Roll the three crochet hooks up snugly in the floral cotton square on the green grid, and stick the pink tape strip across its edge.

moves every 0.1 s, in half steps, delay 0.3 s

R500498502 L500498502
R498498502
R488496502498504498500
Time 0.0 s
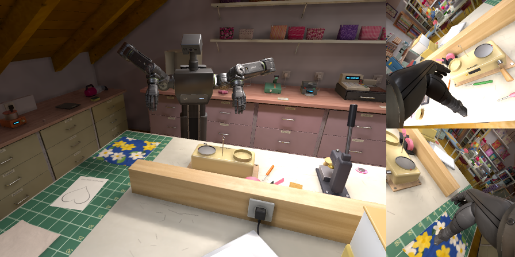C525 R449594530500600500501500400081t513490603i518589604m503590605r489590602l476588586e398531607 L557596522500600500499500600081t513510603i518411604m503410605r489410602l476412586e615553594

R472494503498510494500
R450490504496518490500e477512529
R430486504494526486500e467518543
R412486507493534480500e460526555
R400490511493540474500e450540564
R394498517495544468500e444556570
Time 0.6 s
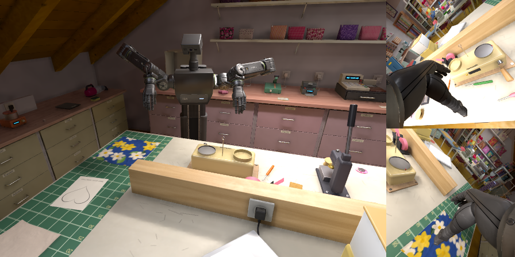C525 R444593530503600499495499400081t513490603i518589604m503590605r489590602l476588586e396532610 L557596522500600500499500600081t513510603i518411604m503410605r489410602l476412586e615553594

R397510521495546462500e438574570
R407524525497544454500e438592566
R427540522498542448500e438612554
R453558517502534446500e443628536
R486572508504524446500e450642512 L500500502
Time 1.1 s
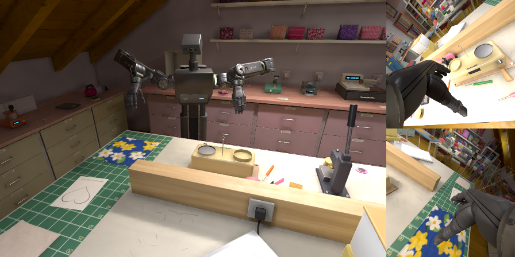C525 R425592533523597490466499406081t513490603i518589604m503590605r489590602l476588586e385541623 L557596522500600500499500600081t513510603i518411604m503410605r489410602l476412586e615553594

R526578495506512448500e461648481
R572578484509500454500e472648447
R615572476511486460500e489644412
R653560473511476468500e508628382
R679544478511466478500e526594365
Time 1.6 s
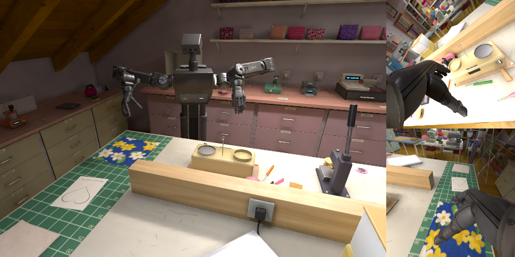C525 R420604534555582484451516414081t513490603i518589604m503590605r489590602l476588586e374567631 L556596522500600500499500600081t513510603i518411604m503410605r489410602l476412586e615553594

R696526486508460490500e543552349
R700516500504456504500e559516342
R690510512501454518500e571482344
R673508519493452532500e583456351
R647508521487454544500e590430367 Le500498500
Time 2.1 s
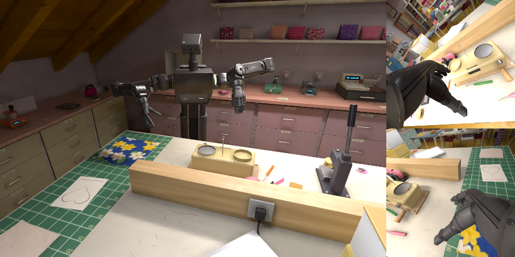C525 R453615529571570502473531409081t513490603i518589604m503590605r489590602l476588586e376591608 L556596522500600500499500600081t513510603i518411604m503410605r489410602l476412586e615553594

R617508522482460553500e593410387
R587510519478466557500e595398409
R558510512476472557500e594394431
R536508505476478555500e587396451
R518504497476484551500e577404468
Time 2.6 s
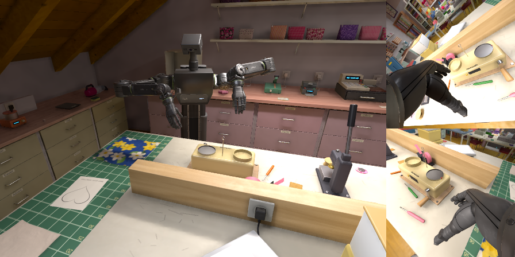C525 R484618533547586517496522403081t513490603i518589604m503590605r489590602l476588586e392582578 L557596522500600500499500600081t513510603i518411604m503410605r489410602l476412586e615553594

R504500494475488545500e567416482
R496496490479492537500e554430490
R492496492483494529500e542446497
R494496494489498518500e528464499
hold
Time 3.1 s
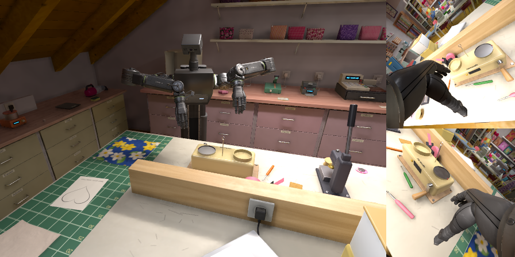C525 R489620532511599506505506400081t513490603i518589604m503590605r489590602l476588586e408562568 L557596522500600500499500600081t513510603i518411604m503410605r489410602l476412586e615553594

R498498500498500504500
hold
R498498502
hold
hold
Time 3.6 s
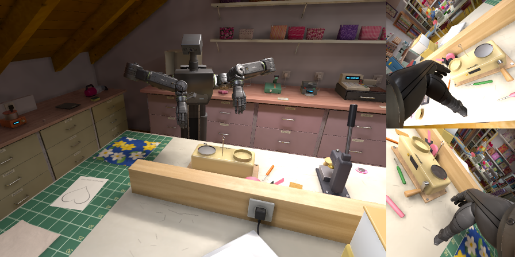C525 R488619531500600500506500400081t513490603i518589604m503590605r489590602l476588586e414554568 L557596522500600500499500600081t513510603i518411604m503410605r489410602l476412586e615553595

hold
hold
R498498504
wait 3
R506504504t500501501i500499501m500498500r500498500l500499501e510496496 L508508492500494500500t500499500i500501500m500502500r500502500l500501501
R514510506t500507501i500493501m500493500r500493500l500495503e522490493 L519520479500488500500t500493501i500507501m500507500r500507500l500505503
R526516505t500511501i500488501m500488500r500488500l500491504e538484489 L539538461500480500500t500489501i500512501m500512500r500512500l500509504
R534522505t500514501i500490500m500488500r500488500l501491504e546486485 L554554442500472500500t500485501i500514501m500512500r500512500l500509504
R544530507500502500500t500513500m500488500r500488500l501492503 L566568430500464500500t500487500i500512500m500512500r500512500l501508503
R550536508t500512500i500493499m500488500r500488500l500491502 L572574422498460498500t500488500i500511500m500512500r500512500l500509502
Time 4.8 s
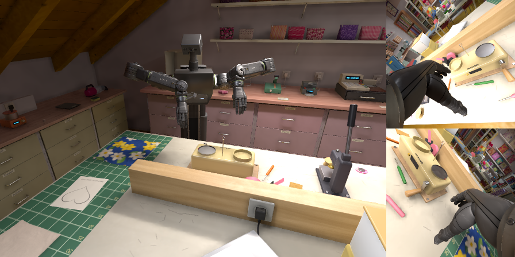C525 R489620531500600500506500400081t513492604i518586605m503587605r490587602l476586587e415554567 L558597521500600500497500600081t513508604i518413605m503413605r490413602l476414587e615553594

R556540508t500512500i500489500m500488500r500488500l500488501e571512470 L574578420498458498500t500488500i500511500m500512500r500512500l500512501
R562542510498502500500t500513500i500488500m500488500r500488500l500486500e583502475 L575578418498458498500t500487500i500512500m500512500r500512500l500514501
R562546510498504500500i500488500m500493500r500495500l500490500e587504477 L575578418498458498500t500496500i500502500m500501500r500506500l500507500
R562548510t500503500i500495500m500495500r500495500e581516477 L577578418498458498500t501482496i500509498m500505499r500505500l500505500
R558550508i500497500m500499500r500496500e573528478 L577578418498458500500t500499500i500503500m500504500r500503500l500503500e464554437
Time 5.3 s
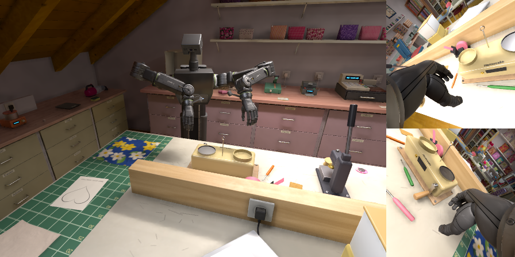C525 R498626532500600500505500400046t513511605i518571605m503568605r490568602l477571592e426553563 L570610506500600501473499596044t513489605i518433606m503432605r490432602l477429592e613558587

R552552508500502498500t501510498i500494499m500496499l500499500e567534480 L575578418498458498500t500499500r500503500
R540554507t500501500i500497500m500498500r500498500 L572580420498458498500t500499500i500501500m500501500
R528554507t501511497i500494498m500496499 L566582426498462498500t502480494i500511497m500504498
R516552505t499497500i500501500m500500501e523550483 L552588442498468498500t500501500i500501500m500501500
R510546506e514548486 L539590459498478498500i500497501
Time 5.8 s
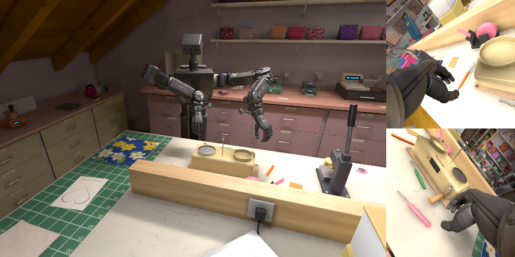C525 R510636533499600500503500400028t513520604i518559605m503560605r490559602l477561592e443556558 L586626489499600501446499584024t513478604i518442605m503440605r490441602l477439592e606566576

R504538504m500501500 L521580477498486498500t499512503
R502530502t500497501 L510564490
L502538498
hold
R498502502 L498504502498500500500
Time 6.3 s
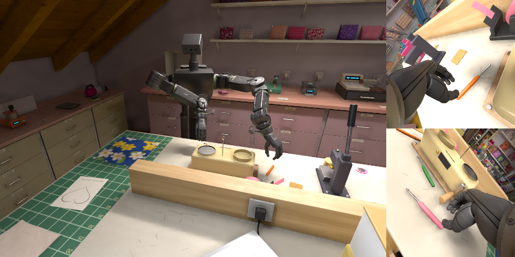C525 R515647533500600500502500400024t513522604i518558605m503558606r490558602l477560592e448565555 L597644477500600501430499572023t513477604i518443605m503442605r490441602l477440592e596578566

hold
hold
hold
hold
hold
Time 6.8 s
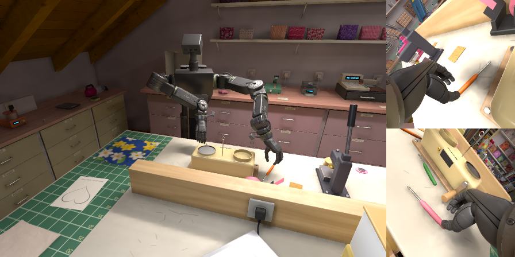C525 R515649533500600500502500400025t513520604i518558605m503558605r490558602l477560592e449567554 L597649476500600500429500571025t513479604i518442606m503442605r490441602l477440592e595581565

L496494506
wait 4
R500516506500504500500 L498514502
R500530510500506500500 L500530500
R502542510500506500500 L500542500
R500542506 L500540500
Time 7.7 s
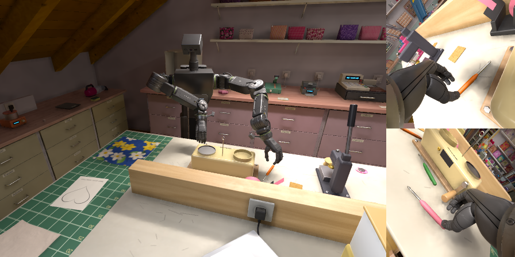C525 R515649533500600500502500400025t513520604i518558605m503558605r490558602l477560592e449567554 L597649476500600500429500571025t513479604i518442606m503442605r490441602l477440592e595581565

R498530504 L498528502
hold
hold
R498500502
L498498504
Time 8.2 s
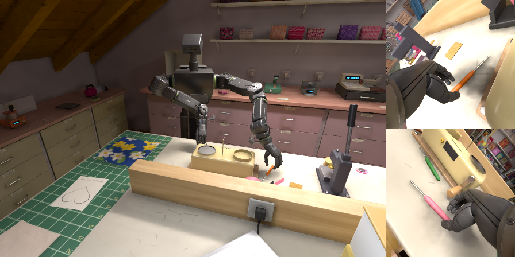C525 R516656534500600500499500400025t513520604i518558605m503558605r490558602l477560592e451572553 L597656476500600500429500571025t513479604i518442606m503442605r490441602l477440592e593585564

hold
R498502502 L498500502
R498504502 L498504502
R498508502 L498508502
R498510502 L498510504
R498512502 L498510504
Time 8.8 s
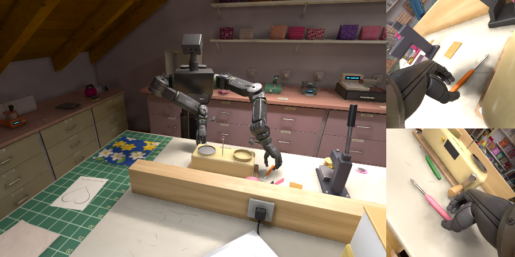C525 R516657534500600500499500400025t513520604i518558605m503558605r490558602l477560592e451573553 L597657476500600500429500571025t513479604i518442606m503442605r490441602l477440592e593586564

R498512502e508504500 L498510504
R498512502 L498510504
R498510502 L498510502
R498510502 L498510502
R498498502 L498498504
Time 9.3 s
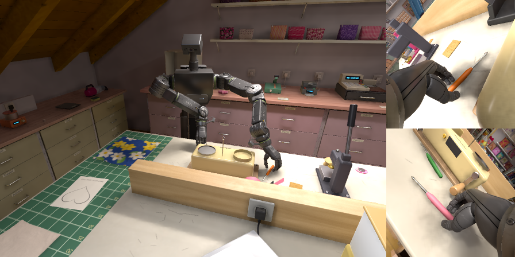C525 R516660534500600500499500400025t513520604i518558605m503558605r490558602l477560592e452574553 L597659476500600500429500571025t513479604i518442606m503442605r490441602l477440592e593587563

hold
Li500501500
L498498502
hold
hold
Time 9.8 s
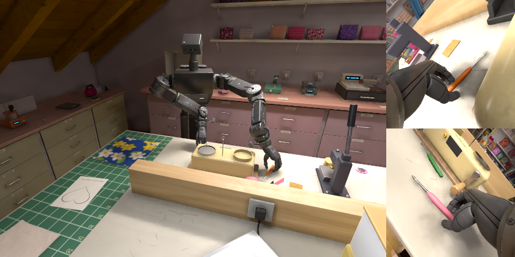C525 R516660535500600500499500400025t513521604i518558605m503558605r490558602l477560592e452574553 L597660476500600500429500571025t513479604i518442605m503442605r490441602l477440592e592588563

R498500500t500504500i500497500m500496500r500495500l500495500 L498498502t500496500i500505500m500504500r500505500l500504500
R498500498t500505500i500496500 L500498500t500495500m500505500l500505500
Rt500505500i500496500m500496500r500495500l500495500 Li500506500m500505500r500505500l500505500
Rt500505500i500496500m500496500r500494500l500495500 Lt500496500i500506500m500505500r500505500l500506500
R498500500t500505500i500496500m500496500r500495500l500495500 Lt500496500i500506500m500505500r500505500l500506500
Rt500505500i500496500m500496500r500494500l500495500 Lt500496500i500507500m500505500r500505500l500506500
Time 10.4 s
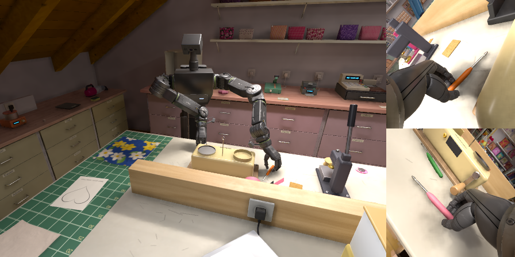C525 R516660534500600500499500400019t513523605i518555605m503555605r490554602l477556592e452574553 L598660476500600500429500571018t513476604i518446606m503446605r490445602l477443592e592588563

Rt500506499i500496500m500496500r500494500l500495500 Lt500496500i500507499m500505500r500505500l500506500
Rt500501499i500501500m500496500r500494500l500495500 Lt500501500i500502499m500505500r500505500l500506500
Ri500501500m500495500r500497500l500495500 Lr500506500l501505500
Rt500505499i500497499m500501500l501498500 Lt500492498i499506498m500501499r500506500l501505500
Rt500511497i500494498m500500499r500501500 Lt501486496i499508498
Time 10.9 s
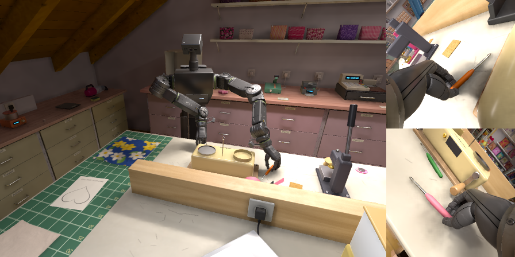C525 R516660534500600500499500400012t513526605i518551606m503549605r489546603l476549592e452574553 L598659476500600500429500571009t513473605i518452606m503452606r490453602l476452592e592588563

Rt501516496i500492498m500499499 Lt502482494i499510497m500501498r500502499
Rt501516495i500492498m500497499r500499499 Lr501503498
Rr500497499 Lt501484495m500502499r501504498
Ri499491497m500496498r501496498 Lr501503499
Lt500485495i500510496
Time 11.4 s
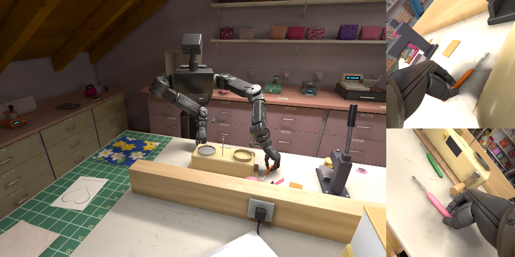C525 R516660534500600500499500400010t513528604i518551605m503549605r489546603l477546592e452574553 L598659476500600500429500571007t513472605i517452606m503453605r489457603l477458592e592588563

R498498502r501497499 L498496504
R498482502 L500484504
R496462504 L500466506
R490436504 L502440510
R478422505500496500500 L503422516500502500500
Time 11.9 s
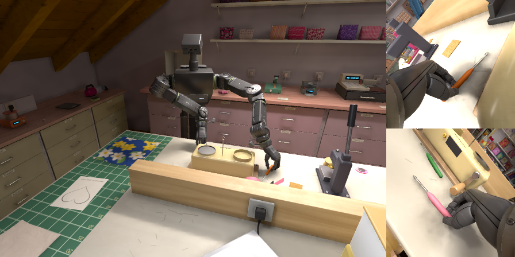C525 R516660534500600500499500400009t513528605i518551605m503548605r490545602l477546592e452574553 L598659476500600500429500571007t513472605i518453606m503453605r490457603l477458592e592588563

R448426492498488500500e430442514 L499408526500506500500
R413442479500480500500e397446521 L491406538500512500500
R391458467500474500500e375460528 L478410561500522500500
R385472466500472500500e369474534 L465418581500532500500
R401480471500476500500t499514495m501497499r500498499e393480535 L455430595502540500500
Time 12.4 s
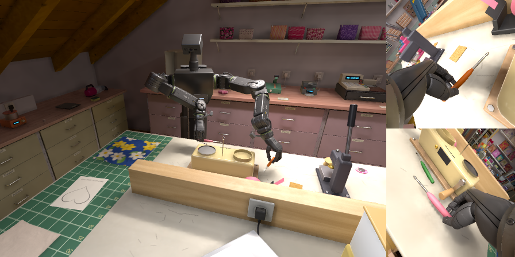C525 R511647533500600499503499400009t513528605i517551605m503548605r490545603l477546592e446566554 L598647478500600500431500572007t513472605i518453606m503453605r490457603l477458592e597581566

R427488480500482500500e423490528 L449442598502544500500e562466576
R458492487 L445462592502546500500e550478566
R480496495 L441478582502546500500
L436492574502546502500
L434498570502548502500m500501500r500504498
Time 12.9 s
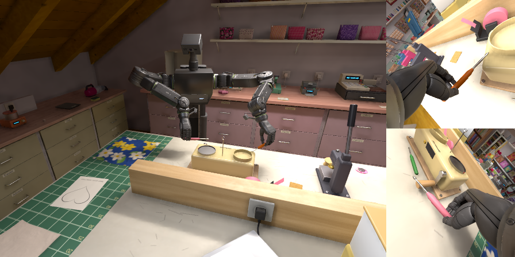C525 R491642528500600500519500402010t513528604i517551605m504549605r489545603l477546592e423560561 L591632494501600499450501586007t513472605i518453606m503453605r490457603l477458592e612571580

L434500568502548502500
L434500566500548500500
L434502566500548500500
L436502566500546500500
L438502564502544502500
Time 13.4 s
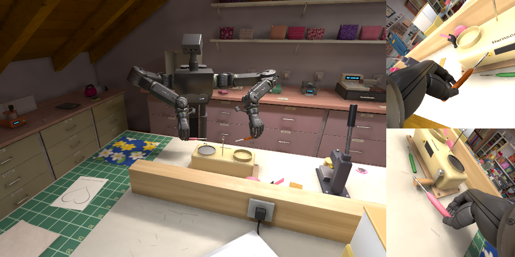C525 R490642527500600500520500402010t513528604i517551605m504549605r489545603l477546592e420560562 L579630509500600500480500598007t513472605i518453606m503453605r489457603l477458592e619570591

L444502558502542502500e509500518
L455502547502534502500
L467502535500524500500
L479500521500514500500t499485495i499511496
hold
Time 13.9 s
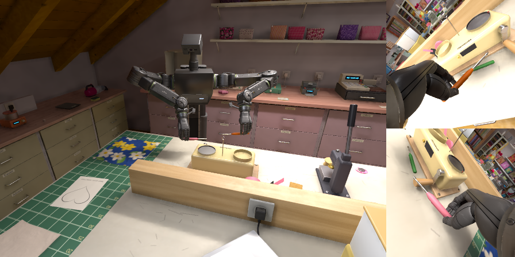C525 R490642527500600500520500402010t513528604i517551605m504549605r489545603l477546592e420560562 L567631521500600500511500599007t513472605i518453606m503453605r489457603l477458592e623572597

hold
hold
hold
B500497497
B499487486
B497473472
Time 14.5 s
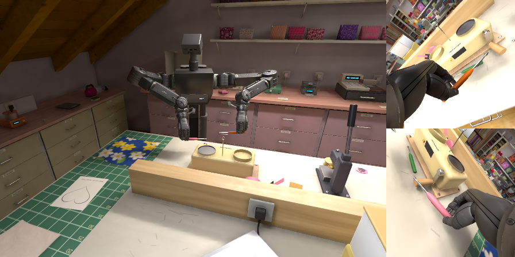C525 R490642527500600500520500402010t513528604i517551605m504549605r489545603l477546592e421560562 L564631524500600500520500598007t513472605i517453606m503453605r489457603l477458592e623572598

B494459458
L484494504 B493449448
B492443441
B491441438
B491442439
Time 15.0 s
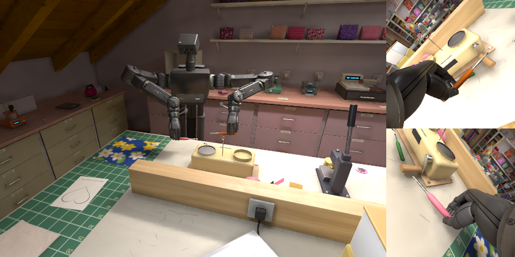C525 R472642529499600500513500401010t513528604i517551605m504549605r489545603l477546592e403560570 L545631521500600500527500596007t513472605i517453606m503453605r489457603l477458592e609572590

B492447445
B493456454
B495467465
B498480479
hold
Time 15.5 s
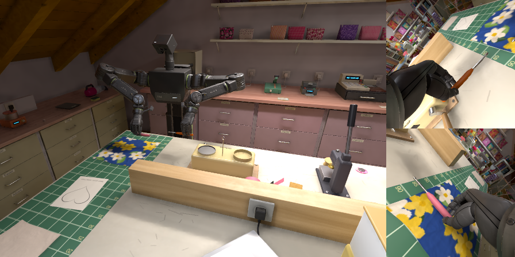C525 R414642545500600500491500400010t513528604i517551605m504549605r489545603l477546592e359560599 L484631521501600500547500588007t513472605i517453606m503453605r489457603l477458592e563572574

Lt498486495m501500500r501504498
hold
hold
hold
hold
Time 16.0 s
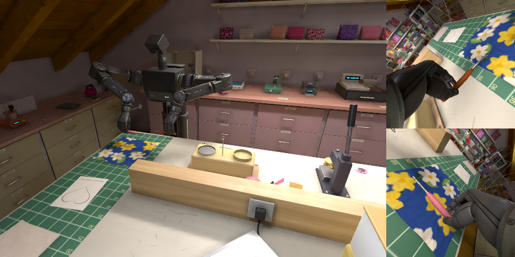C525 R398642553500600500484500401010t513528604i517551605m504549605r489545603l477546592e346560610 L466631524500600500553500585007t513473605i517453606m503453605r489457603l477458592e549572571

hold
hold
R504512498 L492510500500498500500
R504526494500498500500 L480520499500494500500
R506550490500496500500 L466532497500490500500
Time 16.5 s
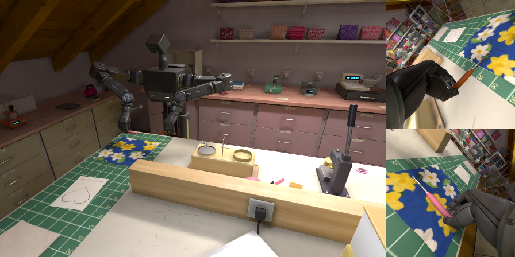C525 R398642553500600500484500401010t513528604i517551605m504549605r489545603l477546592e346560611 L466631524500600500553500584007t512473605i517453606m504453605r489457603l477458592e548572571

R506566488500496500500 L460538493500488500500
R506568490500496500500 L462538495500488500500
R504560494t499513496e499566484 L468532495
R502546500 L478520499500494502500
R500536502
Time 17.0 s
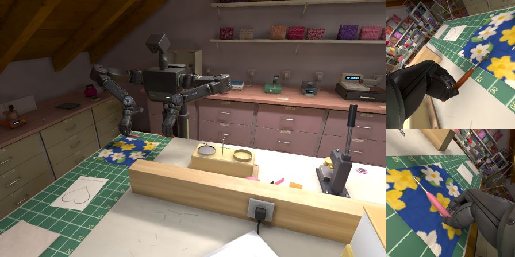C525 R399649551500600500485500401010t513528604i517551605m504549605r489545603l477546592e347565608 L462635523500600500550500587007t512473605i517453606m504453605r489457603l477458592e544572567

R500522504 Lt500485495m499500500
hold
R500504502
Lm500503499
hold
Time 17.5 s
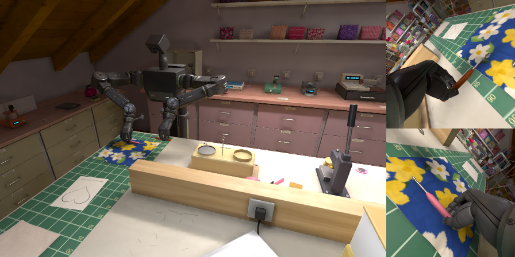C525 R400659550500600500486500401010t513527605i517550605m504548605r489545603l477546592e347574605 L458640522500600500546500589008t512473605i517453606m504453605r489457603l477458592e539573563

hold
Rt500507498i500496499m500498499r500499499
Rt501500500i500499500m500499500r500499500
Rt500499500i500501500m500501500r500501500l500501500
Rt500499500i500502500m500502500r500502500l500502500
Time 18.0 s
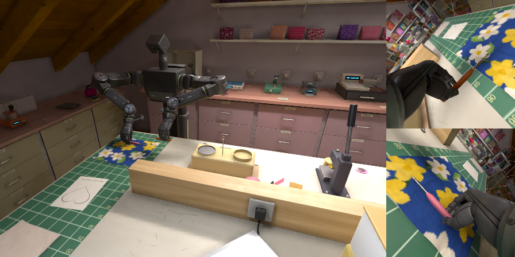C525 R400659550500600500486500401010t513527605i517550605m504548605r489545603l477546592e347575605 L458640522500600500546500589007t512473605i517453606m503454605r489457602l477458592e539573563

Rt499499500i500503500m500503500r500503500l500503500
Ri500502500
Rm500502500r500502500l500503500
Ri500499500m500502500r500506500l500507500
Rt500501500i500499500l500506500
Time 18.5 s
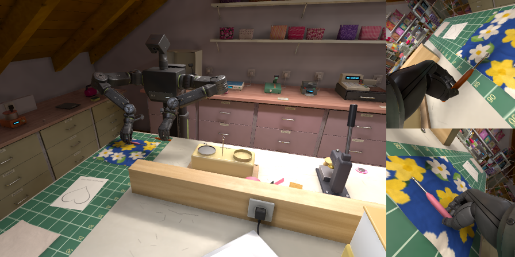C525 R400659550500600500486500401014t513525605i518553606m504550605r489547602l477548592e347575605 L458640522500600500546500589007t512473605i517453606m503454605r489457602l477458592e539573563

hold
hold
R500480502
R496462504
R484438510500492500500
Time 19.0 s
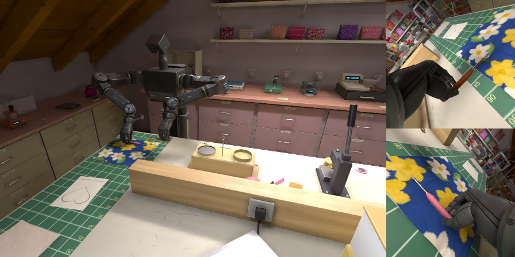C525 R400659550500600500486500401015t512525605i518553606m504553605r489553603l477555592e347575605 L458640522500600500546500589007t512473605i517453606m503454605r489457602l477458592e539573563

R467428519500484500500e465444547
R441438530500472500500e438460576
R419458541500462500500e413494605 L496498504
R405474547500454500500e406526623 L482502509
R397482549500450500500e414530631 L464506513
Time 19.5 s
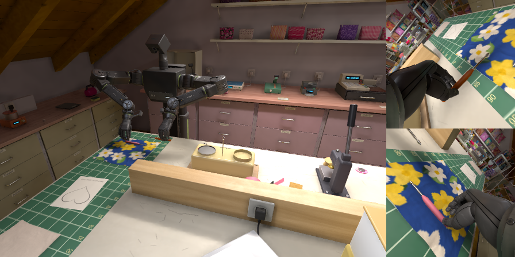C525 R398651551500600500490500401015t513526605i518553606m504553605r489554603l477555592e344569609 L458640522499600501546500589007t512473605i517453606m503454605r489457602l477458592e539573563

R395484547500450500500e430530628 L435514522
R395484547500450500500e442532628 L409522531
R399484545500452500500e456536617 L389528537i499512495m500501499
R405486543500454500500e469530601 L377530542
R425486536498462500500 L373530544
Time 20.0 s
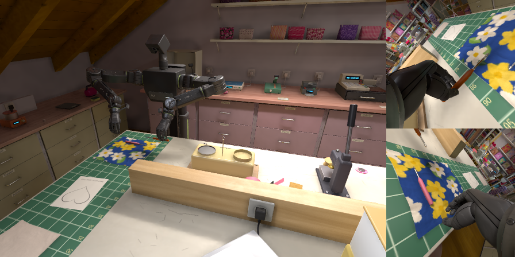C525 R380645560500600500520500402015t513526605i518553606m504553605r489554603l477555592e327571633 L453641524500600501546500589007t512473605i517453606m503454605r489457602l477458592e535573561

R447490528498470500500 L373532544498500500500e367516464
R471492517 L381534542
R488496508 L393538537
L425542528
L457546517
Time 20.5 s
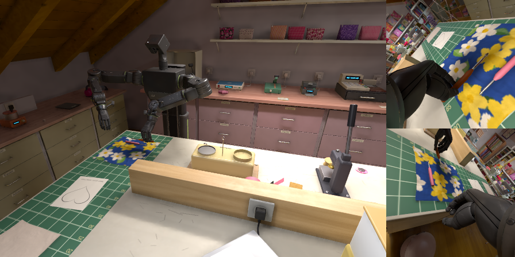C525 R362642568500600500547500412015t513526605i518553606m504553605r489554603l477555592e321577653 L429647532500600500546500589007t512473605i516453606m503454605r489458602l477458592e511575551

L484544508
L496538504
L502526502
L502514502
hold
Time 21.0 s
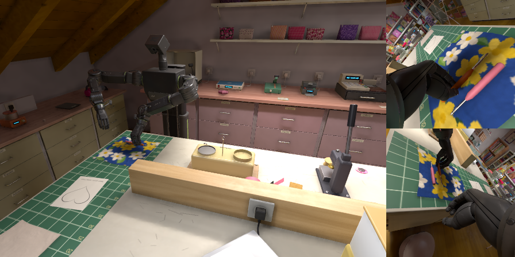C525 R360642569500600500551500414015t513526605i518553606m504553605r489554603l477555592e321578655 L414656537501600500546500589007t512473605i516453606m503454605r489458602l477458592e495582549

hold
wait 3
R504498500 L504500500
L506500498
hold
hold
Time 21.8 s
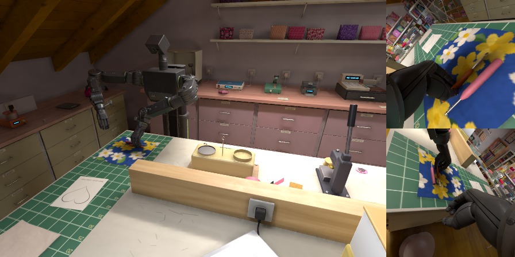C525 R360642569500600500551500414015t513526605i518553606m504553605r489554603l477555592e321578655 L414659537500600500546500589007t512473605i516453606m503454605r489458602l477458592e494584549

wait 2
Lt500492498i500506498m500501500r500502499
L502500502t500499500i500501500m500501500r500501500
Lt500501500i500499500m500499500r500499500l500499500e498494498
Lt500501500i500498500m500498500r500498500l500498500
Lt500502500i500498500m500497500r500497500l500497500
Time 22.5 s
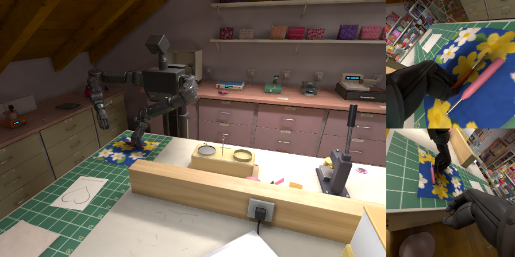C525 R360642569500600500551500414015t513526605i518553606m504553605r489554603l477555592e321578654 L414659537500600500546500589007t512473605i516453606m503454605r489458602l477458592e494584549

Lt500502500i500497500m500496500r500497500l500496500
Lt500503500i500497500r500497500
Li499496500
Lt500501499i500495499m500498500r500494500l500495500
Lt500499499i501495499m500498500r500493500l499492500
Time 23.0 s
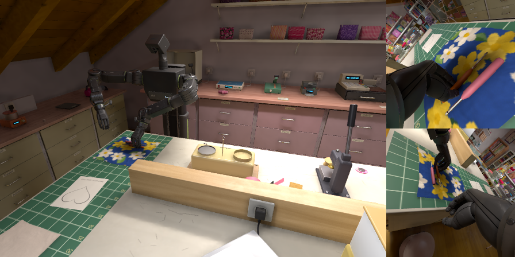C525 R360642569500600500551500414015t513526605i518553606m504553605r489554603l477555592e321577654 L414659537500600500546500589013t512476605i516451606m503451605r489455602l477455592e494584549

Lt500498500i502498500
Lt500498500i501501500l500495500
Lt500498500
hold
hold
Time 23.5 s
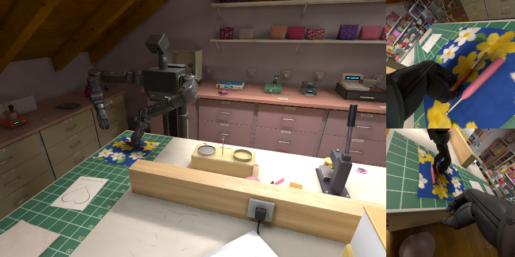C525 R360642569500600500551500414015t513526605i518553606m504553605r489554603l477555592e321577654 L414660537500600500546500589018t512477604i517445605m503448605r489447602l477447592e494584549

hold
L502482502t500503500i500497500m500496500r501496500l500496500
L504460500
L514436500
L530422495r500499500e538448505
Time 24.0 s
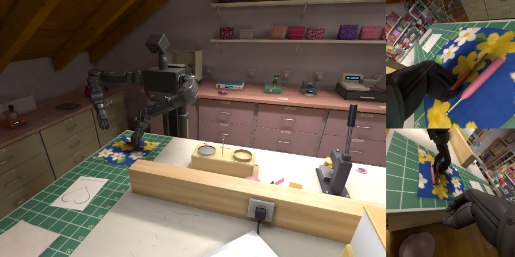C525 R360642569500600500551500414015t513526605i518553606m504553605r489554603l477555592e321577654 L414660537500600500546500589015t512475604i517447605m503447605r489446602l477445592e494584549

L566428492
R504498502 L600444485
L625460480
L637468480e639480538
L643472479e640486550
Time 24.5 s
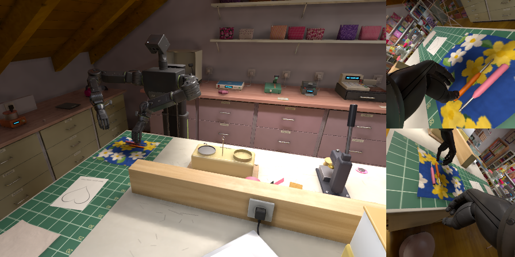C525 R360642569500600500551500414015t513526605i518553606m504553605r489554603l477555592e321577654 L418648536500600499546500589022t512478604i517444605m503443605r490443602l477441592e500576549

L643474479e640488562
L643474479
L641476480
L643478481
L644480485
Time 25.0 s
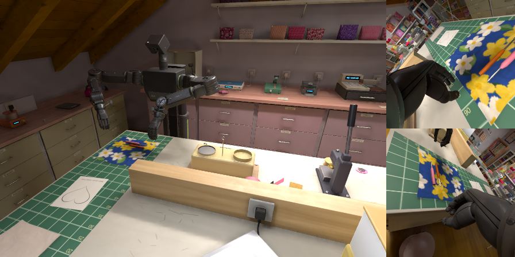C525 R361642569500600500551500414015t513526605i518553606m504553605r489554603l477555592e321577654 L445641531500600499546501589022t512478604i517444605m503443605r490443602l477441592e528572557

L644486489
L644490491
L644494493
L644498495
L644500497
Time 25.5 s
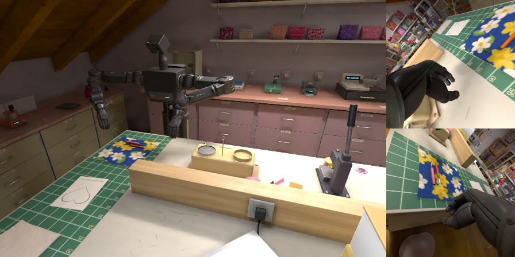C525 R361642569500600500551500414015t513526605i518553606m504553605r489554603l477555592e321577654 L474637527500600500546500589022t512478604i517444605m503443605r490443602l477441592e554577576

L644500497
L646500497
L644500491
L639504476500502498500
L633510456500504498500
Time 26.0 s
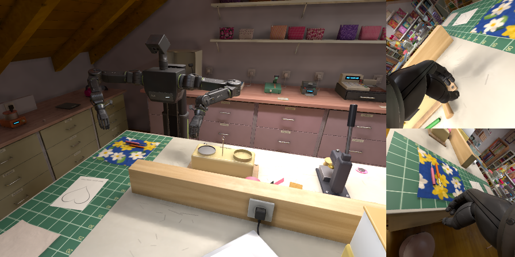C525 R361642569500600500551500414015t513526605i518553606m504553605r489554603l477555592e321577654 L503636525499600500546500589022t512478604i517444605m503443605r490443602l477441592e568588599

L620516432500508498500
L605522417500510500500
L580540419
L556556432498506498500
L531560455
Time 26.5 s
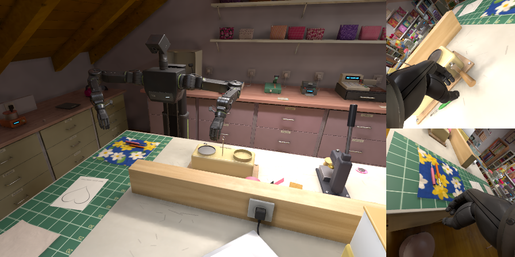C525 R361642569500600500551500414015t513526605i518553606m504553605r489554603l477555592e321577654 L531638518499600500548500588022t512478604i517444605m503443605r490443602l477441592e570591607

L513554476
L502536488
Lm500496501
hold
L494506492m500495501r499497500
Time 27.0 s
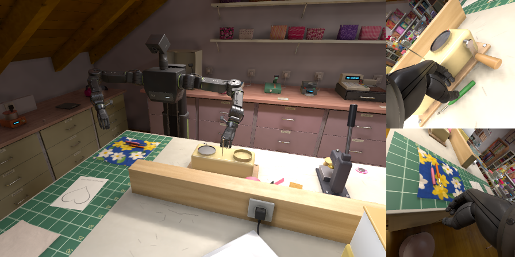C525 R361642569500600500551500414015t513526605i518553606m504553605r489554603l477555592e321577654 L543648506499600500551501586020t512478604i517444605m503446604r490444602l477441592e567587596

Lm500494501
Lm500493501
L494504496504498500500r499496500
L492506500502494500500m499492501r499495500
L492508506500488500500
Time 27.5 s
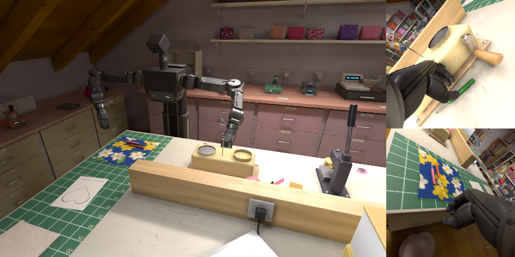C525 R361642569500600500551500414015t513526605i518553606m504553605r489554603l477555592e321577654 L544650506499600498551502586020t512478604i517444605m504446605r490445602l477441592e566587595

L492510514496482502500m499492501r499496500
L492516514496482502500
L492524510r500501500
L492530504498494502500m500499500r501502500
L494532500m500501500r501503500
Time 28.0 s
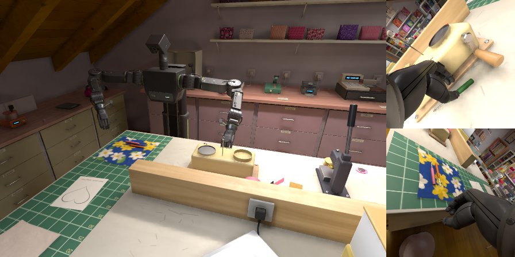C525 R361642569500600500551500414015t513526605i518553606m504553605r489554603l477555592e321577654 L543651507499600496544504590023t512478604i517444605m503440606r489440602l477441592e567588598

L496530498m500504500
L498528498m500504499
L498522500m500504499
L498512502
hold
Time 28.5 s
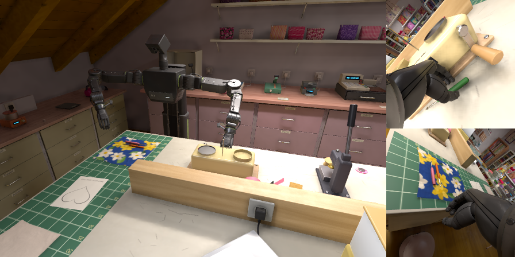C525 R361642569500600500551500414015t513526605i518553606m504553605r489554603l477555592e321577654 L542657507498600495540506591023t512478604i517444605m503440606r490443602l477441592e567588598

hold
Lm501501501
hold
Lt500498500i500501500m501502501r500502500l500503500
L500506506t500496500i500504500m500505500r500504500l500505500
L502504506t500496500m500504500r500504500
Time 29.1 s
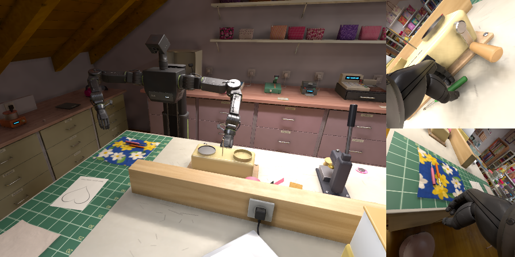C525 R361642569500600500551500414015t513526605i518553606m504553605r489554603l477555592e321577654 L542659507498600494540507591022t512478604i517444605m503443605r490443602l477441592e567588597

Lt500496500i500504500m500505500r500504500l500505500
Lt500496500i500504500m500505500r500504500l500506500
Lt500496500i500504500m500505500r500504500l500506500
Lt500499500i500504500m500501500r500504500l500506500
Lt501500500i500504501r500504500l500506500
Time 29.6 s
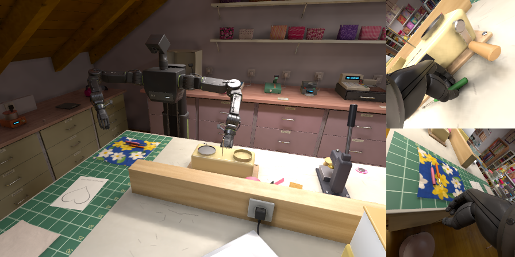C525 R361642569500600500551500414015t513526605i518553606m504553605r489554603l477555592e321577654 L542659507498600495540505591014t512475604i517448605m504450605r490448602l477447592e567588597

Li500504500r500504500
Lt500496499i500501499m500502499r500505500l500502499
Lt501491498i500502498m500503499r500501500
Lt501485496i500504498m500504499r500501500
Lt501484495i500506497r500501499
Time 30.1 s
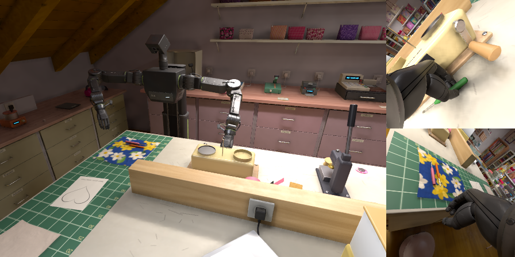C525 R361642569500600500551500414015t513526605i518553606m504553605r489554603l477555592e321577654 L542659507498600495540505591011t512475605i517453606m503451606r490453602l477456592e567588597

L500498504i500507497m500504498
L500492506
L504476514i499508498m500505498
L509456526t500487496
L505438540
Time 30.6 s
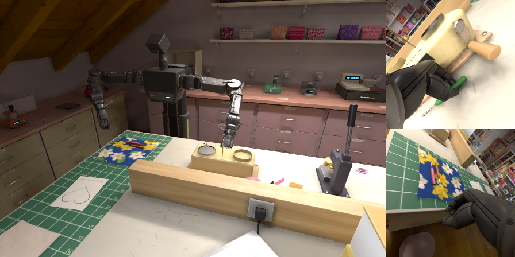C525 R361642569500600500551500414015t513526605i518553606m504553605r489554603l477555592e321577654 L542659507498600495540505591008t513473604i518452605m503452605r489454602l477456591e567588597

L494424552
L468422561
L436428566
L404440563
L382456556502502500500
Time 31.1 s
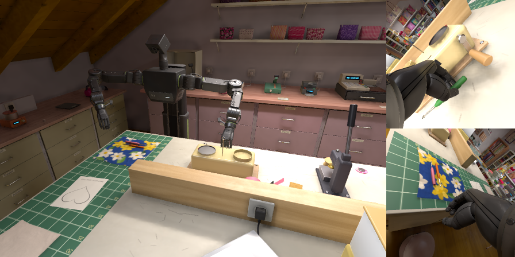C525 R361642569500600500551500414015t513526605i518553606m504553605r489554603l477555592e321577654 L543649514498600495540506591008t513473604i517452606m503453605r489454602l477456591e570589606

L367470542
L361484526504504500500
L356494515
L354498511504504500500
L354500509
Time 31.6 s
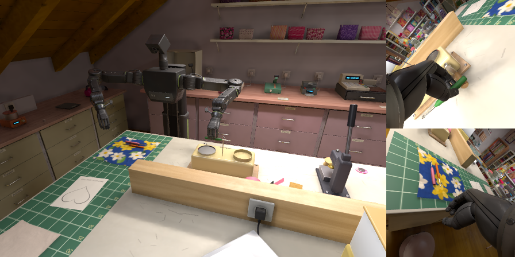C525 R361642569500600500551500414015t513526605i518553606m504553605r489554603l477555592e321577654 L522639525498600495541505591008t513473604i517452606m503453605r489454602l477456591e571589612

L354500509502504500500
L356500509502504500500t499487496i500508497
Re500500500 L356502509502504500500e430476378
L356502507e416474379
L356500507502504500500e406474383
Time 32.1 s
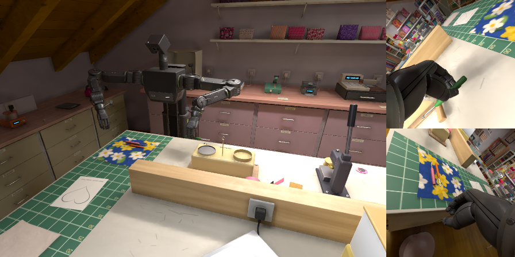C525 R361642568500600500551500414015t513526605i518553606m504553605r489554603l477555592e321577654 L493639527499600498543502590008t513473604i517452606m503453605r489454602l477456591e566585594

L356502509e394482389
L358504510e383488398
L360508512500502500500e377490408
L364512514
L366516514500502500500
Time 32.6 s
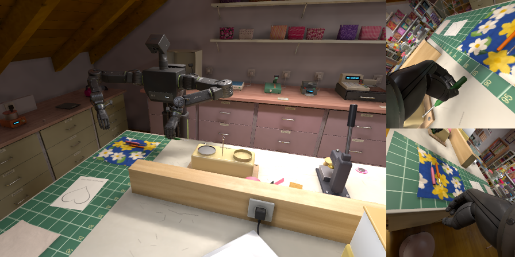C525 R361642568500600500551500414015t513526605i518553606m504553605r489554603l477555592e321577654 L463640528500600500545500589008t512473604i517452605m503453605r489454602l477456591e549581570

L370520516
L370522516
L373524518e371518464
L373526518e369518472
L373526518e367516484
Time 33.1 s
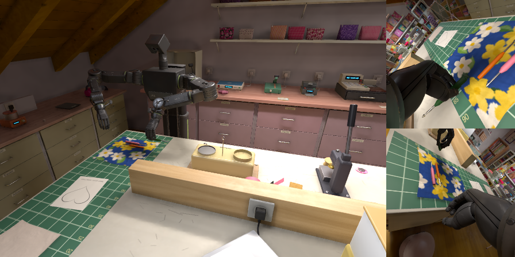C525 R361642569500600500551500414015t513526605i518553606m504553605r489554603l477555592e321577654 L436643531501600500546500589008t512473604i517452605m503453605r489454602l477456591e523581554

L375524518
L378524518
L394520515
L416516513
L446510508t498487496
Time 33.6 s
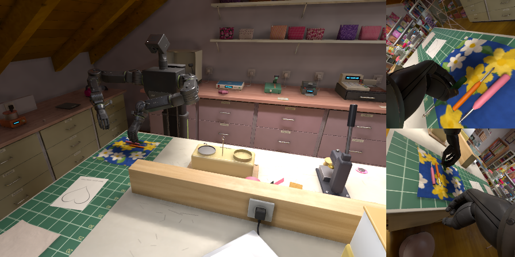C525 R360642569500600500551500414015t513526605i518553606m504553605r489554603l477555592e321577654 L409649534501600500546499589008t512473604i517452605m503453605r489454602l477456591e496584549

hold
L492500500
hold
hold
hold
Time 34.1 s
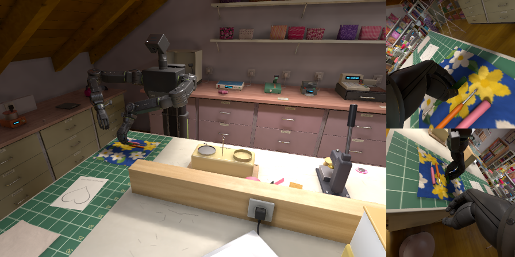C525 R360642569500600500551500414015t513526605i518553606m504553605r489554603l477555592e321577654 L395652537501600500546500589008t512473604i517452605m503453605r489454602l477456591e480588551

L504508502500496502500
L504516502500492502500
L506528502500488500500e484516504
L504534502500486500500e486514504
L504534502
L502528502
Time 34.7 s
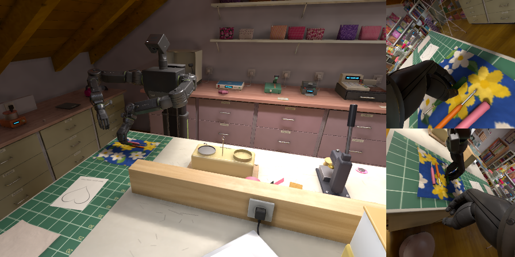C525 R360642569500600500551500414015t513526605i518553606m504553605r489554603l477555592e321577654 L395653536500600500545500590008t512473604i517453605m503453605r489454602l477456591e479589551

L504518502
hold
hold
hold
Lt500490497i500505498m501504498
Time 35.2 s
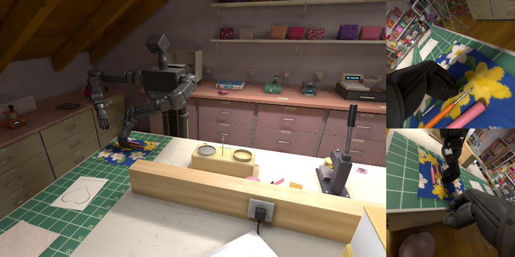C525 R360642569500600500551500414015t513526605i518553606m504553605r489554603l477555592e321577654 L395659537500600500539500592008t512473604i517453605m503453605r489454602l477456591e477592552

Lt500497499i500502499m500501499r500501500
Lt500501500i500499500m500499500r500499500
Lt500501500i500498500m500498500r500498500l500498500
Lt500501500i500498500m500498500r500497500l500497500
Lt500502500i500497500m500497500r500497500l500496500
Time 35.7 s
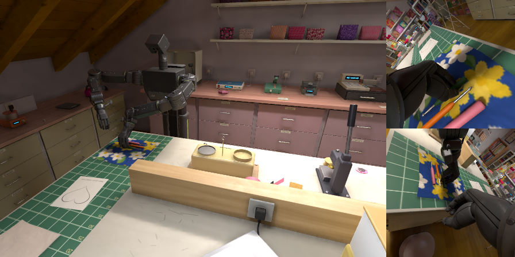C525 R360642569500600500551500414015t513526605i518553606m504553605r489554603l477555592e321577654 L395659537500600500539500592009t512474605i517452605m503453605r489454602l477456591e477592552

Lr500497500
Li500497500m500497500r500497500l500497500
Lt500499500m500497500r500496500l500493500
Lt500498500m500498500
hold
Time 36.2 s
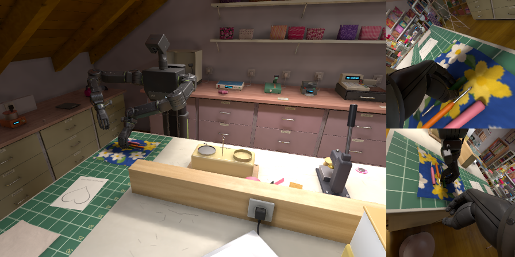C525 R360642569500600500551500414015t513526605i518553606m504553605r489554603l477555592e321577654 L395659537500600500539500592015t512477605i517449605m503449605r489450602l477452591e477592552

Lt501498500
hold
hold
hold
L502484500
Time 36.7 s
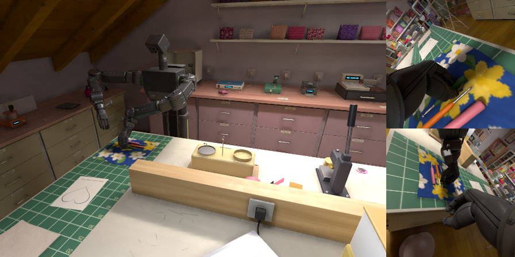C525 R360642569500600500551500414015t513526605i518553606m504553605r489554603l477555592e321577654 L395659537500600500539500592015t512475605i517447605m503447605r489447602l477445591e477592552

L504468500
L512448502e508466496
Re500496498 L520436505e514444492
L526440507e520440493
L528456507
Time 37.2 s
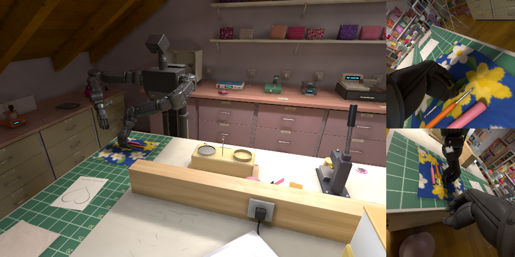C525 R360642569500600500551500414015t513526605i518553606m504553605r489554603l477555592e321577654 L395657537500600500539500592015t513474605i517447605m503447605r489447602l477445591e478592552

L522472503
hold
hold
hold
hold
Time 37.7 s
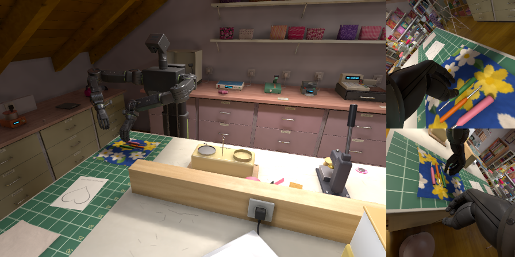C525 R361642569500600500551500414015t513526605i518553606m504553605r489554603l477555592e321576654 L400647537500600500539500592015t513474605i517447605m503447605r489447602l477445591e482582550

Lt500501500i500498501
Lt499509501i499489502m501506495r501504498l500501500
Lt500521502i498477502m501515480r501515487l503510496
Lt500531500i496470499m501515468r502521470l505519484
Lt500528497i496475496m501508467r502516462l506521469
Li498485496m501503479r501504469l503511466
Lt500509498i498494498r500498483l501504477
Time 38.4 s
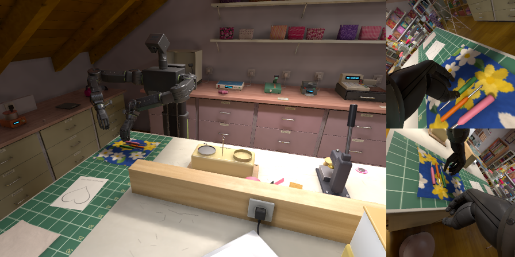C525 R361642569500600500551500414015t513526605i518553606m504553605r489554603l477555592e321576654 L400647537500600500539500592025t512482606i517436607m504454599r490452598l477448591e482582550

Lm500501495
Li500497499r500500498
Lr500500498l500500498
Rt500499500i500502500
Rt500492501i499511502m500493495r500496498l500499500 Lr500500499
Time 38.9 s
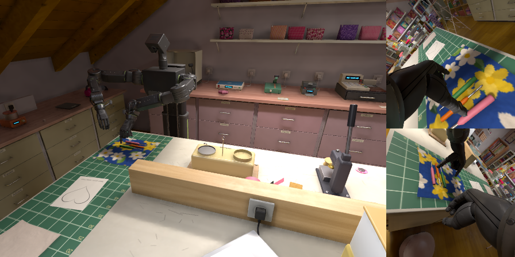C525 R360642569500600500551500414015t513526605i518553606m504553605r489554603l477555592e321576654 L400647537500600500539500592060t512511603i513412604m505464565r492466557l482468553e482582550

Rt500479501i498524501m501485480r501484486l503490495 Ll500500499
Rt500469499i496531498m501485468r502480471l505480483
Rt500471497i496525496m502492467r503485459l505479467
Rm501497479r501495468l502488466
Rr500500485l501497478
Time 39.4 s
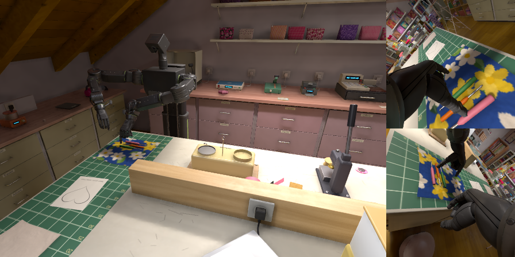C525 R360642569500600500551500414029t512513606i516569607m504541593r489543595l479549589e321576654 L400647537500600500539500592061t512511603i513411604m505464563r492466555l482468551e482582550

Rm500499495r500502495
Ri500501500m500500497r500501497
Rl500500498
Rt500508502i500492502l500501497 L504498502t500497501i499503501
R508500502500496500500t500514502i500485502 L508498504500506500500t500492501i499508501
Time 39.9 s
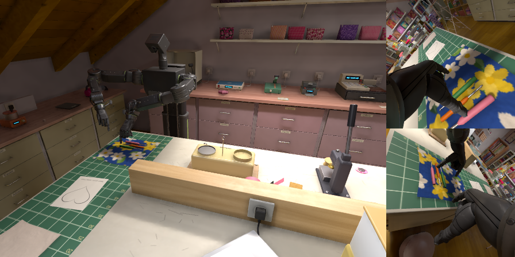C525 R360642569500600500551500414060t512490603i513588604m505536564r492534558l482532553e321576654 L400647537500600500539500592061t512511603i513411604m505464563r492466555l482468551e482582550

R512502502500494500500t500516501i499484501 L516500505500512500500t500489501i499512501
R518504499500492500500t500512500i500488500 L528502509500524500500t500488501i500511501
R522506499500490500500t500509500i500489500 L538504513500536500500t500488500i500512500
R528508499500486500500t500511500i500488500 L548506514500544500500t500488500i500512500
R532510499500482500500t500504500i500498500m500500499 L552506514500548500500t500489500i500511500
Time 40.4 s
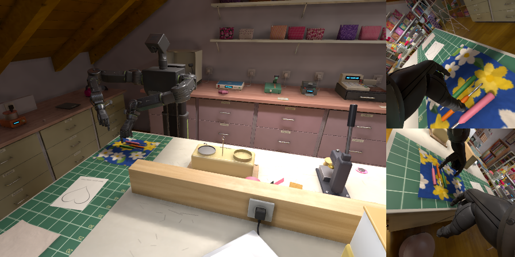C525 R361642569500600500552500415039t512504605i512574605m505536563r492534555l482533550e321576653 L401647538500600500543500590047t513502605i512421605m505464563r492466555l482468551e484582550

R538512499500480500500t501508499i501495499m500500498r500500499l500500499 L553506516500550500500t500489500e572488502
R540512499500478500500t500501500i500497500m500501500r500499500l500499500 L553506516500550500500i500505500
R542514499500478500500t500503500e507506466 L553506516500550500500t500499500i500504500
R544512499500476500500i500499500m500500501r500500501 L553504516502550500500t500498500
R546514499500476500500t500508499i500494499m500500499r500500499l500500499 L553506516502550500500t501497499i501506499m500500499l500499499
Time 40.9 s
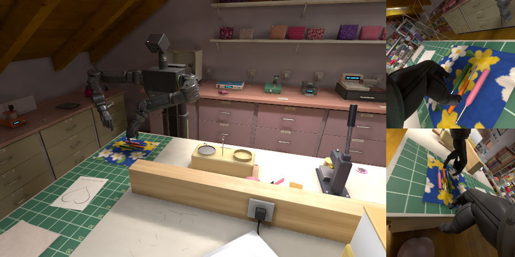C525 R367645568500600500562500421023t513515604i513563605m505536562r492534555l482533550e322577650 L410649540500600499569500573023t512485605i512435606m505464563r492466555l482468551e497581549

R546516499500476500500t500501500i500499500m500499500r500501500l500501500 L555508516502550500500t500498500i500501500m500499500
R546514499500476500500t500505499i500494499m500500499r500500499l500501499 L553506516500550502500
R544514499500476500500t500499500i500502500m500500501r500500501l501500501 L553506516500550502500
R544514499500476500500 L553506516500552500500
R542514499500478500500i500504501 L553506516500550500500e540482515
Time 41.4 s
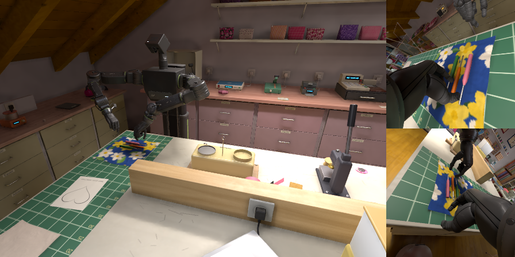C525 R376648567500600500574500433016t513519604i513559605m505536562r492534555l482533550e323578643 L421650543500600500590500544017t513482604i513440605m505464562r492466555l482467550e510578551

R540512499498478500500 L551506516500550500500e542500515
R536512499498480500500 L551506516500550500500
R532510501500482500500 L549506516500550500500
R526508501500486500500 L546506515500548500500
R520506501500490500500 L536504513500538500500
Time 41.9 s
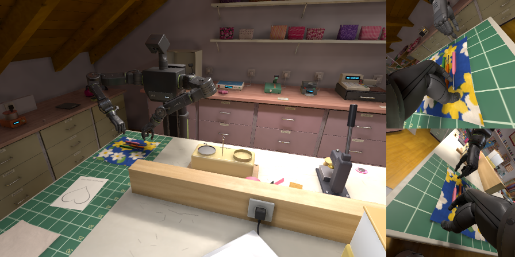C525 R384651566500600500584500446018t513519604i513561605m505536563r492534556l482533550e325581636 L431652546500600500599500510019t513482605i513439606m505463562r492466555l482467550e520575553

R516504501500492500500e507500484 L528504511502528500500
Re506498488 L516500509500518500500
L508500506
hold
hold
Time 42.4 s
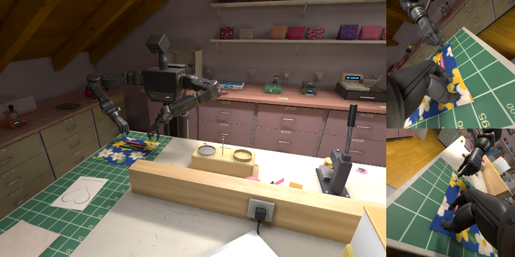C525 R389653566500600500588500453018t513518604i513561606m505536563r492534556l482533550e327582632 L439653548500600500598500483019t513482605i513439606m505463562r492466555l482467550e528579556

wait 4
R500500502
L498500504
hold
hold
R500498502
hold
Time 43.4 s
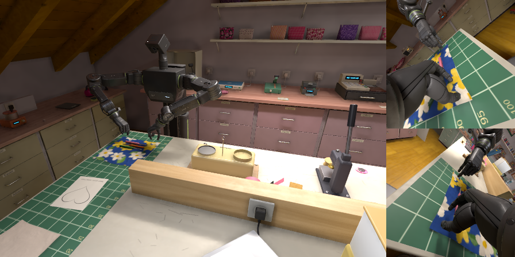C525 R389653566500600500589500454018t513518604i513561606m505536563r492534556l482533550e327582631 L440653548500600500598500480019t513482605i513439606m505463562r492466555l482467550e528579556

R500500502 L502502502
R500516502 L500514502
R502532502 L500530502
R502542502 L500540504
R502540502 L500538504
R500528502 L500526504
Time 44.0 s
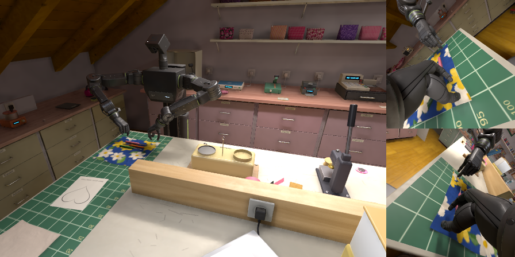C525 R389654566500600500589500454018t513518604i513561606m505536563r492534556l482533550e327582631 L440654549500600500598500480019t513482605i513439606m505463562r492466555l482467550e528580556

hold
L502506502
hold
R500504502
Ri500499500 Li500501500
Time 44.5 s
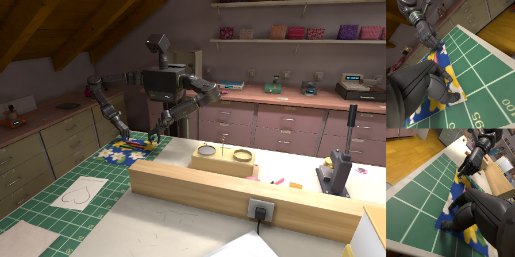C525 R389660566500600500589500454018t513518604i513561605m505536563r492534556l482533550e328586630 L439660549500600500598500480019t512482605i513439605m505463562r492466555l482467550e527583555

R502504502t500505500i500495500 L500506502t500495500i500505500
R504504500 L496506502
R506504500i500495500 L494506502t500494500i500506500
R506504498t500503501i500494500 L494506502t500494500i500506500
R508504498t500503501i500494500 L494506502i500506500
R508504498t500504500i501494500 L494506502t501495500i501507500
R508504498t500506500i501493500 L492506502t501494500i501507500
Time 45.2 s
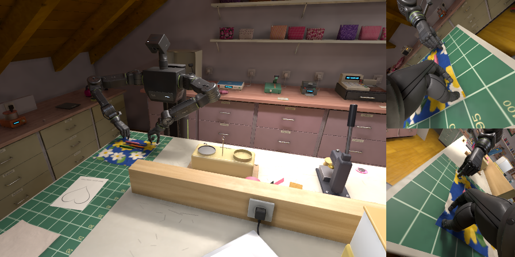C525 R389660566500600500589500454012t513523604i512559606m505536563r492534556l482533550e328586629 L439660549500600500598500480014t512479605i513442606m505463562r492466555l482467550e526583555

R508504498t500507499i501493499 L494506502t501494500i501507500
R508504498i501493500 L494506504t500494500i501507500
R508504500t500505500i501493500 L494506504t500494499i501508499
R508504500t500504500i501493499 L494506504t500494499i501508498
R508504500t500504500i501493498e504496492 L494506504t500494500i501508498
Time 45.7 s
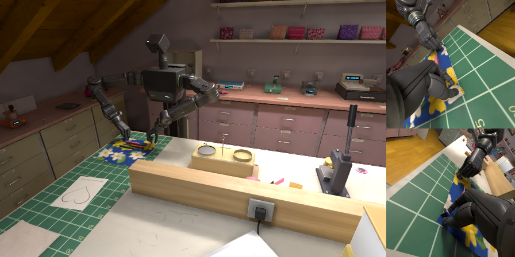C525 R391660565500600500589500454004t512528605i513551606m505536563r492534556l482533550e329586628 L437659549499600500598500480003t513472605i513450606m505463563r492466555l482467550e525583555

R508504500t500506500i501493498e506496490 L496506504i500502499e488494496
Rt501502500e504496492 Lt501496499i501505499e492496496
Rt501501499 Lt501489496i502512496m500501498r500500499l501500499
Lt502483493i503517493m500500497r500500497l501500498
Rt501508498 Lt502482493i503517493
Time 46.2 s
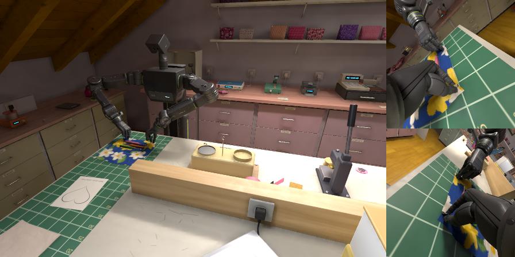C525 R392660564500600500589500454000t512531605i514544605m505536563r492534556l482533550e330585626 L436659550500600500598500480000t512467606i514455606m505463563r492466555l482467550e523583554

Rt501513497i501492497m500500498r500500498l500500498 Lm500500497l500500498
R500502502t502518495i502488495m500500497 L500504502502500500500m500500497r500500498l500500498
R498490498504496498500t502519494i502486494r500500497 L498492496504502500500r500500498
R496474494506494496500m500500497l501500498 L498476490508506498500m500500497r500500498l501500498
R491458482512492494500i502485494m500500497r500500498 L495462480512508498500r500500498
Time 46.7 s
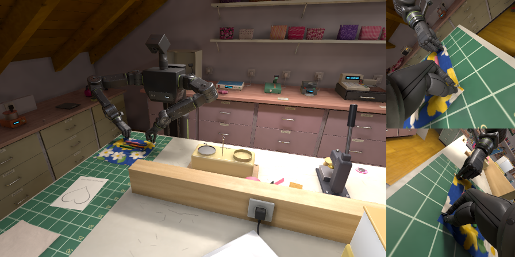C525 R393660564499600500589500454000t512531605i514543605m505537562r492534556l482533550e330584626 L435660550500600499598500480000t512468605i514457606m505463559r492466553l482467548e523582554

R487452474516492492500r500500498l501500498 L493452470518508497500m500500498r500500498l500499498
R487456464520494489500m500500497r500500498l500500498 L491456462522506495500m501500498r500500498l500500498
R485466454524496489500i501484494r500500498l500500498 L487466452526504495500m501500498r500499498l500500498
R482480445526498489500m500500497r500500498l500500498 L482480445528502493500l500499499
R480494441528500489500r500500498 L480492441528500493500m500499498e435524482
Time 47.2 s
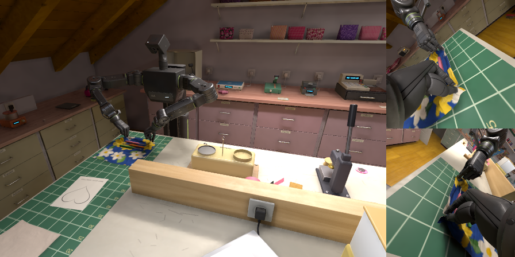C525 R391655562502600506590500457000t507537604i515543606m505537558r492533552l483533547e330585625 L435655547502600506597500477000t512468605i514457606m505463556r492466550l483467545e522583554

R480508441526500487500t506515495m500500498r500501498l500501498 L478506441528500493500r500499499e423528482
R480518443524500489500m500501498 L480518443526500495500l500499499
R482526447520500491500 L480526447522500495500
R484530450516500494500r499501499l500501499 L482532451516500496500r499499499
R487528456510500496500 L485528454510498498500
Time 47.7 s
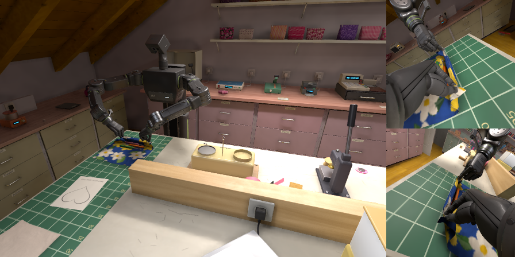C525 R387651551510597524591501459000t508536604i517542605m506537554r492533549l482533544e337589615 L431651536507597525597499475000t512468605i514457606m506462553r492465548l482465543e512587551

R487522460 L487522460
R491512474r500501499l500501500 L491512474502500500500
R496506488 L496506488500500500500
Rr500501499 L500500498
hold
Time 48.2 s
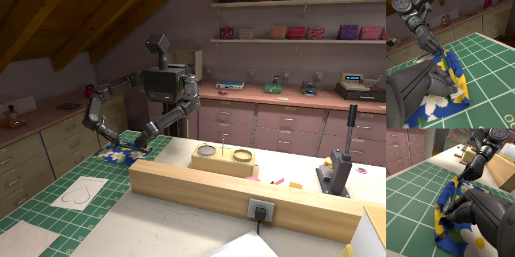C525 R384656541515593534591500459000t508536604i517542605m505538553r491535548l482534543e349596604 L427656526509593536597500475000t512468605i514457606m506462552r491464547l482465542e497595550

hold
hold
hold
Rt506513495i500487494m500500501r500500501 Lt502484494i503514494m500500501r500500501l500500501
Rt506503498i499496497m500499504r500499503l500500502 Lt501493497i501505498m500501504r500501503l501501503
Rt505492500i498507500m500499507r500498507l501497504 Lt501503499i500494500m500503507r500502507l501502506
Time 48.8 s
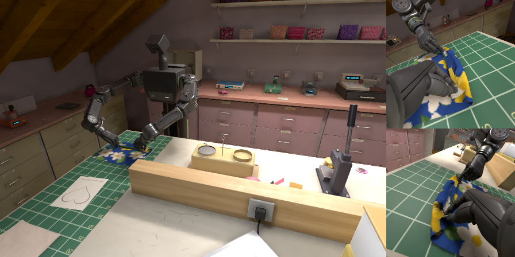C525 R383657539515593534591500459000t508536604i517542605m505538553r491536547l482535543e351597603 L427657524509593536597500475000t512468605i514457606m506462552r491464547l482465542e495596550

Rt506489501i498511500m500501506r500499505l501497505 Lt501507499i499491499m500501506r500501505l501502506
Rt507488501i497512500m500500505l501498505 Lt501509499i499490499m500500505
Rt503493500i498508500m500500504r500500502l500500503 Lt500506500i499493500m499499503r500500502l500501502
Rt501498500i500503500m500500502
Rm500500501r500500502l500500501 Li500500501m500500502l500500501
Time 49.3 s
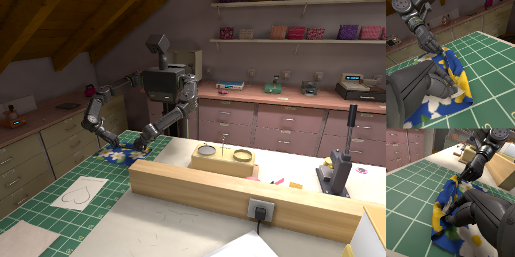C525 R383657539515593534591500459000t511531604i514547605m506537559r492534552l482533547e351597603 L427657524509593536597500475000t513469604i514453605m506464558r491466552l482467548e495596550

Ri500499500 Lr500500501
Rr500500501 Lm500500501
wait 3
R500482498t500494500i500506500e508488494 L500482498t500505500i500494499
R496466490500502500500t500493500i500507500e512480488 L498466490t500506500i500493499
R489452476496506502500 L493454474494496500500t500506500
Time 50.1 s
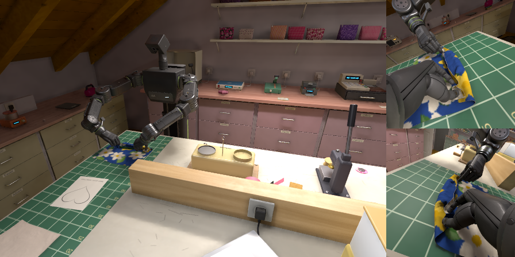C525 R383657539515593534591500459008t513525605i513553605m506537562r492534555l482532550e351597603 L427657524509593536597500475008t513476604i513447606m505464562r491466555l482467550e495596550

R481452461490510506500 L489452456488490500500
R470468443482516511500 L484468436480482501500
R462488427476524515500 L481488421472476503500e462488501
R455502417471528519500 L479502411466472503500
R453510415469532521500 L479510407462470503500
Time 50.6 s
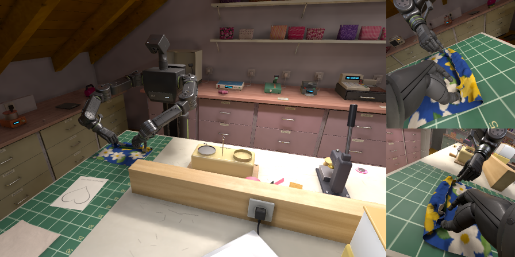C525 R381651534515594531590501456018t513519605i513560605m506537562r492534555l482532550e352593601 L425651519508594533598499478018t513482604i513440605m505463563r491466555l482467550e493593550

R455512417469530521500 L479510409462470501500
R458510423471528519500 L481510417464470501500
R466508437477524517500 L486508432470476503500
R477508459482518513500e595520467 L490506452478482503500
Re573516478 L495504474
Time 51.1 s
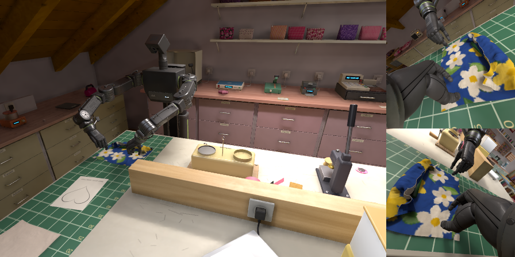C525 R371651516506599510579501439018t513518605i513560605m506537562r492534555l482532550e359593597 L420652499502599512600498498018t513482604i513440605m505463563r491466555l482467550e486592550

R498502498494506504500e544514485
L500500500496498500500
hold
L500498506
hold
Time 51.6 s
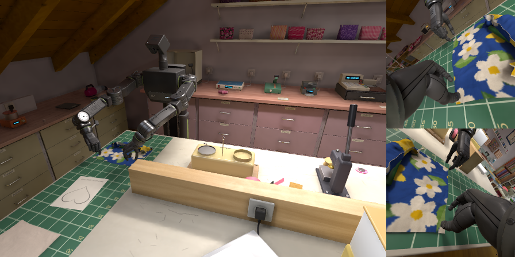C525 R367653508501600500573500431018t513518605i513560605m506537562r492534555l482532550e374597591 L418653490500600501600500508018t513482604i513440605m505463563r491466555l482467550e481594551

hold
hold
R502498508
hold
L502496508
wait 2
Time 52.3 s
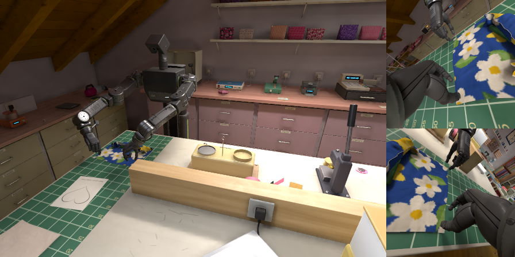C525 R367653508500600500572500431018t513518605i513560605m506537562r492534555l482532550e376597590 L418653490500600500600500508018t513482604i513440605m505463563r491466555l482467550e481594551

hold
hold
R502514510e458500513 L500514508
R504530514e454510513 L500532510
R505538518e454514515 L498542510
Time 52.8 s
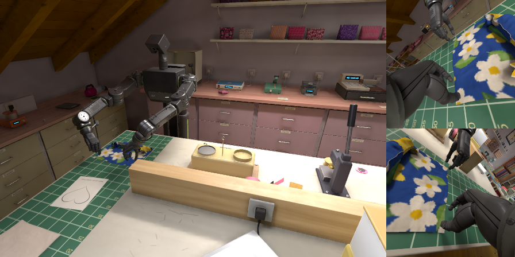C525 R367653508500600500572500431018t513518605i513560605m506537562r492534555l482532550e376597590 L418653491500600500600500508018t513482604i513440605m505463563r491466555l482467550e482593551

R504528516e474514509 L498540508
Re488508504 L500526506
hold
hold
Lt500496500i500502500
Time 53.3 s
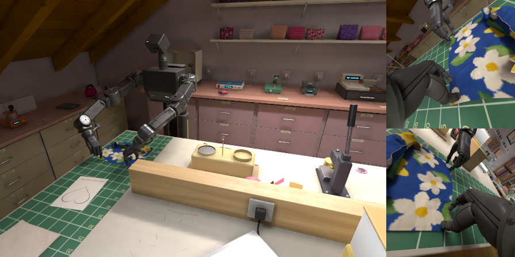C525 R367659509500600500572500431018t513518605i513560605m506537562r492534555l482532550e369599593 L418659491500600500600500508018t513482604i513440605m505463563r491466555l482467550e479597552

Lt501491499i501507499m500500498r500500499l500500498
Lt501486497i501512498m500500497r500500498l501500498
hold
Lt500494499i500504499m500500497r500500498l501500498
Lt500500501i500499501m500500497r500500498
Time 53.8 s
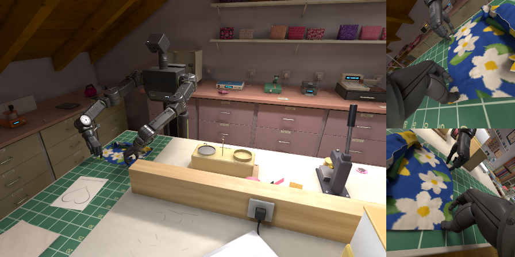C525 R367659510500600500572500431018t513518605i513560605m506537562r492534555l482532550e369599593 L418660491500600500600500508012t513478604i514443604m505463561r491466554l482467549e478598553

Lt499503502i499497502r500500498l500500498
Lt499504502m500500498r500500498l500500498
Lt500503501r500499498l500499499
R502498506 Lt500502501m500500501r500499500
Lr500500501l500500501
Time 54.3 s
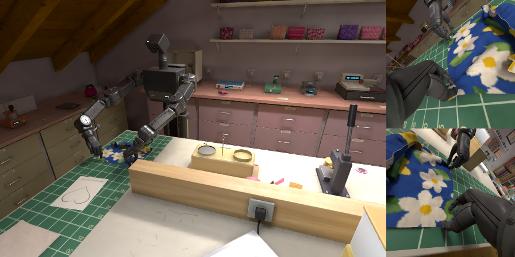C525 R367659510500600500572500431018t513518605i513560605m506537562r492534555l482532550e369599593 L418660491500600500600500508001t513470603i514450604m505463557r491466551l482467547e478598553

R502498504500502500500e496500502 Lm500500503r500500502l500500502
R504496504500506500500e478496507
R504496502500514500500 Lm500500502r500500502l500500502
R504496500500522500500
R504496498500524500500 Lm500500501
R504496498500522500500 Li499498501m500500501
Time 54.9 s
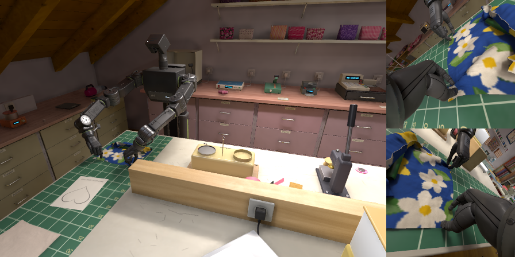C525 R368659509500600500572500430018t513518605i513560605m506537562r492534555l482532550e367599594 L418660491500600500600500508002t513471603i514449604m505464559r492465552l482466547e478598552

R504504500500516500500 Lr500500501
R502510502
R502512502
Lm500500501
hold
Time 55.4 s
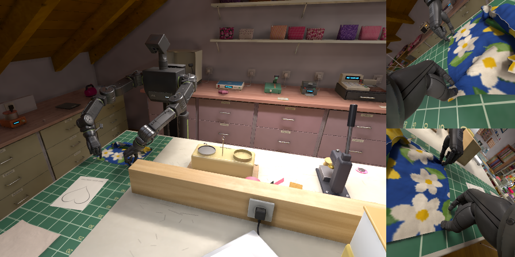C525 R368659508500600500561501421018t513518605i513560605m506537562r492534555l482532550e360596597 L418660491500600500600500508002t513471604i513449605m505464560r492466554l482467549e478598552

hold
Rt500502500i500501501
R502504502t500506500i500497501 L500504504t500497499i500503499
R504504500i500496500 L498504504t500492498i501507498m500500498r500500498l501500499
R506504498t500505500i500495500 Lt501489496i502511496m500500497l501500498
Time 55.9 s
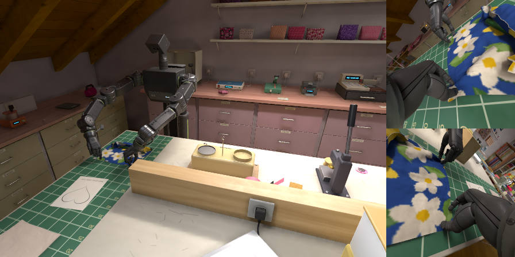C525 R368660508500600500560500420018t513518605i513560605m506537562r492534555l482532550e361597596 L418660491500600500600500508002t513471604i513449605m505464561r492466554l482467549e478598552

R506504498t500505500i500494500 L498502504r500500498
R508504498 L498500504t501493498m500500497r500500498l500500498
R506504498t500505500i500494500 L496500504r500500498l500500498
R506504498500500500500t499505500i500494500 L496500504m500500497r500500498
R506504498t500505500i501494500 L496500504r500500498l500500498
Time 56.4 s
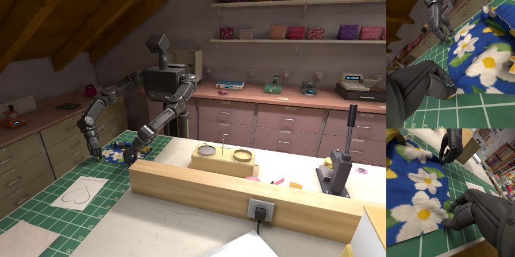C525 R369660507500600500560500420009t513524605i513555606m506537562r492534555l482532550e363598596 L417660491500600500600500508000t513466602i514454603m505464559r492466552l482467547e477598553

R506504498t500505500i501494500 L496500504i501508497m500500497r500500498
R508504498t500505500i501494500 L496502504r500499498l500499498
R508504498t500505500i501494499 L494502504r500499498
R508504500t500506500i501494499e558512484 Lt501492497m500499499
Rt500507499i501494498e548512488 Lm500499499r500499499l500499499
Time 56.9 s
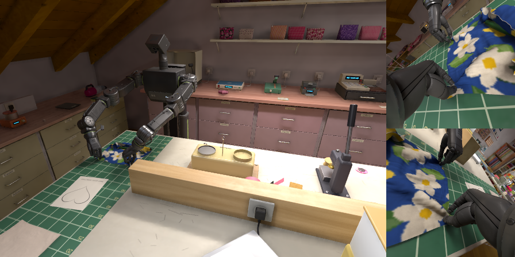C525 R370660506500600500560500420000t513531605i514546606m506537562r492534555l482532550e367599594 L416660491500600500600500508000t513466603i514454603m506464555r492466549l482466544e474599554

Rt500504499i500497499
Rt501511496i501492497
Rt502517494i502487495m500500497r500500497l500500498
Rt502520493i503485494l501500498
Ri503485493
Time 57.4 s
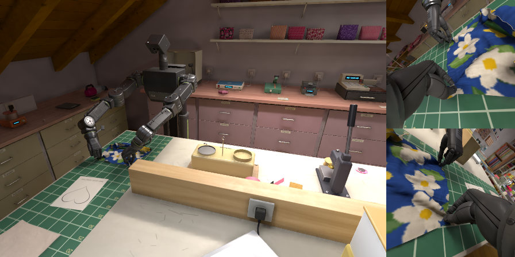C525 R370660505500600500559500420000t512532606i514543605m506537562r492534555l482532550e376600591 L415660491500600500600500508000t513466603i514454604m506463553r492464547l482465543e471600555

Rm500500497r500500498l501501498
Rr500500498
Ri503484493m500500497r500500498l500500498
Rm500500497r500500498l500500498 L500500504
R502500506r500500498e488500504 L500498504
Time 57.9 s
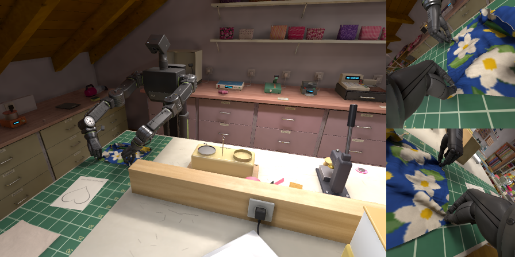C525 R371660505500600500559500420000t511533605i514543605m506537558r492534552l483533547e376600591 L415660491500600500600500508000t513466603i514454604m506463553r492464547l482465543e471600555

R500498504m500500498r500500498l500500498e476494507 L500496504
R500494506498496502500m500500498r500501498l500501498e458490513 L502490506498502500500
R502488510494490504500 L504486510494504498500
R504478516490480508500m500501498 L508478512488506498500
R507470522486472510500r500501499l500501499 L511472518484508501500
R505466526484466512500 L513468520480510501500
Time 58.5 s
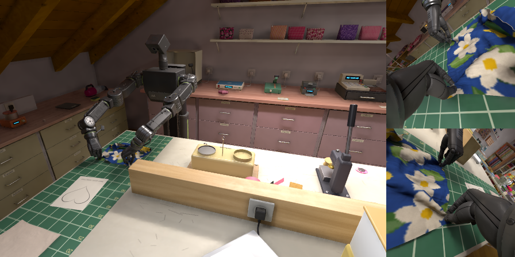C525 R370660504500600500560501420000t511534605i514543606m506537554r492534549l482533544e373599592 L415660491500600500600500508000t513466603i514454604m506463553r492464547l482465543e471599555

R505468524484466514500 L513468522480512501500e560462486
R505472520488472512500 L509472518482512501500
R504480514492480508500 L506478516486510500500
R502488510494488504500 L504486510
hold
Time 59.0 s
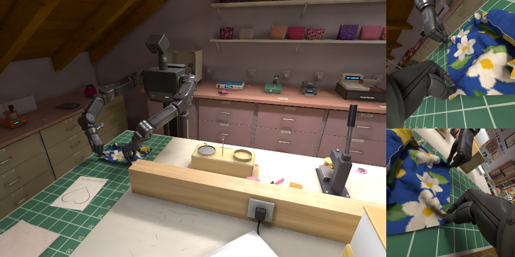C525 R371655507492599491573499432000t511534605i514543606m506538552r492536547l482535543e359594597 L417655493500599489600500502000t513466603i514454604m506463553r492464547l482465543e487592550

hold
R502498504
hold
hold
hold
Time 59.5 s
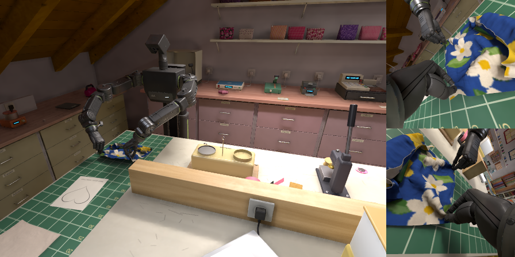C525 R371652508490598486579500439000t510534605i514543606m506538552r492536547l482535543e355592599 L417652494499598483600500497000t513466603i514454604m506463553r492464547l482465543e492588549

hold
R502498506 L502500502
hold
hold
hold
hold
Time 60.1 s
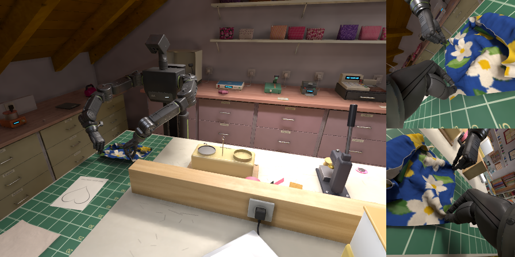C525 R371652508490598486579500439000t510534605i514543606m506538552r492536547l482535543e355592599 L418652494499598483600500498000t513466603i514454604m506463553r492464547l482465543e492589549

R502490514496496504500 L504490512494504500500
R507480528490492506500 L509482522488508500500
R512466548482486513500e437458542 L517468539480514501500
R518456567476482515500e424444558 L524458557472518501500
R523456587473480517500 L530454577468518503500
R531460603474484515500 L537460593468516503500
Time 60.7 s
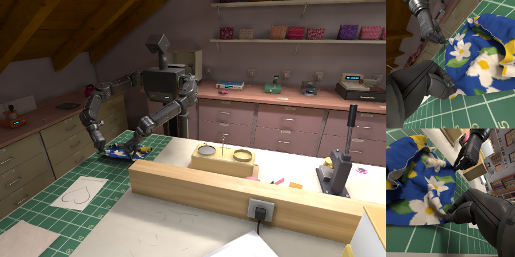C525 R372651510488598483581500441000t510534605i514543606m506538552r492536547l482535543e352591601 L418651495499598479600500495000t513466603i514454604m506463553r492464547l482465543e494587549

R536472615478488513500e446420570 L539472607474512503500e573422522
R540486621482494509500e458430565 L540486617480508503500e569446522
R540502623488496506500e460460561 L540502621488504502500e575498522
R542516621e458502561 L538514619492502502500e581536519
R542528617496498502500e458534559 L538526613e577558520
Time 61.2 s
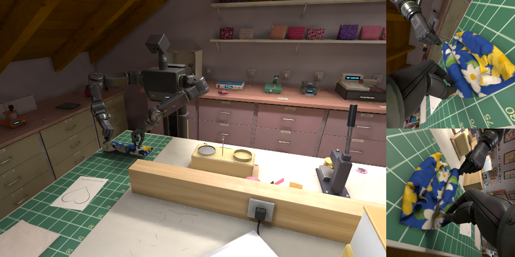C525 R377643527479591464587500450000t510535605i514544606m506538552r492536547l482535543e338577615 L425643510494591459599499485000t513465603i514453604m506463553r492464547l482465543e510573551

R540536613e462552557 L537536609496500502500e561560518
R535544607e468560551 L535546603
R533548599e473562545 L533550597
R527546583e483554537 L526544579e526540511
R520536561e489542526 L520534559e518540511
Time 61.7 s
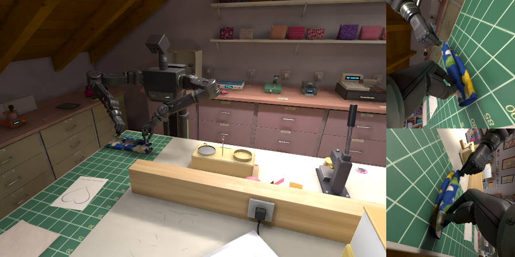C525 R385647550477589460587500451000t510535605i514544606m506538552r492536547l482535543e329576628 L433647533492589454599500483000t513465603i514453604m506463553r492464547l482465543e525577555

R511522538e494524514 L513520536e512524508
Re498514506 Le506520506
hold
hold
hold
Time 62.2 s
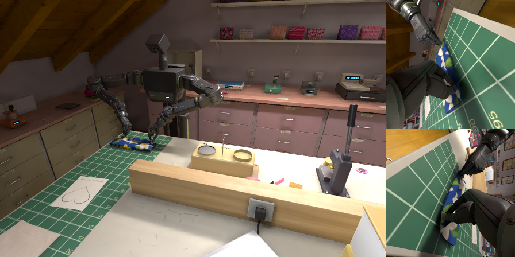C525 R390655564477588459587500451000t510535605i514544606m506538552r492536547l482535543e325587635 L437655546492588454599500483000t513465603i514453604m506463553r492464547l482465543e532587558

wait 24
R500498502498500500500t504517494r499501499
Rt504513496i502487495m500499502r500500501l500500501 Lt501496498i501506498m500500501l500500501
Rt503502498i500498498m500499505r500498502l500500502 Lt500505500i500498500m500500502r500501503l501501503
Rt503492499i499508499m500499506r500498505l501498506 Lt500513502i499490502m500501505r500502507l500501504
R502500502t503490499i499510499m500498507l500499504 L500500502t500514502i499488502r500501505l500502504
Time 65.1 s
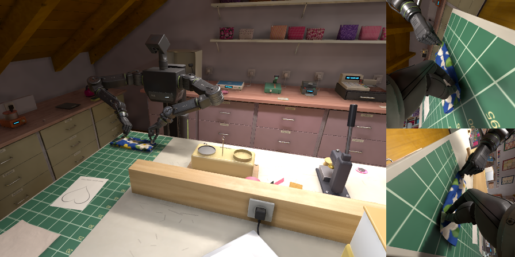C525 R390655564477588459587500451000t510535605i514544606m506538552r492536547l482535543e325587636 L437655547492588454599500483000t513465603i514453604m506463553r492464547l482465543e532588558

Rt503489500i499511500m500500506 Ll500501502
Rt500494500i499506500r500500502l500500501 Lm500500502r500500502l500500501
Rt500498500l500500501 Lm500500502l500500501
Rr500500502
Rr500500502l500500501 Lm500500502r500500501l501501503
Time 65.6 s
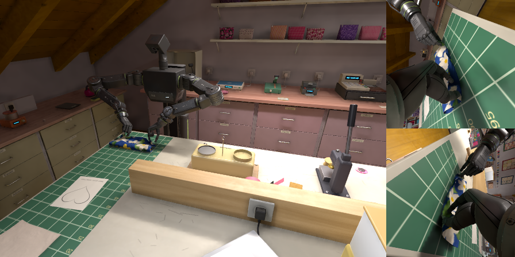C525 R390655564477588459587500451008t513525604i513554605m506536561r492534552l482534547e325588636 L437655547492588454599500483014t513479604i513442606m506464558r492466553l482467547e532588558

Ri500499501
R500498502r500500502 Lm500500502l500500501
Rr500500501l501500501
hold
Ll500500501
hold
Rl500499500
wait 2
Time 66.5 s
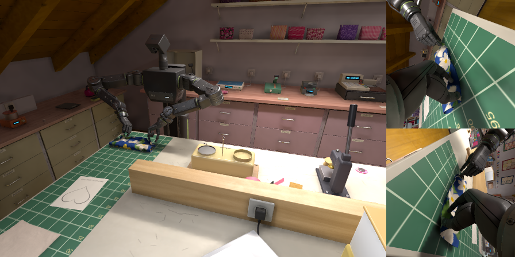C525 R390655564477588459587500451009t513524604i513554606m506537562r492534555l482533550e325588636 L437655547492588454599500483015t513480604i513441606m506464562r492466555l482467550e532588558

hold
hold
R500500500
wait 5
R502484502t500496501i500504500 L500484502t500504500i500497499
R500468502500502500500t500491501i500510500 L500468500500498500500t500509500i500491499
R498456498502510498500t500486500i500515500 L500456496502490502500t500512500i500489500
R496454492504518494500t500487500i500513500e498476498 L498454492506480504500t500509500
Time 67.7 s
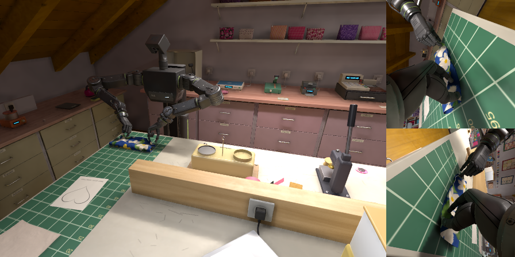C525 R390655564477588459587500451009t513524604i513554606m506537562r492534555l482532550e325588636 L437655547492588454599500483015t513480604i513441606m506464562r492466555l482467550e532588558

R496466486506530488500e502486490 L496466486510470506500
R493482480508538486500e504502488 L493482482514464508500e498500496
R491494478507542484500e508516486 L491494478516460507500
R491498476507544484500e506518486 L491500476516456507500
R491500478507544484500 L491500478516456507500
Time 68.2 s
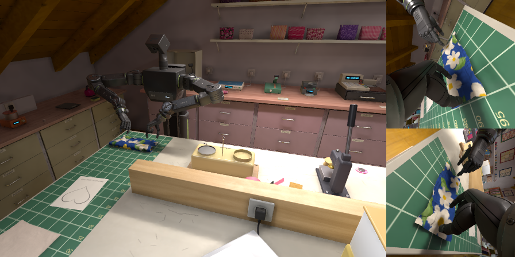C525 R389648563477590464581497442032t513509605i513570606m506537562r492534555l482532550e325584636 L437648545495590457600503495032t513492604i513430606m506464562r492466555l482467550e533585559

R491500478507544484500 L493500478516456509500
R491500478507544484500 L493500478514456510500
R491502478507544484500 L493500478514456510500
R489502476507544484500 L493500478514456508500
R489500476505544484500 L491500478516456507500
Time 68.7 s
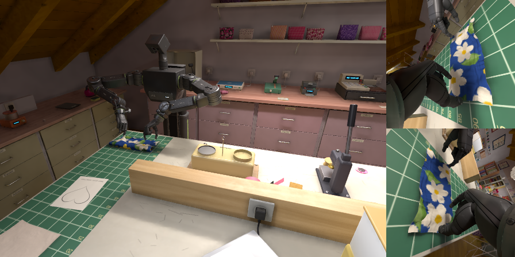C525 R387648558478595476559493420033t513508605i513570606m506537562r492534555l482532550e326587633 L435648540502595468596507525033t513492604i513430606m506464562r492466555l482467550e530587557

R489500478505544484500 L491502478516456507500
R489500478507544484500 L493502478516456509500e478508491
R491500478507544484500 L493500478516456509500e476506491
R489502478507544484500 L495500478516456509500e474504491
R489500478507544484500 L495500478516456507500
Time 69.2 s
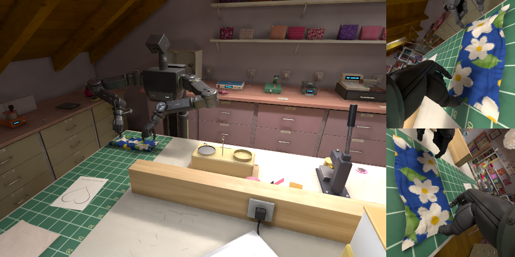C525 R385648554484598487530493405033t513508605i513570606m506537562r492534555l482532550e328590630 L434649536505598480583507555033t513492604i513430606m506464562r492466555l482467550e526591555

R489502478507542484500e513504478 L493502478514456508500
R489500480507542484500e513502478 L493500478514458508500
R491500482506538486500 L495502480512462508500
R494500486506530490500 L497500484510470506500
R496500490504522492500 L498500490508478504500
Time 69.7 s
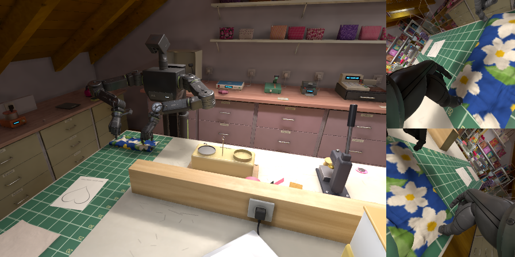C525 R383649549494600497499497400033t513508605i513570606m506537562r492534555l482532550e331592625 L432649531503600493562504578033t513492604i513430606m506464562r492466555l482467550e521592554

R498500494502514496500 L500498496504486502500
L500498500
hold
R500498502
hold
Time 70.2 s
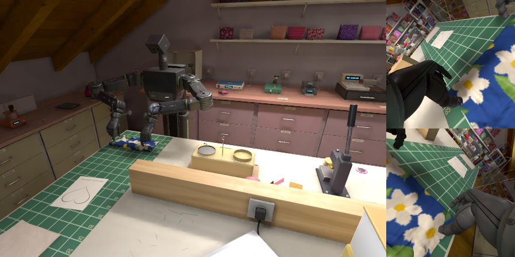C525 R382649546500600500481500402033t513508605i513570606m506537562r492534555l482532550e332593622 L431649529500600500547500589033t513492604i513430606m506464562r492466555l482467550e518593553

hold
R500512498 L500512500
R498526494 L500528498
R498542492 L500544496
R498550492 L498550496
R498548494 L498546498
R500538498 L500538500
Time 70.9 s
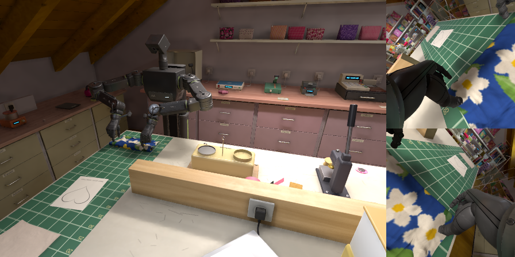C525 R381652546500600500480500402033t513508605i513570606m506537562r492534555l482532550e333594622 L431652528501600500546500589033t513492604i513430606m506464562r492466555l482467550e517594553

R500524502 L502524502
hold
hold
hold
hold
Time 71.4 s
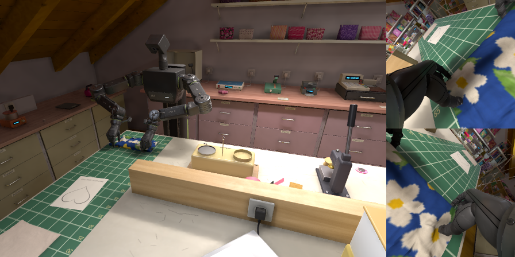C525 R381660544500600500480500402033t513508605i513570606m506537562r492534555l482532550e334598621 L431660528500600500546500589033t513492604i513430605m506464562r492466555l482467550e516599553

Rt500505500i500496500 Lt500494500i500505500
hold
Lt500494500
Rt500504500i500495500 Lt500495500i500505500
Rt500504500 Li500505500
Ri500495500 Lt500496500
Rt500504500i500494500 Lt500496500i500505500
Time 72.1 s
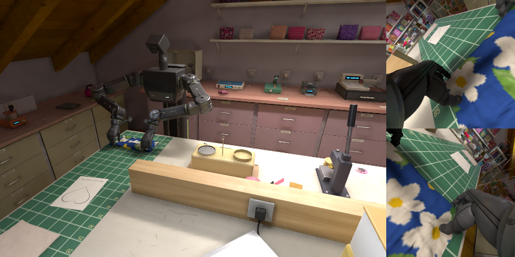C525 R381660545500600500480500402029t512511605i513568606m506537562r492534555l482532550e334599621 L431660528500600500546500589028t513488604i512431605m506464562r492466555l482467550e516599553

Rt500504500i500494500 Lt500496500
Rt500505500i500493500 Lt500496500i500505500
Rt500505500i500493500 Lt500496500i500505500
Rt500505500i500492500 Lt500496500i500506500
Rt500506499i501491499 Lt500496500i501506500
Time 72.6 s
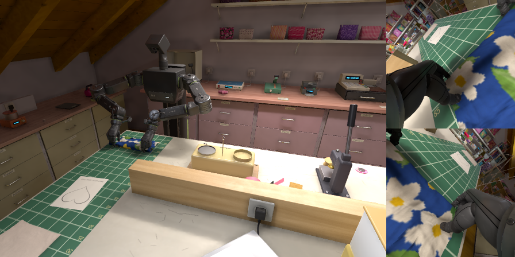C525 R381660544500600500480500402022t512516605i512562606m506537562r492534555l482532550e334599621 L431660528500600500546500589024t512485604i512434606m506464562r492466555l482467550e516599553

Rt500506499i501491499 Lt500496500i501507500
Ri501491499 Lt500496500i501507500
Rt500504500 Lt500495500i500508500
Ri501493500 Li500508499
Rt500503501i501493500 Lt500495500i501510499
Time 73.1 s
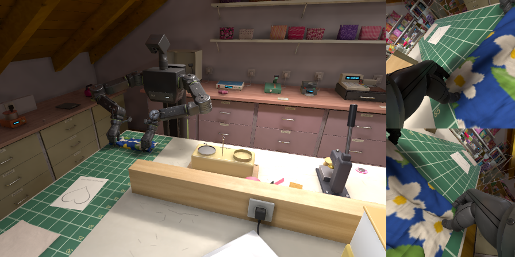C525 R381660544500600500480500402010t512523604i513554606m506537562r492534555l482532550e334599621 L431660528500600499546500589019t512481605i512436606m506464562r492466555l482467550e516599553

Rt500504500i501493499 L502506504502500500500t500496500i501510499
Rt500505500i501491498 Lt500496500
Rt500506499i501492498 Lt500495500i501506500
Rt500506500 Lt501495500i501506500
Rt500506500 Lt501494500i501506500
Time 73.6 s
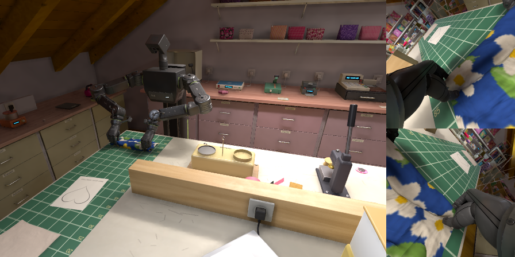C525 R381660545500600500480500402002t513527605i513547606m506537562r492534555l482532550e334599621 L431660528500600500546500589010t512476605i512445606m506464562r492466555l482467550e516599553

Rt500506500i501496499 Lt500493499i501508499
Rt500506498 L502506502t500494499i501508499
Rt501512496i502490496m500500498r500500499l500501499 Lt500494500i501509499
Rt502517494i503484494m500500497r500500497l501500498 Li501509499
Rt502518494i503484493 Lt500496500i502510498
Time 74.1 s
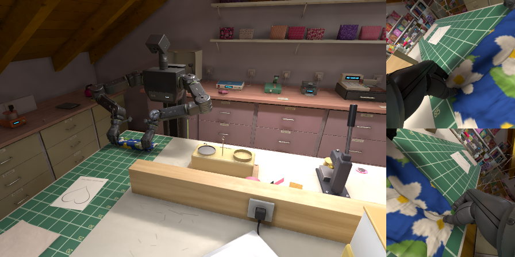C525 R381660545500600500480500402000t512530606i514543606m506537562r492534555l482532550e334599621 L431659528500600500546501589001t513470605i513449606m506464562r492466555l482467550e516599553

Ri503484493m500500497l501500498 Lt500494499i502510497
Rm500500497r500500498l500500498 Li501507498
Rr500500498 Lt500490497i502512496r500500499l501500499
Rm500500497r500500498l500500498 Lt501485494i503517493m500500497r500500497l501500498
Rr500500498 Lt501483493i503519492
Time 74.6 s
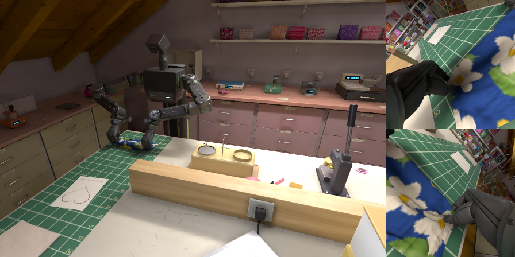C525 R381660545500600500480500402000t512531605i514543605m506537559r492534553l483533547e334599621 L431659528500600500546500589000t513467605i514453606m506464562r492466555l482467550e516599553

Rm500500498r500500498l500501498 Li503519493l501500498
Rm500500498r500500498 Lm500500497r500500498l500500498
Rm500500498r500501498 Lr500500498l500500498
Rl500501499 Lm500500497r500500498l500500498
Rm500501499 Lm500500497r500500498l500500498
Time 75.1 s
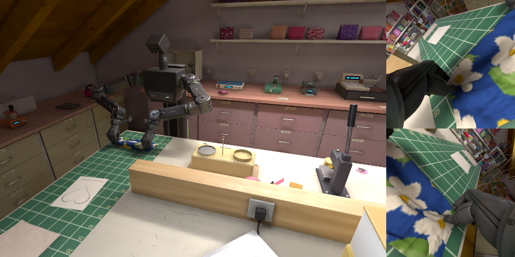C525 R381660545500600500480500402000t512531605i514543605m506537555r492533550l482533545e334599621 L431660528500600500546500589000t514466605i514453606m506464559r492466552l483467548e516599553

Rr500501499l500501499 Lr500500498
Lm500500498r499500498l500500498
Lm500499498r499499498
R498494500r499501499 L500496500l500499498
R496476496e498484498 L500480494
R494454488e498470494 L498456486r500499499
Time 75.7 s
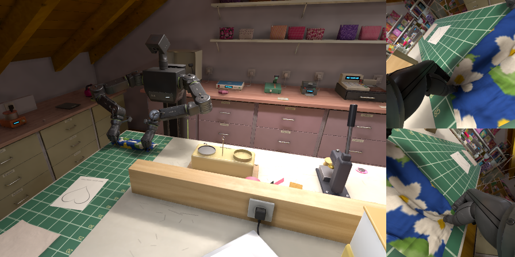C525 R381660545500600500480500402000t512531605i514543605m506538553r492535548l482535543e334599621 L431659528500600500546500589000t514466605i515454606m506463554r492466549l482467545e516599553

R491432480 L495432476r500499499l500499499e496460492
R487418470 L491420466e490454490
R483414457 L487416452r500499500
R478420439 L480420437
R474428421 L474428421
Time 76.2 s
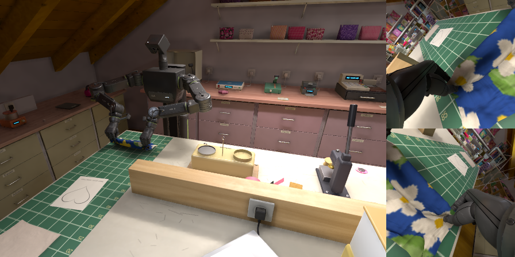C525 R380652542500600500480500402000t512531605i514543605m506538553r491536547l482535543e334595621 L430653525500600500546500589000t514467605i515454606m506463553r491465547l482465543e516596553

R471434411 L469434409
R467436405 L469438403
R469452411 L471450409e442480490
R474478423 L474474423e442490492
R485512452 L484508450e460502495
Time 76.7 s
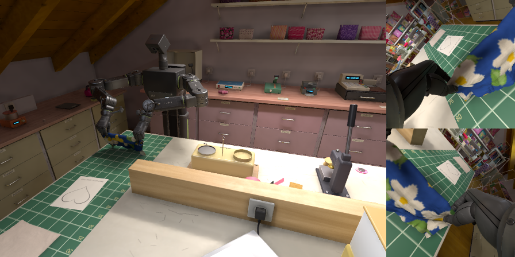C525 R374637528500600501480501402000t512531605i514543605m506538553r491536547l482535543e337587615 L425638510500600501546499589000t514467605i515454606m506463553r492464547l482465542e511588551

R496544492e510520492 L496542490
R509562530e488526514 L509562526
R518564555e477528527 L518564553
R522560571e473528531 L524560569
R526556577e473524533 L528556577
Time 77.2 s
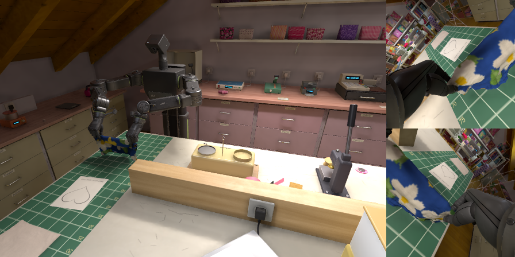C525 R371637516500600501480501402000t512531605i514543605m506538553r491536547l482535543e343587608 L421637499500600501546499589000t514467605i515454606m506463553r492464547l482465542e502587549

R526554577 L528554579
R526552577 L526552579
R524548575 L526548577
R524542575 L526542573
R522532569 L524534567
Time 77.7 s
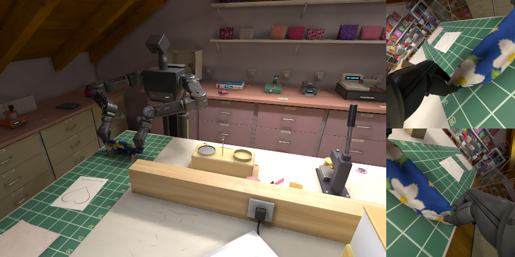C525 R375649530500600500480500402000t512531605i514543605m506538553r491536547l482535543e338592614 L426649512500600500546500589000t514467605i515454606m506463553r492464547l482465542e509592551

R520524559 L520524559
R515516544 L515518546
R509510526
hold
hold
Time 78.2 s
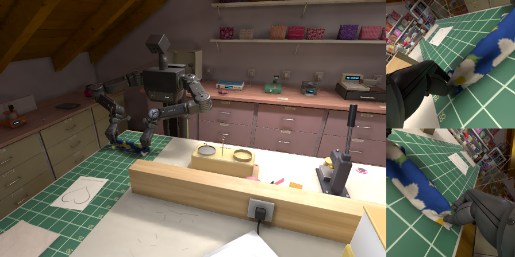C525 R380657544500600500480500402000t512531605i514543605m506538553r491536547l482535543e334597621 L431657526500600500546500589000t514467605i515454606m506463553r492464547l482465542e516597553

hold
hold
hold
R502498504t502517494 L502498504t500483494
R502498506t501510496i501492497m500499502r500500501l500500501 L502498506t499490496i500510496m500500502r500500501l500500501
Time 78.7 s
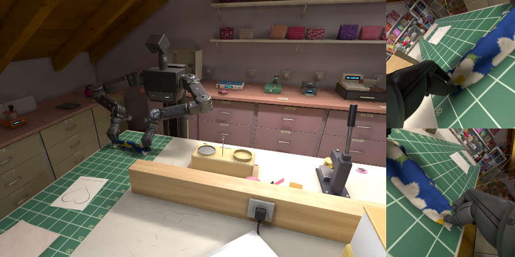C525 R381658546500600500480500402000t512531605i514543605m506538553r491536547l482535543e333598622 L432658528500600500546500589000t514467605i515454606m506463553r492464547l482465542e517598553

R502498508t501497499i500506500m500500505r500499505l501498504 L502498506t499505499i499496499m500501506r500501503l501501503
R502498508t500488499i499516500m500498507 L502498506t499514499i498486499m500501507r500503506l501502506
R502498508t500486499i499518499m500499507r500499507l501498505 L502498506t499517500i499485499r500502507l500501504
Rm500498504 L502498508
R502498506t500495500i499506500m500500502r500499503l500500503 L502498508i499495500m500500502l500500501
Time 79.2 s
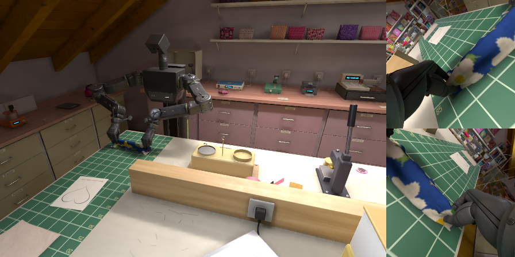C525 R381658546500600500480500402000t513530604i514545605m506537556r491535550l482534545e333598622 L432658528500600500546500589000t513467604i514453606m506463556r492465549l482466544e517598553

R502498506 Lt500502500m499500503l500500501
L502498506
Lt500499500l500500501
hold
hold
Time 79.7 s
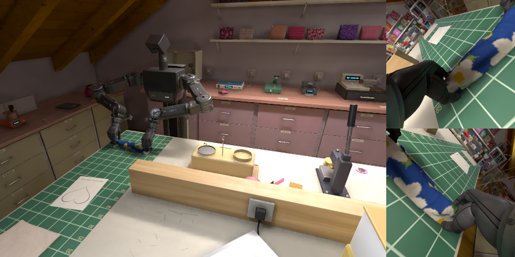C525 R381658547500600500480500402019t513518604i512561605m506536562r491534555l482533550e333598623 L432658529500600500546500589019t512483605i512439605m505464562r492466555l482467548e518598554

R500484502 L500484502l501500501
R500466502500498500500e496480500 L500466500
R500448502500494500500e492466502 L500448500500504500500
R500440500500490500500 L500440498500510500500
R500454496500478500500 L498452496500522500500
R500474492500468500500 L494474492500534500500e508476500
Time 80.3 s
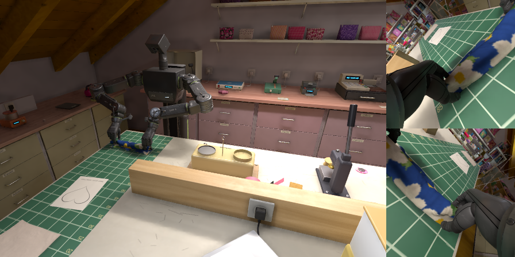C525 R381656547500600500480500402019t513518604i512561605m506536562r491533555l482533550e333597623 L432656529500600500546500589018t513482605i512439605m505464563r492466555l482467550e518597554

R498490488500458500500 L492492488500542500500
R498498488500456500500 L492500488500546500500
R498502488500454500500 L492500486500546500500
R500502490498454500500 L494502488500546500500
R500502490498452498500 L494502488500546502500
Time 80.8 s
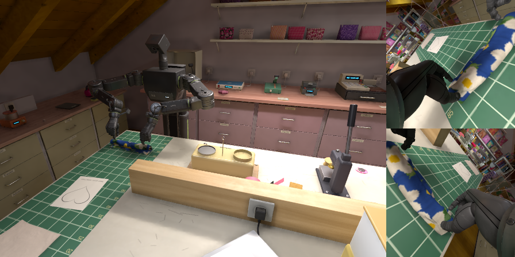C525 R381648546500600501496501400019t513518604i512561605m506536562r491533555l482533550e331591624 L431648528500600500560500580018t513482605i512439605m505464563r492466555l482467550e520592553

R500502490500452498500 L494502488500546502500
R498502488500454500500 L492502488500548502500
R498502488500454500500e506494490 L492502488498548500500
R498502488498454500500e509496484 L492502486498546500500
R498500488498454500500 L492500486498546500500
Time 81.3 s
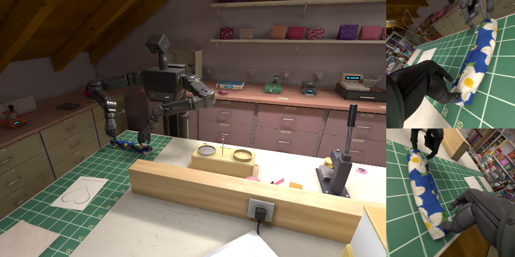C525 R381649544500600501530501404019t513518604i512561605m506536562r491533555l482533550e330590625 L430649525501600501583499556018t513482605i512439605m505464563r492466555l482467550e521591554

R498500488498454500500 L492500486500546502500
R498502488500452500500 L492502488500546502500
R500502488500452500500 L492502488500548500500
R500502490500452500500 L492502488500548500500
R500500490498456498500 L492502490500546502500
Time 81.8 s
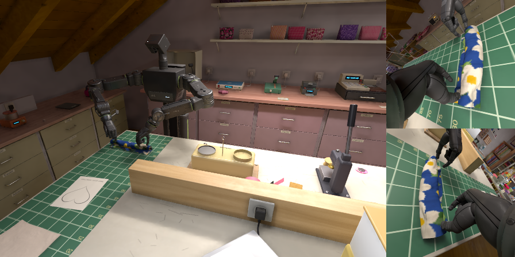C525 R380649541500600500558501419019t513518604i512561605m506536562r491533555l482533550e332590623 L428650522501600500596499526018t513482605i512439605m505464563r492466555l482467550e519591553

R500500492498458498500 L494500492500542502500e466514493
R500500494498466500500 L494500494500532502500
R500500496500476500500 L496500494498524500500
R500500498500486500500
L500498500
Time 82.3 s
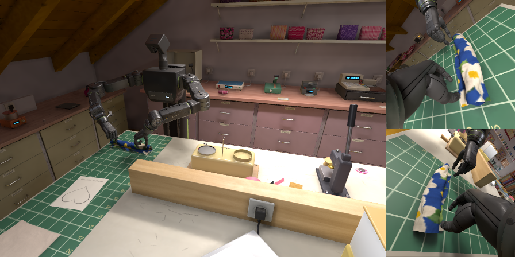C525 R380650538500600500581500442019t513518604i512561605m506536562r491533555l482533550e335594619 L426650520500600501600500494018t513482605i512439605m505464563r492466555l482467550e513595552

L502498502500502500500
hold
hold
hold
R516498499500498504500 L492498508498504496500
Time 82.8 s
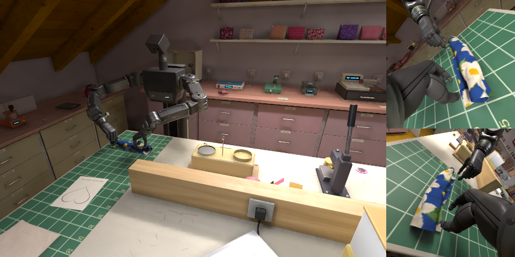C525 R380650537500600500587500451019t513518604i512561605m506536562r491533555l482533550e337596617 L425650519500600500599500484018t513482605i512439605m505464563r492466555l482467550e510595551

R532498497502494506500 L481498517498506494500
R554498492504490510500e533488459 L467500525498512490500
R566500490506486512500e543490453 L461504529498514488500
R558512490504488510500e541496457 L469518525498512488500
R540528495e533510467 L481532517
R522538499500496504500 L492538510
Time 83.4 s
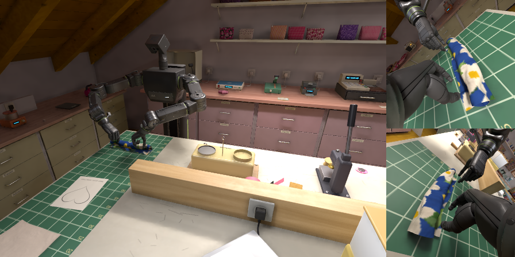C525 R384650537498600501589503454019t513518604i512561605m506536562r491533555l482533550e339595614 L423650520503600499598497481018t513482605i512439605m505464563r492466555l482467550e507595551

R510540502500498502500 L496536506
R504536502 L500532504
R502530502 L500526502
R500518502 L502518502
R500510504
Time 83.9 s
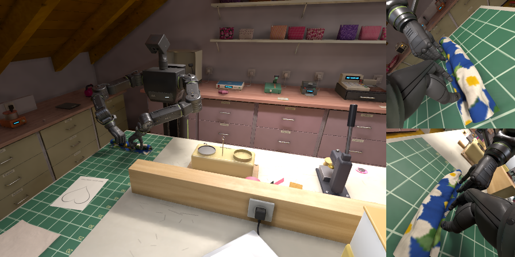C525 R391656535493600503591508459019t513518604i512561605m506536562r491533555l482533550e345596608 L419656523508600498597492475018t513482605i512439605m505464563r492466555l482467550e501596550

hold
R500502502
Ri501499500
hold
R500502502500502500500 L502504502500498500500i501501500
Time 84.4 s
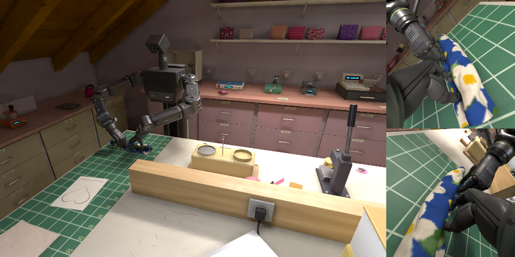C525 R391659535493600503591508459019t513518604i512561605m506536562r491533555l482533550e345598608 L419659524507600498597492475018t513482605i512439605m505464563r492466555l482467550e501598551

R500502504500508500500 L502504502500494500500
R500502504500516500500 L502504504500484498500
R500502506500526500500 L504504506500476498500
R500502508500532500500 L504504506500466498500
R502502508500538500500 L504504506500460500500e518484499
R502502508500542500500e486478508 L502504508500458500500i500500501
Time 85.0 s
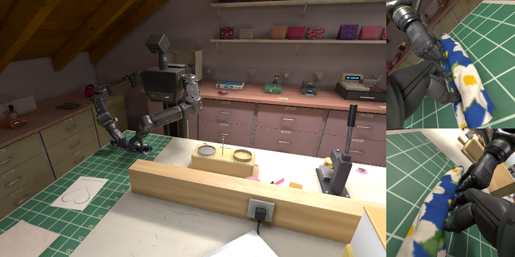C525 R392659535493600503589507454018t513518604i513561605m506536562r491533555l482533550e345598608 L418659524507600498598493480018t513482605i513440605m505464563r492466555l482467550e502598551

R504502506502544500500 L504504508500456500500i499500501
R504502506502546500500i499500500 L502504508500456498500
R504500506500546500500 L502504506500454498500
R504500506500546500500 L502504506500454498500e502480498
R504500506500546500500i500501501 L502504506500454500500i499499500
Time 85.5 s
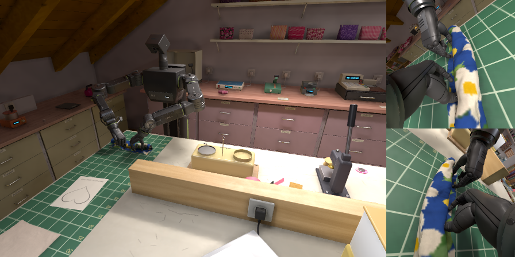C525 R392659536495600505573507432018t513518604i513560605m506536562r491533555l482533550e342595611 L419659525507600500599493508018t513482605i513440606m505464563r492466555l482467550e505595550

R504500504500544500500 L500504506500456500500
R504502504500540500500 L500504506500458500500i499498500
R504502504500534500500 L500504506500464498500
R504502504500526500500 L500504504500472498500
R502502502500518502500 L500504504502482498500i499498500
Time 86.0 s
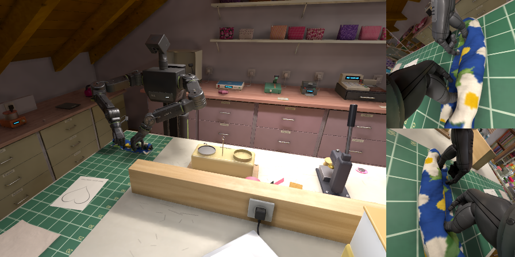C525 R393659537497600507548507412018t512518604i513560606m506536562r491533555l482533550e340591612 L419659526507600503592493538017t512482605i513441606m505464563r492466555l482467550e507591550

Ri499502500 L502504502
Li499497500
L502504500500498500500
hold
hold
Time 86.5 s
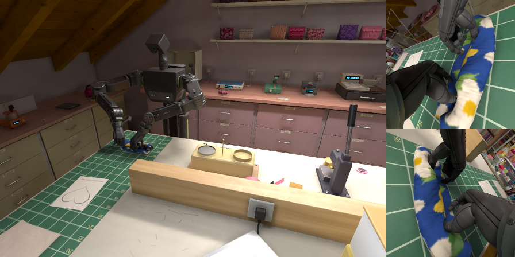C525 R393659537497600507534507406018t512518604i513560606m506536562r491533555l482533550e341591611 L418659527507600504585492552017t512482605i512440605m505464563r492466555l482467550e506591550

Ri499503500 Li499496500
hold
R500500502 L504502502
R498496504i500503500 L506498502i500496501
R492490504502498500500e498488500 L510492500500502498500
R484488506502496500500 L516490496500504498500e512488502
R474488511500494500500i500499500 L524490495500508500500e516486501
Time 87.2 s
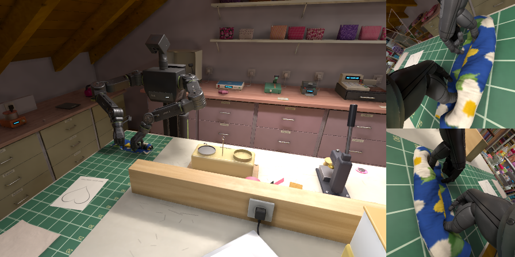C525 R393659537497600507533507406018t512518604i512560605m506536562r491533555l482533550e341591611 L418659527506600504585493552018t512482605i512440605m505464563r492466555l482467550e506592550

R468492515500492500500i500498500 L530490493500510500500i500502500
R464496515500490500500 L532494493500510500500i500503500
R462496515500490500500 L532494491500512500500
R462496513500490500500 L530496489500516500500
R468496511500486500500 L522496491500522502500
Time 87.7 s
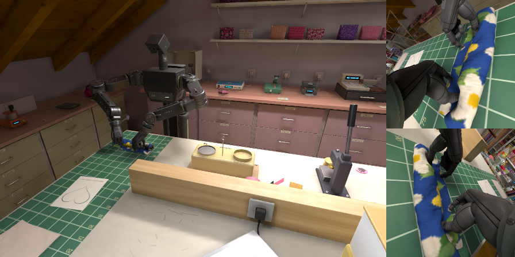C525 R390658539497600507536508407019t513518604i512562605m506536562r491533555l482533550e338589614 L422658525507600504587492549019t512482605i512436606m505464563r492466555l482467550e509590550

R472496509498482498500 L514494494500528502500
R482494505498474498500 L508494496500532504500
R490494500498466496500 L502494496500536504500
R498494496496460496500 L500494496500540506500
R500494496496456496500 L498494496498542506500
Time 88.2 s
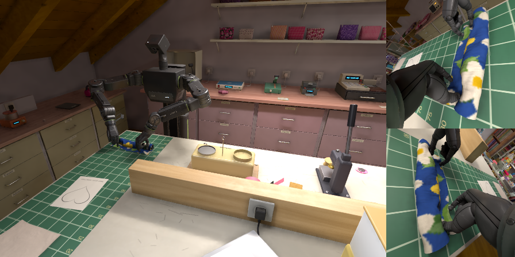C525 R383657541497600507544508411019t513518604i512561605m506536562r491533555l482533550e335589618 L427657523507600503592493538018t512482605i513439606m505464563r492466555l482467550e514589551

R500494496496454496500 L498494496498542506500
R500492496496454496500 L498494496498542504500
R500492496496452496500e514518486 L498494496500542504500
R500492494496452496500 L498494496500542504500
R500494494496456496500 L498494496500540506500
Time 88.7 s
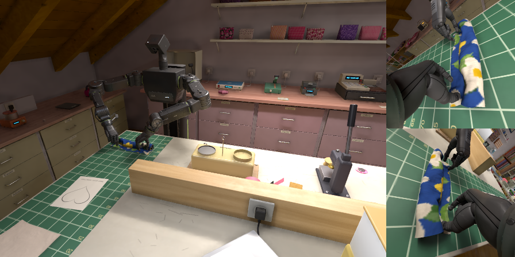C525 R381656540497600504567505426019t512518604i512561605m506536562r491533555l482533550e335591619 L427656522504600501599496511018t512482605i513439606m505464563r492466555l482467550e514592552

R502494496496460496500 L498494498498536506500
R502494498496468498500 L500494498498528504500
R500496500498476498500 L500496500500520502500
L500496500500512500500
L500498502500506500500
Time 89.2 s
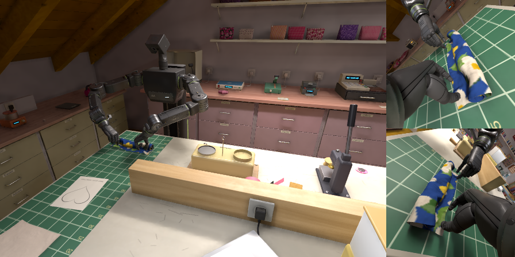C525 R381655538499600501587501451019t512518604i512561605m506536562r491533555l482533550e337595616 L426655521501600500598499483018t512482605i513439606m505464563r492466555l482467550e511596551

R500498502500498500500
hold
hold
R498510508 L504510502e496500500
R496522512 L508522502
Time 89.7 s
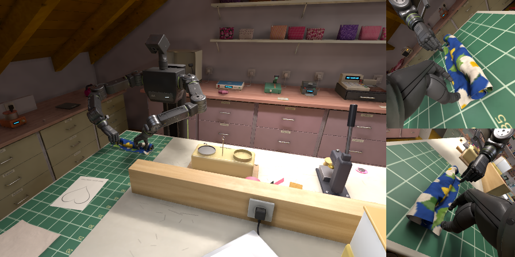C525 R381655538500600500592500460019t512518604i512561605m506536562r491533555l482533550e339596615 L426655520500600500596500473018t512482605i513439606m505464563r492466555l482467550e509597551

R494532514 L508530502
R496530510 L506530502
R498522506 L502522502
hold
hold
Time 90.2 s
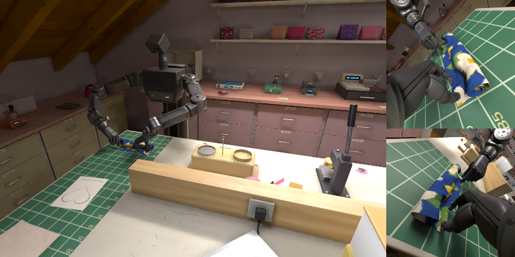C525 R380658540500600500592500460019t512518604i512561605m506536562r491533555l482533550e338598616 L427658520500600500596500473018t512482605i513439606m505464563r492466555l482467550e509598551

hold
R504504500t501502500i501497500 L498506502t500497500i500504500
R506504498t500504500i500495500 L496506502t500495500i500506500
R508504498 L494506504i500506500
R508504498t500504500i500495500 L494508504t500495500i500507500
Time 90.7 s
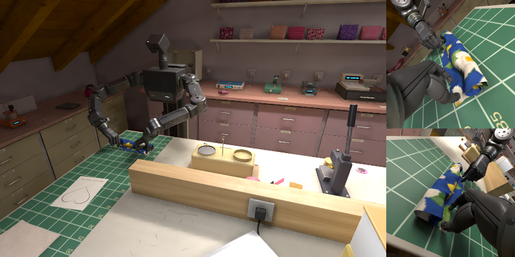C525 R380660540500600500592500460018t512518604i512561605m506536562r491533555l482533550e338599616 L427660520500600500596500474018t512482605i513439606m505464563r492466555l482467550e508599552

R508504498t500504500i500495500 L494508504t500495500i500507500
R508504498t501504500i501495500 L494508504i501507500
R508504498t501504500i501495500 L494508502t501495500i501508500
R510504498t500504500i500495500 L494508504t500495500i501508499
R510504498t500504500i500495500 L494508504t500495500i501508499
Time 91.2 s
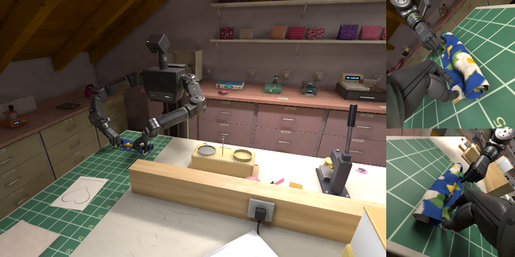C525 R382660539500600500592500460011t512522604i513555605m506536562r491533555l482533550e339599615 L425659521500600500596500474009t512476605i512446606m505464563r492466555l482467550e508599552

R510504498t500504500i501495500 L494508504t500495500i501508499
R510504498t500504500i500495500 L494508504t500495500i501506499
R508504498t500504500i500495500 L494508504t501495500i501506499
R506504500t500504500i500496500 Li501506499
Rt501505500i501495499 Lt501493498i501507498m500500499
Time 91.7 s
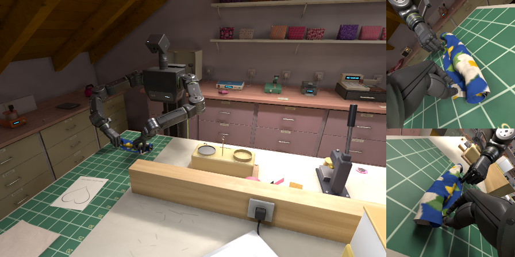C525 R383660539500600500592500460002t512527604i514547605m506536562r491533555l482533550e340599614 L424660521500600500596500474000t512470605i514455606m505464563r492466555l482467550e506599551

Rt501505500i501495498 L498508502t502487495i502512495m501500497r500500498l500500498
Rt501506500 Lt502483493i503515493
Rt501504499i501497499 Lm500500497r500500497
Rt501509497i501492497m500500499r500500499l500500499 Lm500500497l501500498
Rt502514494i502486494m500500497r500500497l501500498 Lt502483494i503515494r500500498
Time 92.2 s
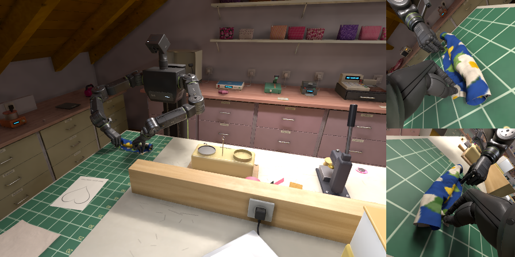C525 R384660538500600500592500460000t512530605i514542605m506536562r491533555l482533550e340599614 L423659521500600500596500474000t512470605i514458605m505464561r492466554l482467549e506599551

Rt502516494i502485494 Lm500500497r500500498l500500498
Rm500500497l501500498 Lr500500498l500500498
Rm500500497r500500498l501500498 Lm500500497r500500498
Rt502516494i501486493r500500498 Lr500500498l500499498
Rt502517494m500500497r500500498l500500498 Lm500500498r500499498
Rr500500498l500500498 Lm500499498
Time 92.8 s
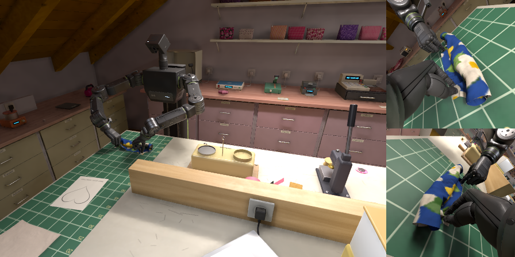C525 R384660538500600500592500460000t512531605i516541605m506536559r491533553l482533548e340599614 L423660521500600500596500474000t512470605i514458605m505463556r492467551l482467546e505599551

Rm500500497r500500498 Lr500499499l500499499
Rr500501498l500500498 Lr500499499
Rm500501498r500501498l500501498
hold
Rr500501499 Lr499499499
Rl500501499
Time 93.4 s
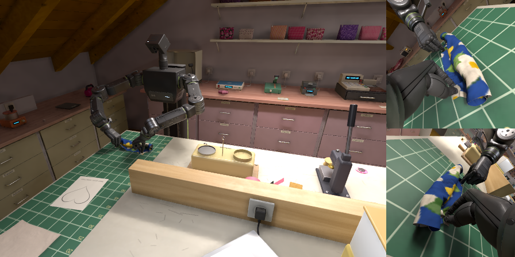C525 R384660538500600500592500460000t511532605i514542605m506536554r492534549l482533544e340599614 L423660521500600500596500474000t512470605i514458605m505462553r492465548l482465543e505599551

Rr500501499
Rr500501499
hold
Rr500501500
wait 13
R498500502494502502500 L502502502494498502500
R498494504488504506500 L504498504488496502500
R498486506478508511500e475476523 L506488506476492505500
R498474510470512515500 L510478510468488507500e546466503
R501466518465514517500 L513468518460486509500
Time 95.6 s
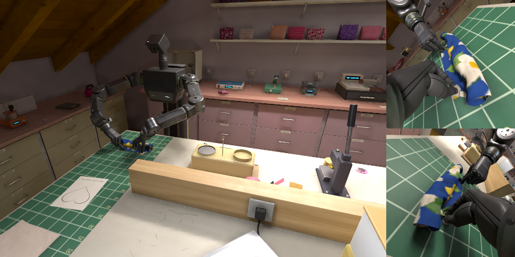C525 R384660538500600499592500460000t511532605i514541605m506537553r492536547l482535542e340599614 L423659521500600498597500474000t512470605i514458605m505462553r491464547l482465543e506599551

R501462528461514519500 L517462525456486509500
R505464536461508519500 L519464535456492509500
R507468542463504517500 L519468539460496509500
R507476538468500513500 L517474535468500507500
R507482530476500511500 L513480528476500505500
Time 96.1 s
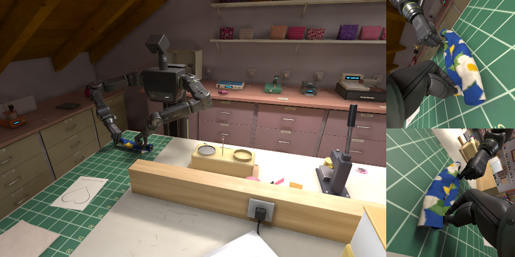C525 R383655540486597478588501452000t511532605i514541605m506537553r492536547l482535542e334592621 L425655523497596474599499483000t512470605i514458605m505462553r491464547l482465543e515592552

R505488518 L507488518
R502494510 L504494510492500502500
L502498504
hold
hold
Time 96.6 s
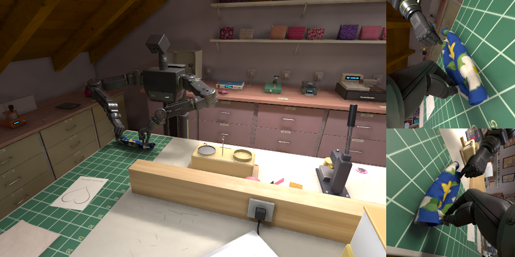C525 R384650546478589461587500451000t511532604i514542605m506537553r492536547l482535542e329590629 L428650528493590456599500484000t512470605i514458605m505462553r491464547l482465543e524590555

hold
R502500510496500502500 L504502508496500500500
R503502518490500504500 L508504514492500500500
R505506528484500508500 L513506524484500503500
R507508536480500511500 L515508532478500503500
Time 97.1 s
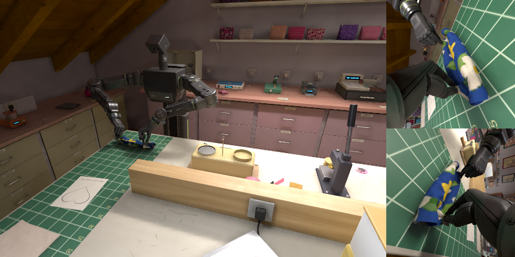C525 R384650546478589461587500451000t511532604i514542605m506537553r492536547l482535542e328590629 L428650528492589455599500484000t512470605i514458605m505462553r491464547l482465543e525590555

R507510540478500513500 L517510537474500503500
R509514542476500513500 L519512537472500503500
R507516540474500515500 L519516535470500505500
R507520538474500513500 L517518531472500505500
R505518532478500513500 L515518526476500505500
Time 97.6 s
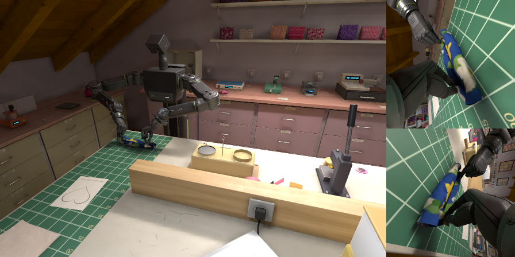C525 R385651551472583451587500451000t511533604i514542605m506537553r492536547l482535542e327594634 L430652533491583444599500483000t512469605i514458605m505462553r491464547l482465543e528595557

R503514526484500508500 L513514520482500503500
hold
L506504506494498500500
R498502504498500502500
hold
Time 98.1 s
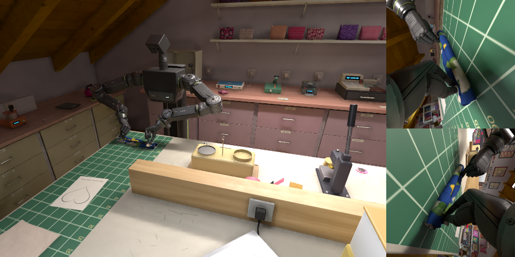C525 R387654557466572439587500451000t511533604i514543605m506537553r492536547l482535542e326603641 L433654538488572432599500483000t512469605i514457605m505462553r491464547l482465543e533603561

hold
hold
hold
R496502504t503512496i503485494l500500501 L506502500t502486495i502513494
R494504506t502504498i501495498m500500504r499500502l501499502 L508502500t502495498i501504498m500501504r500500501l501501502
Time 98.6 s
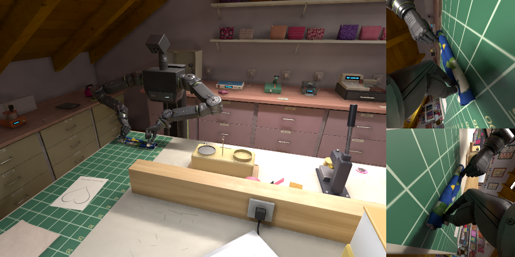C525 R387655557466571438588500452000t511534604i514543605m506537553r492536547l482535542e326604642 L433655538488571431599500483000t512468605i514457605m505462553r491464547l482465543e533604562

R492504506t502494500i499506500m500499508r500497505l500499504 L508502500t501505500i498493500m500499506r500501505l501502505
R492504506t502490500i499510499m499500507r500498504l500499504 L508502500t500511501i493490499m500501508r501502508l501502506
R494502506t501489501i499509499m499500505r500499503l500499503 L508504502t500513501i496491499m500500506
R496502506t500493501r500500502 L508502502t500507500l500500503
Rt500498500i500503500l500500501 Li499498500
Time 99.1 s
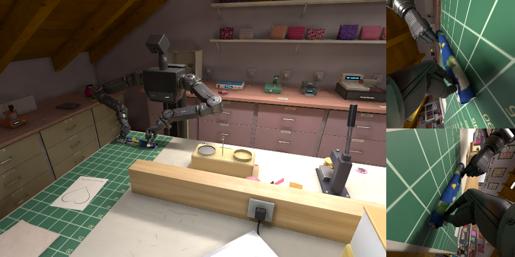C525 R386655558466571438587500451000t512532604i513547606m506536558r492534550l482534545e326604642 L434655538488571430599500484000t513467604i515453606m505463557r491465550l482466546e534604562

Rm500500501r500500502l500500501 L504500502
Rl500500501 Lt500499500
Rr500500502l501500501
Rl501500501
Rt500501500l501500502
R500494508t500499500i500501500 L504492506t500506500i500494500
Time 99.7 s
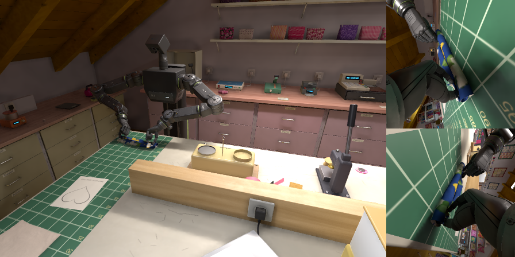C525 R385656559466571438587500451009t513524604i513555605m505537562r492534555l482533549e326604644 L435656538489571431599500484009t513476604i513445605m505463562r492466555l482467550e535604563

R501482516t500494500i500506500l500500501 L508482514t500512500i500488500
R501470520506502498500t500488500i500512500 L511470518506500500500t500514500i500487500
R505462518516500492500t500487500i500512500e494460494 L506464516518500497500
R506460508528500485500e493444482 L500458510530500495500t500505500e493444482
R508458500535500481500 L494458504540500493500
R508456494539500479500 L490456502544500493500
R510454494541500477500 L490454500548500492500
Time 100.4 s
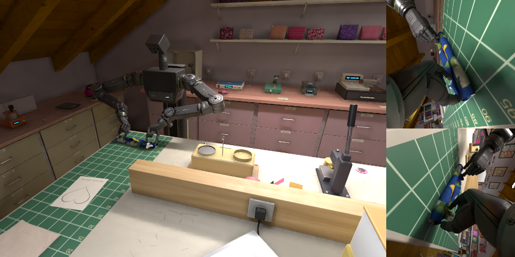C525 R385652561467573441587500451023t513515604i513565605m505537562r492534555l482533550e325601645 L437652540489573433599500484028t513488604i513433605m505463562r492466555l482467550e536601563

R511458484543500477500 L482458495548500492500
R513466466543500477500 L469466481550500494500
R514478446543500477500 L455478467548500494500
R516486431541500477500 L445488454548500494500
R516492431535502479500 L447492456540500495500
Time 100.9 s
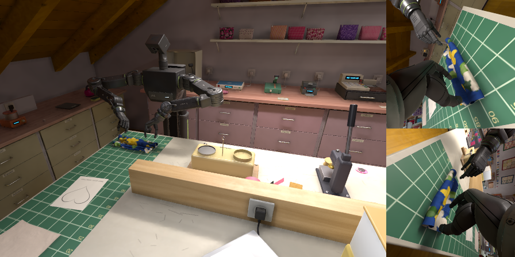C525 R387644561479590463587500451030t513510604i513568605m505537562r492534555l482533550e324589639 L435644541494590457599499484030t513490604i513432605m505463562r492466555l482467550e533589559

R514494446527502483500 L455494465532500497500
R513496466518500487500 L471496479520500499500
L486496492
L494496498504500500500
R502498500 L498498502
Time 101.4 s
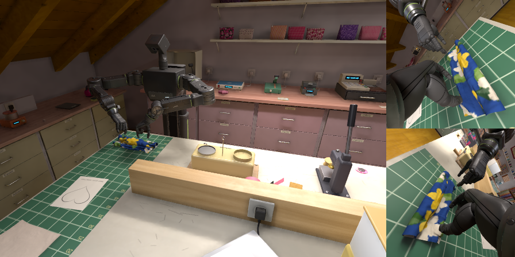C525 R390642549493599489587501451030t513510604i513568605m505537562r492534555l482533550e331586624 L425642534498599487599499483030t513490604i513432605m505463562r492466555l482467550e519586553

hold
hold
R492510496502496500500t500504500i500497500 L506510494502502500500t500496500i500503500
R480522491504492498500t500506500i500495500 L514522486506508500500t500494500i500505500
R465538483508486496500 L523538473510514498500t500494500
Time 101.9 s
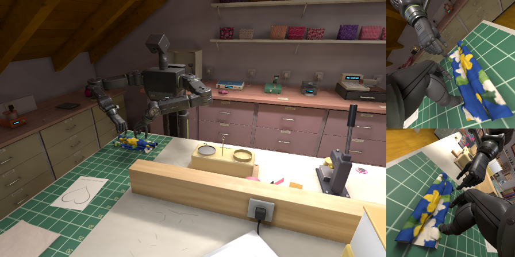C525 R391642547496600493587500451030t513510604i513568605m505537562r492534555l482533550e333587621 L423642532499600492599500483030t513490604i513432605m505463562r492466555l482467550e516587552

R455550477510482496500t500505500i500495500 L527550465512520498500t500495500i500505500
R457548477510482496500t500502500i500498500 L527548465510518498500t500499500i500502500
R465540483508484496500t500507499i500493499m500500498r500500499l500500499 L521540473508516498500t500495499i500506499m500500499r500500499l500500499
R480524491t500499500i499500500m500499500r500500501l501500500 L514524486t499500500i500501500m500500501r499500500l500501500
Rt500504499i500495499r500500499l500500499 Lt500495499i500505499m500501500l500500499
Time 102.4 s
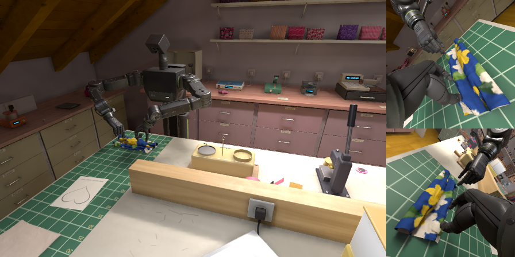C525 R386647544498600496590500457022t513516604i513563605m505537562r492534555l482533550e334591620 L426647529499600496597500477022t513484604i513437605m505463562r492466555l482467550e515591552

Rt500498501i500501501m500500501r500500501l500500501 Lt500500501i500499500m500500501r500500501l500500501
L502500502500500500500t500496500i500504500m500500499l501500500
Lt500502501i500498501m500500501l500500501
Lt500501500
R500504500 L500504500t500502500m500500501
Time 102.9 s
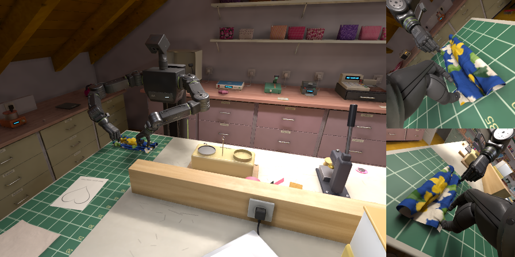C525 R382652542501600500593499464015t513520604i513559605m505536562r492534555l482533550e336595617 L428652525500600500595500470016t513481604i513441605m505464562r491466555l482467550e513595552

R500514498e508502490 L500514496
R498524496 L500524496e484508497
R498530496 L500530496
R500532498 L500532498
R500532502 L500530500
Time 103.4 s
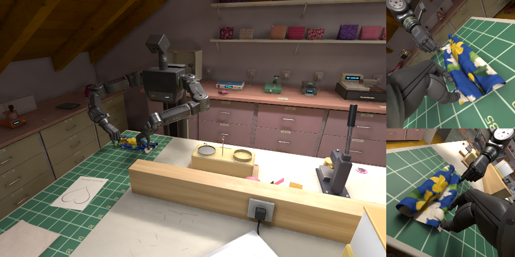C525 R382654541500600500593500464018t513518605i513560606m505537562r492534556l482533551e337596617 L428654525500600500595500470018t512482605i513440606m505464563r492466556l482467551e513596552

R500524504 L502524502
hold
R502506502
hold
hold
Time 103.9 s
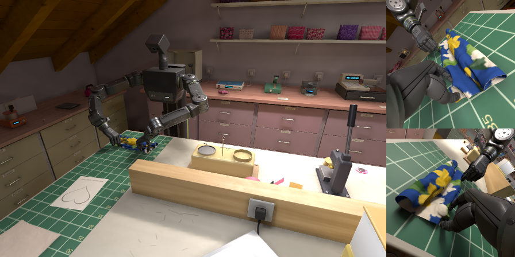C525 R381660541500600500593500464018t513518605i513560606m505537562r492534556l482533551e338598616 L428660524500600500595500470018t512482604i513440606m505464563r492466556l482467551e511598552

hold
R502504500t500505500i499496500 L498506502t501497500i500503500
R504504500t500507500i499494500 Lt501495500i500505500
Ri500494500 L496506502i500506500
R504504500t500507500i500493500 L496506502t500495500i500506500
R506504500t501506500i501493500 L496506502t500496500i500506500
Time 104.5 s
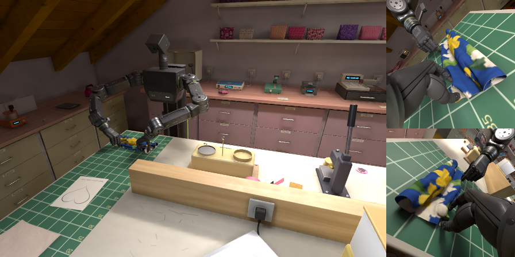C525 R381660541500600500593500464018t513517605i513560606m505537562r492534556l482533551e338598616 L428660524500600500595500470017t512482604i513440605m505464563r492466556l482467551e511598552

R506504498t501506500i501493500 L498506502t500496500i501507500
R506504498t500506499i501492499 L498506502t500496500i501507500
R506504500t500506499i501492499 L498506502t500496500i501508499
R506504500t500506499i501493499 L498506502t500496500i501509499
Rt500504500i501495499 L498506502t500496500i501509499
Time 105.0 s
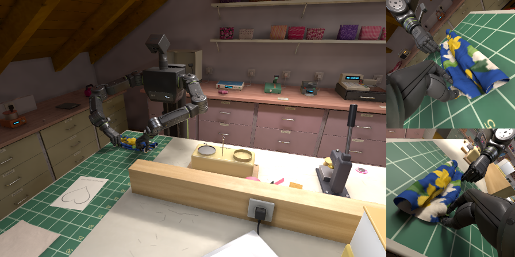C525 R382660540500600500593500464005t512526605i513551606m505537562r492534556l482533551e339599615 L427659524500600500595500470008t513475604i513446606m505464563r492466556l482467551e510599552

Rt501504500i501495499 Lt500496500i501508499
R504502500t501505500i501495499 Lt499496500i501509498
Rt501501500 Lt500495500i502509498
Rt501504499i500496499l500500499 Lt500495500i501508498
R502504502t501510497i501491497m500500499r500500498 Lt500498500i501504499
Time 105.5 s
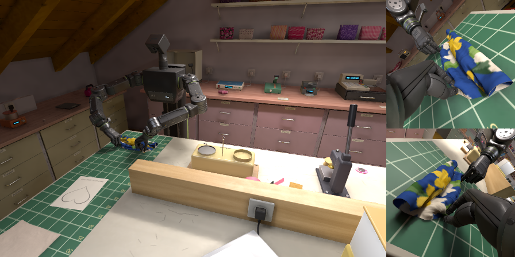C525 R383660540500600500593500463000t512531605i514544606m505537562r492534556l482533551e339599615 L426659525500600500595500470000t513470605i513452607m505464563r492466556l482467551e510599552

Rt502515494i502486494m500500497l501500498 Lt500493497i501510496m500500499r500500499l500500499
Rt502517494i503485494r500500497l501500498 Lt501487495i503516494m500500497r500500497l501500498
Rt502516494m500500497 Lt501485494i503518492
Rm500500497r500500498l500500498 Lm500500497l501500498
Rr500500498l500500498 Lm500500497r500500498l501500498
Rm500500497r500500498 Lr500500498
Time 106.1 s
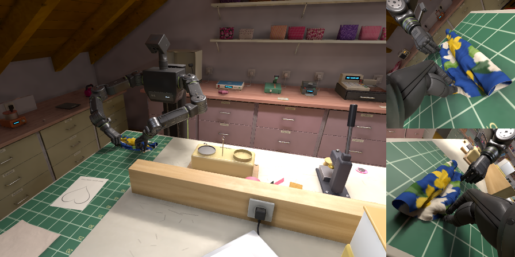C525 R383660540500600500593500464000t512532605i514543605m505537560r492534554l482533549e339599615 L426660525500600500595500470000t513467605i514455606m505463562r492466555l482467550e509599552

Rr500500498l500500498 Lm500500497r500500498l500500498
Rm500500498r500500498 Lr500500498l500500498
Rm500500498r500500498l500501498 Lm500500497r500500498l500500498
Rr500501498 Lr500500498l500500498
Rm500501498l500501498 Lm500500498r500499498
Lm500499498
Rr500501499l500501499 Ll500499499
Lr499499499
hold
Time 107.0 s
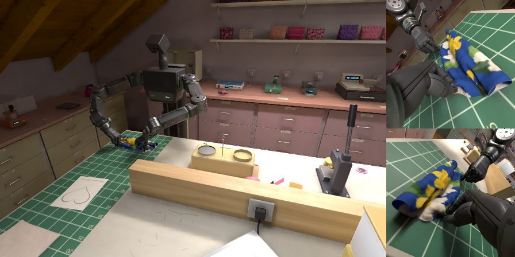C525 R383660540500600500593500464000t512531605i514542605m505537553r492534548l482534544e339599615 L426660525500600500595500470000t513467605i515456606m505463554r492466549l482467544e509599552

Rr499501499 Ll500499499
R500502502498502502500 L502504502498500500500r500499499
R500498504494504504500 L504500504494496502500
R498492506486508506500 L506494506486492502500r500499499
R500484512478512511500 L508486510476486505500
R501474516470516515500 L510478514468484507500
R503466524463518517500 L511470522462482509500
R507464534461516517500 L513466530460484509500e548460510
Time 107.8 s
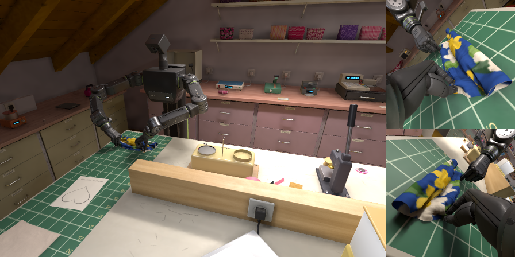C525 R383660540498600497592500462000t512531605i514542605m505538553r491536547l482535543e338598616 L426660525499600497596500472000t513467605i515456606m505462553r492464547l482465543e511598552

R511464542461510517500 L515464540460490509500e548460512
R514468550463504517500e471476547 L517466545460496509500e551476516
R516474556465500517500e474492549 L520472551460500507500
R518482559465500517500e476514553 L522480555458500507500
R518492561465500519500e480532553 L522490557456500507500
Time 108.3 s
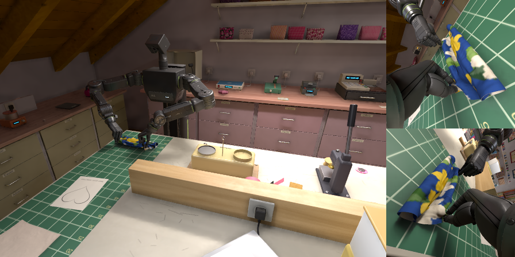C525 R383654544484595474587501452000t512532605i514542605m505538553r491536547l482535543e331591625 L429654528496596472599499483000t513467605i515456606m505462553r492464547l482465543e522591554

R518502561465500519500e486546550 L524500555456500507500
R516510560465500519500e490550548 L522510553460500507500
R514516554469500517500 L520516549464500505500
R511518544474500513500 L517518539472500505500
R509516532482500509500 L513514528480500503500
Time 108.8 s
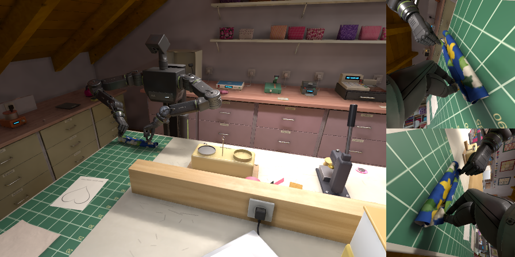C525 R387650555473583452587501451000t512532605i514542605m505538553r491536547l482535543e326594636 L433650538491583445599500483000t513467605i515456606m505462553r492464547l482465543e531594559

L508510516
L504506508494500500500
Rt502516494
R498502502500500502500
hold
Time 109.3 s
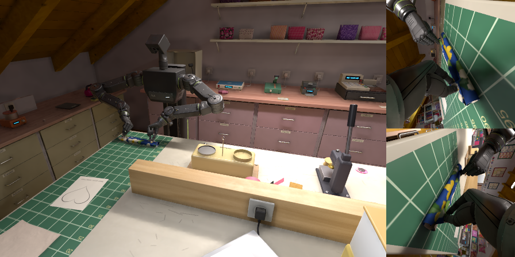C525 R389653563466572439587499451000t512532605i514543605m505538553r491536547l482535543e325602643 L436653545488572431599501483000t513466605i515455606m505462553r492464547l482465543e536602563

hold
hold
hold
hold
hold
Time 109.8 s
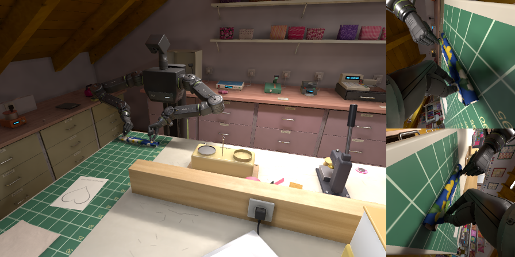C525 R389653563466571438587499451000t512532605i514543605m505538553r491536547l482535543e325602643 L436653545488571431599501483000t513466605i515455606m505462553r492464547l482465543e536603563

hold
hold
hold
hold
hold
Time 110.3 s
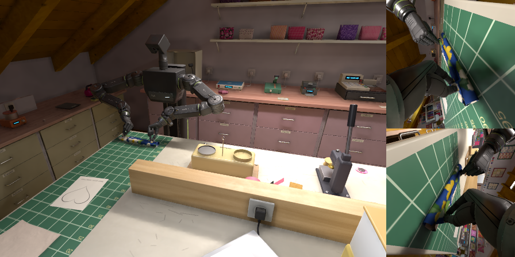C525 R389653563466571438587499451000t511532605i514543605m505538553r491536547l482535543e325602643 L436653545488571431599501483000t513466605i515455606m505462553r492464547l482465543e536603563

hold
hold
hold
hold
hold
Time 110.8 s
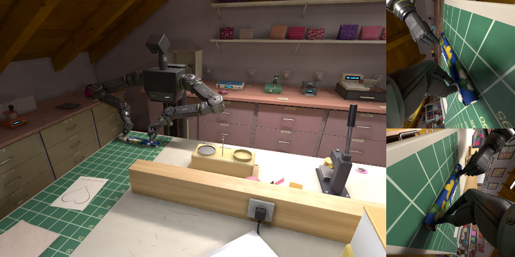C525 R389653563466571438587499451000t511532605i514543605m505538553r491536547l482535543e325602643 L436653545488571431599501483000t513466605i515455606m505462553r492464547l482465543e536603563

hold
hold
hold
hold
hold
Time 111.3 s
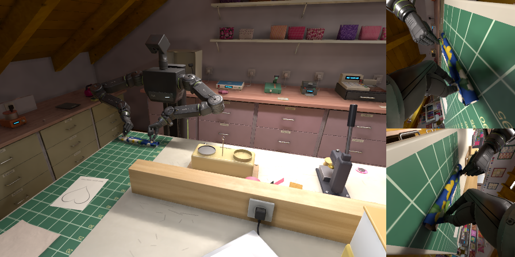C525 R389653563466571438587499451000t511532605i514543605m505538553r491536547l482535543e325602643 L436653545488571431599501483000t513466605i515455606m505462553r492464547l482465543e536603563

R496502500
R494504502t502512496i502489496m500500501r500500501l500500501
R494506502t501502499i500500499m500500505r500499503
R494506504t501494500i499509500m500499509r500499507l501497505
R494506504t501492500i499512500r500499504l501498505
Rt501491500i499512499 L502500498
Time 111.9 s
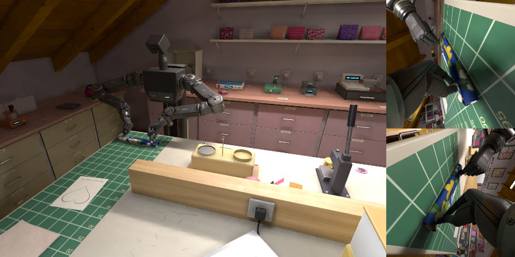C525 R389653563466571438587499451000t512532605i514543605m505538553r491536547l482535543e325602643 L436653545488571431599501483000t513466605i515455606m505462553r492464547l482465543e536603563

R498504502t500495500i499507499r500500502l500500502
Ri500502500m500500501
Rl500500502
Ri500499500r500500501
R500498502t500501500
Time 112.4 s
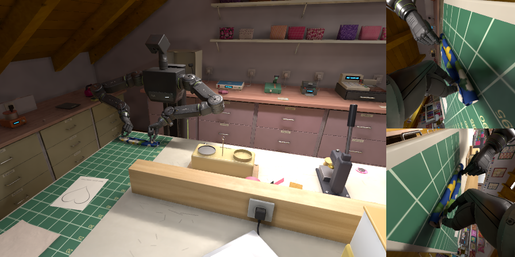C525 R388654564466571439587500451010t513524605i513555605m505537562r491534553l482533548e325603644 L436653545488571430599500483000t513467605i515456606m505462553r492464547l482465543e536603563

Rr500499501
R500494506t500494500i500506500
R500486514t500488500i500512500
R503478520502504498500t500483500i500516500
R505472522506510496500t500482500i499518500
R509470518512516492500t500482500i500517500
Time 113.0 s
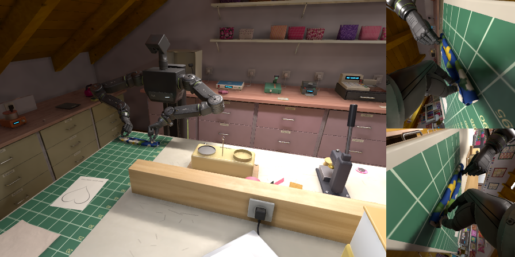C525 R388654564466571439587500451013t512521605i513557605m505537563r491534555l482533550e325603644 L436653545488571430599500483000t513467605i515456606m505462553r492464547l482465543e536603563

R512470512518524487500t500488500
R516472507523530483500
R516470505525532481500
R518474505525534479500
R516476501521536479500
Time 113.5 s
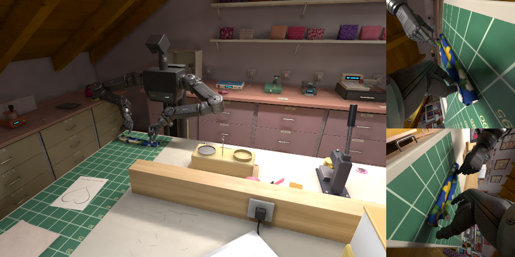C525 R389649567464577447582499443049t512497605i513581605m505537563r491533556l482533550e324601644 L436653545488571430599500483000t513467605i515456606m505462553r492464547l482465543e536603563

R520484495517538479500
R522492489511540480500
R524498485507542480500e525514453
R523500483505542480500
R523502481503542480500
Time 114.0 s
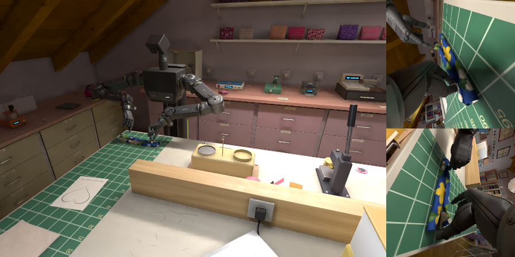C525 R393645568466589469565498424051t512496605i513582605m505537563r491533556l482533550e327600637 L436653545488571430599500483000t513467605i515456606m505462553r492464547l482465543e536603563

R523502481503542480500e525506455
R523504481503542480500e526494451
R523502481503542480500e526488451
R523502481505542480500e528486451
R523502481505542480500e526474451
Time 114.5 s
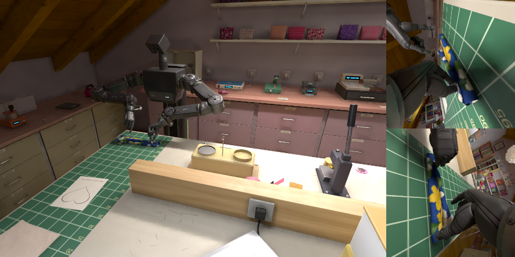C525 R398645564472594482539494408051t512496605i513582605m505537563r491533556l482533550e332603627 L436653545488571430599500483000t513467605i515456606m505462553r492464547l482465543e536603563

R523502483505542480500e528454447
R521502483503542480500e528446449
R521504483503542480500e530444451
R519504481505542480500e533448455
R519502481505540480500e535454459
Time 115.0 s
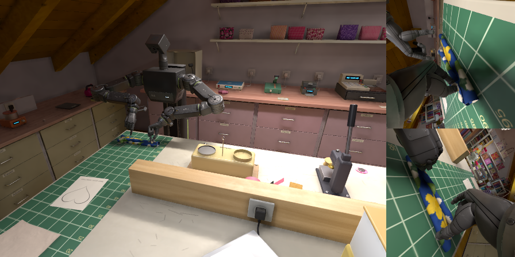C525 R403646560482598492509494401051t512496605i513582605m505537563r491533556l482533550e337599617 L436653545488571430599500483000t513467605i515456606m505462553r492464547l482465543e536603563

R519502483505538480500e533464465
R518500487503534484500e527470471
R514502492504526488500e519480479
R508500496502518492500e512488488
hold
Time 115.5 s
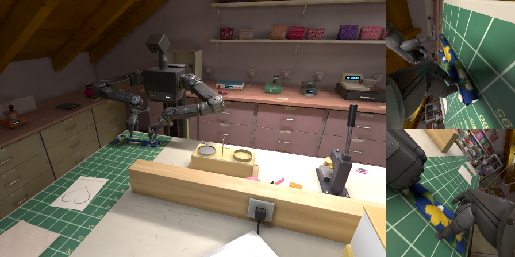C525 R407648557495600499480498402051t512496605i513582605m505537563r491533556l482533550e344589608 L436653545488571430599500483000t513467605i515456606m505462553r492464547l482465543e536603563

hold
hold
hold
hold
Rt500499500i500501500m500500503r500500501
Rt500497500i502504500m499504519r500498510l501499503
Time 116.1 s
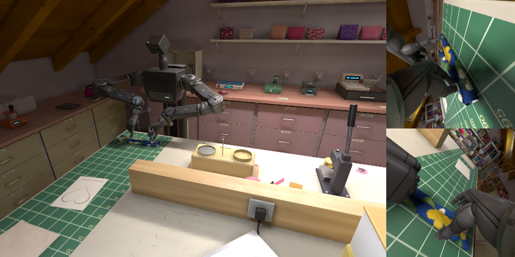C525 R409648555500600500470500405051t512496605i513582605m505537563r491533556l482533550e346586605 L436653545488571430599500483000t513467605i515456606m505462553r492464547l482465543e536603563

Rt500495499i504506499m498522536r499506531l501500521
Rt500495499i504505499m499544538r498537545l498520538
Rt500496499m499544524r498552536l493549534
Rm500531508r499546516l493551516
Ri501503499m500517500r500528501l496537497
Rr500512498l500512495
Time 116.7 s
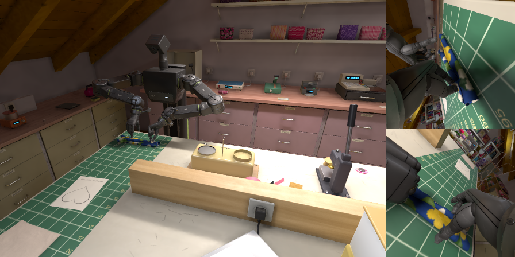C525 R409648555500600500470500405072t512491604i517586605m504565603r490549596l482539581e346586605 L436653545488571430599500483000t513467605i515456606m505462553r492464547l482465543e536603563

R500500500500498500500r500506499l500506497
R498510496500494500500l500506497e498488500
R494522492500488500500e502482498
R494536492500488500500e504484496
R494546494e510488492
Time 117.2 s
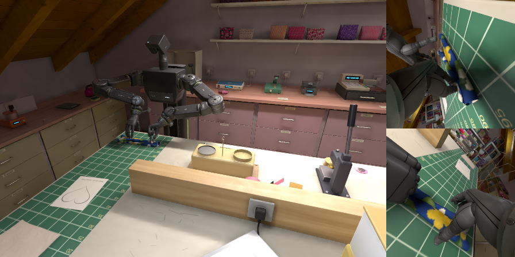C525 R409648555500600500471500404081t512489603i518588605m504590605r489589602l477584588e346586605 L436653545488571430599500483000t513467605i515456606m505462553r492464547l482465543e536603563

R496548498500494500500e508498492
R498544500
R498530502
hold
hold
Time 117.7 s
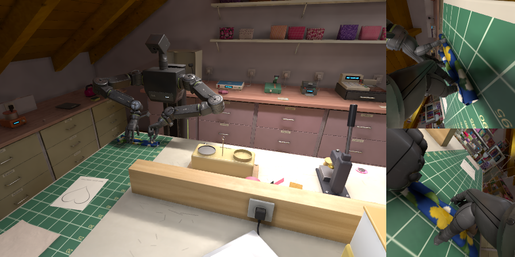C525 R408656554500600501477501403081t512489603i518588605m504590605r489590602l477588586e348583604 L436653545488571430599500483000t513467605i515456606m505462553r492464547l482465543e536603563

R500500502
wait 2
Rt500505501i500494500m500494500r500494500l500496502
R500498504t500511501i500489500m500489500r500489500l500492504
R500498504498498500500t500515501i500488500m500488500r500488500l500492504
R500496504498496500500t500513500i500490500m500488500r500488500
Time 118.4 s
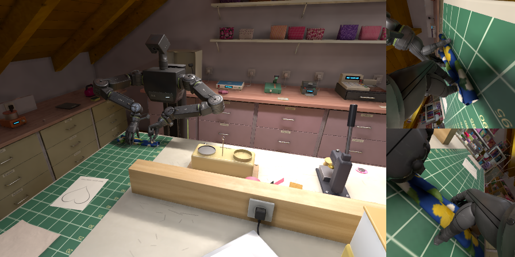C525 R408659554500600501477501403081t512490603i518588605m504590605r489590602l477588586e348585604 L436653545488571430599500483000t513467605i515456606m505462553r492464547l482465543e536603563

R500498504500496500500t500505500m500495500r500495500l500493503
R500498504500496500500t500504500m500495500r500495500l500493502
R500498504t500505500i500498500m500499500r500494500l500491501
R500496504500496500500t500510500i500496500m500498500
R500496506t500501500i500499500r500498500l500499500
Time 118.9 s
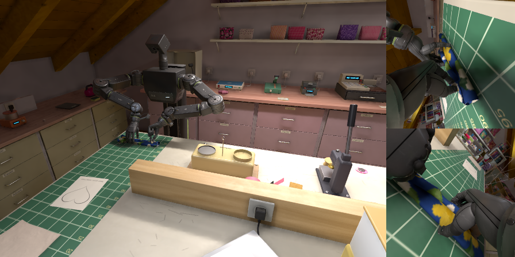C525 R408659554500600500479500402056t513505604i518572605m504575605r489574602l476577591e348585604 L436653545488571430599500483000t513467605i515456606m505462553r492464547l482465543e536603563

R500498506500496500500t500504500i500496500m500497500r500496500l500497500
Rt500503500m500496500r500496500l500496500
R500498504t500503500m500497500
R500498502500498500500i500498500m500498500r500496500l500497500
Ri500498500m500498500l500497500
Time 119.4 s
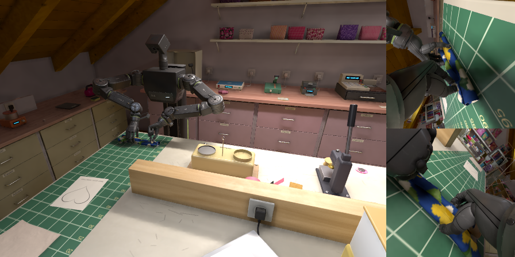C525 R408658555500600500481500402047t513511605i517569605m504572605r489568602l477569592e347585604 L436653545488571430599500483000t513467605i515456606m505462553r492464547l482465543e536603563

R500498502r500497500
Ri500498500
Rm500499500r500498500l500499500
Rm500499500l500499500
hold
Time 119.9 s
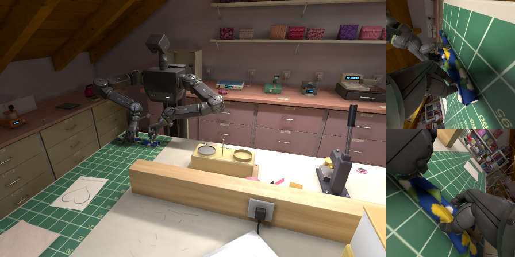C525 R408658555500600500482500402041t513514605i517567605m504568605r490563602l477564592e347584605 L436653545488571430599500483000t513467605i515456606m505462553r492464547l482465543e536603563

Rt500501500i500499500m500499500r500499500l500499500
hold
R500498504496500500500
R502498504490498502500i500498500m500499500r500499500l500499500
R502496506484498504500
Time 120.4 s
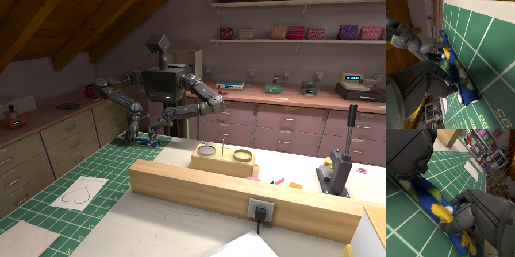C525 R408658555500600500482500402040t513514605i517566605m504567605r490561602l476563592e347584605 L436653545488571430599500483000t513467605i515456606m505462553r492464547l482465543e536603563

R502496508478498507500
R502494510474496509500t500501500m500499500
R502494508474496509500l501499500e506508496
R502496508478498507500r500499500
R500498506484498504500t500501500i500499500m500499500
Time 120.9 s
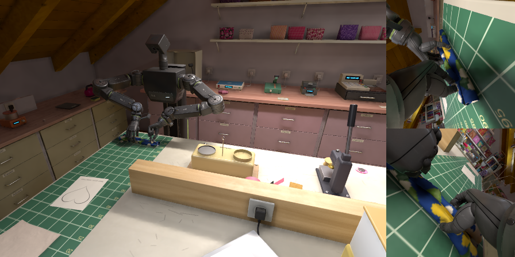C525 R408658555497600491483491402038t513514605i517564605m504566605r490560602l476562592e347586605 L436653545488571430599500483000t513467605i515456606m505462553r492464547l482465543e536603563

Rl500499500
R498498502496500502500t500501500
Rt500501500i500499500r500499500l500499500
R500498502m500499500
Rt500501500l500499500
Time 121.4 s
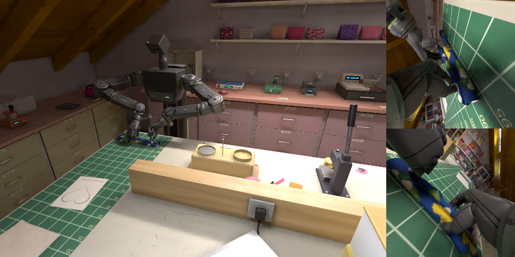C525 R408657555493598479486478403036t513515605i517563605m504565605r490559602l477561592e348587604 L436653545488571430599500483000t513467605i515456606m505462553r492464547l482465543e536603563

Ri500499500
Rt500501500r500499500
R500500504498498502500t500506499i500497499m500498499l500499500
R502498506494498502500t500507499i500497500
R502498510486496504500i500497500m500498500
R506496514480494509500t500504499i500497500m500498500r500499500l500499500e521478481
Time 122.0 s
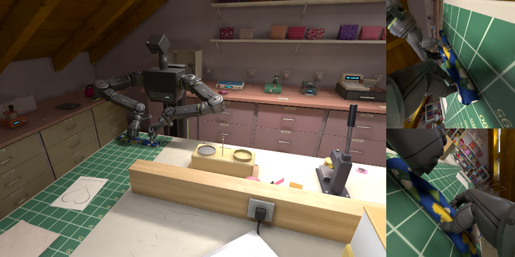C525 R408657555493597479486478403034t513516605i517562605m504564605r490558602l477559592e348587604 L436653545488571430599500483000t513467605i515456606m505462553r492464547l482465543e536603563

R506496516476490511500t500503499m500498500r500498500l500498500e559426458
R509496518476488513500t500502500i500498500e610378437
R504498516480488513500t500500501r500498500l500498500e632372440
R498496510486490510500t500499501e629394456
R494496506492494508500m500499501r500498500l500498500e593430475
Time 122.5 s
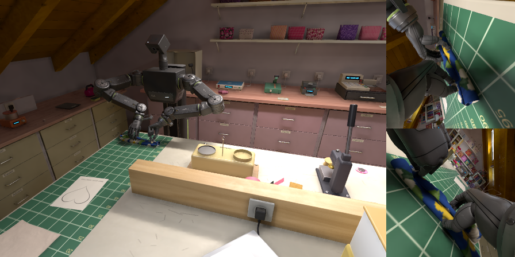C525 R409657557490595470490469406023t513523603i517558605m504561605r490556602l477558592e351584601 L436653545488571430599500483000t513467605i515456606m505462553r492464547l482465543e536603563

R494496504496498504500m500498501
Rl500498500
Ri500499500r500499500
Rr500498500
Rm500499500l500499500
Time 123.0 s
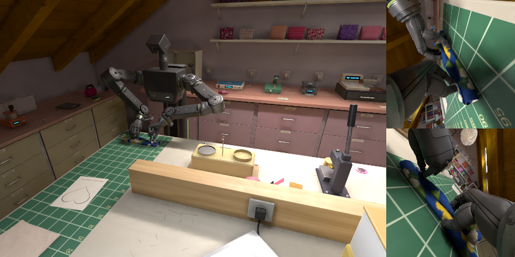C525 R410656558486590459499459409023t513523604i517557605m504559605r490554602l477555592e372565593 L436653545488571430599500483000t513467605i515456606m505462553r492464547l482465543e536603563

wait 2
R500500502 L500500504
R500502502l500499500 L502502504t501489496i501514495m500500501r500500501l500500501
L504502504t500499498i499502498m500501504r500502503l500500502
L506502504t500508500i497492500m500500505r500501505l501502506
L506502504t499509500i496487500m500501507r500501507l500501504
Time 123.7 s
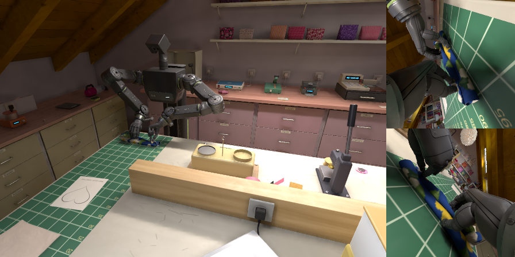C525 R409656558486590460498459409021t513523604i517556605m504557606r490551602l476553592e373565592 L436653545488571430599500483000t513467605i516456606m505462553r492464547l482465543e536603563

R498500504 L506502506t500509500i496484499m500500506
L504502506t500505500i498491498r500501504l500500501
L504502504i499497499r500500502l500500501
L502502504r500500501
R500500502 Ll500500501
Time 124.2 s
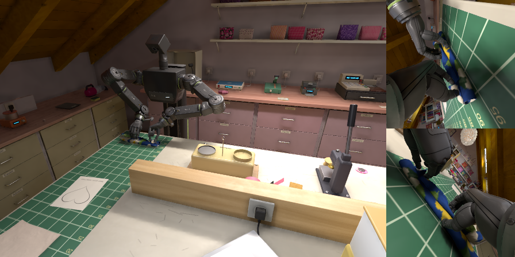C525 R409657558486590460499459409021t513523604i517556605m504557606r490551602l476553592e373565592 L437654545488571430599500483010t513476605i513445605m505463561r492466554l482466548e537603564

hold
hold
Ll501500501
hold
hold
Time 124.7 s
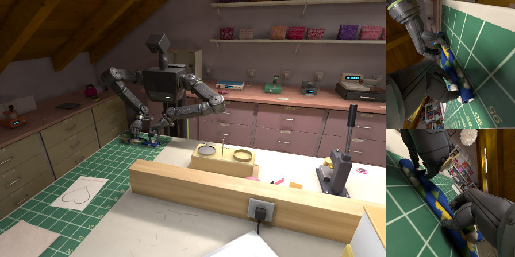C525 R409657558486590460499459409021t513523604i517556605m504557606r490551602l476553592e373566592 L438655545488571430599500483011t513478604i512444605m505463562r492466556l482467549e537603564

Ll500501500
L498498502
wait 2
L504488510t500506500i500494500
L508476516502500500500t500511500i500488500
L508464514512500498500t500512500i500488500
L504458506522500495500t500508500
L500456496534500493500
L496456490542500493500
L492454486548500492500
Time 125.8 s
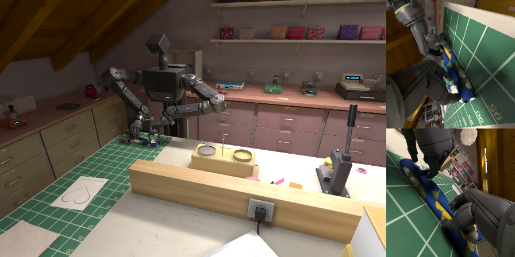C525 R409657558486590460499459409021t513523604i517556605m504557606r490551602l476553592e373566592 L439652547488572432599500483025t513486605i512434605m505463562r492466556l482468550e539601564

L489456482550500492500
L485464472550498492500e473446477
L481476461550498494500e461456473
L477486453548498494500
L475492453544500495500
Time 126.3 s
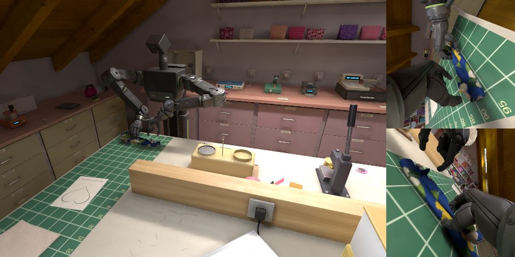C525 R409657558486590460498459409021t513523604i517556605m504557606r490551602l476553592e373566592 L439644545493589454599499483030t513490605i512431605m505463562r492466556l482468550e537590561

L479494461536500497500
L483494473526500497500
hold
hold
L498498502502500500500
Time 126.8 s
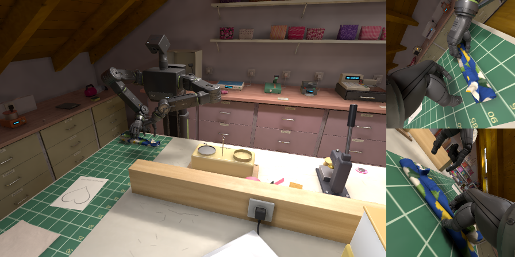C525 R409657558486590460498459409021t513523604i517556605m504557606r490551602l476553592e373566592 L435641537498599485599499483030t513490605i512431605m505463562r492466556l482468550e529585556

hold
hold
hold
L492512502504502500500
L482528503508506498500
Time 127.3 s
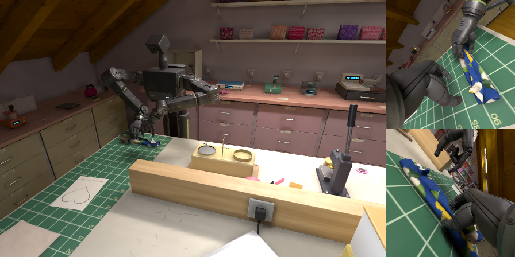C525 R409657558486590460499459409021t513523604i517556605m504557606r490551602l476553592e373566592 L433641535499600491599500483030t513490605i512431605m505463562r492466556l482468550e526585555

L472544503514512498500
L468552505516516497500
L472552513514516498500
L481544523508514498500
L493532532502512500500
L501520538498508500500e504502502
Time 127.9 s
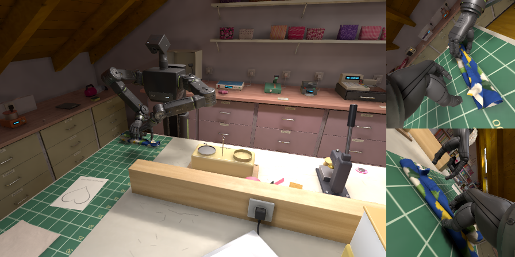C525 R409657558486590460498459409021t513523604i517556605m504557606r490551602l476553592e373566592 L430647536500600498598500478030t513490605i512431605m505463562r492466556l482468550e521589553

L507510542
L511504542498502500500
L511502542
L511500540
L511500540
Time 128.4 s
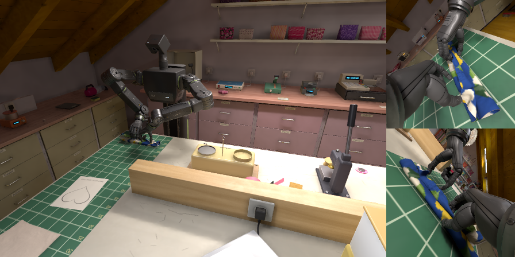C525 R409657558486590460499459409021t513523604i517556605m504557606r490551602l476553592e373566592 L428654541500600500596500471030t513490605i512431605m505463562r492466556l482468550e519592553

L511502538
L509508530
L507512520
L502510512
hold
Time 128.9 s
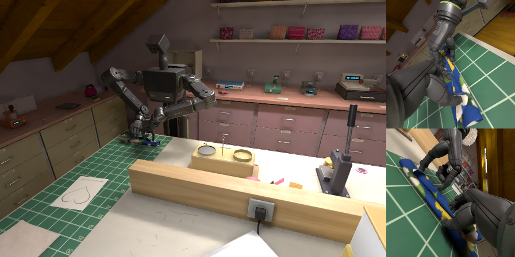C525 R409657558486590460499459409021t513523604i517556605m504557606r490551602l476553592e373566592 L431654549500600500595500470030t513490605i512431605m505463562r492466556l482468550e522592554

hold
hold
R500498506504500500500
R500496510508500498500t500499500i500501500m500501500r500502500l500503500e482496507
R500494514516500496500t500496500i500504500m500503500r500507500l500508500e460498515
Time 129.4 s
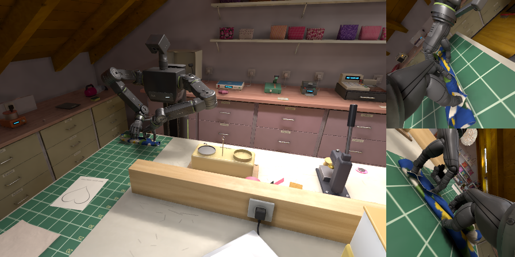C525 R409657558486590460498459409021t513523604i517556605m504557606r490551602l476553592e373566592 L432656551500600500595500470030t513490605i512431605m505463562r492466556l482468550e523592555

R501492516522500491500t500494500i500505500m500504500r500510500l500510500e443500524
R501494518526502489500i500505500r500509500l501508500e439502526
R501494518526502489500e437508528
R501496518526504489500e443512526
R499498518524504489500l500501500
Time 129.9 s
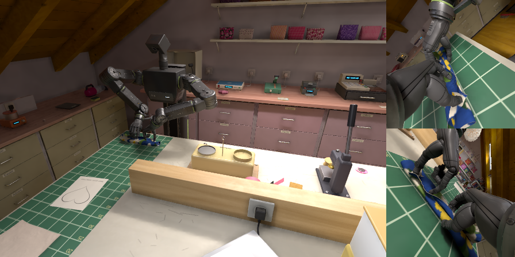C525 R410656560488593466498466406027t513520604i517559605m504560606r490557602l476559592e368565594 L432656551500600500595500470030t513490605i512431605m505463562r492466556l482468550e523592555

R498500514520504491500
R500504508514502494500
hold
R500502502
R500500502502500500500
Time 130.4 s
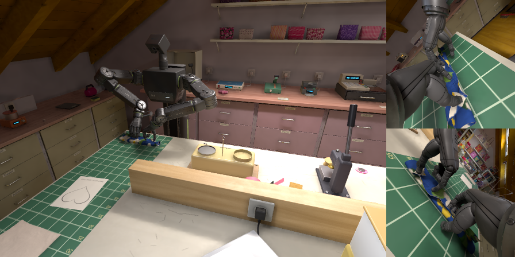C525 R410656564494598483493483402032t513517604i517562605m504561606r490562602l477564592e358566599 L432656551500600500595500470030t513490605i512431605m505463562r492466556l482468550e523592555

hold
hold
hold
hold
hold
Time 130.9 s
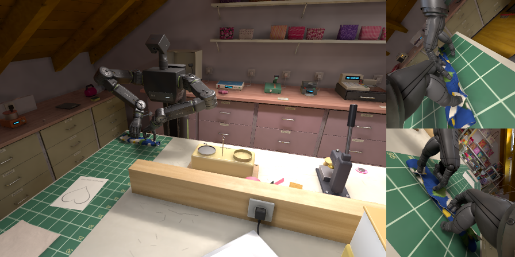C525 R410657564496599487493487401032t513517604i517562605m504561606r490562602l477564592e357566599 L432656551500600500595500470030t513490605i512431605m505463562r492466556l482468550e523592555

hold
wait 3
R498500504
R498502504
R498504502
R500506502
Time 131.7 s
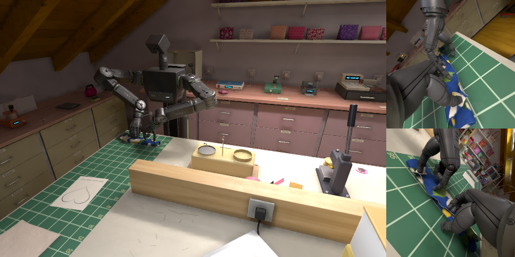C525 R410657564496599487493487401032t513517604i517562605m504561606r490562602l477564592e358566599 L432656551500600500595500470030t513490605i512431605m505463562r492466556l482468550e523592555

R500506502
R500506502
Rm499501500
hold
hold
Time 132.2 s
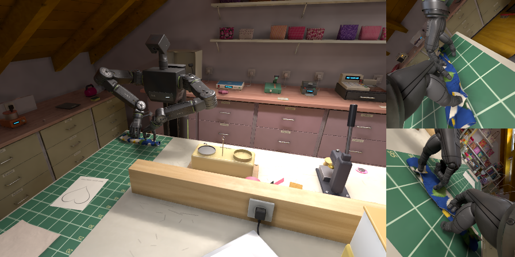C525 R410658564496599487492487401032t513517604i517562605m504561605r490562602l477564592e357567599 L432656551500600500595500470030t513490605i512431605m505463562r492466556l482468550e523592555

Ri501500500
R500500500 L500500500
R498500494 L498502494
R496500488e488510504 L496504490
R494500484e484514506 L494504486
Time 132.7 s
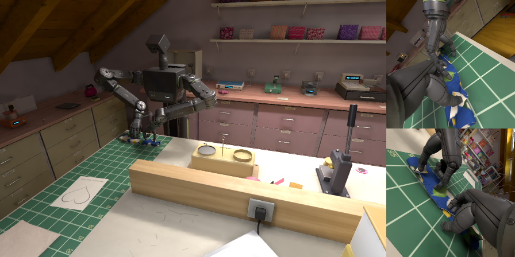C525 R410658564495599487493487401032t513517604i518562605m503561605r490562602l477564592e357567599 L432656551500600500595500470030t513490605i512431605m505463562r492466556l482468550e523592555

R492498484e480516509 L494502484
R492498484m501502500e482518509 L493500482
R494498484e480520509 L493498482
R493498482e482520509 L493498482
R494498484e482518509 L494500484
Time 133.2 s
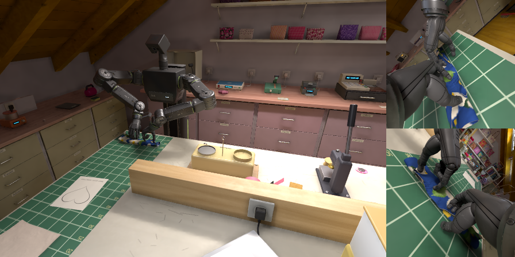C525 R409658561495599487493487401032t513517604i518562605m503561605r490562602l477564592e356569600 L431657548500600500595500470030t513490605i512431605m505463562r492466556l482468550e522593554

R494498484e482516509 L494500484
R494498486m499500500e488516506 L494500486
Re492512504
Rm499499500
hold
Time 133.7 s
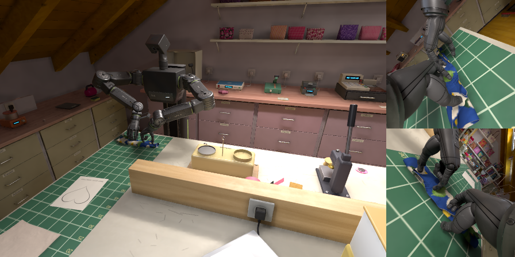C525 R408658558495599487492487401033t513517604i518562605m504563605r490562602l477564592e352572602 L430657545500600500595500470030t513490605i512431605m505463562r492466556l482468550e520594554

L500498502
hold
Lt500501500i501499500
Rm501500500 L500488502t500507500i500493500
L502474502t500512500i500488500
L502466500500494500500t500516500i500485500
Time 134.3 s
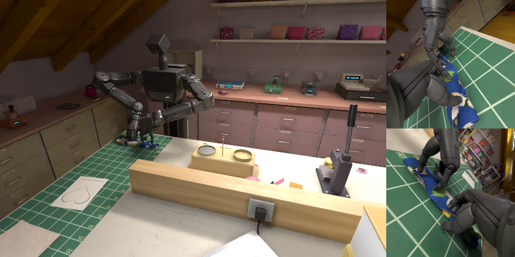C525 R407658557495599487493487401032t513517604i518562605m503562605r490562602l477564592e351574602 L429657544500600500595500470030t513490605i512431605m505463562r492466556l482468550e519594553

L502466498500484498500
L500474498502472496500e506476500
L500484498504462496500e506472500
L498490496504456496500
L498492496504452494500
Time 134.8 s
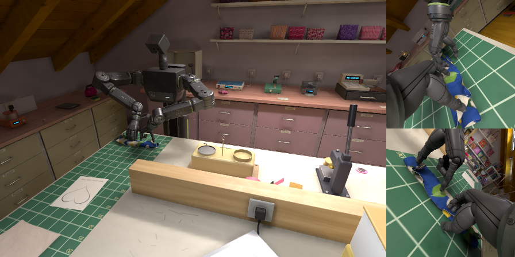C525 R407658557496599487492487401032t513517604i518562605m504562605r490562602l477564592e351574602 L429652543500600500596500473054t513506605i513415605m505463562r492466556l482468550e521592553

L498492496502452494500
L496492496502452494500
L496494496504450494500
L496492496504450496500
L498492496504450496500
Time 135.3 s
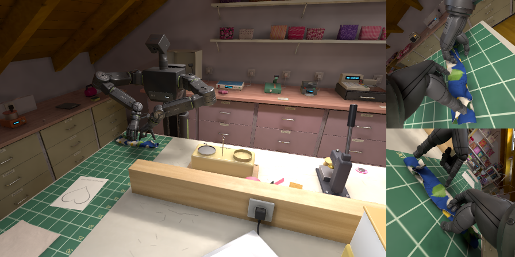C525 R407658557496599487493487401032t513517604i518562605m504562605r490562602l477564592e351574602 L429650542504600503600496503056t513507604i513415605m505463562r492466556l482468550e521586553

L498494496504452494500
L498494496504452494500
L496492496502450494500e482492493
L498492496502450494500
L498492494502450494500
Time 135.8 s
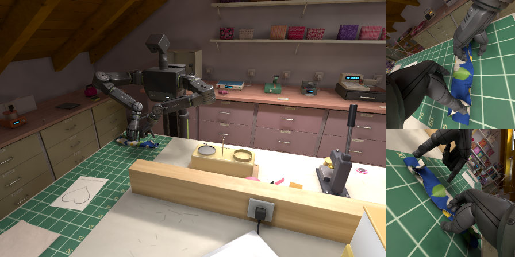C525 R407658557496599487493487401032t513517604i518562605m504562605r490562602l477564592e351574602 L429649541506600508593492536056t513507604i513415605m505463562r492466556l482468550e520585553

L498492496504452494500
L498494496504452494500
L498494496502454494500
L498494496502456496500
L498494496502462496500
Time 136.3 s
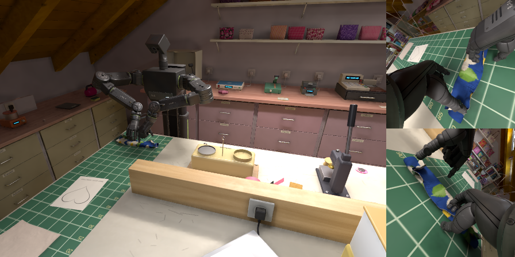C525 R407658557496599487492487401032t513517604i518562605m504562605r490562602l477564592e351574602 L428648540507599512574487566056t513507604i513415605m505463562r492466556l482468550e517584552

L498496498502472496500
L500496500500482498500
L500498502
hold
hold
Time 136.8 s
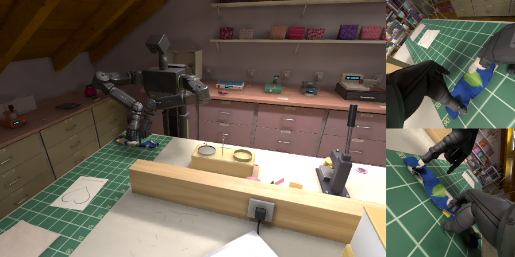C525 R407658557496599487492487401032t513517604i518562605m504562605r490562602l477564592e351574602 L428647539506599516552483584056t513507604i513415605m505463562r492466556l482468550e512584551

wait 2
Li501499500m499500507r500501502l500500501
Lt500502499i503498499m499492525r499500517l501502508
Lt500503499i504497499m498469539r498483540l500495529
Lt500503499i504497499m499450534r497455544l496470540
Li502496499m499455519r499450530l492446528
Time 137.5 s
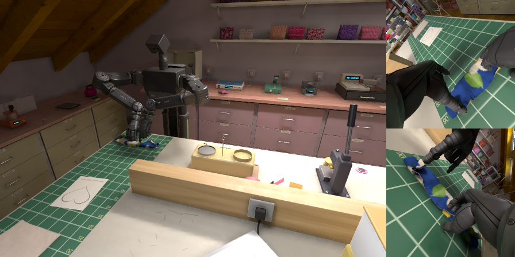C525 R407658557496599487492487401032t513517604i518562605m504562605r490562602l477564592e351574602 L428647539506599516548483586056t513507604i513415605m505463564r492466556l482468550e512584551

Lm499476504r500462509l494452510
Lm500490500r500480499l498473496
Lr500490498l501489495
hold
hold
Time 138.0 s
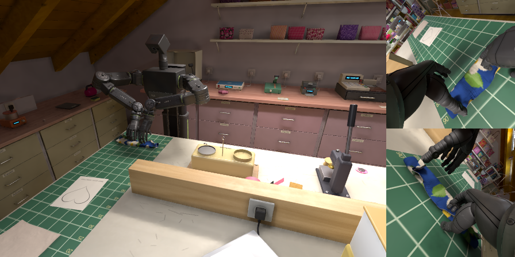C525 R407658557496599487492487401032t513517604i518562605m504562605r490562602l477564592e351574602 L428647539506599516549483586081t513510603i517413605m503414606r490420604l476423591e512584551

R494490498502502498500
R486480496506506498500
R472474497510510496500e475484523
R458474499514514496500e461494533
R442482506514514494500e451498544
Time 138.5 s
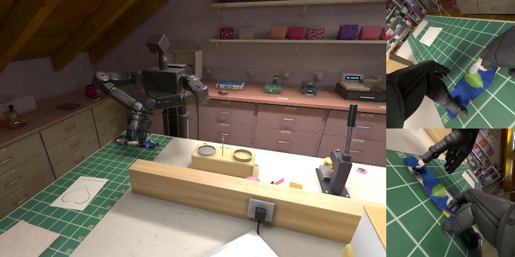C525 R407657557496599488492487401032t513517604i518562605m504562605r490562602l477564592e351574602 L428647539506599516549483586081t513510603i518411604m503410606r490410602l477412586e512584551

R436490512514514494500
R447496522512510496500
R465502531508508498500
R485504536
R499508538502502500500
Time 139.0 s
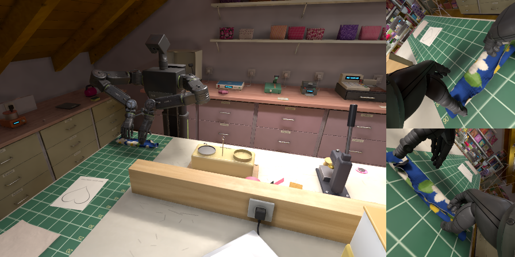C525 R398653557499600496484496401032t513517604i518562605m504562605r490562602l477564592e343571609 L428647539506599516549483586081t513510603i518411604m503410606r490410602l477412586e512584551

R505512532
R505514522
R502512514
hold
hold
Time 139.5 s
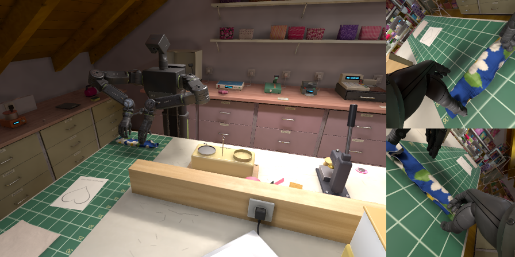C525 R395655563500600500480500402032t513517604i518562605m504562605r490562602l477564592e339572614 L428647539506599516549483586081t513510603i518411604m503410606r490410602l477412586e512584551

R500500502
hold
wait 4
R500486500t500494500i499506500m500506500r500506500l500506500 L500500504t500492501i500505501m500505499r500505500l500503502
R500474498t500488500i499512500m500512500r500512500l500512500e504476502 L500500508500498500500
R502464486504500498500t500483500i500516500m500516500r500516500l500514498 L500500510498496500500t500493501i500505501m500504500l500504502e494496498
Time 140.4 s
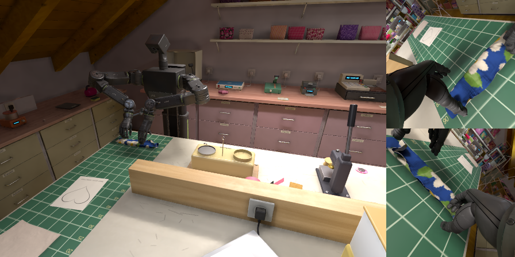C525 R395656565500600500480500402032t513517604i518562605m504562605r490562602l477564592e339574614 L428647539506599516549483586081t513510603i518411604m503410606r490410602l477412586e512584551

R503462474508500498500t500486500i500514500m500514500r500513500l500511497 L498500510r500505500l500504502e492496496
R507466456516502496500t500491500r500508500l500506498 L498502510496494500500t500493501i500504501m500502501e492498496
R510472442520502493500e520478485 L498502510t500499500i500502500r500501500l500499500e492500498
R510478442520502493500e531480475 L500502510498494500500t500497500i500501500m500501500r500501500l500501500
R508484452516502494500 L500500508t500494501i500502500m500502500
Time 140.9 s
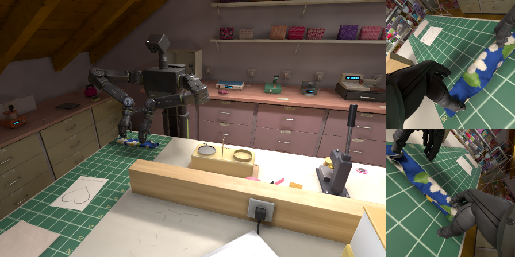C525 R395651562501600503480503402066t513500604i518579605m504579605r490579602l477577591e340569614 L428647540505599515547484587074t513502604i517417606m504415605r490417602l477417588e511583551

R507488472 L500500508t500502500i500499500m500499500
R504494488 Li500500499m500502500
hold
hold
hold
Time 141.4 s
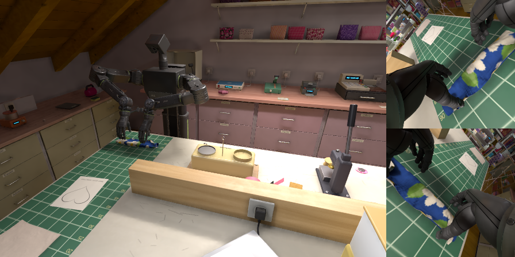C525 R396648553505599514479515403071t513498604i518581605m504581605r490581602l477581589e345565610 L427648541505599514544485588067t513498605i517419606m504417606r490419602l477421590e510583550

Lt500501500
hold
hold
L502498502
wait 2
R500506498502498500500t500505500i500495500m500495500r500495500l500497501 L500508498502502500500t500495500i500507501m500505500r500505500l499505501
R498514494504496498500r500491500l500492502 L500516494504502498500t500490500m500510500r500510500
R498522490506496498500t500505500i500495500m500495500r500496500l500493502 L498522492506504498500t500491500m500504500r500504500
R496526488506496496500t500505500i500495500m500495500r500496500 L498524492506506498500t500497500i500504500m500505500r500505500
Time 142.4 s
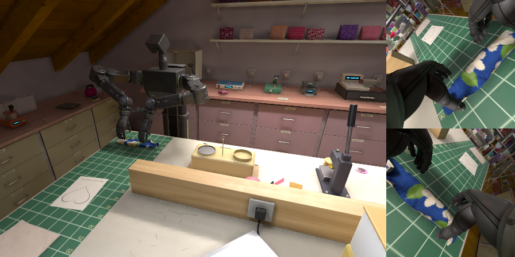C525 R396648552505599514479515403070t513498604i518581605m504581605r490581602l477581589e345565609 L428648541505599514545485588070t513502605i517419605m504419606r490419602l477421590e510583550

R496526490506496498500t500502500i500499500m500498500r500497500 L498526494506504500500t500498500l500498499
R498524492504496498500t500505500i500498500 L498526496504504500500t500502500i500498500m500500499
R500524498t500502500i500498500m500498500r500499500 L500524498t500496500i501500500m500501500
R500524500t500503500i500498500m500499500 L500522500t500500499i500501500m500501500
R500524502t500506500i500496500m500497500 L500522502t500498500i500501500
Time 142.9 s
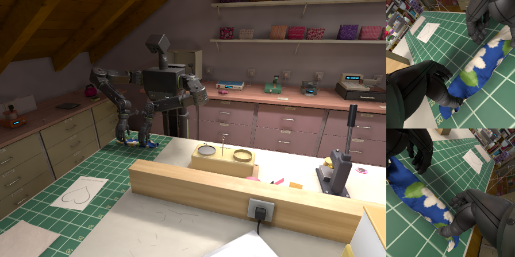C525 R396652550507598519482519403057t513505604i518574605m504574605r490572602l477574591e346568608 L427652540507598518547481586053t513493605i517428606m504428606r490428602l478429593e509585550

R500522502t500501500i500499500m499500500 L500522502t500493500i500504500m500504500
R500514502500500500500t500499500m500499500 Lt500499500i500499500m499500500r500501500l499498499
Lt500502500i500501500r499500500
R500502502m500499500 Lt500504500m500499500l499497499
hold
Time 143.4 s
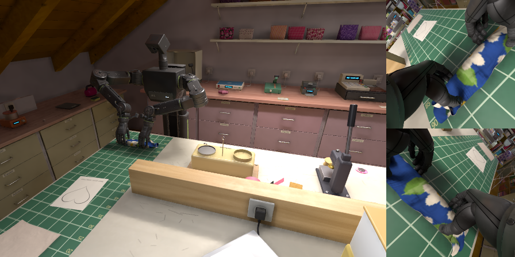C525 R396657550507598519483520403049t513510605i517571605m503572605r490572602l477574591e346571607 L427657539507598519548480586048t513489605i518429606m504430605r490428602l478429593e509588550

hold
L500500502r501500500
Rt500503500i500497500m500497500r500498500l500496500 Lt500498500i500501500m500503500r501503500l499497499
R500498500500498500500t500508500i500492500m500492500r500492500l500494500 L500500502502502500500t500492500i500507500m500509500r501508500l499503499
R500500500500496498500t500502500i500499500m500499500r500494500l500494500 L500500500502504500500t500497500i500504500m500505500r500505500
R500500498502494498500t500507500i500497500m500499500r500494500l500495500 L500500498504506500500t500495500m500501500r500505500l500504499
R498500498504492496500t500508499i500496500m500499500r500495500l500495500e504496498 L500498496504508500500t500491499i500504499m500502499r500505500l500505499
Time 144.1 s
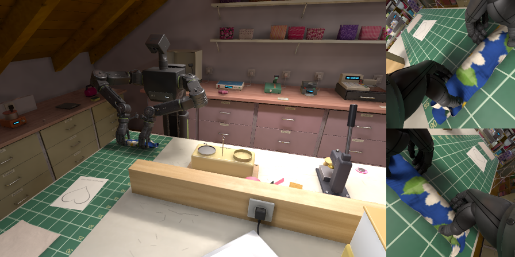C525 R395658550507598519483520403049t513509605i517570605m503570605r490571602l477571592e346572607 L427658539507598519548480586049t513492605i518429606m503430605r490430602l477430593e509589550

R498498498506492496500 L500498496506508500500
R498498498508492496500t500506499i500496499m500496499r500496500l500497500 L498498496508508500500r500504500
R498498496510494496500t500505499i500496499m500496499r500496500l500496500 L498498496512506500500t500495499i500504500m500503500r500504500l500503500
R498498496512494494500m500496500 L498498496512506498500m500503500l500503500
R500498496512494494500t500503500i500497500r500497500 L498496498514506498500t500497499i500503500m500503500r500503500l500503500
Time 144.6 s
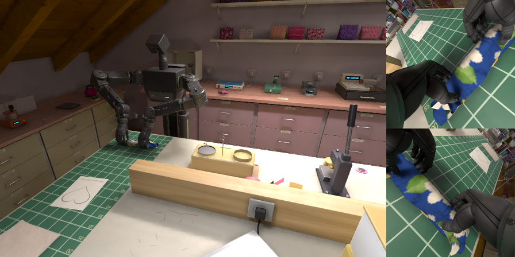C525 R395658549508597522488523403033t513519604i517563605m503566605r490562602l477563592e346571607 L427658539508597522551477583032t513480604i518436605m503436605r490438602l477437592e509589550

R500496496510494494500t500503500m500498500l500498500 L498496496512506498500t500497500i500503500m500503500r500503500l500503500
R500496496510494494500t500503500i500497500m500498500r500498500l500498500 L498496498512506498500t500497500l500503500
R500498498508494496500t500503500i500497500m500498500r500497500l500497500 L500498498510504498500t500499500m500502500r500502500
R500498500506496496500t500501500i500498500m500498500 Lm500502500r500502500l500503500
Rt500499500r500497500l501497500 L500498500504502500500t500501500r500502500
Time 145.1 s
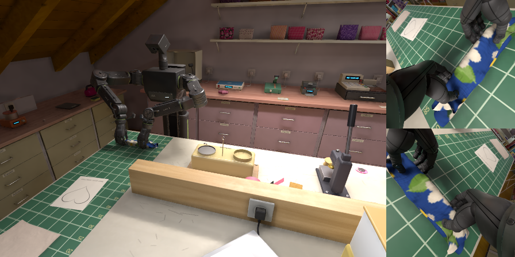C525 R395658548511595530494531405025t513523603i517559605m503561605r490558602l476559592e347572606 L426658538511595530555469578023t513476603i518441605m504441605r490443602l477441592e508589550

Rm500498500 Lt500502501
Rm500499500 Lr500501500
Rt500499500l500499500 Lr500501500l500501500
hold
R500498502502502502500t500497501i500502501m500502501r500502500l499502501 L500498502502498498500t500502501i500498501m500498501r500499500l500499500
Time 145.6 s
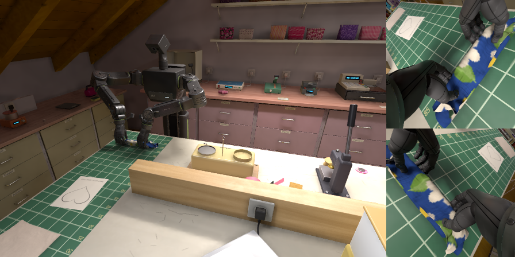C525 R395657548512593533496534406022t513524603i517557605m503558605r490554602l477556592e347573606 L426657537512593534556466576022t513477604i518442605m504443605r490446602l477445592e507589550

R500496502508504502500t499489502i500510501m500509501r499511501l499509501 L500498504504496496500t500510501i500491501m500490501r499489501l500492501
R500494502514508500500t499481502i500518501m500517501r500518501l498521500 L500494504510492492500t500519501i500483501m500482501r500482501l498479500
R500492504520510499500t500480500i500518500m500518500r500521500l500520498 L502492504516488490500t500520500i500483500m500481500r500478500l499480499
R502490504518512499500r500515499 L502490504516488490500i500487499l501487498
R502494506512510502500i500507499m500510499r500509499l502506498 L502494504510488492500t500507499i500489498m500489499r500491499l502493497e486494498
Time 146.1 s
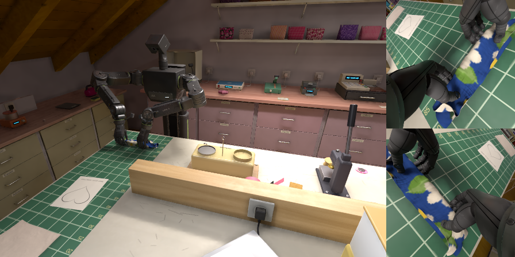C525 R395657548512593535495536407034t513517605i517563606m503563606r489560603l476560593e347573606 L426657538513593535554464576033t513482605i518436606m504437606r489441603l476440593e507589550

R502498508504510502500i500505499m500507499r500504499 L502498506502492496500i500492498m500491499r500496499
R502498510496508504500i500502499m500506499 L504500510494494498500i500494499
R504500512492506504500 L504500512490494500500m500494500
R504500512488504506500i500499500 L504500512488496502500
R504500512488504506500 L504500512488496502500i500499500m499497501
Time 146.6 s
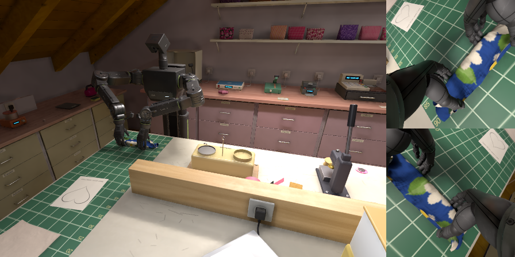C525 R395656549515589542488544411066t513500604i517579605m504578605r489579602l477578590e349572604 L427656538515589542547456577066t513499605i518420605m504422605r490422602l477423591e504587550

R504500512488504506500m500501501 L504500512486496502500i500503501
R502500514486504506500m500500501e494502506 L504502512484496503500i500504501m499499501
R502500512484504506500m500499501e490506508 L506504512482496503500m499501500e506494500
R502504512478502509500m500498500e492510506 L504506512478496505500m500502500
R502506510474502509500m500497500 L504508512474498509500m500503500
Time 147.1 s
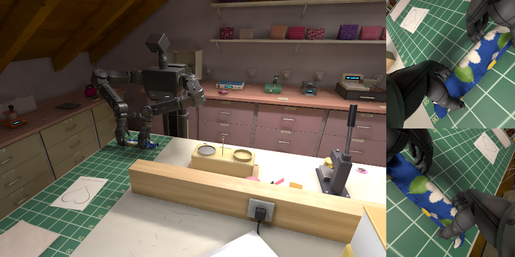C525 R396656551512593535483536408068t513500604i517579605m504582605r489579602l477579590e348569605 L427656540512593534545464582069t513500605i518419605m503417605r490421602l477423591e506587550

R504510510468500511500 L502508510470500511500m500503500
R504510512468500511500 L502510510468500511500m500503500
R504510510470500509500 L502510510470500511500
R504506508476500507500 L502508508476500509500
R502504506482500505500 L502504508484500506500
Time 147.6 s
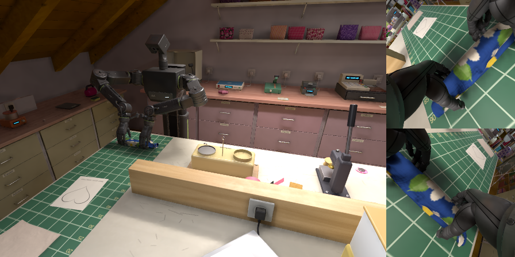C525 R396658552506598518480519404067t513500604i517579605m504579605r489579602l477579590e347570607 L428658541507598518545481587067t513500605i518421606m503420605r490421602l477423591e508587550

R502502504
hold
L500500502
hold
hold
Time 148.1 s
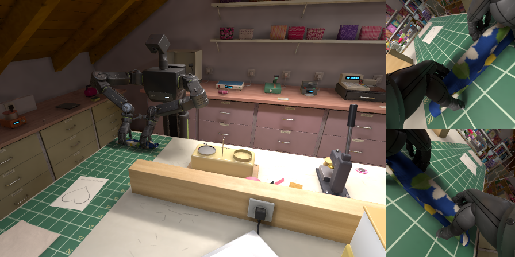C525 R396659552502600505479505402067t513500604i517579605m504579605r489579602l477579590e345574607 L428659542502600505545495589066t513500605i518421606m503421605r490421602l477422591e510590550

R500500502500498500500t500506500i500493500m500494500r500494500l500495502 L500498502500502500500t500495500i500504500m500506500r500506500l500505501
Rt500512500i500488500m500489500r500489500l500489502 Lt500489500i500510500m500511500r500511500l500511501
R500498502502496500500t500512500i500487500m500488500r500488500l500488501 L500498500500504500500t500489500i500511500m500512500r500512500l499511501
R500498500502496500500t500503500i500499500m500496500r500494500l500495500 L500500500502504500500t500489500i500511500m500507500r500507500
R500498500502494500500t500505500i500497500m500499500r500494500l500497499 L500500500502506500500t500497500i500504500m500505500r500505500l499501499
R500498500502494498500t500507500i500496500m500499500r500495500l500497500 L500500500502506500500t500497500i500504500r500503500
R500498500500494498500 L500498500502506500500t500499500m500501500r500505500l500502500
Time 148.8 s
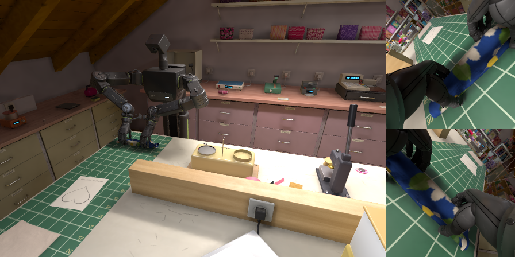C525 R396659552502600505480505402048t513509605i517568605m504570605r489570602l477569592e345574607 L428659542502600505546495589049t513491605i518429606m503431605r490431602l477433593e510590550

R500498500500494498500t500507499i500495499m500497499r500496500l500497500 L500498500500506500500t500494499i500505499m500502499r500506500l500505500
R500498500500494500500t500506499i500495500m500496500r500496500l500496500e490512506 L500498500500506500500t500492499i500505499m500502500
R500500500502494500500t500505499i500495500m500496500r500496500l500496500e490516506 L500498500500506500500i500505499m500503500r500504500l501504500
R500500500t500504499m500496500r500497500l500496500 L500498500502504500500t500495499i500504500m500503500r500503500l501503500
R498500500502496500500t500503500i500497500m500497500r500497500l500497500 L500498500502504500500t500497500r500503500l500503500
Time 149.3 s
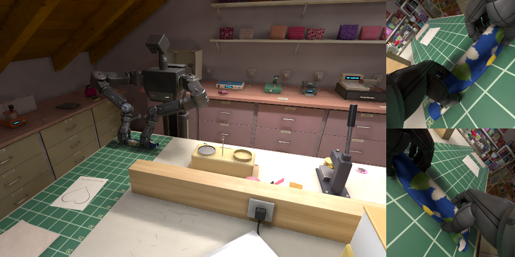C525 R396659552502600506485506401036t513517604i517564605m504567605r489563602l477564592e345573608 L428659542502600506550494587038t513486605i518436606m503435605r490438602l476436592e510589551

R500498500502496500500t500501500r500497500l500497500 L500498500502504500500t500499500m500502500r500503500l500503500
R500498500500496498500r500497500 L500500500502504500500r500503500e498494500
R500498502500496498500i500498500m500498500r500497500l500497500 Ll500502500e496490498
Rt500499500i500499500 L500500502500502500500m500501500r500502500
Lt499500500
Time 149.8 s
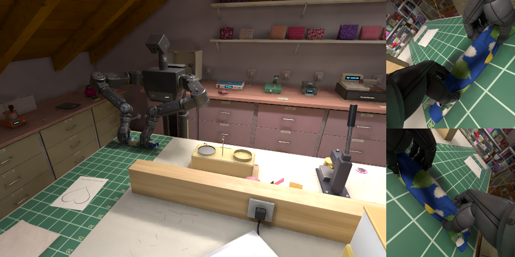C525 R396659552502600507488507401027t513521604i517559605m504562605r489557602l477559592e343575609 L428659541502600507553493585029t513481604i518440605m503439605r490443602l477442592e511589551

Rr500499500 Ll500501500
hold
hold
R500498500506500500500 L500498500504500498500
R500498498512500498500 L500496498510500496500
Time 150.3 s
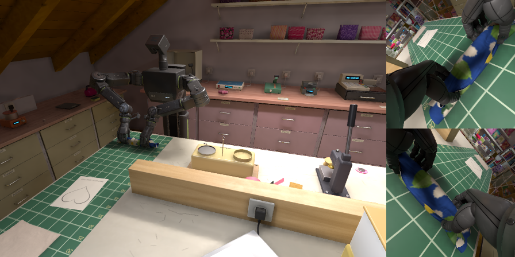C525 R396659552503600507490507401027t513520604i517559605m504560605r489554602l477556592e343575609 L428659541503600507554493584028t513481604i518440605m503441605r490446602l477444592e511587550

R498496496520500493500 L500494496520500493500
R498494494528500491500 L498494494530500491500
R498490492536500489500 L498492492536500489500
R498488490540500487500 L496490490540500487500
R498488488542500485500e519500481 L496488488542500487500
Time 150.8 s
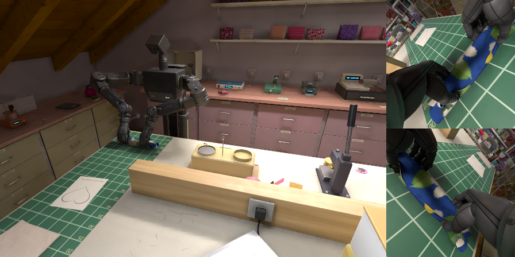C525 R396659551504599513490513401027t513520604i517559605m504560605r489554602l477556592e344574609 L428659541505599512554487583028t513481604i518441605m503441605r490446602l477444592e510587550

R496490488542500485500e519514479 L496488488542500487500
R498490488542500485500e521522477 L494490488544500487500
R498492488542500485500 L496492490544500487500
R498492490540500485500 L496492490542502487500
R498494492538500487500 L496492492538502489500e454512497
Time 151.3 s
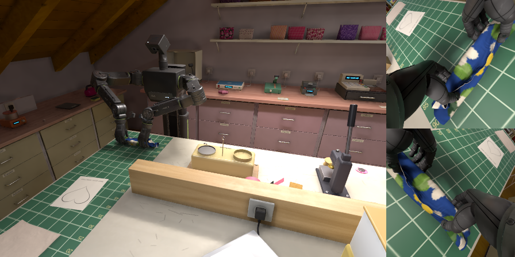C525 R395657550513591539492540409027t513520604i517558605m504560605r489554602l477556592e347573606 L427657539514591538551460576028t512481604i518441605m503441605r490446602l477444592e506585550

R500494494530500489500 L496494494530500491500e454500497
R500494498522500491500 L496494498520500493500
hold
L500496500504500498500
R502498502
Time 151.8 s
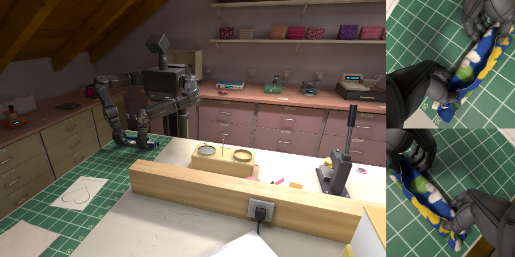C525 R395655548522576562497564423027t513520604i517558605m504560605r489554602l477556592e352579601 L426655538522575562547436561028t512481604i518441605m503441605r490446602l477444592e497586549

hold
hold
hold
hold
hold
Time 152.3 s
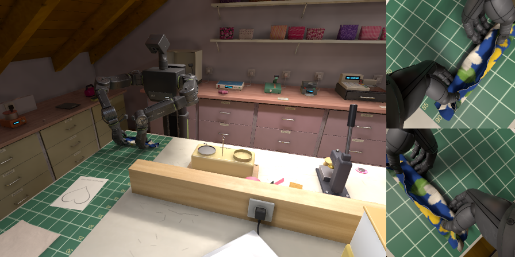C525 R395655548523572566499568426027t513520604i517558605m504560605r489554602l477556592e353581600 L426655537523572565545432558028t512481604i518441605m503441605r490446602l477444592e495586549

hold
R498498504496500502500 L502498504496500502500
R498496506488500504500t499499501i500501500m500501500r500502500l500502500 L502496506488500504500t500501500i500499500r500498500l500498500
R498494508478500509500t499498501i500503500m500502500r500506500l500506500 L504494508478498507500t500502500i500498500m500498500r500494500l500494500
R498492512468502513500t500497500i500504500r500508500l500508500 L504492512468498509500i500497500m500497500r500492500l500492500
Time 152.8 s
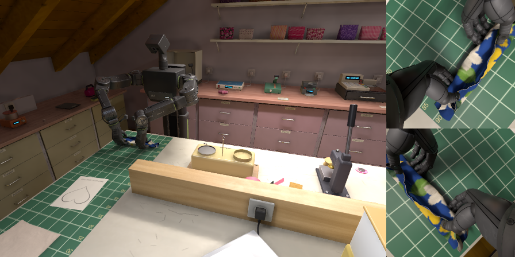C525 R395655548523572565499568426027t513520604i517558605m504560605r489554602l477556592e353581600 L426655537523572565545432558028t512481604i518441605m503441605r490446602l477444592e495586549

R499490516462502515500t500498500r500507500e477450525 L504490514460498511500i500497500
R501490518458502515500e479450525 L504488516456498513500
R501490520456502515500 L505490518456498513500
R501492524456504515500e477466527 L507492522456496513500e528470507
R501494532458506515500e473484529 L507494530456494513500e522474503
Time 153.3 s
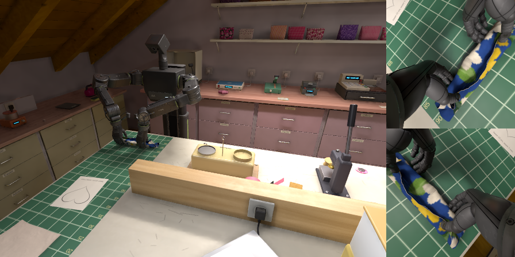C525 R394654549518583553494555417032t513517604i517562605m504562605r489561602l477563592e349575604 L427654538519582553547445568032t512483604i518439605m503438605r490439602l477437592e500582549

R503496540460506515500 L509496536458492513500
R505496540464508513500 L509498540464492511500
R507498538470508511500 L511500538470492509500
R509500536476506509500 L511500536476494507500
R511504536482506507500 L511502536482494505500
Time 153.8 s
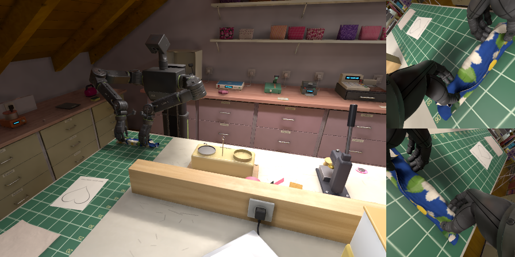C525 R394653553509596526486527405033t513517604i517562605m504562605r489563602l477564592e344569609 L428653541509596526549473583033t512483604i518438605m503438605r490438602l477436592e506577550

R513504536486506504500 L511504536486496504500
R513504534488504504500 L511506536488496504500
R511508528492504502500 L509510528
R507512518494502502500 L505512518494498502500
R504512510 L502510510e494502498
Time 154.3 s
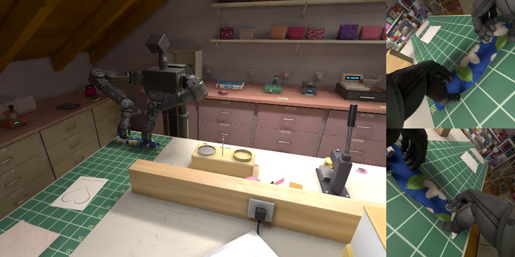C525 R395654559503600509480510402033t513517604i517562605m504562605r489563602l477564592e341570612 L430654548503600509546490588033t512483604i518438605m503438605r490438602l477436592e508578550

Re506500494
hold
hold
R500498502
R500498502
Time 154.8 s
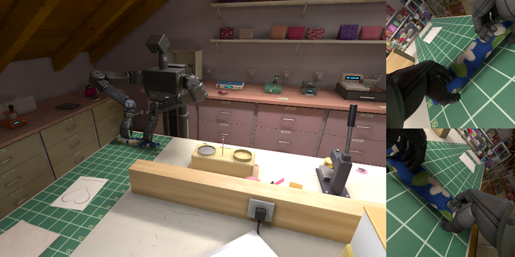C525 R397656563502600505479505402033t513517604i517562605m504562605r489563602l477564592e341573611 L431656551502600505545495589033t512483604i518438605m503438605r490438602l477436592e507580550

hold
R500498500 L500498500
R498494496 L500494496
R498492492 L498492492
R496494490 L496494490
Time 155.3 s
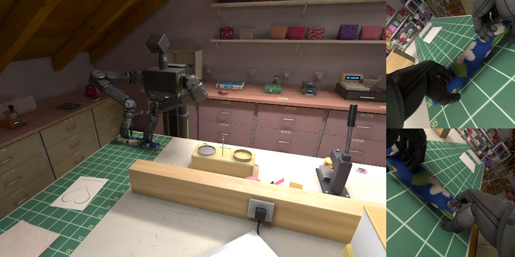C525 R397656563502600505479505402033t513517604i517562605m504562605r489563602l477564592e342572611 L431656552502600505545495589033t512483604i518438605m503438605r490438602l477436592e507580550

R496496488 L496496488
R496496486 L496496486
R496496486 L496496484
R496498486 L496498486
R496498490 L496498488
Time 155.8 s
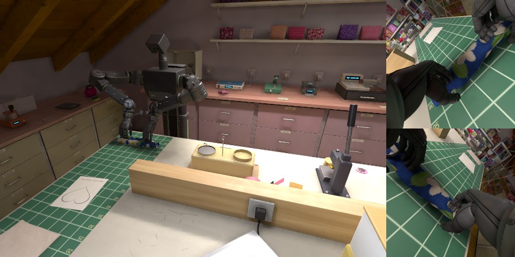C525 R396655561502600505479506402033t513517604i517562605m504562605r489563602l477564592e342571611 L430655550502600505545495589033t512483604i518438605m503438605r490438602l477436592e507579550

R498498494
hold
hold
hold
R500500498506500498500 L500498500504500498500
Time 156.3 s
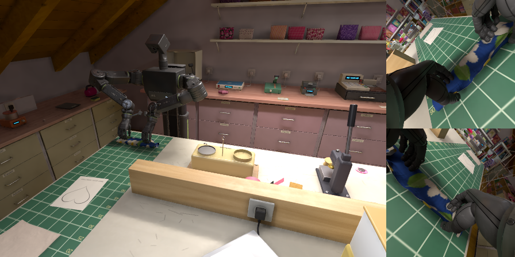C525 R395655558502600505479505402033t513517604i517562605m504562605r489563602l477564592e342571611 L429655547502600505545495589033t512483604i518438605m503438605r490438602l477436592e507579550

R498498496510500496500 L500498496510500496500
R496498492516500496500 L498498492516500494500
R496496490518500493500 L498496490520500493500
R498496488518500493500 L496496488518500495500
R498496486 L496496486514500496500
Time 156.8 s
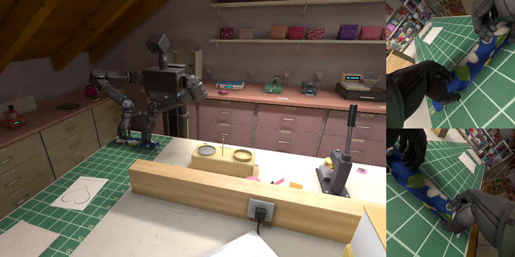C525 R395655558503600508479508403033t513517604i517562605m504562605r489563602l477564592e342571611 L429655547503600507545492589033t512483604i518438605m503438605r490438602l477436592e507579550

R496498484508500498500 L494498484
R496498484506500498500e508494494 L496500484506500498500
L496500490
R498498494
hold
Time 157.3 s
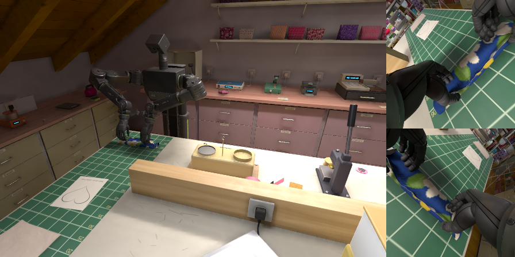C525 R394654555506598518479519404033t513517604i517562605m504562605r489563602l477564592e343569610 L428654544507598518544481588033t512483604i518438605m503438605r490438602l477436592e506577550

hold
hold
R502486504t500504500i500499500r500495500l500495500 L502488504
R500468508t501508499i500496500m500498500r500494500l500494500 L502478504e500482502
R496448512t500501500i500498500m500499500r500499500l500499500 L504468506
R489436516500498500500 L504462506
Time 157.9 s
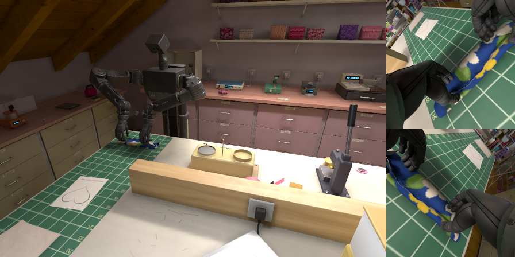C525 R394654554507598520479521404033t513517604i517562605m504562605r489563602l477564592e344569609 L428654543507598520544479587033t512483604i518438605m503438605r490438602l477436592e505578550

R459432523498494500500e468460553 L504456508500502500500
R427432530498490500500e446468580 L506452506498506500500
R401436537496486500500l500501500e427494604 L512452502496512502500
R389438541496486502500e426508616 L518454497494520504500
R383440542496484502500e434514620 L524456495494526504500
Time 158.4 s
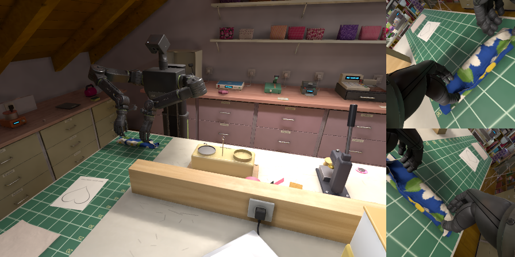C525 R391645556507598519480520404029t513519604i517560605m504561605r489561602l477562592e341563614 L428649543507598519544480587033t512483604i518438605m503438605r490438602l477436592e507573550

R383440542496484502500e446510622 L526458493494528506500
R383440542496484502500e454522620 L528460491494530506500
R383440542496484502500e462534613 L528460489492530506500
R383440542496484502500 L530460489492530506500
R383440542496484502500 L530460489492530506500
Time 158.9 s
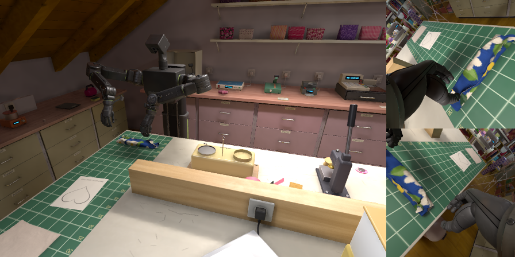C525 R369632563504598517490517402030t513518604i517560605m504561605r489561602l476563592e327563638 L431639542507599515556484581033t512483604i518438605m503438605r490438602l477436592e515569553

R383440542496484502500 L530462491492530506500
R383440542496484502500 L528462489492530506500
R383440542496484502500 L530462489492530506500
R383440542496484502500 L528460489494530504500
R383440542496484502500 L528462491494528504500
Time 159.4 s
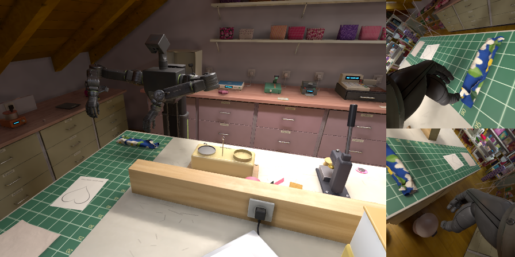C525 R345620572502599514501514401030t513518604i517560605m504561605r489561602l476563592e322570661 L437631540505599509573490568033t512483604i518438605m503438605r490438602l477436592e526567557

R383440542496484502500 L526464491494526504500
R387442540496484502500e502494514 L524470491494524506500
R397446537496486502500e502488506 L520474493494520504500
R417456529498488502500 L518478495496516504500
R441468522 L514482496496512502500
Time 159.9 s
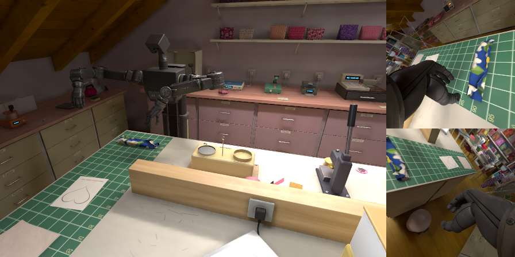C525 R321608580500599511512511401030t513518604i517560605m504561605r489561602l476563592e321574671 L442624537503600503585496552033t512483604i518438605m503438605r490438602l477436592e534567561

R466480513500496502500 L510490498498508502500
hold
hold
L502498502
hold
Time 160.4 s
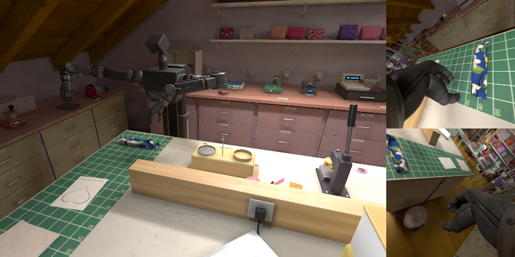C525 R304600586499600509519509402030t513518604i517560605m504561605r489561602l476563592e322572672 L445620536500600500591500542033t512483604i518438605m503438605r490438602l477436592e539568564

hold
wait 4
B500502501
B499510503
B499520507
R512494500 B498531512
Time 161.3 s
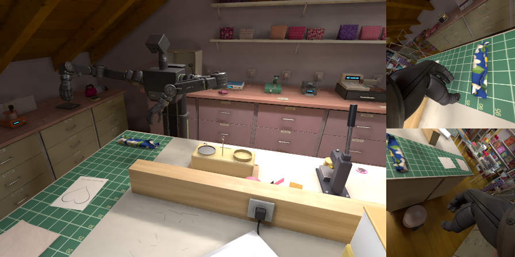C525 R304600586499600509519509402030t513518604i517560605m504561605r489561602l476563592e322572672 L445620536500600500591500541033t512483604i518438605m503438605r490438602l477436592e539568564

B497541516
B496549518
B496556520
B495561523
B494565524
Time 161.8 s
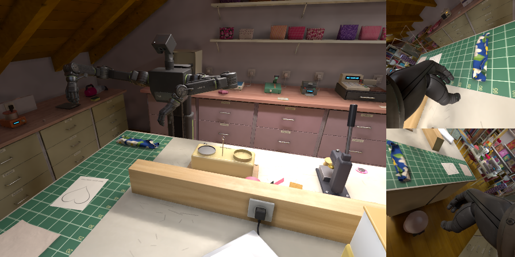C525 R322600576498600509523509403030t513518604i517560605m504561605r489561602l476563592e334572664 L465620531500600500589500545033t512483604i518438605m503438605r490438602l477436592e555568564

B494566525
B494567525
B495566525
B495562524
B495557522
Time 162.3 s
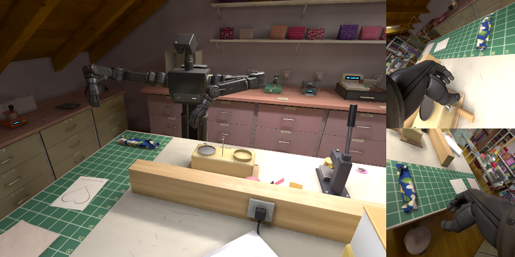C525 R363599556498600509532509406030t513518604i517560605m504561605r489561602l476563592e366572646 L510620524500600500585500553033t512483604i518438605m503438605r490438602l477436592e594568564

B496551519
B497543516
B497533513
B498523509
B499513504
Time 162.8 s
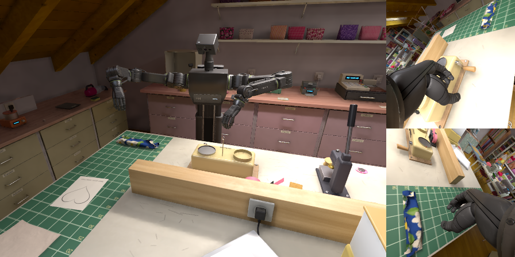C525 R403599541496600508539509409030t513518604i517560605m504561605r489561602l476563592e399572630 L552620521500600500581500559033t512483604i518438605m503438605r490438602l477436592e634568568

B501506503
B505505509
B510511521
B516519533
B521526543
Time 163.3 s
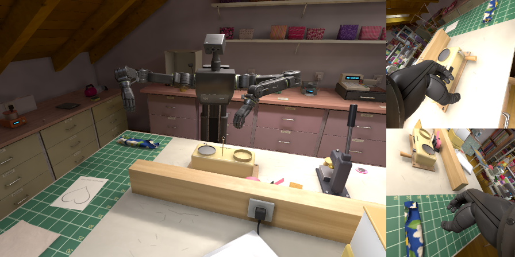C525 R414599537497600508542509410030t513518604i517560605m504561605r489561602l476563592e411572625 L564619521500600500579500561033t512483604i518438605m503438605r490438602l477436592e647568570

B526532552
B529537561
R500498504 B532541568
B534544573
B535546576
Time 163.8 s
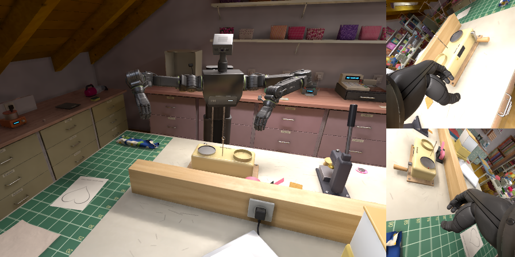C525 R444600506495600508555509417030t513518604i517560605m504561605r489561602l476563592e425572597 L594620514500600500569500573033t512483604i518438605m503438605r490438602l477436592e666568575

B536547578
B536547578
B536546576
B534544573
B531541568
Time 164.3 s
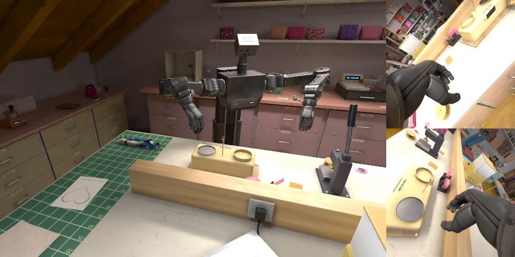C525 R510600465493600506576509436030t513518604i517560605m504561605r489561602l476563592e465572548 L652620514500600500545500589033t512483604i518438605m503438605r490438602l477436592e703568592

B528537561
B525531552
B521525543
B516519533
B511512521
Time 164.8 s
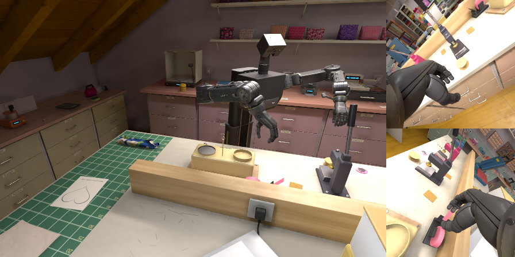C525 R578599445492600504590509457030t513518604i517560605m504561605r489561602l476563592e515572513 L703620528500600500521500598033t512483604i518438605m503438605r490438602l477436592e733568618

B505506510
hold
hold
hold
hold
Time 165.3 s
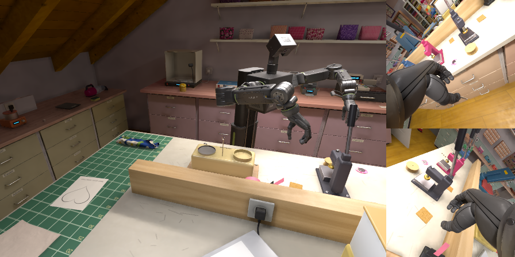C525 R603599442491600503593509465030t513518604i517560605m504561605r489561602l476563592e538572502 L720620536500600500513500599033t512483604i518438605m503438605r490438602l477436592e744568631

hold
hold
hold
hold
hold
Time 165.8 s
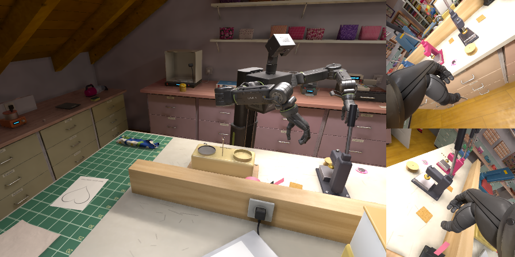C525 R602600442492600504593509465030t513518604i517560605m504561605r489561602l476563592e538572502 L719620536500600500513500599033t512483604i518438605m503438605r490438602l477436592e743568630

hold
hold
R496512494498500498500
R490528484498500494500
R479554467496498490500
R470574451496498486500
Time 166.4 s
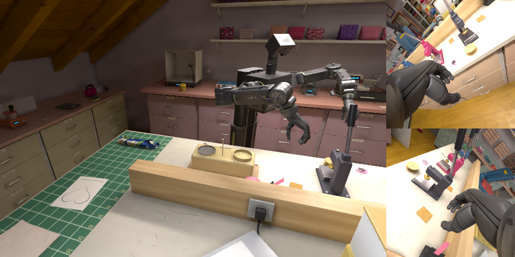C525 R602600442492600504593509465030t513518604i517560605m504561605r489561602l476563592e538572502 L719620536500600500513500599033t512483604i518438605m503438605r490438602l477436592e743568630

R464586437494496486500
R460588429494498486500
R460576425494498490500
R460562427496500494500
R468544437
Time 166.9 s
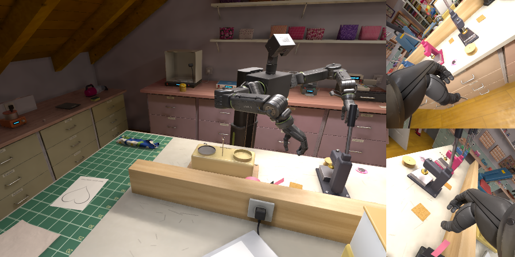C525 R598610434498600502594502467030t513518604i517560605m504561605r489561602l476563592e538576502 L719620536500600500513500599033t512483604i518438605m503438605r490438602l477436592e744568630

R474528451
R485514470
R492506488498500500500
R498500498
hold
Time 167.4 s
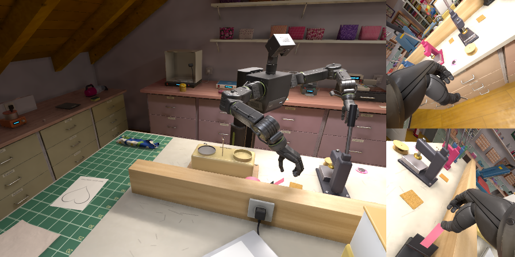C525 R591623420503600500594497467030t513518604i517560605m504561605r489561602l476563592e545577496 L719620536500600500513500599033t512483604i518438605m503438605r490438602l477436592e743568630

hold
hold
R494510504
R486522506
R480536509
R478542509500498500500
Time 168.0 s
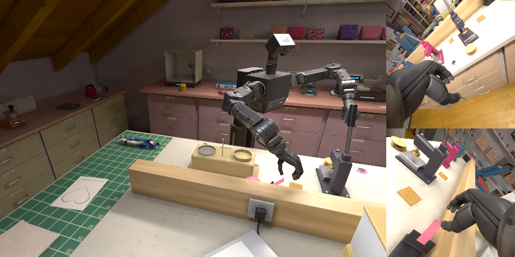C525 R590624418503600499594497467030t513518604i517560605m504561605r489561602l476563592e547578495 L719620536500600500513500599033t512483604i518438605m503438605r490438602l477436592e743568630

R482540509e500506500
R488534506
R492520504
R496510504
hold
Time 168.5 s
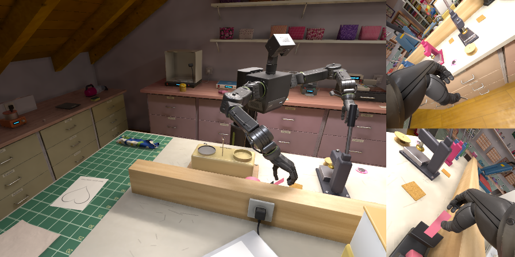C525 R586632419503600499595497468030t513518604i517560605m504561605r489561602l476563592e545580496 L719619536500600500513500599033t512483604i518438605m503438605r490438602l477436592e743568630

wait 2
Rt500503500i500497500m500498500r500497500l500497500
Rt500505500i500495500m500496500r500495500l500495500
Ri500495500m500496500r500495500
Rt500505500i500495500m500496500r500495500l501495500
Rt500504500i500495500m500495500r500495500l501495500
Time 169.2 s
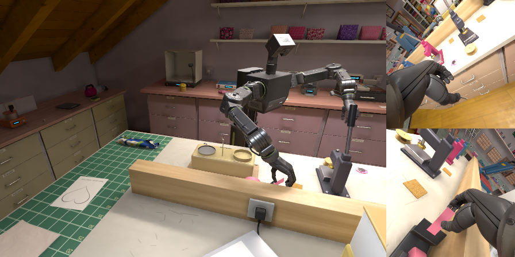C525 R585634419503600499595497468029t513519604i517560605m504560605r489561602l476562592e545580496 L719620536500600500513500599033t512483604i518438605m503438605r490438602l477436592e743568630

Rt500504500i500495500r500495500l500494500
Rt500504500i500495500m500495500r500495500l500495500
Rt500504500i500494500m500495500r500495500l500495500
Rt500504500i500494500m500495500r500495500l500494500
Rt500505500i500494500m500495500r500494500l500494500
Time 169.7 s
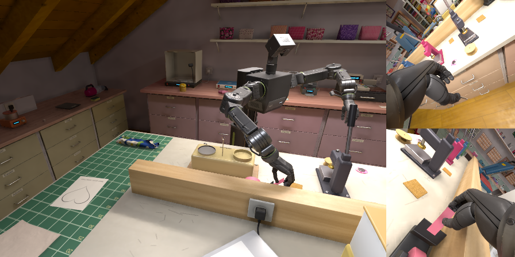C525 R585634419503600499595497468015t513526604i517552605m504553605r489552602l477554592e545580496 L719620536500600500513500599033t512483604i518438605m503438605r490438602l477436592e743568630

Rt500505500i500494499m500495500r500494500l500494500
Rt500505500i500494499m500495500r500494500l500494500
Rt500505500i500494499m500495500r500494500l500494500
Rt500506500m500495500
Rt500507499m500495499
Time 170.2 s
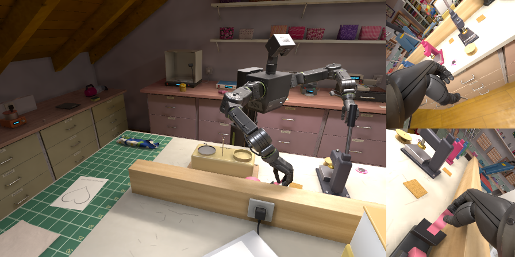C525 R585634419503600499595497468001t513532605i517544606m504546605r489544603l476545592e545580496 L719620536500600500513500599033t512483604i518438605m503438605r490438602l477436592e743568630

Rt500507498i500497499m500499499
Rt501512496i499494498m500497498
Rt501513495i499493497
hold
hold
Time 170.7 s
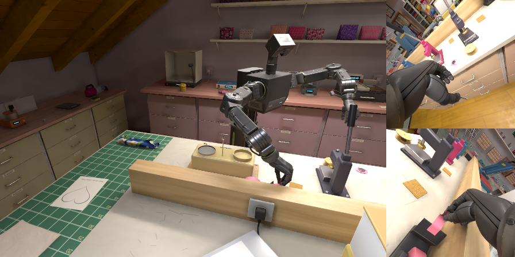C525 R585634419503600499595497468000t513533606i518543606m504542606r489539603l476540592e545580496 L719620536500600500513500599033t512483604i518438605m503438605r490438602l477436592e743568630

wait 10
R502496504
hold
hold
hold
hold
R492490504
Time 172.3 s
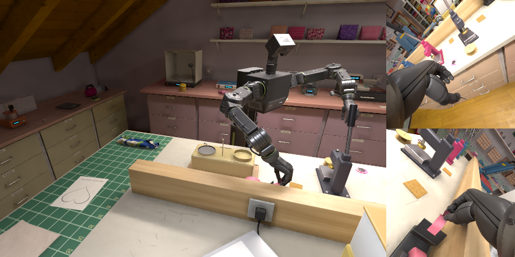C525 R585634419503600499595497468000t512534605i518543605m503542605r489539603l476539592e545580496 L719620536500600500513500599033t512483604i518438605m503438605r490438602l477436592e743568630

R484482508
R476474511
R472468513
R470462513
R472452513
R474446513
R476440513
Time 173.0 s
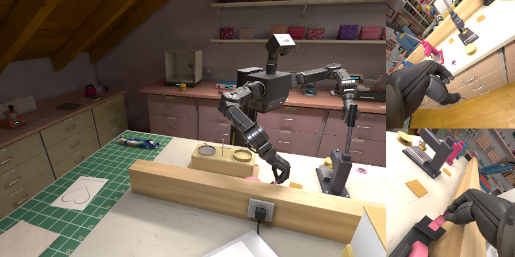C525 R582631420503600499595497468000t512534605i518543605m503542605r489539603l476539592e543580498 L719620536500600500513500599033t512483604i518438605m503438605r490438602l477436592e743568630

R478434511
R484426510500502500500
R501418518500504500500
R519410529500510500500
R546414549500516502500
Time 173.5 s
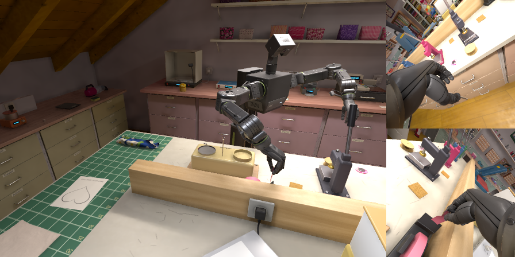C525 R577621422503600499595496468000t512535605i518543605m503542605r489539603l476539592e539578500 L719620536500600500513500599033t512483604i518438605m503438605r490438602l477436592e744568630

R570418564502524502500
R586424575502528504500
R593428579502530502500
R593432579502530502500
R586436575502528502500
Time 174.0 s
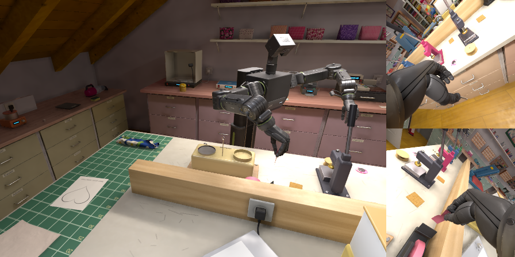C525 R582604428502600499592497461000t512535605i518543605m503542605r489539603l476539592e535577504 L719620536500600500513500599033t512483604i518438605m503438605r490438602l477436592e743568630

R570448562502522502500e508476498
R549460546500516500500
R529476527
hold
hold
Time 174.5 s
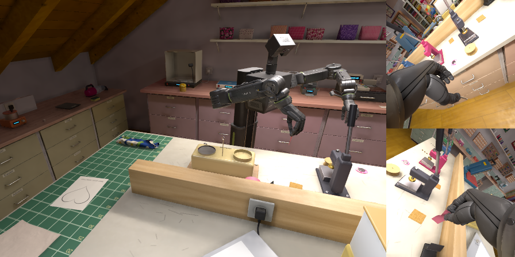C525 R600591443500600500582500443000t512535605i518543605m503542605r489539603l476539592e534576505 L719620536500600500513500599033t512483604i518438605m503438605r490438602l477436592e743568630

hold
hold
hold
B497497494
B492491484
B485484472
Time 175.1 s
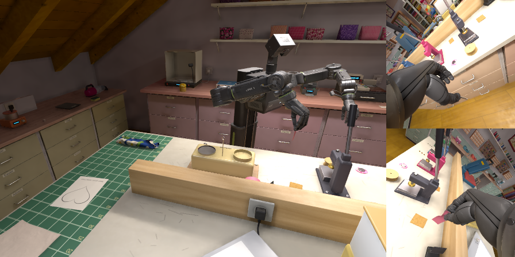C525 R604588446500600500580500440000t512535605i518543605m503542605r489539603l476539592e534574505 L719620536500600500513500599033t512483604i518438605m503438605r490438602l477436592e743568630

B479478461
B474473450
B469469441
B465465434
B462462429
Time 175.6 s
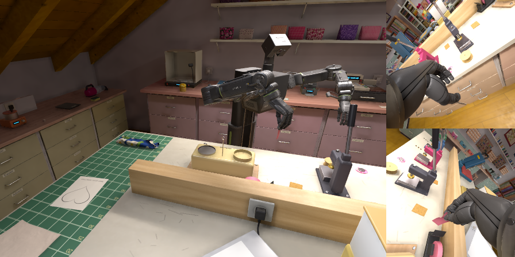C525 R584588448500600500575500434000t512535605i518543605m503541605r489539603l476539592e518574513 L706620529500600500520500598033t512483604i518438605m503438605r490438602l477436592e736568622

B460461425
B458460422
B458459422
B458459423
B460461426
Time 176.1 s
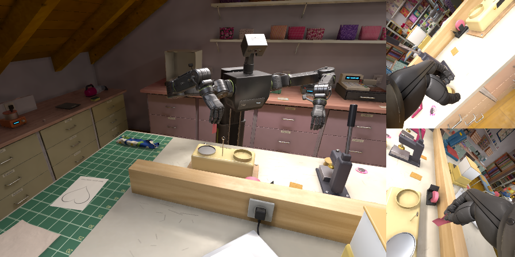C525 R518588466500600500556500417000t513535605i518543605m503541605r489539603l476539592e471574545 L656620514500600500544500590033t512483604i518438605m503438605r490438602l477436592e710568596

B463464431
B467468438
B472472446
B477476456
B483481466
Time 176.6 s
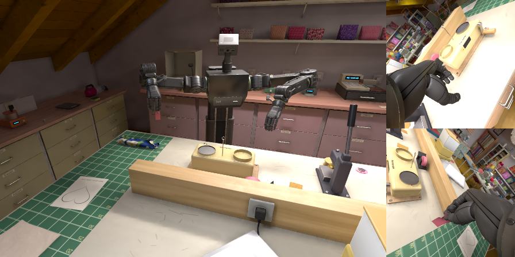C525 R451588507500600500531500405000t513535605i518543605m503541605r489539603l476539592e429574595 L597619514500600500568500574033t512483604i518438605m503438605r490438602l477436592e673568577

B488487477
B494494489
B499496496
B500491497
B499481494
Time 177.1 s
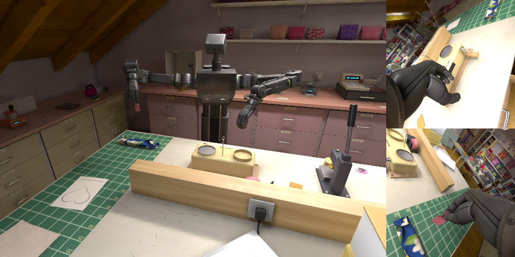C525 R421588535500600500516500401000t513535605i518543605m503541605r489539603l476539592e413574626 L567619520500600500578500562033t512483604i518438605m503438605r490438602l477436592e651568571

B499471491
B498463488
B497456485
B497449483
B497444481
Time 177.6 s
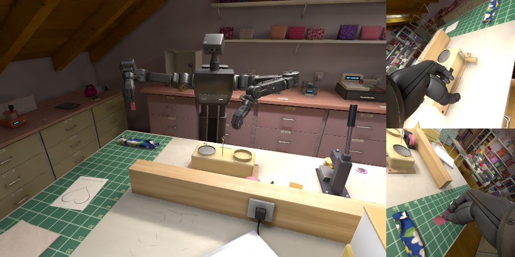C525 R414588539499600500514500401000t513535605i518543605m503541605r489539603l476539592e405574631 L558620520499600500579500561033t512483604i518438605m503438605r490438602l477436592e641568570

B496441480
B496438479
B496437478
B496437478
B496438479
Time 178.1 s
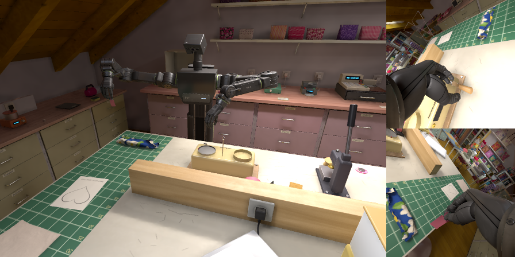C525 R378588553500600500507500400000t513535605i518543605m503541605r489539603l476539592e377574645 L522620525500600500583500555033t512483604i518438605m503438605r490438602l477436592e609568569

B496441480
B497446481
B497451483
B498457486
B498465489
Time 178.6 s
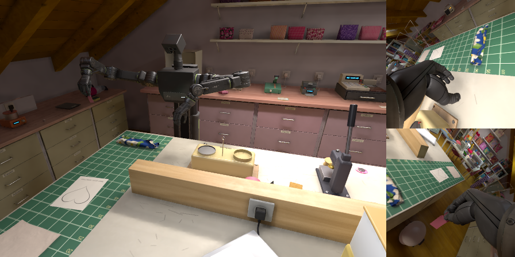C525 R338588574500600500499500400000t513535605i518543605m503541605r489539603l476539592e344574665 L478619534500600500587500549033t512483604i518438605m503438605r490438602l477436592e570568570

B499474491
B499482494
B499491497
hold
hold
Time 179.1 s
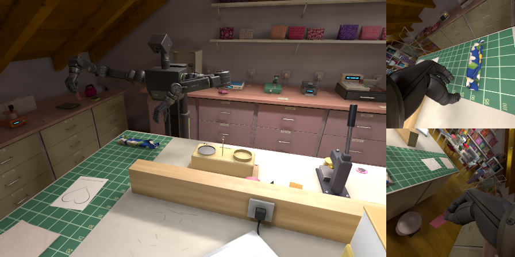C525 R313589588500600500494500400000t513535605i518543606m503541605r489539603l476539592e325574679 L451619542500600500590500544033t512483604i518438605m503438605r490438602l477436592e545568573

hold
hold
hold
hold
hold
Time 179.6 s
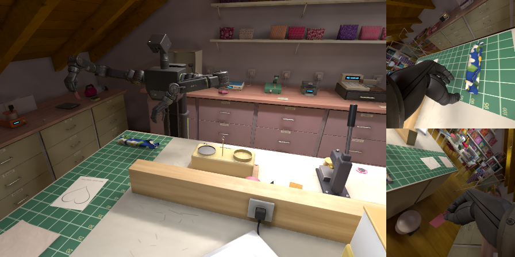C525 R312588590500600500494500400000t513535605i518543606m503541605r489539603l476539592e323574680 L450620542500600500590500544033t512483604i518438605m503438605r490438602l477436592e542568574

hold
R520504497 L498506498502504500500
R538512493500502500500 L492514496502510500500
R568526484500506500500 L484524493504520502500
R593536477500508500500 L480534489506526502500
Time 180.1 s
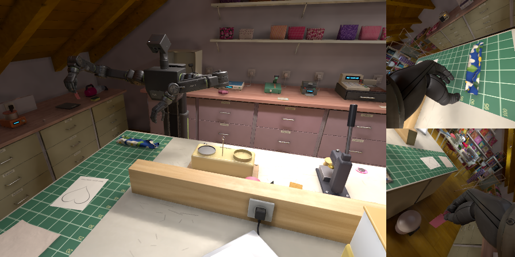C525 R311588590500600500493500400000t513535605i518543606m503541605r489539603l476539592e323574681 L449620542500600500590500544033t512483604i518438605m503438605r490438602l477436592e542568573

R613544470500508500500 L476542485508532502500
R625548468500508500500 L471548481508536502500
R629550468500508498500 L469550481510538502500
R631550468500510498500e501468454 L467554481510540502500
R631550468498510498500e504462440 L465554481510540502500
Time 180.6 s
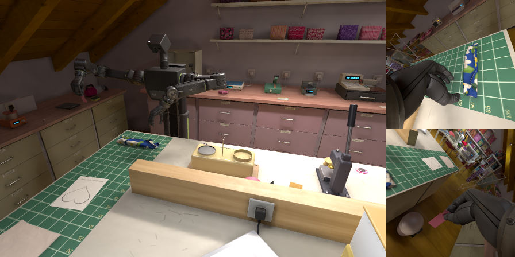C525 R324594586499600500490500401000t513535605i518543606m503541605r489539603l476539592e322574680 L446625541500600504595499531033t512483604i518438605m503438605r490438602l477436592e538571570

R633552468498510498500e508454428 L465554481508542502500
R633552468500510498500 L465554481508540502500
R631552468500510498500 L465554481508540504500
R631552468500510500500 L468554485508538504500
R631552468498508500500 L472556491508534502500
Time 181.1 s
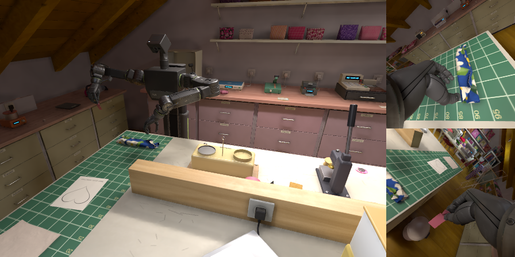C525 R350604578499600500483500402000t513535605i518543606m503541605r489539603l476539592e323568670 L439636537502599511600498503033t512483604i518438605m503438605r490438602l477436592e527579563

R631550468498508498500e552464368 L480556501506524502500e450536488
R633550468498508498500 L488550510504516502500
R631550470500510498500 L499540520
R633550470500510498500e596478363 L505530526
R631552468500510498500e610478370 L509520532
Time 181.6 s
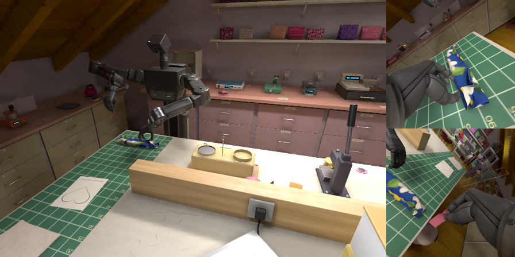C525 R377615571499600500476500403000t513535605i518543606m503541605r489539603l476539592e329559646 L432647534504599516598500478033t512483604i518438605m503438605r490438602l477436592e513589559

R627554468498510498500e624478380 L509512534
R611562472498508500500e619490398 L511508534
R589570479498506500500e601514415 L509506532
R558568488e566528440 L507508526
R530558495e537534461 L505510518
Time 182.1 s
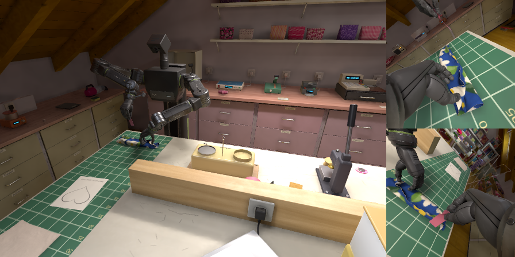C525 R403626563500600501469501405000t513535605i518543606m503541605r489539603l476539592e348554619 L433654538504598517597500474033t512483604i518438605m503438605r490438602l477436592e514591559

R510538502 L502510510
hold
hold
hold
hold
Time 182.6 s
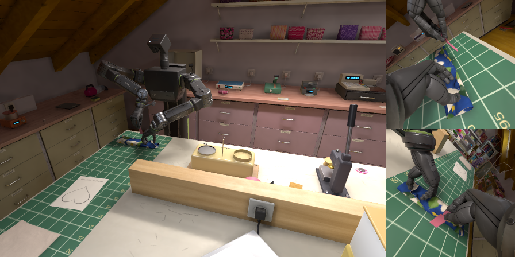C525 R415638560499600500467500406000t513535605i518543606m503541605r489539603l476539592e361558606 L434656543504598517597501475033t512483604i518438605m503438605r490438602l477436592e517592560

hold
Lm501500501
R498500502
R496500502
hold
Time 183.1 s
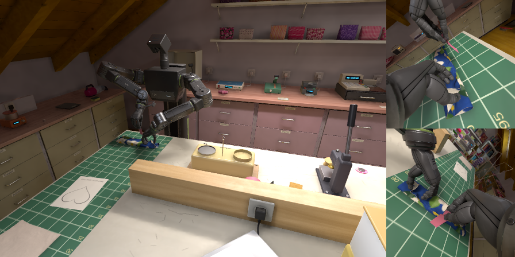C525 R415639560500600500467500406000t513535605i518543606m503541605r489539603l476539592e361558606 L434656543504598517597501475033t512483604i518438605m503438605r490438602l477436592e517592560

Lm500499500
hold
hold
hold
R498502504496500500500 Lm499499500
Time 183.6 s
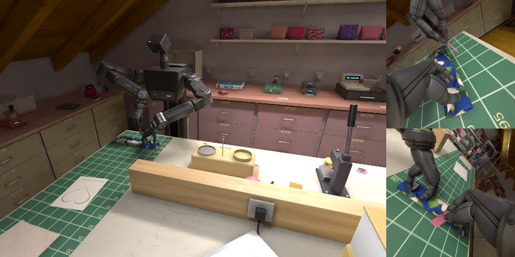C525 R415640560500600500467500406000t513535605i518543606m503541605r489539603l476539592e361558606 L434656543504598517597501475033t512483604i518438605m504438605r490438602l477436592e517592560

R496508504490500502500 Lm499499501
R492516504480498507500
R492522502472496509500
R492526502466494511500
R490526502464494511500e513528484
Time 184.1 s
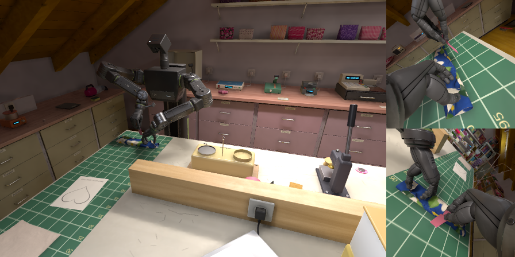C525 R414640560499600497467497406000t513535605i518543606m503541605r489539603l476539592e361559606 L434656543504598517597501475033t512483604i518438605m503438605r490438602l477436592e517592560

R490522502468494509500
R492518498476494507500
R494512492
R492506486492498502500
R491502482 Lm500498500
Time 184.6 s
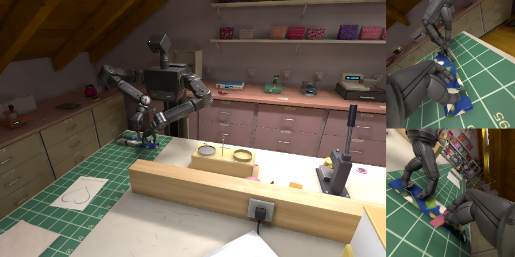C525 R412645559492597475472474408000t513535605i518543606m503541605r489539603l476539592e363564603 L434656543504598517597501475033t512483604i518438605m503438605r490438602l477436592e517592560

R491500482
R494500488
hold
hold
hold
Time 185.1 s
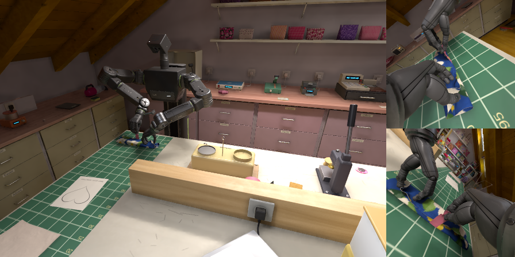C525 R411647556491595470473469409000t513535605i518543606m503541605r489539603l476539592e363566603 L434656543504598517597501475033t512483604i518438605m503437605r490438602l477436592e517592560

hold
Lm501499500
Lm501499500
Lm501499501
Lm500500501
hold
R498500496506500498500
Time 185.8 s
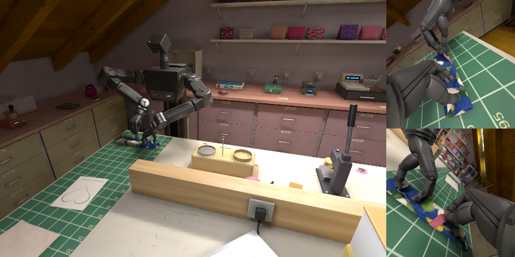C525 R410647555491595470473469409000t513535605i518543606m503541605r489539603l476539592e362566603 L434656543504598517597501475033t512483604i518438605m504437605r490438602l477436592e517592560

R496500488512500496500
R493502478518502495500e498488504
R491502472524502493500e496486506
R489506468526502493500e498490504
R489510468528502491500e498498502 L500500504
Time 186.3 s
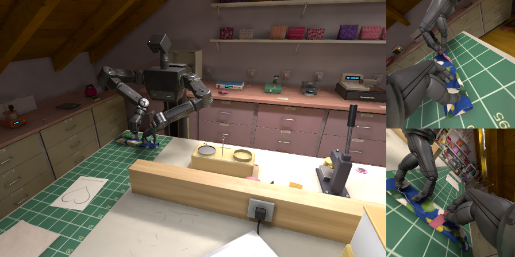C525 R410647555492596473473472408000t513535605i518543606m503541605r489539603l476539592e362566603 L434656543504598517597501475033t512483604i518438605m504438605r490438602l477436592e517592560

R489516470526502491500e494510500
R491520472522504491500e496520496 Lm499499500
R491522476518504493500e492530496
R493522482512504496500e492532496
R494516490508502498500
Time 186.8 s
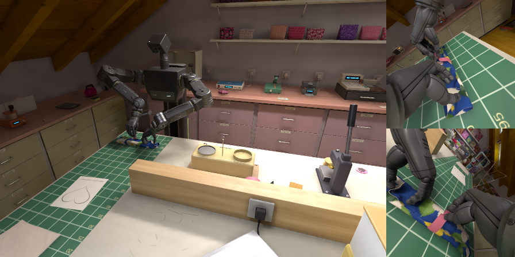C525 R408649549496599491470490405000t513535605i518543606m503541605r489539603l476539592e361564604 L434656543504598517597501475033t512483604i518438605m504438605r490438602l477436592e517592560

hold
hold
R500500500
hold
Lm501499501
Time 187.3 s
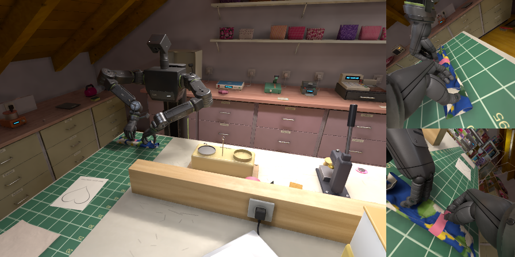C525 R407653545499600500468500405000t513535605i518543606m503541605r489539603l476539592e360569603 L434656543504598517597501475033t512483604i518438605m503438605r490438602l477436592e517592560

hold
hold
hold
R500508502500502500500
R498516502500504500500
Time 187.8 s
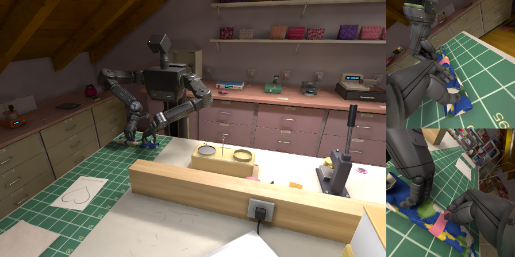C525 R407653545500600500468500405000t513535605i518543606m503541605r489539603l476539592e360569603 L434656543504598517597501475033t512483604i518438605m503438605r490438602l477436592e517592560

R498522502
R498520502
hold
R500508502
Lm499500500
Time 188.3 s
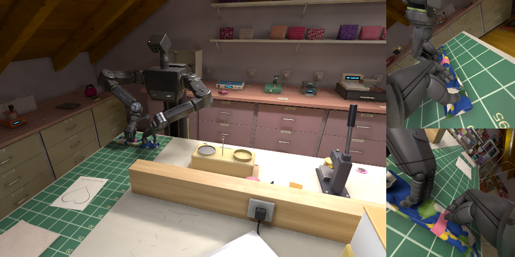C525 R407655545500600500467500406000t513535605i518543606m503541605r489539603l476539592e361571603 L434656543504598517597501475033t512483604i518438605m504438605r490438602l477436592e517592560

hold
R500504502
hold
hold
R500504500t501509497i499494498m500499499r500501500l500502500
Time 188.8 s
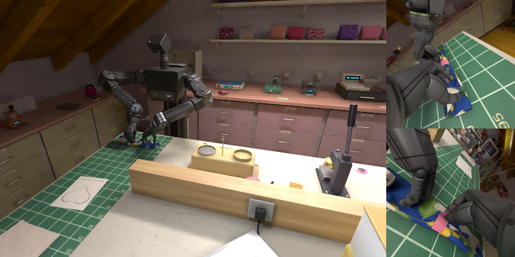C525 R407656545500600500466500406000t512535605i518543606m503541605r489539603l476539592e361572602 L434656543504598517597501475033t512483604i518438605m503438605r490438602l477436592e517592560

R498504498t501499499i500503500m500506500r500507500l498509501
R498504494t500488500i500513501m500513500r500516500l499517501 Lm501499500
R498504494t501485500i500515500m500513500r500516500l500521500
R498502494t501483500i500515499m500515500l501514499
R498500494t501486500i500511498m500509500r500508500l502506499
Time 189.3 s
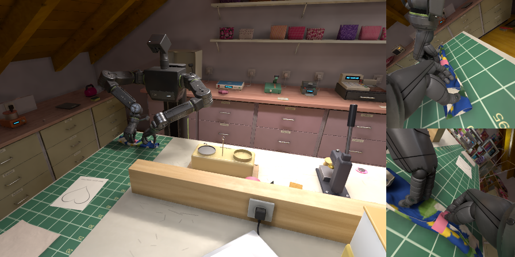C525 R407656544500600500467500406000t512535604i518544606m503544605r489542602l475544593e361572602 L434656543504598517597501475033t512483604i518438605m503438605r490438602l477436592e517592560

R498498494t501489500i500504500m500504501l501501499
R498498494i500500501 Lm500499501
R498498494i500497501m500499500
R498500496t501499500
R498500498t501501500
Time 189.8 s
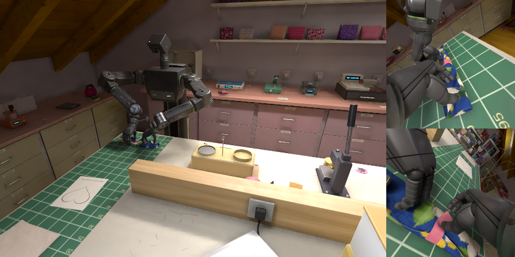C525 R406657543500600500467500406032t512516604i518561605m503560605r489559602l477560592e361573602 L434656543504598517597501475033t512483604i518438605m504438605r490438602l477436592e517592560

Rt501502500
R498498500t501503500
Rt501504501
Rt501504501 Lm499500500
Rt500504501
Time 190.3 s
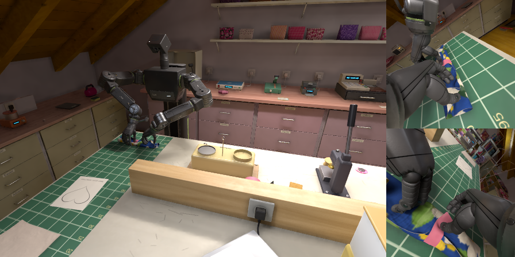C525 R406657542500600500467500406031t513515604i518558606m503559605r489559602l477561592e361573602 L434656543504598517597501475033t512483604i518438605m504438605r490438602l477436592e517592560

Rt500503500
Rt500503500
hold
Lm500499501
Rt500501499
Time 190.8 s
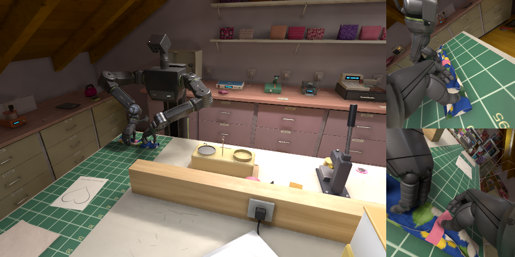C525 R406657541500600500467500406026t513520605i518558606m503559605r489559602l477561592e361573602 L434656543504598517597501475033t512483604i518438605m503438605r490438602l477436592e517592560

hold
R500496502
R500484502
R500472506t499499500 Lm501499500
R502464514e498474506
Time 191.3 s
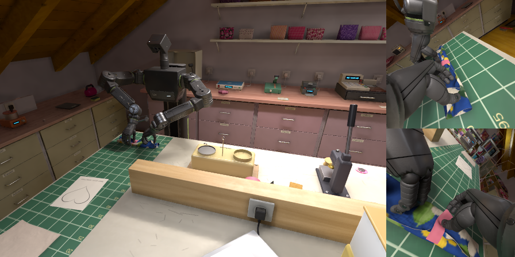C525 R406657541500600500467500406025t513521604i518558606m503559605r489559602l477561592e361573602 L434656543504598517597501475033t512483604i518438605m503438606r490438602l477436592e517592560

R507466524e496472508
R511482536e500482504
R513502540
R509522530
R505532518
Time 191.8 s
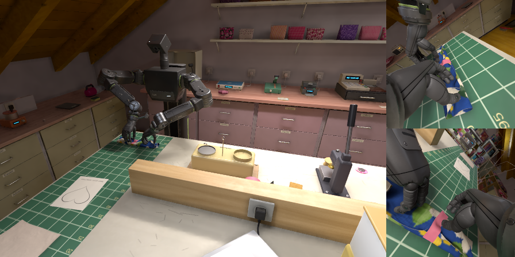C525 R406651543499600500467500406026t512521604i518558606m503559605r489559602l477561592e361569603 L434656543504598517597501475033t512483604i518438605m504438605r490438602l477436592e517592560

R502530508
R500522504
Lm499499500
hold
Rt501499501
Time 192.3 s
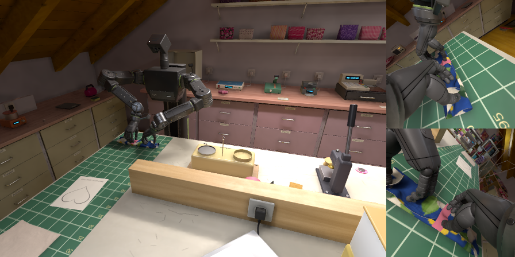C525 R408656548499600500466500406026t512521604i518558606m503559605r489559602l477561592e360571603 L434656543504598517597501475033t512483604i518438605m504438605r490438602l477436592e517592560

Rt501499501 Lm500500501
hold
Rt501498501i500501500m500501500r500501500l500501500
Rt502491501i500507500m500507501r500507500l500507500
R498508500t502485500i500512500m500511500r500511500l500511500
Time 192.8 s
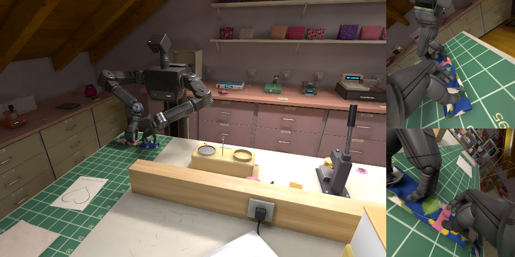C525 R408656548500600500467500406026t512520604i518558606m503559605r489559602l477561592e361571602 L435656543504598517597501475033t512483604i518438605m503438605r490438602l477436592e517592560

Rt502485499i500510500m500510500
R498506500t501488499
R500504500l500502500
R500504502 Lm500499500
R500504502t499500500
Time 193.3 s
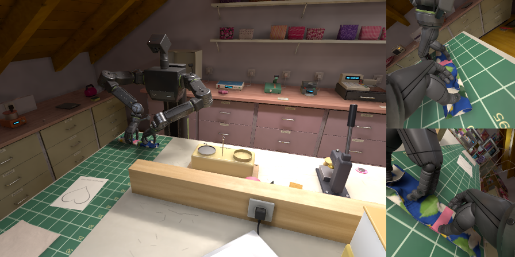C525 R408657548500600500467500406051t514506604i518569606m503569605r489569603l477571592e361572602 L434656543504598517597501475033t512483604i518438605m503438605r490438602l477436592e517592560

R500504502t499502500
R500504502t499504500
R500504502t499504500
Rt499505500
Rt500505500
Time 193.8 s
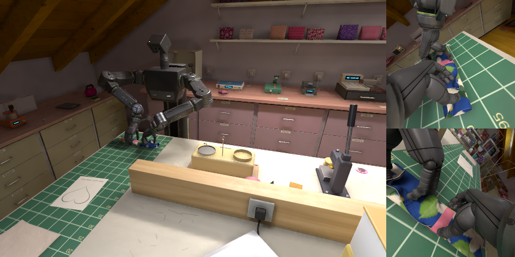C525 R408658548500600500467500406055t513503604i518570606m503570605r489570602l476572592e361573602 L434656543504598517597501475033t512483604i518438605m503438605r490438602l477436592e517592560

hold
Rt500504500
hold
hold
hold
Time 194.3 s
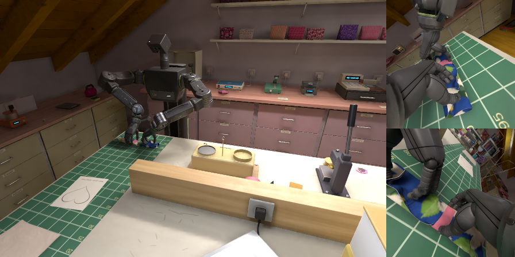C525 R408659548500600500467500406050t513507604i518570606m503570605r489570602l476572592e361573602 L434656543504598517597501475033t512483604i518438605m503438605r490438602l477436592e517592560

R498486500t500501501i500502500m500502500r500502500l500501500 L500488502
R498472500t500496501i500506500m500506500r500506500l500505499 L500476502
R496456502500498500500t500494501m500505500e492468510 L500464502498498500500
R490446506500494500500t500495500e487460516 L502456502496494500500
R476446515500484500500e465458531 L508454500492490500500
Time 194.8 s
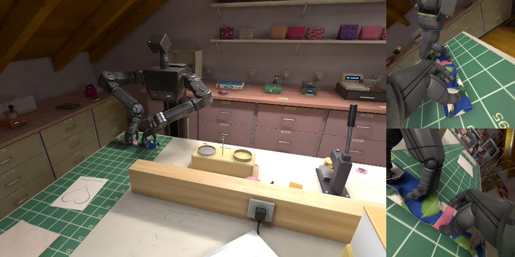C525 R408658547500600500467500406050t512509605i518571606m503571605r489571602l476573592e361573602 L435655543504598517597501475033t512483604i518438605m503437605r490438602l477436592e517592560

R459450523500472500500e447458546 L512454498490484500500
R443456530500462500500l501500500e426470562 L516460496486478500500
R435460534500456500500e410488577 L518462495484476503500
R433462536500456500500e411496583 L518464495482474503500
R437464534500458498500e422500580 L518468495484476503500
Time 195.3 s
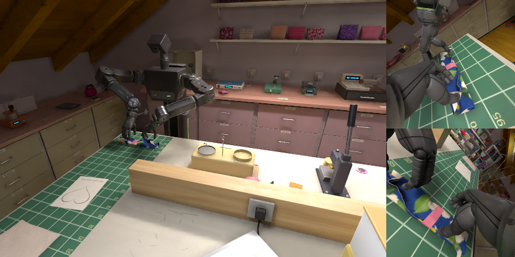C525 R404648549499600500476500403060t512503605i518576606m503575605r489576602l476577591e356566607 L436647542503599513598500481033t512483604i518438605m503437605r490438602l477436592e521587561

R451472528500466500500e440502566 L516474496486480500500
R465480519500476500500e458506549 L512482498490484500500
R480488511500486500500 L508488498
hold
hold
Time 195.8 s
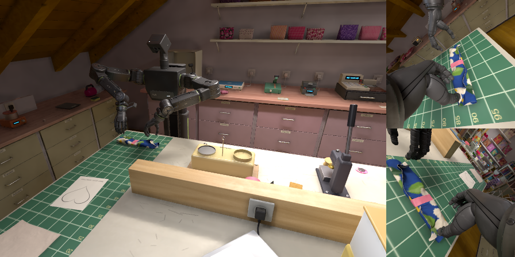C525 R392641556500600500505500400060t512503605i518576606m503575605r489576602l477577591e340563623 L439641540500600502600500497033t512483604i518438605m503437605r490438602l477436592e529580564

hold
hold
R498506504500504500500t500497500i500503500m500503500r500503500l500503499 L502504504500506500500t500498500i500502500m500503500r500503500l500502500
R494516504500510500500 L502510504500512500500t500492500i500508500m500509499r500505500l500505500
R492528502500520500500m500503500 L504520502500522500500t500499500i500502500m500501499
R488538502500526500500 L504526500498530500500t501494499i500502499m500501499r500505500l500505500
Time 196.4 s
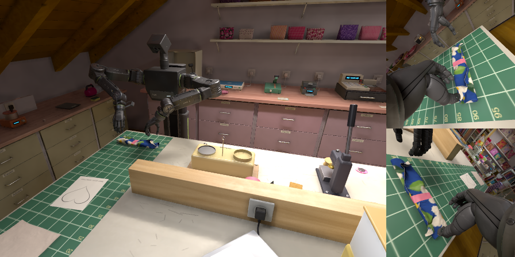C525 R390640556500600500509500400060t512503605i518576606m503575605r489576602l477577591e337564626 L440640540500600500600500500033t512483604i518438605m503437605r490438602l477436592e530579565

R488544500500530500500 L504530500500532500500t500498500i500503500m500503500r500504500l500504500
R486546502500532500500 L504532500500532500500m500504501r500504500l500504500
R488544502498530500500 L502536504500524500500t500498501r500503500
R490542502498526500500 L500542508t500497500i500504500m500504500
R494536502498518500500 L496544510t501500500i500501500m500501500e486516494
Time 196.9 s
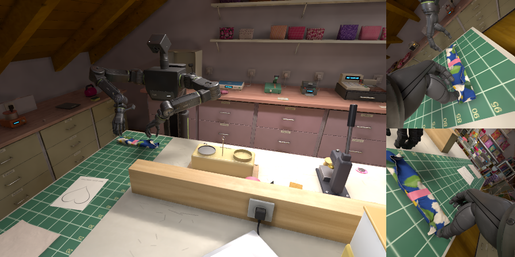C525 R388646557500600500496500400065t512501605i518578606m503579605r489579602l477580590e337569625 L441644540500600500599500486023t513477604i518442605m503442605r490444602l476443592e529583564

R496532502 L494544510t500495498i500503499m500502499
R498528502e506516490 L494540508t500499500i500501500m500501500
R500526502498502502500e506512490 L496536508t500498500r500504500l501505500
R500524502 L498528506t500496500i500502500m500502500r500505500
R500522502 L498524506t500495498i500503499l500505500
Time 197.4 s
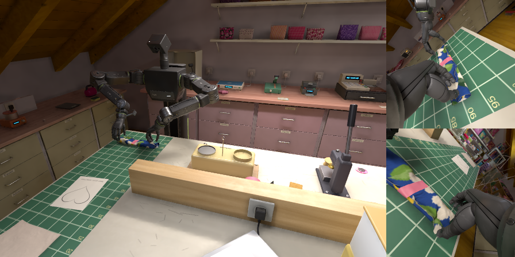C525 R386654557500600500480500402066t512501605i518578606m503579605r489579602l477580590e337575622 L440652541500600500597500475016t513475604i518447605m503447605r490447602l476445592e526587563

R500516502 L498516504t500495498i500503499m500502499r500503500
Lt500496499l500502500
L500504502t500498500i500501500m500501500
L500500502500502500500
Lr500501500
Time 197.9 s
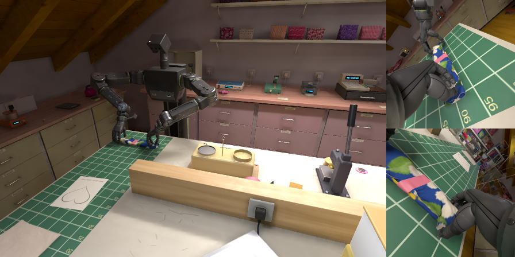C525 R386659557499600499479499402066t512501605i518578606m503579605r489579602l477580590e338578620 L440658541500600500597500475007t513469602i518451604m503449605r490452602l477451592e525590563

Lt500501500m500501500l500501500
Lt500502501r500501500
Rt500504500i500496500m500494500r500495500l500495502 Lt500503501i500499501
R500498502500498500500t500509500i500490500m500489500r500490500l500490502 Lt500503501m500499500
R500498502500496500500t500510500i500489500m500488500r500489500l500489502 Lr500501500
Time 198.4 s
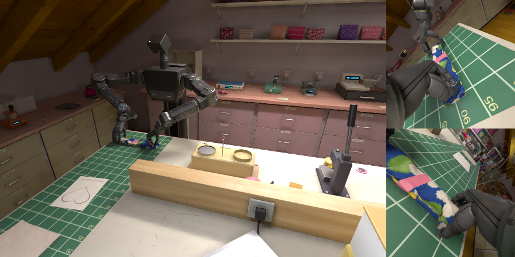C525 R386660556499600499479499402066t512501605i518578606m503579605r489579602l477580590e338578620 L440659541500600500597500474004t513467602i517452604m503450605r490454602l477452592e525590563

R500498502500494500500t500509500i500491500m500495500r500496500l500495500 Lt500502501m500500501l500501500
Rt500502500m500496500r500496500l500497500
R500498502498494500500t500503500
Ri500498500r500493500l500494500 Lr500501500l500501500
R500500502498494500500t501505499i500496499m500498499r500493500l500493500
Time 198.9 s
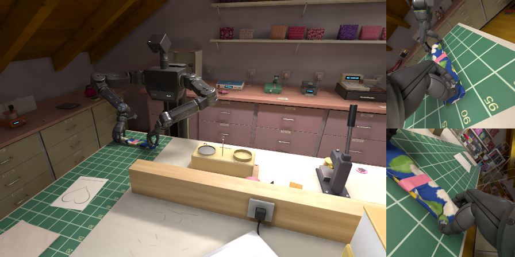C525 R386660556499600499481499402044t512511605i518567606m503568605r489569603l477569592e338578620 L440659541500600500597500474008t513471604i517451605m503450605r490455602l477453592e525590563

Rt501506499i500495499m500497499r500493500l500493500
R500500502500496500500m500497500r500495500
R500498502500496500500t500502500r500496500l500497500
R500498502500496500500m500498500r500497500l500497500
R500498502500496500500i500499500m500498500
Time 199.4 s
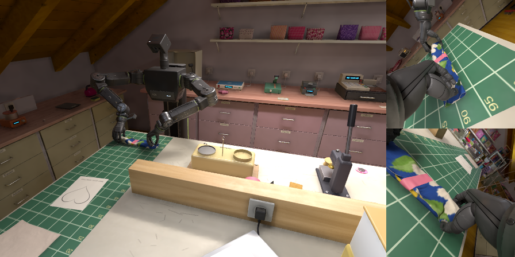C525 R386660556499600498484498401034t513516604i518562605m503564604r489560603l477561592e338578621 L440659541500600500597500474008t513471604i517451605m503451605r490456602l477454592e525590563

Rr500498500l500498500
hold
Rm500499500r500498500l500498500
Ri500499500
hold
hold
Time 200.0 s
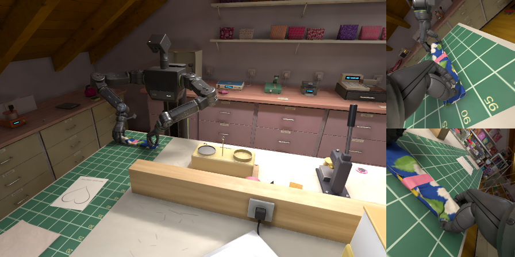C525 R386660556499600498487498401031t513517604i518560605m503561605r489555603l477557592e337578622 L440659541500600500597500474008t513471604i517451605m503451605r490456602l477454592e525590563

R500498502500502500500t500496501i500504501m500504501r500506500l500506501 L502492502t500506501i500493501m500494501r499492501l499493502
R500498502502506500500t500489501i500513501m500512501r500513501l500513501 L502484502t500517501i500482502m500484501r499481502l498481502
R502498502502510500500t500484500i500518500m500517500r500523500l499520499 L502478502t500524500i500475500m500480500r500472500l500472499
R502494502502512498500i500515500m500514500l500518497 L500474502t500520499i500480499m500480499r501479499l501477498
R500480502 L502470502500498500500t500512499i500488499m500487499
R498464502m500503500 L502468502500496500500r500493499l501494498
R498452504e498464508 L506462500500490500500
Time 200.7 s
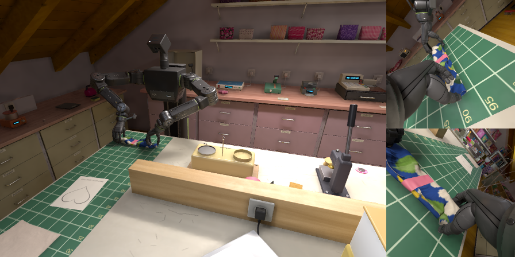C525 R386659556499600499484499401056t513505605i518573606m503573606r489571603l476572592e338578621 L440657541500600500597500474043t513489605i518432606m503434606r489434604l475432593e525590563

R498444506502496500500 L510456500500484500500m500499500
R496440506502486500500 L512450498500478500500
R494440508500474500500 L514448498500474500500
R492440510500464500500e477470543 L514450498500474500500
R492442512500462500500e473482545 L512454500500476500500e518468513
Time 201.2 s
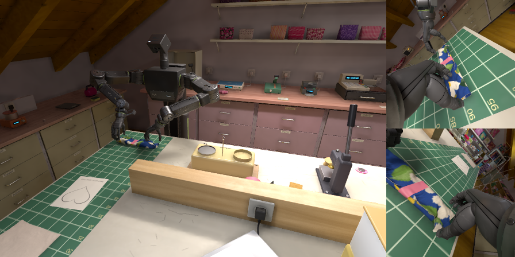C525 R385652557500600500482500402066t513500604i518579606m503578606r489578603l477579590e337573622 L441649541500600500598500480060t513497604i518424606m503425605r489424602l477425592e528586563

R492452510500466500500 L512462500500480500500
R494464508500474500500 L510470500500484500500
L506482500
hold
L502496502500498500500
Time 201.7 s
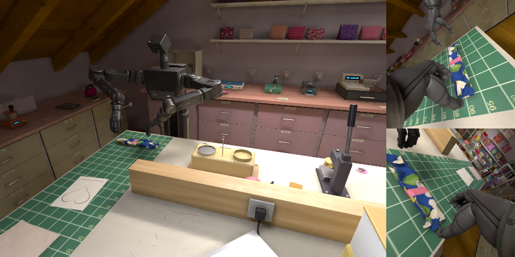C525 R384640558500600500505500400066t513500604i518579606m503578606r489578603l477579590e333568630 L443640540500600500600500497060t513497604i518424606m503425605r489424602l477425592e533580566

R500498502 L500498502
L500498502
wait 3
R502500502
hold
hold
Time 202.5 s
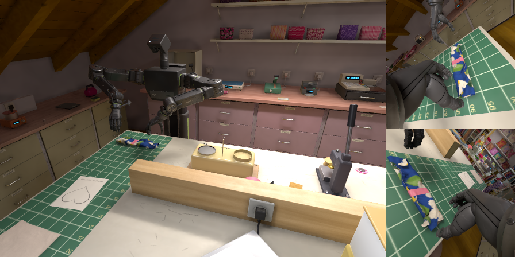C525 R384639559500600500509500400066t513500604i518579606m503578606r489578603l477579590e332567632 L444639540500600500600500500060t513497604i518424606m503425605r489424602l477425592e534579566

hold
R492490510500498500500t500494500i500505500m500506500r500506500l500505498 L510490502500494500500t500505500i500495500m500494500r500494500l500494497
R481478519t500489499i500508500m500511500r500509500l500509495 L522478499500488500500t500511500i500492500m500489500r500489500l500491496
R461458531500496500500i500508499r500509500l500507496 L542460497498478500500t500513499i500488499m500487500l499488494
R445444540500494500500i500506499r500507499l500505497e466496577 L560444496498470500500r500493500
R434430550500492500500e461502599 L574430496500462500500i500495499r500495500
R426424554500492500500 L580424493500458500500
R426424554500492500500l499503498 L580424493500458500500
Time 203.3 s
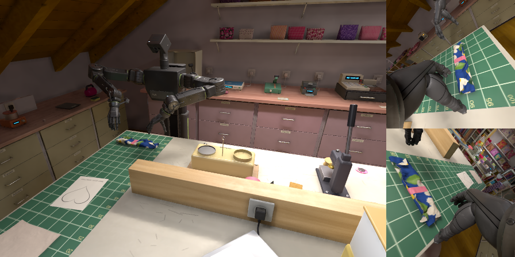C525 R380635561500600500511500401081t513490603i518587605m503588606r489587603l477584588e330565636 L448635539500600500600500508081t513508604i518413605m503413606r489414602l477418589e537577568

R430430550500492500500 L576428492500462500500
R445442540500492500500 L562442494500470500500
R461458529 L544458497502478500500e527490529
R477476519 L526476499502486500500
hold
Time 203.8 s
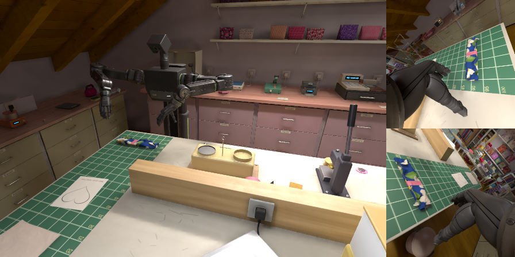C525 R366620572500600500516500401081t513489603i518588605m503589606r489590602l477585587e324567658 L464620537499600500594501535081t513510603i518411604m503411605r489410602l477415587e550574579

R496496504 L504496500
hold
hold
hold
hold
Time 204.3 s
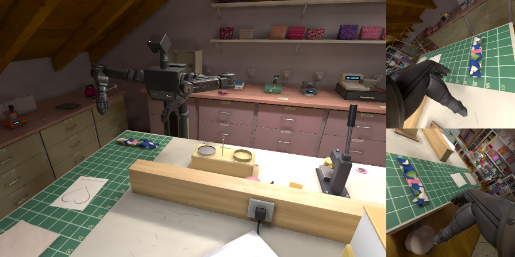C525 R362616575500600500518500402081t513489603i518588605m503589606r489590602l477585587e323568664 L468616537499600500590500543081t513510603i518411604m503411605r489410602l477415587e554573583

hold
hold
hold
hold
hold
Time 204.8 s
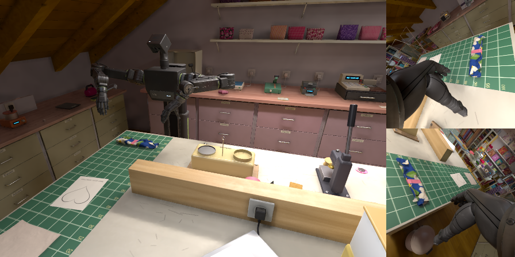C525 R362616575500600500518500402081t513489603i518588605m503589606r489590602l477585587e323568664 L468616537500600500590500543081t513510603i518411604m503411605r489410602l477415587e554573583

hold
hold
hold
hold
hold
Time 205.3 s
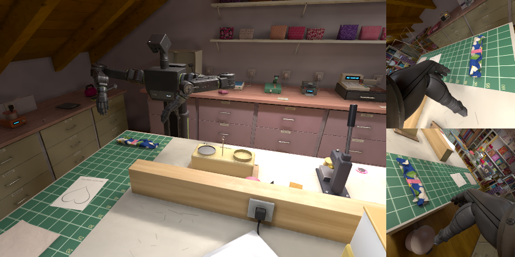C525 R362616575500600500518500402081t513489603i518588605m503589606r489590602l477585587e323568664 L468616537500600500590500543081t513510603i518411604m503411605r489410602l477415587e554573583

done
